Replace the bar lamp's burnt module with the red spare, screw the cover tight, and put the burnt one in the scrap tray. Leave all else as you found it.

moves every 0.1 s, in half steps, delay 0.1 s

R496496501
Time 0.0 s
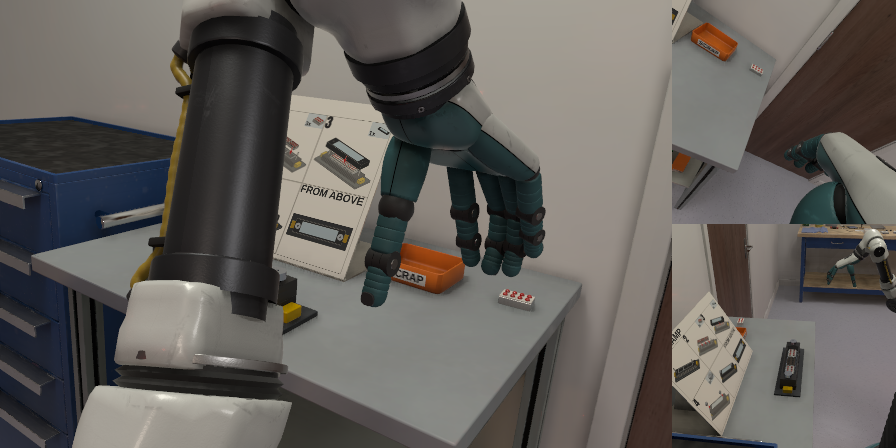C517 R522538345500600500572500569096t515488623i521606624m504606625r487607622l472604602e483555289

R496492501
R496480501e499484494
R498466500e495470497
R498452500502500498500e493458497
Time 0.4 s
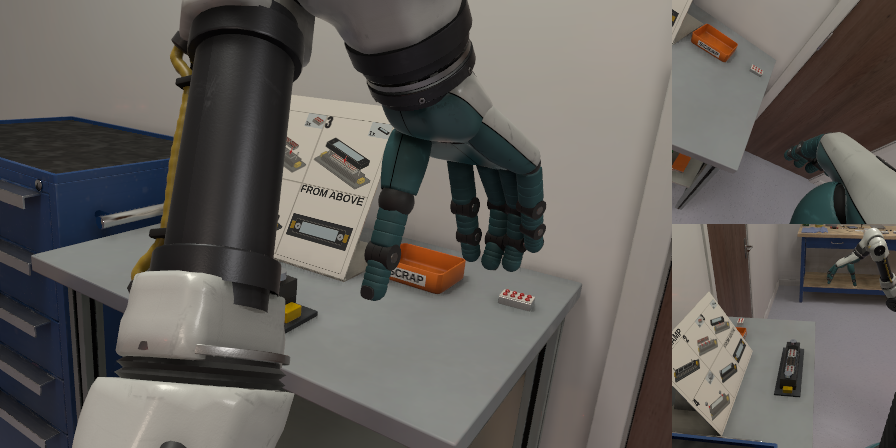C517 R522533345500600500573500569096t515488623i521606624m504606625r487607622l472604602e483552289

R496448501e496454501
R496446501e497452505
R498450500e494454503
R498454502e494456499
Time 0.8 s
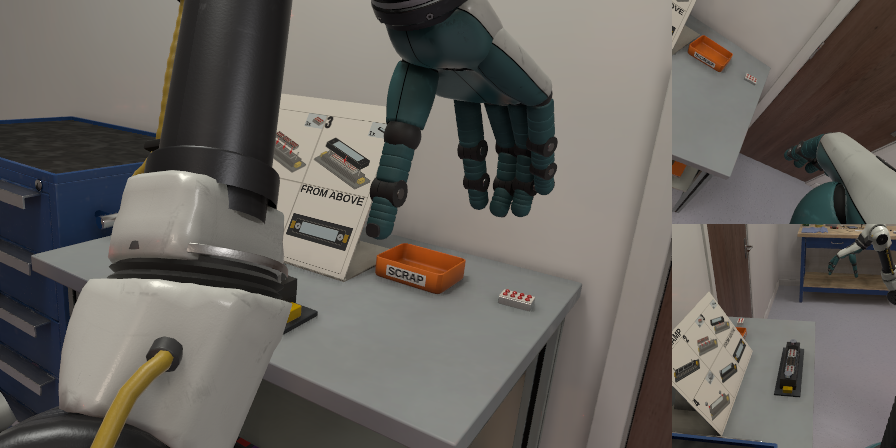C517 R522524345500600501572499569096t515488623i521606624m504606625r487607622l472604602e482543291

R496456503e493456495
R496454501e495454495
R498454500e495454495
R498456500e495456495
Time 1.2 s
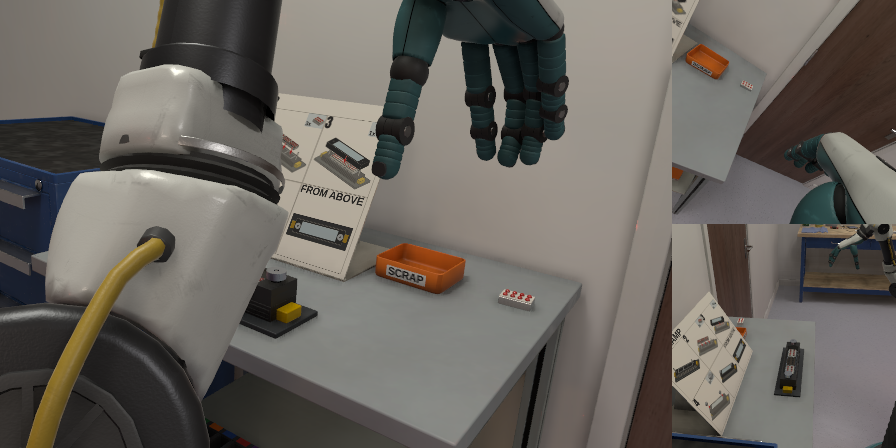C517 R522515345500600501572499569096t515488623i521606624m504606625r487607622l472604602e480533292

R496452503e497454494
R496450501e497452492
R496448501e499450490
R496448501e498452488
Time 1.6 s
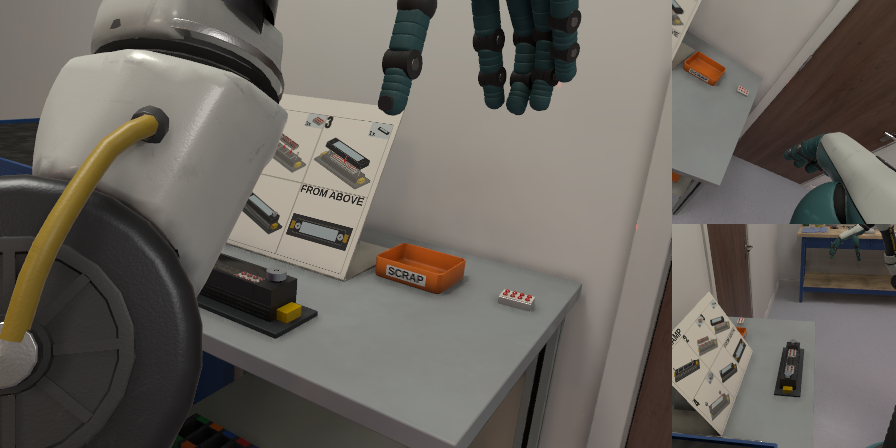C517 R522505345500600501572499569096t515488623i521606624m504606625r487607622l472604602e480524293

R496456503e496456484
R496468503e495466482
Re498484486
R496494501500500498500
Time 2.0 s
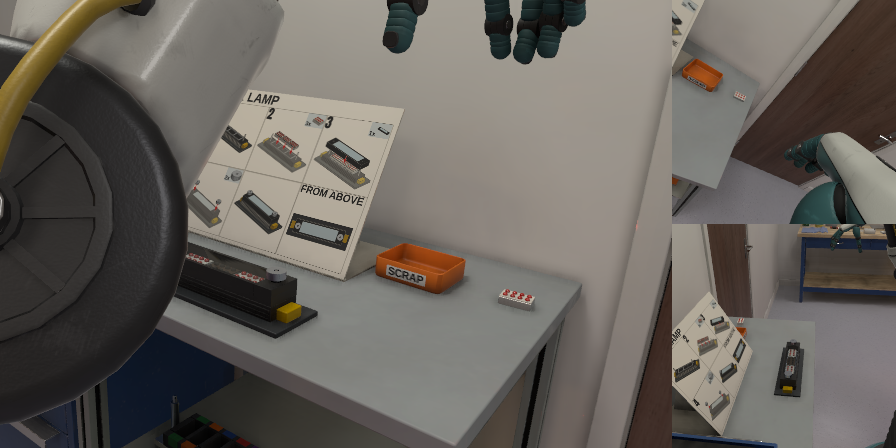C517 R522499345500600501572499569096t515488623i521606624m504606625r487607622l472604602e479517292

hold
hold
hold
hold
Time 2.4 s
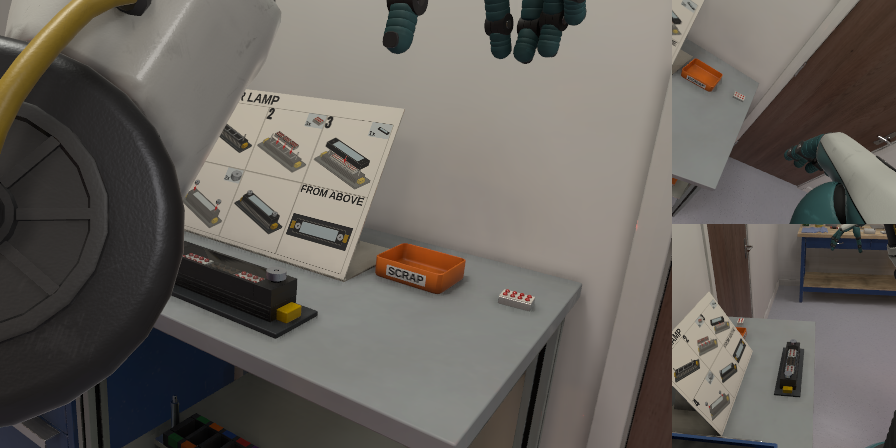C517 R522499345501600501572498569096t515488623i521606624m504606625r487607622l472604602e479517292

hold
Ri501500500r500495501
Rm501500500r500472499l501485506
Ri502500500m502500500r501440477l505454502
Rr502443452l507437477
Rr505469448l506455454
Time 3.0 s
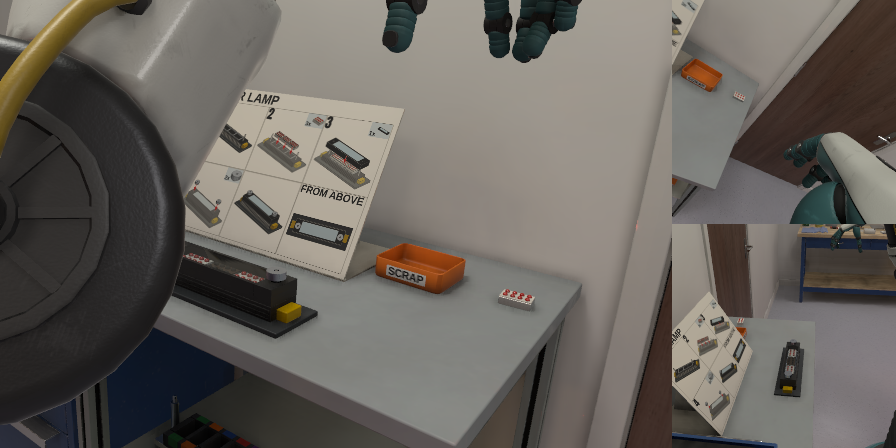C517 R522499345501600501572498569096t515488623i523605624m506606625r489547598l474555602e479517292

Rr502494470l504484459
Rr500499493l500500480
Rr500500498l500501494
R496508503501500496500t500509501i500488501m500491500r500500497l501500497
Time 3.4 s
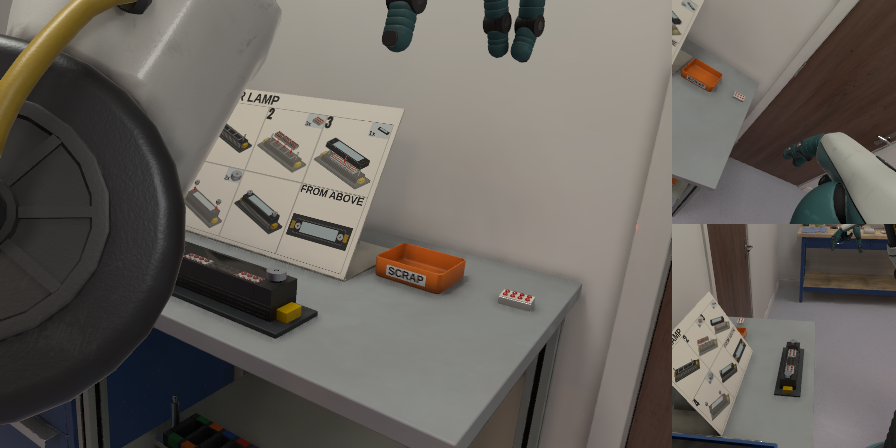C517 R522499345501600501572498569096t515488623i523606624m506606625r490540569l478539561e479517292

R492540501504500483500t500512501i500485501m500488500
R490566499504500471500t500514501i501487500m500488500r500500499
R488578500503500465500t500512500i501489500m500488500
R488578502505500463500t500513500i500488500m500488500
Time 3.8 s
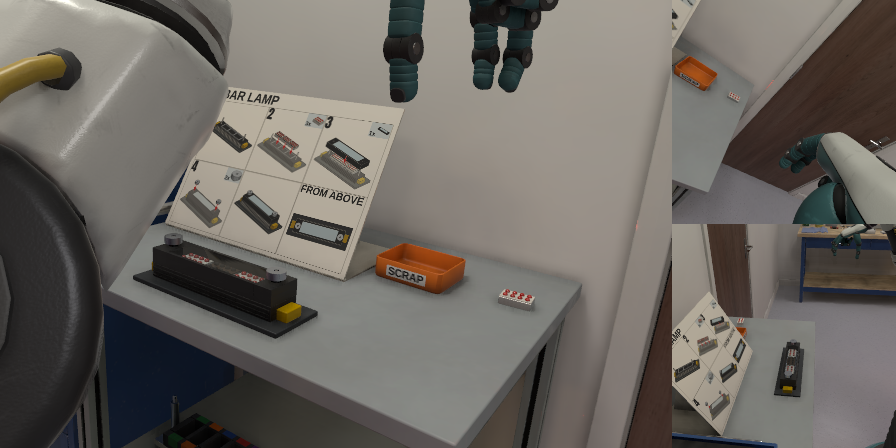C517 R522509344515599503571487569075t515502624i524590625m506593625r490540566l479539559e469527282

R488580504505500463500t500512500i500488500m500488500
R490580501505500465500t500511500i500495500m501488500
R490580501503502465500t500503500i500495500m501495500
R492580501503502465500t500502500m500495500
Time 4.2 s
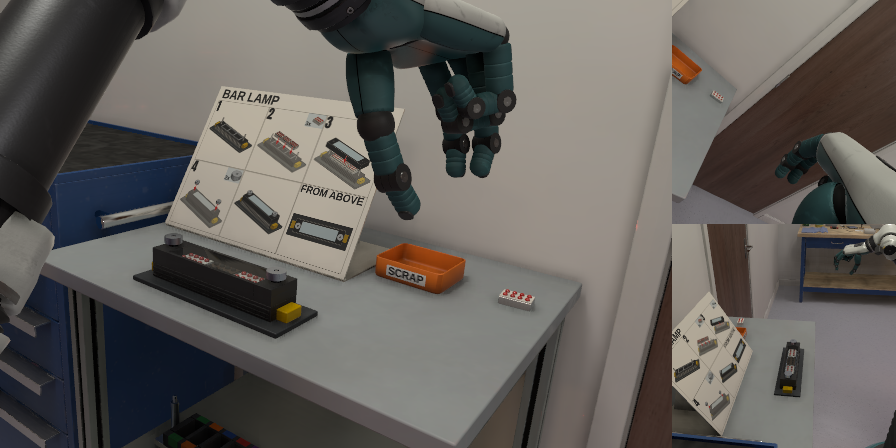C517 R521527344542591507565465567046t515516624i524577625m507577625r490540566l479539559e447542276

R492582503505500465500t500503500
R494576501503500467500t500503500i500498500
R494564501504500471500t501519496i499490498m500491497r500500498l500500499
R496546503503500479500t500501500i500499500m500499500r499500500l500500501
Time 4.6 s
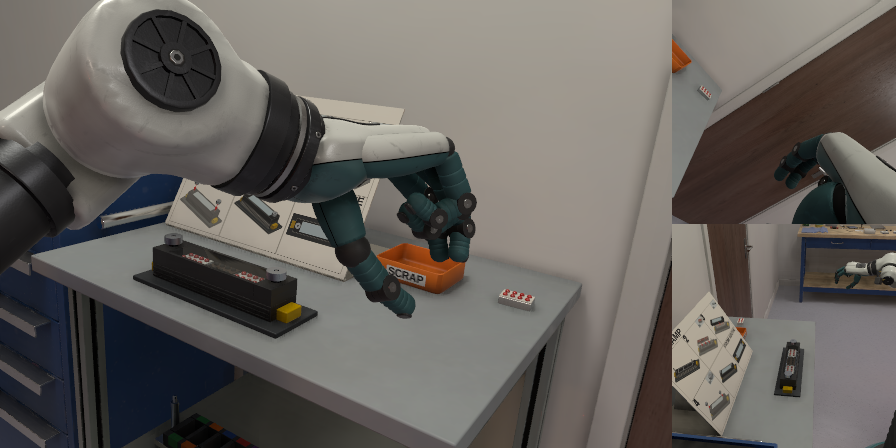C517 R520541344559580509557451566040t515519624i524574625m506574625r490540566l479539559e425548274

R497528505502500488500i500503500r500500501l500500501
R499512504501500494500r500500501
Rm500502500
R500500502
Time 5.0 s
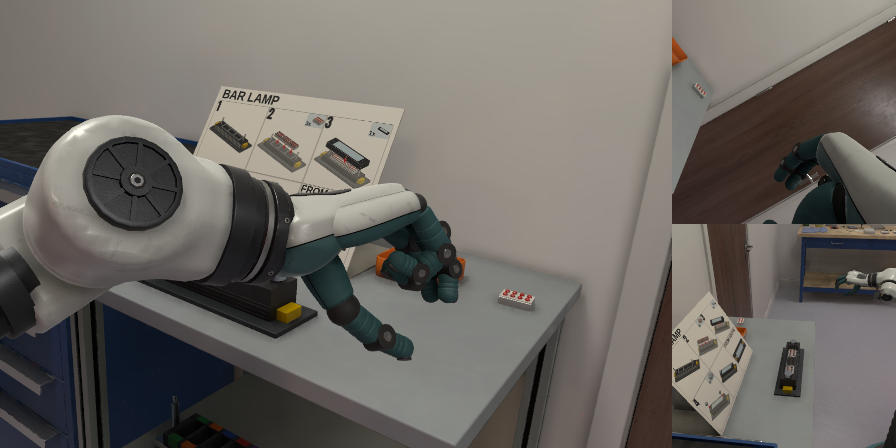C517 R520547344566575510552445565040t515520624i523574625m506574625r490540566l479539560e420549274

hold
R498498502
hold
B500503505
B499509517
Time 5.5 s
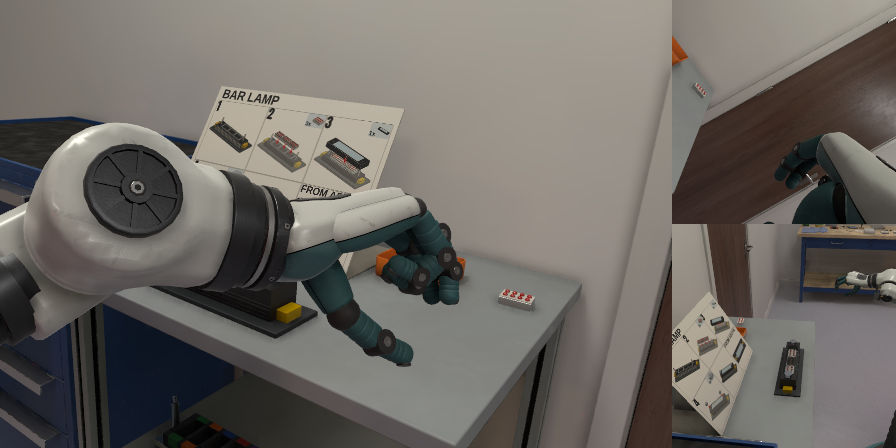C517 R520547345566575510552445565040t515519624i523575625m506574625r490540566l479539560e420549274

B498516531
B497523543
B497530554
B496534563
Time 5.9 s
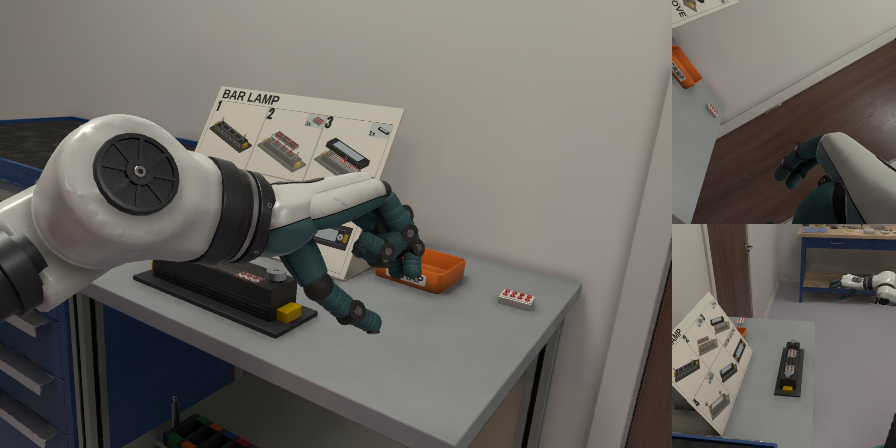C517 R509547368564575518544445571040t515519624i523575625m506574625r490540566l479539560e418549287

B495538571
B495539574
B494540575
B494539573
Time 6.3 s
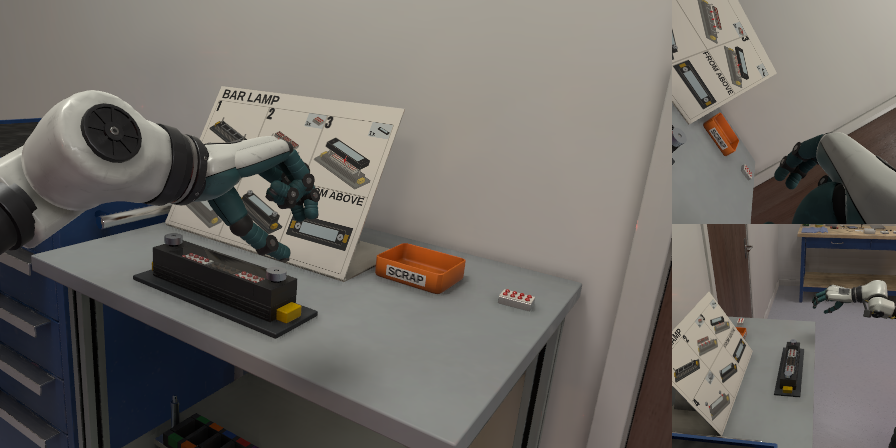C517 R483547406558575532527445579040t515519624i523575625m506574625r490540566l479539560e413549306

B495536567
B496532560
B497526549
B498520538
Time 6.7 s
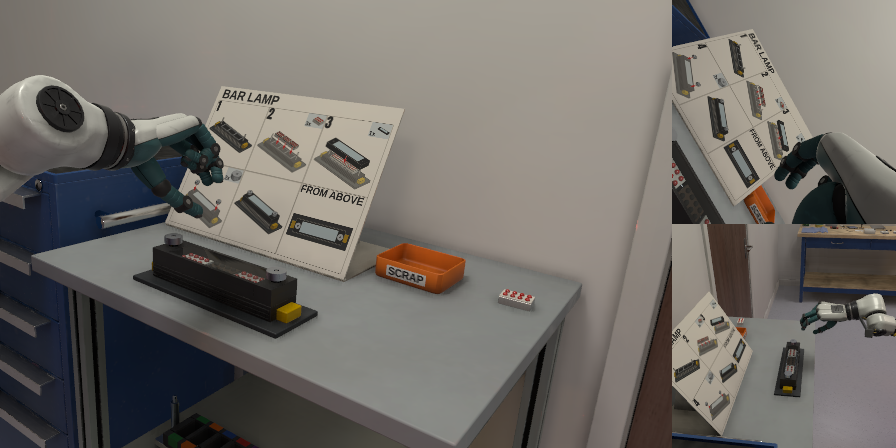C517 R458547430553575541514445583040t515519624i523575625m506574625r490540566l479539560e406549320

B499513525
B499506511
hold
hold
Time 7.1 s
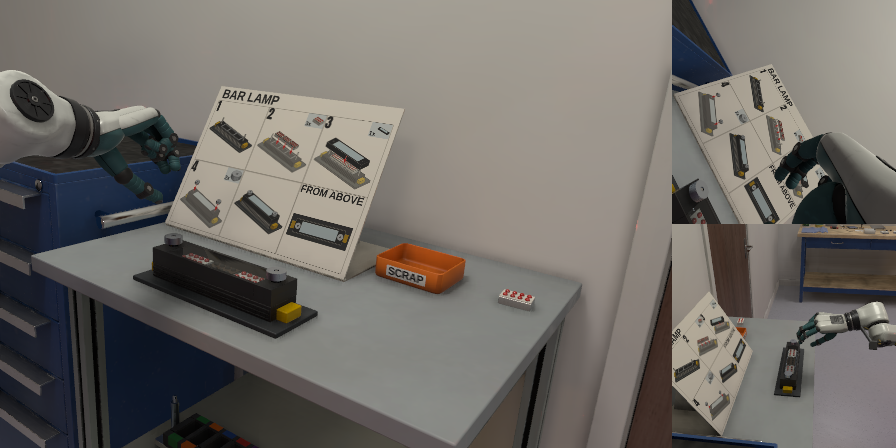C517 R448547438550575544508445583040t515519624i523575625m506574625r490540566l479539560e403549324

hold
hold
hold
R497494521495510511500
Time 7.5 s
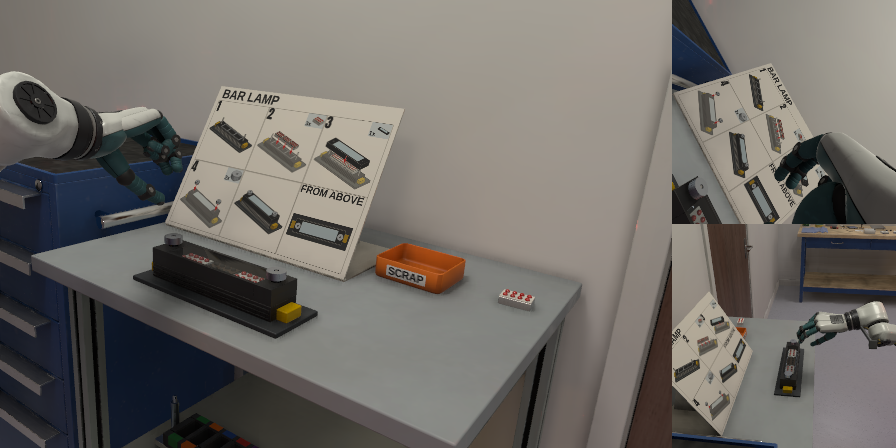C517 R448547438550575544509445583040t515519624i523575625m506574625r490540566l479539560e403549324

R500492538489518522500
R497496549488522528500
R495504549486522528500
R496510545486524526500
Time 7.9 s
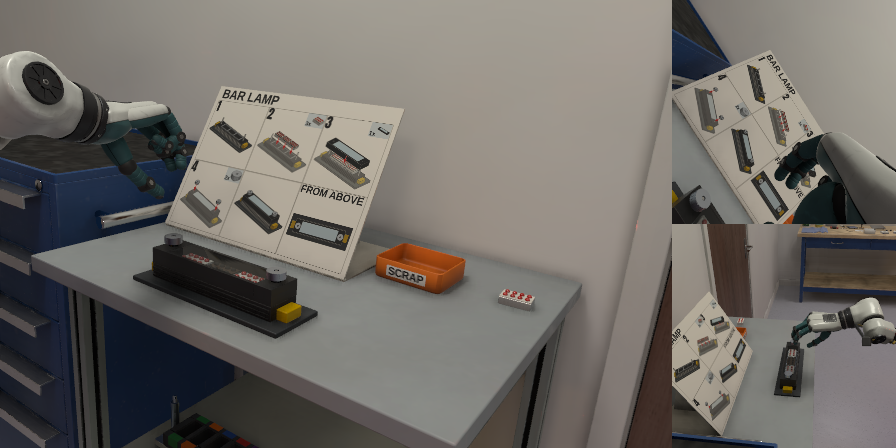C517 R448547444542584533527454585040t515519624i523575625m506574625r490540566l479539560e397551343

R498514541488524526500
R499524535488522528500
R498528529488522528500
R499532524488522526500
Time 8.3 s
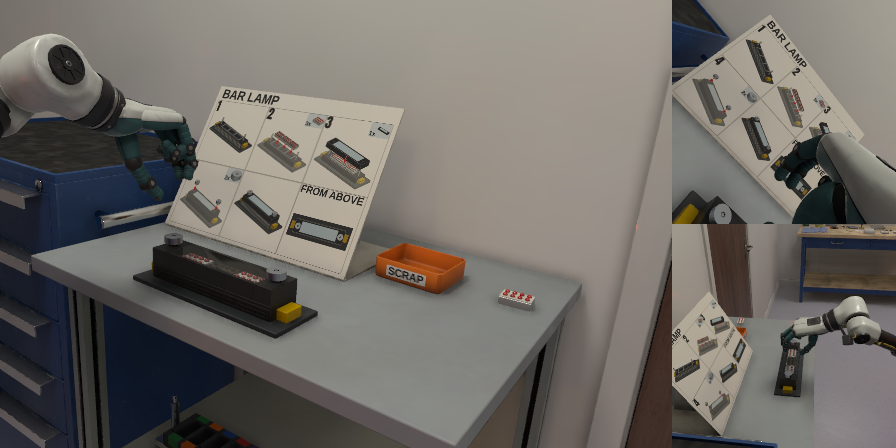C517 R447552452529594518548469582040t515519624i523575625m506574625r490540566l479539560e395548359

R499534520488524526500
R500536514488522526500
R501536510488522526500
R503532506489518522500
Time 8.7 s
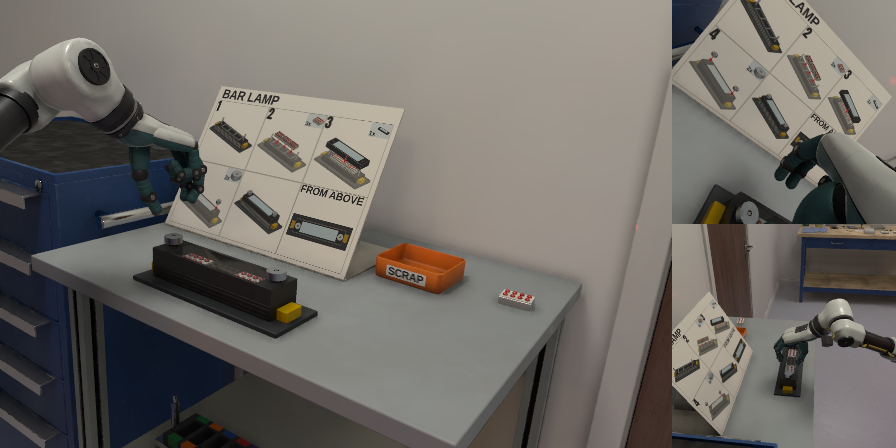C517 R447560456512599506565488575040t515519624i523575625m506574625r490540566l479539560e397545367

R501524504492514517500
R498512500495510511500
R498504498
R498500498498502502500
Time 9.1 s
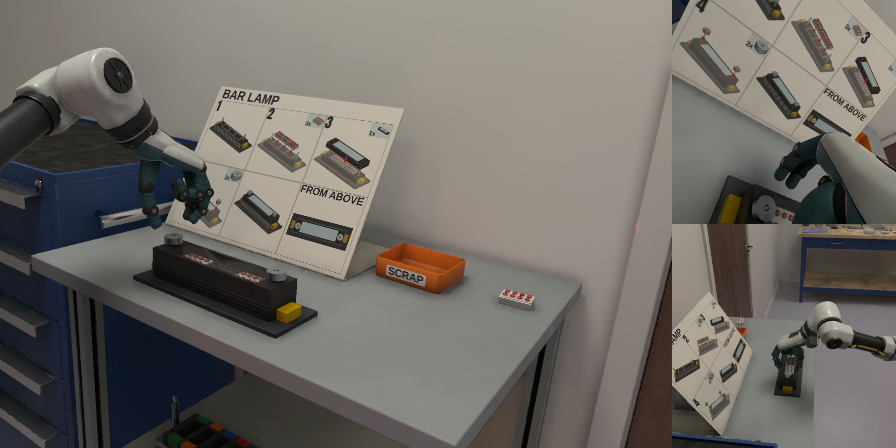C517 R447565456501600500572499569040t515519624i523575625m506574625r490540566l479539560e398544370

hold
hold
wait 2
R498494498
R496492499
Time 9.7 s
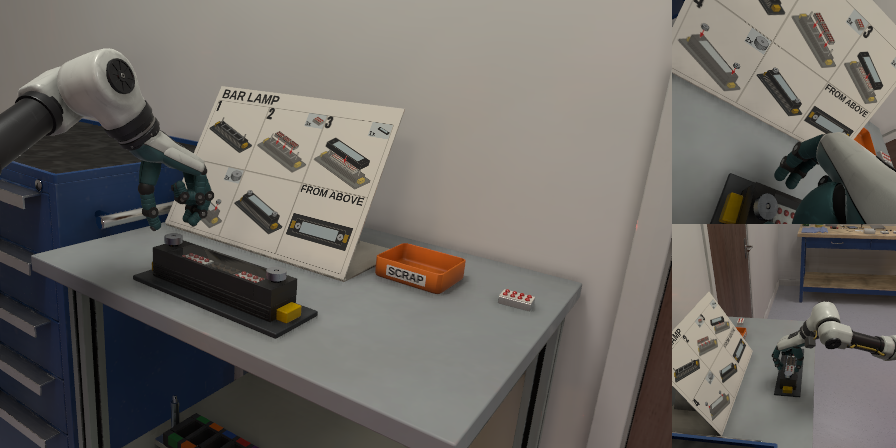C517 R447566456500600499573500569040t515519624i523575625m506574625r490540566l479539560e398543370

hold
hold
hold
R497510496
R499522496
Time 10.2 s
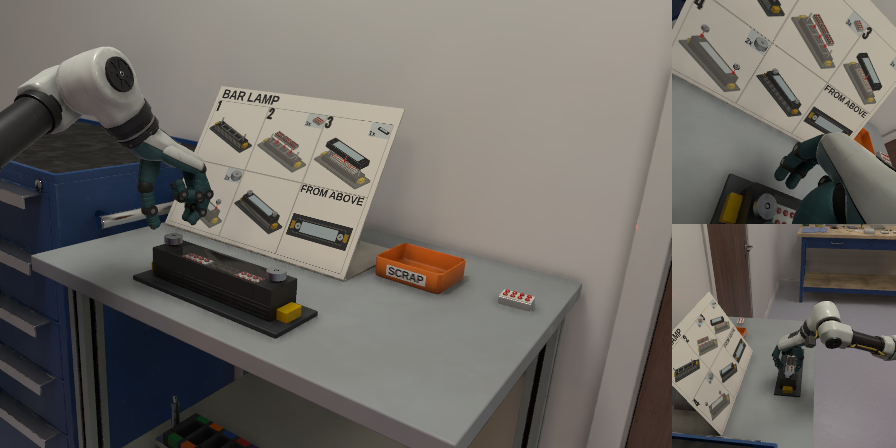C517 R447565456500600500573500569040t515519624i523575625m506574625r490540566l479539560e398544370

R499526496
R497520496
R497516496
R498510498
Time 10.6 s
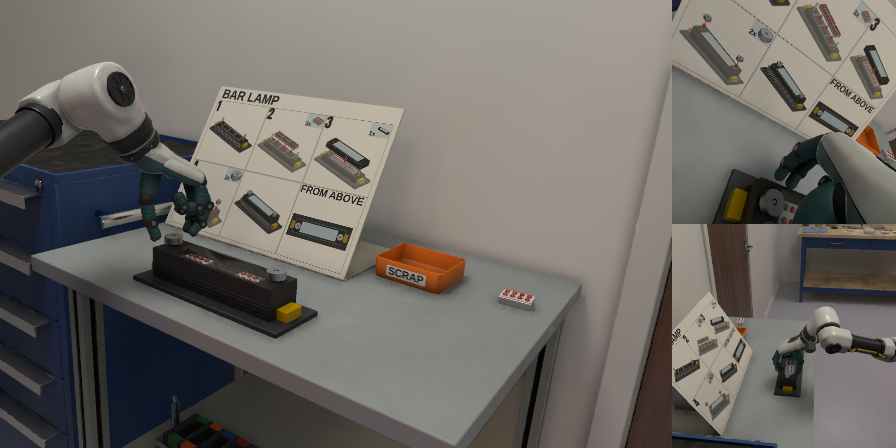C517 R447571456500600499573500569040t515519624i523575625m506574625r490540566l479539560e398544368

R498502500502498500500
hold
R498496498500500500500
hold
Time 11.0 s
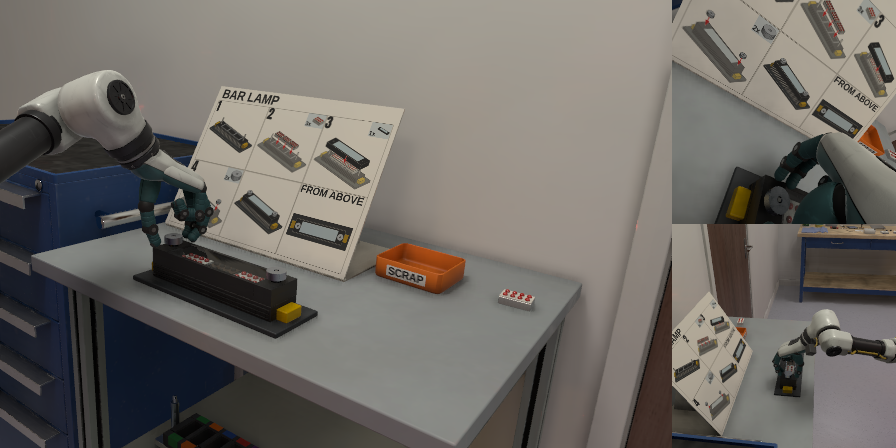C517 R447572456500600500572500569040t515519624i523575625m506574625r490540566l479539560e398545368

hold
Rt500513500i500489500m500489500
hold
Rt500513500i500489500m500488500
Rt500502499i500499500m500499500l500500499
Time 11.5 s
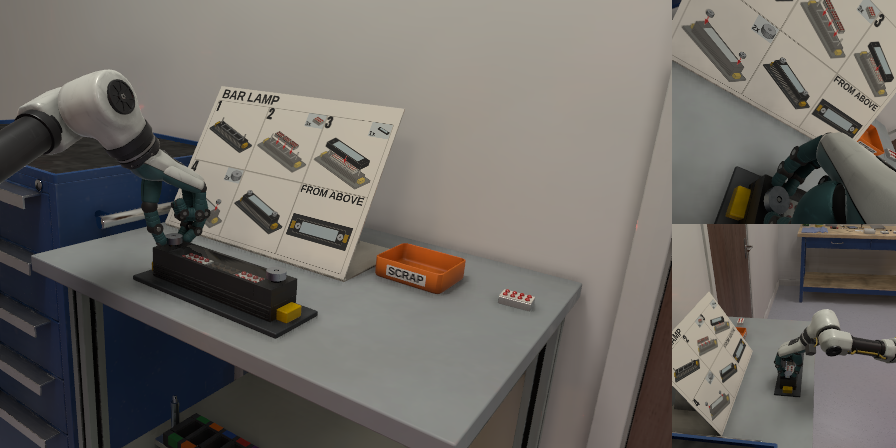C517 R447572456500600500572500569020t515530625i524565625m506564626r490540566l479539560e398545368

Rt501509497i499497499m500497498r500500498l500500498
Rt502518493i499493497m500493496r500500497l501500497
Rt502522492i499491497m500491496r500500497
Ri499491497r500500497l501501497
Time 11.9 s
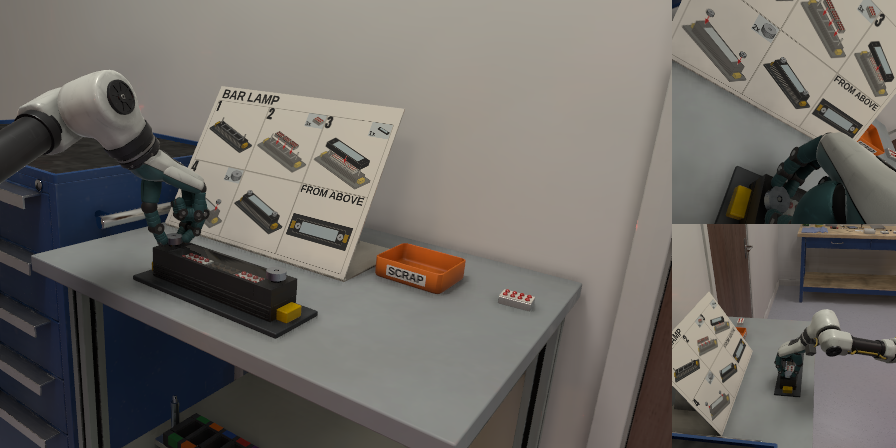C517 R447572456500600500572500569018t516532624i524564625m506564625r490540564l479539557e398545368

R498496500500484500500t502522492i498489497m499489496r500500497
R498496500500454500500r500500497l500500498
R500496500500430500500r500500497l500500498
R498496498502424500500t502523492l500500498
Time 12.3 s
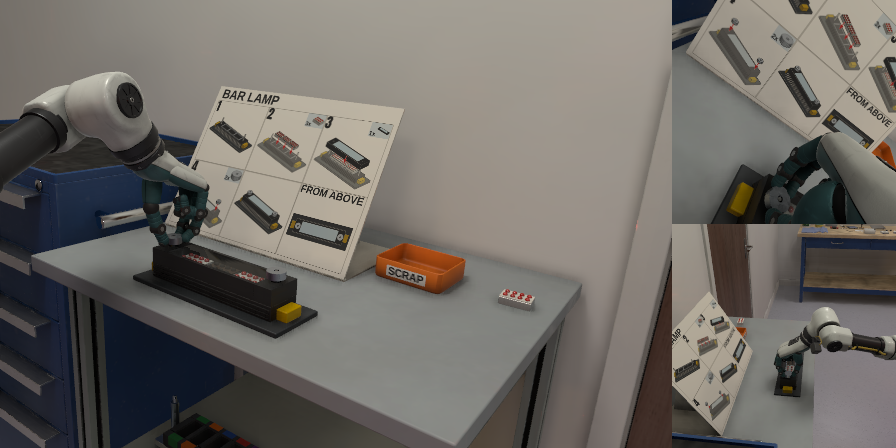C517 R447572456500600499545500589017t516531624i523564625m506563625r490540560l479540554e404545364

R498496498500422500500t502524491r500501497l500501498
R498496500500420500500t501523491i499489496l500501498
R498496500500438502500
R496496501500468502500r500501499l500501499
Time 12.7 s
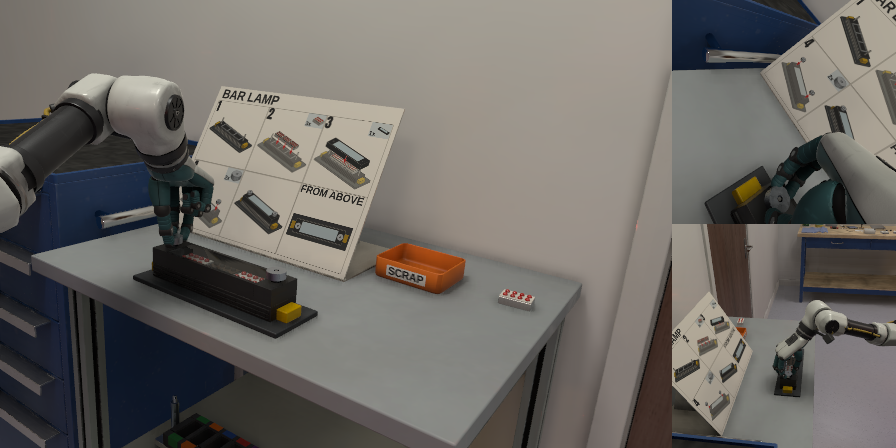C517 R447572456501600500501500600017t516532624i524564625m505563625r490541557l478541552e416542361

hold
hold
Rr499501499
Rt502517494i498492498m500492497
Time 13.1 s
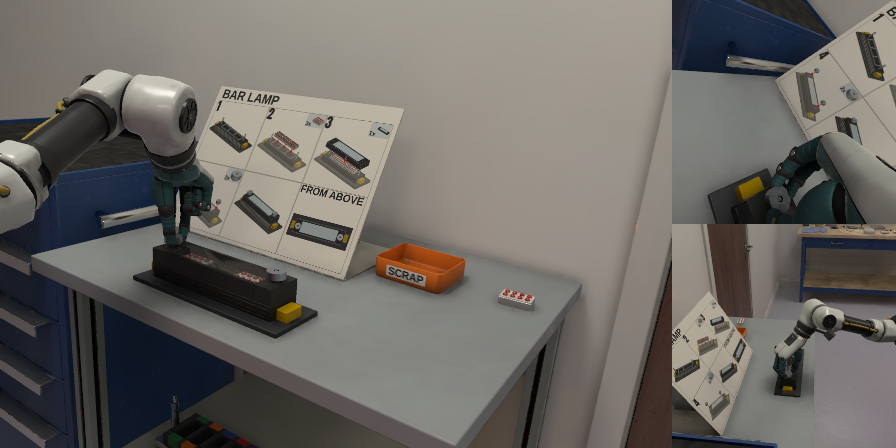C517 R447572456500600500497500600017t514531624i524564625m505563625r490542556l478542551e417541361

Rt501506498i499497499m500497499r500501500
R496496503t500499500i500501500m500501500r501499501
R497496507t500497500i500503500m500503500
R502498512t500496500i501505500m500505500
R516498524t501491500i500509501m500510501r500499502l501498502
R528498536t501491500r499499506l501497503
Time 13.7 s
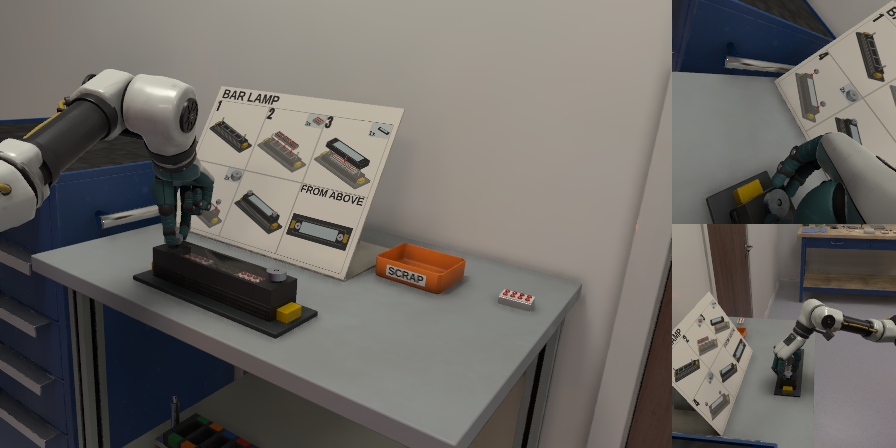C517 R447572457500600500497500600029t515523624i525568625m505567625r491541557l478541551e417540365

R519496548m501505500l500498505
R494496553l500500504
R465496535r500500502l500500502
R449496509t503504500r500500502l500500502
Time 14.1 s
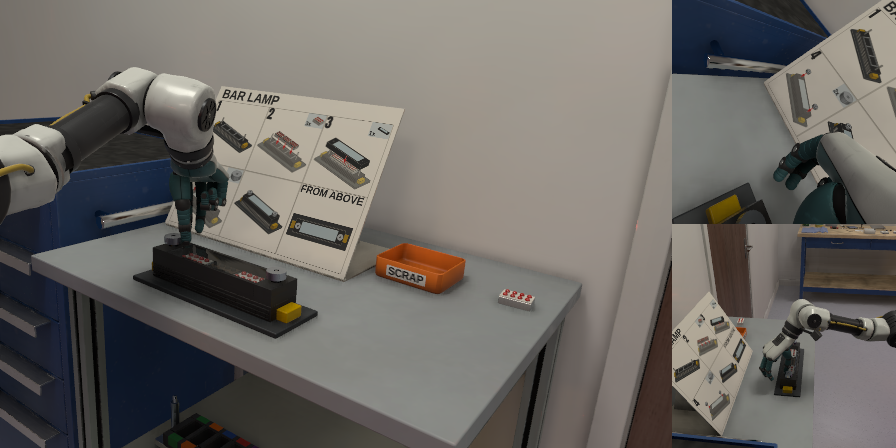C517 R450572467500600500497500600044t512515624i524573626m506574625r490540563l478539557e415536374

R452498477t506503500r500500502
R469498452500500500500t507499500r500500502l501500502
R504500445t505496501
R532500459t502495501
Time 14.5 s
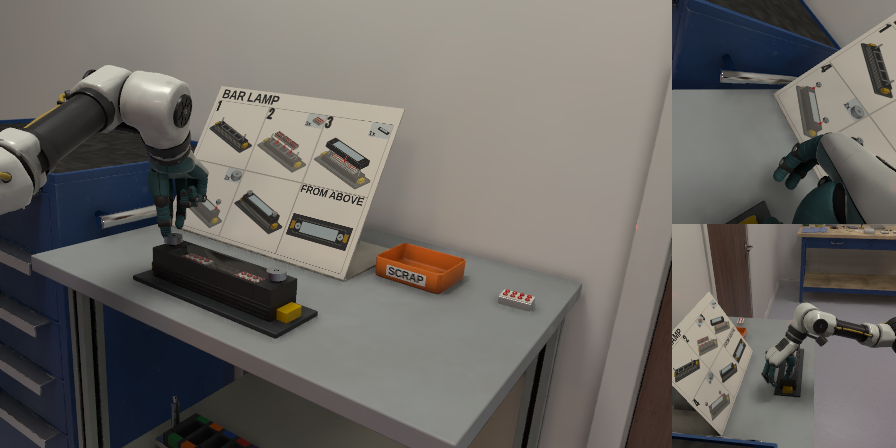C517 R442572463500600500497500600037t518522624i524574626m506574625r490540566l479539559e413541367

R545500489t499496501l500500501
R543498518t496498500
R520496542t495502500
R493496550t495506500
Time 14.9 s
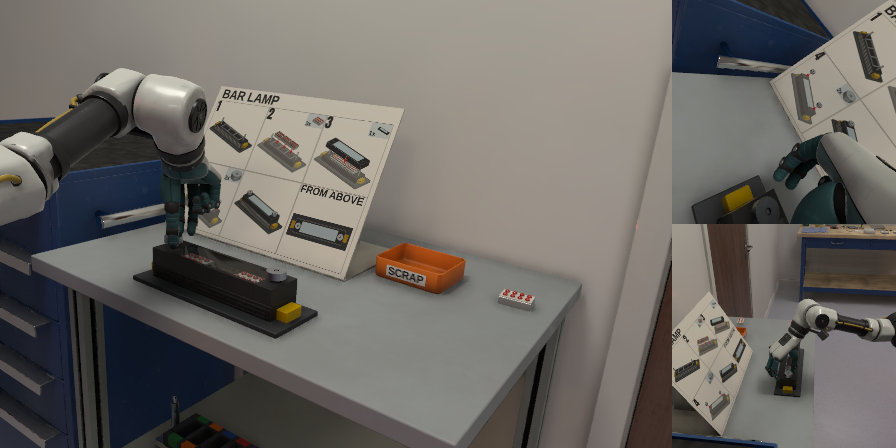C517 R451572462500600500497500600046t518513625i524574626m506574625r490540566l479539560e417537370

R462496534t498506500
R449496509t501506500
R454498476t504503500
R473498451
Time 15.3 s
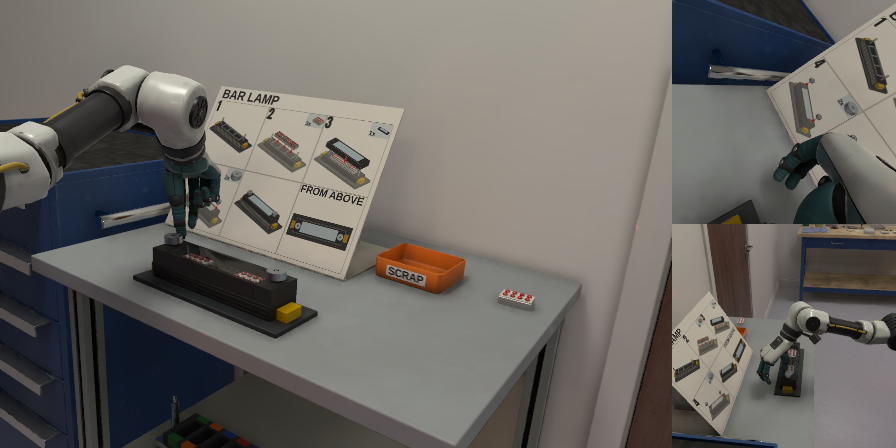C517 R444572468500600500497500600037t513522624i524574626m506574625r490540566l479539560e412539372

R505498449t503497500
R532498459t500495500
R547500489t497493500
R547498517t494494500
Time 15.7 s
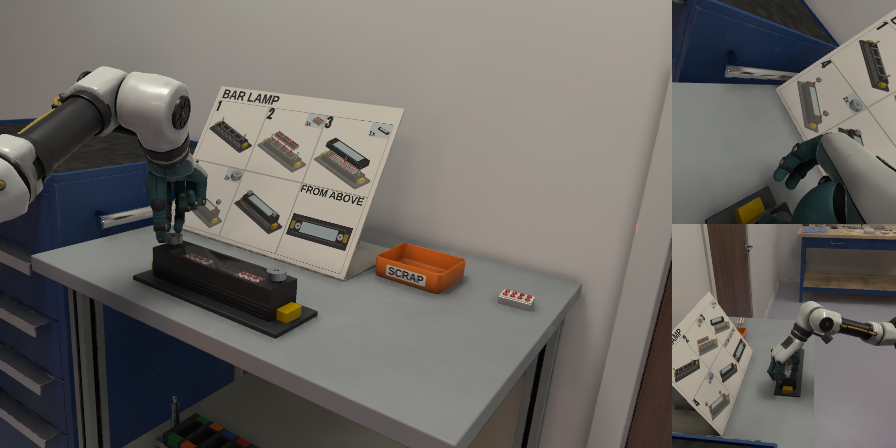C517 R446572459500600500497500600038t521520624i524574626m506574625r490540566l479539560e416540366

R524496543t493500500
R493496551t495504500
R462496534t499504500
R449494507
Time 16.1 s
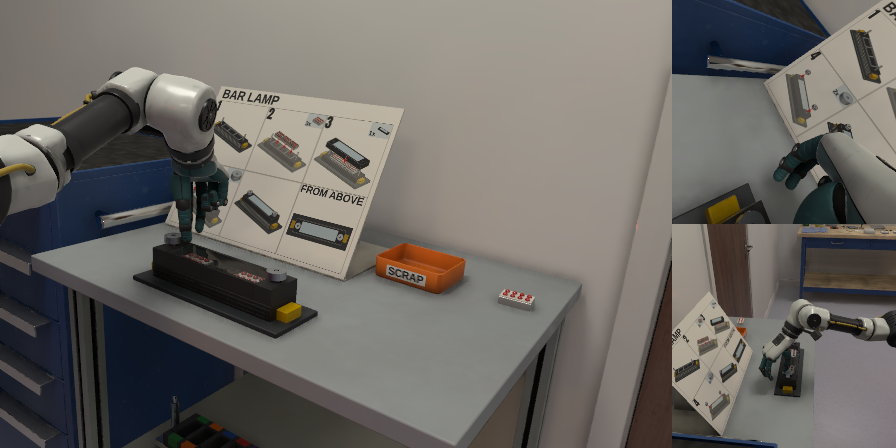C517 R448572468500600500497500600041t511518624i524574626m506574625r490540566l479539560e415536374

R456496474t503502500
R473498453t504499501
R507498449t503497501
R532500459t501493501
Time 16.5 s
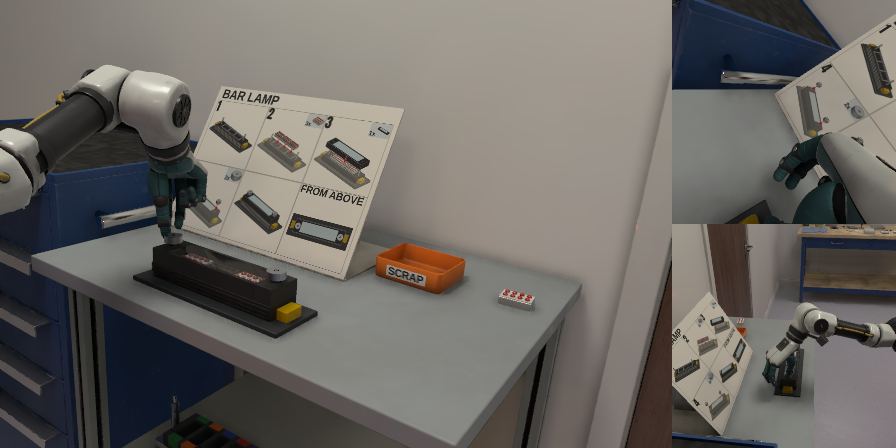C517 R442571463500600500497500600033t516526624i524574626m506574625r490540566l479539560e413541367

R547500487t498492501
R545500518t495493500
R524496543t493499500
R493496551t495504499
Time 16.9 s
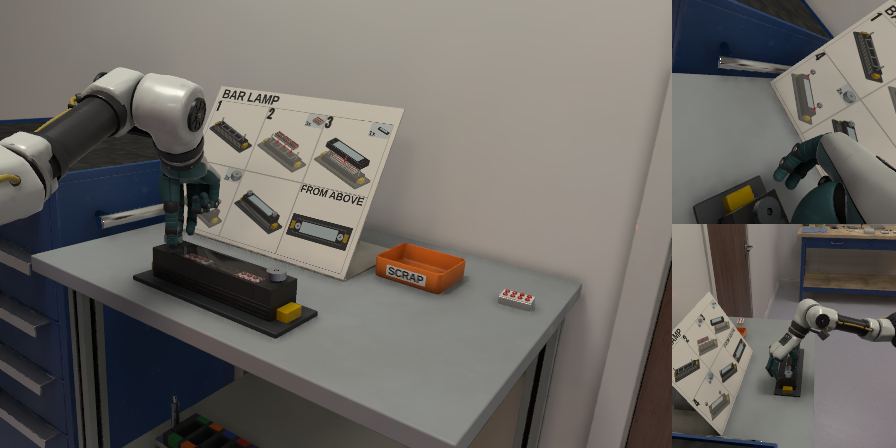C517 R451572462500600500497500600045t516514625i524574626m506574625r490540566l479539560e417537370

R464496533t498504499
R451494507t501504499
R456496474t504502500
R471498452t505499501
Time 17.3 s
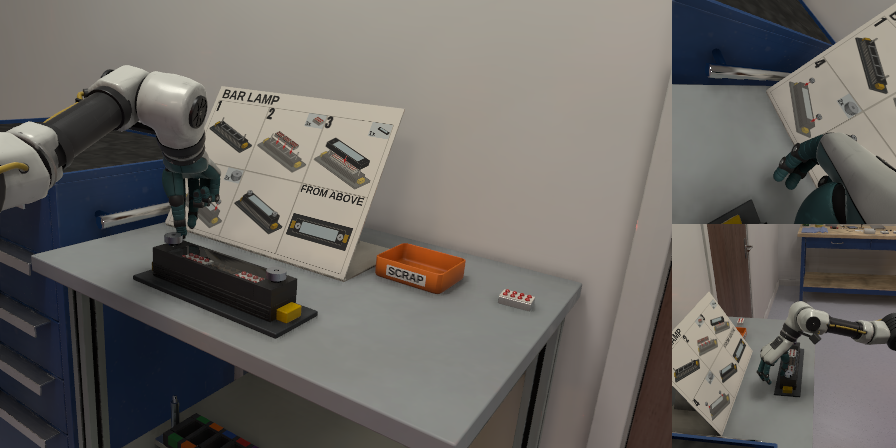C517 R445571468500600500497500600037t510522623i524574626m506574625r490540566l479539560e412539372

R505500449t505496502
R532500459t502492502
R549500487t498491501
R545500516t495493501
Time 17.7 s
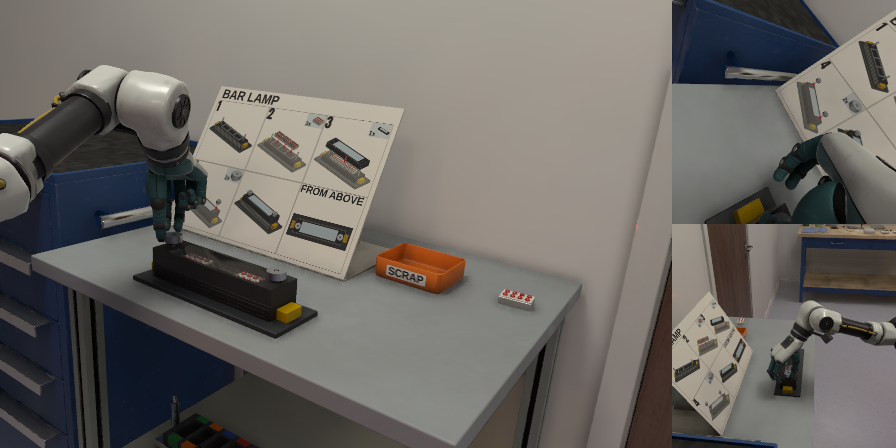C517 R446571459500600500497500600039t521520625i524574626m506574625r490540566l479539560e416540366

R524496541t493499500
R497496551t495504500
R487496534t498505499
R490496512t501505499
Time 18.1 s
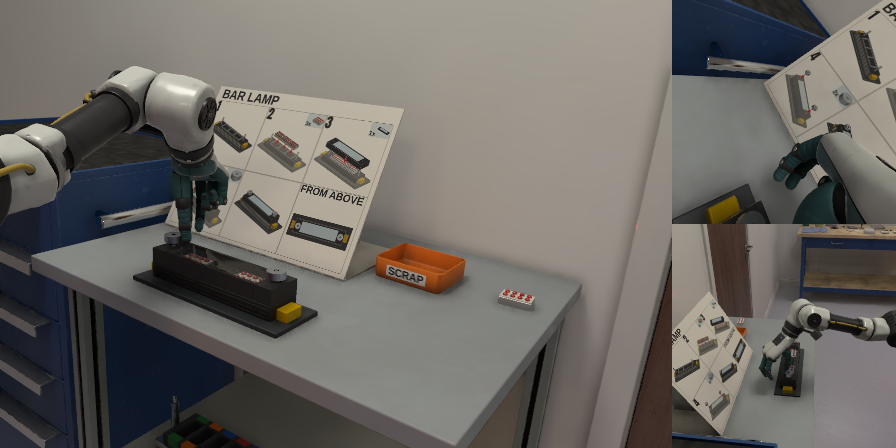C517 R450572467500600500497500600044t512515625i524574626m506574625r490540566l479539560e416536374

Rt502503499
Rt502501500
hold
hold
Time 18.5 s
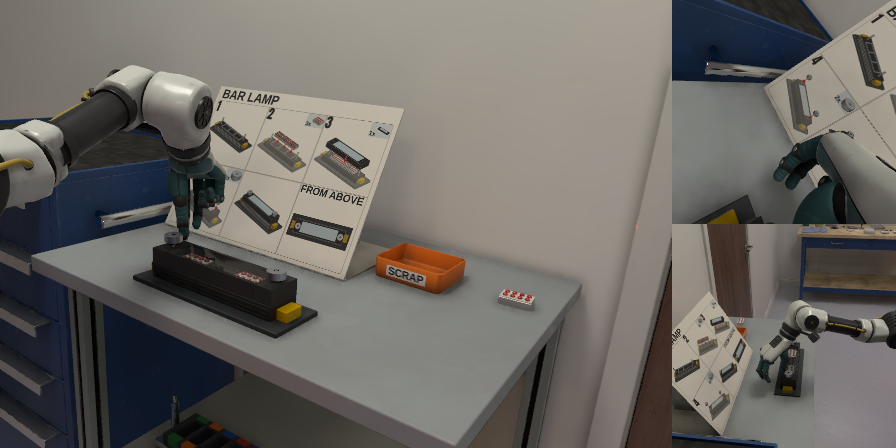C517 R449572468500600500497500600039t514519624i524574626m506574625r490540566l479539560e415536374

R476496499
R455496496
R454498476t502499500
R469498454t504497501
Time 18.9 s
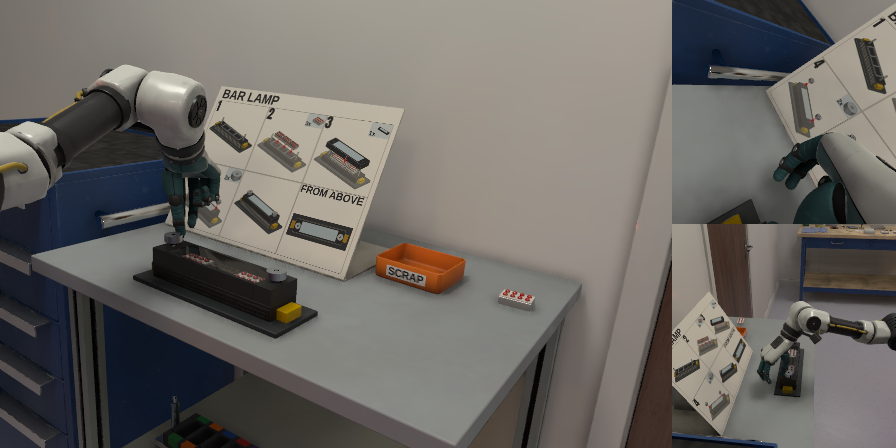C517 R445571468500600500497500600036t512523624i524574626m506574625r490540566l479539560e412539372

R503500449t504494501
R532500457t501492501
R547498489t499494500
R545498518t495496500
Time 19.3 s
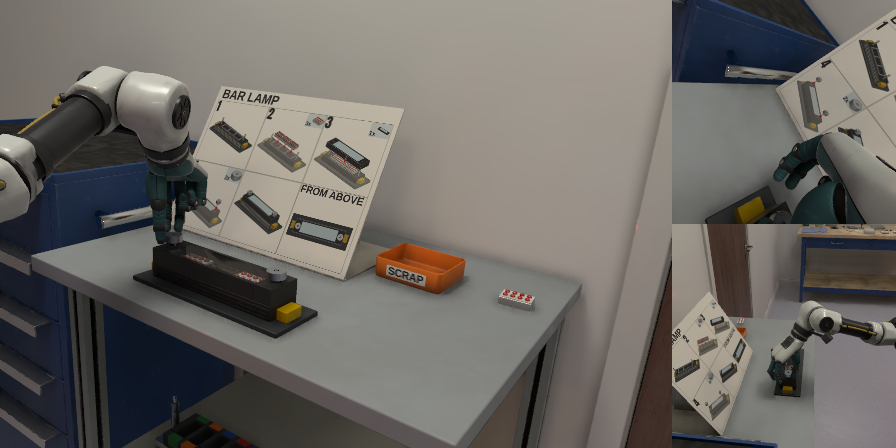C517 R446572459500600500497500600041t520518625i524574626m506574625r490540566l479539560e416540366

R520496544t496500500
R491496550t497503500
R462496534t499504500
R449496507t501504500
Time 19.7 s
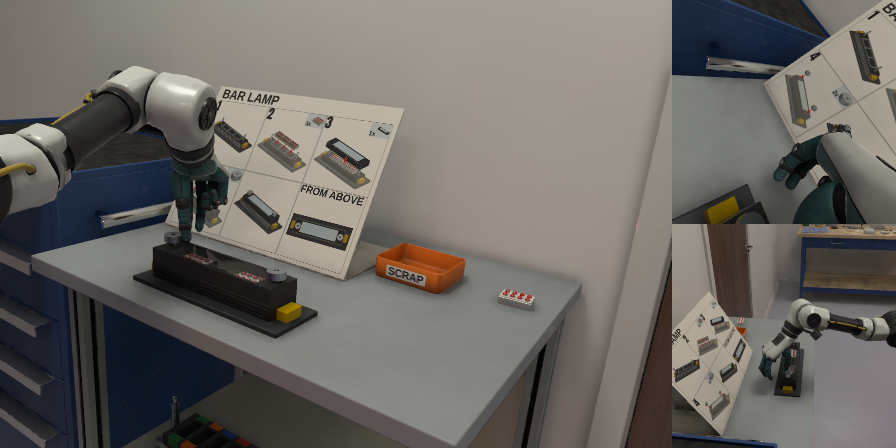C517 R450572467500600500497500600043t512516624i524574626m506574625r490540566l479539560e415536374

R454496474t504503500
R471498452t505499501
R502500447t505496501
R530502457t502492501
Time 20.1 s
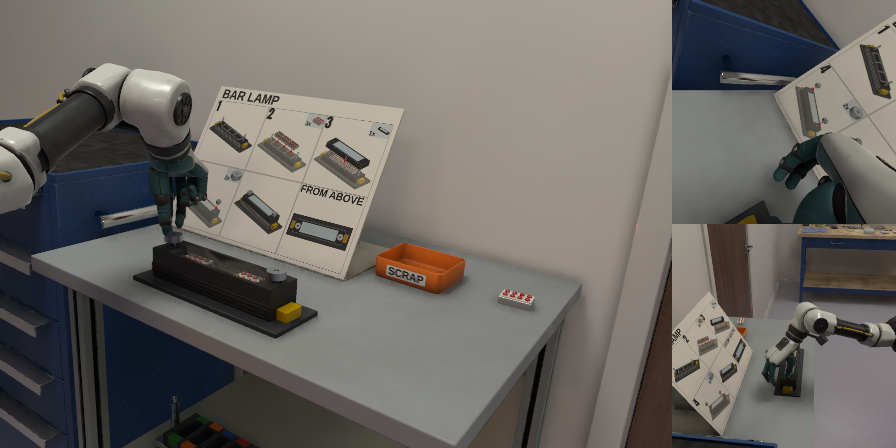C517 R442571463500600500497500600033t517526624i524574626m506574625r490540566l479539560e413541367

R547500487t498491501
R545500516t494493500
R524496541t493499500
R493496551t494504499
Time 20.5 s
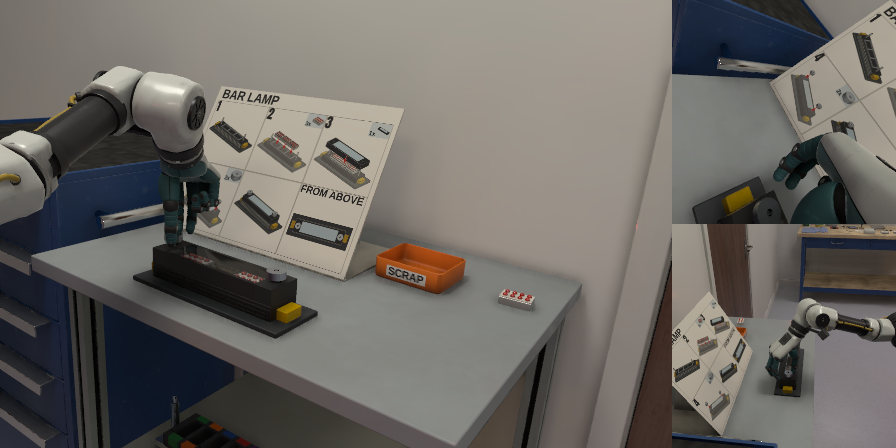C517 R451571462500600500497500600046t517513625i524574626m506574625r490540566l479539560e418537370

R463496536t498505500
R449496507t500505500
R454498474t503503500
R473498451t505500500
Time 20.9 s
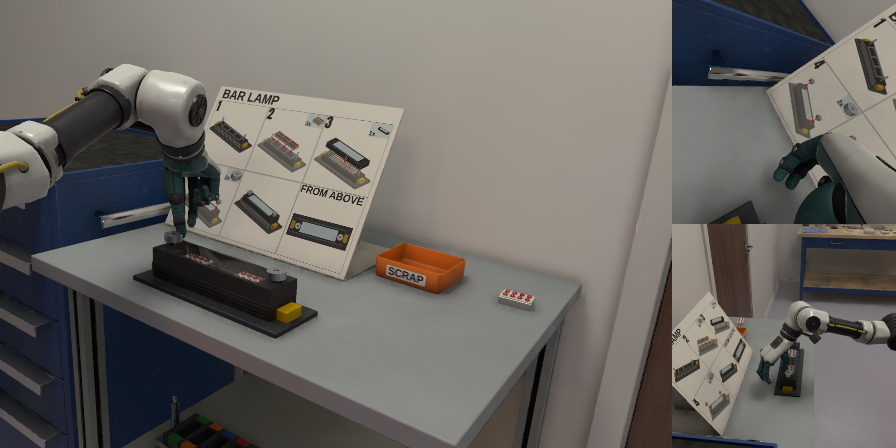C517 R444571468500600500497500600037t510522624i524574626m506574625r490540566l479539560e412539373

R506498447t504497500
R532500459t501493501
R547500487t498492501
R545498518t493494501
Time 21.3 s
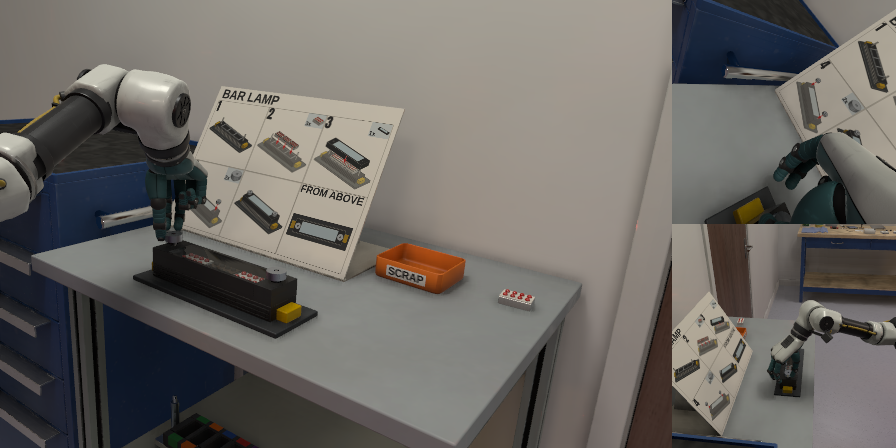C517 R446571459500600500497500600039t522520624i524574626m506574625r490540566l479539560e416540366

R524496541t492500500
R493496550t494505499
R464498533t498505499
R449496509t501504500
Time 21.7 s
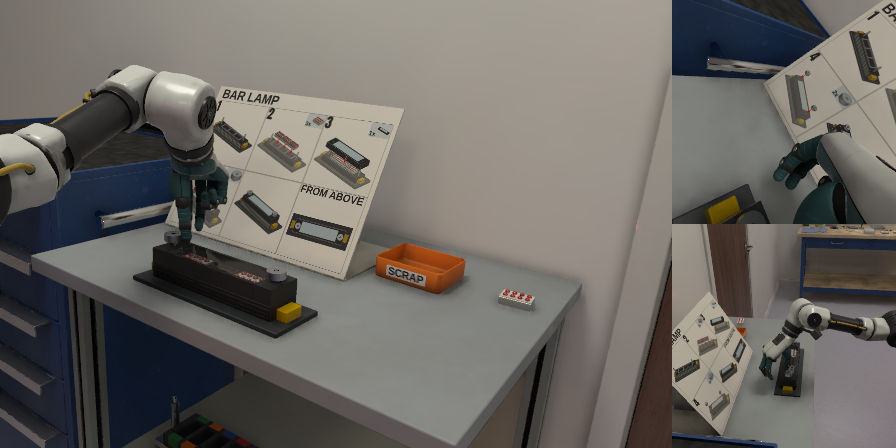C517 R450571467500600500497500600043t511516624i524574626m506574625r490540566l479539560e415536374

R454496474t503502500
R473498451t505499501
R507498449t504497501
R532500459t501493501
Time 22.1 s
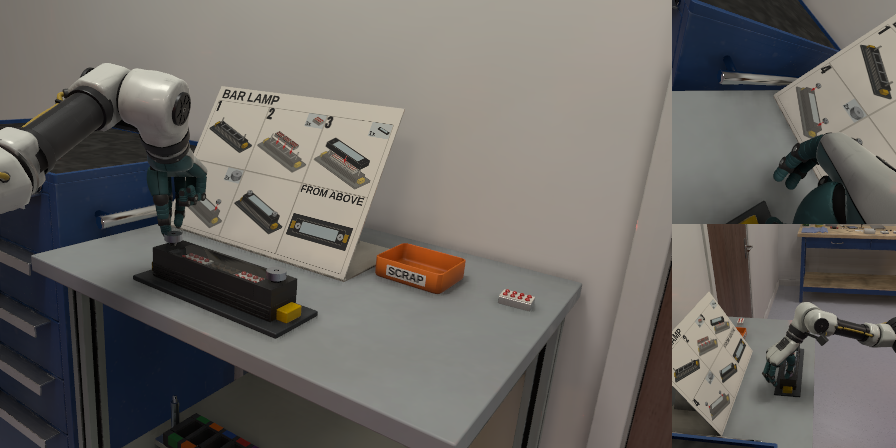C517 R443571462500600500497500600034t518525624i524574626m506574625r490540566l479539560e413541367

R547500489t498492501
R545500518t495494500
R522496541t496500500
R491496548t498503500
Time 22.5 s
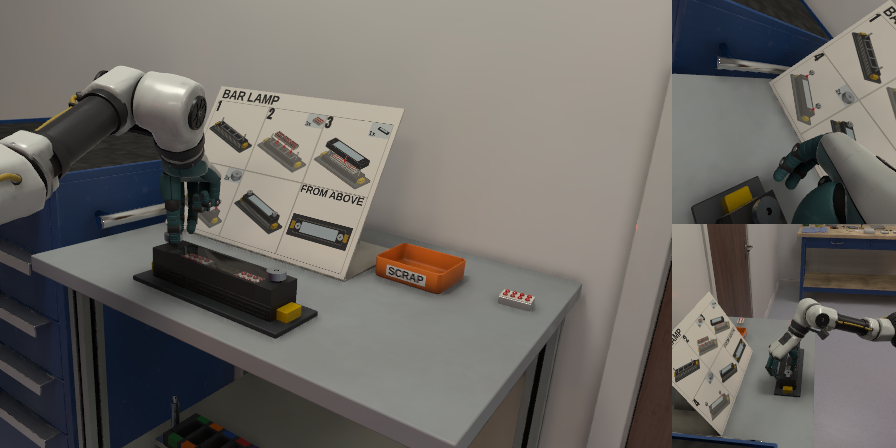C517 R451571462500600500497500600044t515515625i524574626m506574625r490540566l479539560e417537370

R462496534t499503500
R449494507t501503500
R456496474t503501500
R477498453
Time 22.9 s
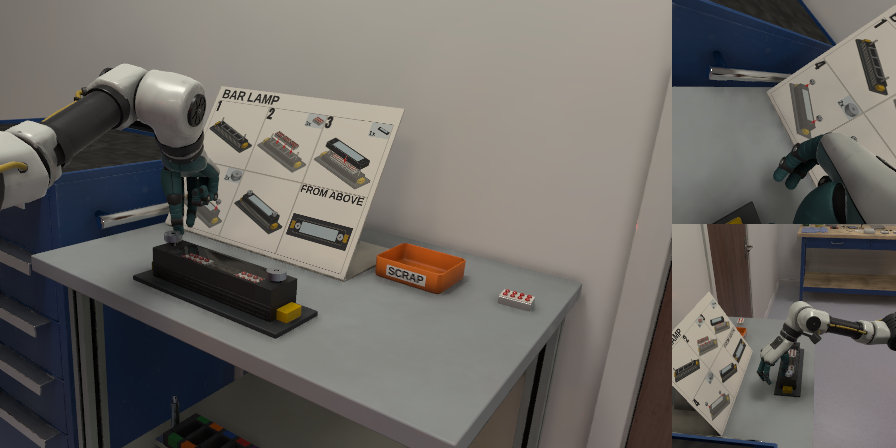C517 R444571468500600500497500600039t513520624i524574626m506574625r490540566l479539560e412539372

R509498450t501498500
R533498463t500498500
R545496491t498498500
R543496518
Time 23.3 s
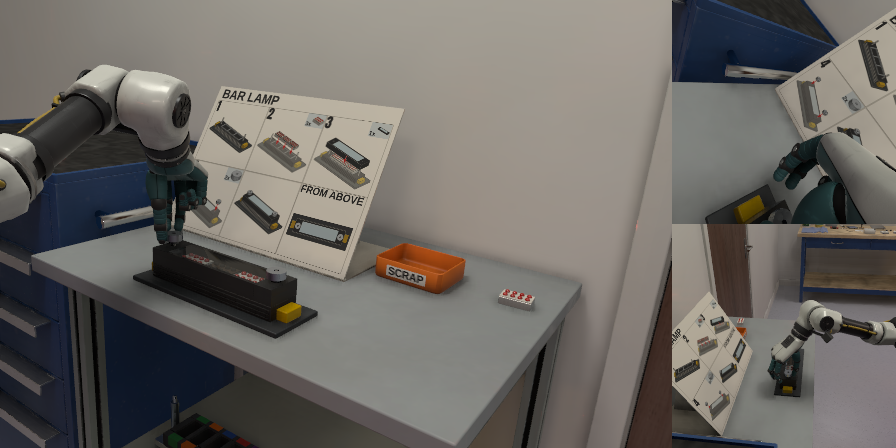C517 R448571459500600500497500600042t516517625i524574626m506574625r490540566l479539560e416540366

R525496521t498502499
R505496509
Rt500502500
R498494498
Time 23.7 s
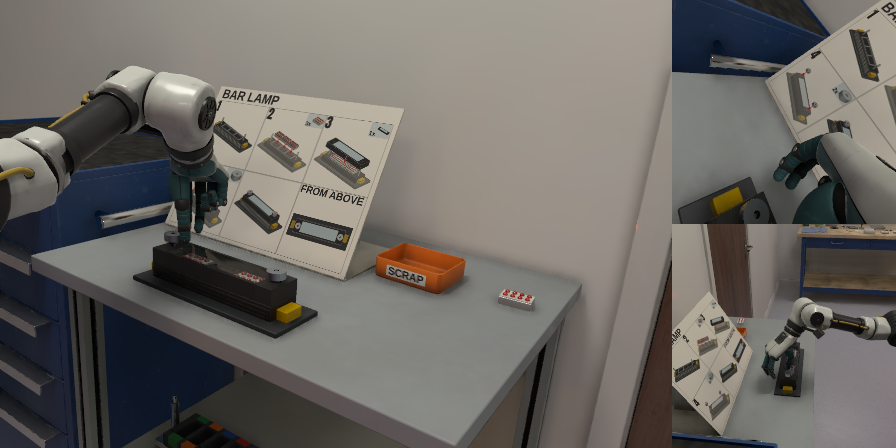C517 R451571462500600500497500600040t514519624i524574626m506574625r490540566l479539560e418537369

hold
hold
hold
R491498522
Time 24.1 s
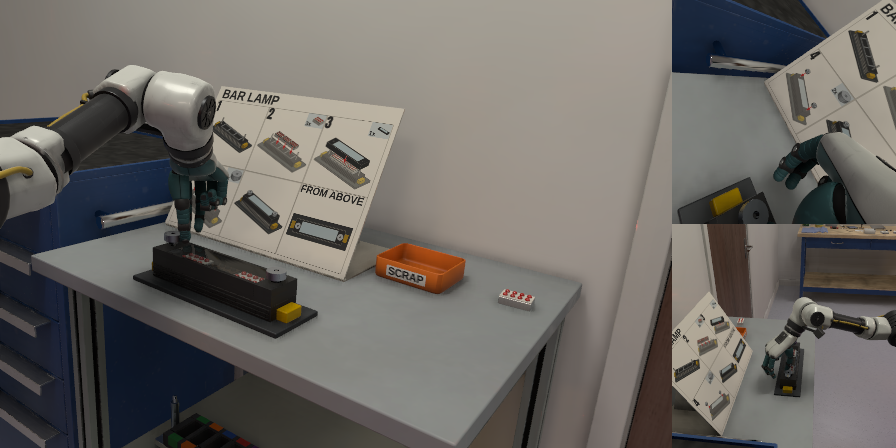C517 R451571462500600500497500600039t514520624i524574626m506574625r490540566l479539560e418537369

R479498539
R462496532
R451496507t502499500
R456498476
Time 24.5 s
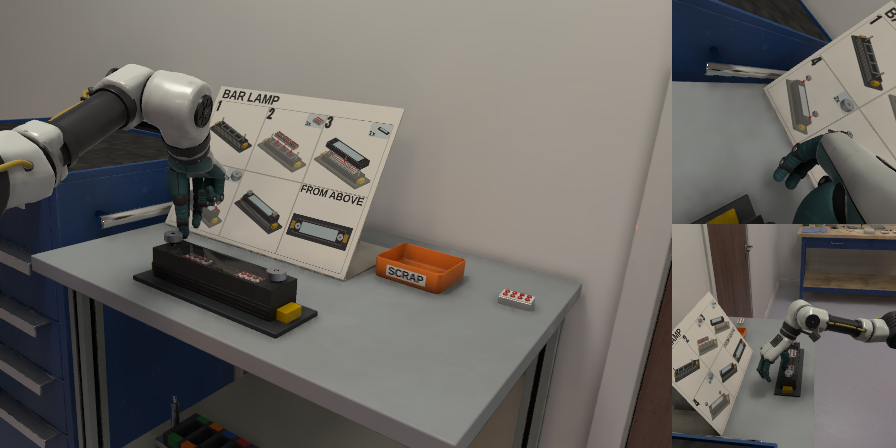C517 R447571468500600500497500600038t513521624i524574626m506574625r490540566l479539560e413537374

R475498453t502498500
R507496450
R533496463
R544496494t499499500
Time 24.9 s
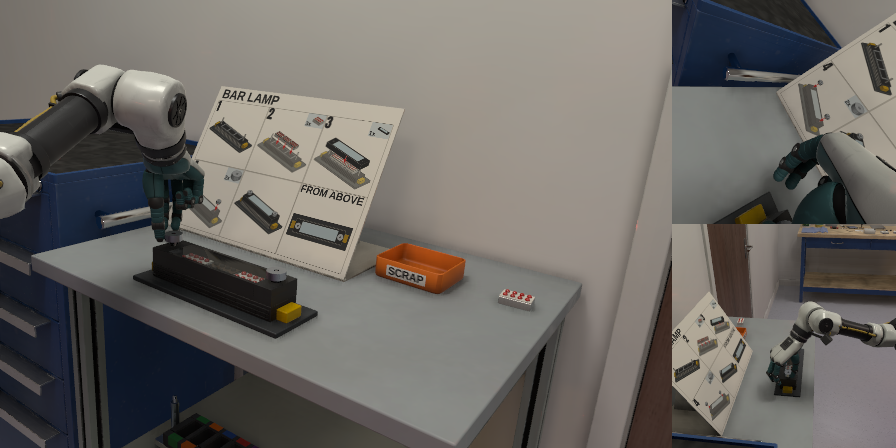C517 R445571459500600500497500600041t517518624i524574626m506574625r490540566l479539560e415540365

R542496522t497501500
R518496544
R489498548t499503500
R462496534
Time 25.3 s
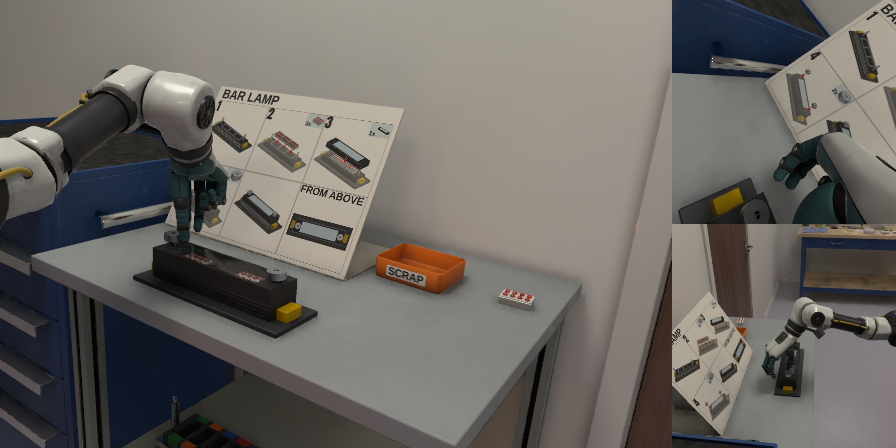C517 R451571465500600500497500600041t514518624i524574626m506574625r490540566l479539560e416536373

R451496507t502501500
R458496474
R477498453
R507498452
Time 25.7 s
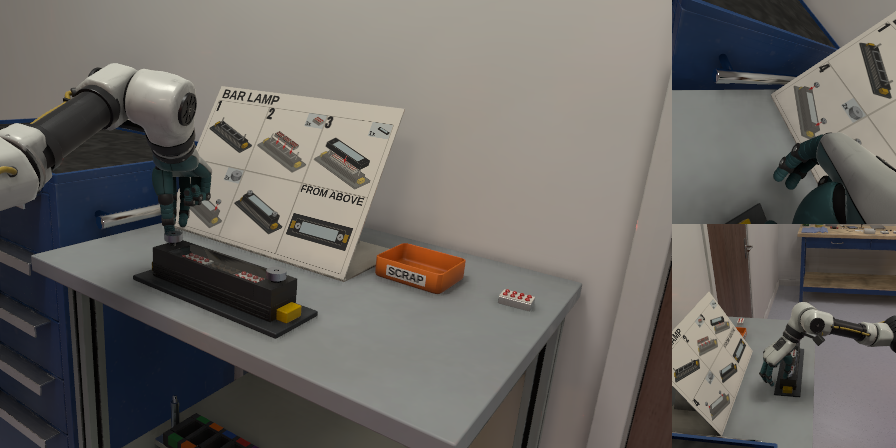C517 R442571465500600500497500600037t516522624i524574626m506574625r490540566l479539560e412540369

R529498461t499498501
R526496470t498498500
R512496474
R500498484
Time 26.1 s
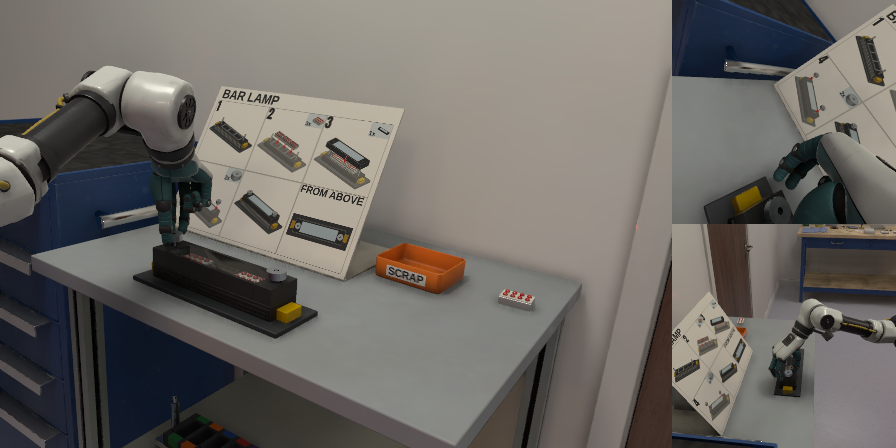C517 R447571457500600500497500600040t515519625i524574626m506574625r490540566l479539560e417541362

hold
hold
R498496498t500501500
hold
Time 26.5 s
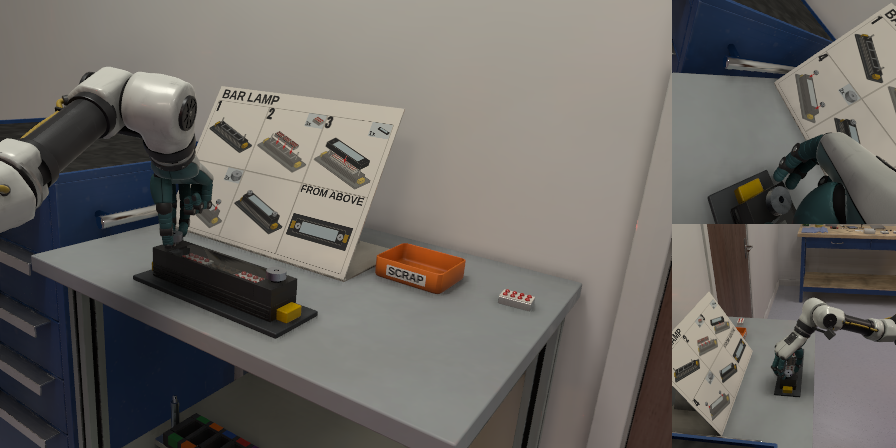C517 R447571456500600500497500600040t515519624i524574626m506574625r490540566l479539560e417541361

Rt500512500i500487500m500488500
Rt500512500
Rt500511500i499493499m500489500
Rt500504500i499497499m500498500
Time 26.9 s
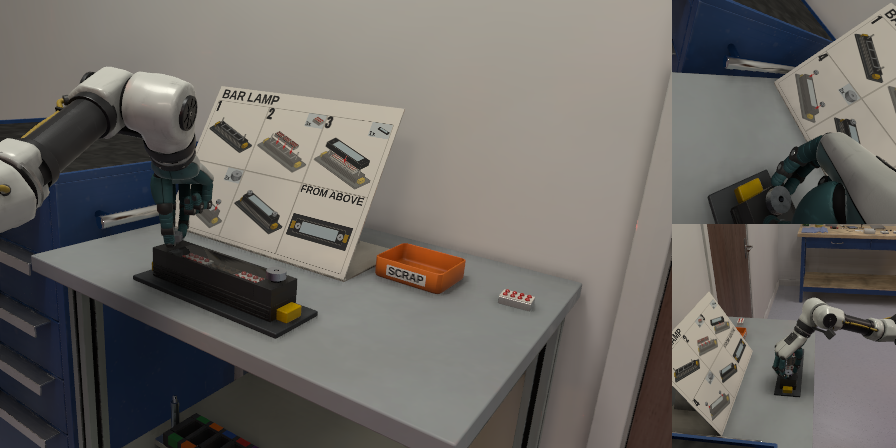C517 R447571456500600500497500600021t515529624i525564626m506564626r490540566l479539560e417541361

Rt500502499i499495499m500498499
Rt501506498i499493499m500496498r500501498l500501498
Rt501511496i499491498m500493497r500500497l501500497
Rt501512496r500500497l501500497
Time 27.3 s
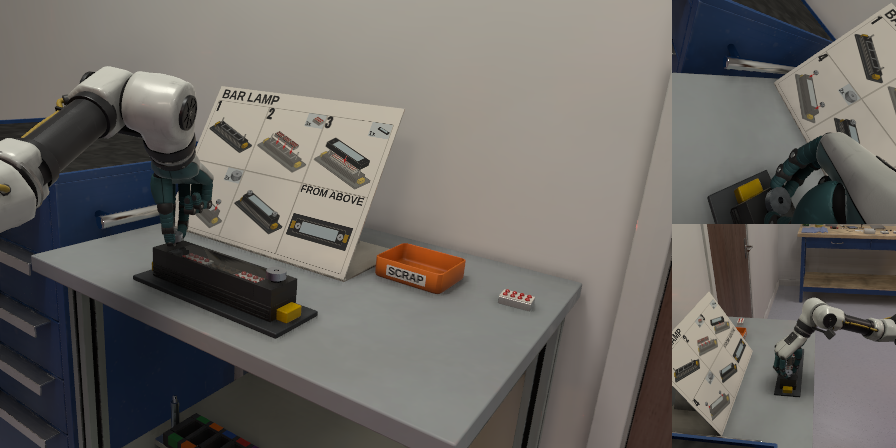C517 R447571456500600500497500600019t515529624i524562626m507563625r490540564l479539558e417541361

R498492498r500500497l501500497
R498484498t501511497r500500497
R498474498t501510498i499493498m499495498r500500497l500500498
R498468498t501507498i499495498m499496498r500500497l500500498
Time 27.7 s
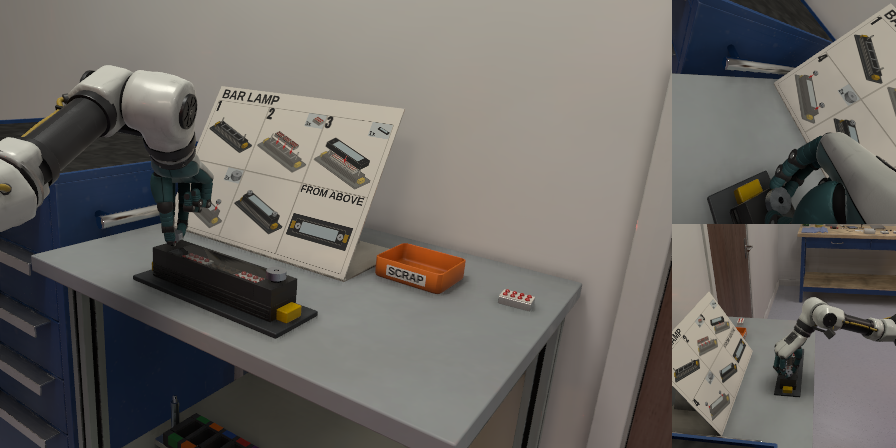C517 R447570456500600500497500600018t515530624i524562626m507563625r490540561l479539555e418541362

R504470516500506500500l500501498
R515474546500520500500t501508498r500501497l500501498
R523490572500528500500i499496499m500497499l500501498
R526510583500532500500
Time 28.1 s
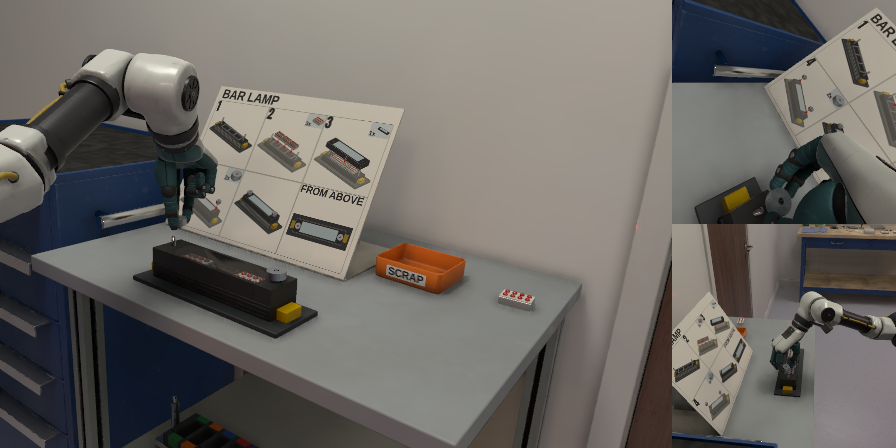C517 R449565462500600500506500600019t515529624i524562625m506563625r490541558l479540553e416537371

R526534579500532500500t501511498i499495499m500496499r500501499l500501499
R524548569502532498500t501512497i499493498m500495498
R518558552502530498500r499501499
R511560533502526498500r499501499
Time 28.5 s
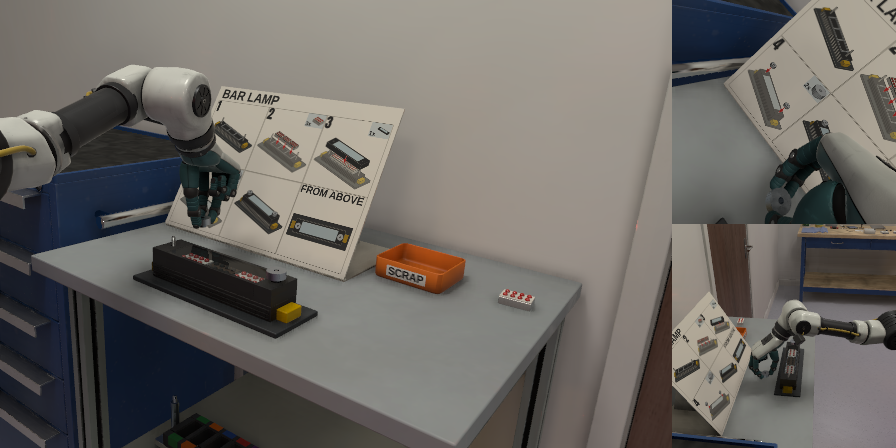C517 R455573477499600500528501596018t515529624i524562626m506563625r490541557l478541551e411530385

R502552514502518498500
R499540504502510498500
R498526500
R498516498t501508498i499495499m500496499r500501499
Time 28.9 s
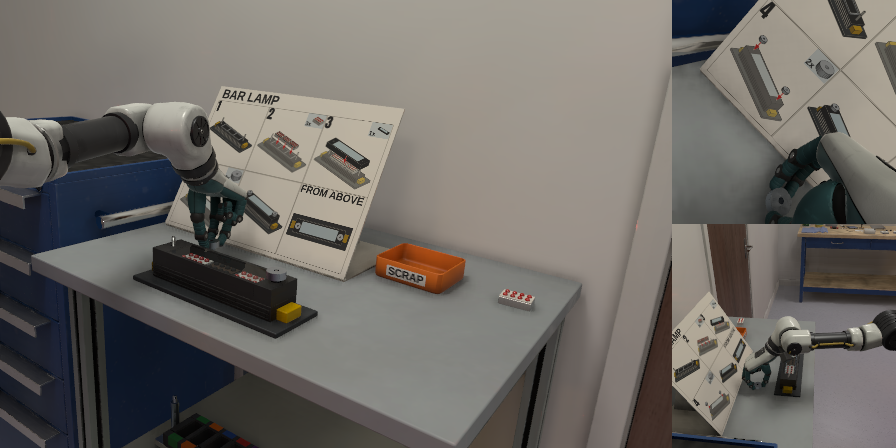C517 R456583481500600500538500592018t515529624i524562626m506563625r490542556l478541551e409529388

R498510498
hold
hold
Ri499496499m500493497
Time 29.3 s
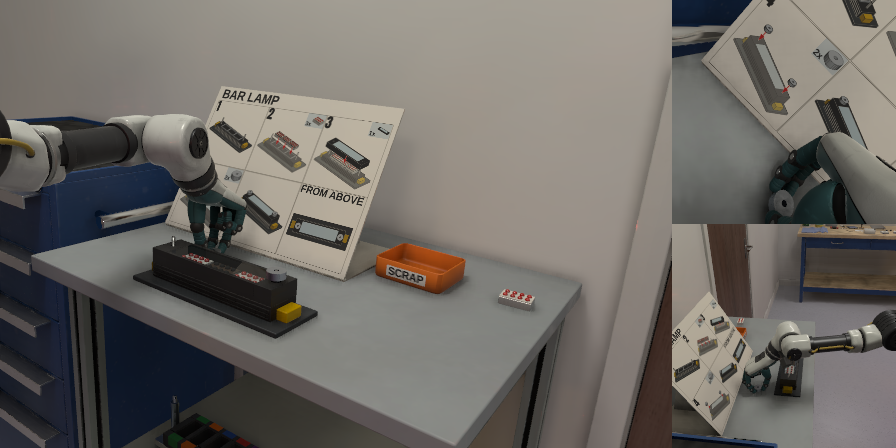C517 R456586481500600500538500592015t516531624i524557625m506564626r490543556l478541551e409529389

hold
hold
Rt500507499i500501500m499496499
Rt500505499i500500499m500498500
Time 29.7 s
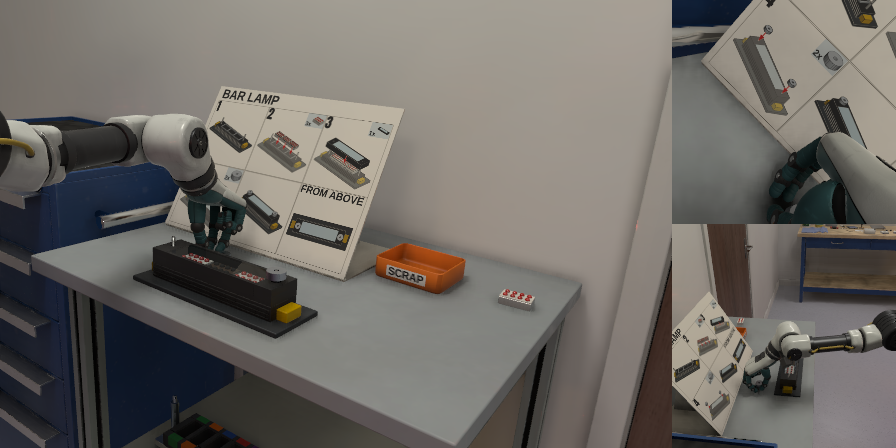C517 R456586481500600500538500592004t516537622i523555624m506557623r490543556l478541551e409529389

Rt499494502i501505501m500504502r500497510l501498509
R498492498t499491502i501506502m500505502
R498484498t499488502i501511502m500510502r500499508
R498476498t500487501i500513501m500512501r500500502
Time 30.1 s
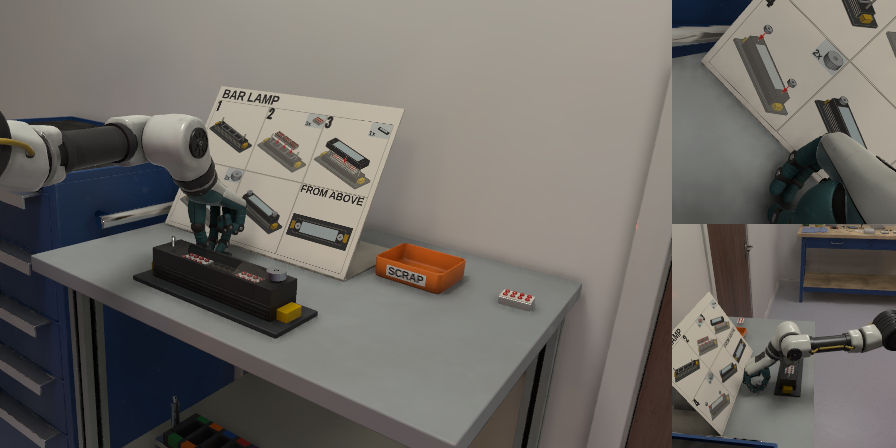C517 R456585481500600500538500592014t515532624i524560625m506561625r490540565l479539559e409529388

R497472496t500489500i500512500m500511500r500500501
R506456485500506500500
R519432463500518500500
R533424437500528500500m500501500
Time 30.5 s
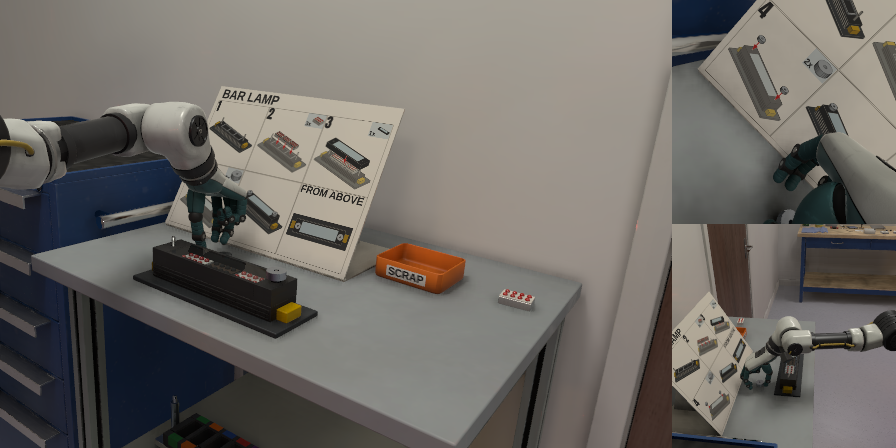C517 R458576478500600500543500590039t515520624i524574626m506574625r490540566l479539560e410531385

R545440417500530500500i500501500
R553458405498530500500
R556466401498530500500
R556474401498530500500
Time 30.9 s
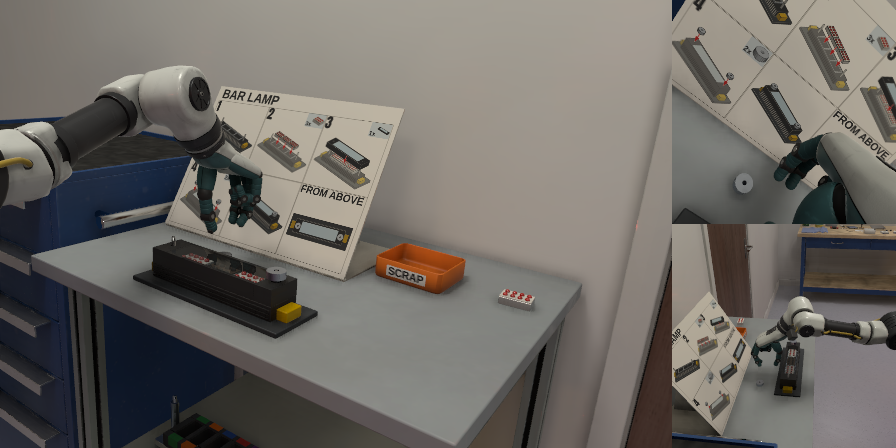C517 R467567462500600500559500580040t515520624i524574626m506574625r490540566l479539560e417537371

R556480399500530500500
R556486399500532500500
R556490399500532500500
R553498407498528500500
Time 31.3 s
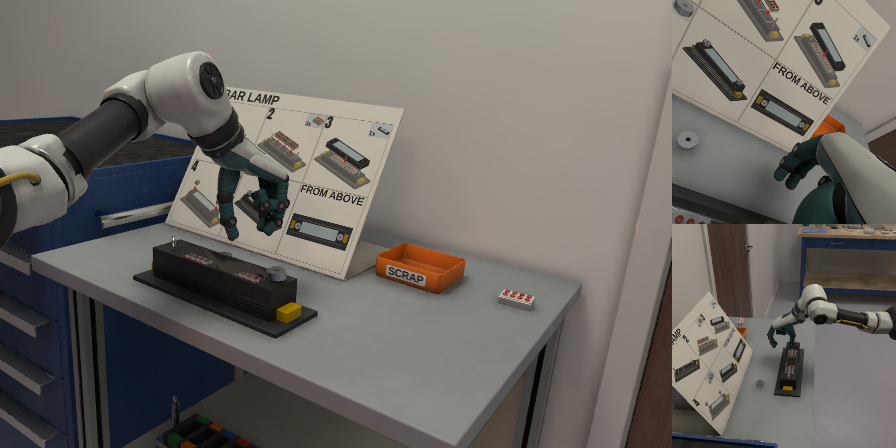C517 R481564439500600501578500563040t515520624i524574626m506574625r490540566l479539560e429537352

R543508421498524500500
R530518445500518500500
R512524474500508500500
R501526494
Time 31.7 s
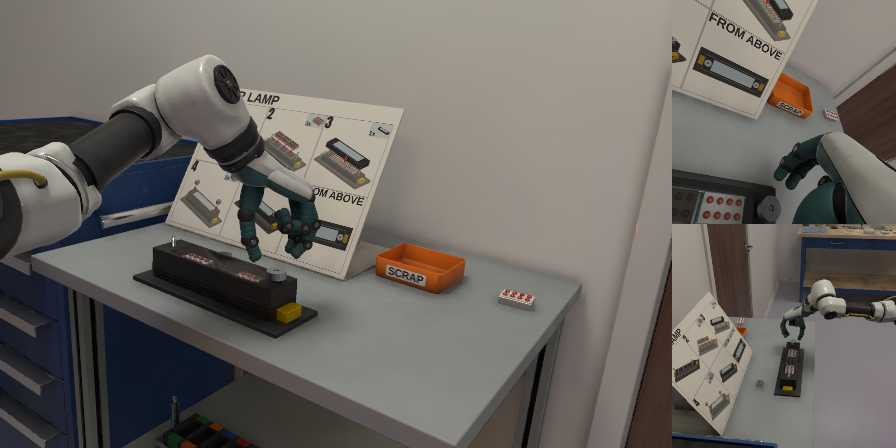C517 R488568427500600500585500553040t515520624i524574626m506574625r490540566l479539560e435534341

R496520503
R496514503
R498508500
R500504498
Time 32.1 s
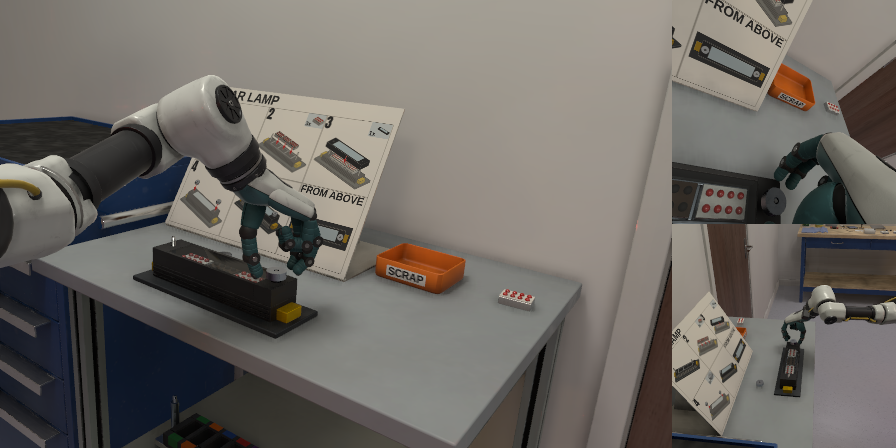C517 R488571427500600500585500553040t515520624i524574626m506574625r490540566l479539560e433535342

hold
hold
hold
Rt500506500i500493500m500494500
Rt500512500i500487500m500488500
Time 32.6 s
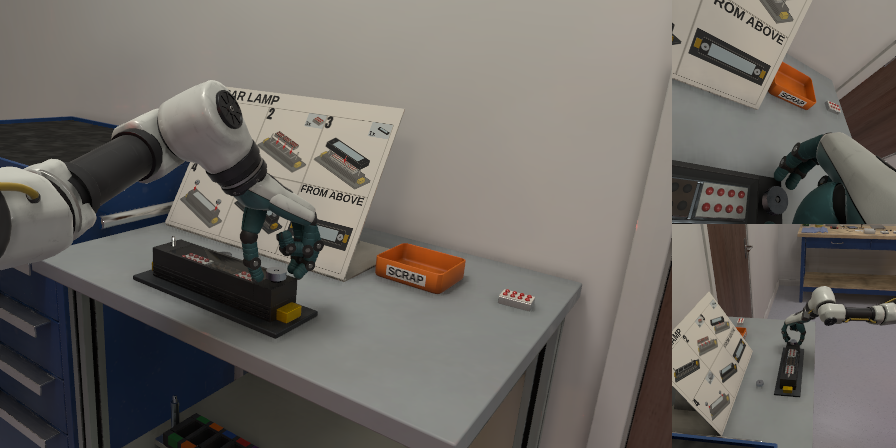C517 R488572427500600500585500553039t515520624i524574626m506574625r490540566l479539560e433535341

Ri500487500m500488500
Rt500510501i500493500m500494500
Rt500497500i499499499m500495500
Rt501507497i498493497m500496498r500500499l500500499
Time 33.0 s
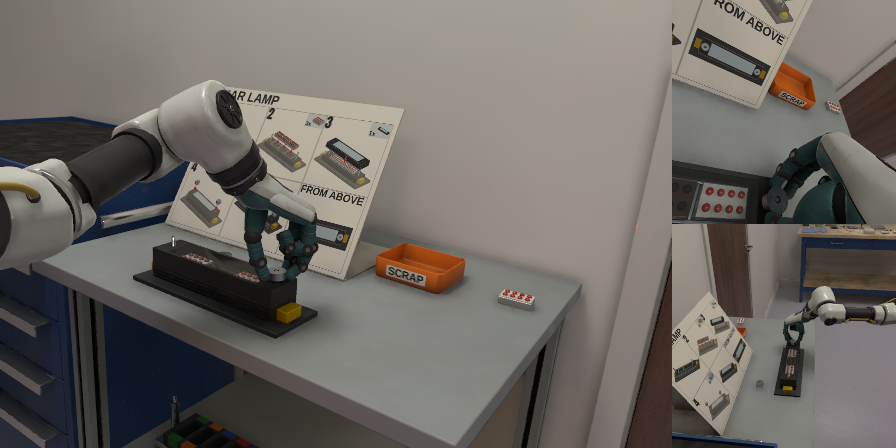C517 R488572427500600500585500553020t515529625i524565626m506562626r490540566l479539560e433535341

Rt502517494i498488496m500492496r500500497l500500497
Rt502522492i498486496m500491495
R496496501500496500500t502519494m500494497r500500497l501500497
R496496501500470500500t502516495i498489497m499495498r500500497l501501498
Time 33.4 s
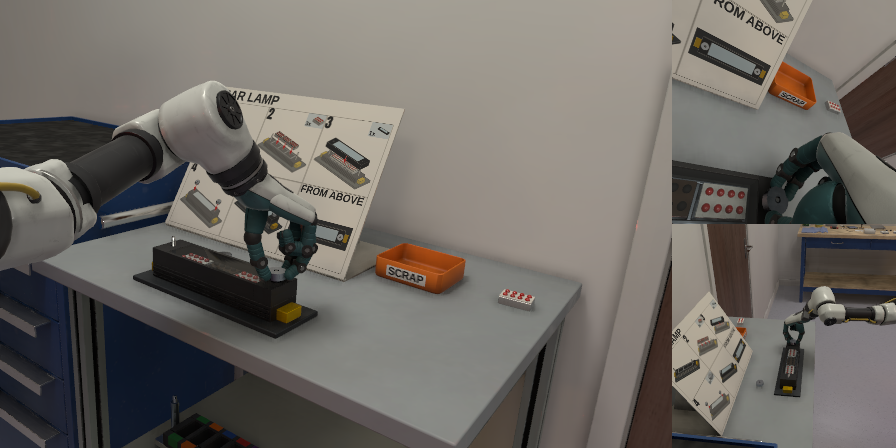C517 R488572427500600500585500553017t514530624i524563626m507560624r490540563l479539557e433535341

R496496501500440500500l501501498
R498496498500424500500r500500497l500500498
R498496498500420500500t503518494i498487496m500493497l500500498
R496496499500422500500t502520493i498486495r500501497l500500498
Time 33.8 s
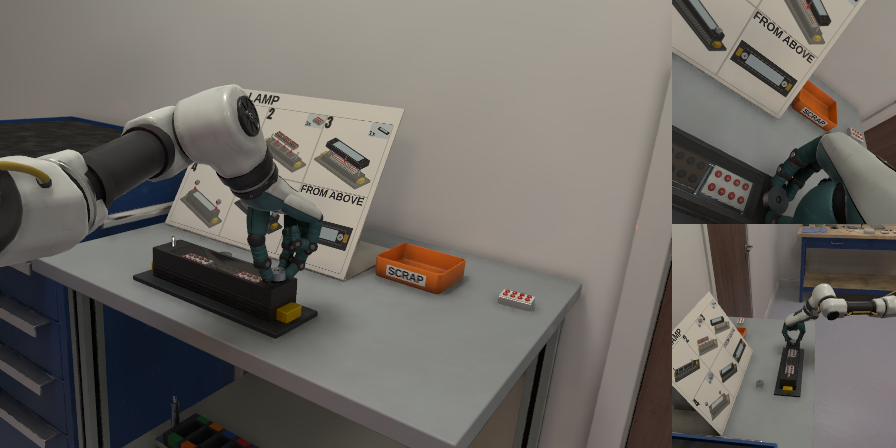C517 R489572427500600500556500583017t515530624i524564626m506560625r490540560l479540555e442528333

R496496499500428502500t503522492i498484495m500491496l500501498
R496494499500452502500r500501498l500501498
Rr500501498l500501498
hold
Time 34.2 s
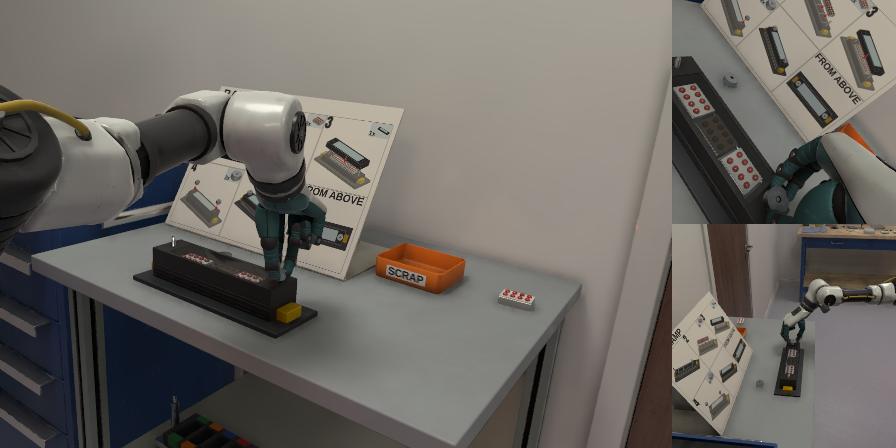C517 R489572427500600500518500598016t514531624i524563626m506560625r490541557l478541552e448522332

R496496499500500500500
Rr499502499
hold
Rt502511497i499492498m500496498r500501500
Rt500499500i500499500m500499500r501499500
R496496503t500498500i500502500m500502500
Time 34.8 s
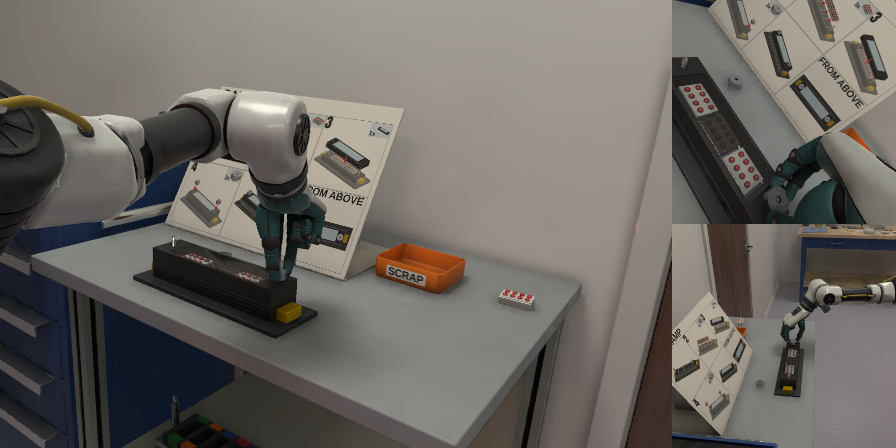C517 R489572427500600500518500598018t514530624i525564626m506561625r490543556l478542551e448522333

R497496507t500496500i500504500m500504500r500499500
R508496515t501491500i500511499m500512500r500499502l500499501
R530496524t501489500i499510499m500513500r500499503l501497503
R532498538t501491500i499506499m500508500r500499507l501498505
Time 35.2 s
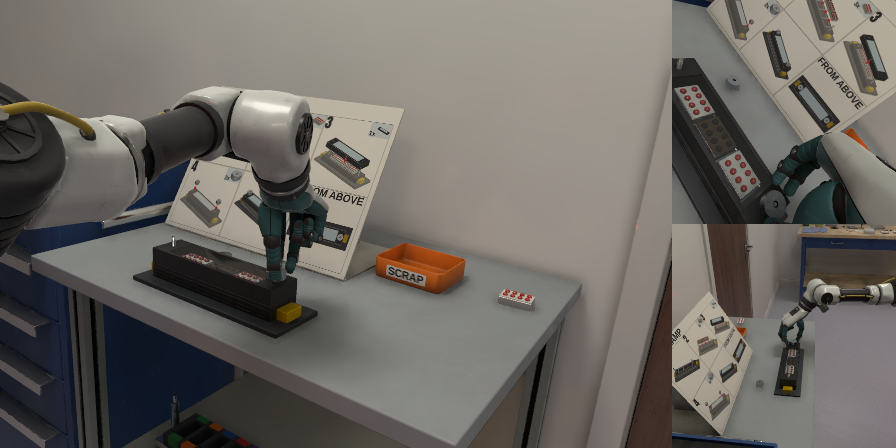C517 R492572431500600500518500598041t515518624i524574625m506573625r491541558l479539553e446523338

R518498552t501495500l500499503
R487498548t501501500l500500502
R460496532t502504500r499500502l500500502
R450494503t504506500r499500502
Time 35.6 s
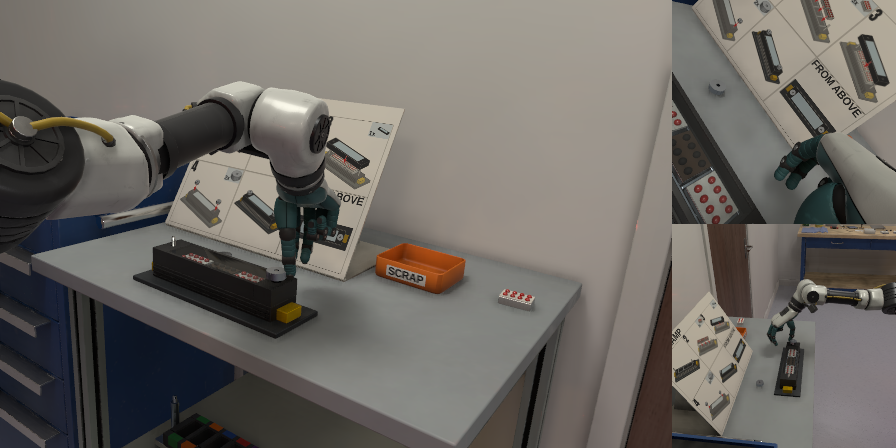C517 R491572439500600500517500598043t509517623i524575625m506574625r490540563l478539556e443526349

R452496473t508503501r500500502
R475498451t507498501r500500502l500500502
R506500447t504494501
R533498465t500493501
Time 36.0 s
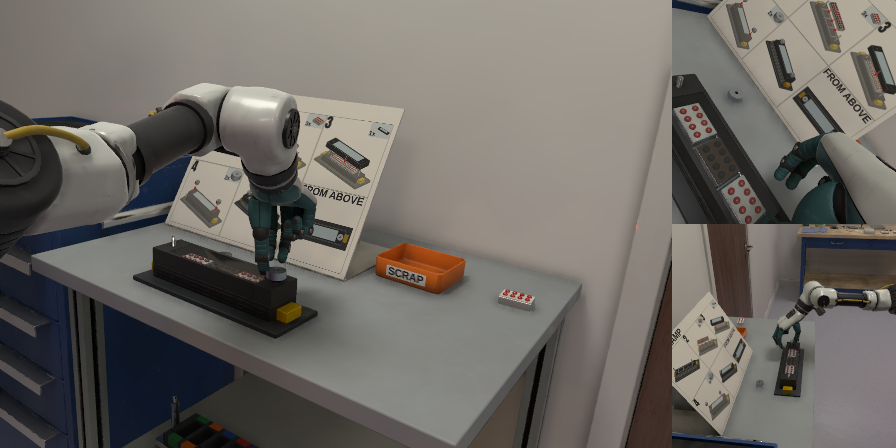C517 R486572433500600500518500598037t521523624i524575625m506574625r490540566l478539559e444526338

R548500493l501500501
R540498525t493497500
R517498546t493502500
R485496549t496505500
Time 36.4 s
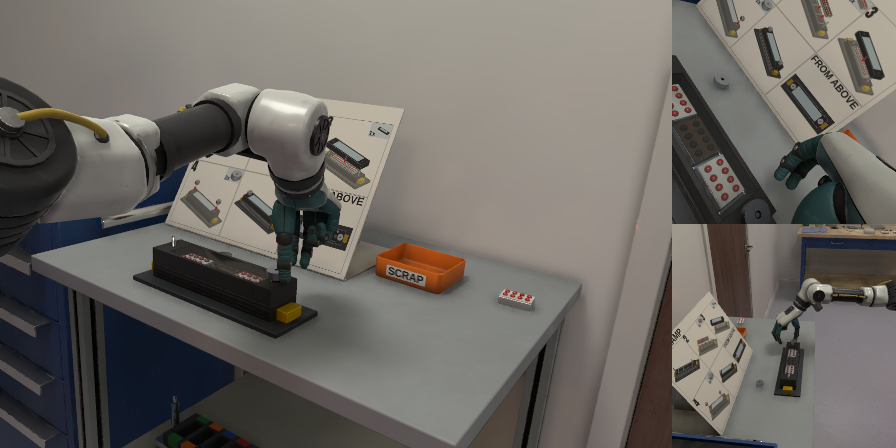C517 R494572435500600500518500598046t514514625i524575625m506574625r490540566l479539559e445525346

R458494532t499505500
R450494503t502505500
R453498470t505502500
R477498451t506498500
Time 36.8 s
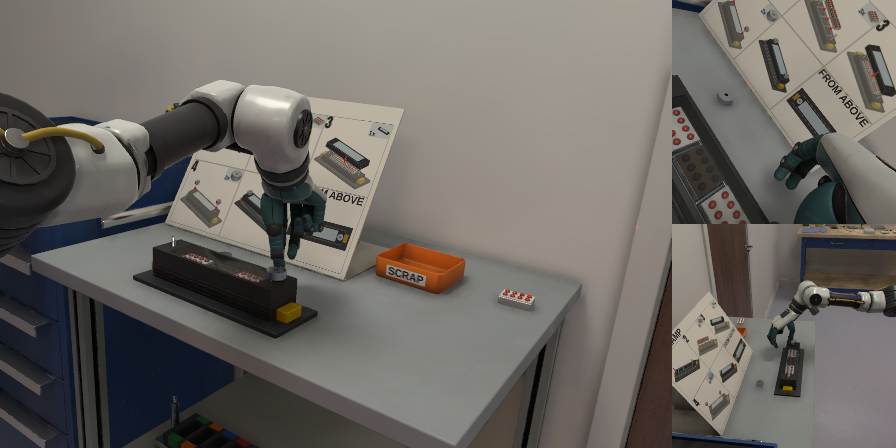C517 R486571438500600500518500598034t512526624i524575625m506574625r490540566l479539559e442527345

R506500447t504493501
R533498463t500490501
R549500491t496490501
R544498522t492494500
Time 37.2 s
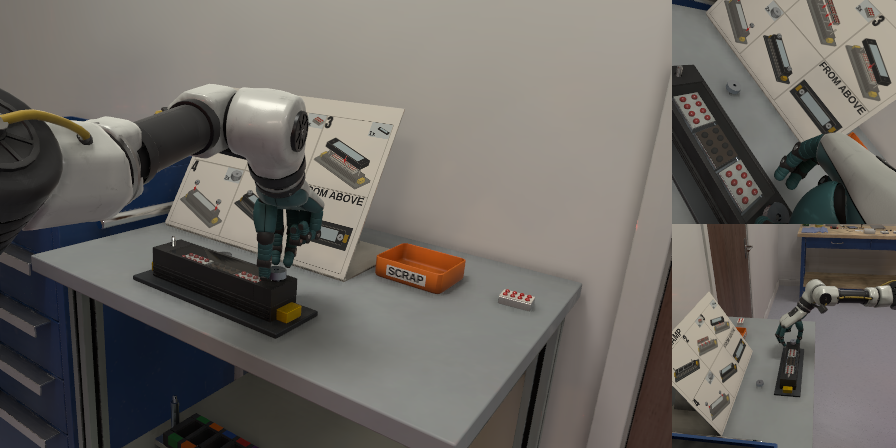C517 R492572431500600500518500598047t519513625i524575625m506574625r490540566l479539559e446524339

R519498546t492501500
R487496546t495503500
R458494532t498504500
R450494503t502505500
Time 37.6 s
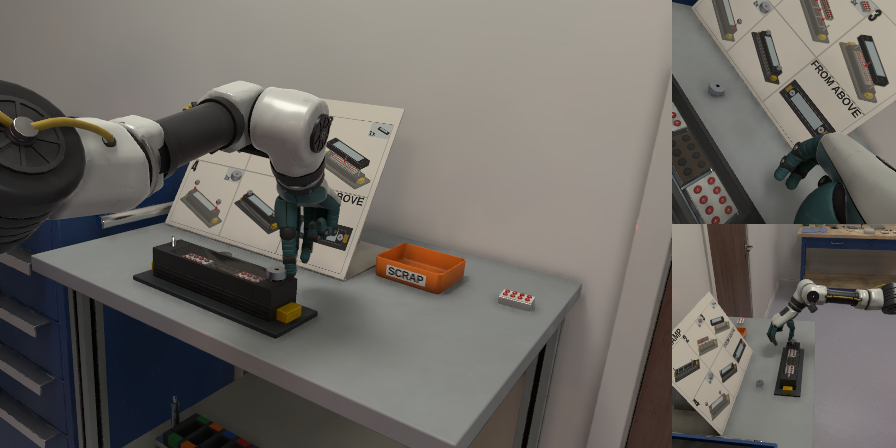C517 R490571440500600500518500598040t508519624i524575625m506574625r490540566l479539559e443526349

R453498470t507502500
R477498451t507498501
R506500447t505493501
R535500463t501489502
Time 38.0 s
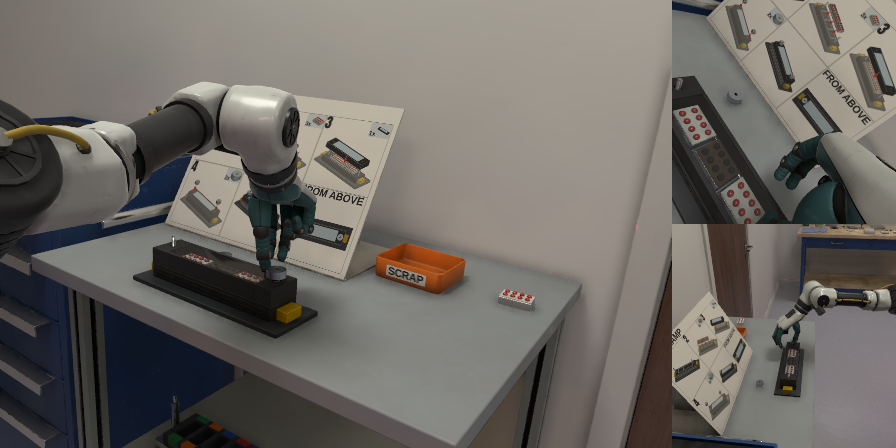C517 R487571432500600500518500598036t522524624i524575625m506574625r490540566l479539559e444526339

R549500489t496489501
R543498520t492494500
R519498546t492501500
R487498546t496503500
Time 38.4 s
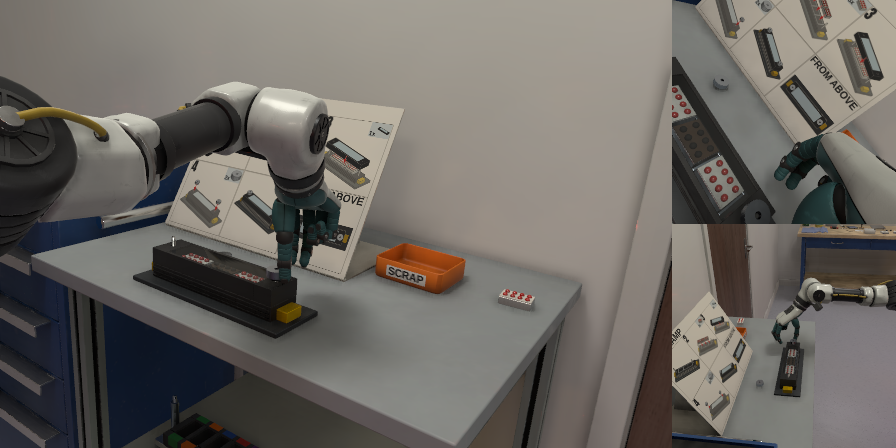C517 R494572435500600500518500598047t514513625i524575625m506574625r490540566l479539559e445525346

R458494532t498504500
R448494504t503505500
R453498470t506502500
R477498451t507498501
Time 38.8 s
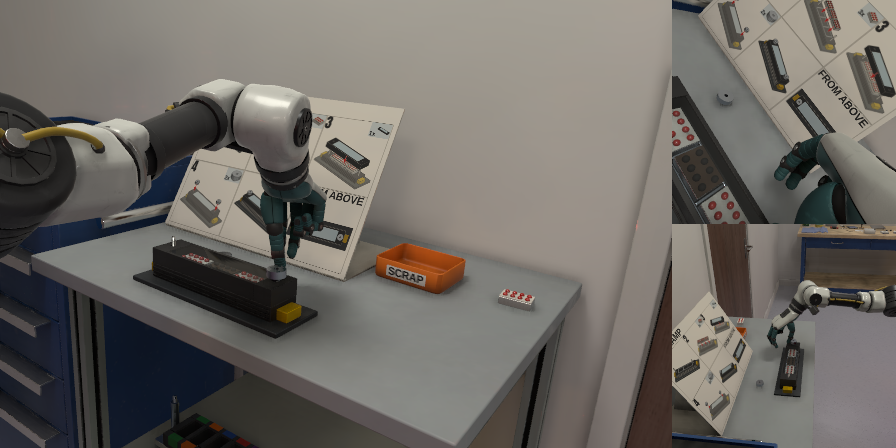C517 R485571437500600500517500598033t514527623i524575625m506574625r490540566l479539559e442527345

R506500445t505493501
R535500463t501489501
R549500491t497490501
R542498522t493495500
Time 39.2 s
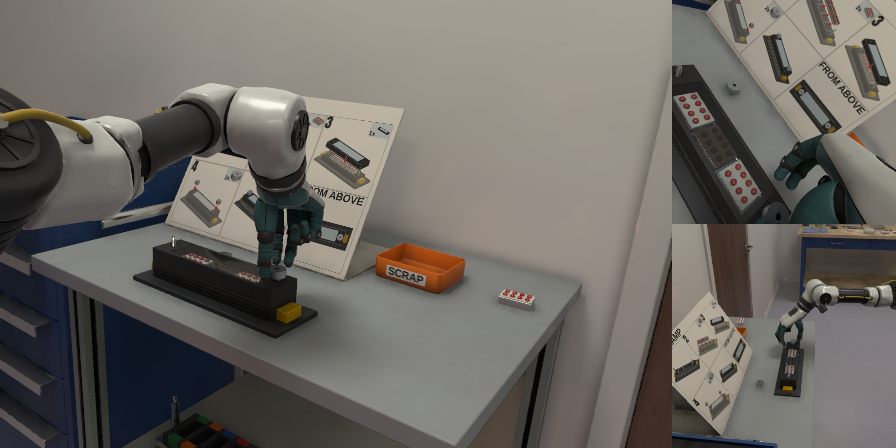C517 R491571431500600500518500598046t521513625i524575625m506574625r490540566l479539559e446524340

R517498546t493501500
R498496545t496503500
R492494525t499505500
Rt501505500
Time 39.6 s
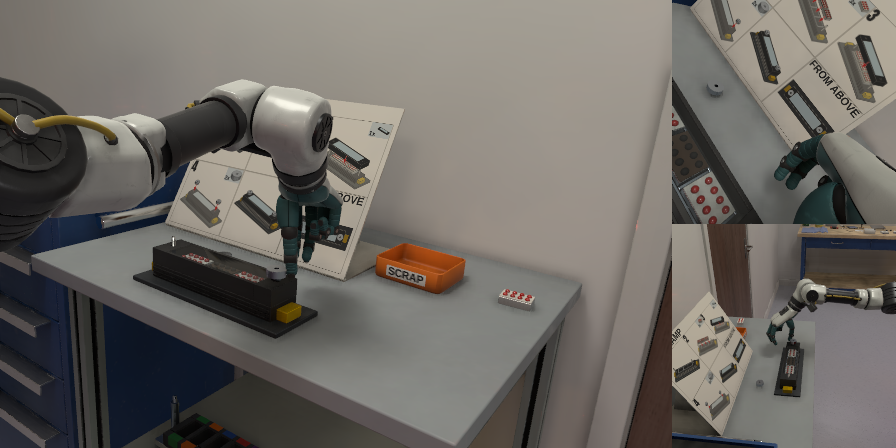C517 R493572439500600500518500598043t513516625i524575625m506574625r490540566l479539559e443525350

Rt502504500
hold
hold
hold
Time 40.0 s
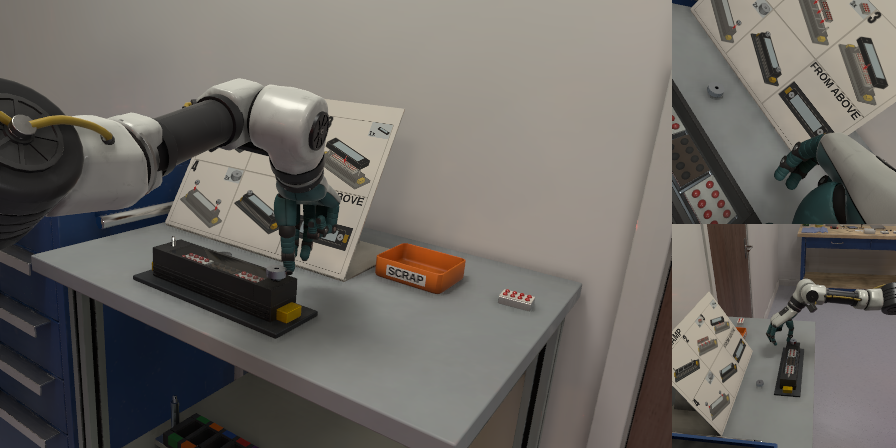C517 R493571438500600500518500598040t514519625i524575625m506574625r490540566l479539559e443525350

R475496506
R454496505
R451498485t502499500
R464498461t504497500
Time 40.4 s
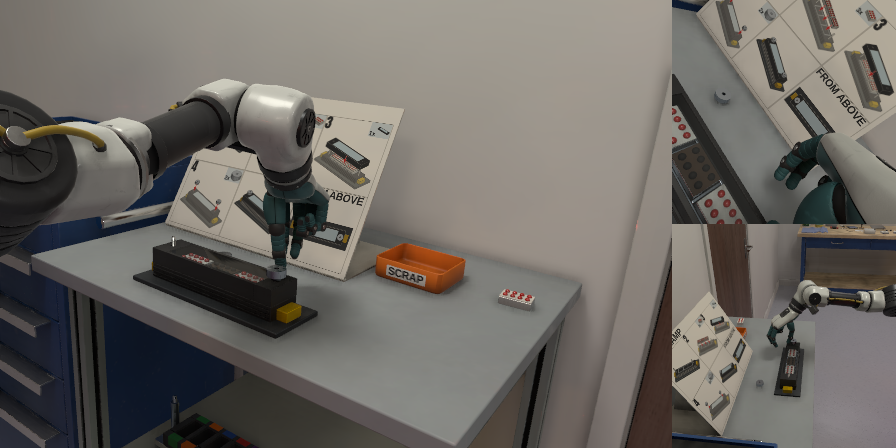C517 R487571439500600500518500598036t513524624i524575625m506574625r490540566l479539559e442527346

R493498449t504494500
R521498452t501491501
R544496480t498493501
R548496509t495496500
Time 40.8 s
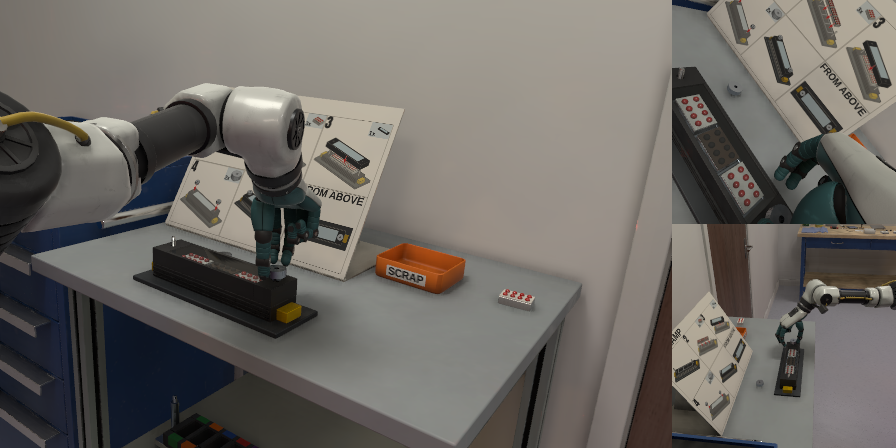C517 R491571431500600500518500598045t518515625i524575625m506574625r490540566l479539559e446524338

R528496538t496499500
R501498550t497502500
R470496541t499503500
R452496517t502505500
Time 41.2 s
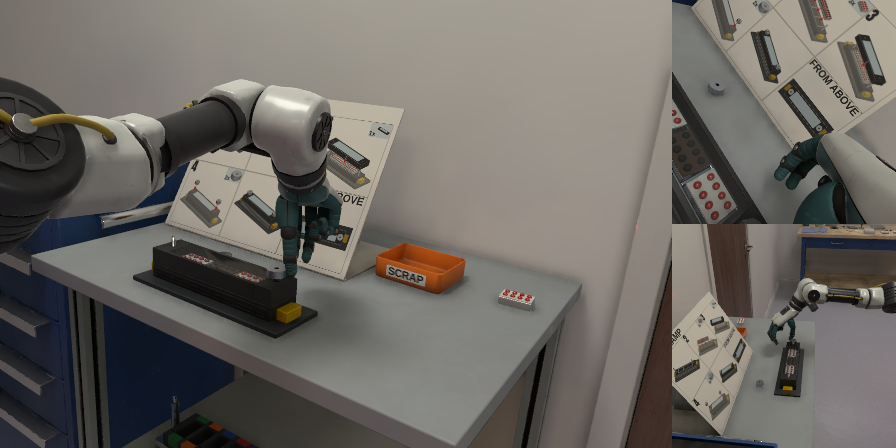C517 R492571439500600500518500598043t510517624i524575625m506574625r490540566l479539559e443526349

R451496485t505503500
R464498459t506499500
R493498449t505495501
R519500453t502491501
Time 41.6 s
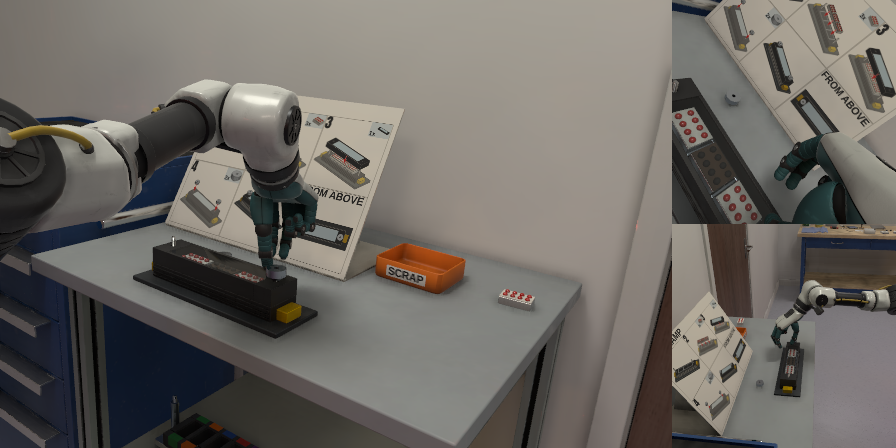C517 R485571434500600500518500598034t519526623i524575625m506574625r490540566l479539559e444526340

R541500478t498490501
R549500505t493493501
R531496536t492499500
R503496550t494504500
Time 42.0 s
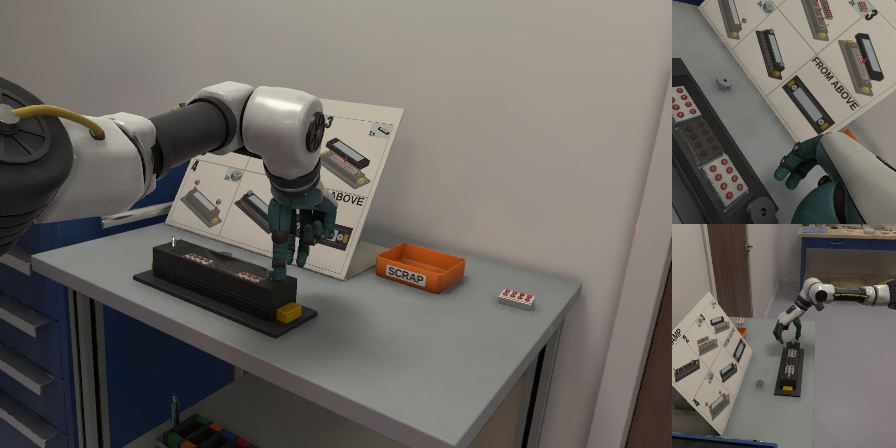C517 R494571435500600500518500598046t514514625i524575625m506574625r490540566l479539559e445524344

R470496541t497504500
R452496519t500505500
R449496485t504503500
R462498459t507500501
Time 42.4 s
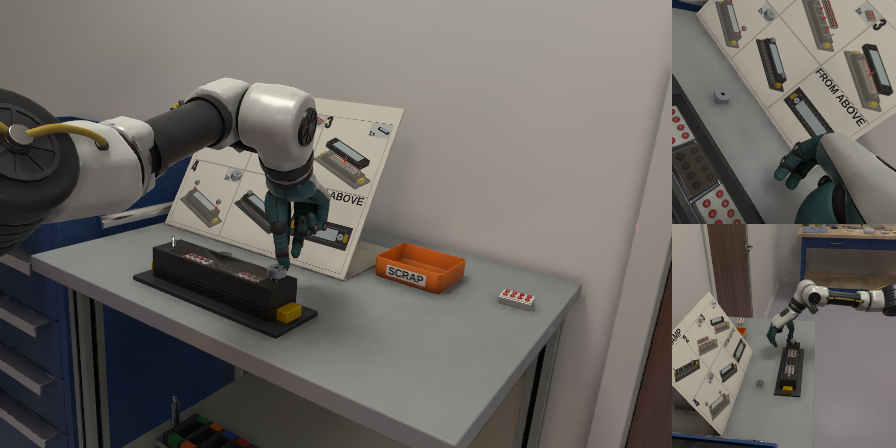C517 R487571439500600500518500598036t510524624i524575625m506574625r490540566l479539559e442527346

R493500449t507495501
R521500452t503490501
R541498478t499492500
R548498507t495496500
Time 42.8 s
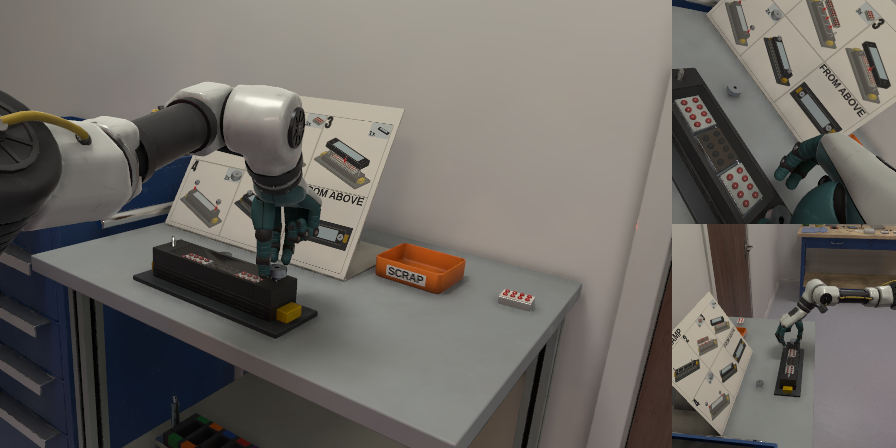C517 R490571431500600500518500598043t518517624i524575625m506574625r490540566l479539559e446524338

R528498538t497500500
R499498551t498502500
R469496539
R452496515t501503500
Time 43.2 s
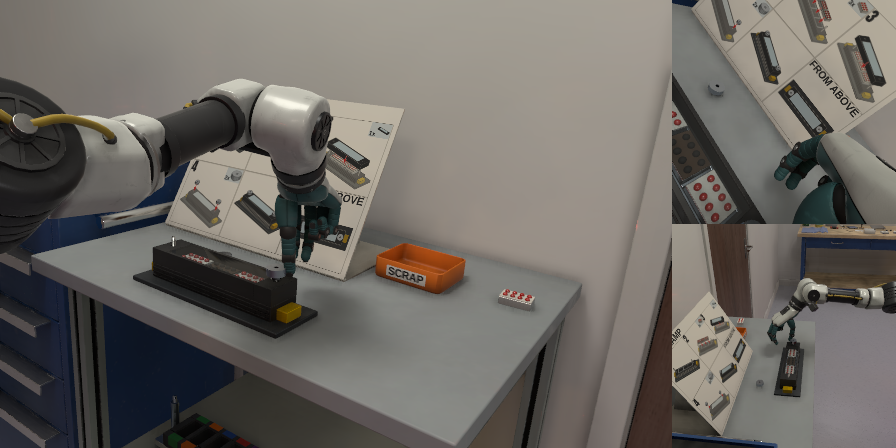C517 R490571440500600500518500598041t513519624i524575625m506574625r490540566l479539559e443526349

R453496483
R468496458
R497496450
R519498453
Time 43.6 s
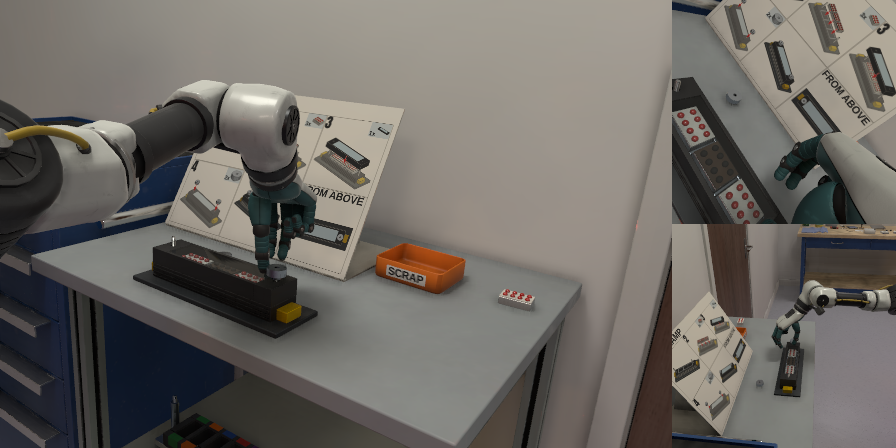C517 R486571432500600500518500598041t517519625i524575625m506574625r490540566l479539559e444526339

R521498463t498498500
R506496473t498500500
R496496484t500501500
Rt500501500
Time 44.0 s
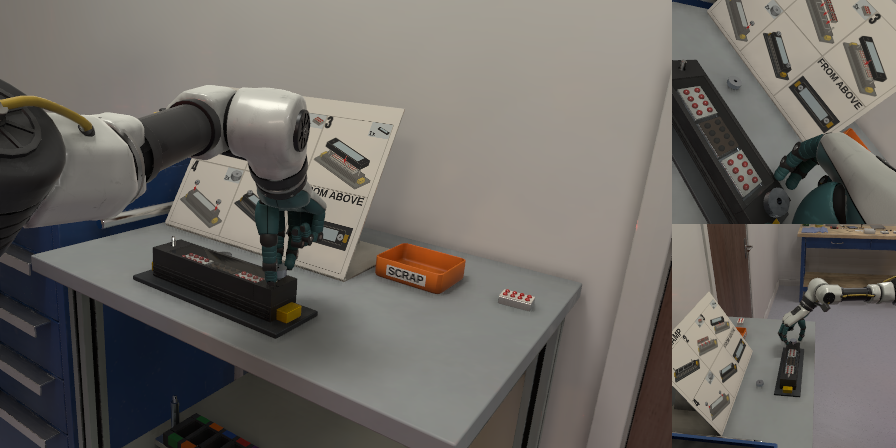C517 R488571427500600500518500598041t515518624i524575625m506574625r490540566l479539559e448522332

R496496499
hold
hold
Rt500512500i500489500m500489500
hold
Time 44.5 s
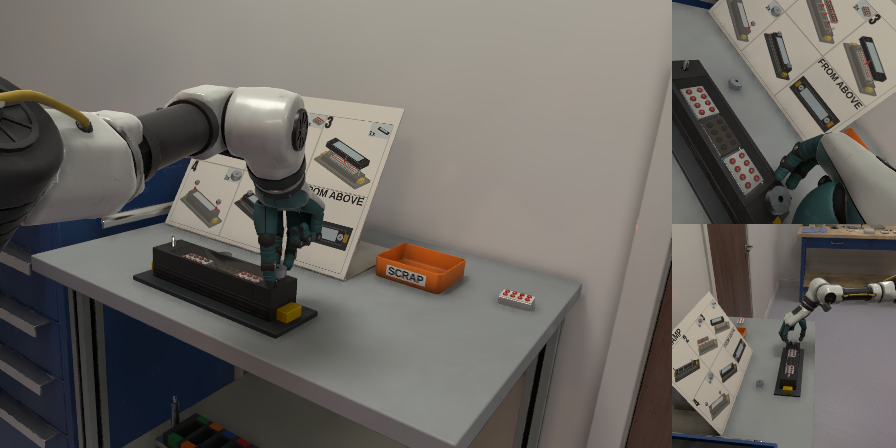C517 R488571427500600500518500598040t515519625i524574625m506574625r490540566l479539559e448521332

Rt500512500i500489500m500489500
Rt500503499i500499500m500499500
Rt500505498i499499499m500498499r500500498l500500498
Rt501510496i499497498m500496497r500500497
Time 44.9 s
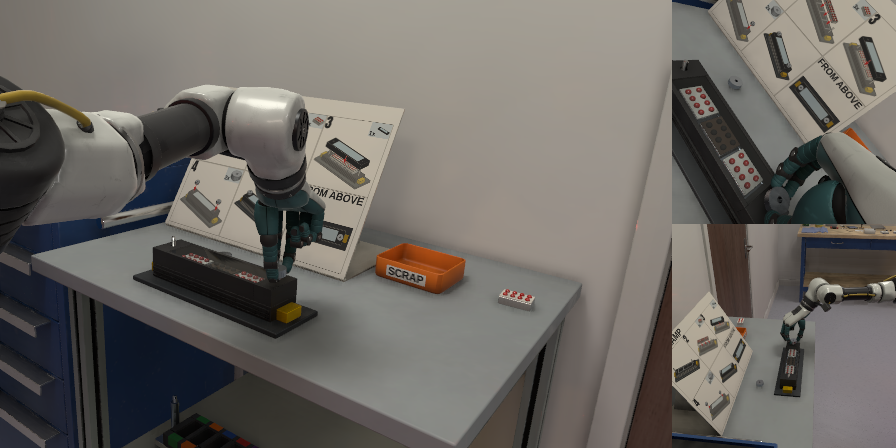C517 R488571427500600500518500598020t515530624i524565625m506565625r490540566l479539559e448521332

R498492498i499495499r500500497l501500497
R498484500t501510498i499494499m500494498r500500497
R498476500r500500497l501501497
R496470501r500500497
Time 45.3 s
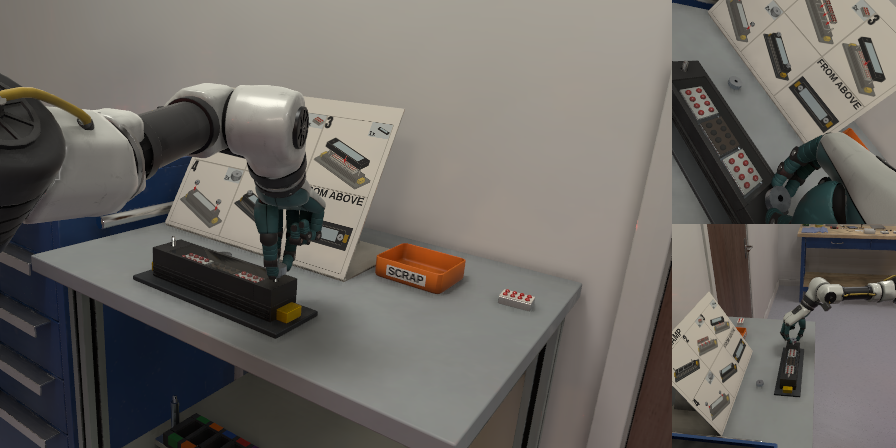C517 R488569427500600500518500598018t515531624i524565625m506564625r490540562l479539556e449520332

R513470492500508500500t501510497r500500497l500500498
R540476480500520500500r500501497l500500498
R562492471500528500500
R570512466500530500500
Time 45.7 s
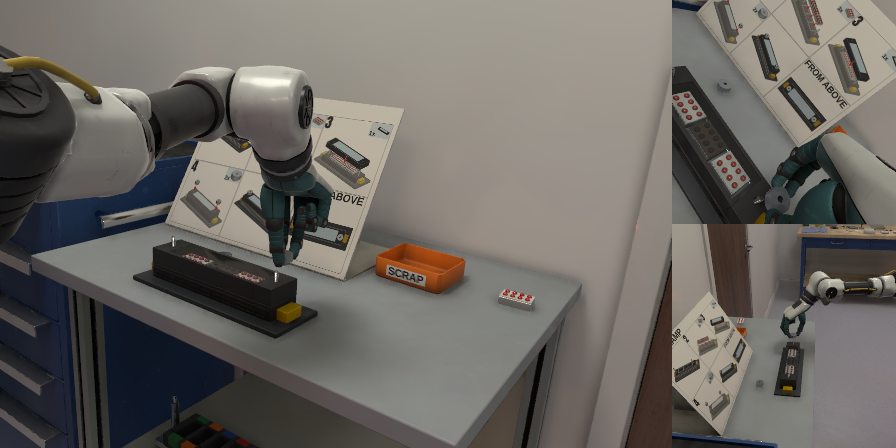C517 R493565425500600500527500596018t515531624i524565625m506564625r490541559l479540553e452515329

R568534466500532500500t500510497r500501498l500501499
R558550471500532498500
R542558480500530498500
R525558488500526498500r499501499l500501499
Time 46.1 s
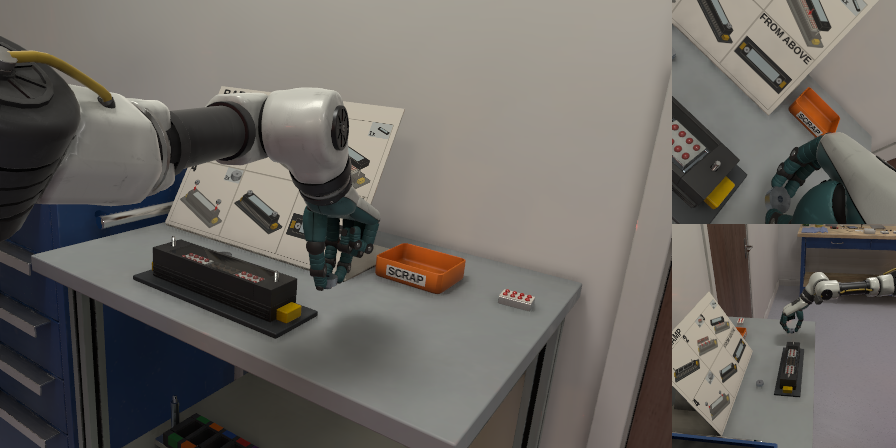C517 R508575418500600500550500587018t515531624i524565625m506564625r490542557l479541552e450519332

R509550495500518498500
R500538498
R498526500
R498518500
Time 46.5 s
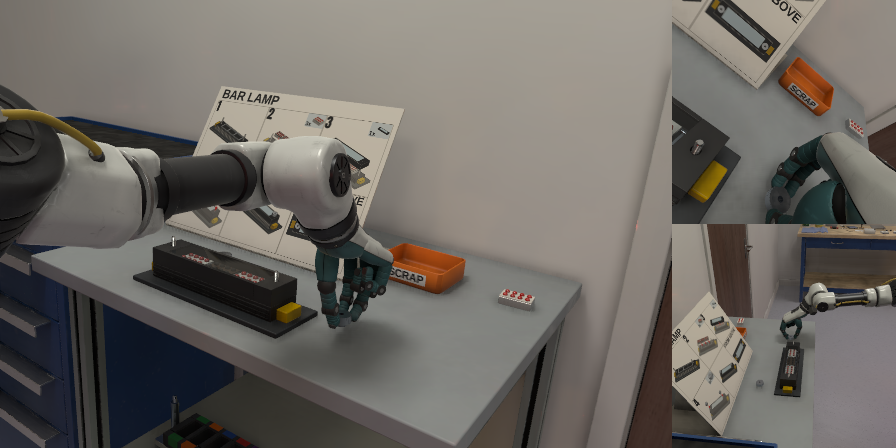C517 R510583417500600500556500583018t515531624i524565625m506564625r490542556l478542551e446524335

R498508500
hold
hold
Rt501507498i500496499m500496499
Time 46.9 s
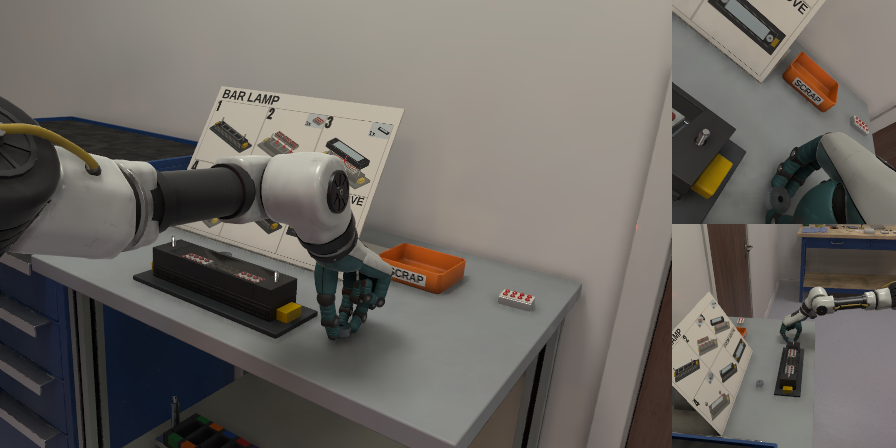C517 R510586417500600500556500583018t515531624i523564625m506564625r490542556l478542551e445525336

Rt500502500i500499500m500499500
Rt500499500i500501500m500501500
Rt500497500i500503500m500503500
Rt500495500i500505500m500505500
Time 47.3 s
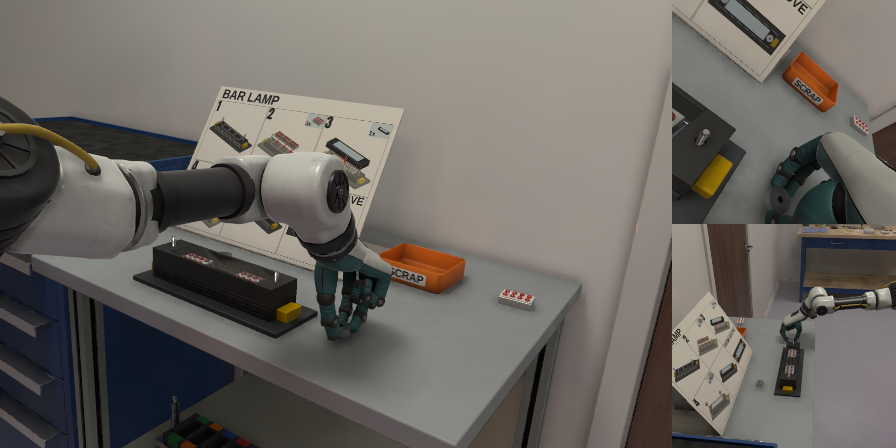C517 R510586417500600500556500583021t515530624i524565625m506565625r490542556l478542551e445525336

Rt500482500i500517500m500518500r500499502l500500503
Rt500480500i500519500m500519500r500498506l500499503
Rr500500505l501498506
Rr500500503l501499503
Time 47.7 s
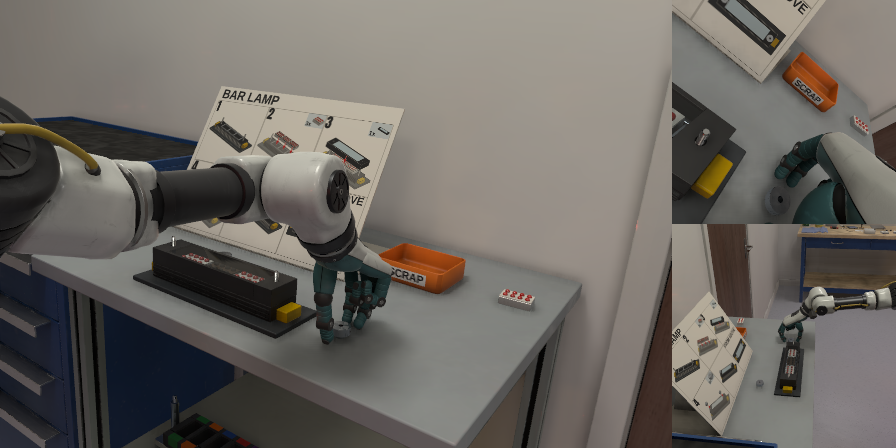C517 R510586417500600500556500583057t515512624i524583625m506583625r490541560l478541554e445525336

Rr500500502l500500503
Rr500500502l500500502
Rr500500502
Rr500500502
R496488501l501500501
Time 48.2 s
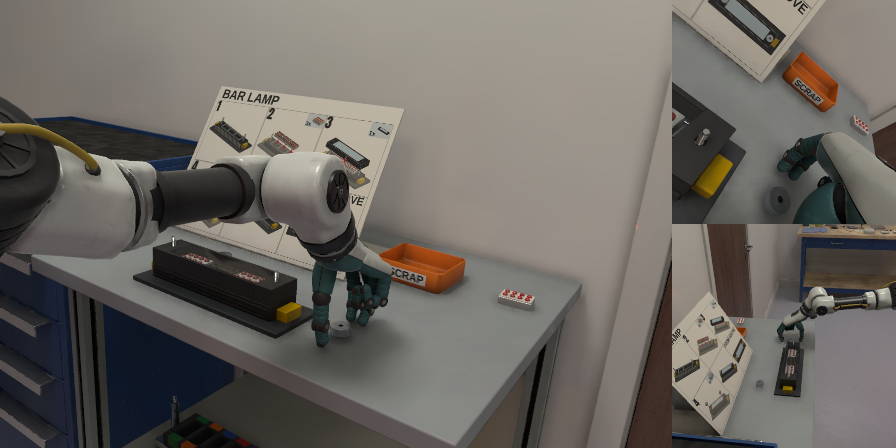C517 R510586417500600500556500583064t515508624i524586625m506586625r490541564l478540558e445525336

R496478501r500500501
R498470498r500499501
R494462501l500499501
R474446514
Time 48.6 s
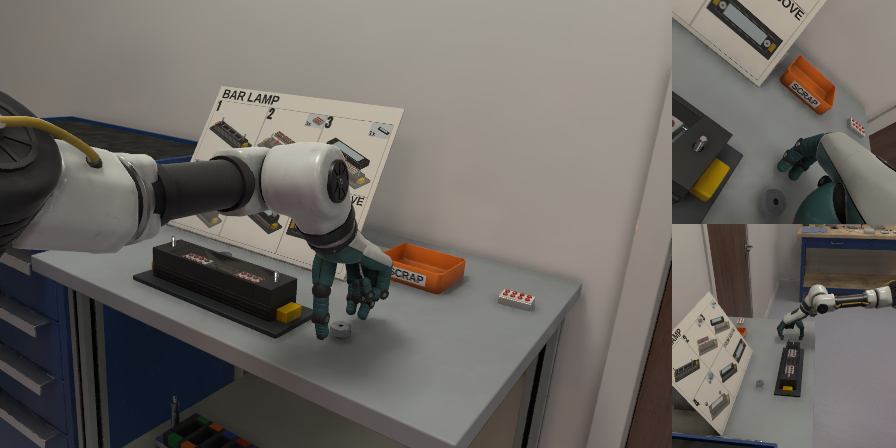C517 R510582417500600500556500583064t515508624i524586625m506586625r490540565l479540559e447523334

R448434530
R423438543
R410454551
R407472556
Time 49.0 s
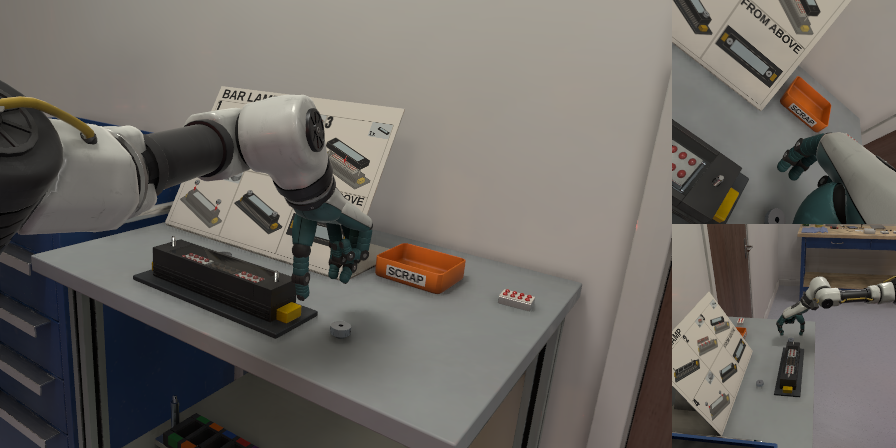C517 R498570424501600500556500583064t515508624i524586625m506586625r490540566l478539560e446524333

R405480558
R403488558
R405496556
R416506549
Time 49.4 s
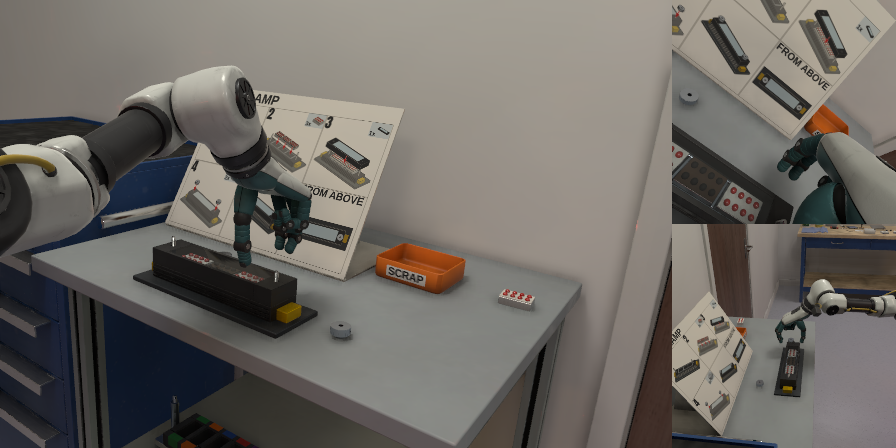C517 R477567437500600500556500583064t515508624i524586625m506586625r490540566l478539560e433536344

R435516538
R461526522
R487534506
R498530498
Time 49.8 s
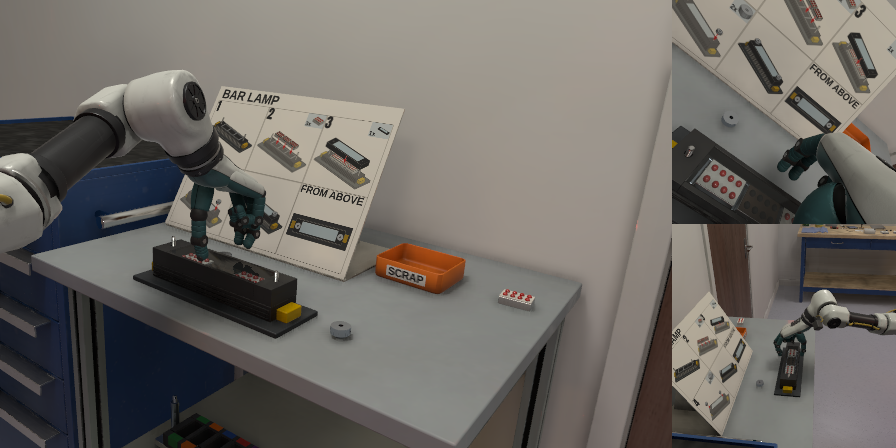C517 R468571442500600500556500583064t515508624i524586625m506586625r490540566l478539560e423541350

R500522498
R498514500
R498508500
hold
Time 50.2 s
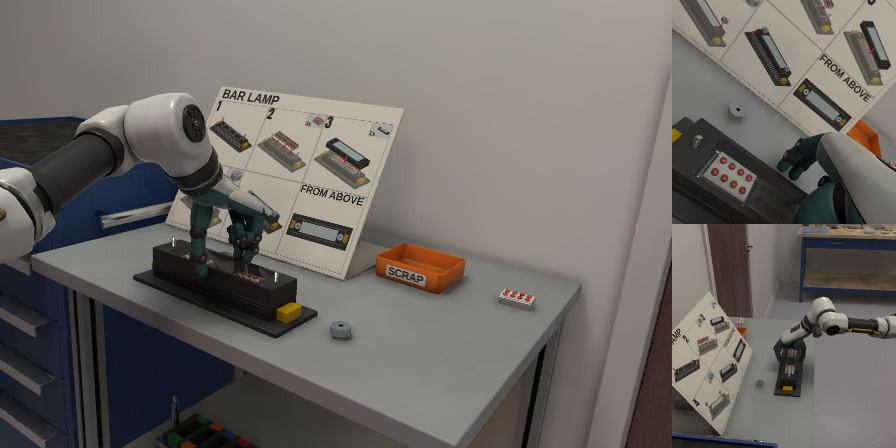C517 R468577442500600500556500583064t515508624i524586625m506586625r490540566l478539560e421542350

R498500498
hold
hold
hold
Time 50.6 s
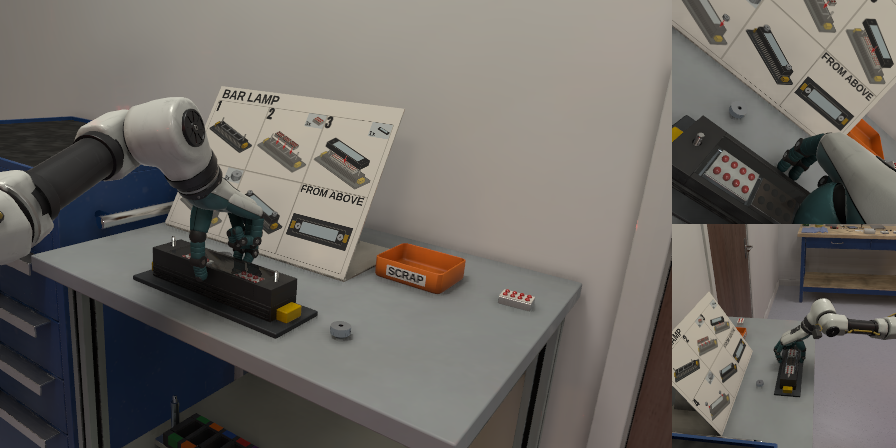C517 R468577442500600500556500583064t515508624i524586625m506586625r490540566l478539560e421542350

Rt500513500i500488500m500488500
hold
Rt500512500i500488500m500488500
Rt501503500i499499500m500499499
Rt501512498i499496499m500496498r500501498l501501498
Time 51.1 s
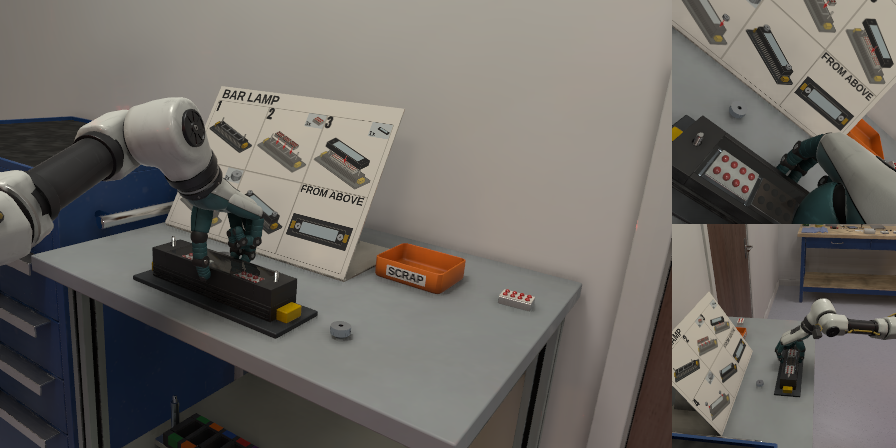C517 R468577442500600500556500583051t515513625i524579626m506579626r490540566l478539560e421542350

Rt502521496i499492498m500492497r500500497
R498490500t502522496i499490498m500490497l501500497
R498480500t501523496i499488498m500488497r500500497l501500497
R498464500r500500497
R498448498i499488499r500500497l500500498
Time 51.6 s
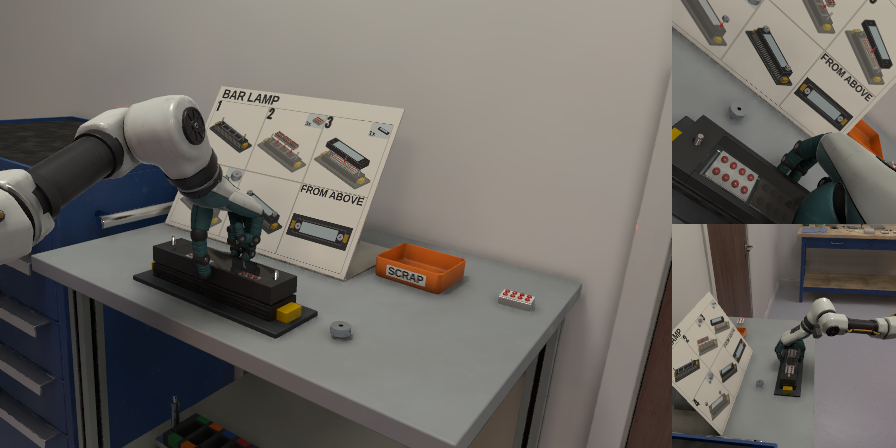C517 R468575442500600500556500583049t515515624i524579625m506579625r490540562l479539556e422541350

R498436500r500500497l500500498
R496438501
R514450510r500501497l500501498
R546466524
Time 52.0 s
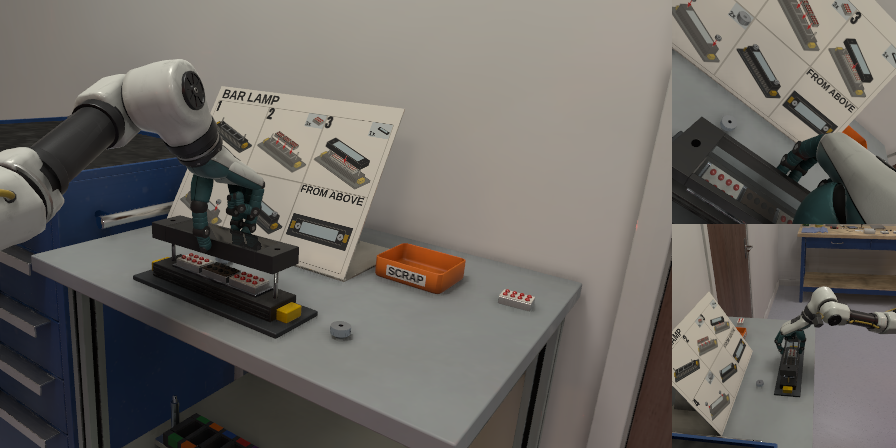C517 R469563443500600500556500583049t515515624i524578626m506578625r490540558l479540553e426539352

R570486538
R581506543500502500500t502523496r500501499l500501499
R577528543
R572544540
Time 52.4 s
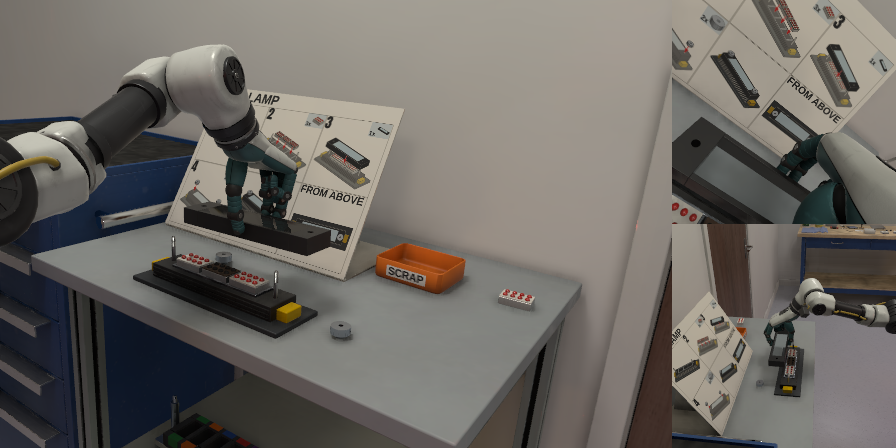C517 R483563450500600499557501582049t515515624i524578626m506578625r490541557l478541552e431532364

R555554530r500501499l500501499
R535558517
R515554508
R502546502
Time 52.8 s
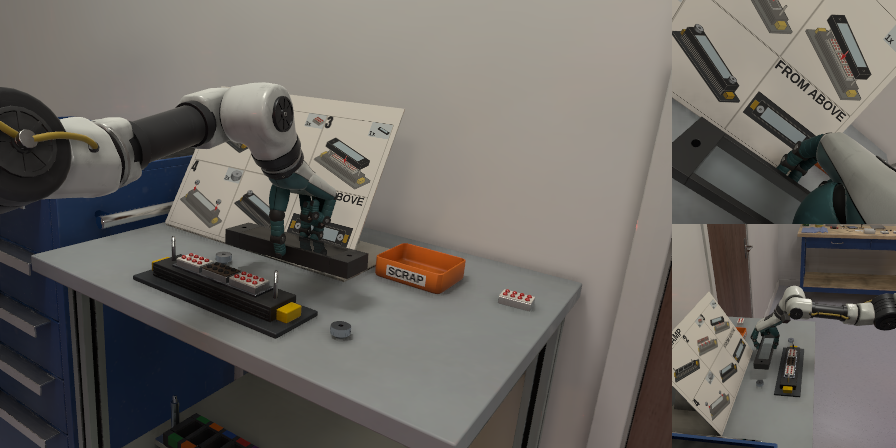C517 R493575456499600499557501582049t515515624i524578626m506578625r490542556l478542551e430527373

R498536498
R496524499
R496514499
R496510499
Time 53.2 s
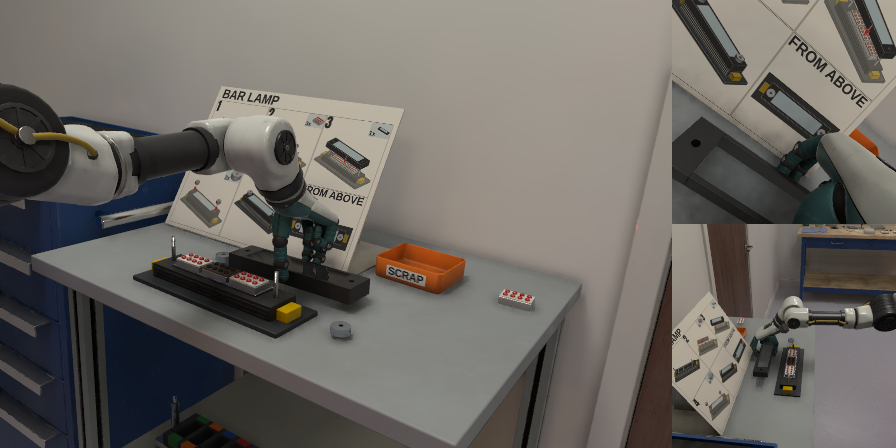C517 R493583456500600500557500582049t515515624i524578626m506578625r490542556l478542551e429527374

R498506498
hold
hold
hold
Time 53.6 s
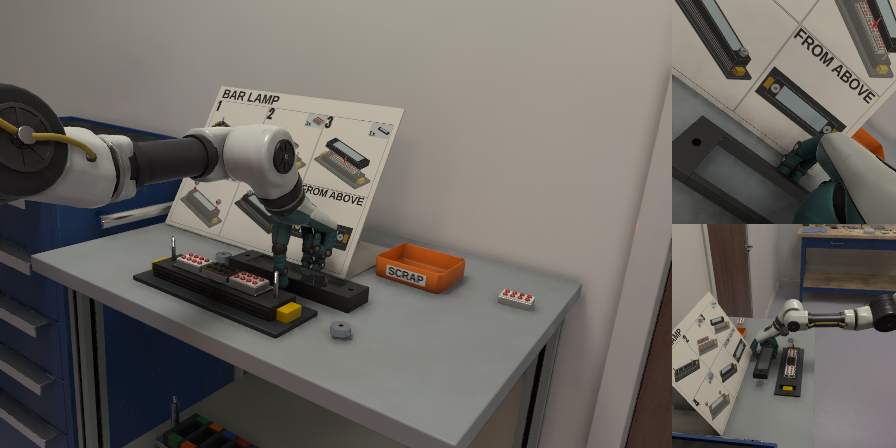C517 R493584456500600500557500582051t514513624i524579626m506579625r490542556l478542551e429527375

Rt501512498i500494499m500494499
Rt499500500i500499500m500499500
Rt500498500i500502500m500502500
Rt500496500i500504500m500504500
Rt500491500i500511500m500511500r500499502l500499501
Rt501491500i500509500m500508500r500497503l501498505
Rt501495500r500499506l500499503
Ri500501500r500499504l501498505
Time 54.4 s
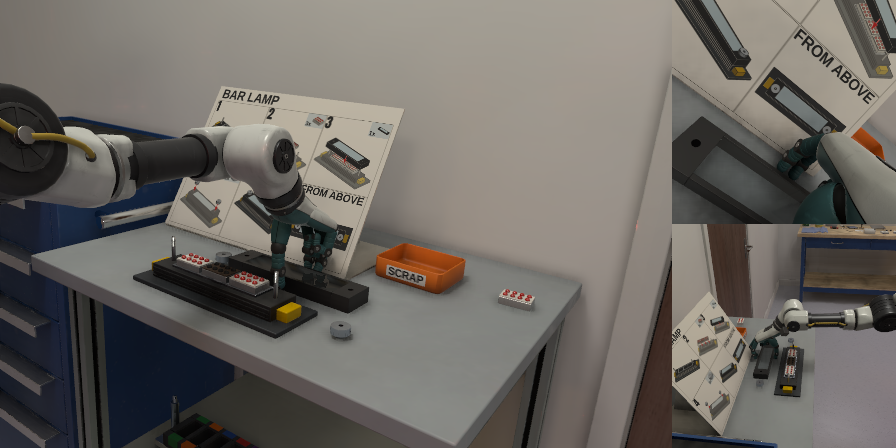C517 R493584456500600500557500582069t515504624i524589626m506588625r490540559l478541554e429527375

R498490498t500501500r500500503l500500503
R498480498r500500502
R498470498r500500502l500500502
R496464499r500500502
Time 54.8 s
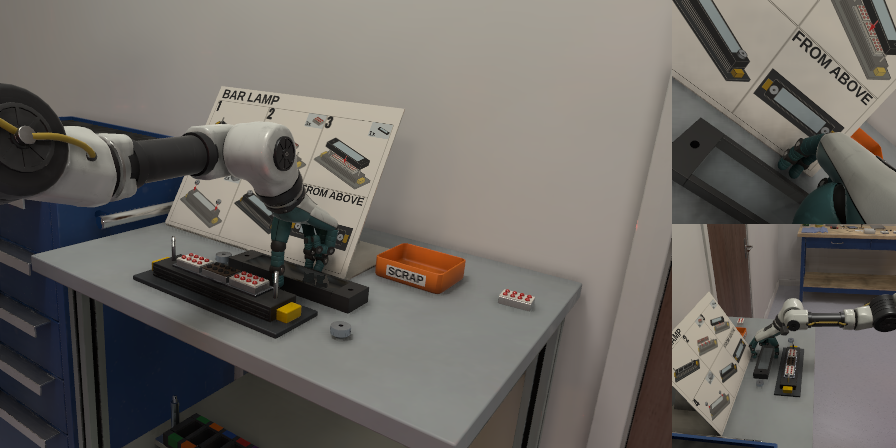C517 R494582456500600500557500582069t515505624i524589626m506589625r490540563l478540558e429527374

R496466499r500500502
R498476498r500500502l501500501
R498486498
Rl500499501
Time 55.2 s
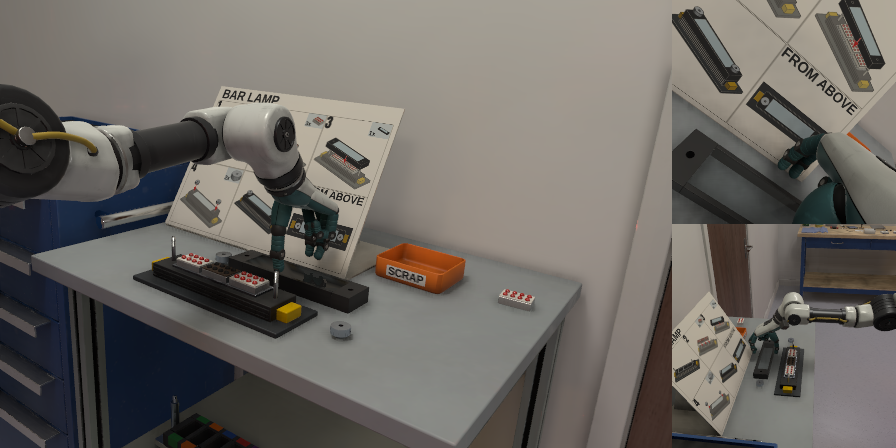C517 R493577456500600500557500582069t515505624i524589626m506589625r490540565l479540559e430527373

hold
hold
Ri499500500m500499500
Rt500496500i498505500m499489498
Rt500490500i495511500m499466481
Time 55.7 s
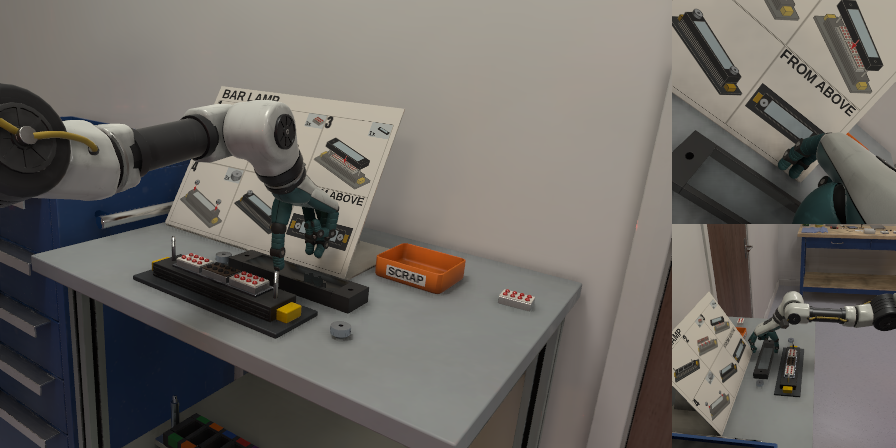C517 R493577456500600500557500582069t515504624i523591626m506585625r490540566l478539560e430527373

Rt500486499i493514498m499460462
Rt500487499i493510498m500471458
Ri498505499m500490473
Ri498502499m501497490
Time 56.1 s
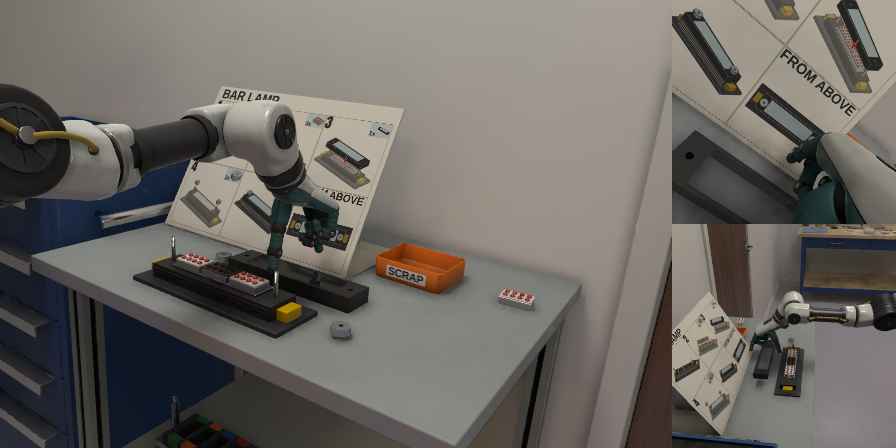C517 R493577456500600500557500582072t515488623i516605624m505544579r490540566l478539560e430527373

Rm501499494
hold
hold
hold
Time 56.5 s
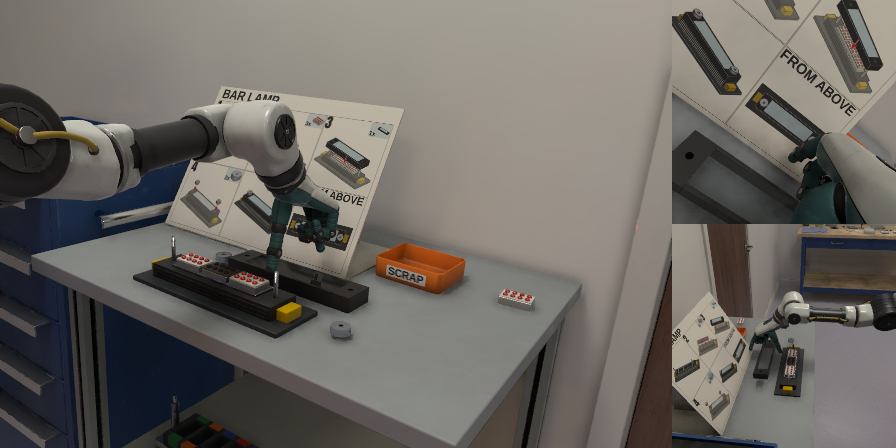C517 R493577456500600500557500582072t515488623i515606623m506543575r490540566l478539560e430527373

hold
R478478491492500489500t500512501i500481502
R459458484484500476500
R446452477480500471500t500514501i500485501
R444456476480500471500t500513500i500488500
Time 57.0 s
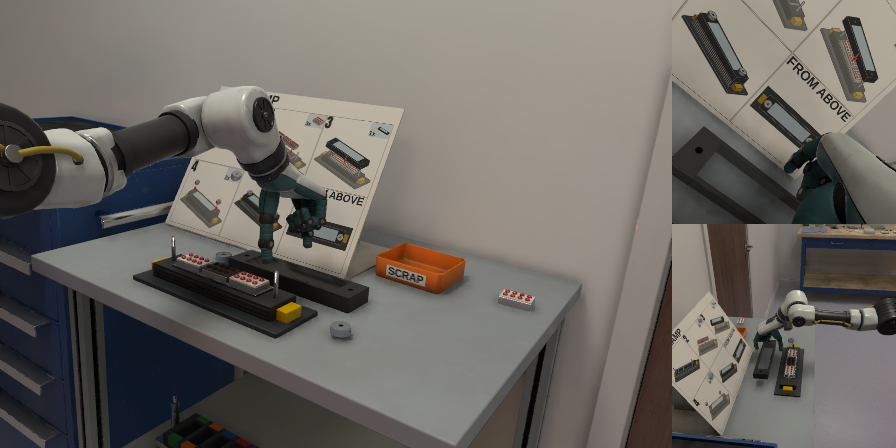C517 R487570453516598490557499582048t515502624i515586625m506543575r490540566l478539560e425533370

R444462476478500471500t500513500i500488500
R442468474478500471500t500512500i500490500
R440476474478500471500t500510500
R437486473478500471500t500504500i501495499m500500499l501500499
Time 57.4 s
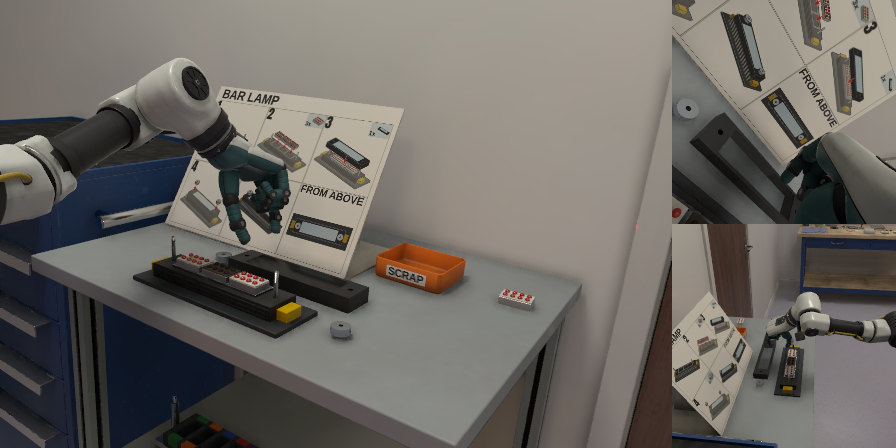C517 R476564447536590476557500582028t515517624i515575625m506543574r490540566l478539560e414539369

R437504473478500471500i500499500m500501500l501500500
R444522476480500471500t500502500i500497500
R461538483480500475500t501511498i501490498m500500498r500501498l500501498
R478542491485500480500t500502500i500501500m500499500r499500500l500501500
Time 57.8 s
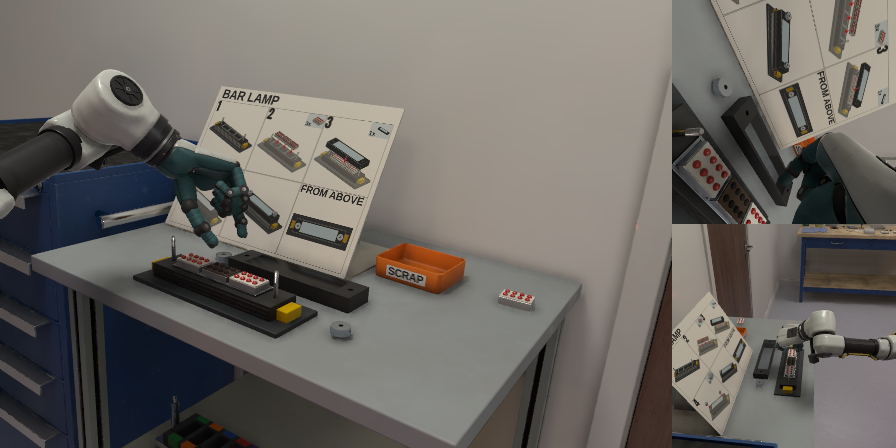C517 R467569442552577464557500582018t515523624i516568624m506544573r490540565l479539559e400544368

R492540497490500487500m500500501r500500501
R496536499i499507501l500500501
R498526498
R498518498
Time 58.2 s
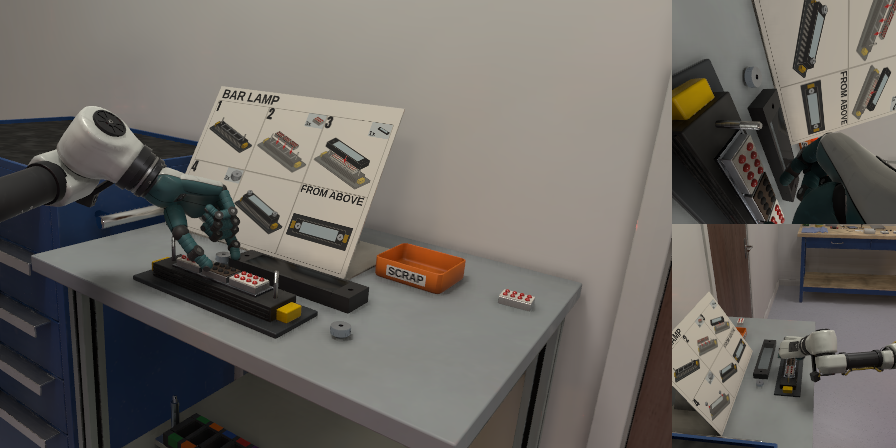C517 R467576442555574462557500582025t515519624i515575625m506544575r490540566l479540559e397545367

R498512498
R498506500
R498502500
hold
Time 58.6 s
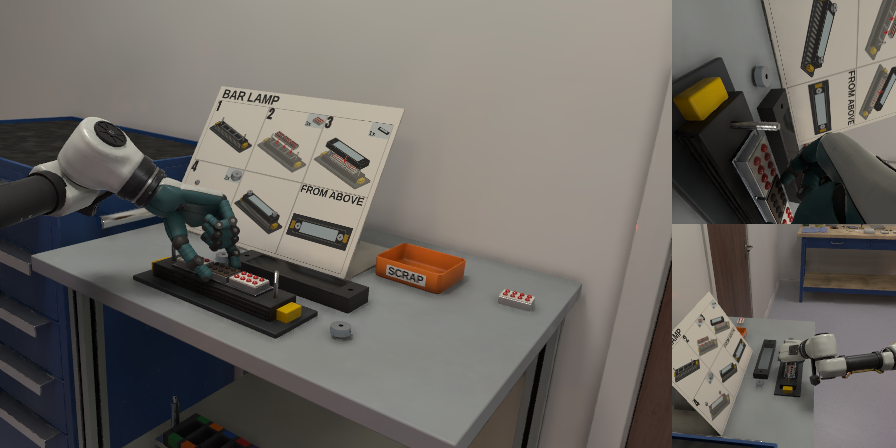C517 R467578442555574462557500582025t515519624i515575625m506544575r490540566l479540560e397545367

hold
hold
Rt500513500i500489500
Ri500488500
R498496498t500512500i501488500
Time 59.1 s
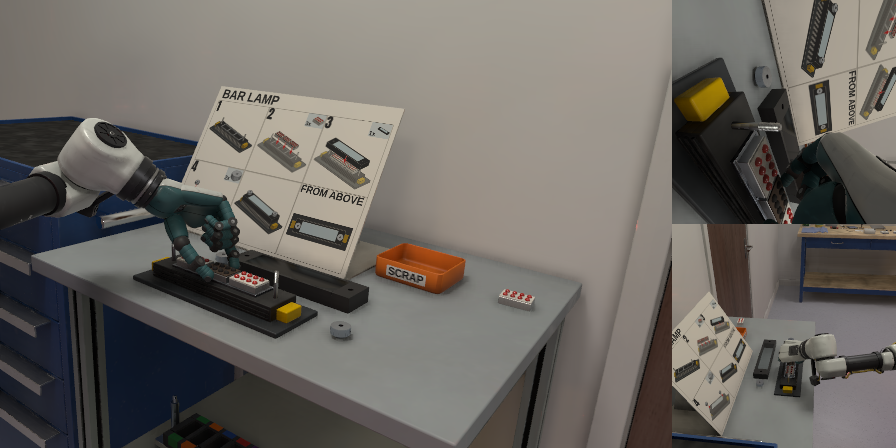C517 R467578442555574462557500582015t515527625i515568626m506544575r490540566l479540559e397545367

Rt501503499i501496499m500500499r500500499
Rt501508497i502491497m500500497r500500497l500500498
Rt501513495i502486495
R498490498i502487496m500500497r500500497l501500497
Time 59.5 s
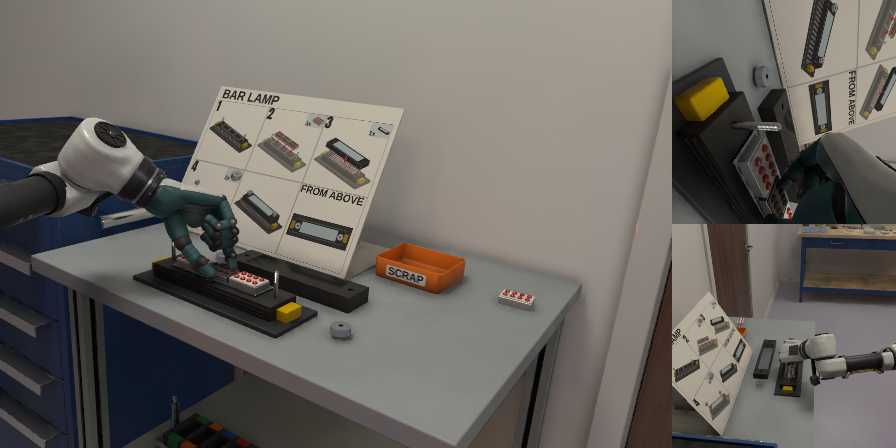C517 R467578442555574462557500582014t515527624i515567625m507544572r490540564l478540558e397545367

R498480498t501515496i502486496m500500497r500500497
R498470498m500500497l501501498
R498462500m500500497r500500497l500500498
R511450492500496500500
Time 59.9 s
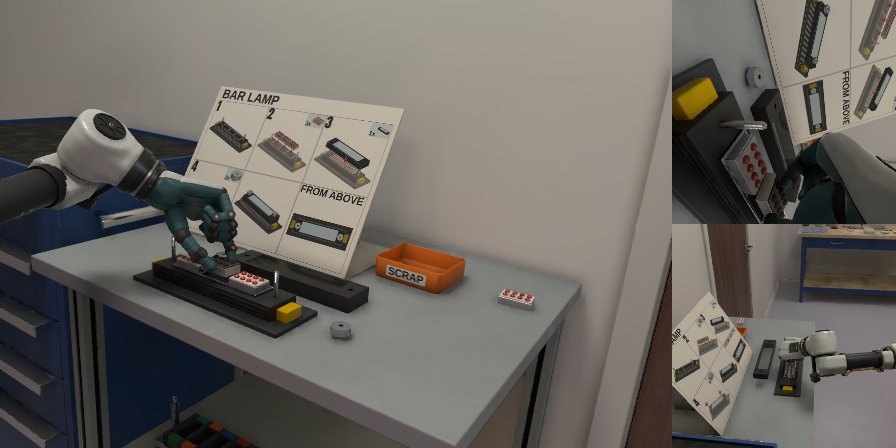C517 R467574442555574462557500582013t515527624i516567625m507544569r491540561l479540555e398545367

R537438478500492500500m500500497r500500497l500500498
R563442463500488500500
R582456454500486500500m500500497r499501498l500501498
R592474448500486500500
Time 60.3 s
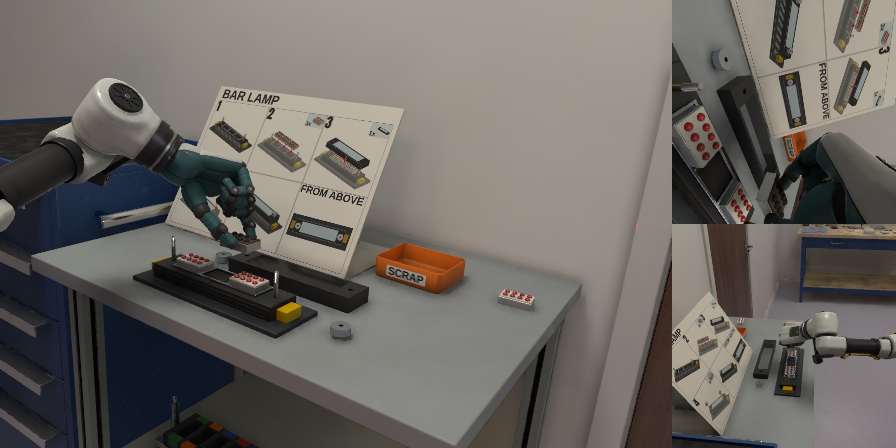C517 R479563436558574466550500587013t515527624i516567625m507544565r490540558l479540553e409544361

R594488448500486500500m500501498l500501498
R594498450500484500500m500501498r500501499
R592506450502484500500
R592514450502486500500
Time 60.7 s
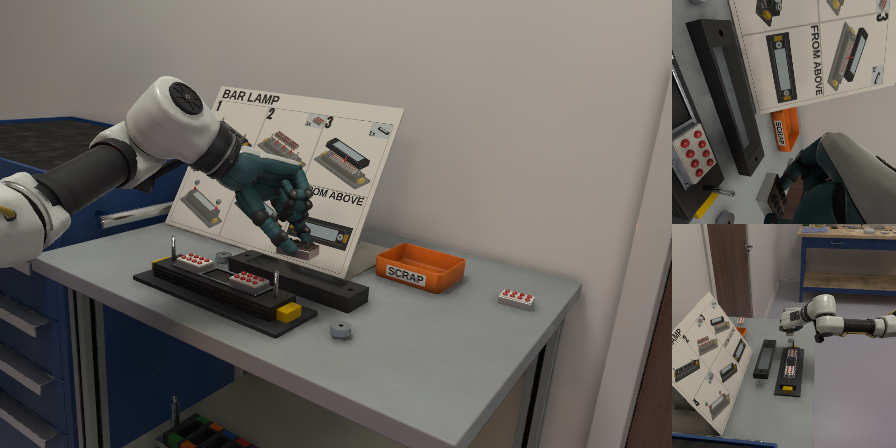C517 R502564425561575474539500592014t515527624i516567625m507545563r490541557l478541551e428539346

R592522448500486500500r500502499
R586534451500486500500
R579546456500486498500
R564556465502486498500
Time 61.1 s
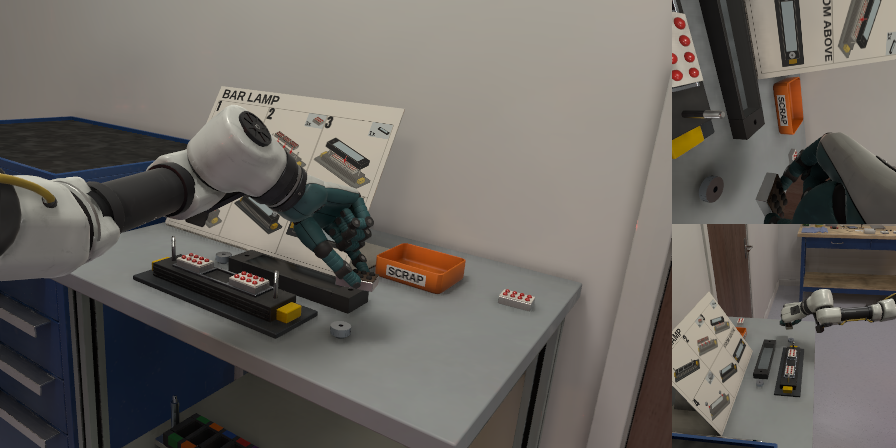C517 R518571417563575479531500595014t515527624i516567625m507545563r490543556l478541551e439531337

R543562476502488500500
R520556487500492500500
R506542497
R498526500500498498500
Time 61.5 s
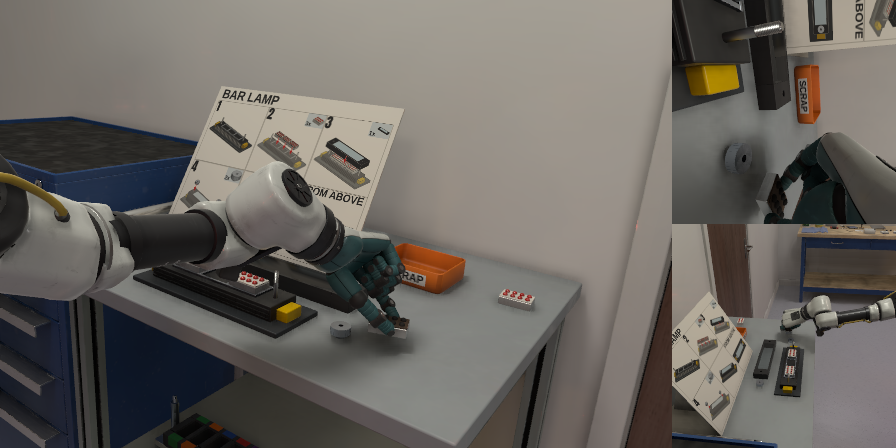C517 R525583414564575483525500597014t515527624i516567625m507545563r490543556l478541551e438532338

R496516501
R496508499
hold
hold
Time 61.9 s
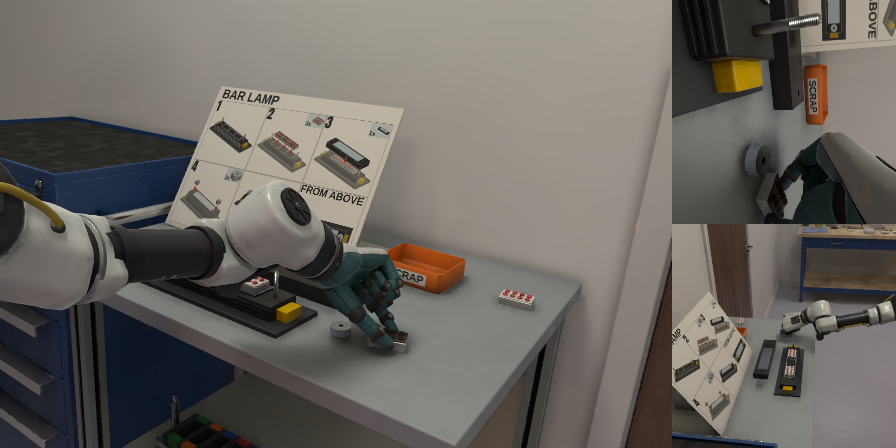C517 R525586414565574483525500597014t515527624i516567625m507545563r490543556l478541551e437533339

Rt502514496
hold
R498496500t502511498i501489498
Rt500504499i500496499
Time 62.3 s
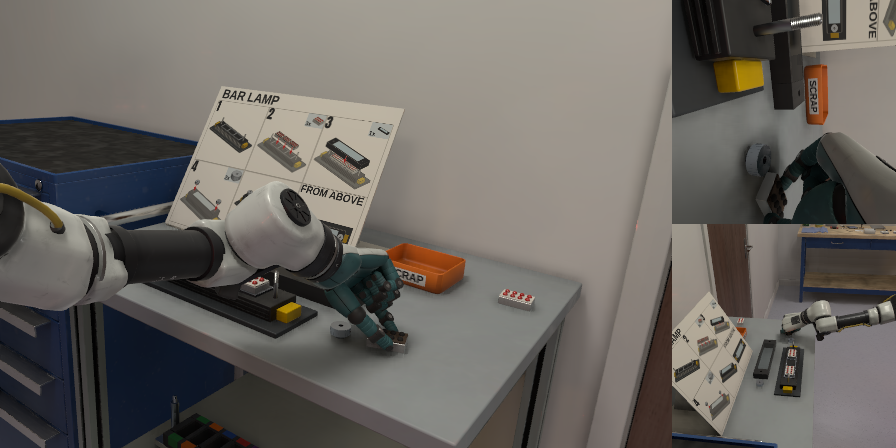C517 R525586414565574483525500597014t516527624i516567626m507545563r490543556l478541551e437533339

Rt499499500i500501500
Rt499497500i500503500
Rt500495500i501505500
Rt500493500i500507500m500499505r500498504l500500503
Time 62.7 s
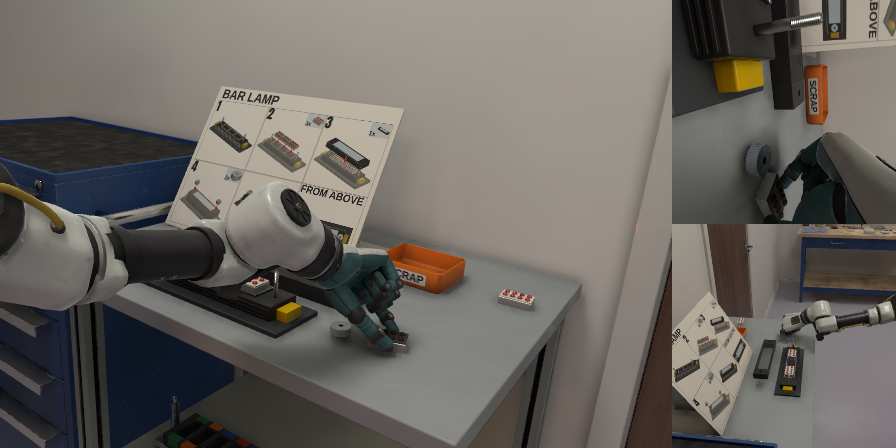C517 R525586414565574483525500597019t515524624i516571626m507545563r490543556l478541551e437533339

Ri500504500m500498507l500499503
Rm500498507r500498507l501498506
Rm500500506r500500504
R498488500m500500505r500500504l500500503
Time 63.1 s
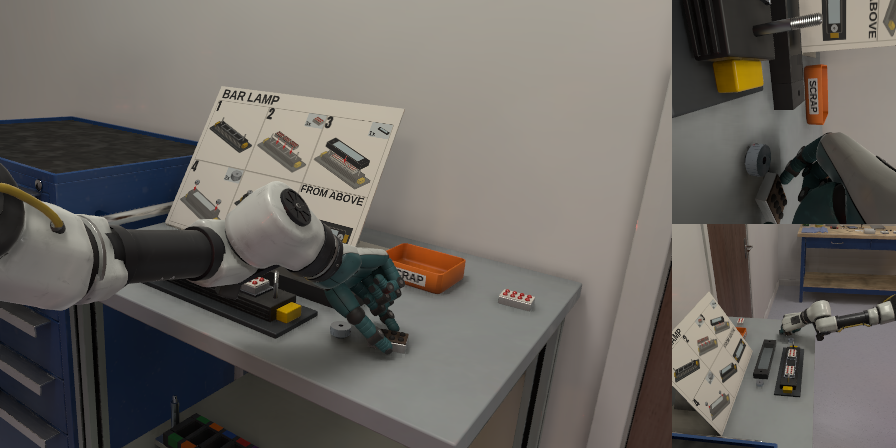C517 R525586414565574483525500597025t515519624i516575626m507543571r490541563l479539557e437533339

R498478500i499500500l500500502
R498470498r500500502l500500502
R498464498500502500500
R499450496500516502500r500499501
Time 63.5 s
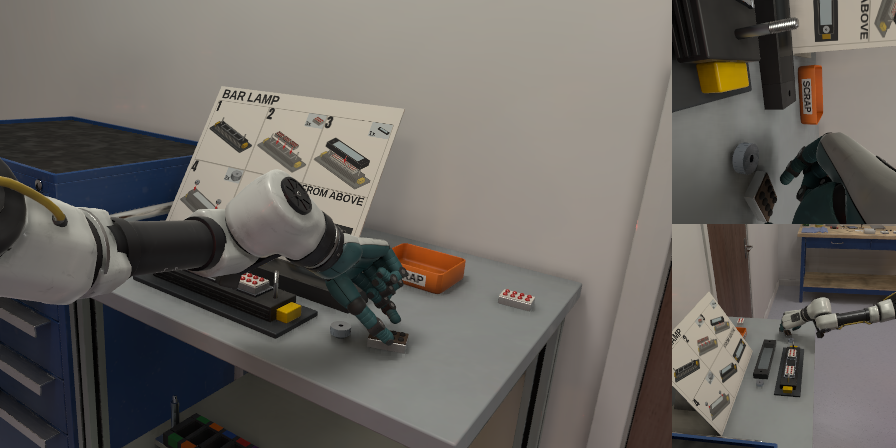C517 R525581414565574483525500597026t515519624i515575626m507543574r490541565l479539559e439531337

R505438491500530502500r500499501
R512436484502538502500
R516442473502542502500
R523452460500542502500
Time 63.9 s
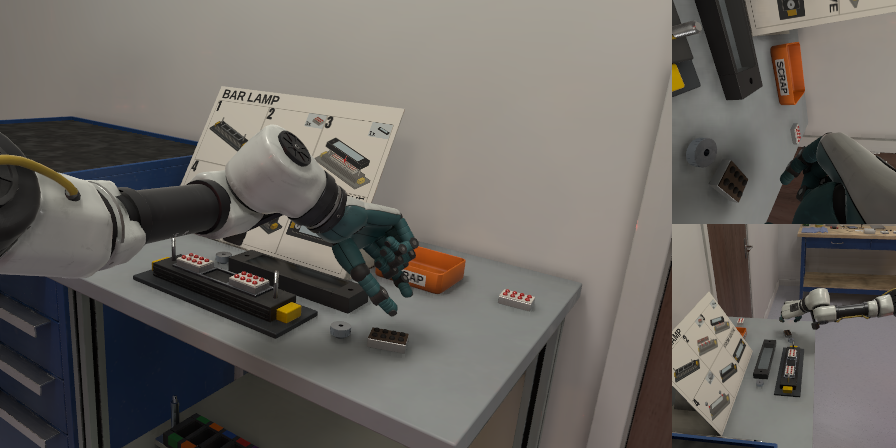C517 R527569410558576469548499588026t515519624i515575626m507543574r490540566l479539559e442529338

R526466454500540502500
R524482456500534502500
R517496467500526502500
R509502480500516500500
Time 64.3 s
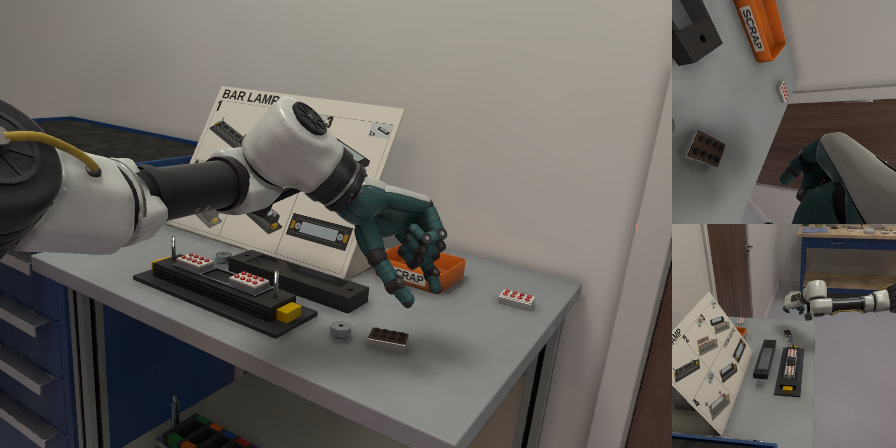C517 R532566401547577457568500573026t515519624i515575626m507543574r490540566l479539559e444526340

R503504492500508500500
hold
hold
hold
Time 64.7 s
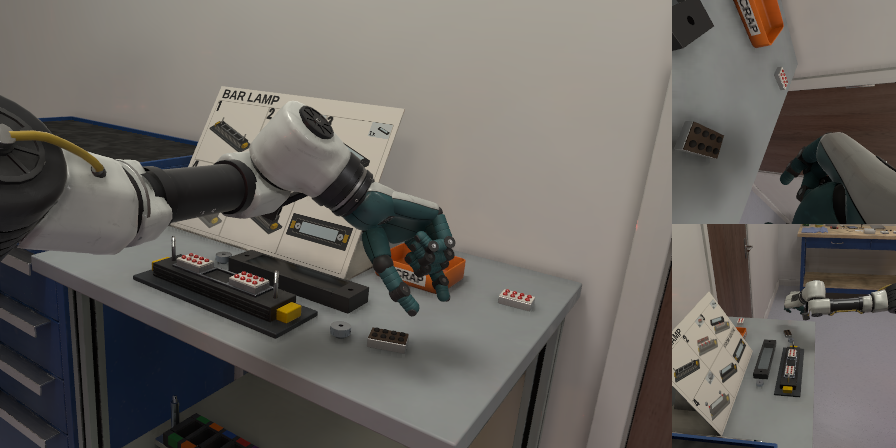C517 R532567400545577455571500571026t515519624i515575626m507543574r490540566l479539559e444526341

B500498501
B501492505
B503484510
B505475514
B507467519
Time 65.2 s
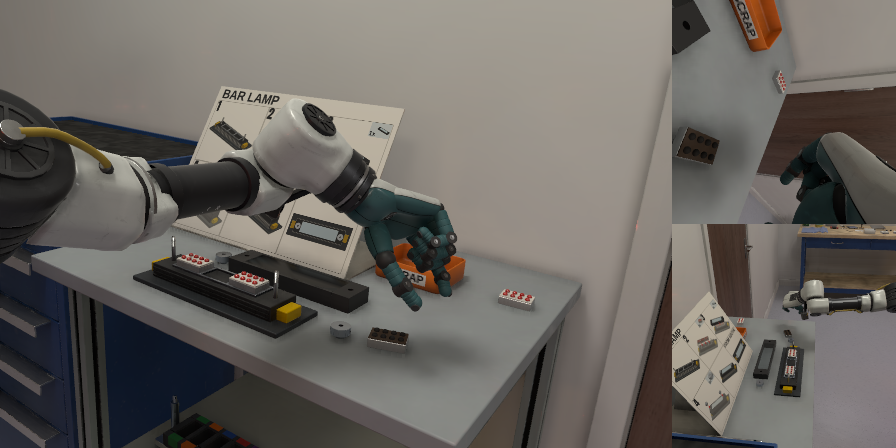C517 R535566403546577456569500572026t515519624i515575626m507543574r490540566l479539559e450526344

B508461523
B509455526
B510452528
B511449530
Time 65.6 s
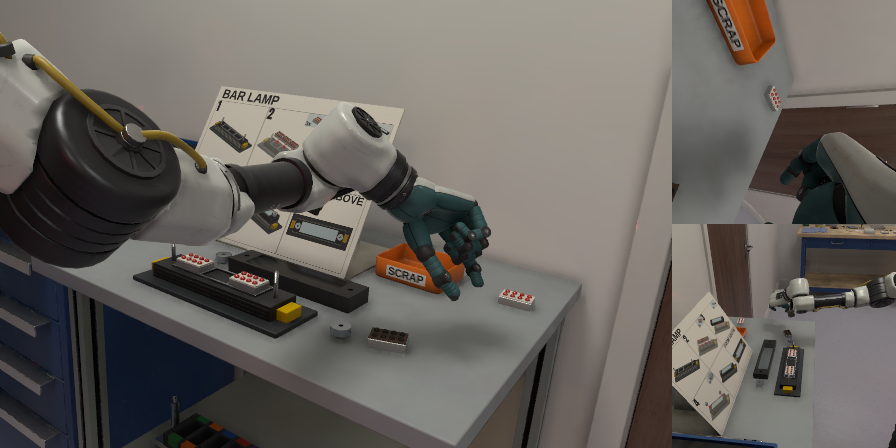C517 R552567419550577460563500578026t515519624i515575626m507543574r490540566l479539559e469526352

B511449530
R496496503 B511449530
B510452528
B510455526
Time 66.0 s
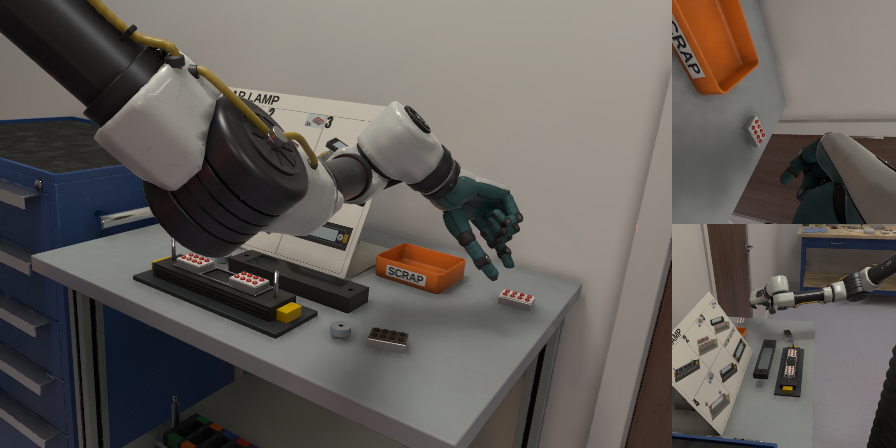C517 R565567435553577464557500582026t515519624i515575626m507543574r490540566l479539559e490526363

B508461523
B507467519
B505475514
B503483510
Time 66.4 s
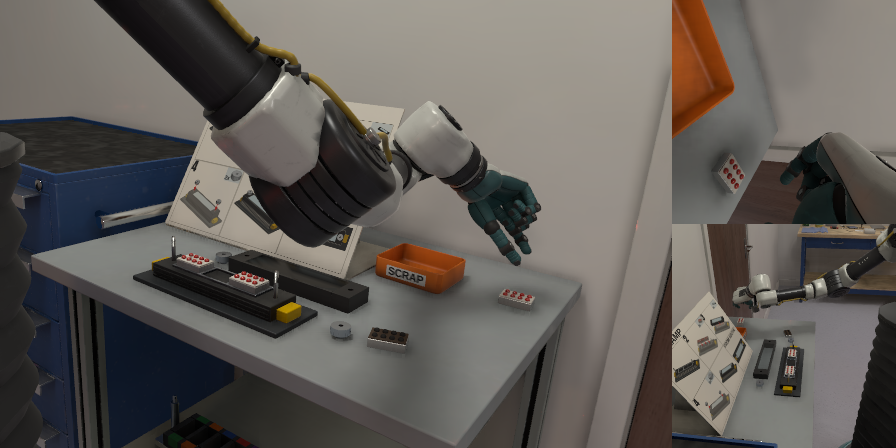C517 R575567450555577467551500586026t515519624i515575626m507543574r490540566l479539559e504526372

B501492505
hold
hold
hold
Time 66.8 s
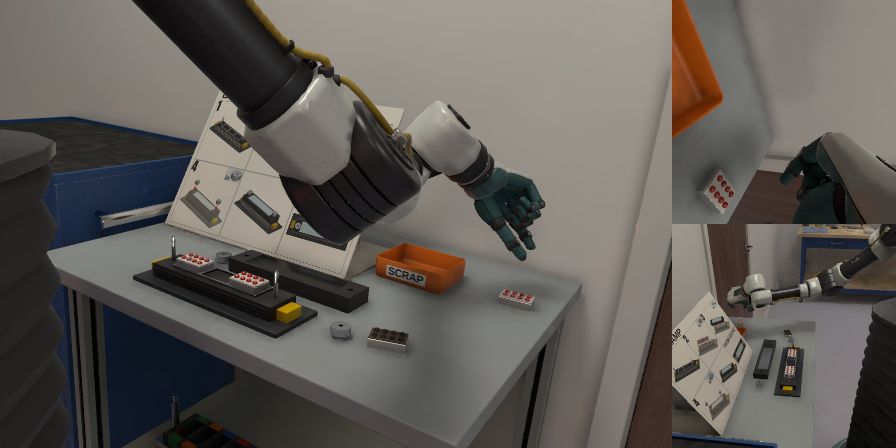C517 R576566452556577468550500587026t515519624i515575626m507543574r490540566l479539559e506526373

R502500498500502500500
hold
R500498500500500500500
hold
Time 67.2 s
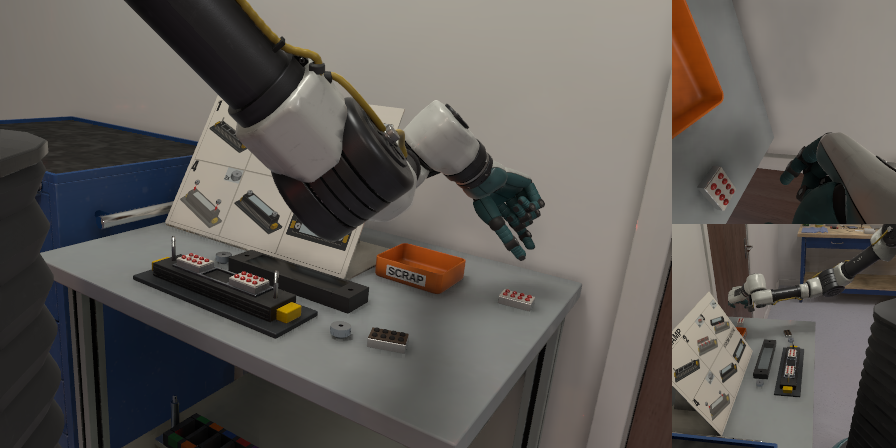C517 R577567452555577467551500586026t515519624i515575626m507543574r490540566l479539559e505526373

hold
hold
hold
R498524500
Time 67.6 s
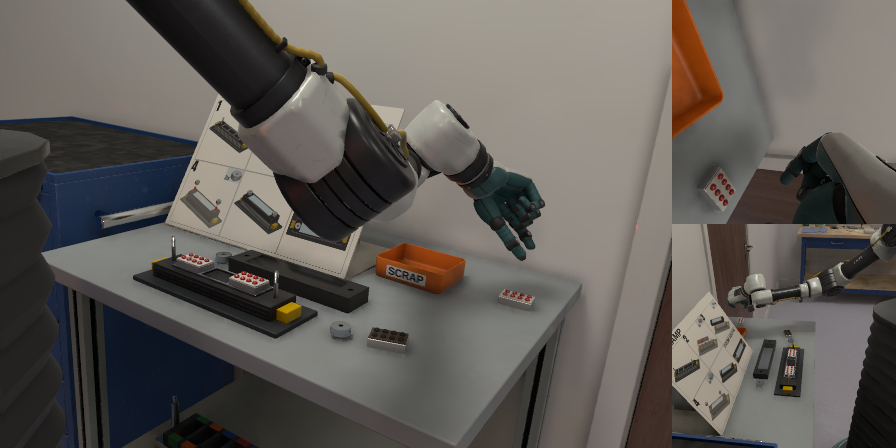C517 R576567452555577468550500586026t515519624i515575626m507543574r490540566l479539559e505526373

R500550500
R498556498
R498540498
R496524499
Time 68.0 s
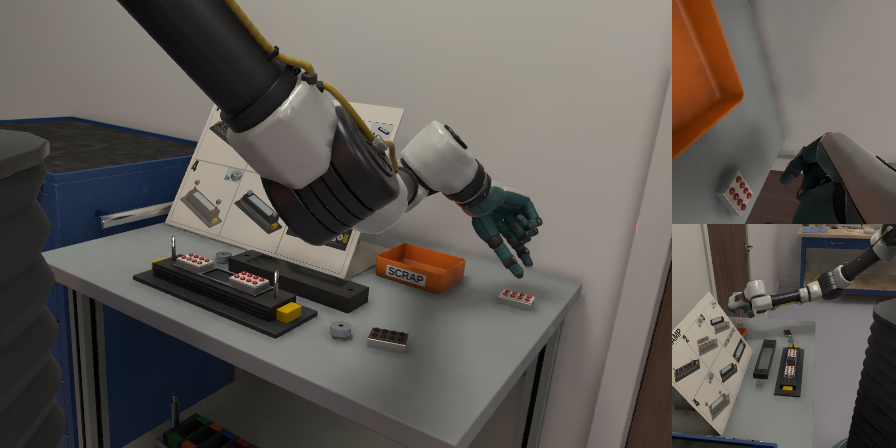C517 R577576452555577467551500586026t515519624i515575626m507543574r490540566l479539559e501529376

R496512499
hold
hold
hold
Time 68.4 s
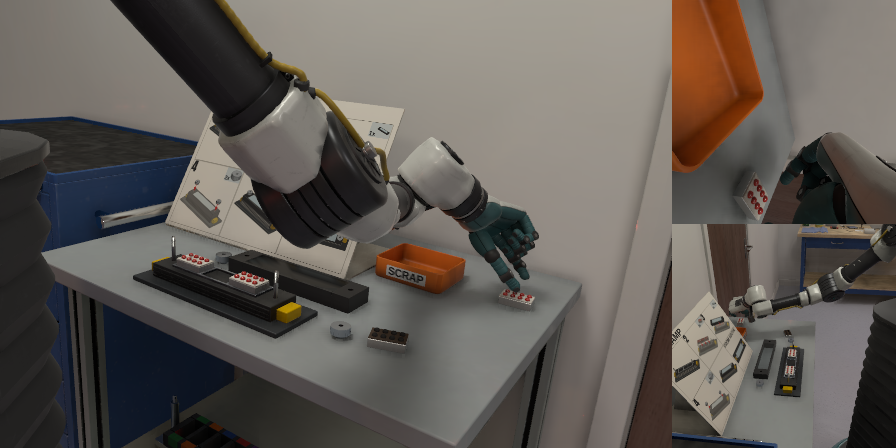C517 R576579452555577468550500586026t515519624i515575626m507543574r490540566l479539559e500530377

R500510500
R500524500
R498526498
R496520499
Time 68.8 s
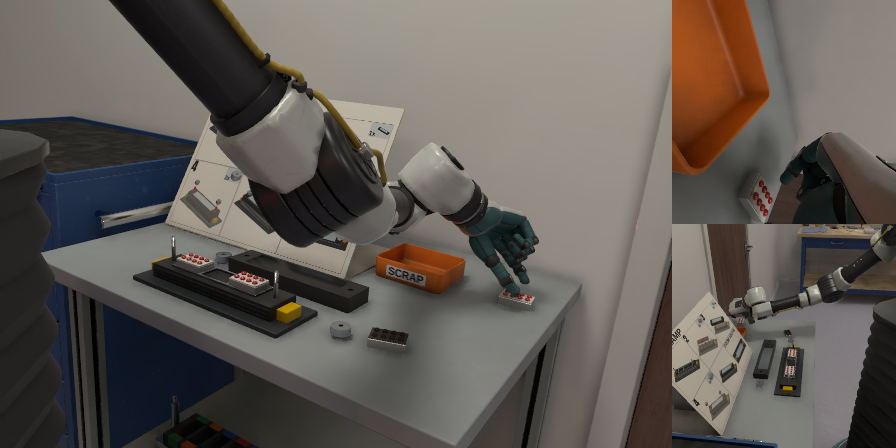C517 R577583452555577467551500586026t515519624i515575626m507543574r490540566l479539559e499530378

R496510499
R498504498
R500500498
hold
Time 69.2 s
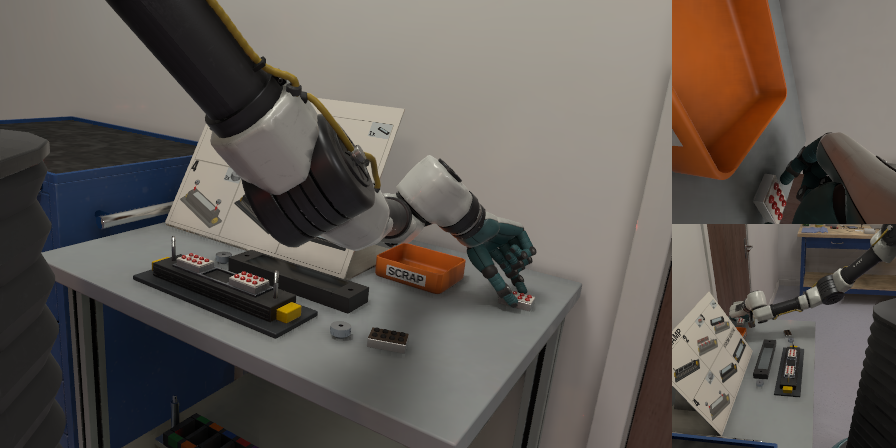C517 R577585452555577468550500586026t515519624i515575626m507543574r490540566l479539559e498531379

hold
hold
Rt500512500i501487500
hold
Rt500511500i501488500
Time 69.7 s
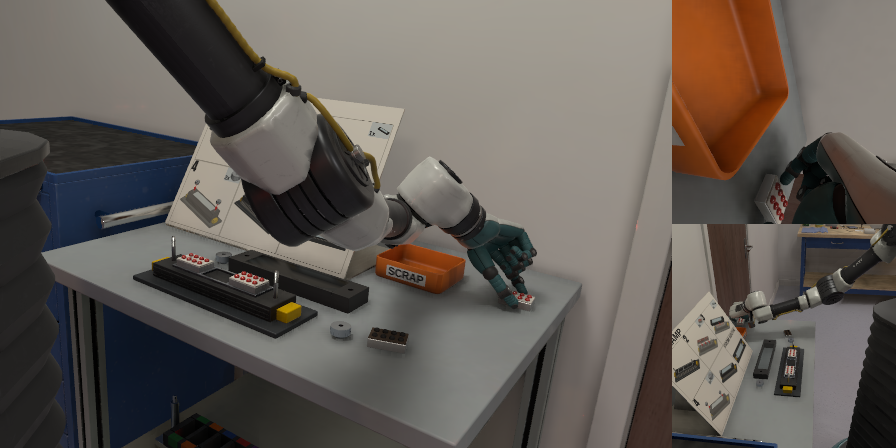C517 R577586452555577468550500586015t515526625i515567626m507543574r490540566l479539559e498531380

Rt500501500i500496499
Rt501506498i501491497m500501498r500500498l500500499
Rt501512496i502486495m500500497r500500497l501500497
R498492498t501515496i502486496m500500497
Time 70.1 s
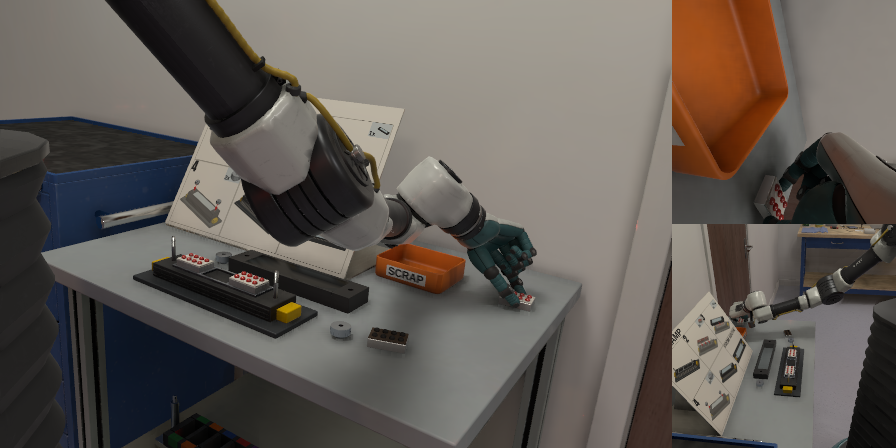C517 R577586452555577468550500586015t515525625i515565626m507544573r490540565l478539559e498531380

R496484499t501517496i502486496m500500497r500500497l501501497
R498476498m500500497r500500497
R498470498m500500497r500500497l500500498
R494452499506498499500t502515496i502485496m500500497r500500497l500500498
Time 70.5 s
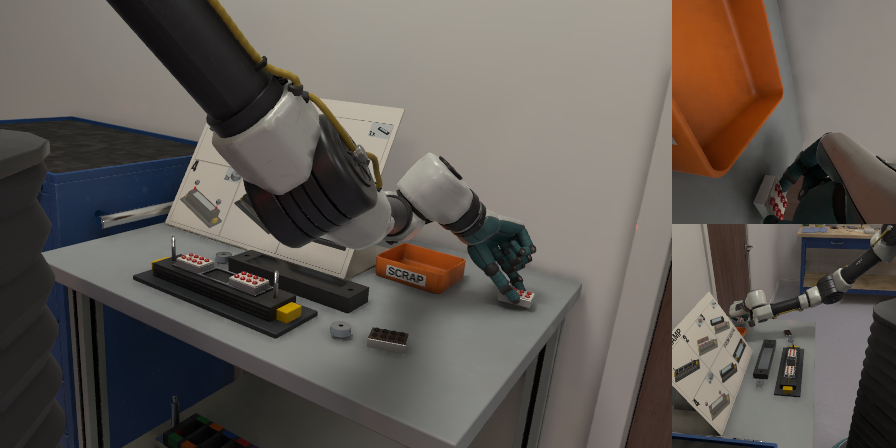C517 R577583452555577468550500586014t515526624i515565626m507544569r490540561l479540555e499530378

R482426501516494500500
R468408501526492500500m500500497r500501497l500501498
R446408504531490502500
R424416507531490502500t501515496m500500497l500501498
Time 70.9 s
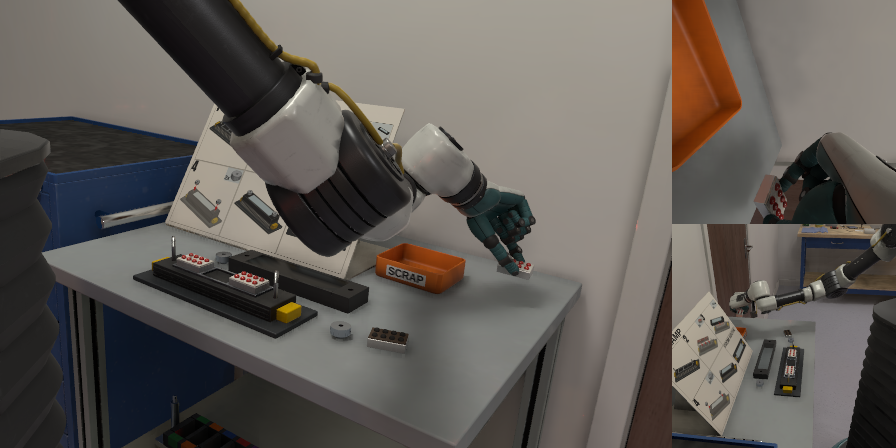C517 R572569453557580480547489588014t516526624i515565626m507544566r491540558l479541553e508526363

R409426511531490502500m500501498r499501499
R401440514531490502500
R395450515533488503500
R393460516533488503500r500502499
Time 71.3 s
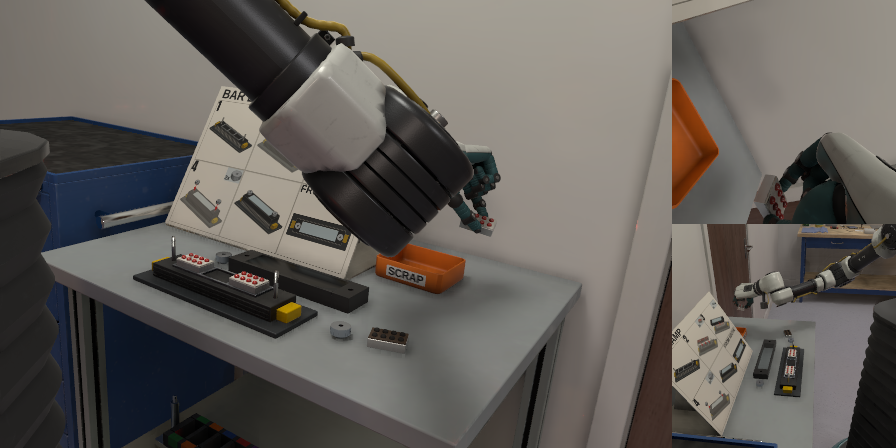C517 R551554456556583506539467586014t516526624i515565626m507545563r490541557l478541551e513522352

R393468516533490501500
R389474518533490501500
R389480518533490501500
R395486517531490502500
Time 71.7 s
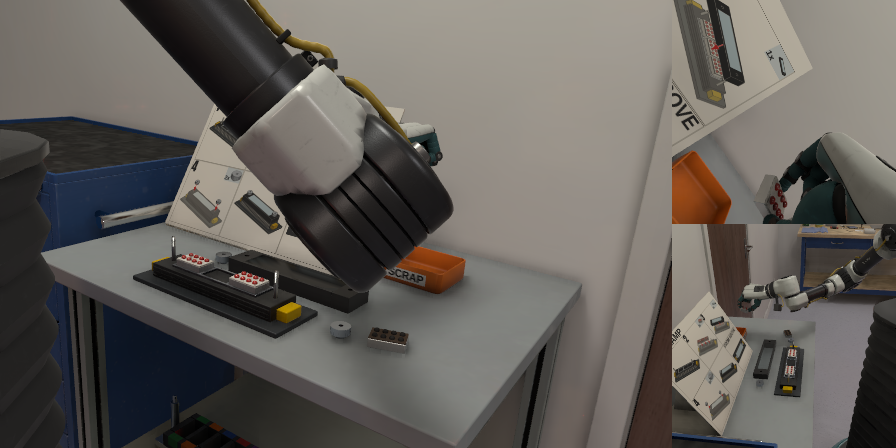C517 R529548460554579529534448579014t516526624i515565626m507545563r490543556l478541551e502533347

R413496515525490502500
R435502511518492501500
R461506508512494500500
R480508503
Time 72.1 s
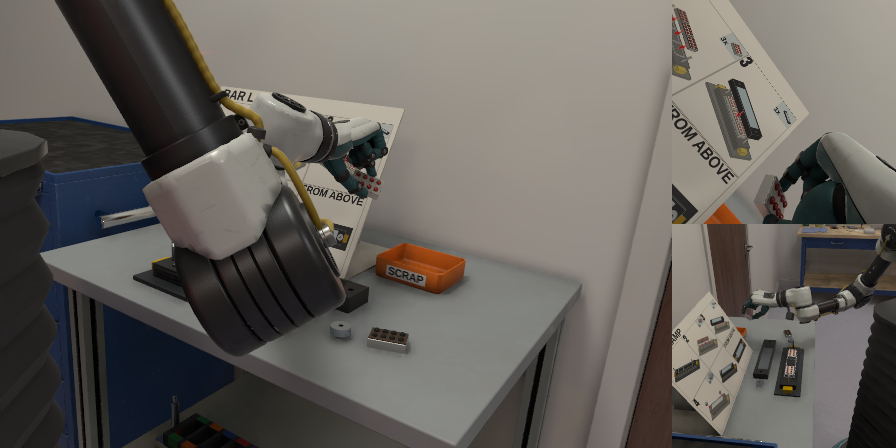C517 R515548463551574543530438572014t516526624i515565626m507545563r490543556l478541551e489542346

hold
hold
hold
hold
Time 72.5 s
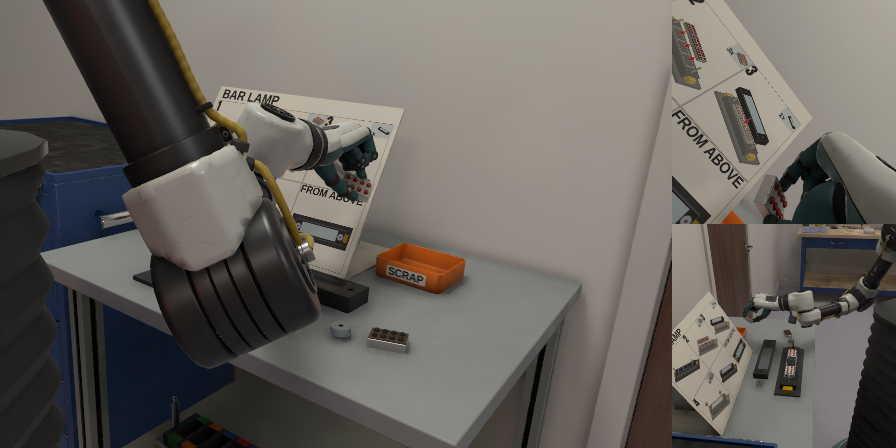C517 R514549463551574544530437572014t516526624i515565626m507545563r490543556l478541551e488542345

hold
hold
R498498502502500500500
hold
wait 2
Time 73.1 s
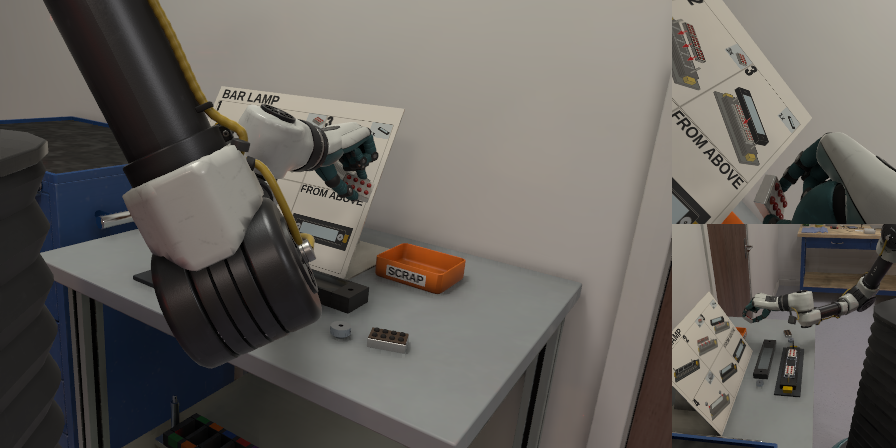C517 R514549463551574544530437571014t516526624i515565626m507545563r490543556l478541551e488542345

B500501499
B499507496
B497516491
B495527485
B494537479
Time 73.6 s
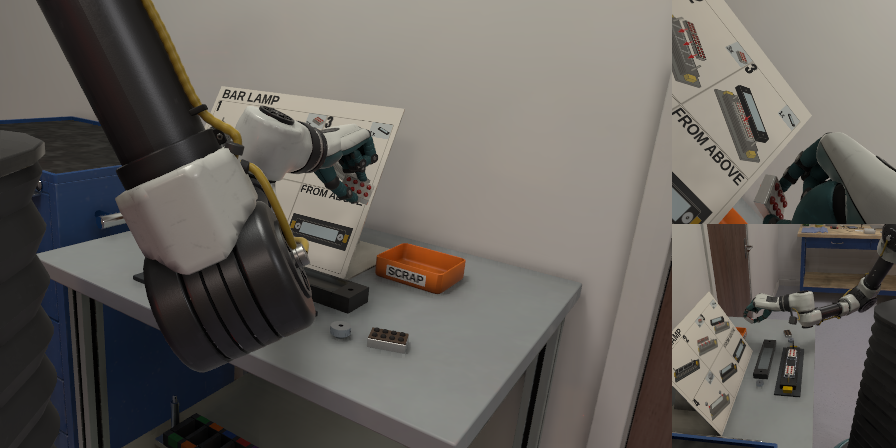C517 R513550460551574543531437571014t516526624i515565626m507545563r490543556l478541551e480542342

B493545474
B492551471
B492555468
B492556467
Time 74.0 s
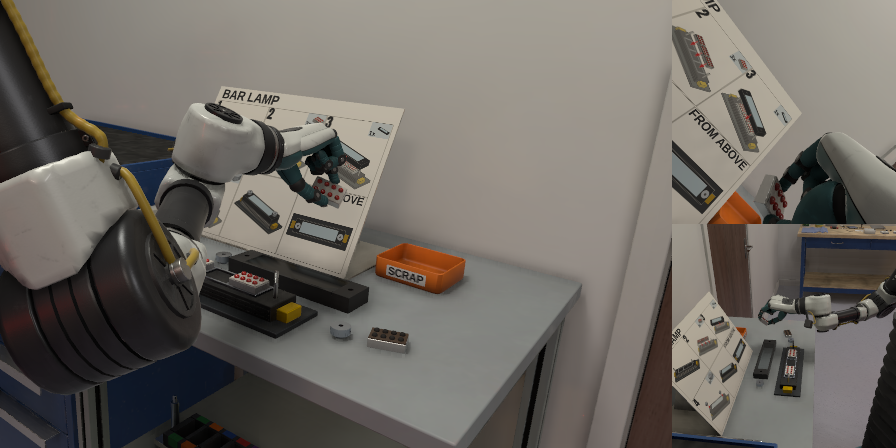C517 R498549446555574538538437568014t516526624i515565626m507545563r490543556l478541551e458542332

B492556467
B491555468
B492552470
R498498502 B493546474
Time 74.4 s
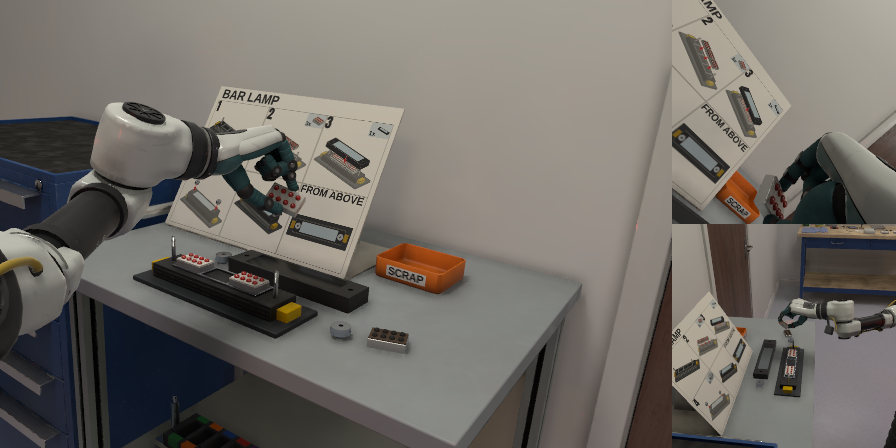C517 R483549433559574533544437564014t516526624i515565626m507545563r490543556l478541551e434542323

B494538478
B495528484
B497518489
B499508495
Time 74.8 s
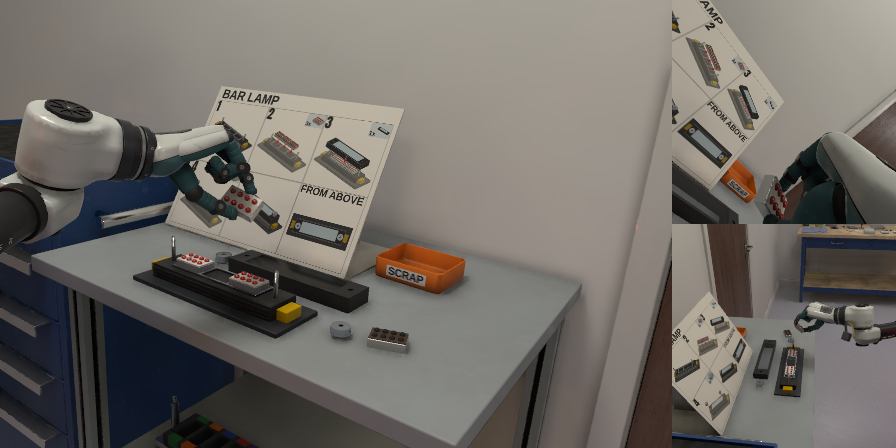C517 R474549427561574530547437561014t516526624i515565626m507545563r490543556l478541551e419542319

hold
hold
hold
hold
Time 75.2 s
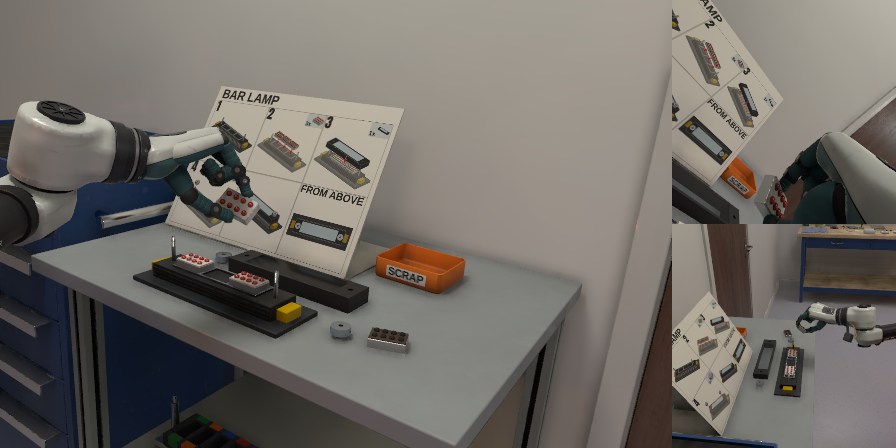C517 R475550426560574530548437561014t516526624i515565626m507545563r490543556l478541551e419542319

hold
hold
hold
hold
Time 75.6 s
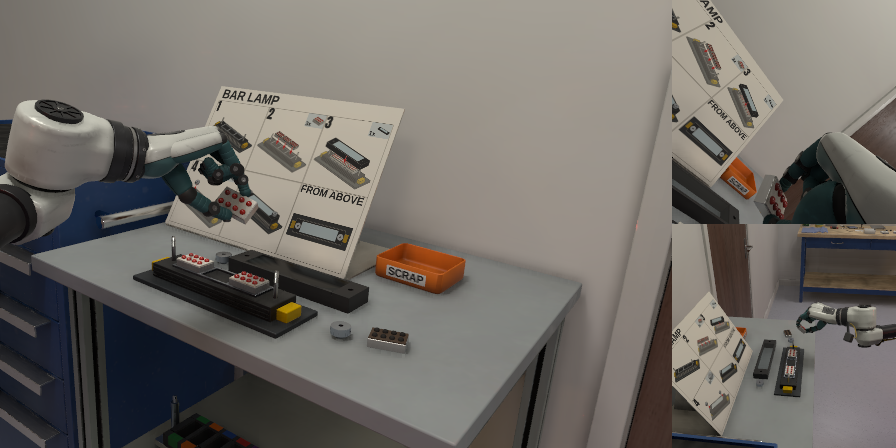C517 R474549426561574530547437561014t516526624i515565626m507545563r490543556l478541551e418542320

R491496522486502502500
R482498543470504504500
R474506558462504505500
R476520554460504504500
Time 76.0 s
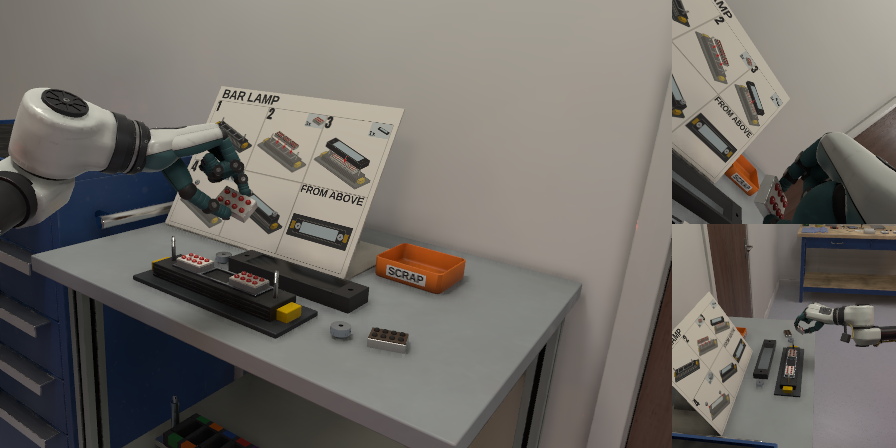C517 R472550431560578519550446568014t516526624i515565626m507545563r490543556l478541551e410548335

R480530545462504503500
R485538537462504505500
R488544528462504505500
R489548524462504505500
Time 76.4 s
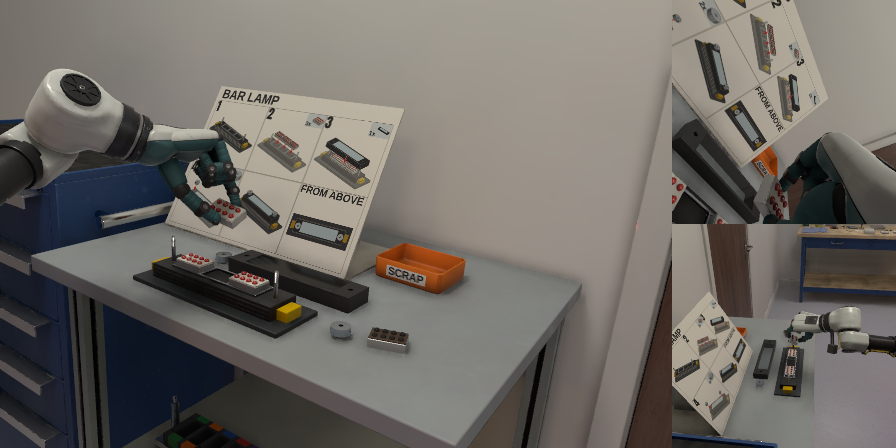C517 R468557439557582495553468578014t516526624i515565626m507545563r490543556l478541551e401548353

R493550519462504505500
R494548515464504505500
R495542509470502504500
R496532503478502503500t500515496
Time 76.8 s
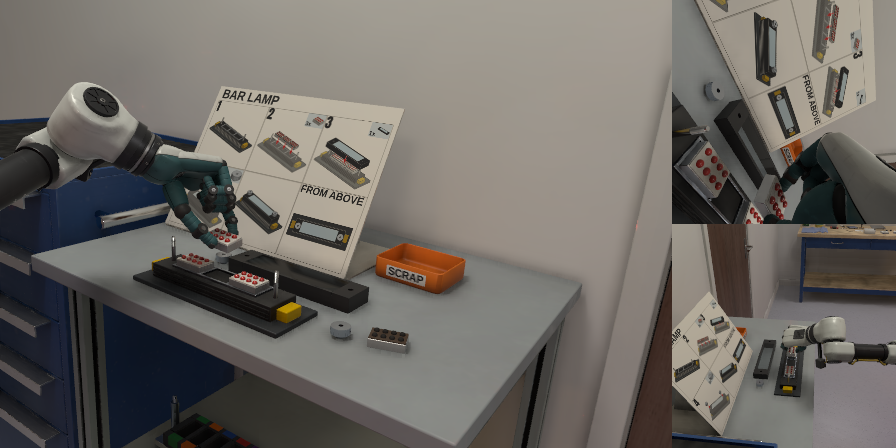C517 R467569442554579470556493583014t516526624i515565626m507545563r490543556l478541551e398546365

R498520500486502502500
R498508500492500501500
R496500499496500501500
R496498499
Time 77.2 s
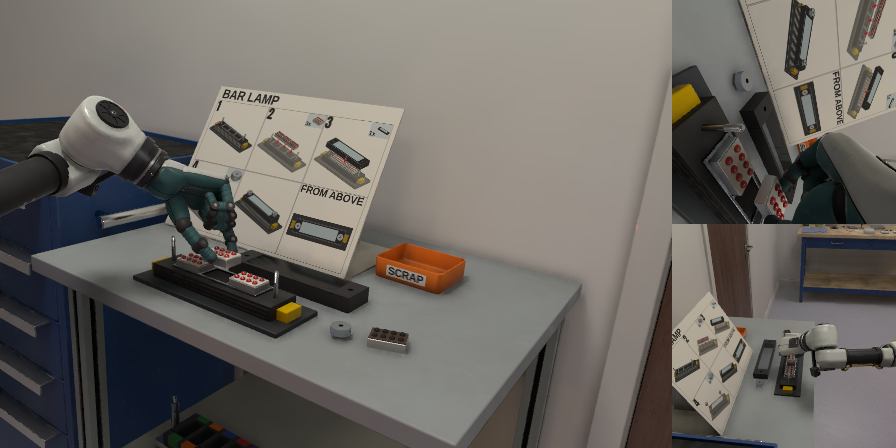C517 R467572442553577464556500583014t515526624i515566626m507545563r490543556l478541551e398545367

hold
hold
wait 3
R497496496
hold
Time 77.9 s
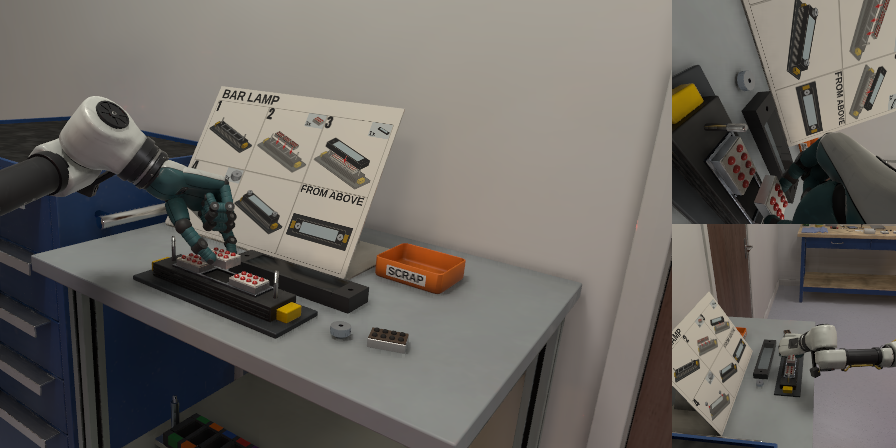C517 R467572442553577464557500582014t515526624i515566626m507545563r490543556l478541551e398545367

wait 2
R498498500502502500500
R500502502504502499500
R500510502504502499500
R498514500
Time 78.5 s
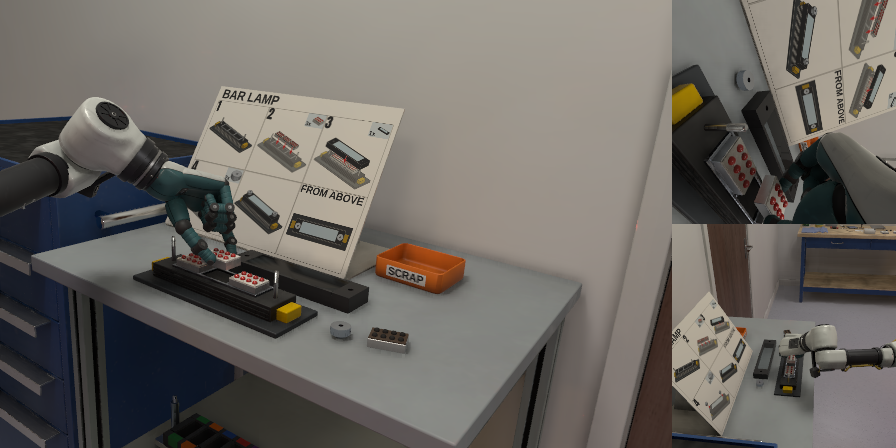C517 R467574442552577464558499582014t515526624i515566626m507545563r490543556l478541551e398545367

R498514498
R498512498
R498508498
R498506498
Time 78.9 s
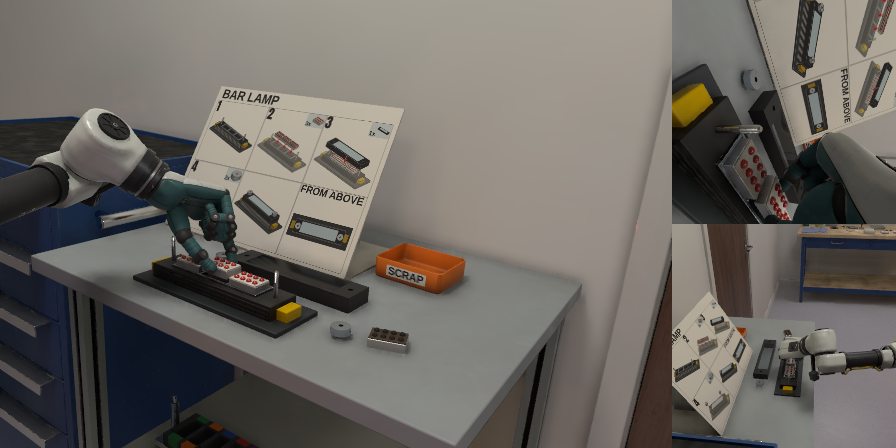C517 R467577442552577464558498582014t515526624i515566626m507545563r490543556l478541551e398545367

hold
R498502500
hold
hold
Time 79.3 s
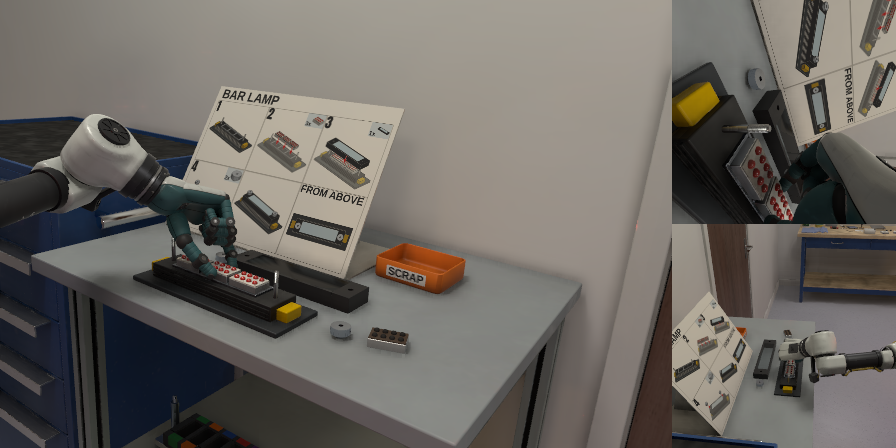C517 R467578443552577464558498582015t515525624i515566626m507545563r490543556l478541551e398545367

hold
Rt501507498i501492498
Rt499500500i500499500
Rt500498500i500502500
Rt500496500i500504500
Rt500491500i500512500m500499503r500499502l500499501
R498496498t501492500i500510500m500500506r500497503l501497503
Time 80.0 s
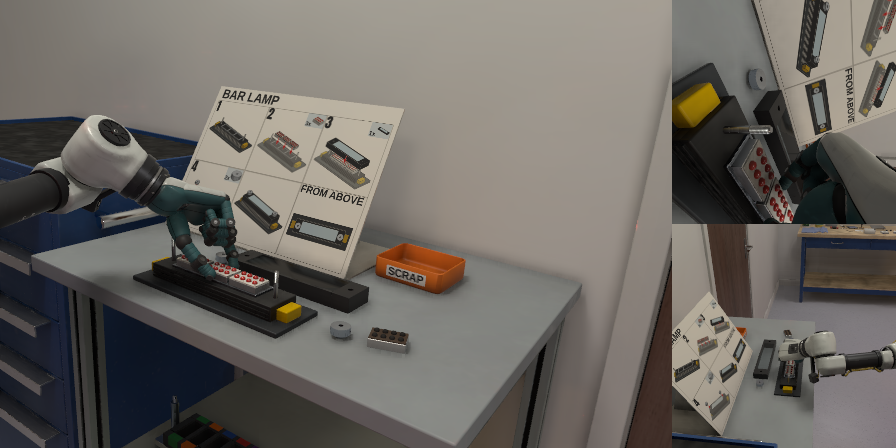C517 R467578443552577464558498582022t514520624i515571626m507544564r490543556l478541551e398545367

Rt501496500i500506499m500499507r500498506l500498505
Ri500500499m499500506r500499504l500499503
Rt500501500m499500505l500500502
Rr500500502l501500502
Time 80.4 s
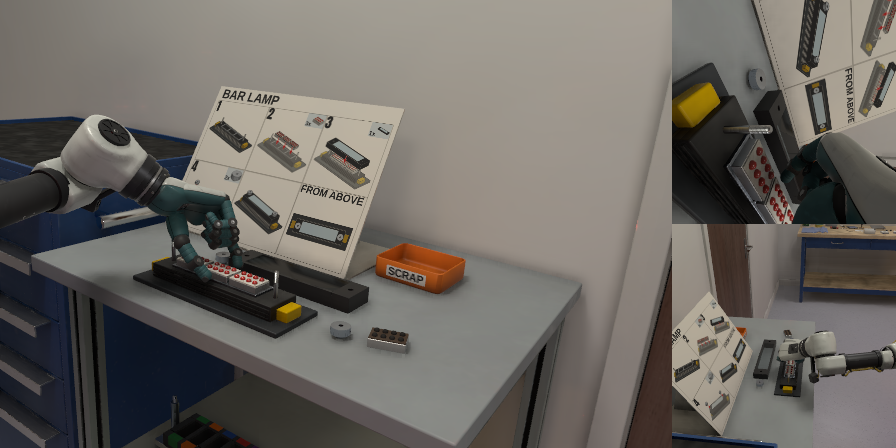C517 R467578443552577464558498582029t515516624i515577625m506544572r490540561l478539556e398545367

R498492498m500500502
R498484498r500500502
R498476498r500500502l500500502
R498470500r500500502
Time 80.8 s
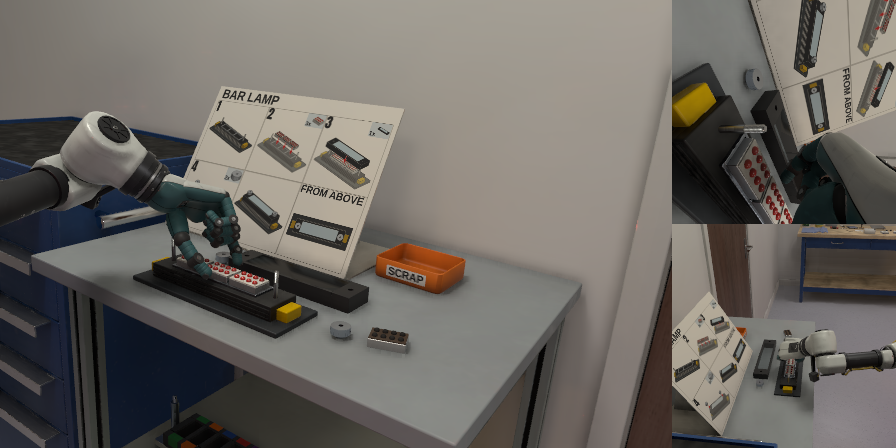C517 R467575442552578465558498582028t515517624i515577625m506544574r490540564l479539558e398545367

R498470500r500500502
R498478498l500500501
R498488498
hold
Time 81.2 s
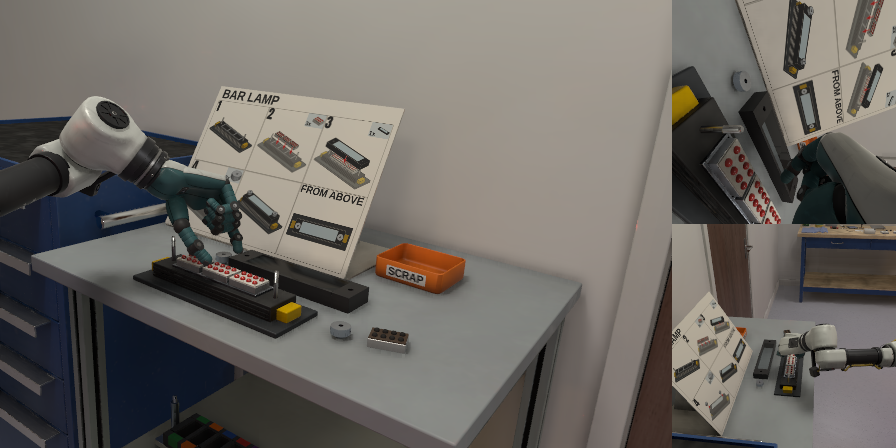C517 R467572442552577464558498582028t515517624i515577625m506544574r490540566l478539560e398545367

hold
Rt500499500i500501501m500500501
Rt500493501i501509502m500501512
Rt500483501i504519501m499511532
Rt500476499i506523499m499539546
Rt500478498i506519497m501559536
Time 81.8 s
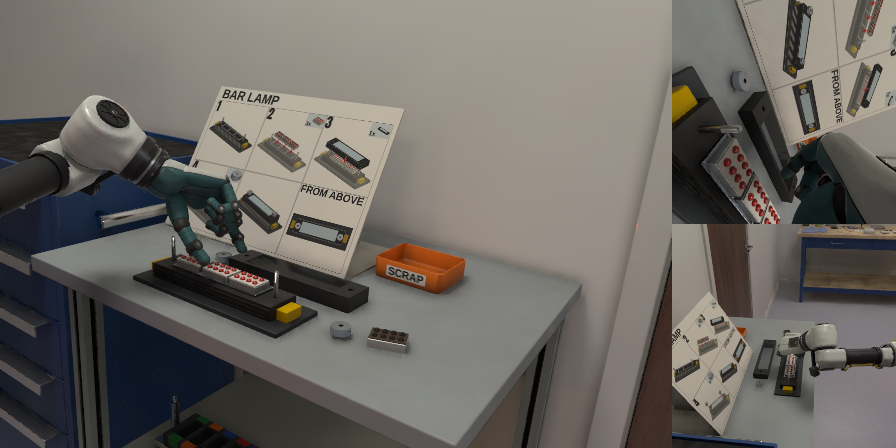C517 R467572442552577464558498582050t515505626i518591627m505548599r490540566l478539560e398545367

Ri505510498m501549517
Rm501527502
hold
hold
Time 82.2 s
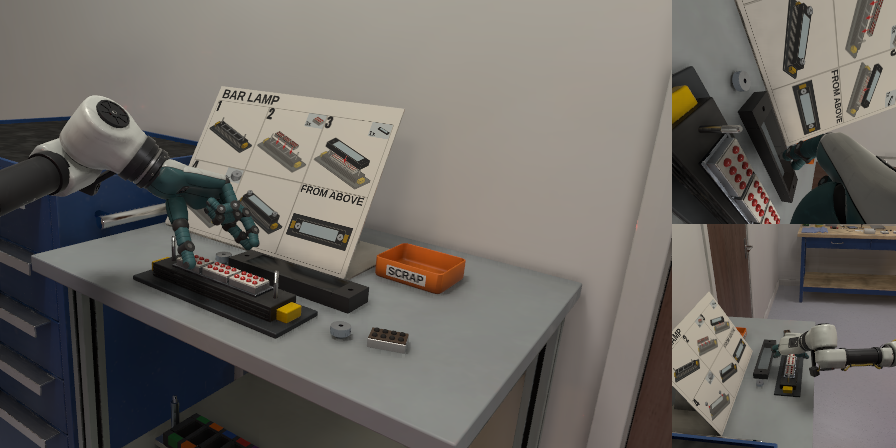C517 R467572442552577464558498582096t515488623i524605624m506606626r490540566l478539560e398545367

hold
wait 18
R522488511510500513500t500514501i500488501m500490500
R548482521518498526500t500516501i500486501m500488500
R565480527523498533500t500514501i500488500m500489500
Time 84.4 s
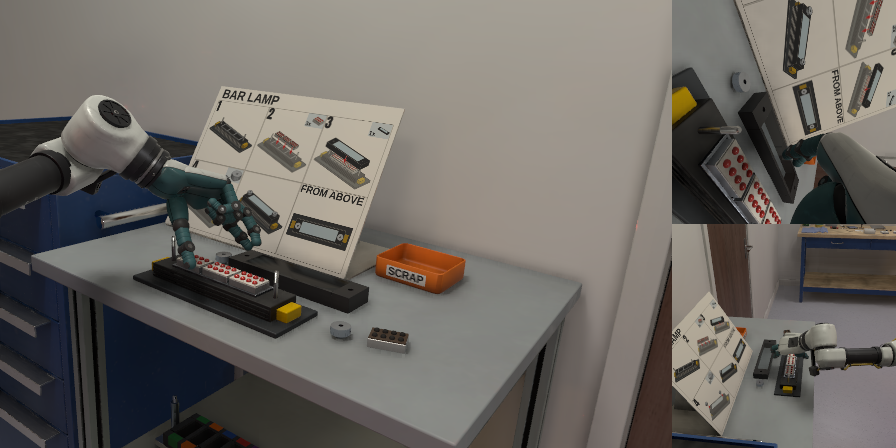C517 R470571444548582468558498582089t515496624i524598626m506601626r490540566l478539560e404543369

R565490527523500535500t500505500i500496500m500488500
R563492529523500533500t500505500i500495500m500495500
R561496528525498533500t500503500m500495500
R558506526525498533500t500504500i500499500m500499500
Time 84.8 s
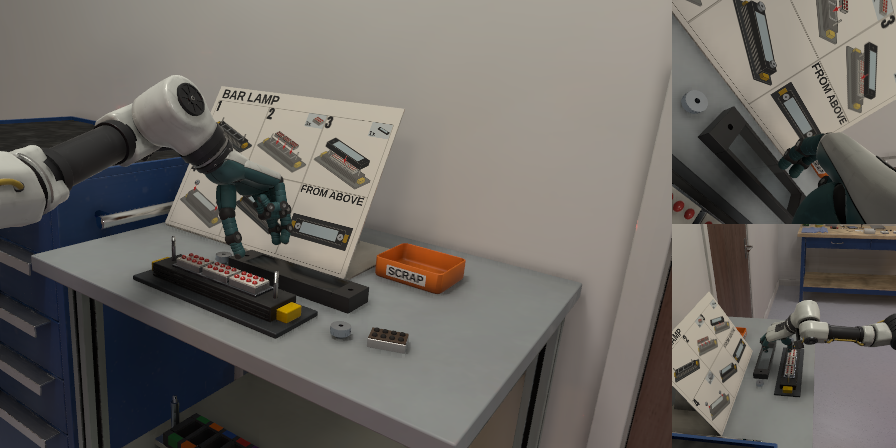C517 R484571452523596484557500582067t515506624i524587625m506589626r490540566l478539560e420535371

R556514522523498531500t500509500i500497500m500496499r500500498l501501498
R543520516520500527500t500502500i500498500m500499500r499500500l501500500
R525524508517500522500t500498500i500499500r500500501
R510520503512500512500l500500501
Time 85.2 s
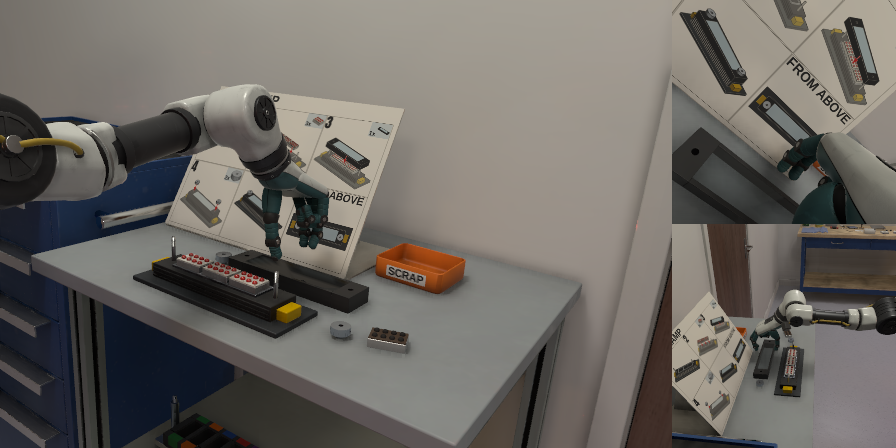C517 R493576456503600497557501582061t515510624i524586625m506587625r490540566l479539559e429527374

R502510500507500505500t500497500
R498500498502500502500
hold
hold
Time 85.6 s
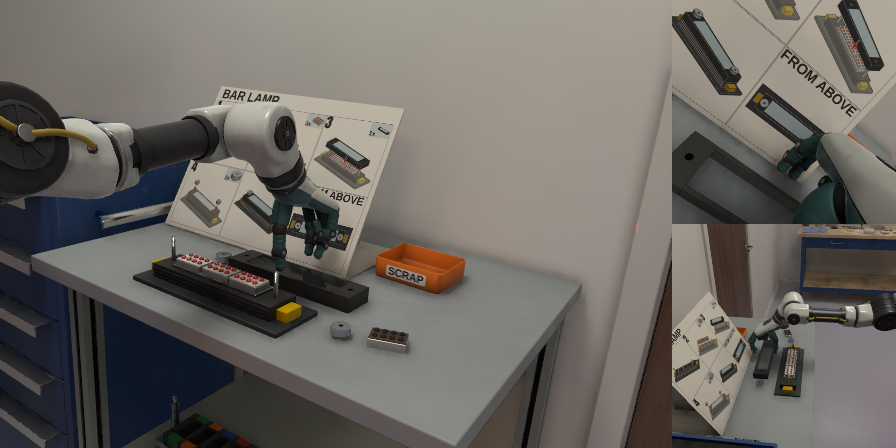C517 R493577457500600500557500582064t515508624i524586626m506587625r490540566l479539560e429527374

hold
R498514498
R497530496500498500500
R495530497
R496518499
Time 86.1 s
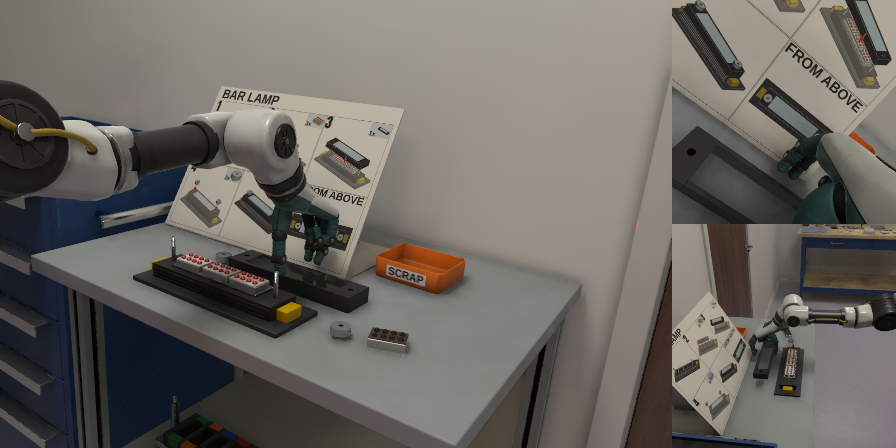C517 R494582456500600500556500583064t515508624i524586626m506587625r490540566l479539560e429527375

R496510499
R498506498
hold
hold
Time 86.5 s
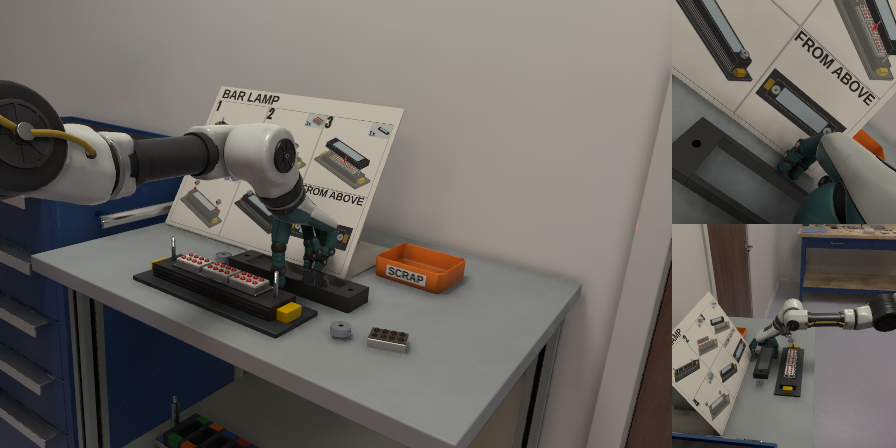C517 R494585456500600500556500583064t515508624i524586626m506587625r490540566l479539560e428527376

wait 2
Rt500506500i500495500m500494500
Rt500512500i500488500m500488500
Ri500488500m500488500
Rt500498500i500489500m500488500
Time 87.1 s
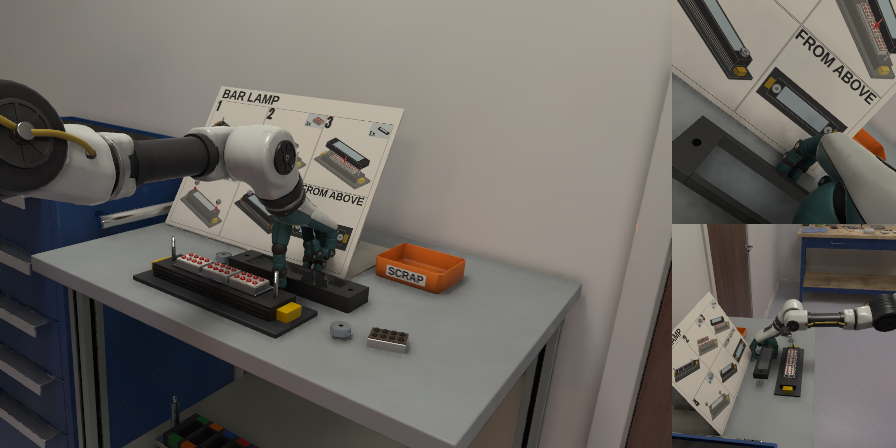C517 R494585456500600500556500583051t515513625i524578626m506579626r490540566l479539560e428527376

Rt500507499i499498499m500498499r500500499l500500499
Rt501518498i499497499m500497498r500500497l500500497
R498494498t502528495i499496498m500496497
R498486498t502523496i499492499m500492498r500500497l501500497
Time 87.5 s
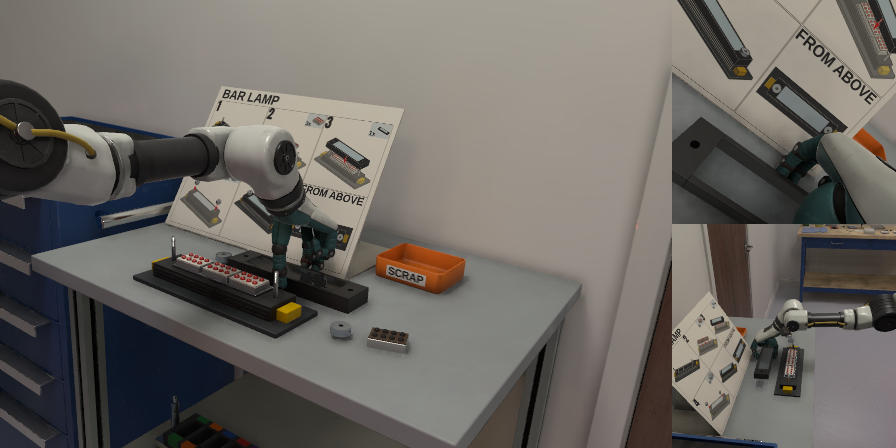C517 R493585456500600500556500583050t515514624i524578625m506578625r490540564l479539558e428527376

R498478498t502522496i499487498m500487497r500500497l501501498
R496472499i499486498r500500497l501501498
R493462497r500500497l500500498
R485436492r500500497l500500498
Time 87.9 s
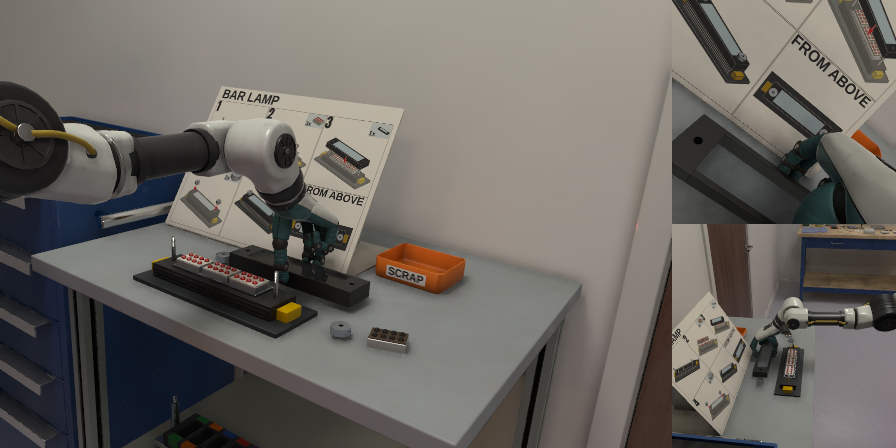C517 R493581456500600500556500583049t515515624i524579625m507579625r490540561l479540555e429527374

R471414484
R449414471t501522496r500501498l500501498
R428430462
R414454454
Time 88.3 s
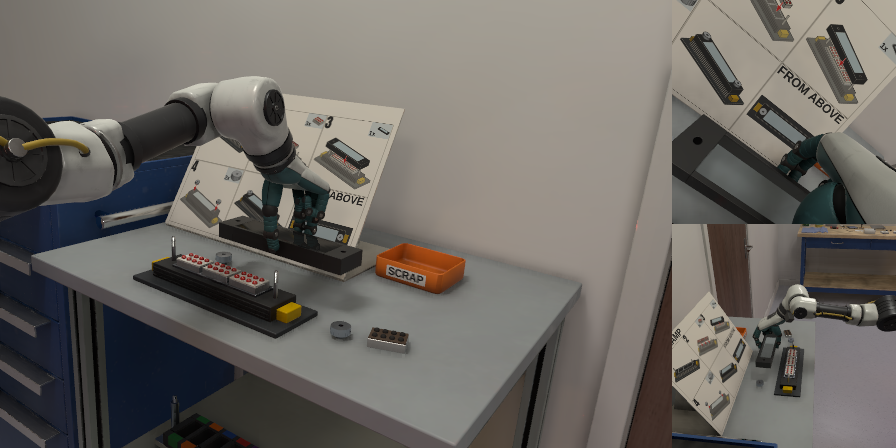C517 R484565451501600500556499583049t515515624i524578625m507578625r491541558l479541552e430532363

R410476452500500502500m499488497r499501498l500501499
R423498459
R443512470
R469516484
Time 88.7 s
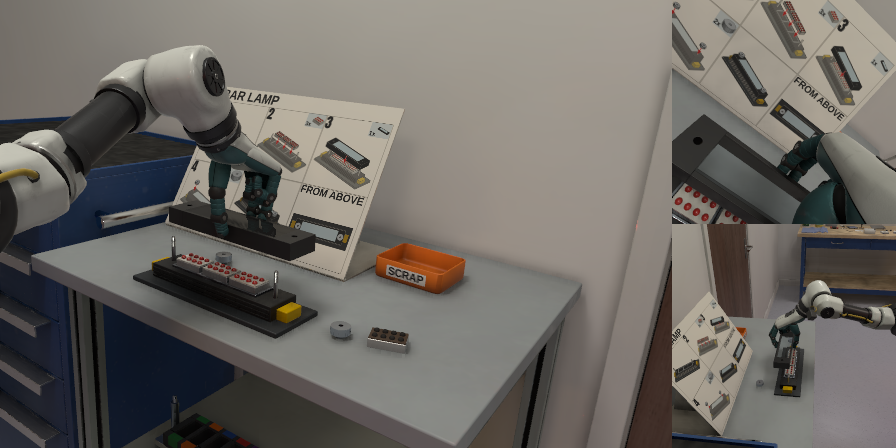C517 R470563443500600501556499583049t515515624i524578625m506578625r490542556l478542551e426539351

R485514494
hold
hold
hold
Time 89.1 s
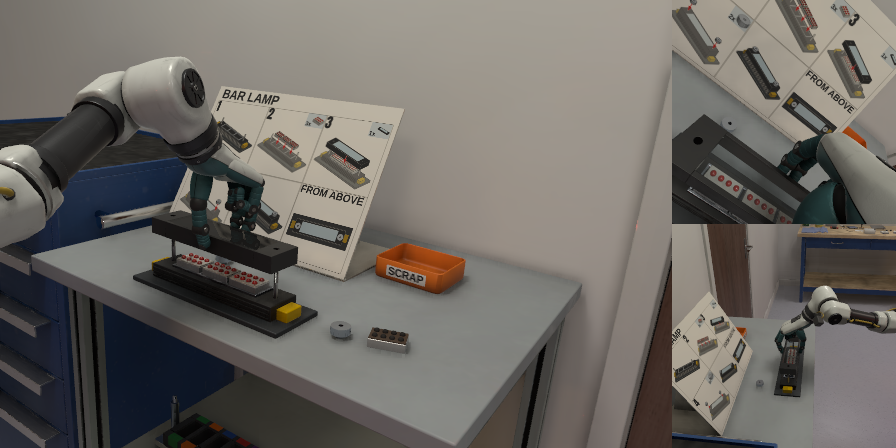C517 R468566442500600500556500583049t515515624i524578625m506578625r490542556l478542551e425540350

R498496498
hold
R498498498
R498500498498500500500
R500504498
R498506500498500498500
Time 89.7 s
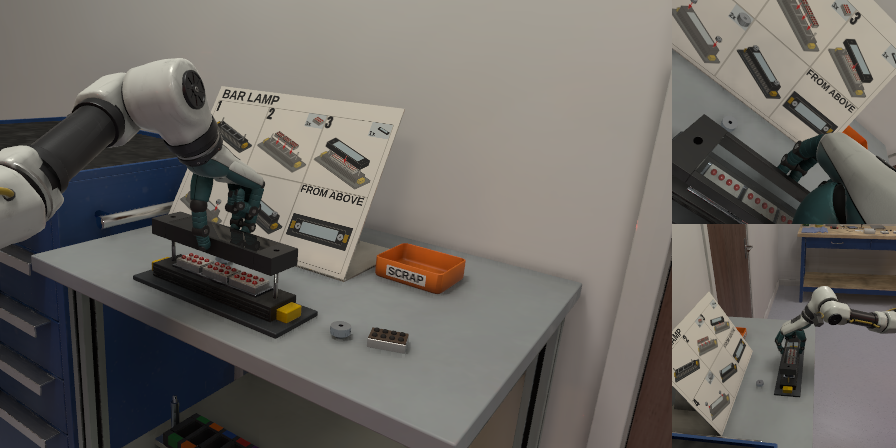C517 R468567442499600499556501583049t515515624i524578625m506578625r490542556l478542551e424540350

R498506500
R498504500
R498502498500500500500
hold
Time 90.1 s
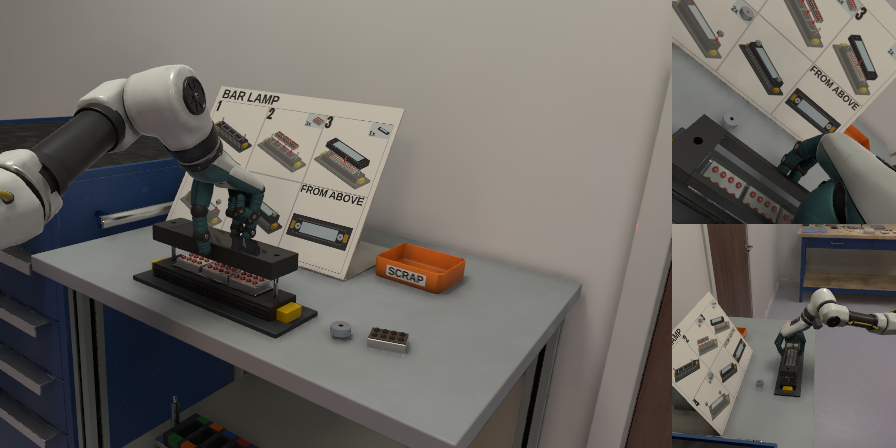C517 R468569442500600499556501583049t515515624i524578625m506578625r490542556l478542551e424540351

R498498498
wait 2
R498496500
R498500500
R498514500
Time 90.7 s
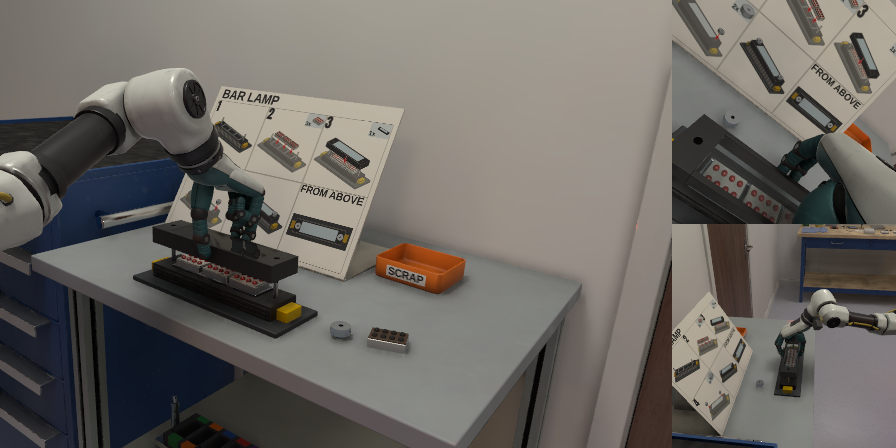C517 R468569442500600499556501583049t515515624i524578625m506578625r490542556l478542551e423540351

R496526499
R496520499
hold
hold
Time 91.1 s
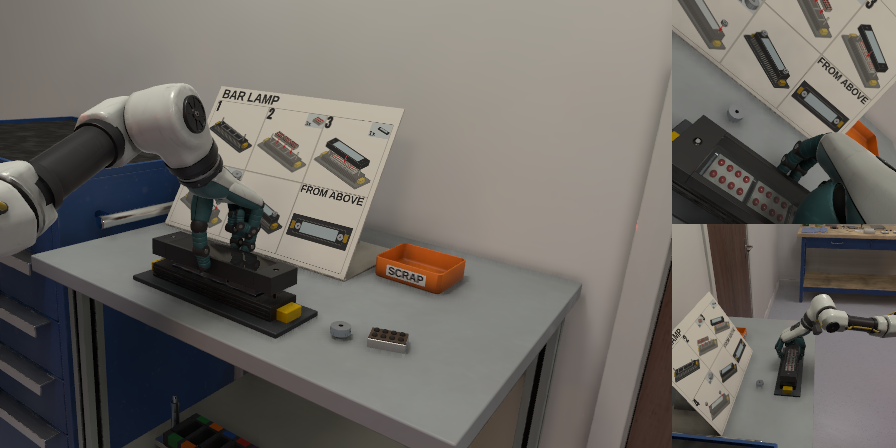C517 R468574442500600499556501583049t515515624i524578625m506578625r490542556l478542551e422541350

hold
R498504500
R498512500
R498514498500498500500
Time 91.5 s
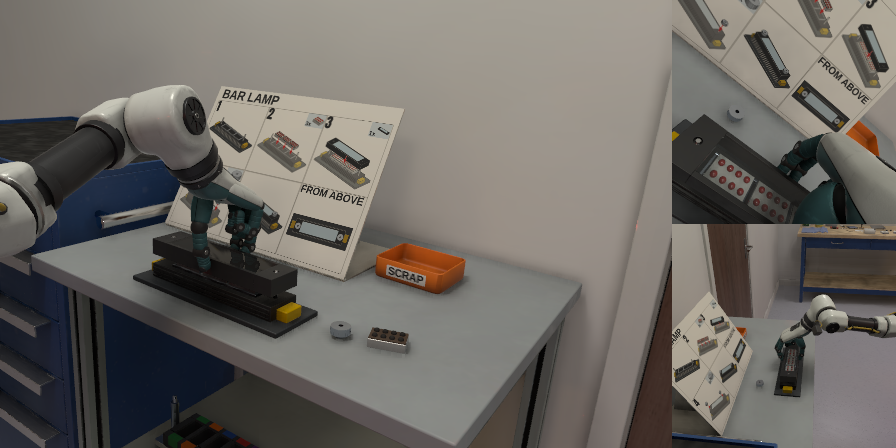C517 R468575442500600499556501583049t515515624i524578625m506578625r490542556l478542551e421541351

R498508498
hold
Rt500522496r500501500
hold
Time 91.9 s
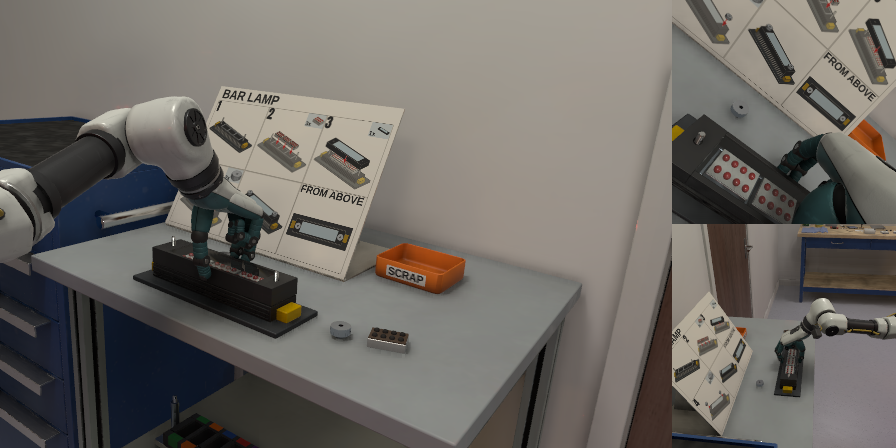C517 R468577442500600499555501583049t515515624i524578625m506578625r490542556l478542551e421542350

hold
Rt500511499i500494500m500494499
Rt501500500i501500500m500499500r500499500
Rt500498500i500502500m500502500
Rt500496500i500504500m500504500
Rt500494500i499507500m500507500r500499502l500499501
R498498500t500495500i500505500m500505500r500498503l500499503
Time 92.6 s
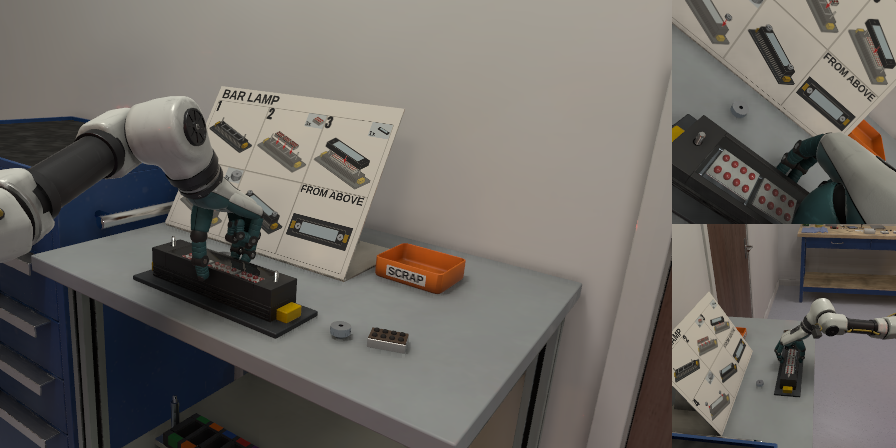C517 R468577442500600499555501583058t515510625i524583626m506583626r490541557l478541551e421542350

Rt500498500i500502500r500499506l500499503
Rr500500504l501499506
R498492498r500500503
R498484498r500500502l501499504
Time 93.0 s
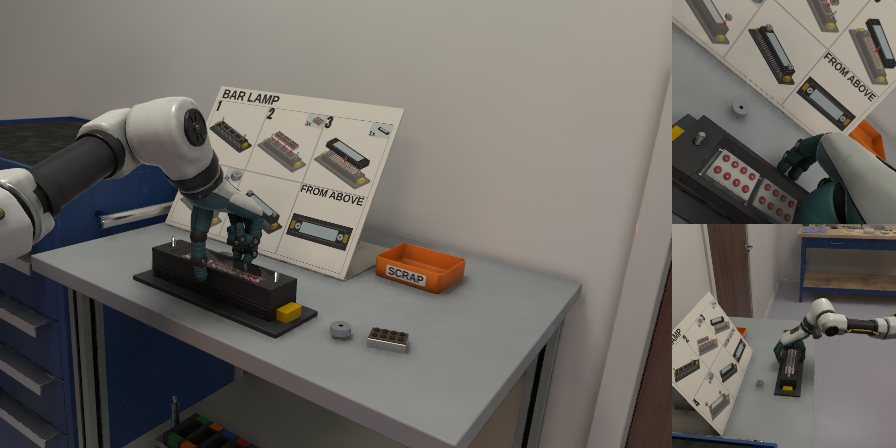C517 R468577442500600499555501583063t515508625i524585625m506585626r490540562l479540557e421541350

R498474498r500500502
R498466500r500500502
R496458513500498500500r500500502l500500501
R491448536500492500500
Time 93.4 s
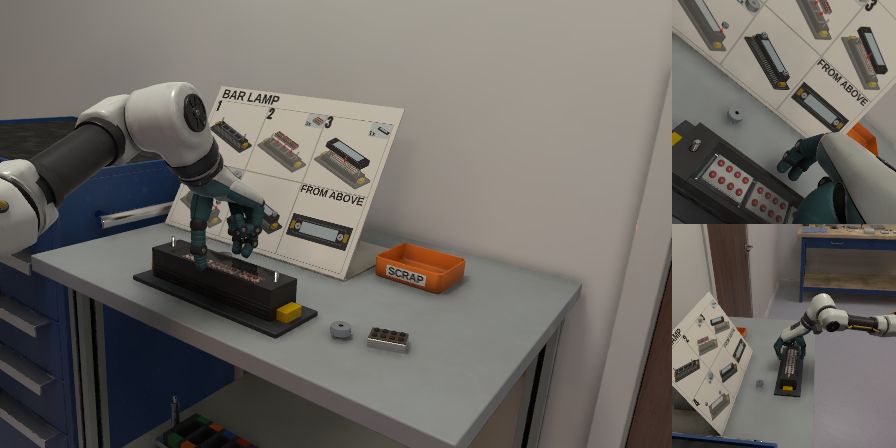C517 R468571443500600499555501583063t515508625i524585625m506586626r490540565l479539559e423540351

R487452563500486500500
R485470581502484500500
R485492589502486500500
R485510589500486500500
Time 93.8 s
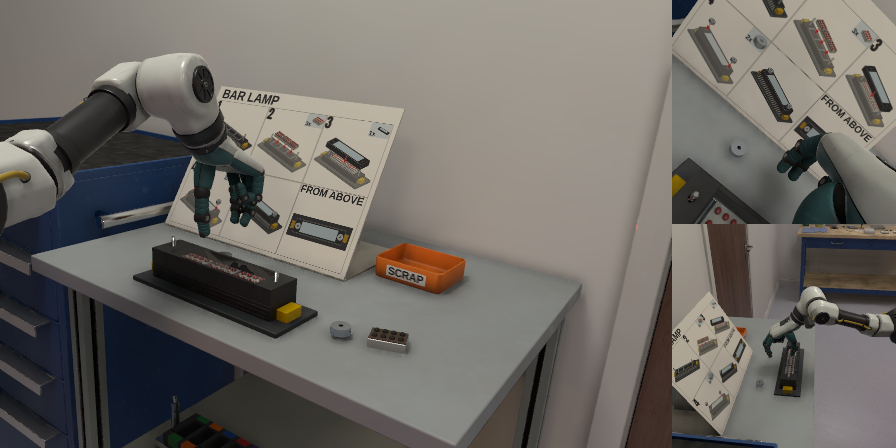C517 R465565460500600499545501589063t515508625i524585625m506586626r490540566l479539560e419537368

R484524583500486500500
R485540577502484500500
R488548558504486497500
R493548535502490498500
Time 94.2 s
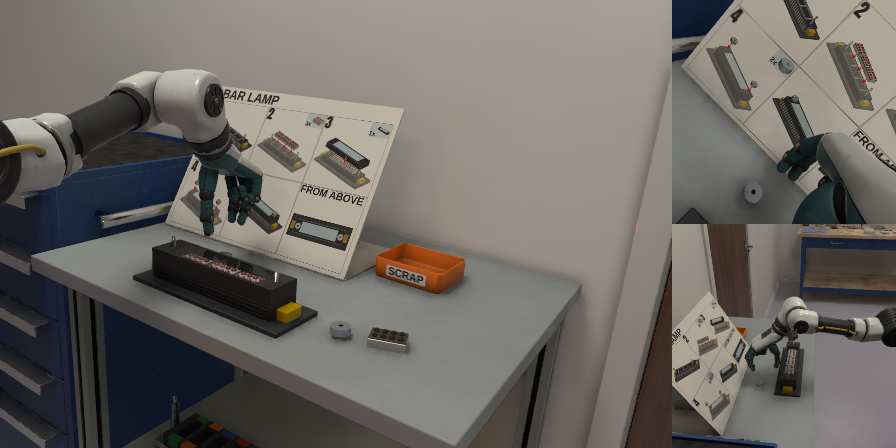C517 R462573474499600499537501593063t515508625i524585625m506586626r490540566l479539560e414531383

R496540515502494500500
R499524504502496500500
R498512498
hold
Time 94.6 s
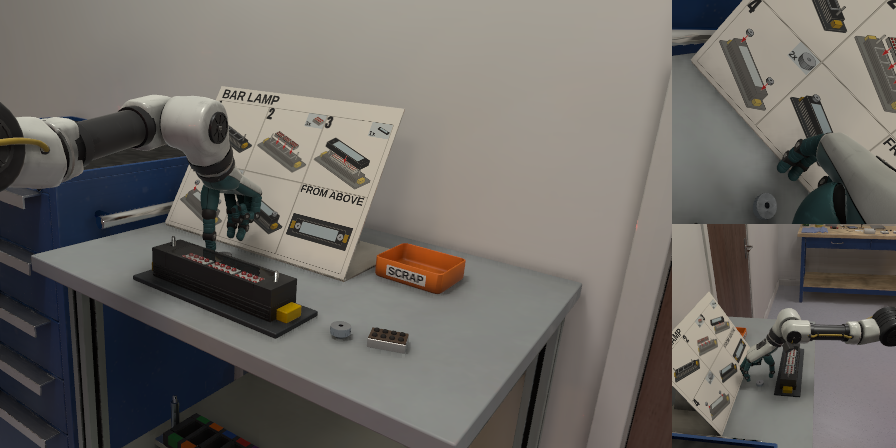C517 R462579476500600500533500594063t515508625i524585625m506586626r490540566l479539560e414529385

hold
hold
R498502498t500505500i500494500m500494500
R498508498t500511500i500489500m500489500
R498512498t500502500i500499500m500498500
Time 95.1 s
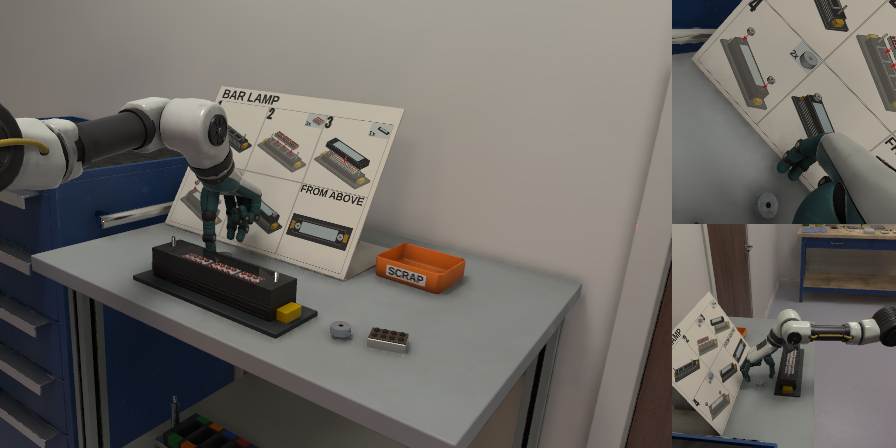C517 R462580476500600500533500594057t515510625i524582626m506582626r490540566l479539560e414529385

R498512498t500510499i500496500m500496499r500501499l500500498
R498514498t500503500i500497500m500496500r500500501l500499500
R498514498t500504500i500495500m500495500r500500501l501500500
R498510498t500505499i500496499m500497499r500500501
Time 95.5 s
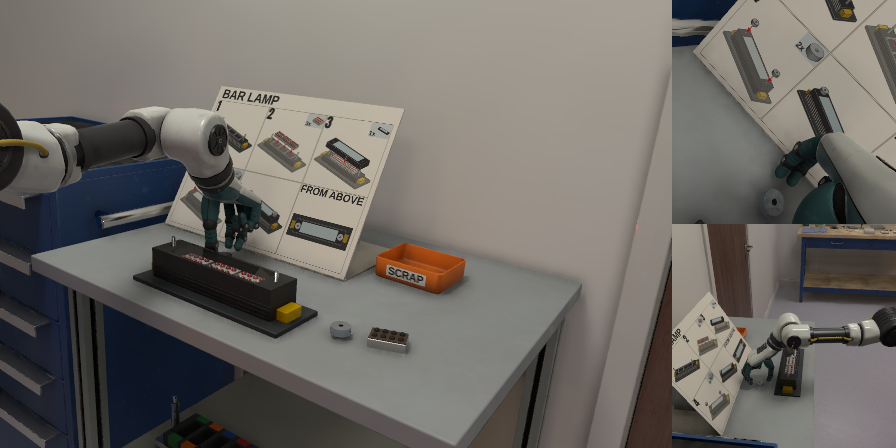C517 R462584476500600500533500594042t515519624i524576626m506576625r490540566l479539559e413529385

R498504498t501514498i499493499m500493498r500500497l500501498
R498500498t500499500i500501500m501500500r499500500l499500500
Rt500495501i500502501m500502501r500500501l500500501
hold
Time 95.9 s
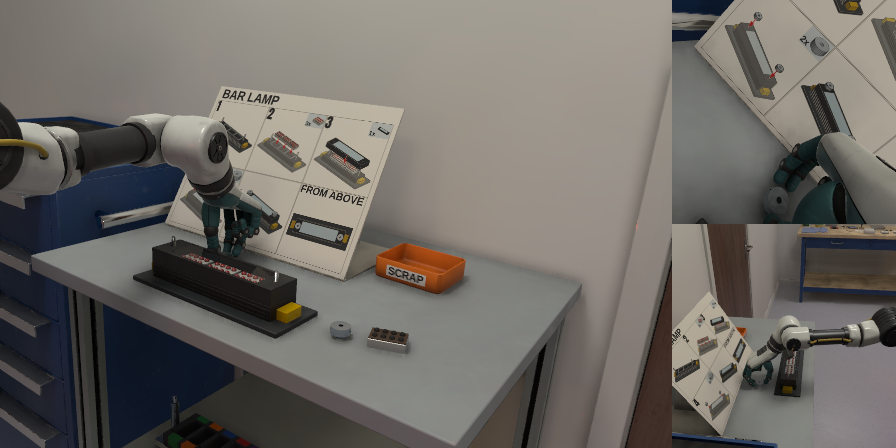C517 R462585476500600500533500594033t515524624i523572625m507572625r490540565l478539559e413529385

Ri500501500
hold
Rt500513500i500487500m500488500
Ri500488500
Rt500509500m500491500
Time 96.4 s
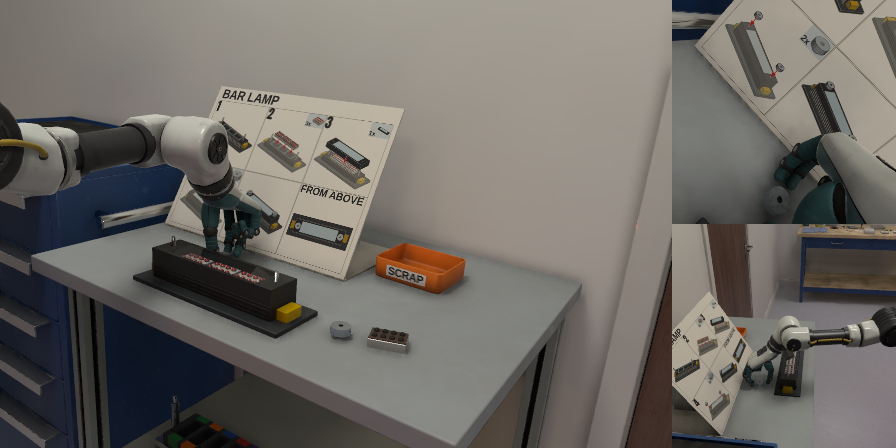C517 R462586476500600500533500594027t515526625i524568626m506568626r490540566l479539560e413529385

Rt500505499i500498499m500498499r500500499l500500499
Rt501509497i499496498m500498498r500500497l500500497
Rt501513496i499494498m500496498
R498492498t501507498i499495499m500498499r500500497l501500497
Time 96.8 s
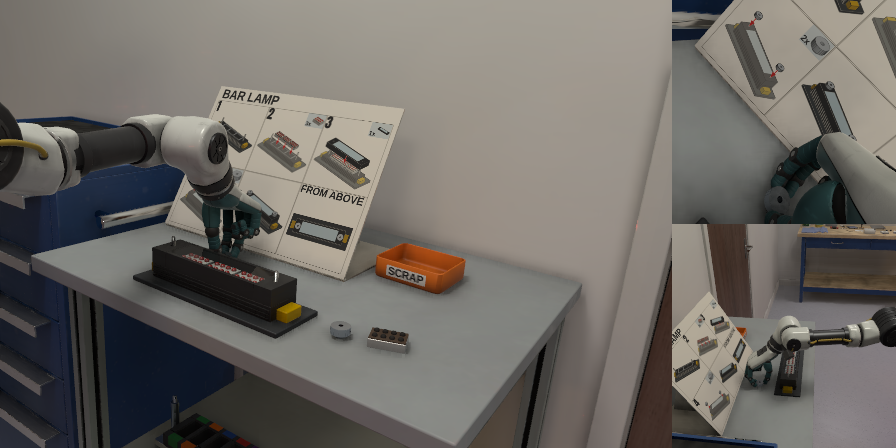C517 R462586476500600500533500594019t515531624i524565625m506564625r490540564l479539558e413529385

R498484498r500500497l501501498
R498478498m500497499r500500497l501501498
R498474498r500500497l500500498
R495464497500492500500
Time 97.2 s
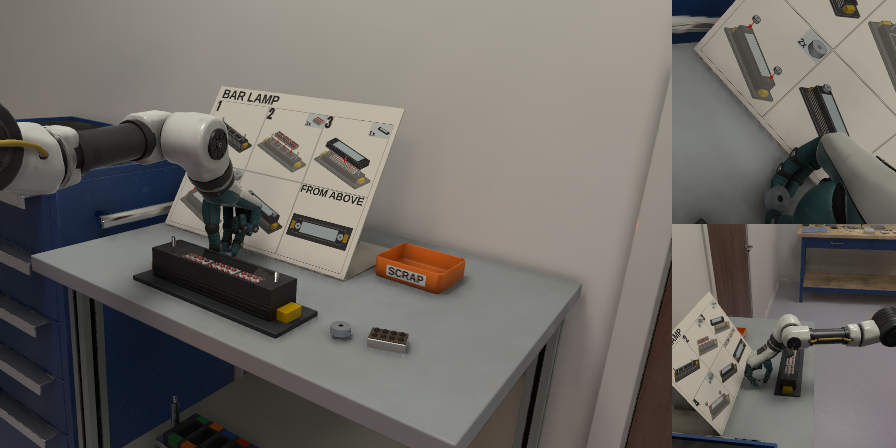C517 R462583476500600500534500594019t515531624i524565626m506564625r490540561l479540555e414530385

R493450493500476500500m500498499r500501497l500500498
R488444486500466500500
R482446476500462500500
R475454467500460500500t501509498i499494498m500497499r499501498l500501498
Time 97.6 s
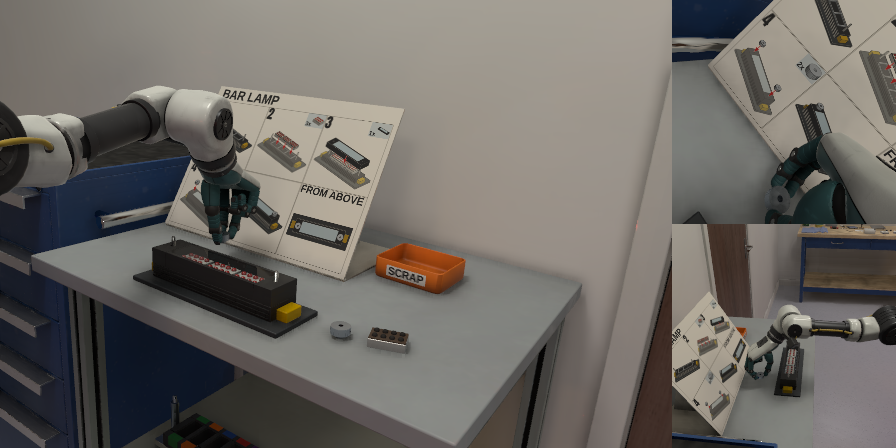C517 R461574474500600500517500599019t515531624i524565626m506563625r490541558l479540553e417530381

R472458462500460500500t501510497i499493498m500496499
R466468458500460500500
R463474457500460500500t502512497i499492498m500495499r500502499l500501499
R463482455498462502500
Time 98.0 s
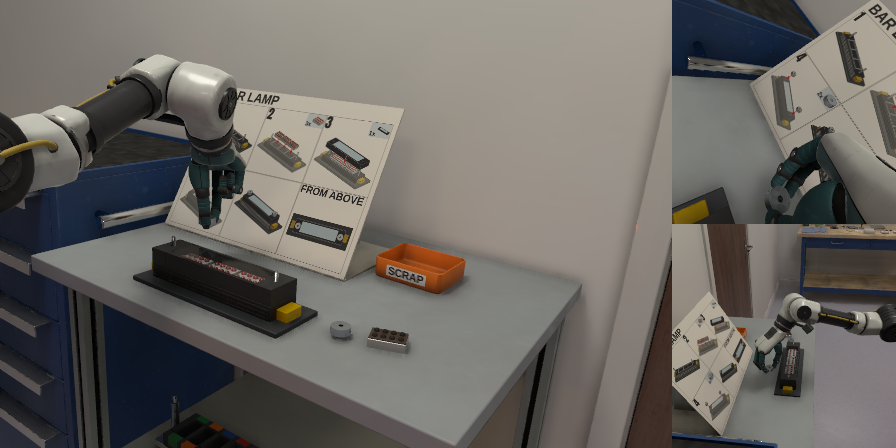C517 R455567467501600501489499599018t515531624i524564625m506563625r490542556l478541551e421533373

R463488453498462502500
R468496458498466502500
R475504465500472500500
R483506478500480500500
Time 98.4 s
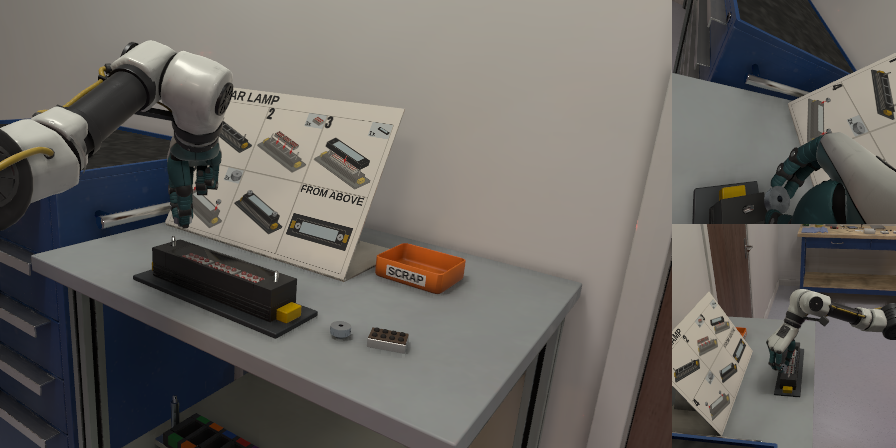C517 R449566458500600500464500593018t515531624i524564626m506563625r490543556l478542550e424535366

R488508488500486502500t501510497i499493498m500497498
Rt501508498i499494499m500497499
R498500498
Ri499494498
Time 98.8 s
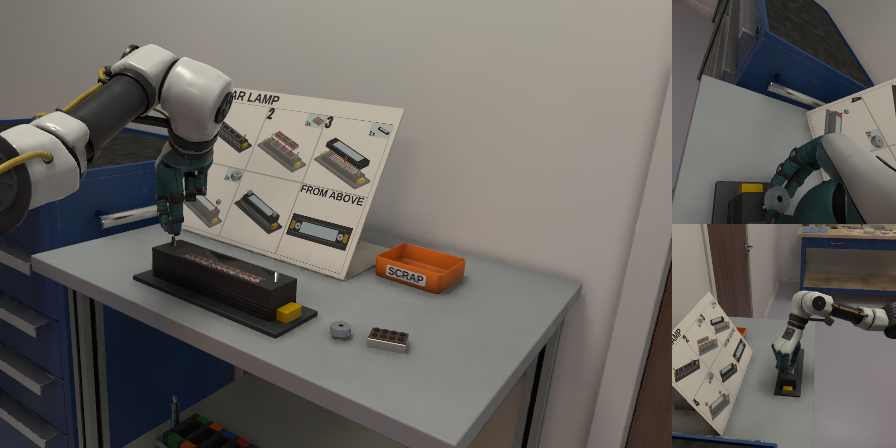C517 R447567456500600501457499590018t515531624i524564626m507563625r490543556l478542550e425535365

hold
hold
R498498500
R500502500
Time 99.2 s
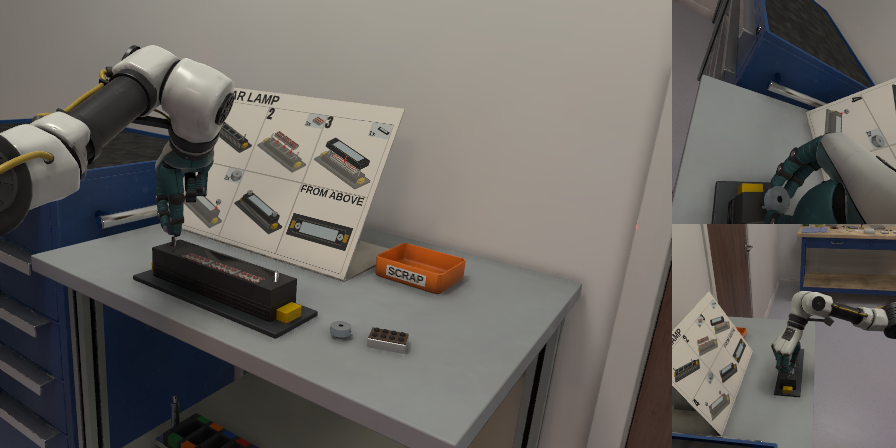C517 R447567456499600500457499590018t515530624i524564625m507563625r490543556l478542550e425535365

R500504500
R498506498
R496508499
R496508499
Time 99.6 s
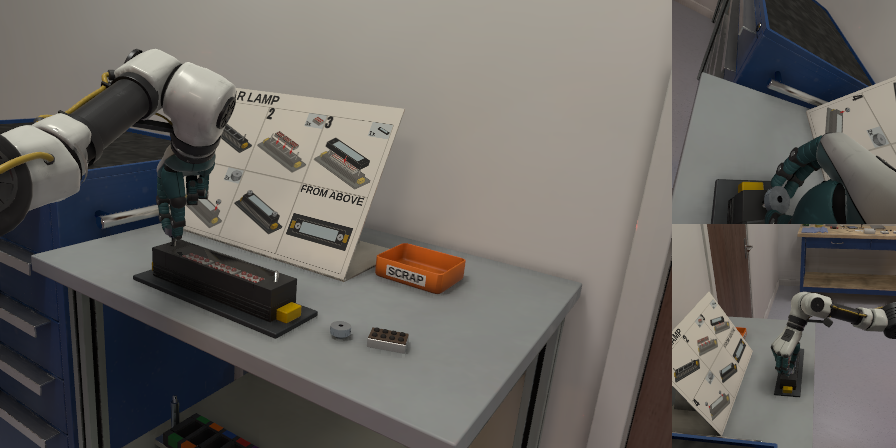C517 R447569456499600500457499590018t515530624i524564625m507563625r490543556l478542550e425535365

R498506498
R498502498
hold
hold
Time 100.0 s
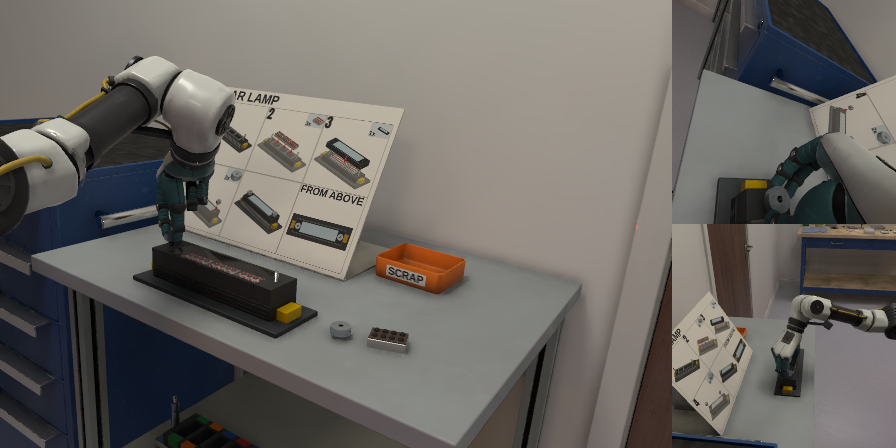C517 R447571456499600500457499590018t515530624i524564625m507563625r490543556l478542550e424535365

R498496498500500498500
hold
hold
R498496500t501504499i500497499m500498499
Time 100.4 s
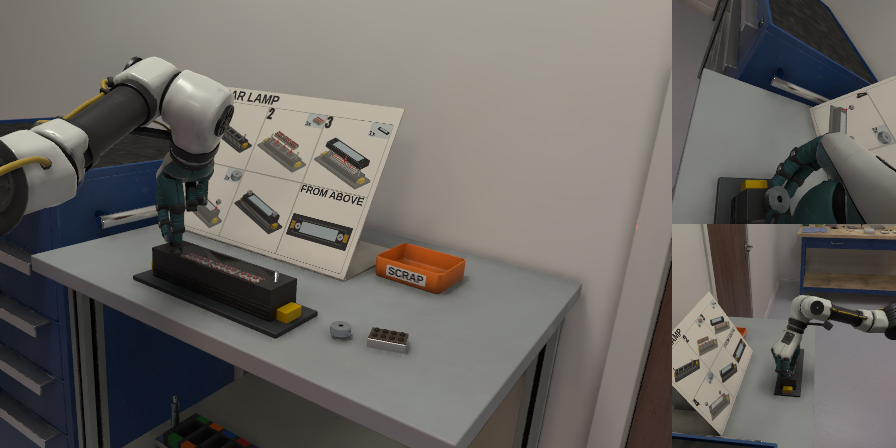C517 R447571456500600500457500590018t515530624i524564625m507563625r490543556l478542550e424535366

R496496501t501500500i500499500m500499500
R494496503t500498500i500502500m500502500
R487496508t500496500i500505500m500505500
R468496513t500490500i500511500m500512500r500499502l500499501
R453496521t500491499i500508500m500510500r500496504l501498505
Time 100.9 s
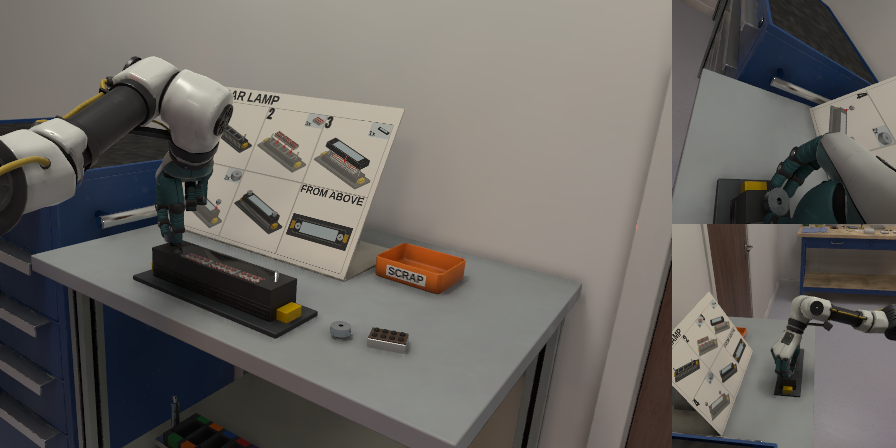C517 R446571457500600500457500590028t514524625i524568625m507566625r490543556l478542550e422536367

R457496537t502495499m500506500r500499505l500499504
R477496550r500499503l501498504
R511496545t499504499r500501504l501499504
R537496531t496506499l501499504
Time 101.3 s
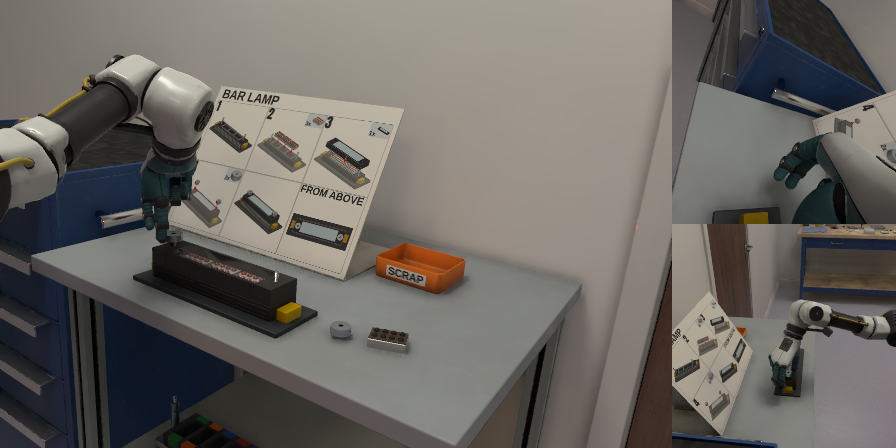C517 R439571464500600500457500590046t519513624i524574625m507574625r490541561l478539556e417534376

R550496499t493505500r500501503
R544500467t492500500r500500502
R515500449t496499501l500500501
R484498448t499495501r500499501
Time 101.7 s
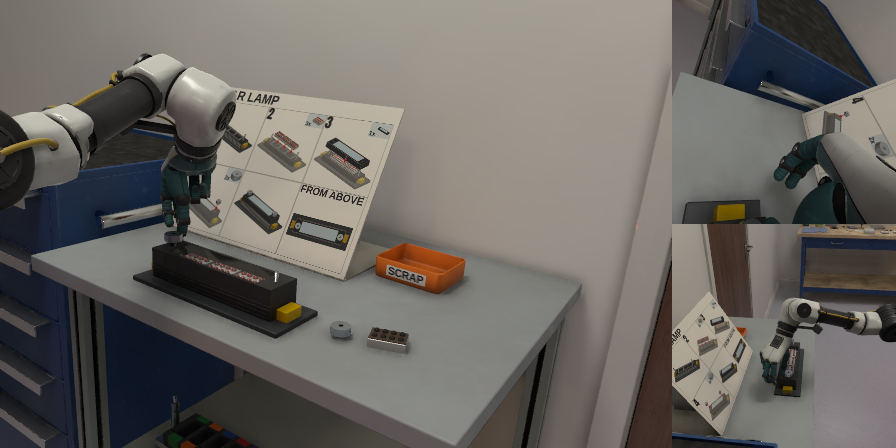C517 R448571462500600500457500590038t512521623i524574625m507575625r490541565l479539559e422533373

R458496472t501497501r500499501
R447496500t504499501
R460498532t505502500
R481498549t504505500
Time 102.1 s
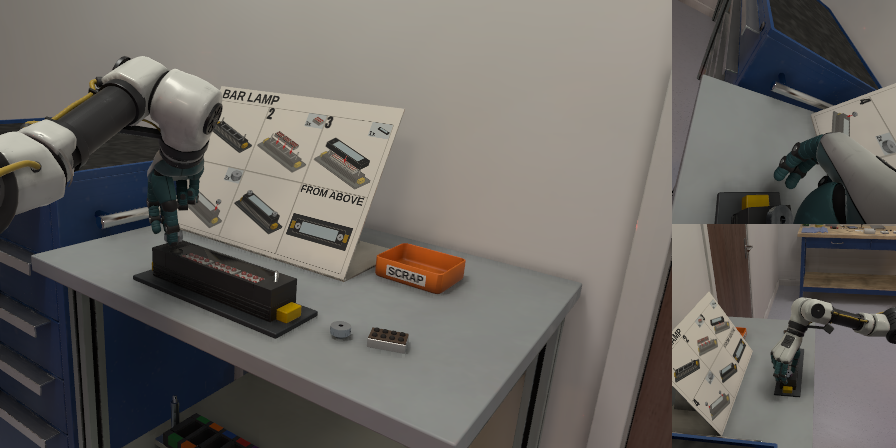C517 R441571459500600500457500590046t513514625i524574625m507575625r490540566l479539560e418537370

R513496547t501506500
R539496529t498506500
R548496499t495504499
R540498470t496500499
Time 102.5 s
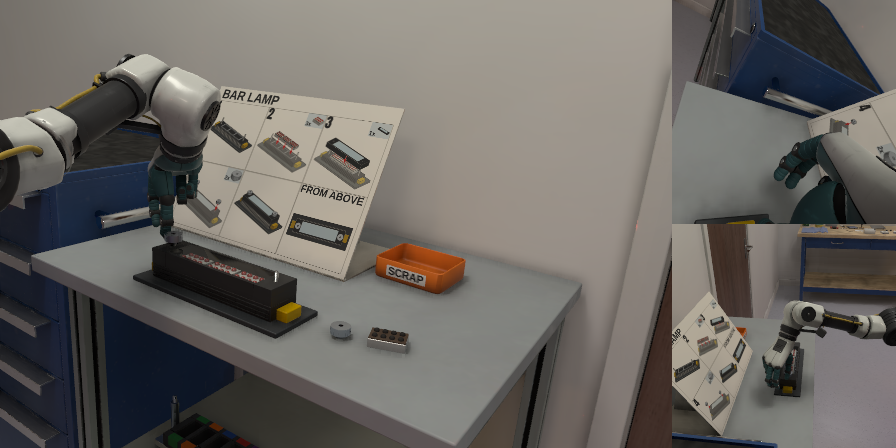C517 R444571467500600500457500590037t518523625i524574625m507575625r490540566l479539560e419532377

R513498452t497497500
R485498450t499494501
R457498470t501494501
R447496498t505496501
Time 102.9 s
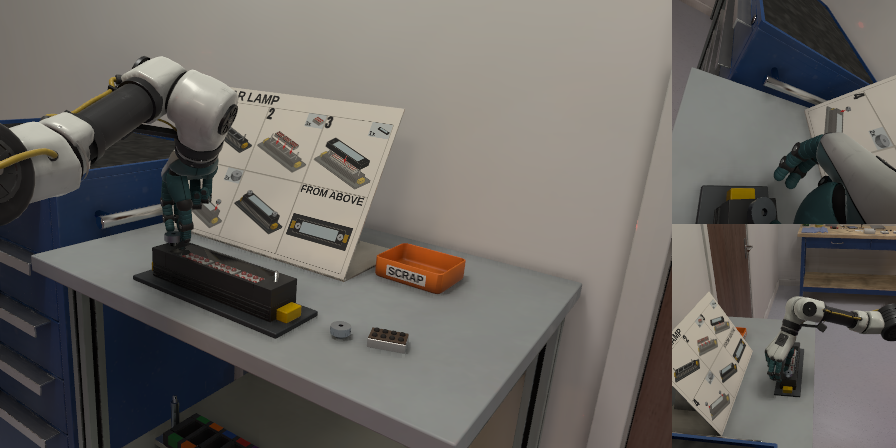C517 R446571459501600500457500590040t509520624i524574625m507575625r490540566l479539560e421536368

R456496529t507500500
R479498548t506505500
R509496547t503508499
R537496531t498509499
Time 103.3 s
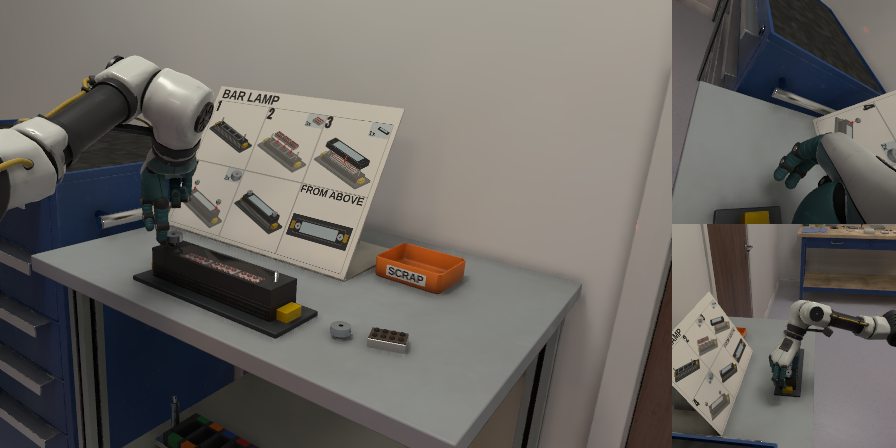C517 R439571464500600500457500590045t520514625i524574625m507575625r490540566l479539560e417534375

R549496501t494506499
R542498472t493501500
R517498451t494497501
R486498447t497493502
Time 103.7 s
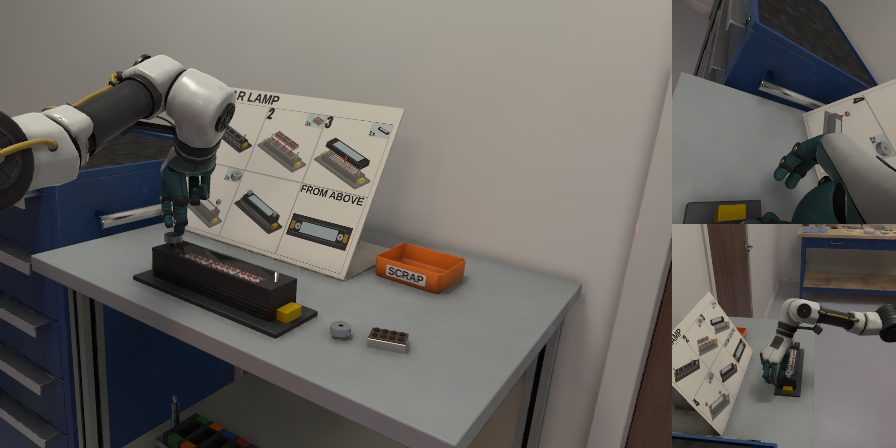C517 R448571463500600501457500590032t513527623i524574625m507575625r490540566l479539560e422533373

R459498468t500491502
R445498498t505493501
R454498531t507498500
R477498550t507504500
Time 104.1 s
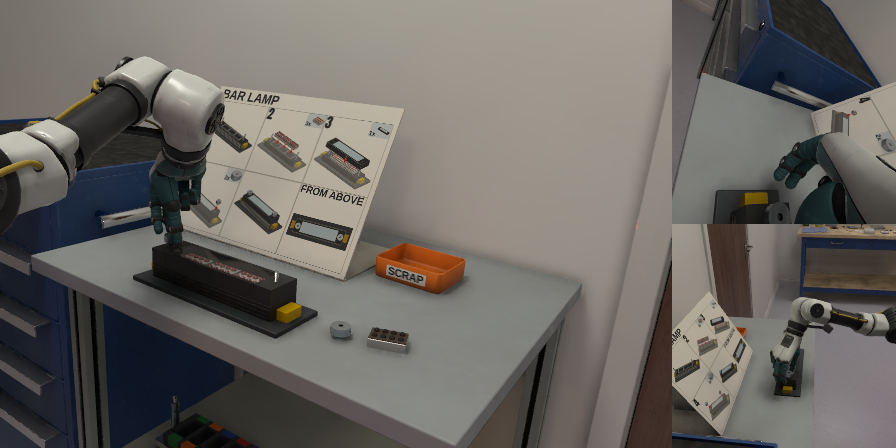C517 R441571460500600500457500590049t513510625i524574625m507575625r490540566l479539560e418536370

R509496547t504509500
R537496533t499510499
R549496501t495507499
R544498469t493502500
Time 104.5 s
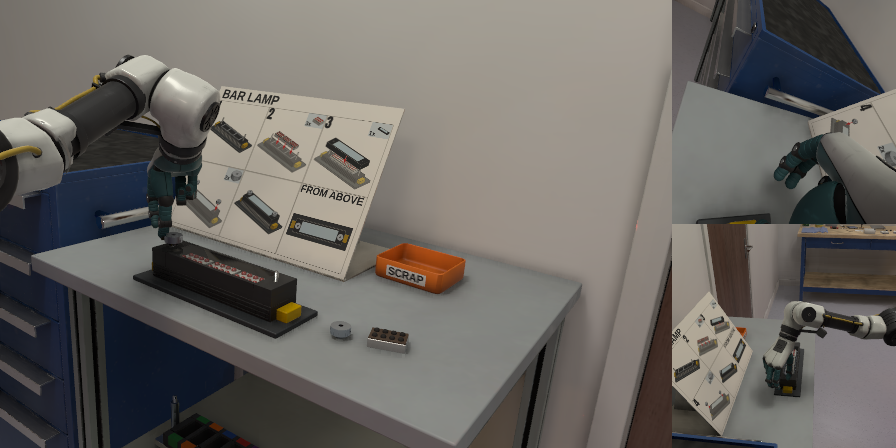C517 R443571467500600500457500590037t521522624i524574625m507575625r490540566l479539560e419532377

R517498451t494497500
R486498447t497493501
R457498470t500491501
R443498498t505493501
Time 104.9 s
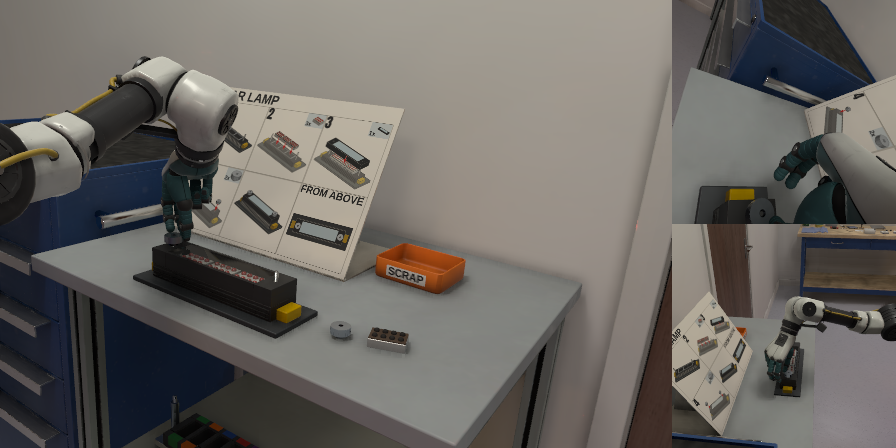C517 R445572459501600500457500590041t508519624i524574625m507575625r490540566l479539560e421536368

R452496533t507498501
R471498551t507505501
R488496542t503509500
Rt499509500
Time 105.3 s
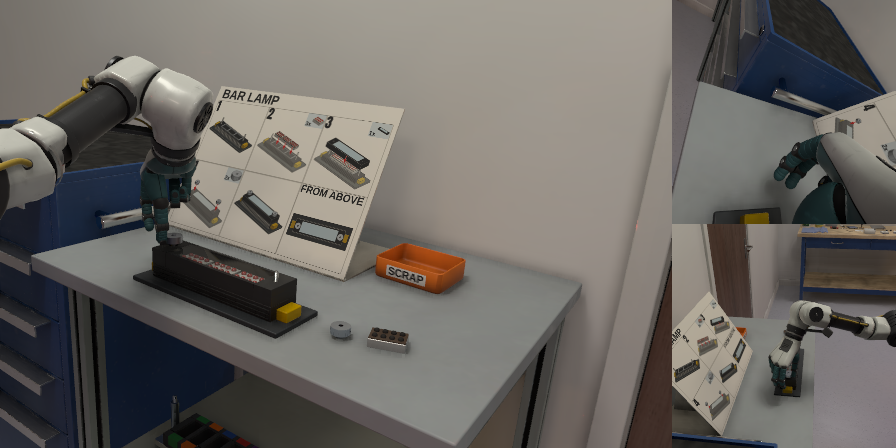C517 R439572465500600500457500590045t517514625i524574625m507575625r490540566l479539560e415535375

R502498502t499504499
Rt498501500
hold
R507496503t499499500
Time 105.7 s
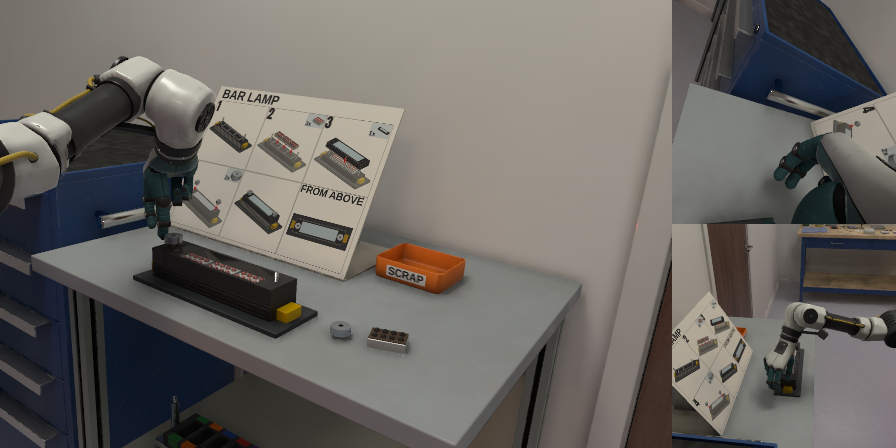C517 R439572466500600500457500590039t516520625i524574625m507575625r490540566l479539560e416535376

R528498510
R543496502
R544498480
R526498458t499497500
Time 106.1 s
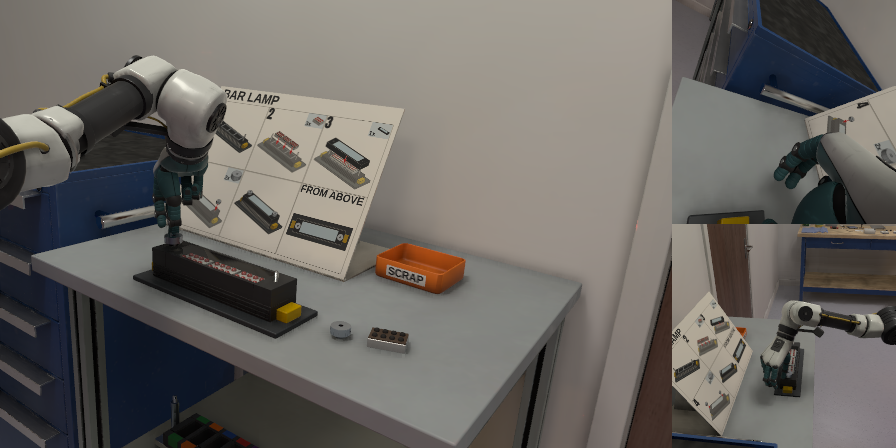C517 R445572467500600500457500590038t515522624i524574625m507575625r490540566l479539560e420532377

R498498446
R470498458t501494501
R449498483t503497501
R450496517t503499500
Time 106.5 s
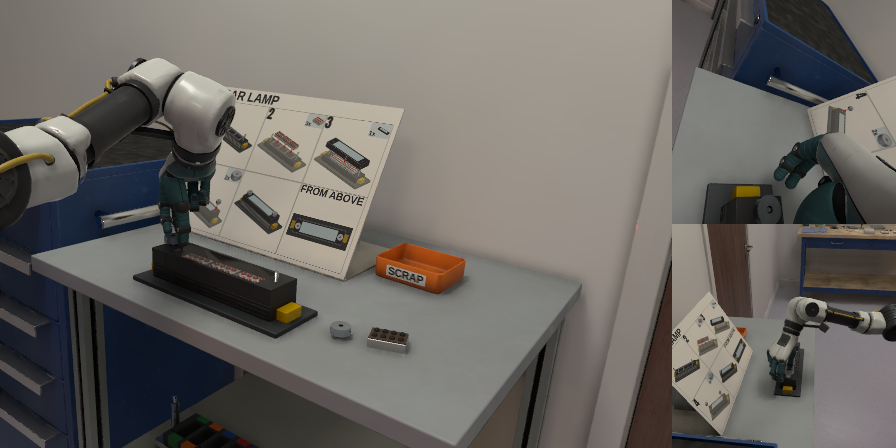C517 R445572458500600500457500590043t513516625i524574625m507575625r490540566l479539560e420536368

R466498545t503502500
R496496553t501504499
R526496543t499505499
R544496512t497504500
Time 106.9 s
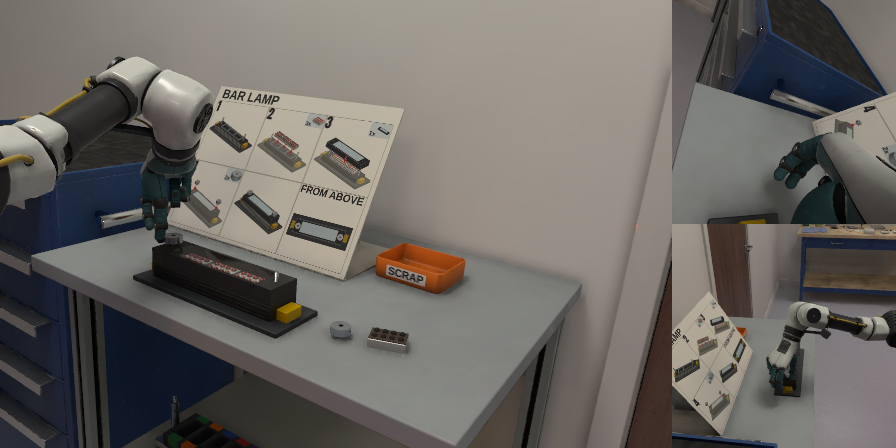C517 R440572467500600500457500590042t519518624i524574625m507575625r490540566l479539560e417533378

R545498479
R526496456t498500500
R496496446
R468496460t500497500
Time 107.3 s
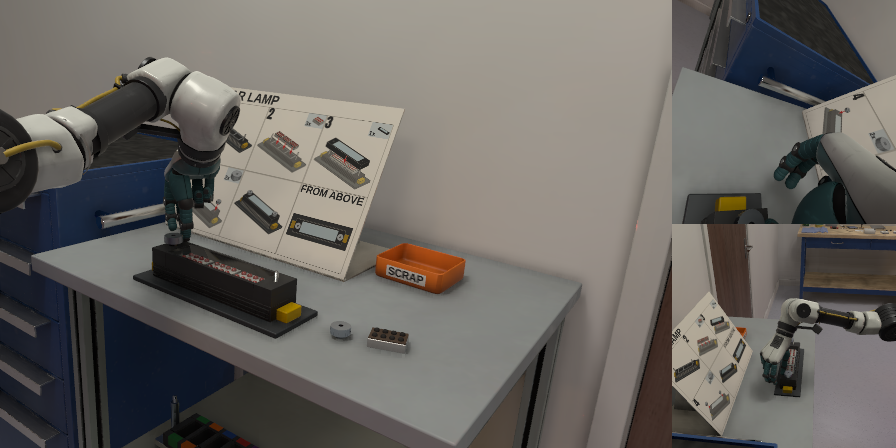C517 R448572463500600500457500590038t513522624i524574625m507575625r490540566l479539560e422534371

R449498485
R448498518t505500501
R462498544t506504500
R492496554t504508500
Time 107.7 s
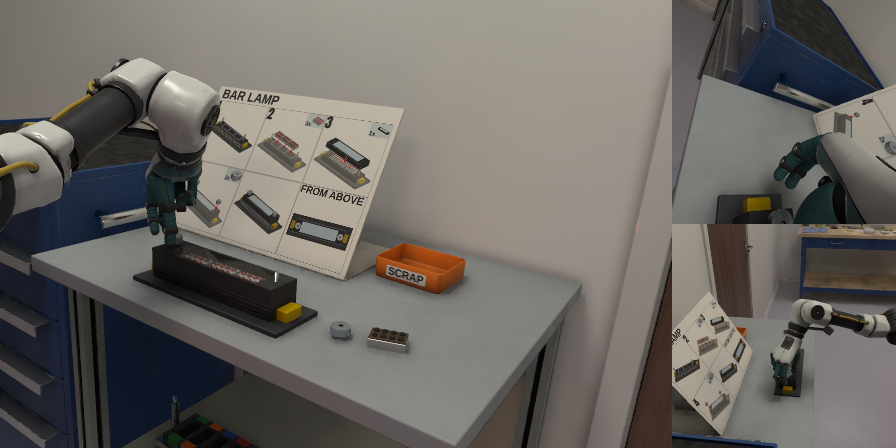C517 R440572461500600500457500590048t516511625i524574625m507575625r490540566l479539560e417536372

R525496545t500510499
R545496516t497506499
R545496479t497502500
R526496456t498499500
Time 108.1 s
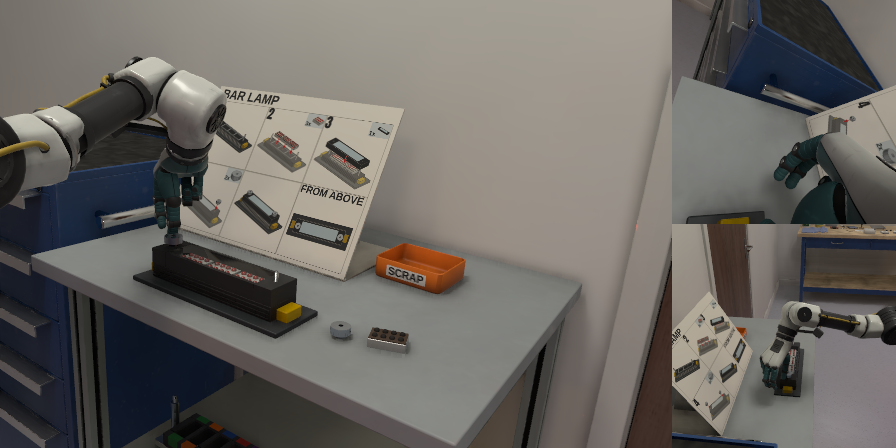C517 R447572467500600500457500590037t516523624i524574625m507575625r490540566l479539560e420531377

R496496446t499497500
R483496452t500496500
R489496463t503496501
R499496478t503498501
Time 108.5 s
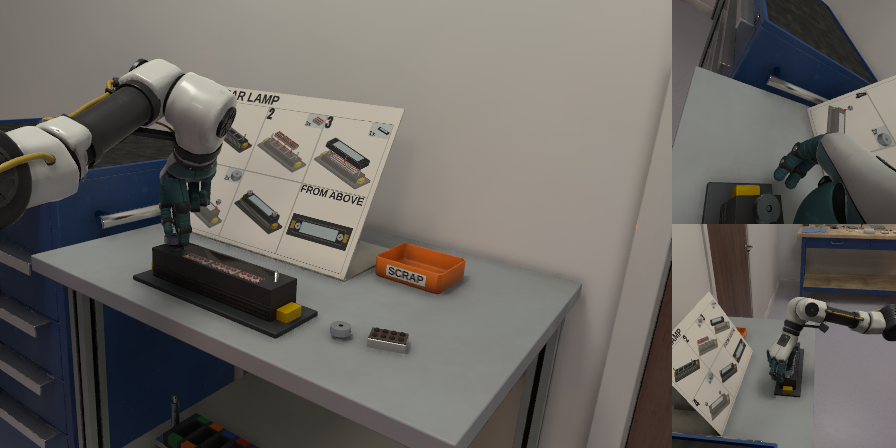C517 R447572458500600500457500590040t514519624i524574625m507575625r490540566l479539560e423535367

R503496490t501500500
hold
hold
hold
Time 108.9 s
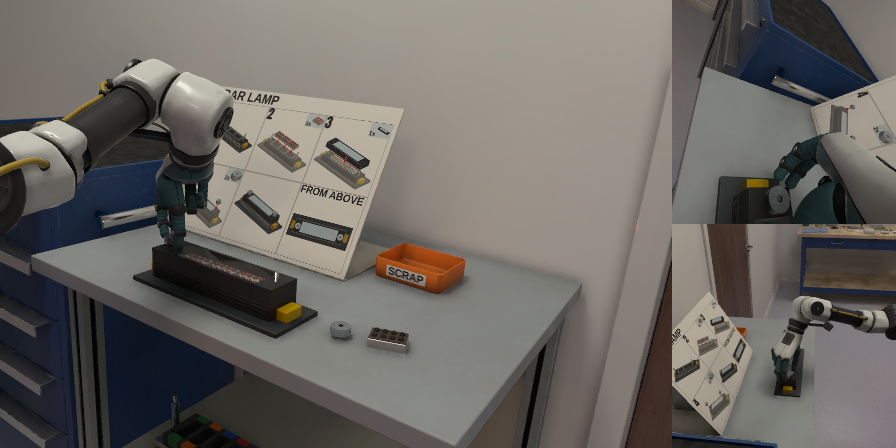C517 R447572456500600500457500590041t515519624i524574625m507575625r490540566l479539560e424535365

R491496509
R483498519
R467498521
R454496519
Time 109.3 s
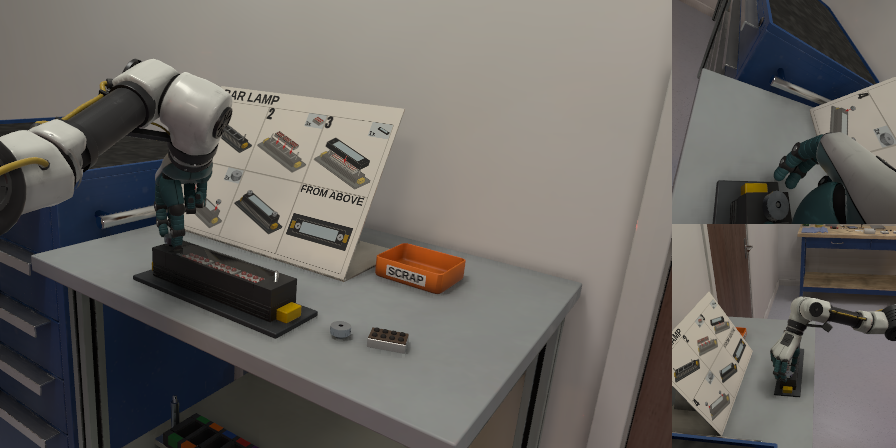C517 R445572459500600500457500590043t514516624i524574625m507575625r490540566l479539560e421536368

R458496532
R477496548t501508500
R509496549t499509500
R537496531500500500500t497508499
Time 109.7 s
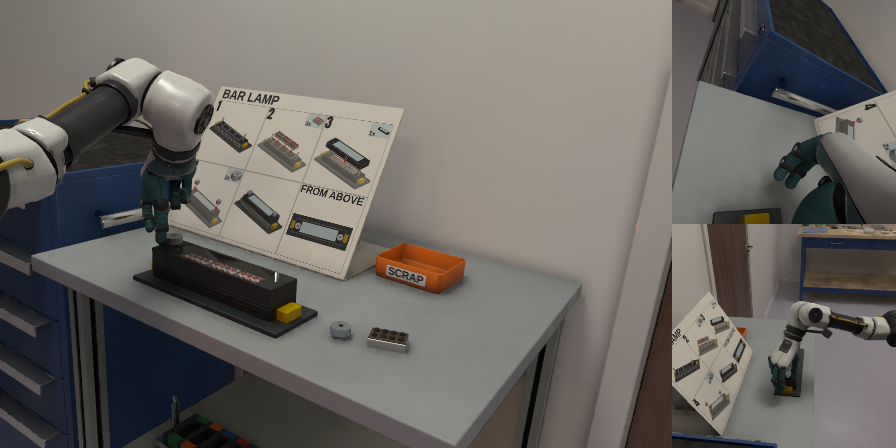C517 R440572466500600500457500590040t516519625i524574625m507575625r490540566l479539560e416534377

R546498495t498502500
R538496466t499499500
R513496448t500497500
R490496447
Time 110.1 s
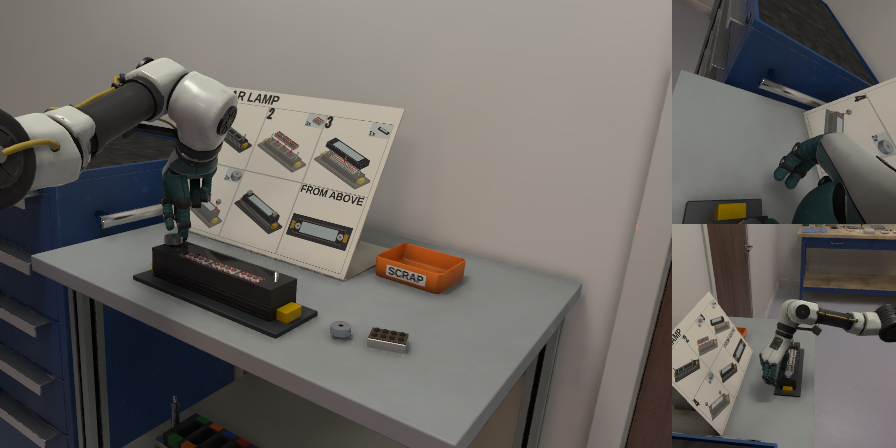C517 R448572464500600500457500590037t514522624i524574625m507575625r490540566l479539560e422533373

R485496456t503496500
R493496469
R502496484
Rt500501500
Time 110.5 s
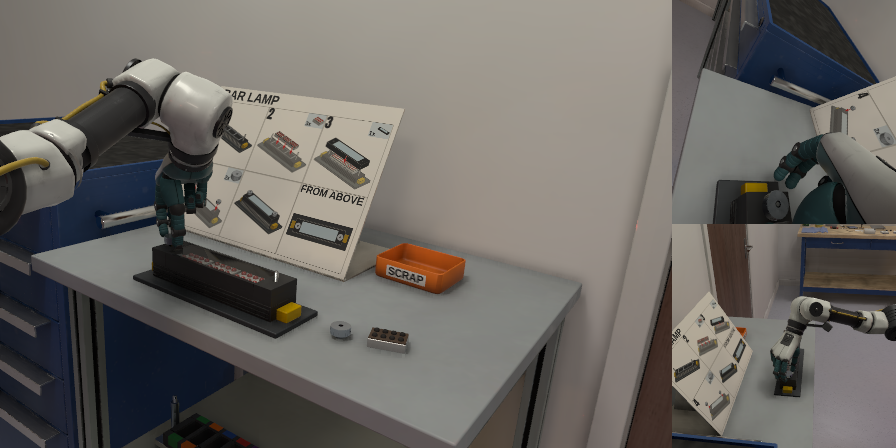C517 R447572456500600500457500590041t515518624i524574625m507575625r490540566l479539560e424535366

hold
hold
hold
Rt500511500i500488500m500488500
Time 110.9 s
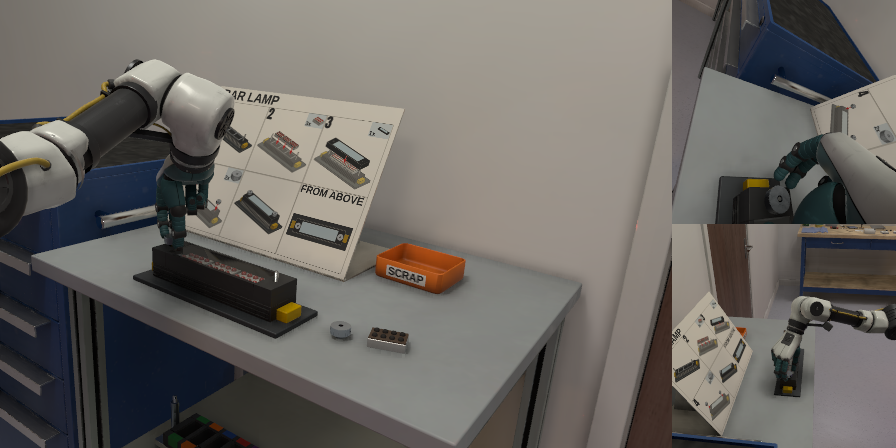C517 R447572456500600500457500590040t515519624i524574625m507575625r490540566l479539560e424535366

hold
Rt500511500i499487500m500488500
Rt500508500i499494500
Rt500505498i499496498m499497498
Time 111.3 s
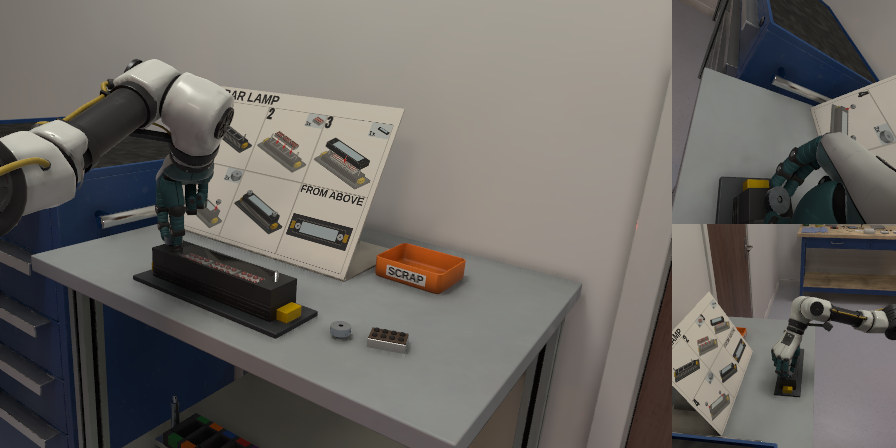C517 R447572456500600500457500590020t515529625i524563626m507564626r490540566l479539560e424535366

Rt502517494i498491496m499492495r500500497l500500498
Rt503528488i498486494m499487493l501500497
Ri498485495m499486494r500500497
R498496498500520500500t502525491r500500497l501501497
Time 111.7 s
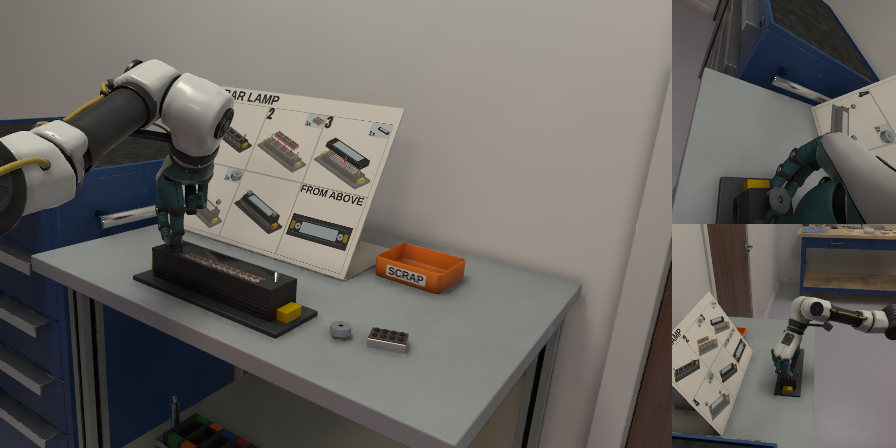C517 R447572456500600500457500590017t516531624i524563625m506563625r490540563l479539557e424535366

R498496498500556500500t501518494i498488497m500489496r500500497
R498496498500584498500t501520493i497488496r500500497l500500498
R498496498500592498500m500488495r500500497l500500498
R500496498500596498500t503519493i497489496l500500498
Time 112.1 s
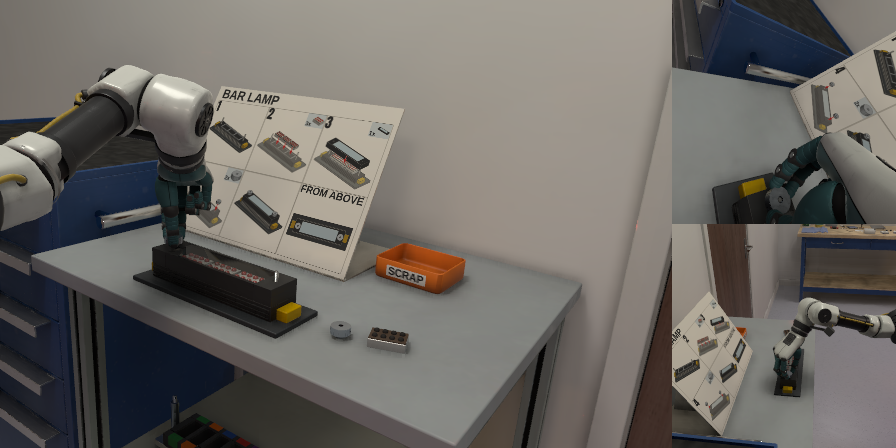C517 R447572456499600500497500600017t514531624i525562625m506564625r490540560l479540554e415542362

R500496500500596498500r500501498l500501498
R500496498500596498500t506520493
R502496498500596498500t508523492i497488496m500487495r499501499l500501499
R502496498500596498500t509526490i497487495m500485494r499501499l500501499
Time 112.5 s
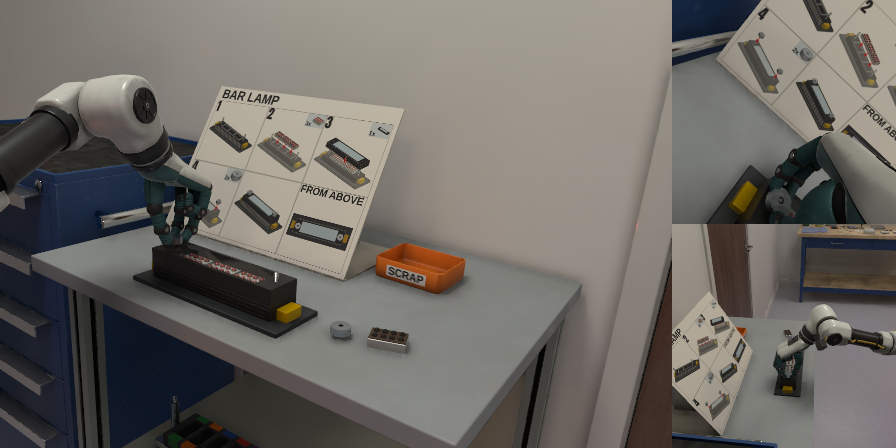C517 R447572456499600500560500580016t511531623i525561625m506563625r490541557l479540552e400545367

R502496498498596498500t510528489i497486495m499485493
R501496496498598498500t512528489r500501499l500501499
R501494494498598498500m499484493r500501499
R499494496500576498500t516527489
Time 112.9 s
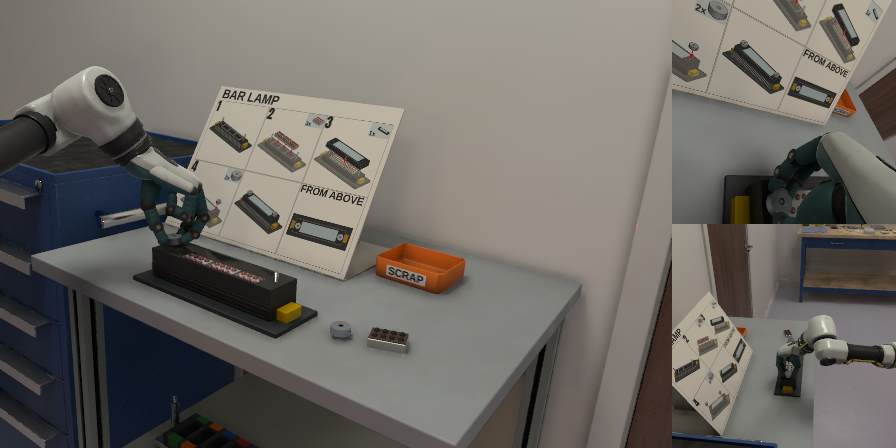C517 R447572456499600500597501524013t508532623i525560625m505560624r490542556l478542551e392540379

R498494500500540498500t516527489i496484494m500492497
hold
hold
R498494502t519527489i494483493r500501500
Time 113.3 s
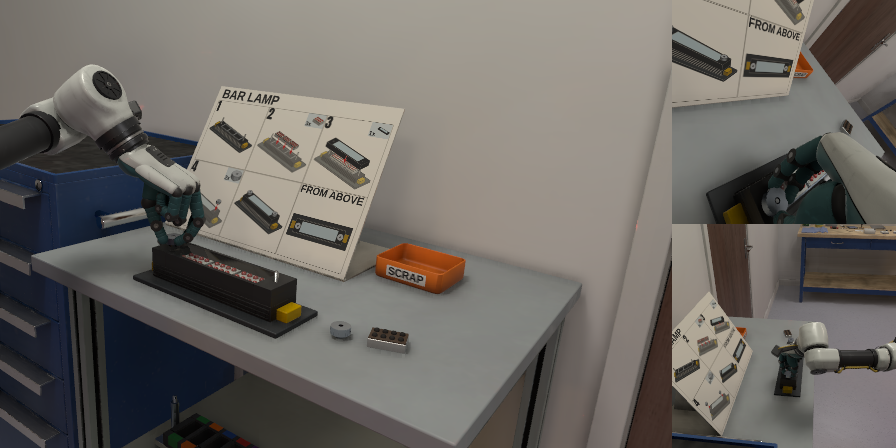C517 R447572455500600500600500498010t507534622i526561625m505557624r490542556l478542551e391538382

Rt515520493i496487495m500494497
Rt505507498i499495498m500498499r499500500
Rt499499500i502501500m500503501r500499500
Rt499497500i501503500m500505501
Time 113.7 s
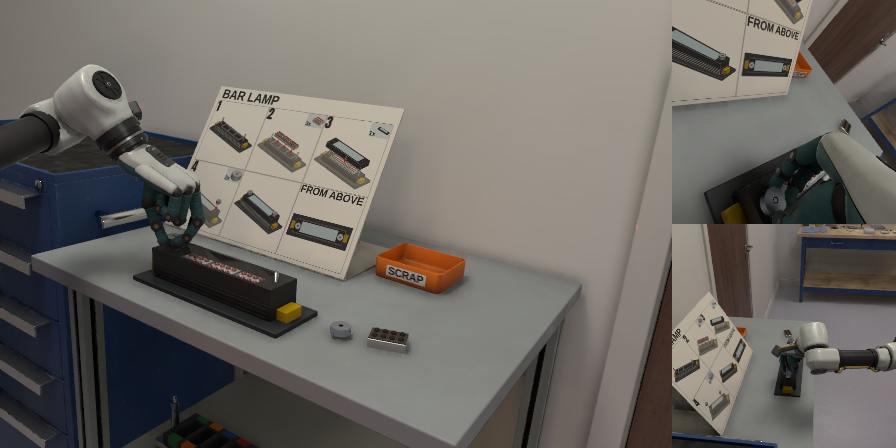C517 R447572455500600500600500498012t507532623i526562625m505557623r490542556l478542551e391538382

Rt500495500i501504500m500506501
Rt505487501i499513500m500516501r500499504l500498504
Rt508486501i498510500m501518501l500499503
Rt507491501m501511501r500499507l501498505
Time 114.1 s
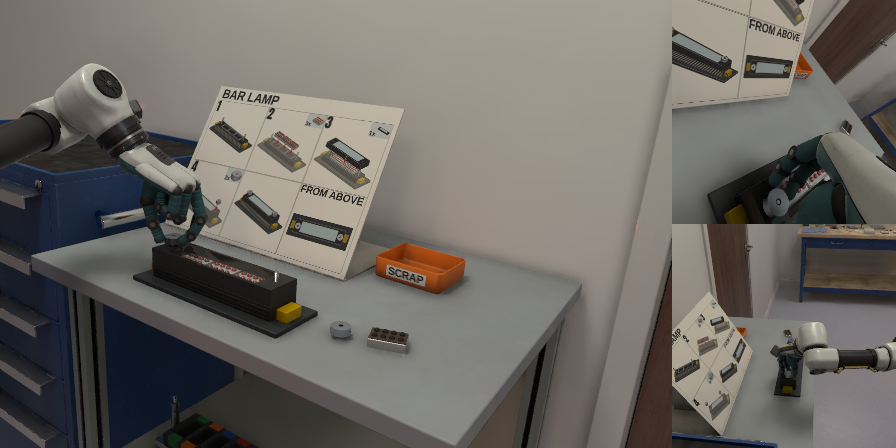C517 R447572456500600500600500498038t511520624i526573626m505573625r490541559l478540554e391538383

Rt504498501i498501500m501502500l501500503
Rt502502501r500499505l500500503
R498496498r500500502l500500502
R498488498r500500502
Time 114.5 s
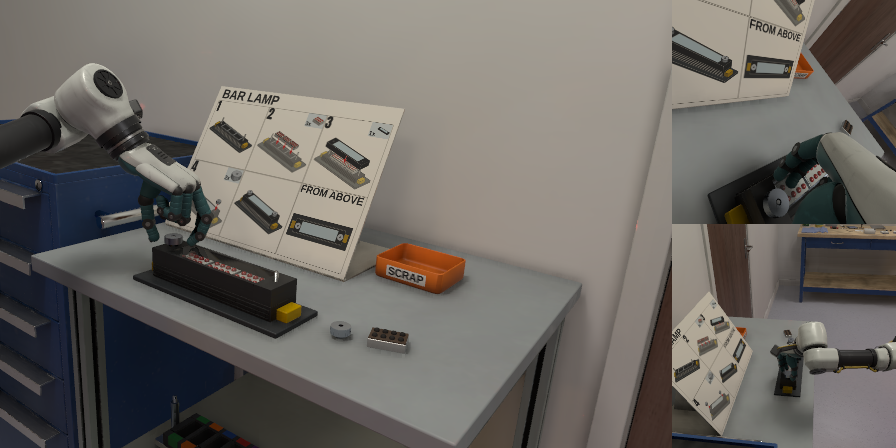C517 R447572456500600500600500498041t515518625i524574626m506575625r490540565l478540557e392538383

R498478498l500500501
R498470498l500500501
R501466496500498500500
R524464482500484500500
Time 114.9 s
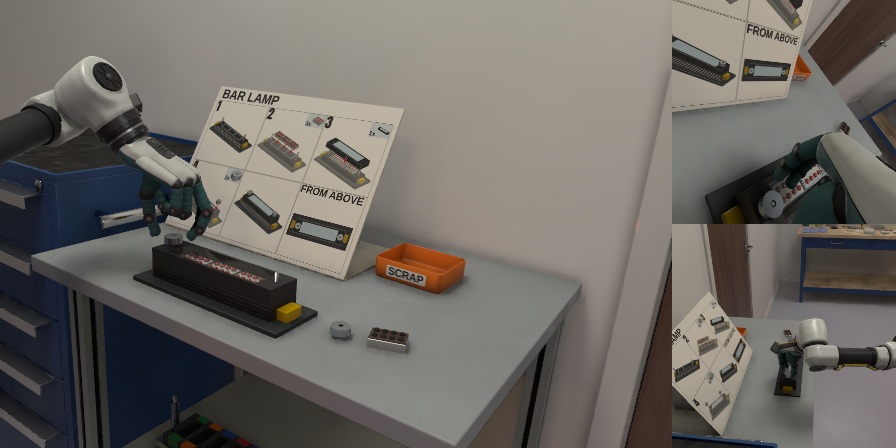C517 R447568456500600500600500498040t515519625i524574626m506575625r490540566l478540559e392537383

R550466467500470500500l501499501
R568476456500462500500
R574484451500460500500
R572492451500460500500
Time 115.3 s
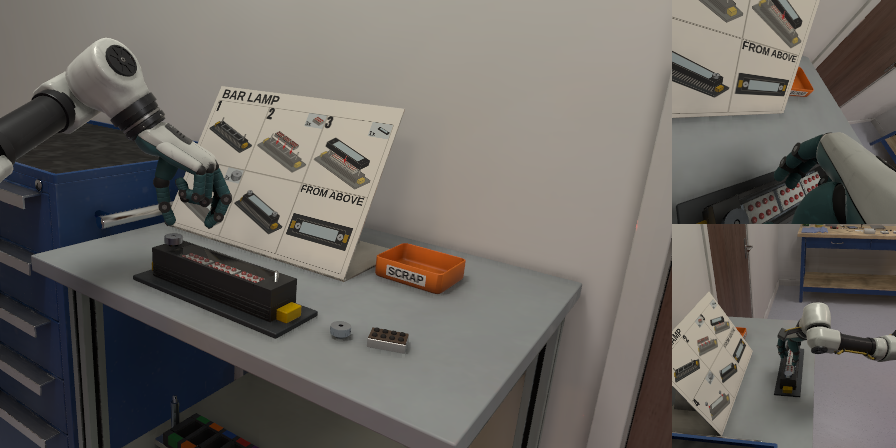C517 R458563449500600500598500520040t515519625i524574626m506575625r490540566l479539560e404541373

R570496451500460500500
R570500453500460500500
R574502453502460500500
R574504453502460500500
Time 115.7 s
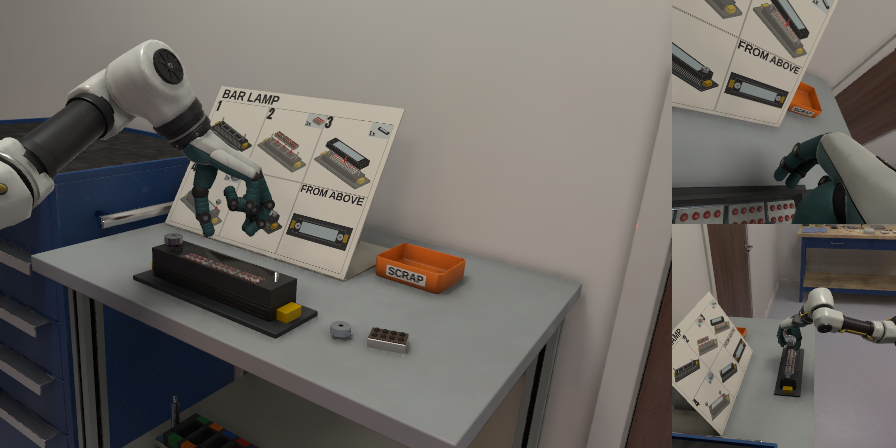C517 R474563440500600499588501547040t515519625i524574626m506575625r490540566l479539560e423539356

R572508451500462500500
R570510451500462500500
R570514453500460500500
R570518453502460500500
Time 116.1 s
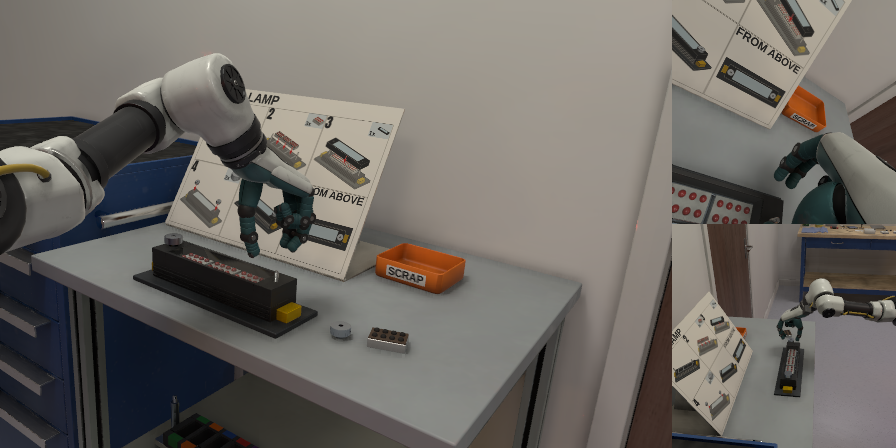C517 R490566430500600499571501570040t515519625i524574626m506575625r490540566l479539560e440529339

R568522456502460500500
R568530456500460500500
R563536459500462500500
R546538469502470500500
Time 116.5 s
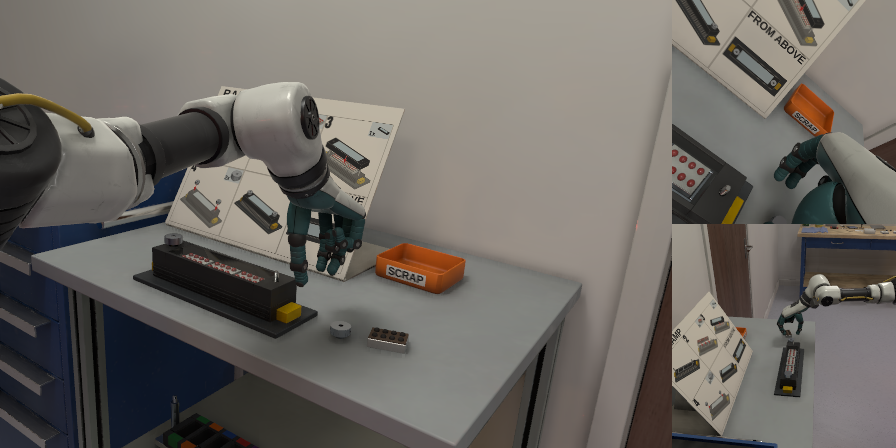C517 R504572421500600499548501588040t515519625i524574626m506575625r490540566l479539560e449519333

R528536482502476500500
R511526490500484500500
R502514498500490500500
R498504500
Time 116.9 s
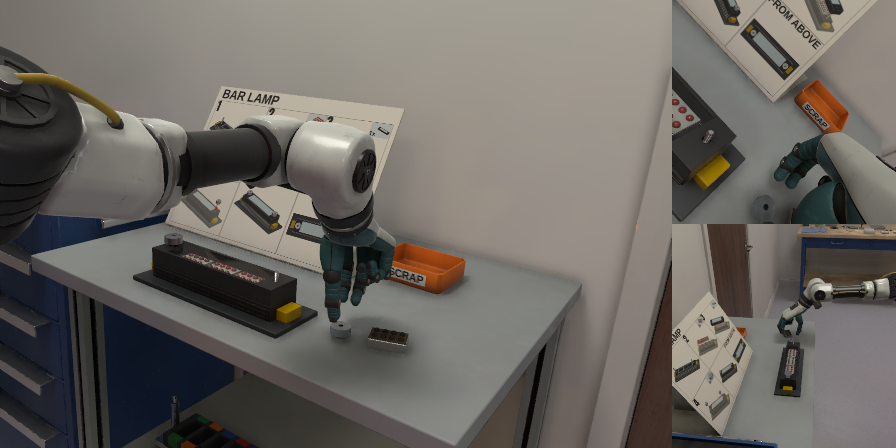C517 R510579418500600500534500594040t515519625i524574626m506575625r490540566l479539560e449519336

hold
hold
hold
R495510497
R495522497
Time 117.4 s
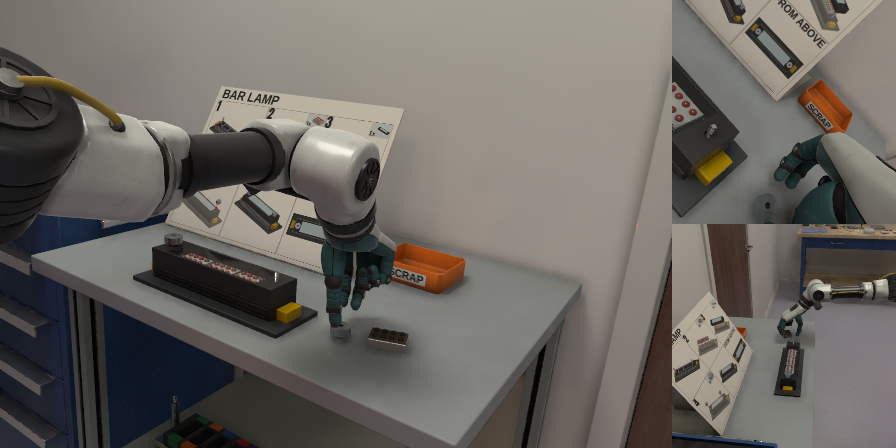C517 R510580418500600500533500594040t515519625i524574626m506575625r490540566l479539560e449519337

R498524498
R498516500
R498510500
R496506499
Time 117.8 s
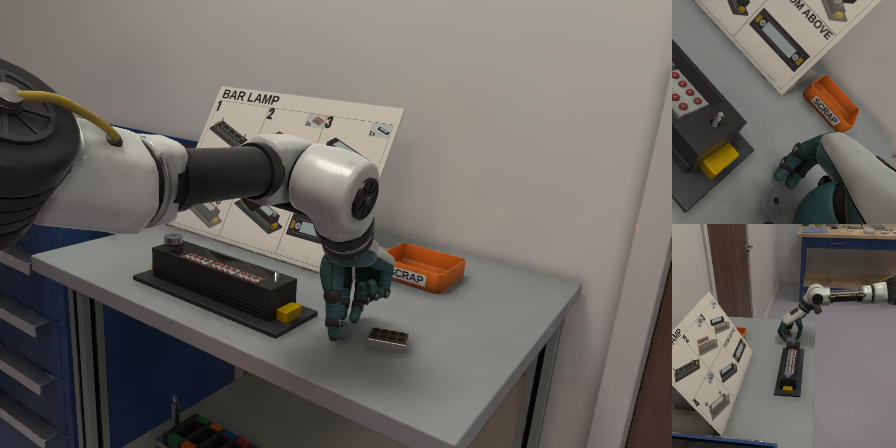C517 R510585418499600500533500594040t515519625i524574626m506575625r490540566l479539560e448521339

hold
hold
hold
Rt500513500i500487500m500489501
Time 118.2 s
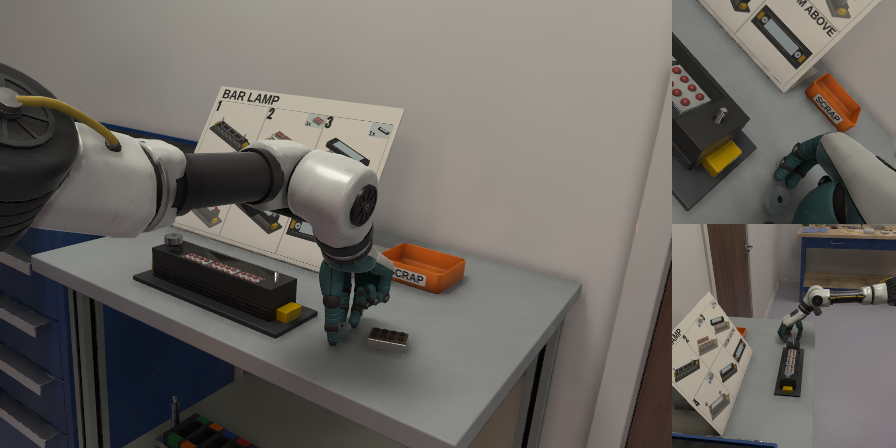C517 R510586417500600500533500594040t515519625i524574626m506575625r490540566l479539560e447521339

hold
Rt500511500i500491500m500488500
Rt500502499
Rt501505498i499496498m500498498r500500499
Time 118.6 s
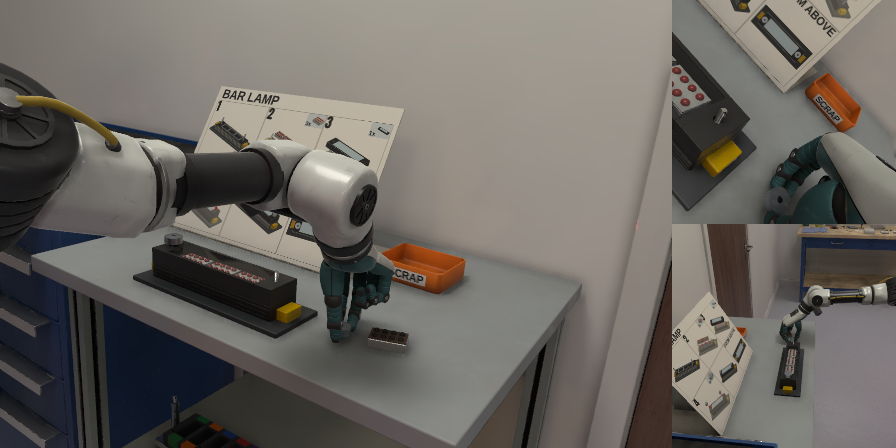C517 R510586417500600500533500594020t515529625i524564626m507564626r490540566l479539560e447521339

Rt501510497i499494498m500497498r500500497l500500498
R498492500t501511497l501500497
R498486500r500500497
R498478500r500500497l501501497
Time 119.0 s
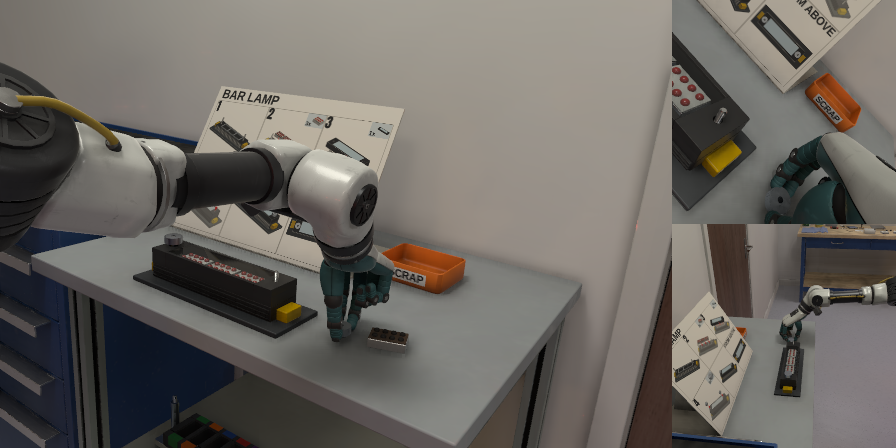C517 R510585418500600500533500594019t515530624i524563626m507564626r490540563l479539557e448521339

R496474499m499496498r500500497
R494460501500492500500r500500497l500500498
R488444504500480500500t501509498r500500497l500500498
R477436507500470500500
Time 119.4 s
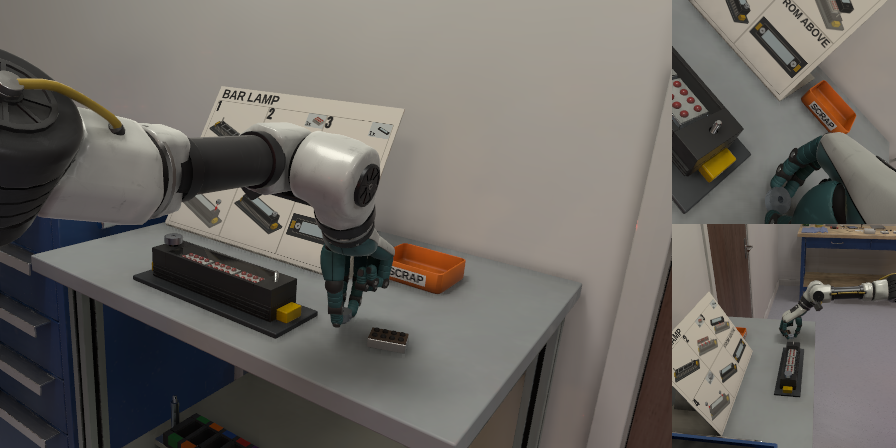C517 R509578418500600500527500596019t515530624i524563626m506564625r490540560l479540554e450518336

R466440513500466500500i499494499r500501497l500501498
R454450519500466500500
R447458524500466500500t501511497i499493498m500495499l500501498
R441470527500466500500t501512497r499501499
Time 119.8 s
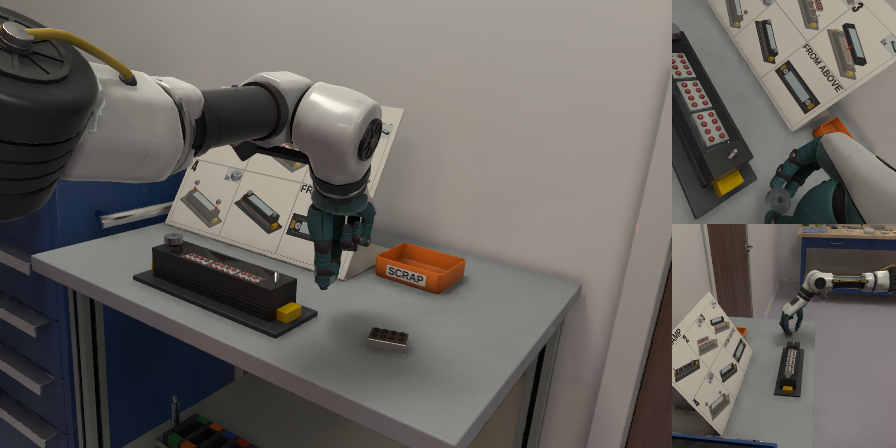C517 R501568421500600500503500600019t515530624i524563626m506564625r490541557l479541552e453513334

R440478529500466500500m500495498l500501499
R443490526500470502500t501513496i499493498r500502499
R453500521500474502500
R469506513500482500500m500495498
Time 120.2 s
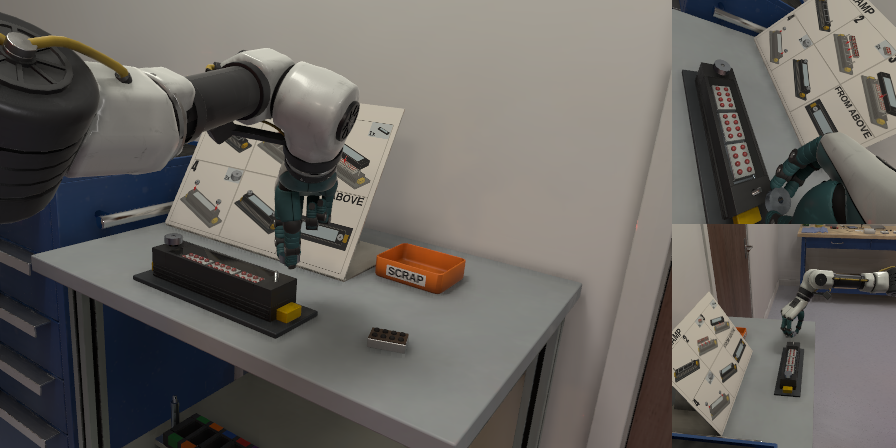C517 R490566427500600500482500598018t514530624i524562626m506564625r490543556l478542551e452515337

R483508507500490500500
R492504501500496500500
hold
hold
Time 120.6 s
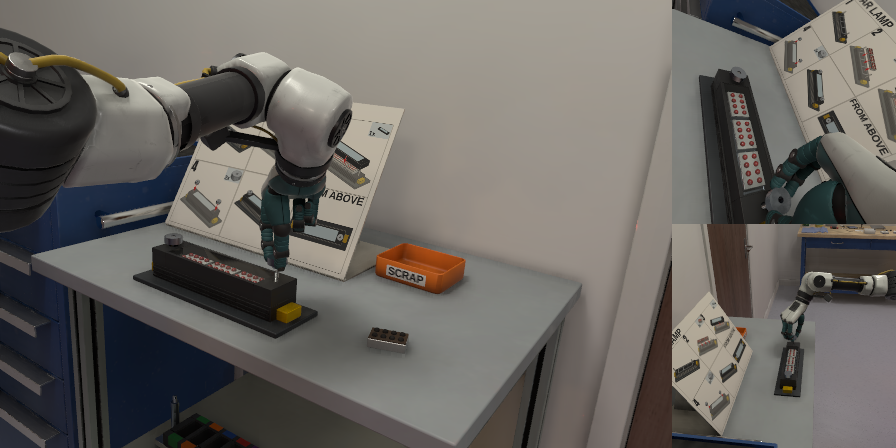C517 R488567427500600500477500597018t514530624i524562626m506564625r490543556l478542551e451517339

hold
R498500500
R496504501
R496506501
R496508501
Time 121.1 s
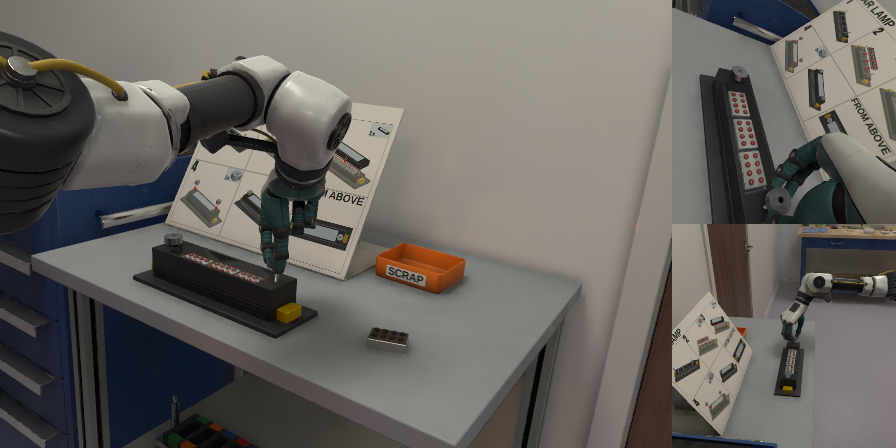C517 R488569428500600500477500597018t514530624i524562626m506564625r490543556l478542551e450518339

R498508500t503513497
R498508498
R498504498
R498502498
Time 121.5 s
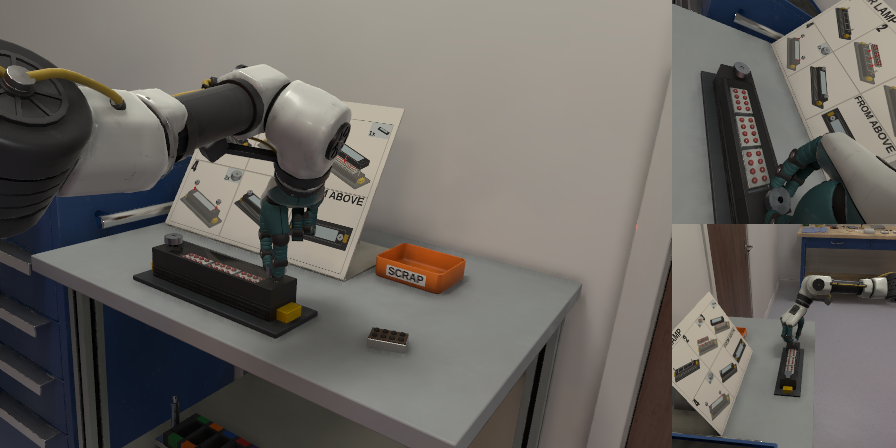C517 R488571428500600500477500597018t515530624i524562626m506564625r490543556l478542551e449519340

R498500500
hold
hold
R496498501500498500500t501507498i499496499m500497499
R496498503t501500500i500500501m500499500
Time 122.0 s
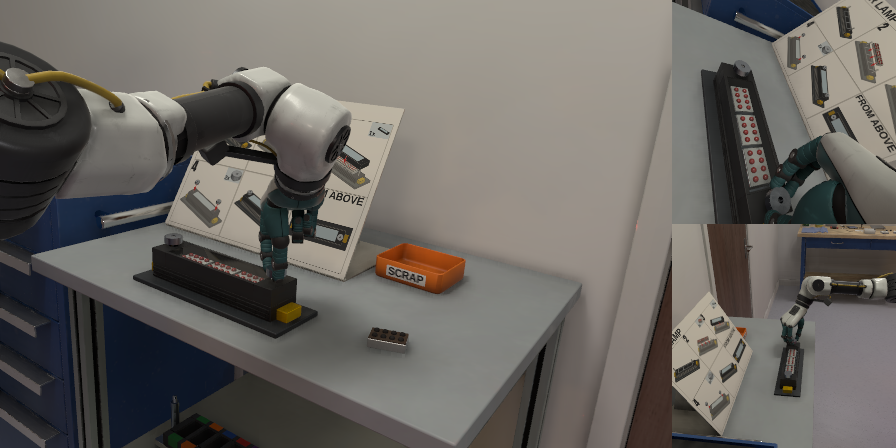C517 R488571428500600500476500597019t515529625i524563626m506564625r490543556l478542551e449519340

R495498507t500498500i500502500m500502500
R492496511t500496500i500505500m500505500
R475496520t500491499i500511499m500511500r500499502l500499501
R460496530t500492499i500510499r500497503l501497503
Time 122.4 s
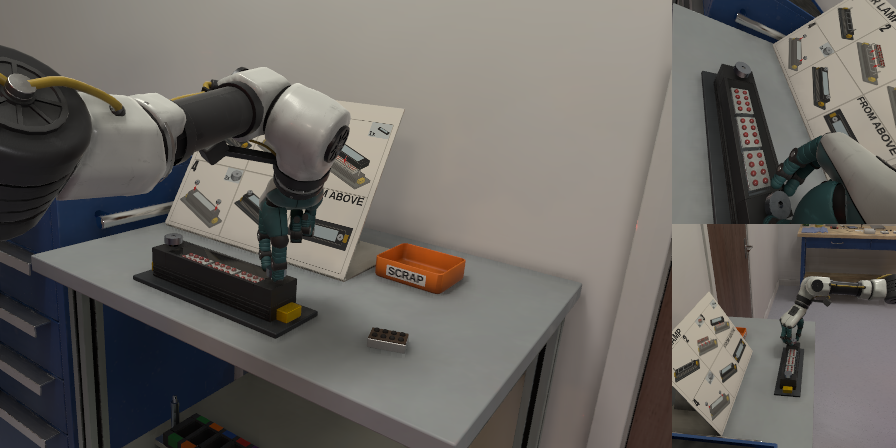C517 R486571430500600500476500597033t515521625i524568626m506569625r490543556l478541551e448520342

R468496543t500495499r500498506l500498505
R492496554t500501499r500499504
R520496544t499503500l500500502
R542496522t496506500r500500502l501500502
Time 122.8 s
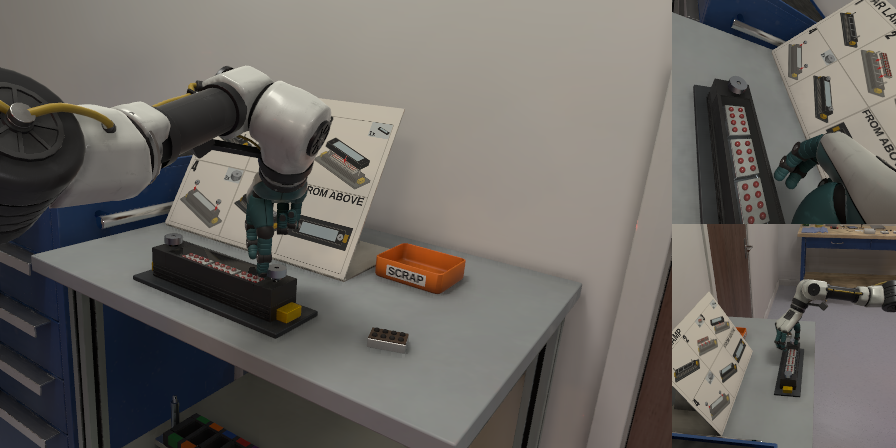C517 R484571439499600500476500597042t521518624i524574625m506575625r490540562l478539556e444523352

R547496489t493504500
R535498461t492500500r500500502
R506498447r500500502l500500502
R477498451t499495501
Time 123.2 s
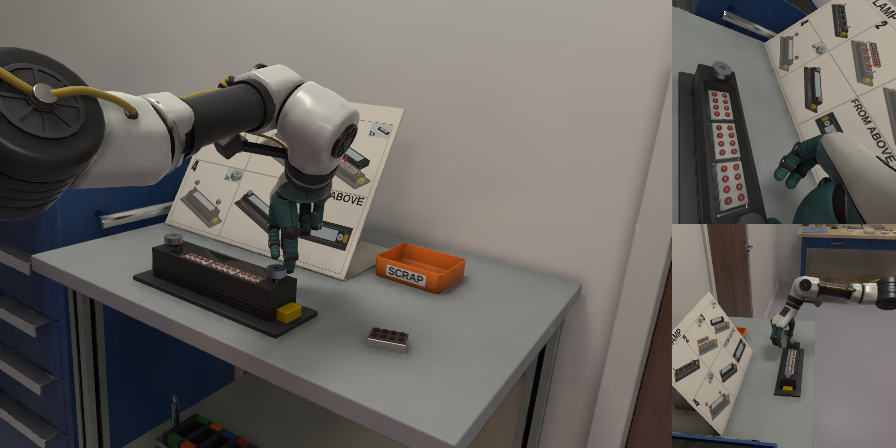C517 R490572434500600500476500597038t512521624i524574625m506575625r491540564l479539558e447520350

R454496478r500500502l500500502
R447496510t504497501
R465496537t505501500
R489496552t506506500
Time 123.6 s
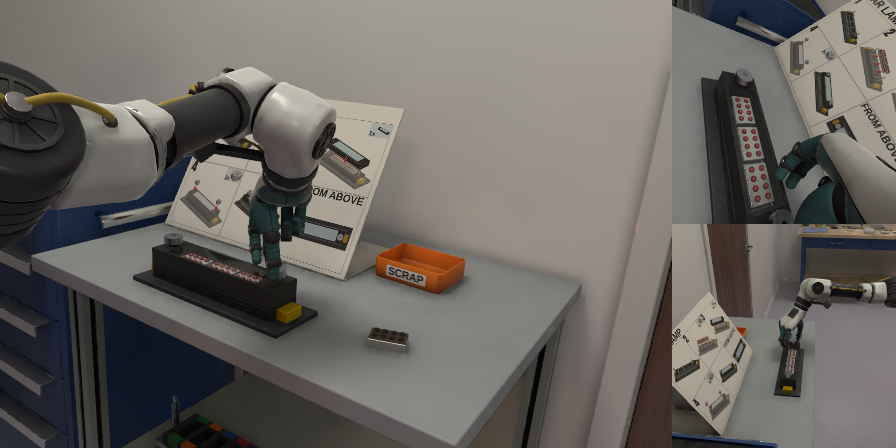C517 R482571433500600500476500597048t513511625i524574625m506575625r491540566l479539560e446523345

R521496545t503509499
R542498524t498509499
R547498491t495505499
R535498463t495501500
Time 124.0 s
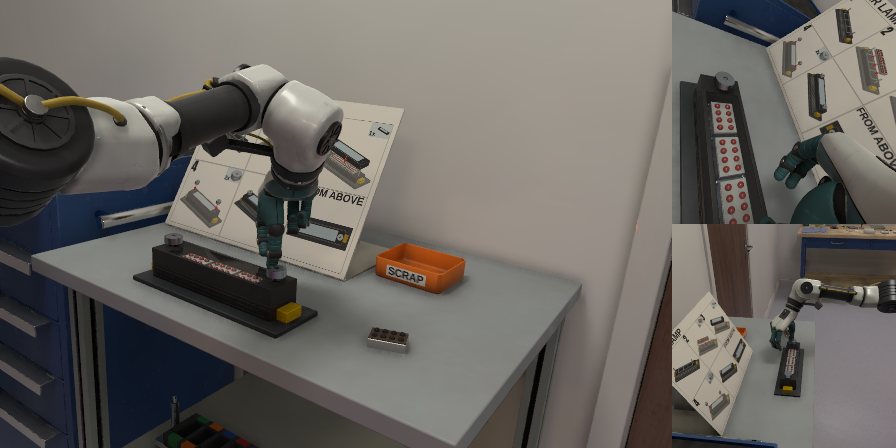C517 R488572439500600500476500597036t517524624i524574625m506575625r491540566l479539560e445521355

R507496449t497498500
R477496451t498494501
R454496476t501492501
R444496506t505493501
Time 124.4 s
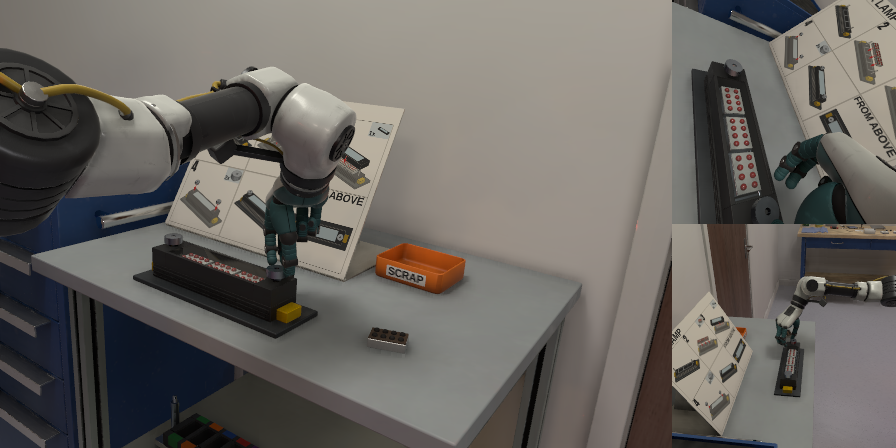C517 R486572431500600500476500597044t508516624i524574625m506575625r491540566l479539560e448521344

R461496538t508498501
R487498552t507504501
R519498548t504508500
R542498524t499510500
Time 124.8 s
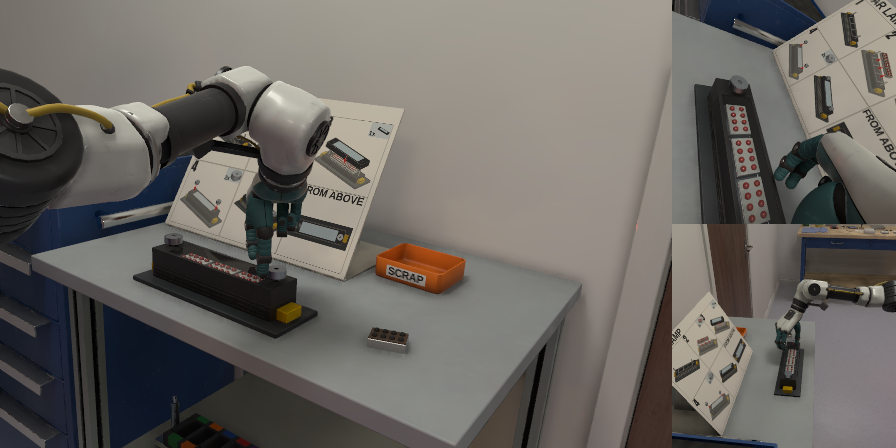C517 R483572438500600500476500597045t522515625i524574625m506575625r491540566l479539560e444523352

R547496491t495507499
R535498463t493502500
R507498449t493498500
R477498451t495493501
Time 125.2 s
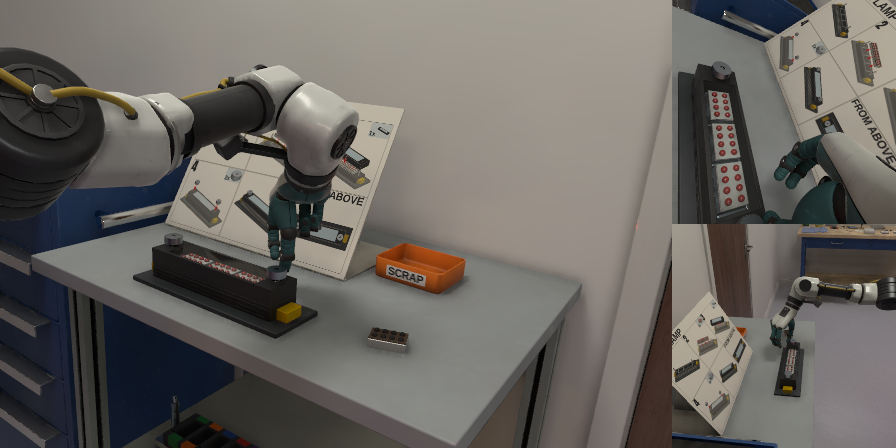C517 R490572435500600500476500597031t513528623i524574625m506575625r491540566l479539560e447520350

R454496474t500490501
R446496506t506491501
R461496536t509497501
R485496553t508503500
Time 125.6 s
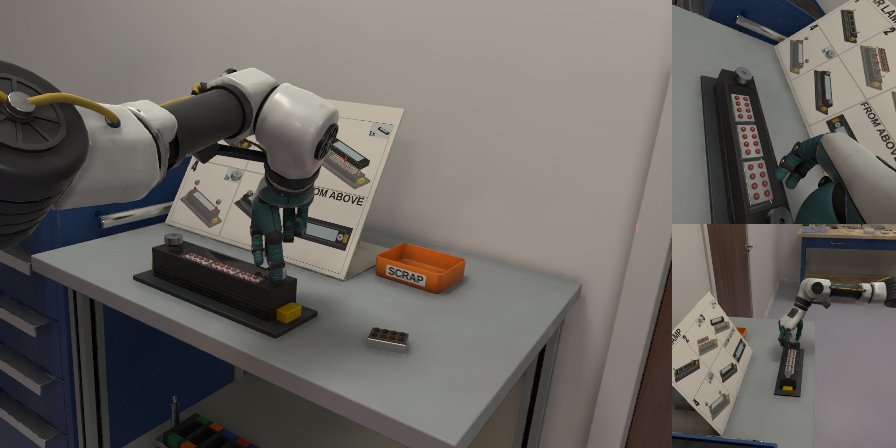C517 R483572433500600500476500597050t513510624i524574625m506575625r491540566l479539560e446523345

R519496548t505508500
R540498526t499511500
R547498491t493509500
R537498462t491503500
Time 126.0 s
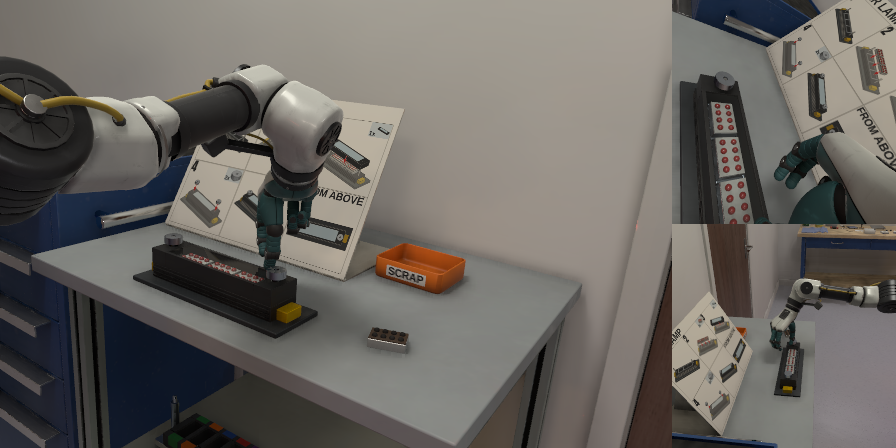C517 R489572438500600500476500597034t519526624i524574625m506575625r491540566l479539560e445521355

R509498448t492499500
R477498451t495494500
R452498477t500492501
R445496510t505492501
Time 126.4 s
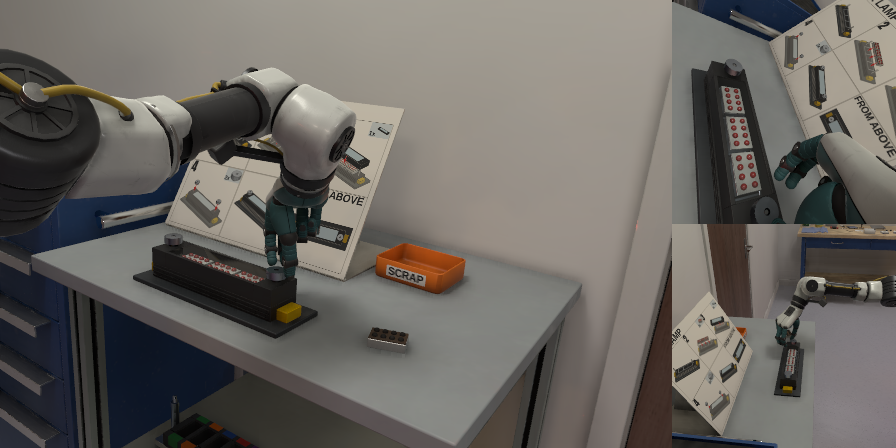C517 R487572431501600500476500597040t507519624i524574625m506575625r491540566l479539560e448521344

R459496540t509498501
R480496557t509505500
R496496545t505510500
R501498522t499511499
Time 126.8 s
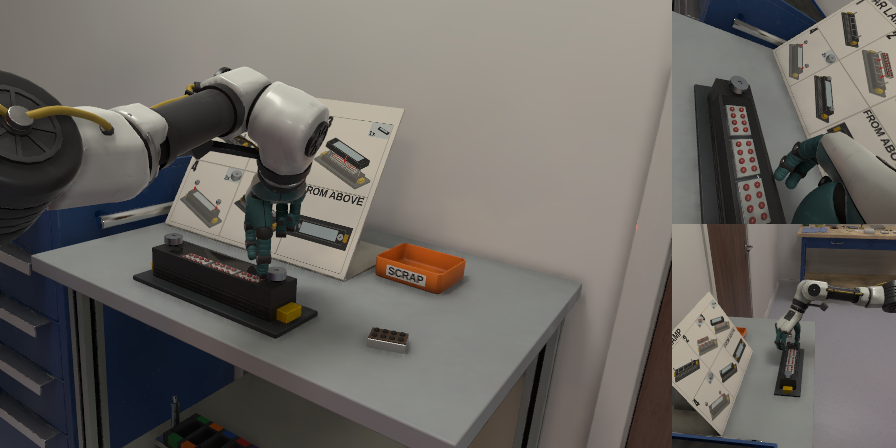C517 R482572439500600500476500597044t518516624i524574625m506575625r491540566l479539560e443524352

Rt498505500
Rt498501500
Rt498499500
hold
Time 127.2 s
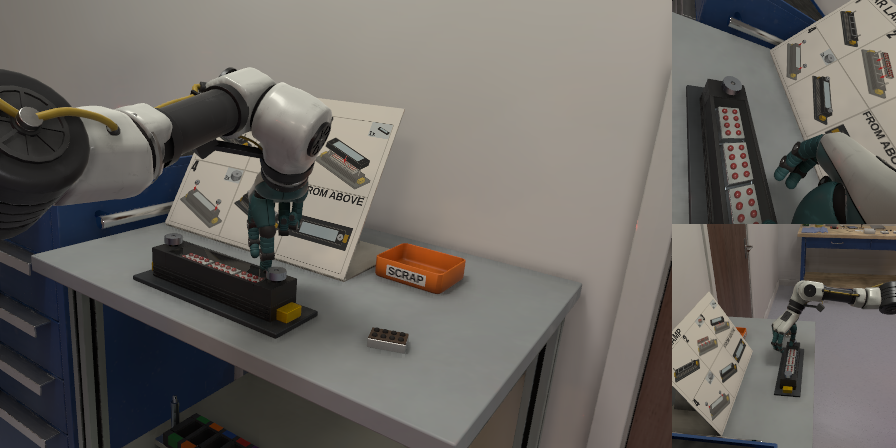C517 R483572439500600500476500597040t516520624i524574625m506575625r491540566l479539560e443524352

hold
R494496501
hold
hold
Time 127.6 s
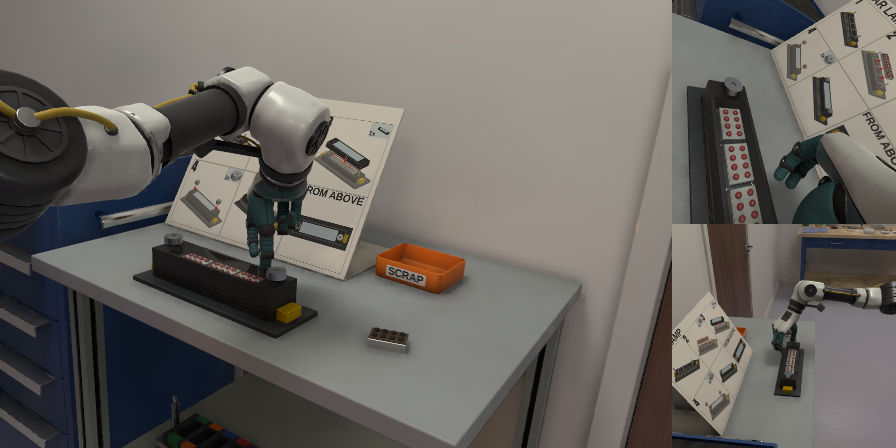C517 R482572439500600500476500597040t515519624i524574625m506575625r491540566l479539560e443524352

hold
R520496501
R540498500
R542498484
R529498463
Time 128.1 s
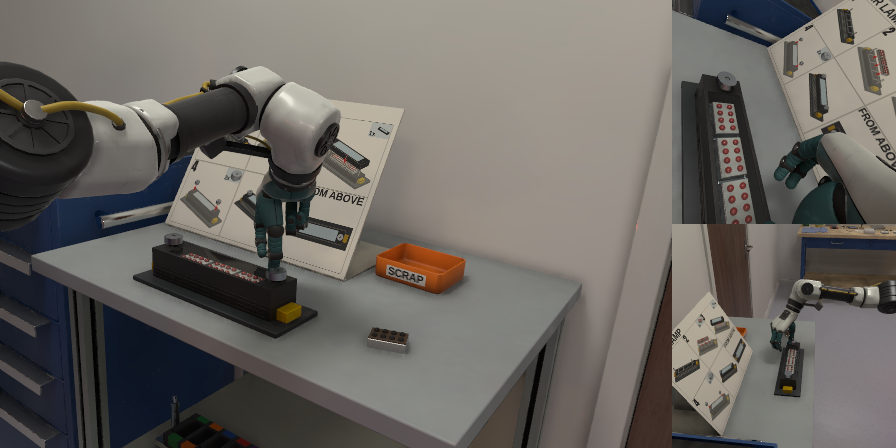C517 R487572440500600500476500597038t516521624i524574625m506575625r491540566l479539560e445521356

R503496451t500497501
R475498451t501494501
R452498477t503494501
R445496508t507496501
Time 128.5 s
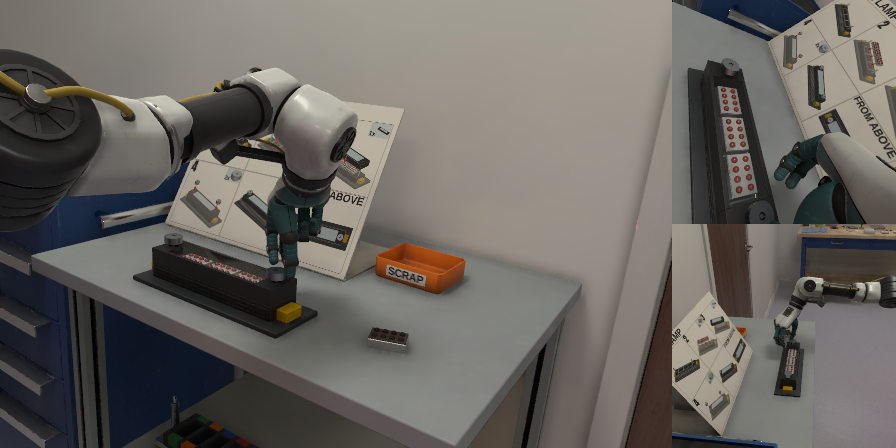C517 R488572431500600500476500597042t510518624i524574625m506575625r491540566l479539560e447521344

R461496540t507501500
R486496555t506506500
R519498546t502507500
R540498523t498506500
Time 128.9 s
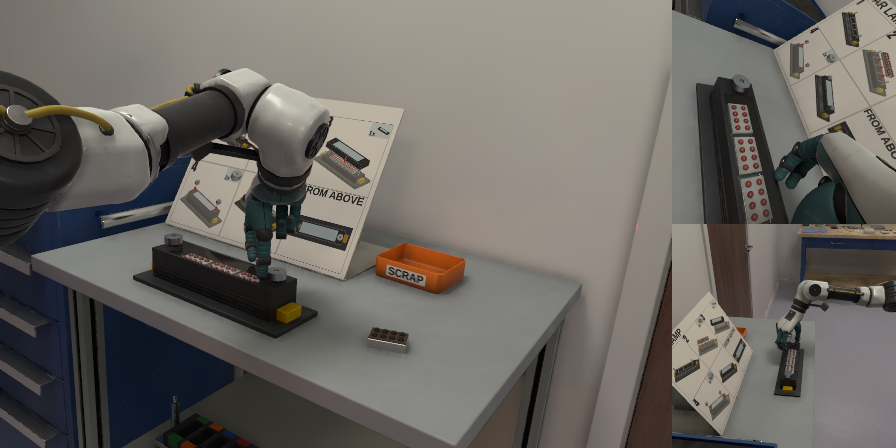C517 R482572438500600500476500597044t519516625i524574625m506575625r491540566l479539560e443524353

R543498488t497502500
R528496459t496500499
R502494445
R478496447t499494500
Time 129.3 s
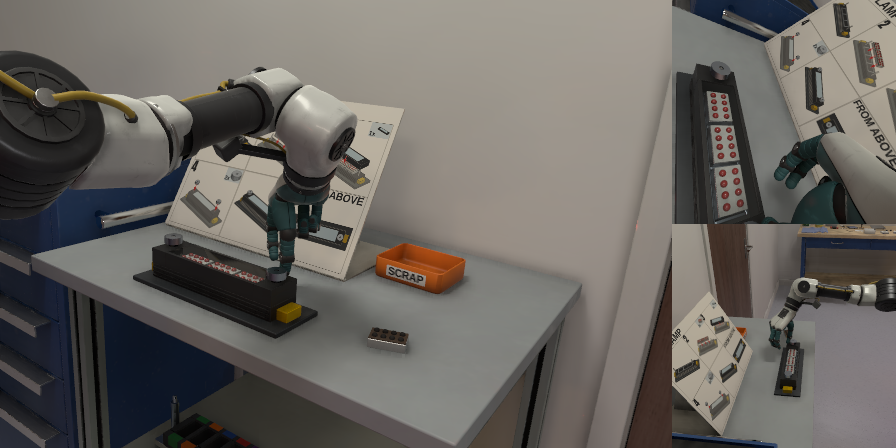C517 R491572436500600500476500597034t514526623i524574625m506575625r491540566l479539560e447520350

R476496457t502493501
R485496468t506495501
R497494482t503499501
Rt501501500
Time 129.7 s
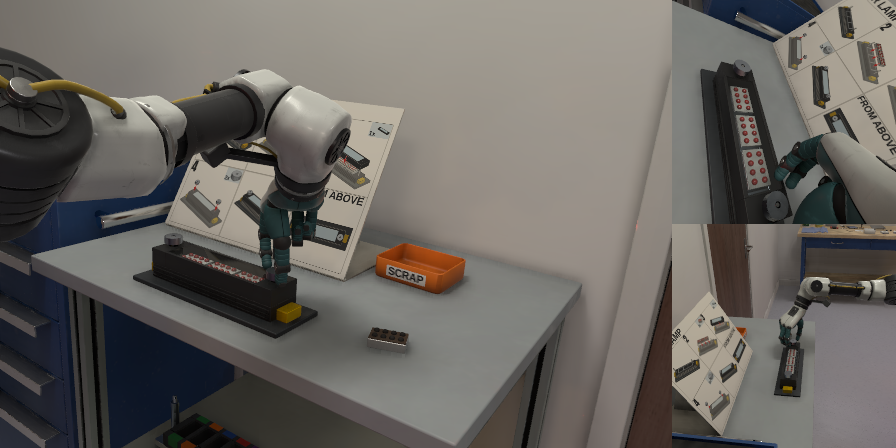C517 R488572427500600500476500597043t515517624i524574625m506575625r491540566l479539560e449519340

R498498500t500502500
hold
hold
hold
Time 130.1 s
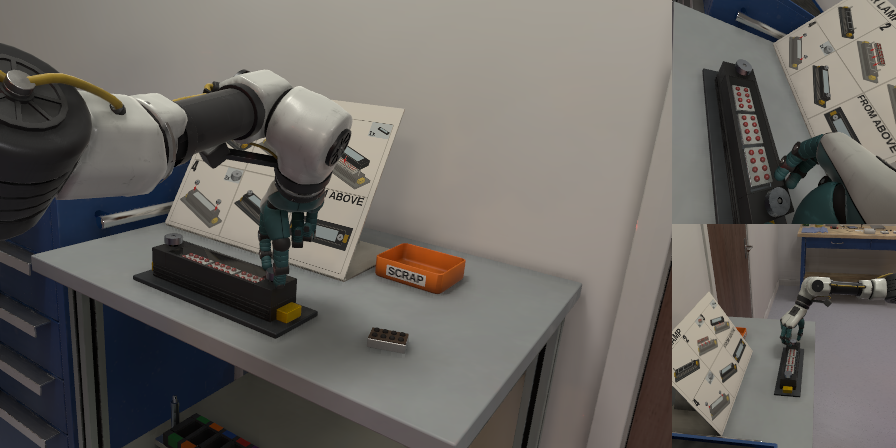C517 R488572428500600500476500597041t515519624i524574625m506575625r491540566l479539560e449519340

Rt500506500i500495501m500494500
Rt500512500i500489501m500488500
Rt500512500i500488500m500488500
Rt500511500i499493500m500489500
Rt500499500i499495500m500499500
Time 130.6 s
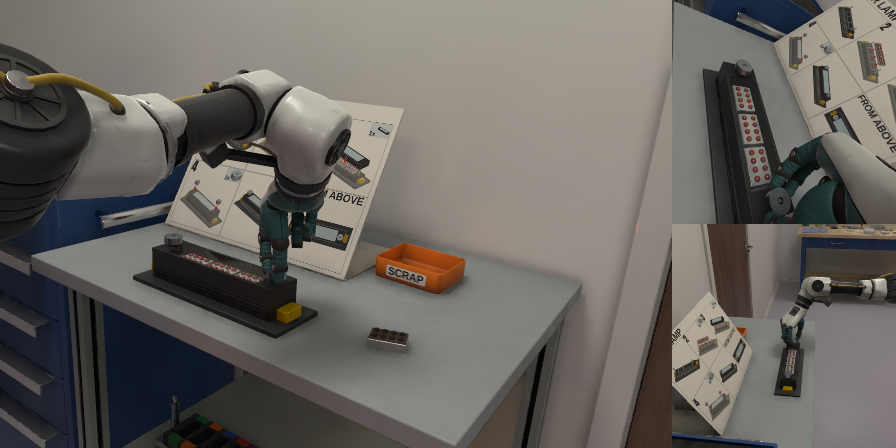C517 R488572428500600500476500597019t515529625i524563626m506564626r491540566l479539560e449519340

Rt501510496i499494498m500495497r500500499l500500499
Rt502522491i498489496m499490494r500500497l500500497
Rt502526490i498488495m499488494l501500497
R498496498500506500500t501520493i499491497m499490496r500500497
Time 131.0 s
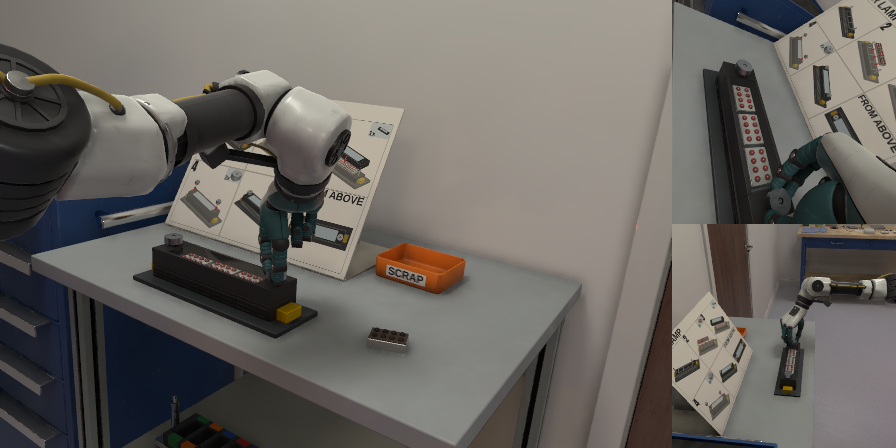C517 R488572428500600500476500597017t516531624i523561625m506563625r491540563l479539557e449519340

R500496498500534500500r499500497l501501498
R500496500500562500500l500500498
R498494500500578498500t502521493i498491497r500500497l500500498
R498496500500580498500t503519494l500500498
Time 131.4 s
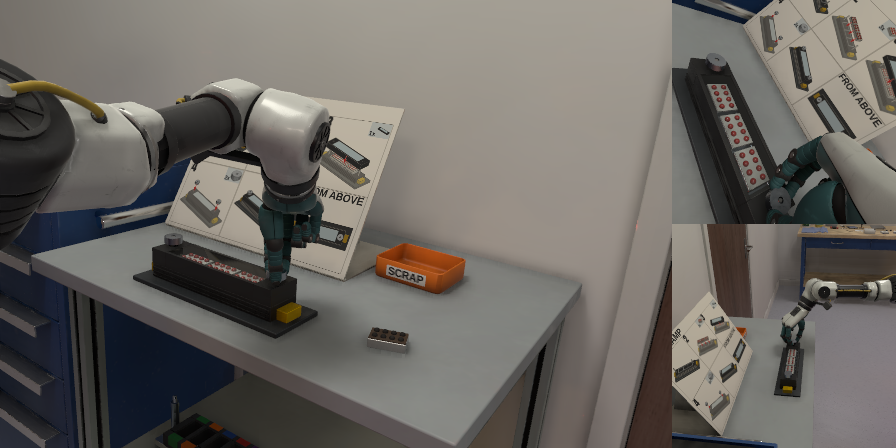C517 R488572427500600500519500598016t513531623i525561625m505563625r490540560l479539554e447522334

R498496500502584500500r500501497l500501498
R498496500500588500500l500501498
R500496500500592498500t507522492i497489496m500488495l500501498
R500494500500592498500t509524490i497488495m500486493r500501498
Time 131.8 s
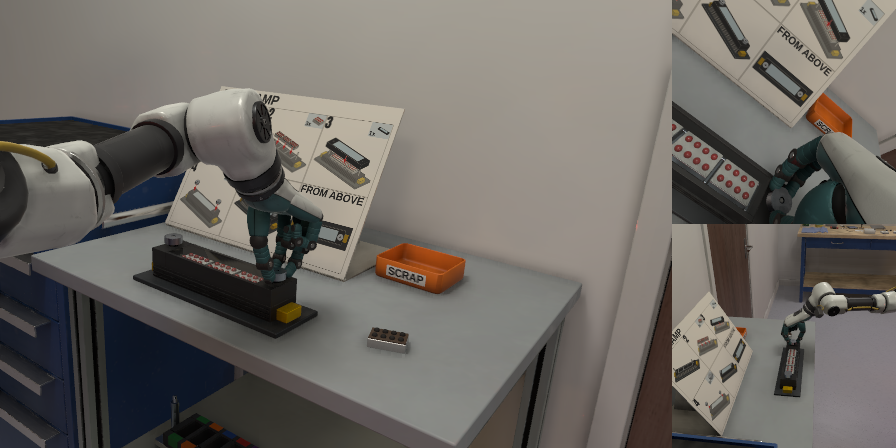C517 R488572428499600500567500574015t510532623i525560625m505563625r490541557l478541552e438531336

R502494498500590498500t510527489i497487495m500485493l500501499
R502494498498590498500t511527489i497488495r500501499
R501494496498568498500t513527490r499502499
R501494494498534498500t515527489m500484492
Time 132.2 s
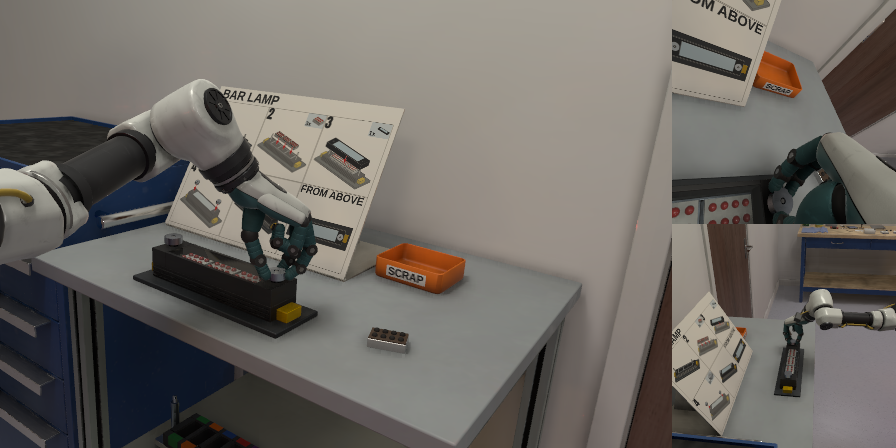C517 R487572429500600501597500525014t506533623i525558624m506564625r490542556l478542551e427538350

Rt518527489m499483492
hold
Rt519527489
Ri496485494m500487494
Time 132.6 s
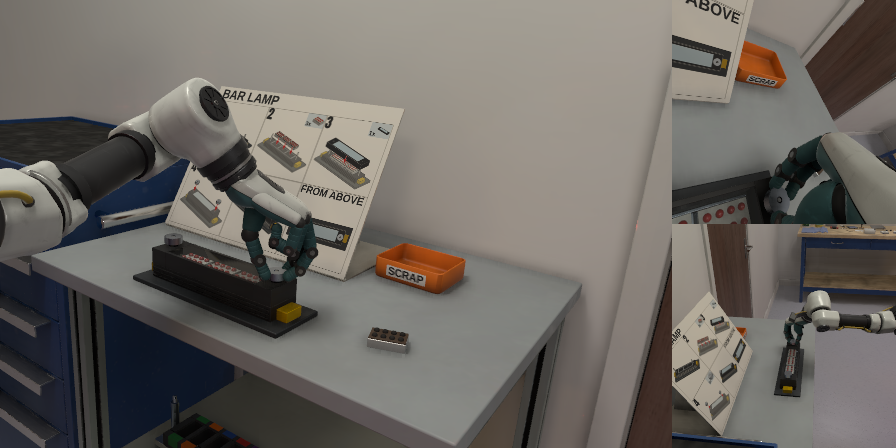C517 R488572427500600500598500521013t513532623i525563625m505557622r489543556l478542551e427538351

Rt512526489m501494497
Rt506513496i498491497m500498499
Rt499500500i500499500m500501500
Rt499498500i500502500m500503500
Rt500496500i500504500m500504500
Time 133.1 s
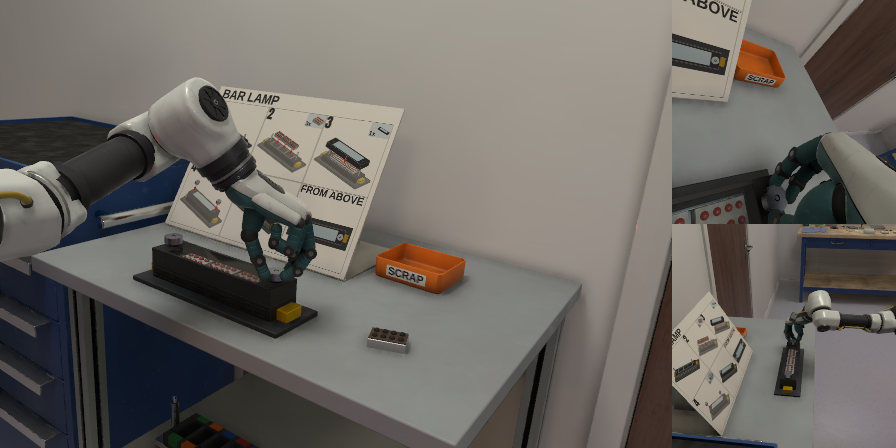C517 R488572427500600500598500520015t511531624i526564625m505558623r489543556l478542551e426538351

Rt502491500i499508500m500510501r500498502l500499502
Rt504491501m501512502r500499504l501498503
Rt503494501i499503500m502511502r500498507l501498505
Rt502499500i499500500m501504501l501499503
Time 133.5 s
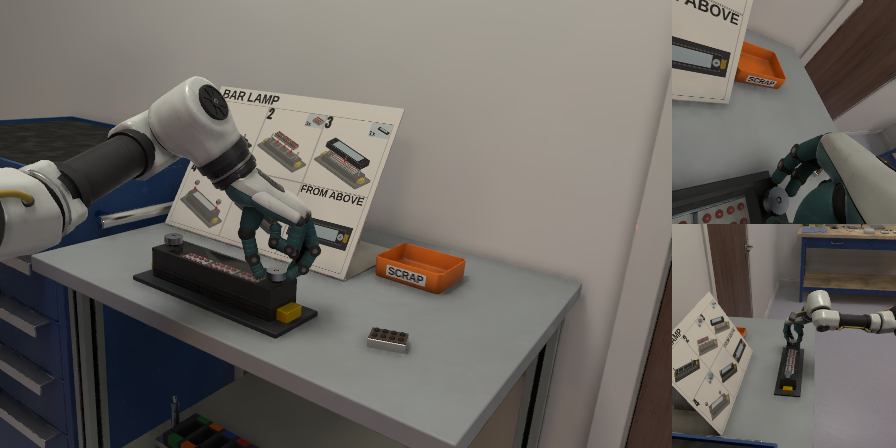C517 R488572428500600500598500521034t514522624i525572625m505570624r490542559l478540554e426538352

R498498500500476500500r500500504
R498498500500438500500t500501500m500498500r500500502l500500502
R500496498500412500500r500500502
R497494496500402500500r500500502
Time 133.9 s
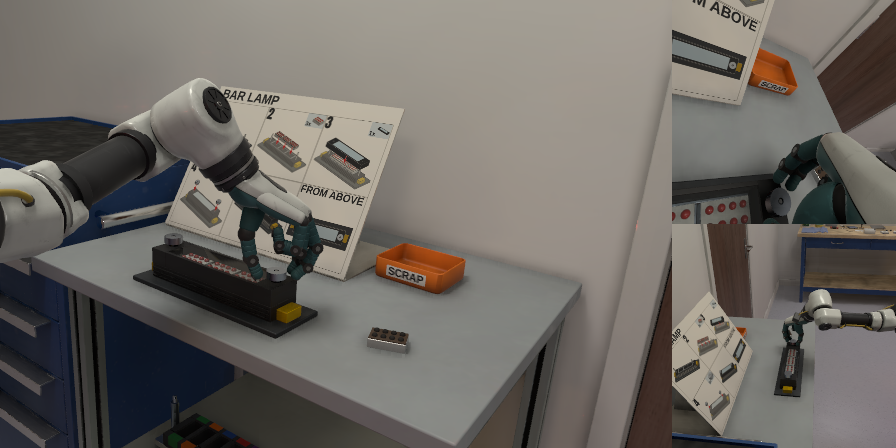C517 R488572428500600499588500547034t515522624i524571625m506571625r490541564l478539557e432535342

R498494498502404502500l501500502
R496496501502408502500r500499501
R498496500502426500500
R496494501502460500500
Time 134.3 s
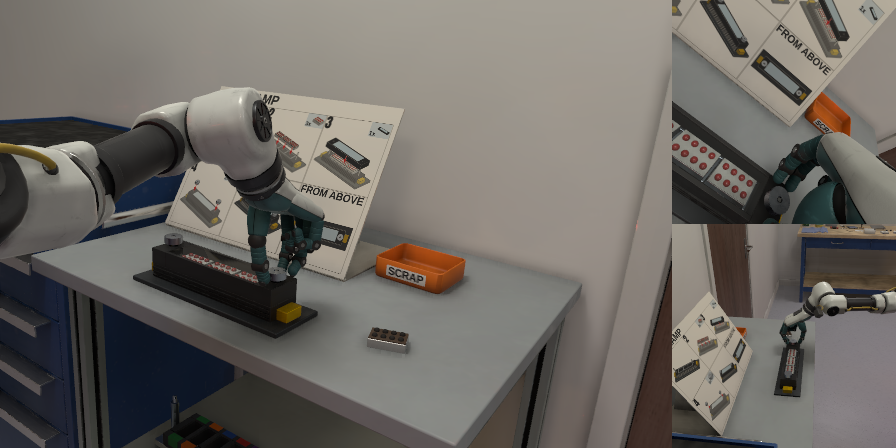C517 R488572427500600500541500591034t515522624i524571625m506571625r490540566l479539559e444525333

hold
hold
hold
hold
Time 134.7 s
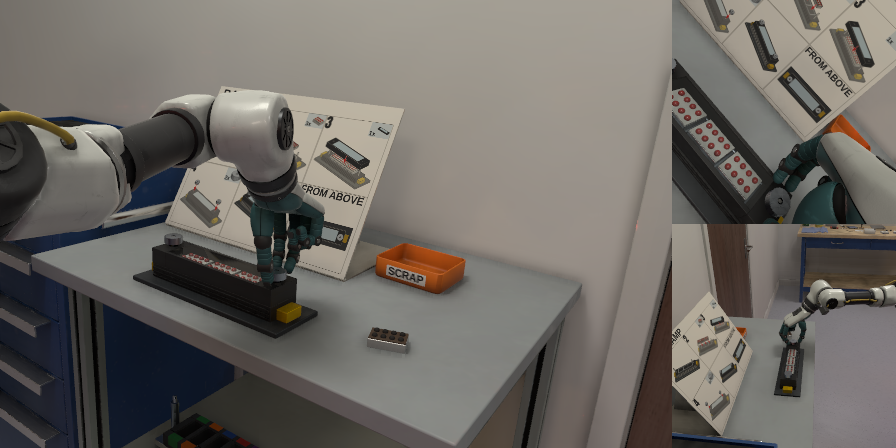C517 R488572428500600500531500595034t515522624i524571625m506571625r490540566l479539559e445524332

R500498500
Rt500510500i500489500m500490500
Rt500512500i500488500m500489500
Rt500509500i500492500m500492500
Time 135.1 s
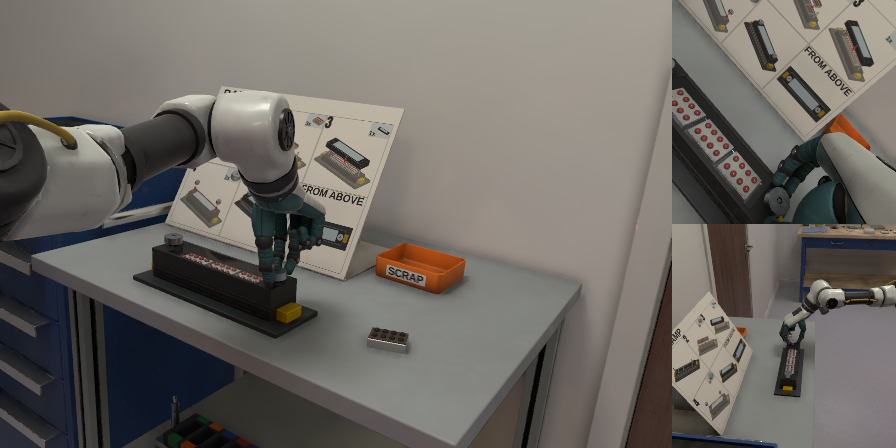C517 R488572428500600500532500595020t515529625i524563626m506563625r490540566l479539559e445524332

Rt501507498i499497499m500499499
Rt502519493i498492496m500494496r500500497l500500498
Rt504529488i497486494m499489494
R498496500500516500500t504528488m499488494r500500497l501500497
R496496501500548500500t504529488i498484494m499487494r500500497
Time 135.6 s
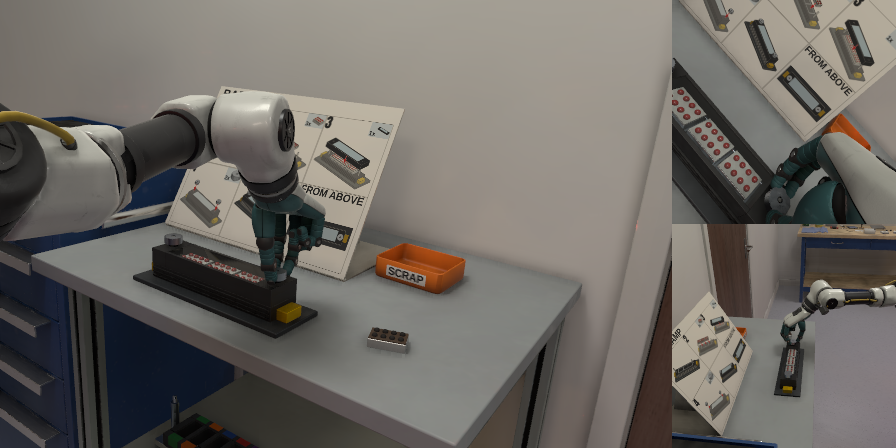C517 R488572427500600500535500594016t514531624i523563625m506562624r490540563l479539557e444525332

R498496500500576500500m500487495l501501498
R498496500500590500500t507528489r500500497l500500498
R500496500500598498500t511528489i497486495m500485494l500500498
R498496500498600498500r500501497l500500498
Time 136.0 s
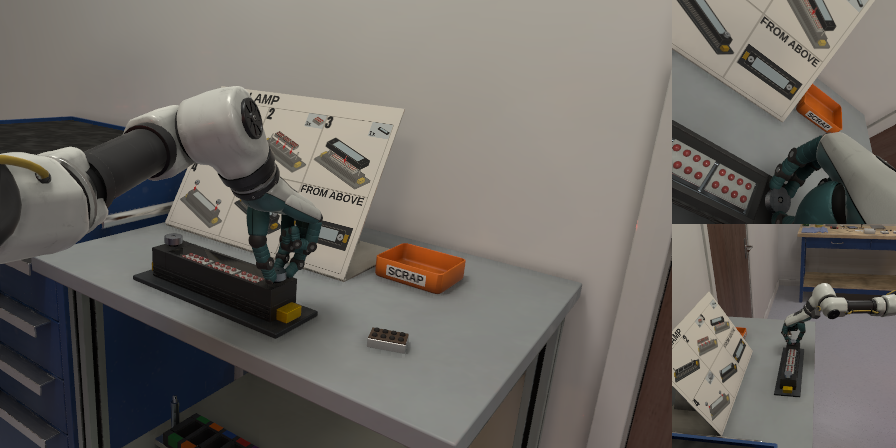C517 R488572428499600501582500557014t508532623i526561625m506563625r490540560l479540554e434535340

R498496500498586498500t513528489l500501498
R500496498498552498500
Rt517527489i496489496m499483492r500501498l500501498
R501494492500506500500
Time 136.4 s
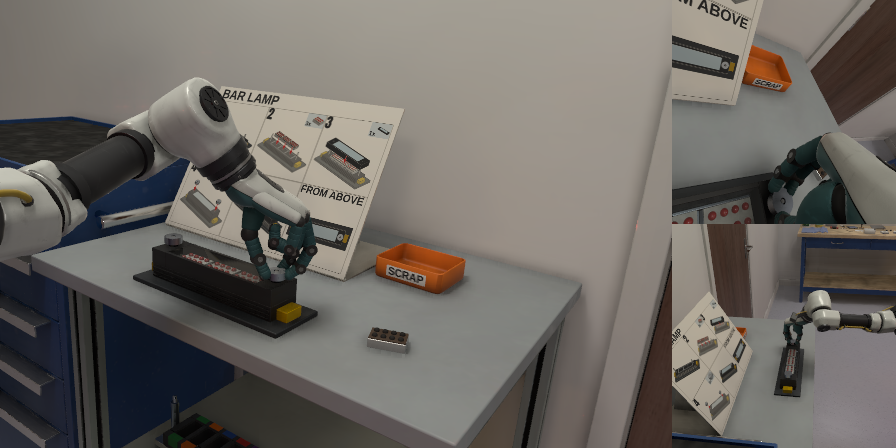C517 R488572429500600500598500522013t505533623i525558624m507564625r490541558l478541552e426538351

Rt520528488r500501499l500501499
hold
Rt516526490m499487494
R497496505t505512497i498493498m500495498
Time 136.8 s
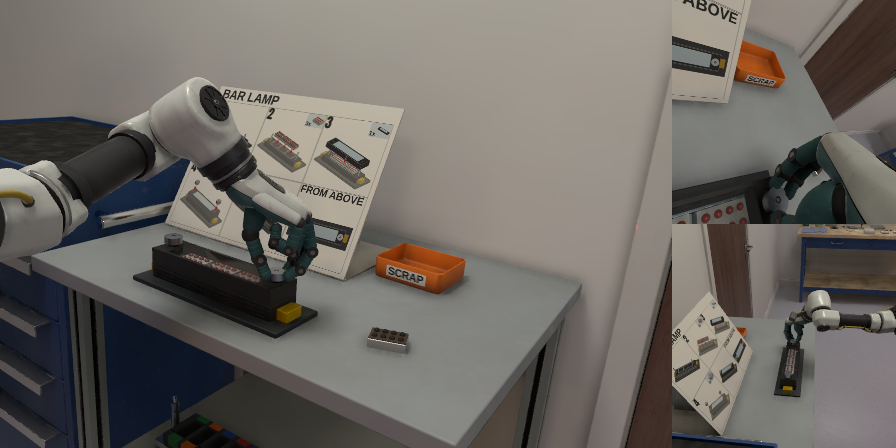C517 R488572427500600501598500520014t511533623i525562625m506561624r490542556l478542551e427538351

Rt497499500i500499500m500502501
Rt497497500i500501500m500504501
Rt499496499i500503499m500506500
Rt503489500i500510499m500511500r500499502l501498502
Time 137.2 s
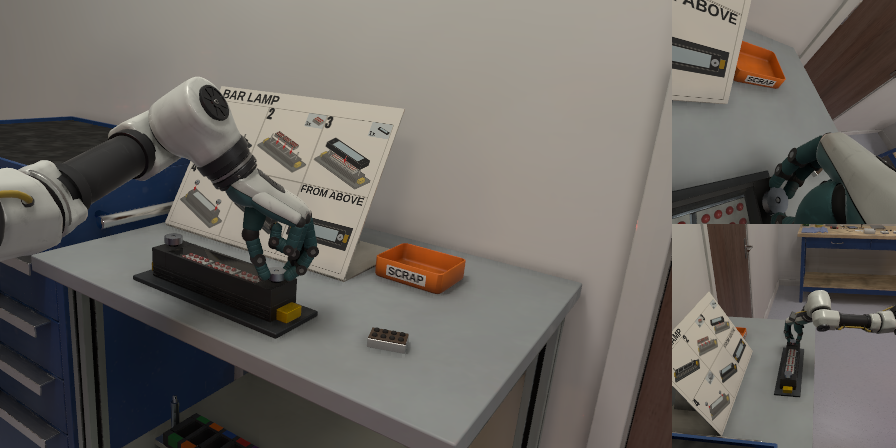C517 R488572428500600501598500520019t508530623i525563626m506564625r490542556l478542551e426538352

Rt505490501i499509500r500499504l500499503
Rt505494501m500504500l501497504
Rr500499506l500499505
R498490498t502501500m500499500
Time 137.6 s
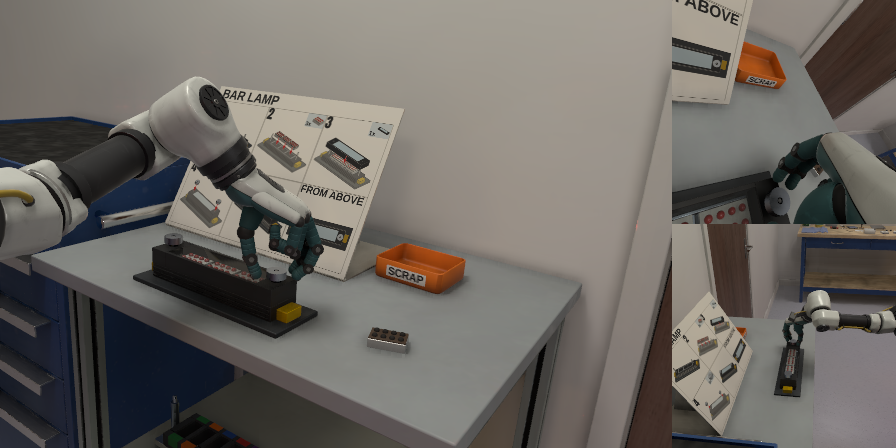C517 R488572428500600501598500520038t513520624i524572625m506573625r490541560l479539555e426538352

R498482498r500500504l500501503
R498474498t501500500l501500502
R498470500r500500502
R498474498
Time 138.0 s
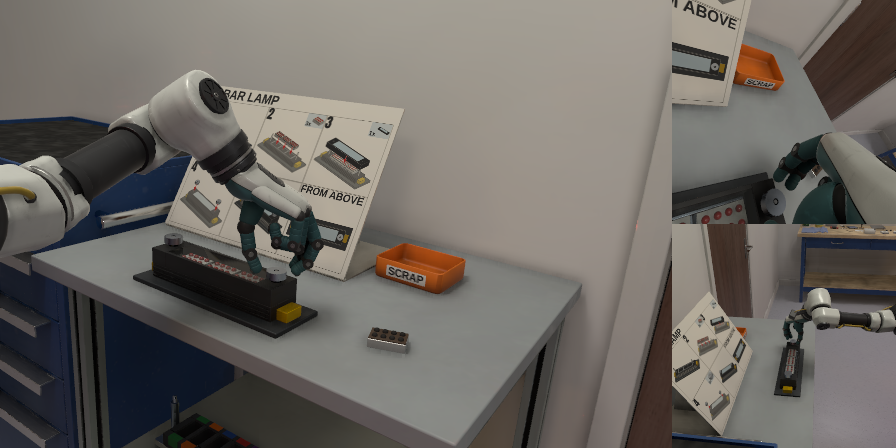C517 R488569428500600501598500520037t514521624i524572625m506573625r490540565l479539559e428537352

R498480500
Ri499500500
R498494500
hold
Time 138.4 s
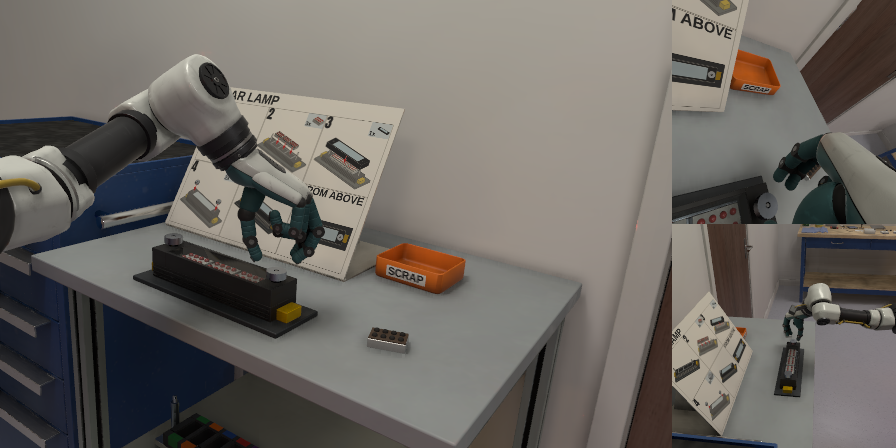C517 R488566428500600500598500520037t514521624i523573625m506573625r490540566l479539559e428537352

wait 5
Ri500501500
Rt500495501i499507501m499494497
Rt500484502i497518502m498482485
Rt501474500i495527500m499473466
Rt501474498i494524497m501478460
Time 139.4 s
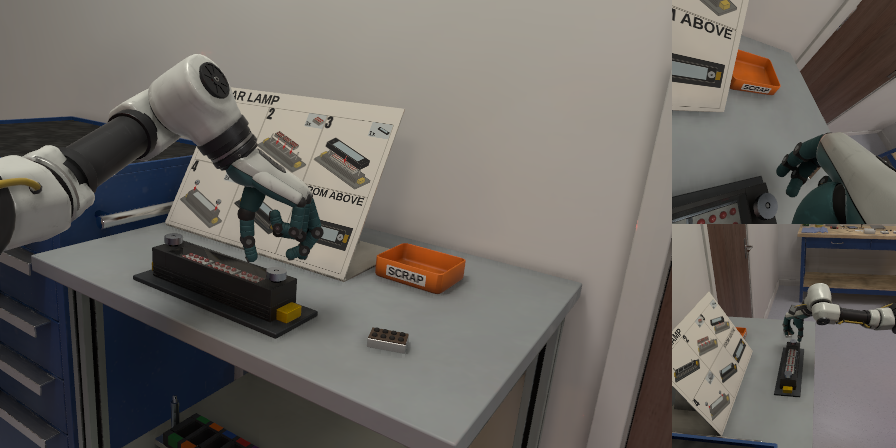C517 R488566428500600501598500520052t515506626i520592627m505553607r490540566l479539559e428537352

Rt501482497i495514496m501492472
Rm501500485
Rt500497499m500500492
hold
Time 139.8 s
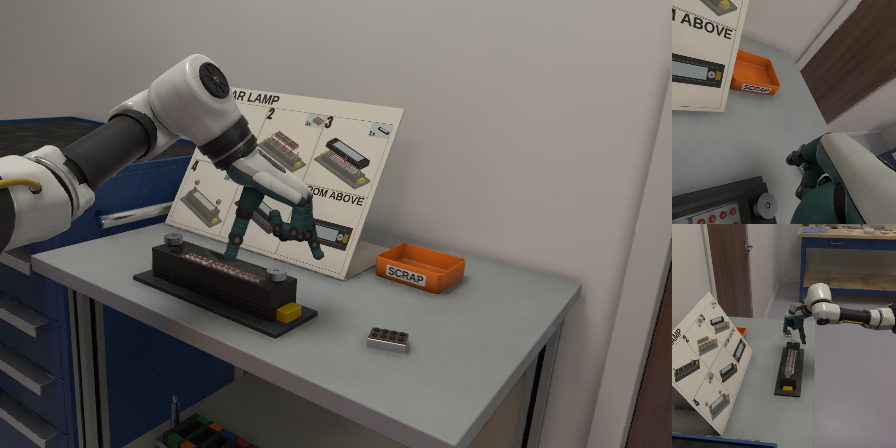C517 R488566428500600501598500520070t515488623i516602625m506544576r490540566l479539559e428537352

Rm500499498
hold
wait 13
R527494490491478491500t500513501i500492500
R554490480482458484500t500517501i500489500
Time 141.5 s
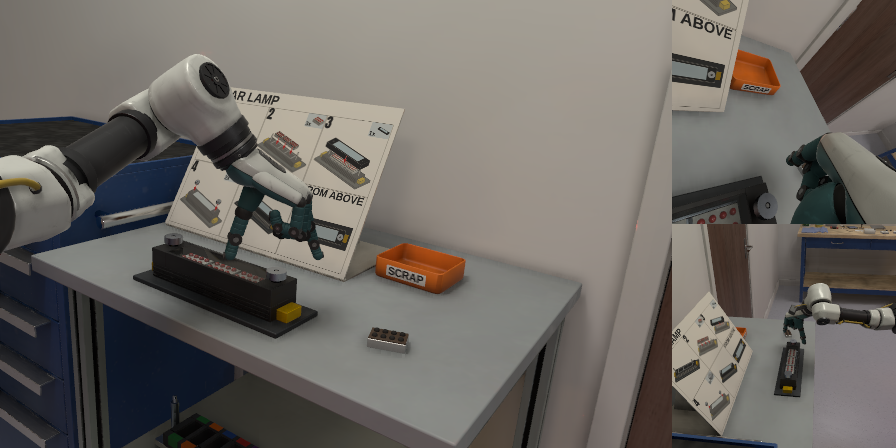C517 R490566427502600498597499525066t515491624i515600625m506543574r490540566l479539559e429536351

R569492472477448479500t500515501i500489500
R567496472479446479500t499513500i499489500
R565502472479448481500t499514500i499488500
R563504473479448481500t500512500i500489500
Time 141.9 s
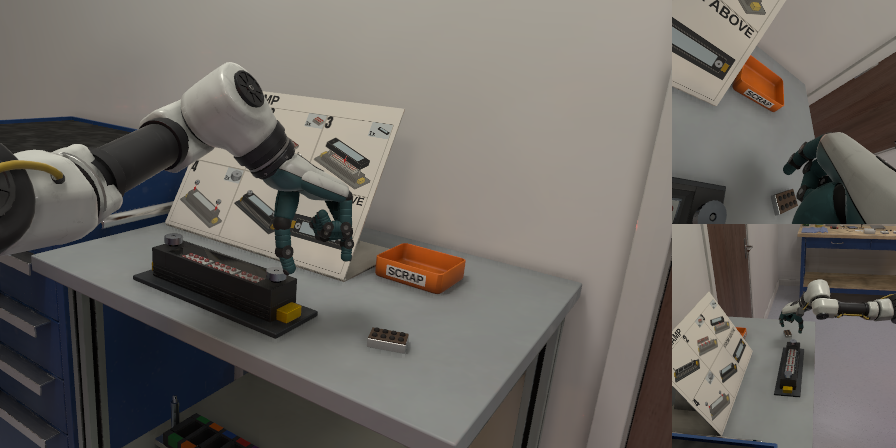C517 R507566421521597485577493564034t515513624i515581626m506543574r490540566l479539559e438531343

R563512473479448479500t500502500i500498500
R561520475481448479500t501511499i501489499m500500498r500501498l500500499
R557532476479448479500t500502500i500496500m501500500r500501500l500500501
R547540477481450481500t500499500i500499500m500500501l500500501
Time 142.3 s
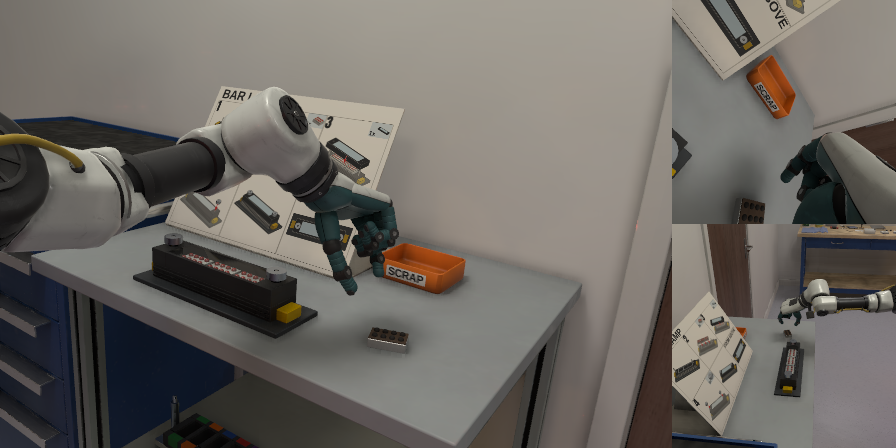C517 R521571416541589483547495588023t515520624i515574625m507543574r490541566l479539559e443526338

R532544483484456484500t500498500i500502500m500500501r500500501
R515538490488466488500
R504526497493478491500t500501500
R498514498495488495500
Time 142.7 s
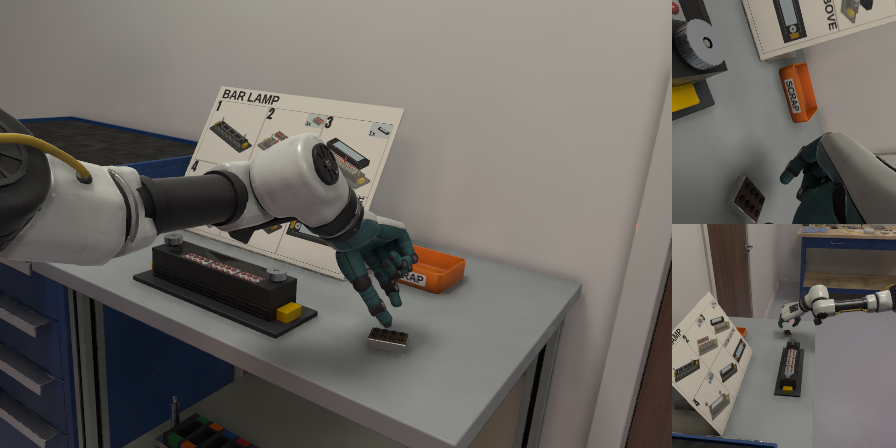C517 R525578414551585486528499596026t515519624i515575625m506543574r490541566l479539560e443527337

R496504501
hold
hold
R498496498500500498500
hold
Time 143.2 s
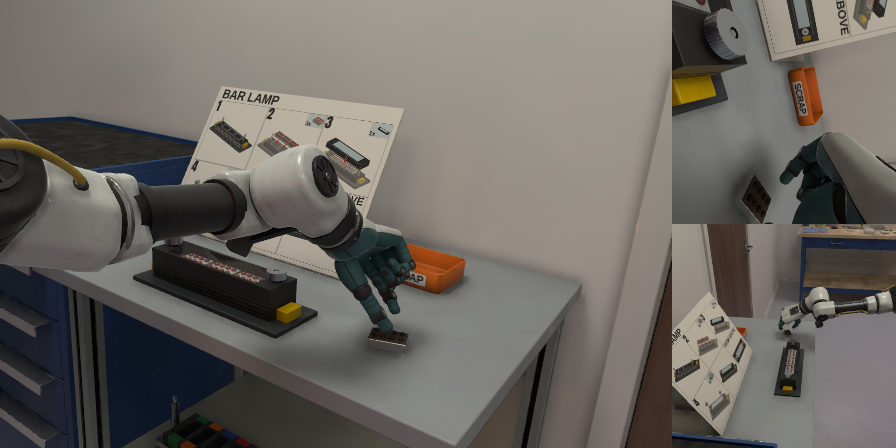C517 R525579414552584486526500597026t515519624i515575625m506543574r490541566l479539560e442527337

hold
hold
R498510500
R498524500
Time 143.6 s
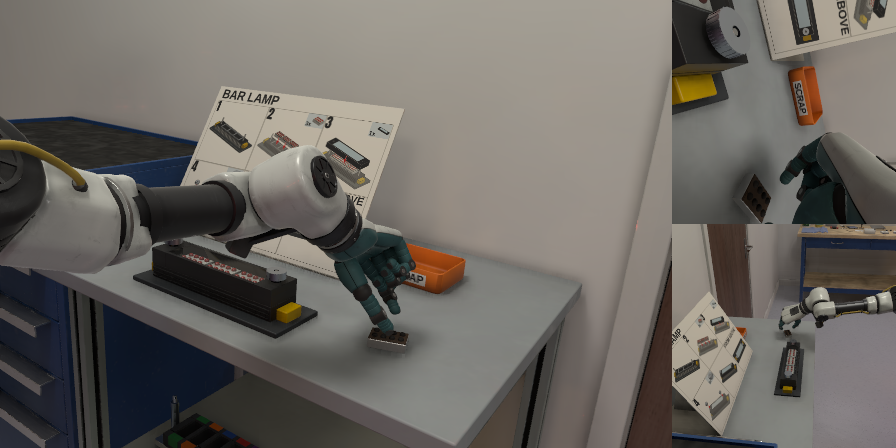C517 R525579414553584486526500597026t515519624i515575625m506543574r490541566l479539560e442528338

R498528500
R498520500
R498510500500498500500
R496506499
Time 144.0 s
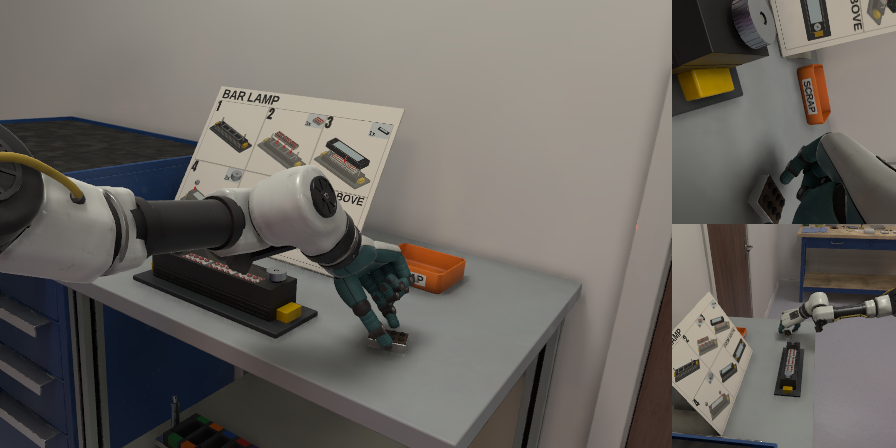C517 R525585414553584486526500597026t515519624i515575625m506543574r490541566l479539560e440529340

hold
hold
hold
Rt500505500i500495500
Rt500512500i500489500
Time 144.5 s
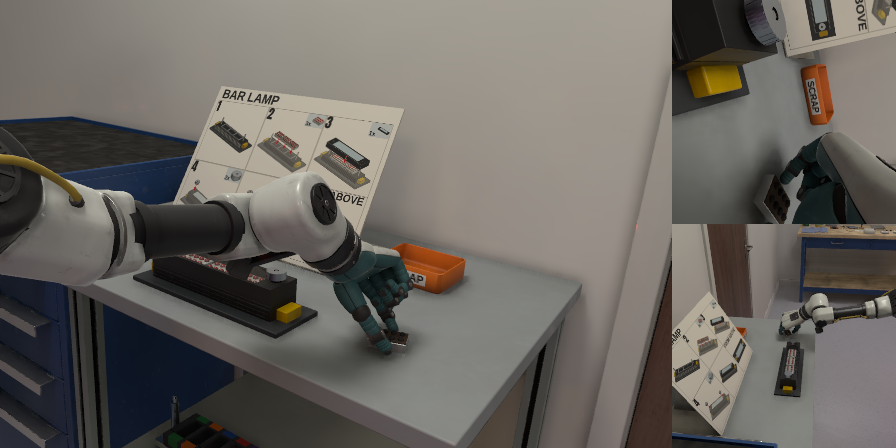C517 R525586414553584487525500597024t515520624i515574625m506543574r490541566l479539560e440529340

Ri500489500
Ri500492500
Rt501503499i501496499m500500499r500500499l500500499
Rt501508497i501491497m500500497r500500497l500500497
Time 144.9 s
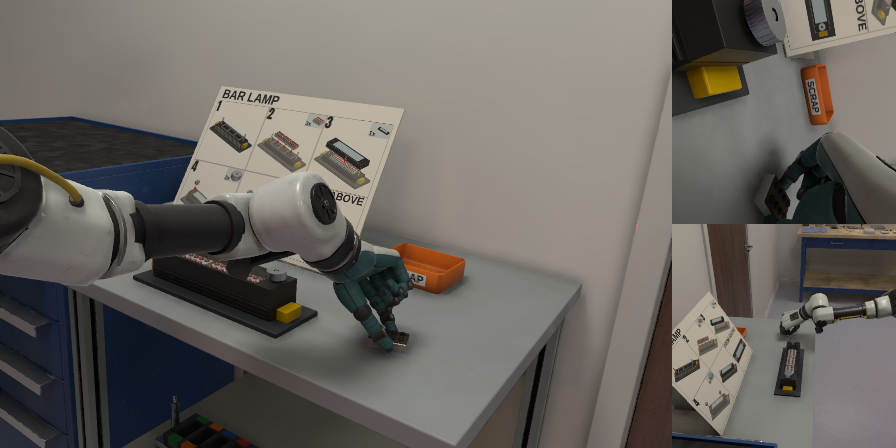C517 R525586414553584487525500597015t515526625i515567626m506543574r490541566l479539560e440529340

R498496500t501513496i502487496l501500497
R498488500i501488496m500500497r500500497
R498480500t501515496i502487496m500500497r500500497l501501497
R498472498m500500497
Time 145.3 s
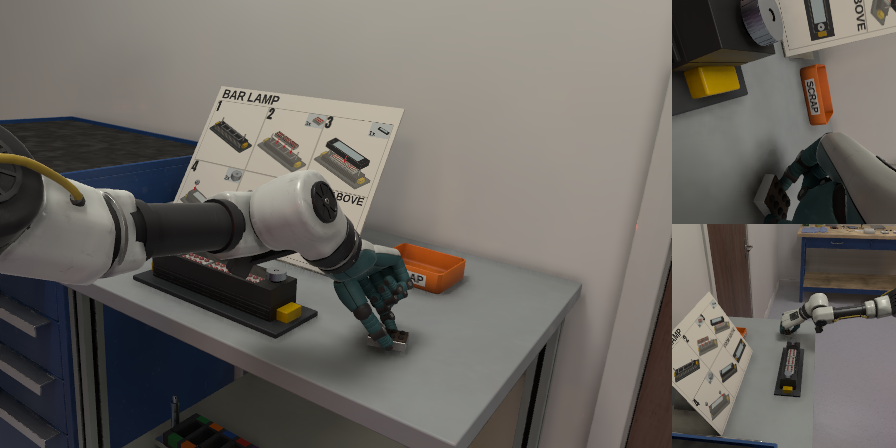C517 R525584414553584487525500597013t515527624i516566625m507544570r491541562l479540555e441529339

R496462501m500500497r499500497l500500498
R495432505500494500500t501514497m500500497r499500497l500500498
R490404516500486500500
R483394533500482500500m500500497r500501497l500501498
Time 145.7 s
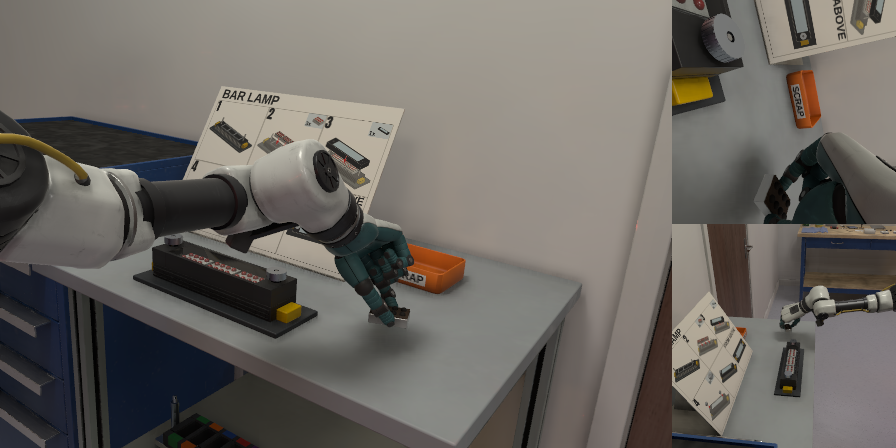C517 R524569416554584490519500598013t515527624i516566625m507544566r490540559l479540553e445524334

R475406548500482502500
R472434555500486502500
R473462552500488500500m500501498r500501499l500501499
R479488537500492500500
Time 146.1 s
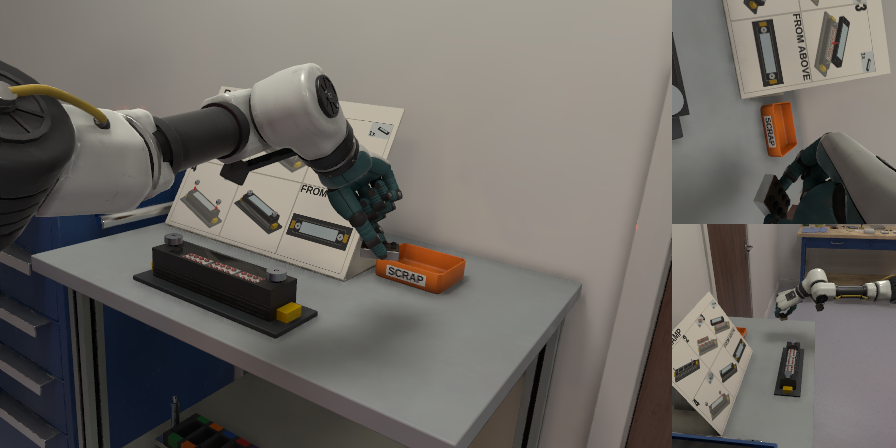C517 R519559426554584495510500600014t515527624i516566625m507544564r490541557l478541552e447521338

R489500520500496500500
Rr500501499
hold
hold
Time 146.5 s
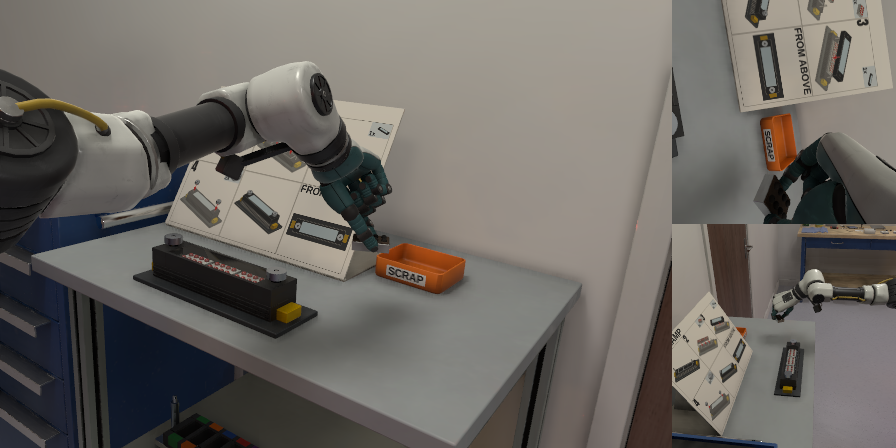C517 R518559428554584496508500600014t515527624i516566625m507545563r490542556l478541551e446523341

hold
hold
B500498501
B500493504
B500487508
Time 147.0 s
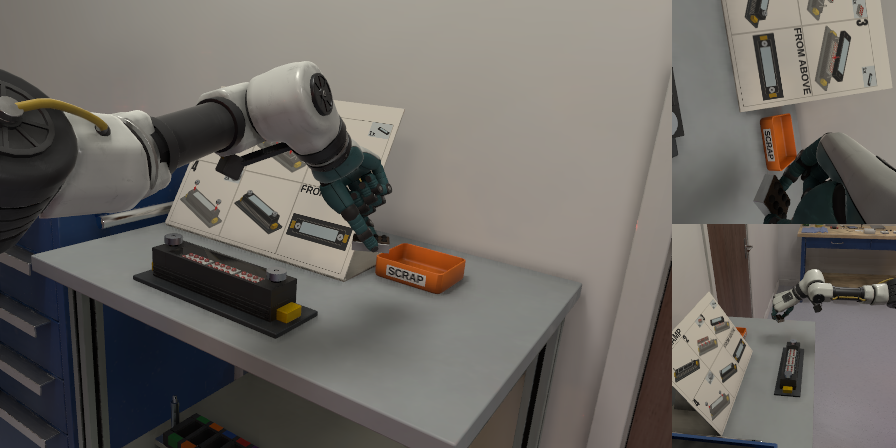C517 R518559429554584496508500600014t515527624i516566625m507545563r490543556l478541551e447523341

B501479512
B501472516
B501466519
B502461522
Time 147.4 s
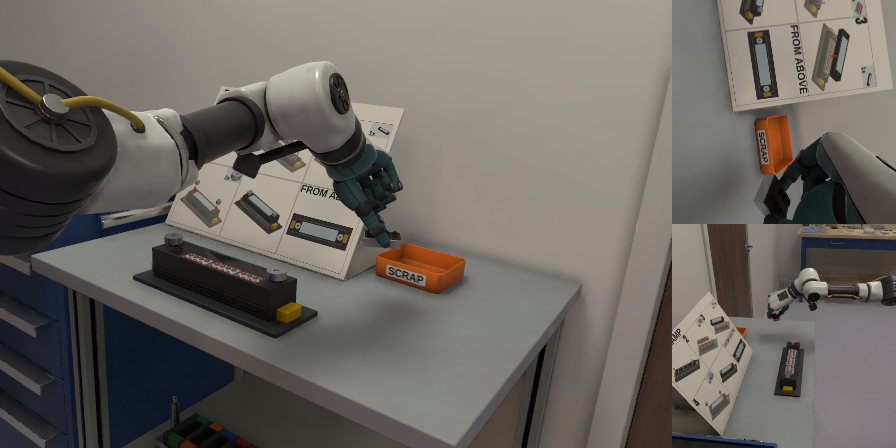C517 R524559433554584498504500600014t515527624i516566625m507545563r490543556l478541551e459522344

B502457524
B502455525
R494496501 B502452527
B502452528
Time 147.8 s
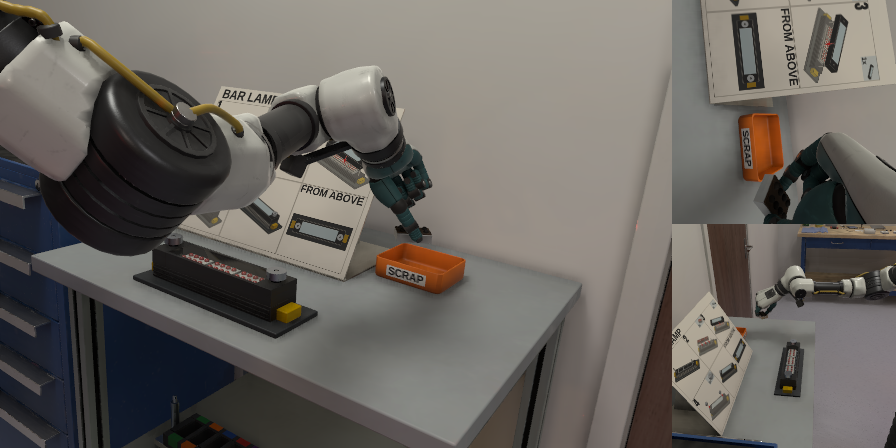C517 R538559445554584503496500600014t515527624i516566625m507545563r490543556l478541551e477523349

B502453527
B502454526
B502458524
B501461522
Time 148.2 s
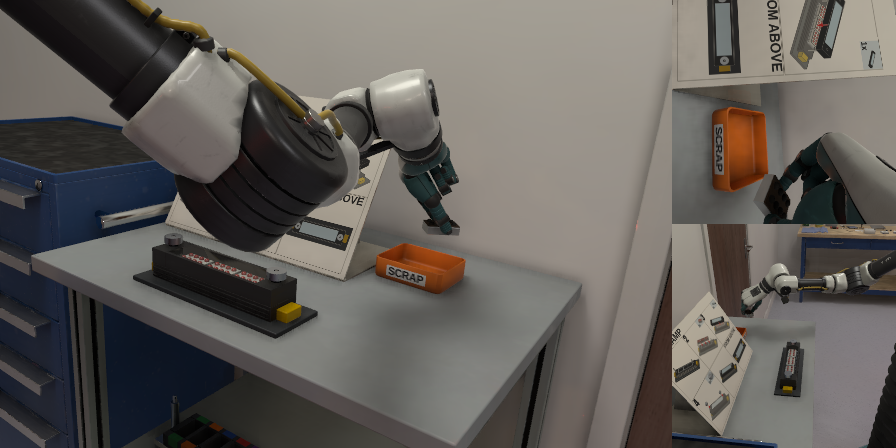C517 R549559457554584507488500599014t515527624i516566625m507545563r490543556l478541551e496523357

B501467519
B501472516
B501478513
B501486508
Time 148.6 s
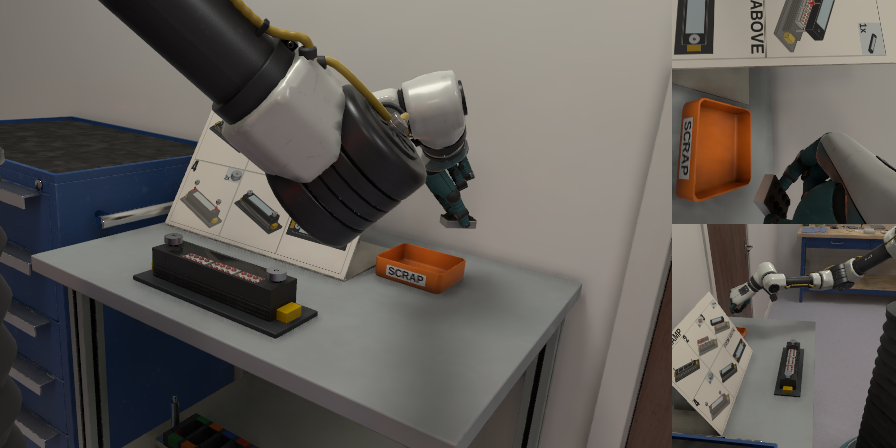C517 R555559465553584510483500598014t515527624i516566625m507545563r490543556l478541551e508523362

B500494504
hold
hold
hold
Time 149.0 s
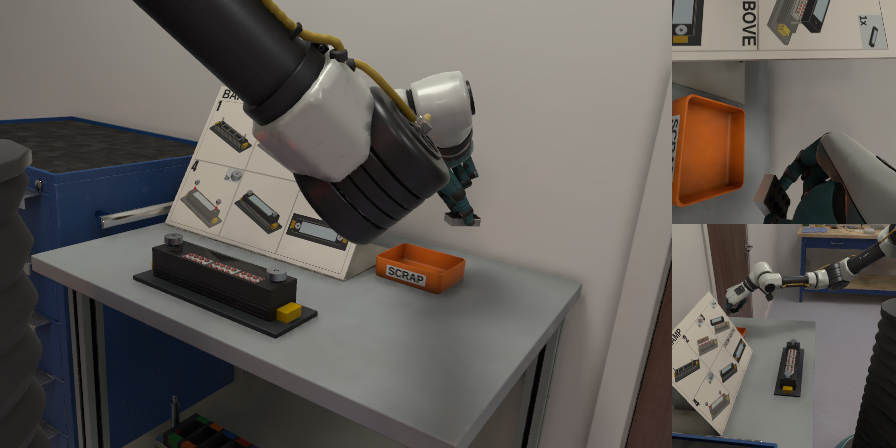C517 R555559466553584510482500598014t515527624i516566625m507545563r490543556l478541551e509523363

hold
hold
hold
hold
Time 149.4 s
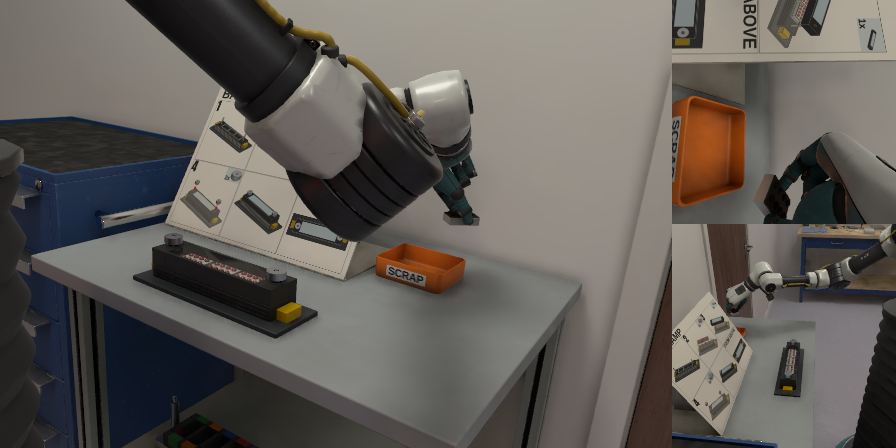C517 R556559466553584510482500598014t515527624i516566625m507545563r490543556l478541551e509523363

hold
Rt502514496i501487497
hold
R501498510
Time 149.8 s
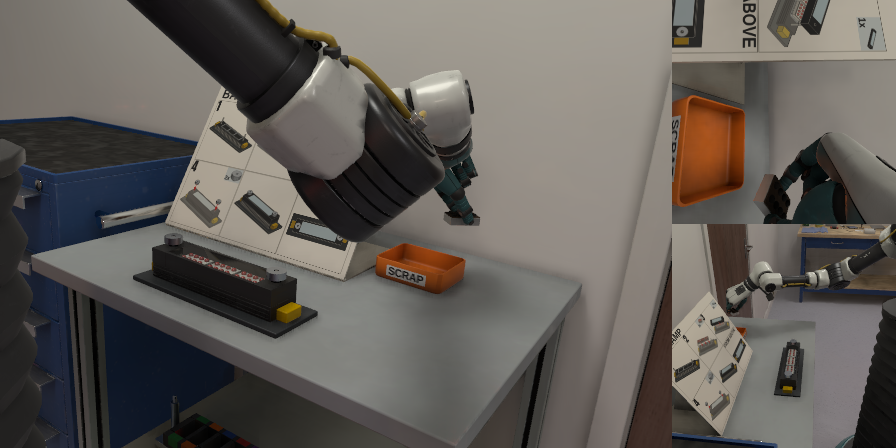C517 R555559466553584510482500598014t516527624i515567625m507545563r490543556l478541551e509523363

R509502547
R502516572
R470544557
R446568520
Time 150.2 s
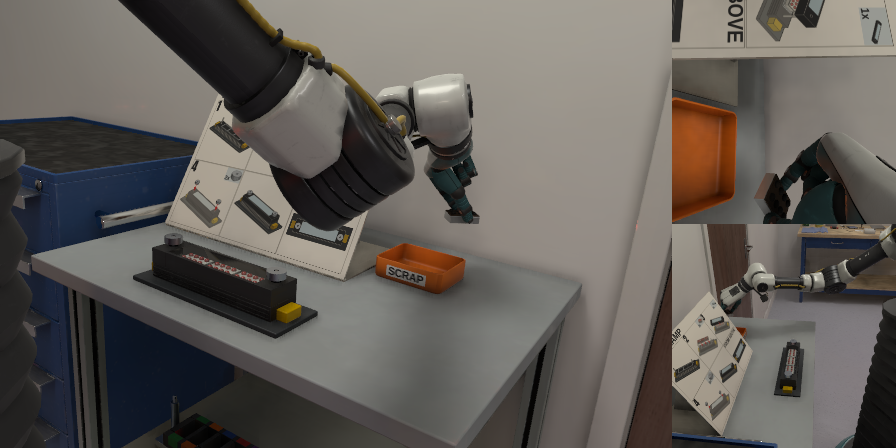C517 R556562476553584510482500598014t516527624i515567625m507545563r490543556l478541551e500525377

R443568486
R456558474
R477550481
R491544493
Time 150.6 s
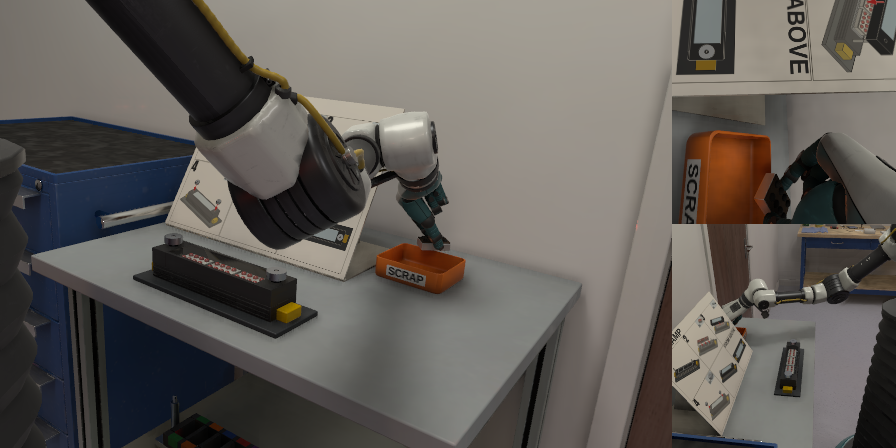C517 R546576474553584510482500598014t516527624i515567625m507545563r490543556l478541551e494532373

R496534501
R498524500
R498514500t500513497i502485496
R498508498
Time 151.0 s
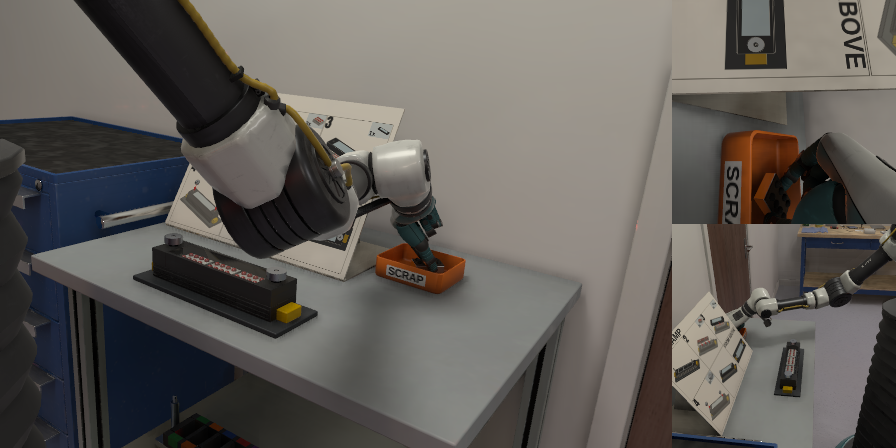C517 R546584474553584510482500598014t516527624i515567625m507545563r490543556l478541551e492532374

R497502496
hold
hold
hold
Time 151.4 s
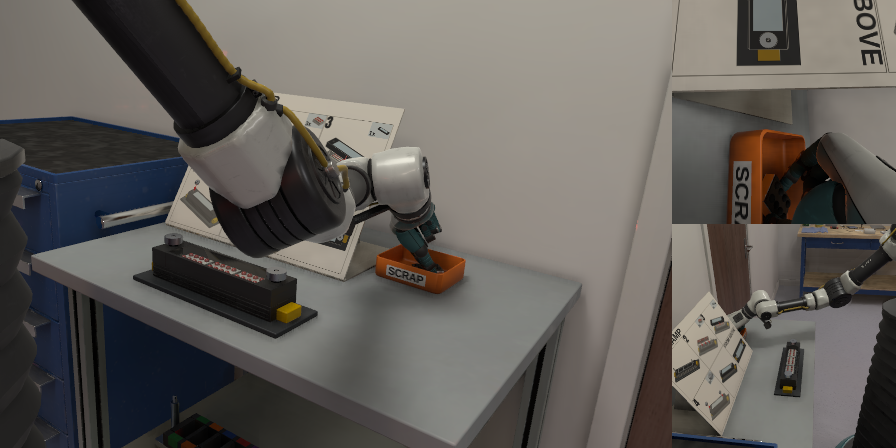C517 R546585474553584510482500598014t515527624i515567625m507545563r490543556l478541551e492533374

Rt500509498i502491498
Rt500502500i500498500
Rt500498500i500502500
Rt500497500i500503500
Rt500494500i500506500m500500501r500500501l500500501
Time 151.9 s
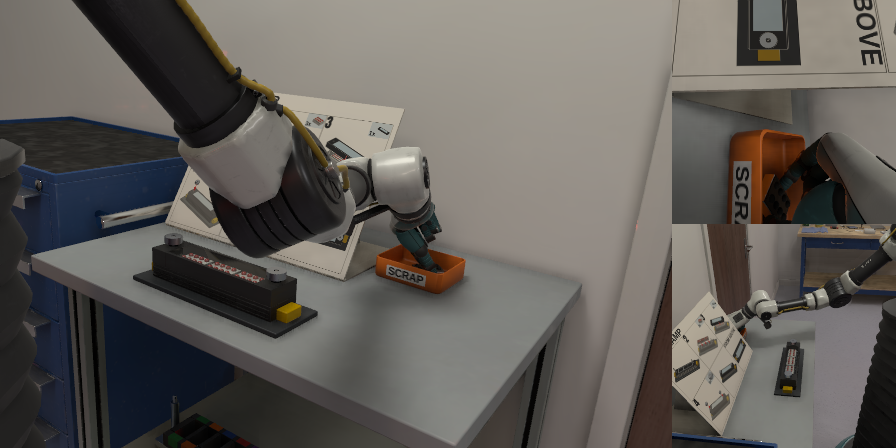C517 R546585474553584510482500598017t515524624i515569626m507545563r490543556l478541551e492533374

Rt500494500i500507500m500499506r500500503
Ri500504500m500498507r500499503l501498505
Rm500499507r500498507l500499503
Rm500500506l501497504
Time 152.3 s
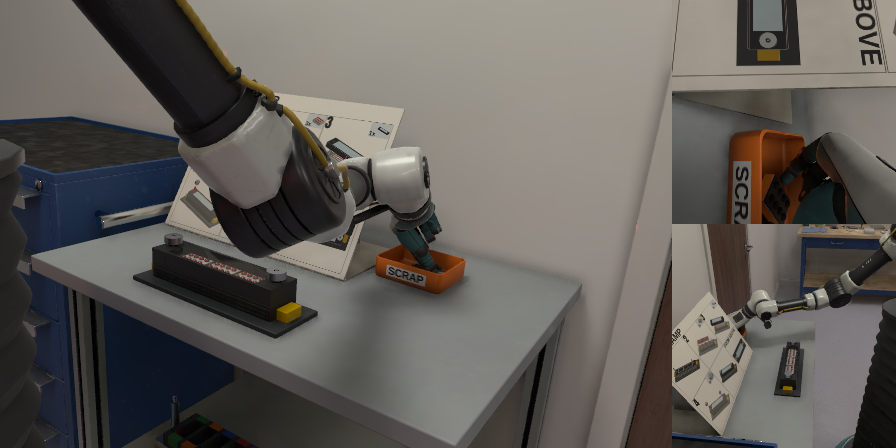C517 R546585474553584510482500598025t515519624i515575626m507543570r490541560l478540555e492533374

Rr500500504l501498503
R498492498r500500502
R498478498r500500502
R498462498l500501501
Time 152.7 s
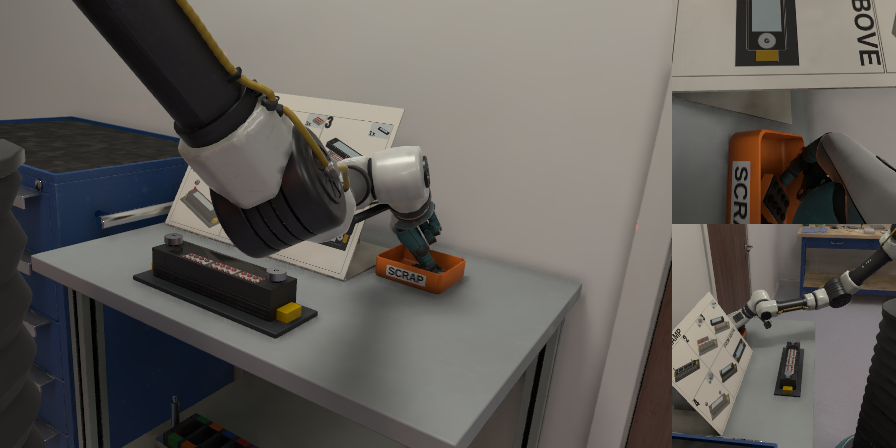C517 R546583474553584510482500598026t515519624i515575626m507543574r490540565l479538558e492532374

R498448498
R503438504l500501501
R521420519l500500501
R533406532l500500501
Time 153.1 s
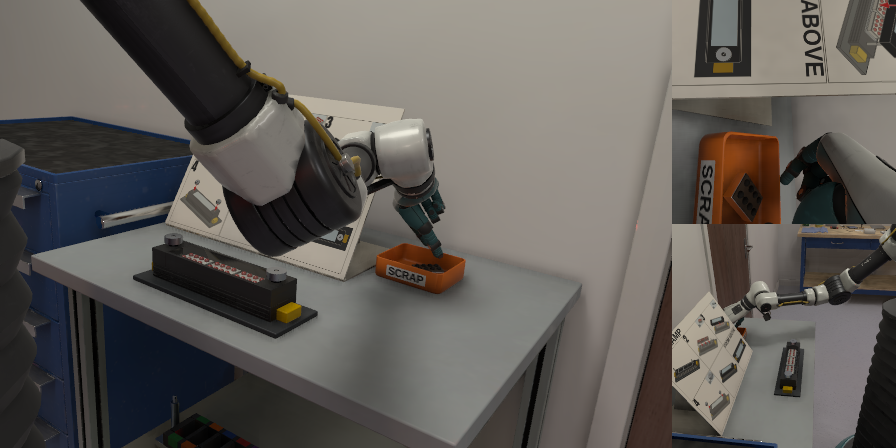C517 R549569476553584510482500598026t515519624i515575626m507543574r490541566l479539559e496530374

R533396530
R512398512
R479404481
R448428451
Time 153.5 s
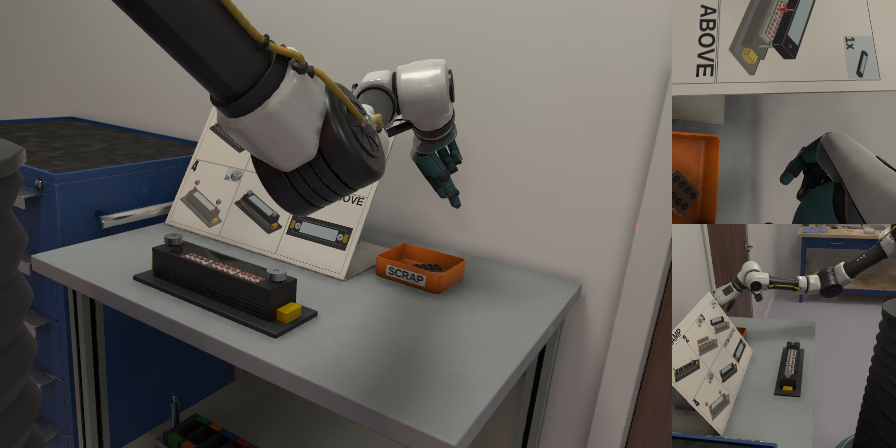C517 R551552478553584510482500598026t515519624i515575626m507543574r490541566l479539560e501523377

R427458430
R418486423
R414508424
R419518429
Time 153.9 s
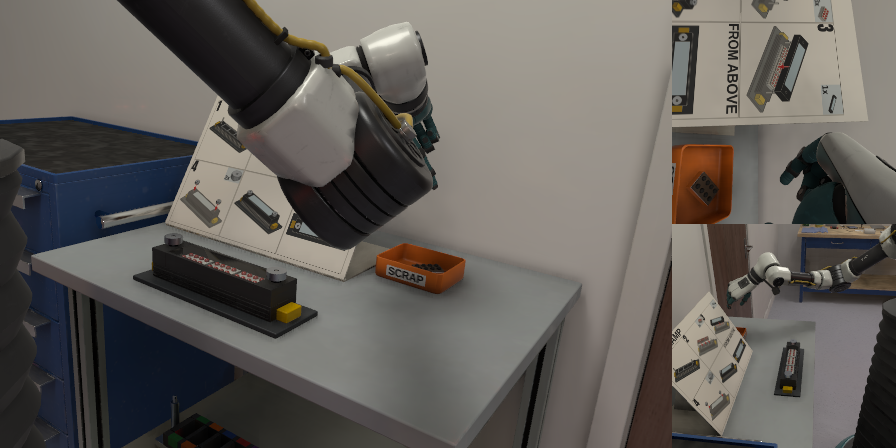C517 R535547463554584510482499598026t515519624i515575626m507543574r490541566l479539560e509525358

R435522443
R452520459
R468514474
R482508486
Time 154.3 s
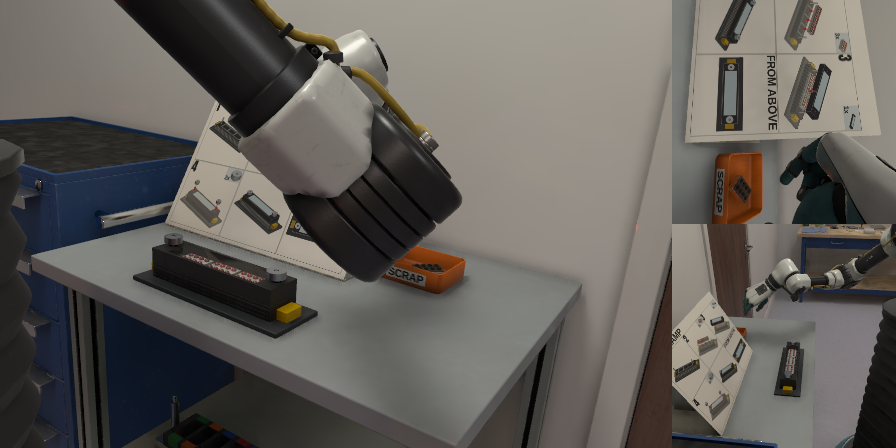C517 R525551453553584510482499598026t515519624i515575626m507543574r490541566l479539560e510525348

hold
R496500499
hold
hold
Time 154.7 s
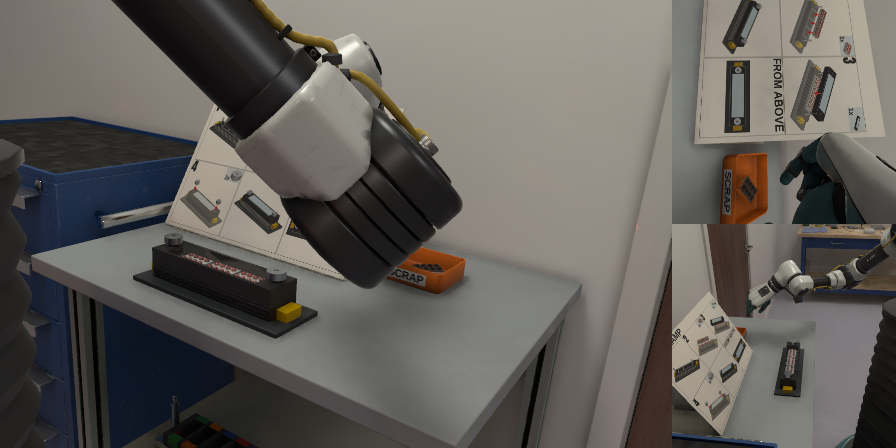C517 R524552453553584510482500598026t515519624i515575626m507543574r490541566l479539560e510526347

hold
hold
hold
hold
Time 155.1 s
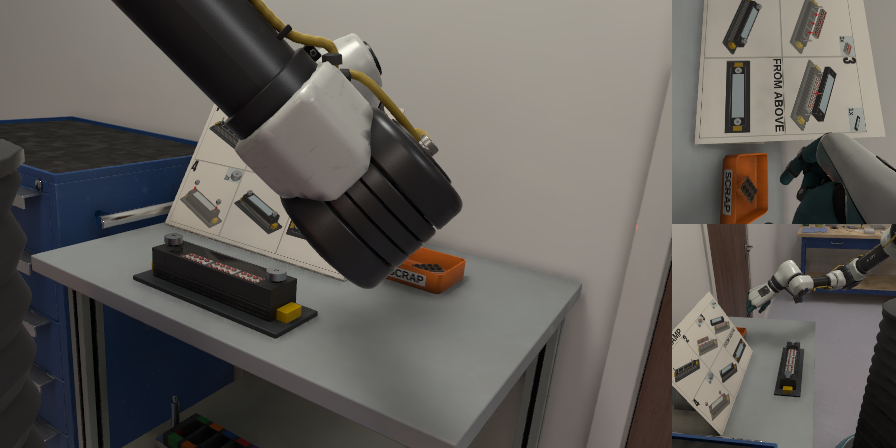C517 R524552453553584510482500598026t515519624i515575626m507543574r490541566l479539560e510526347

hold
hold
hold
hold
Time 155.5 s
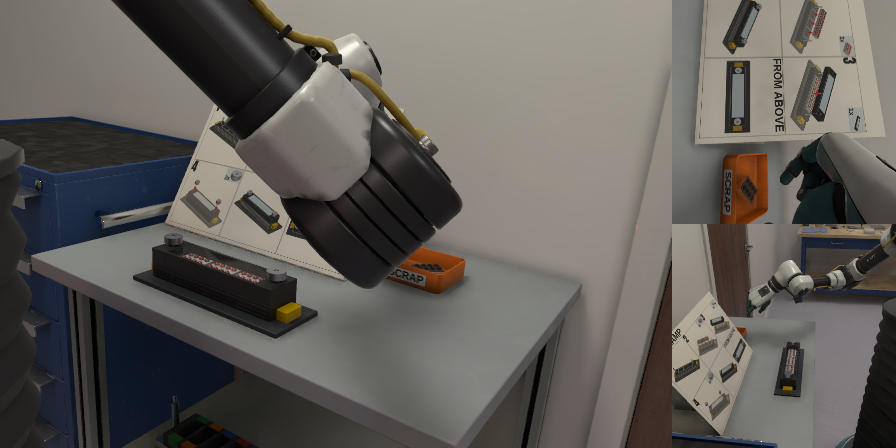C517 R524552453553584510482500598026t515519624i515575626m507543574r490541566l479539560e510526347

done
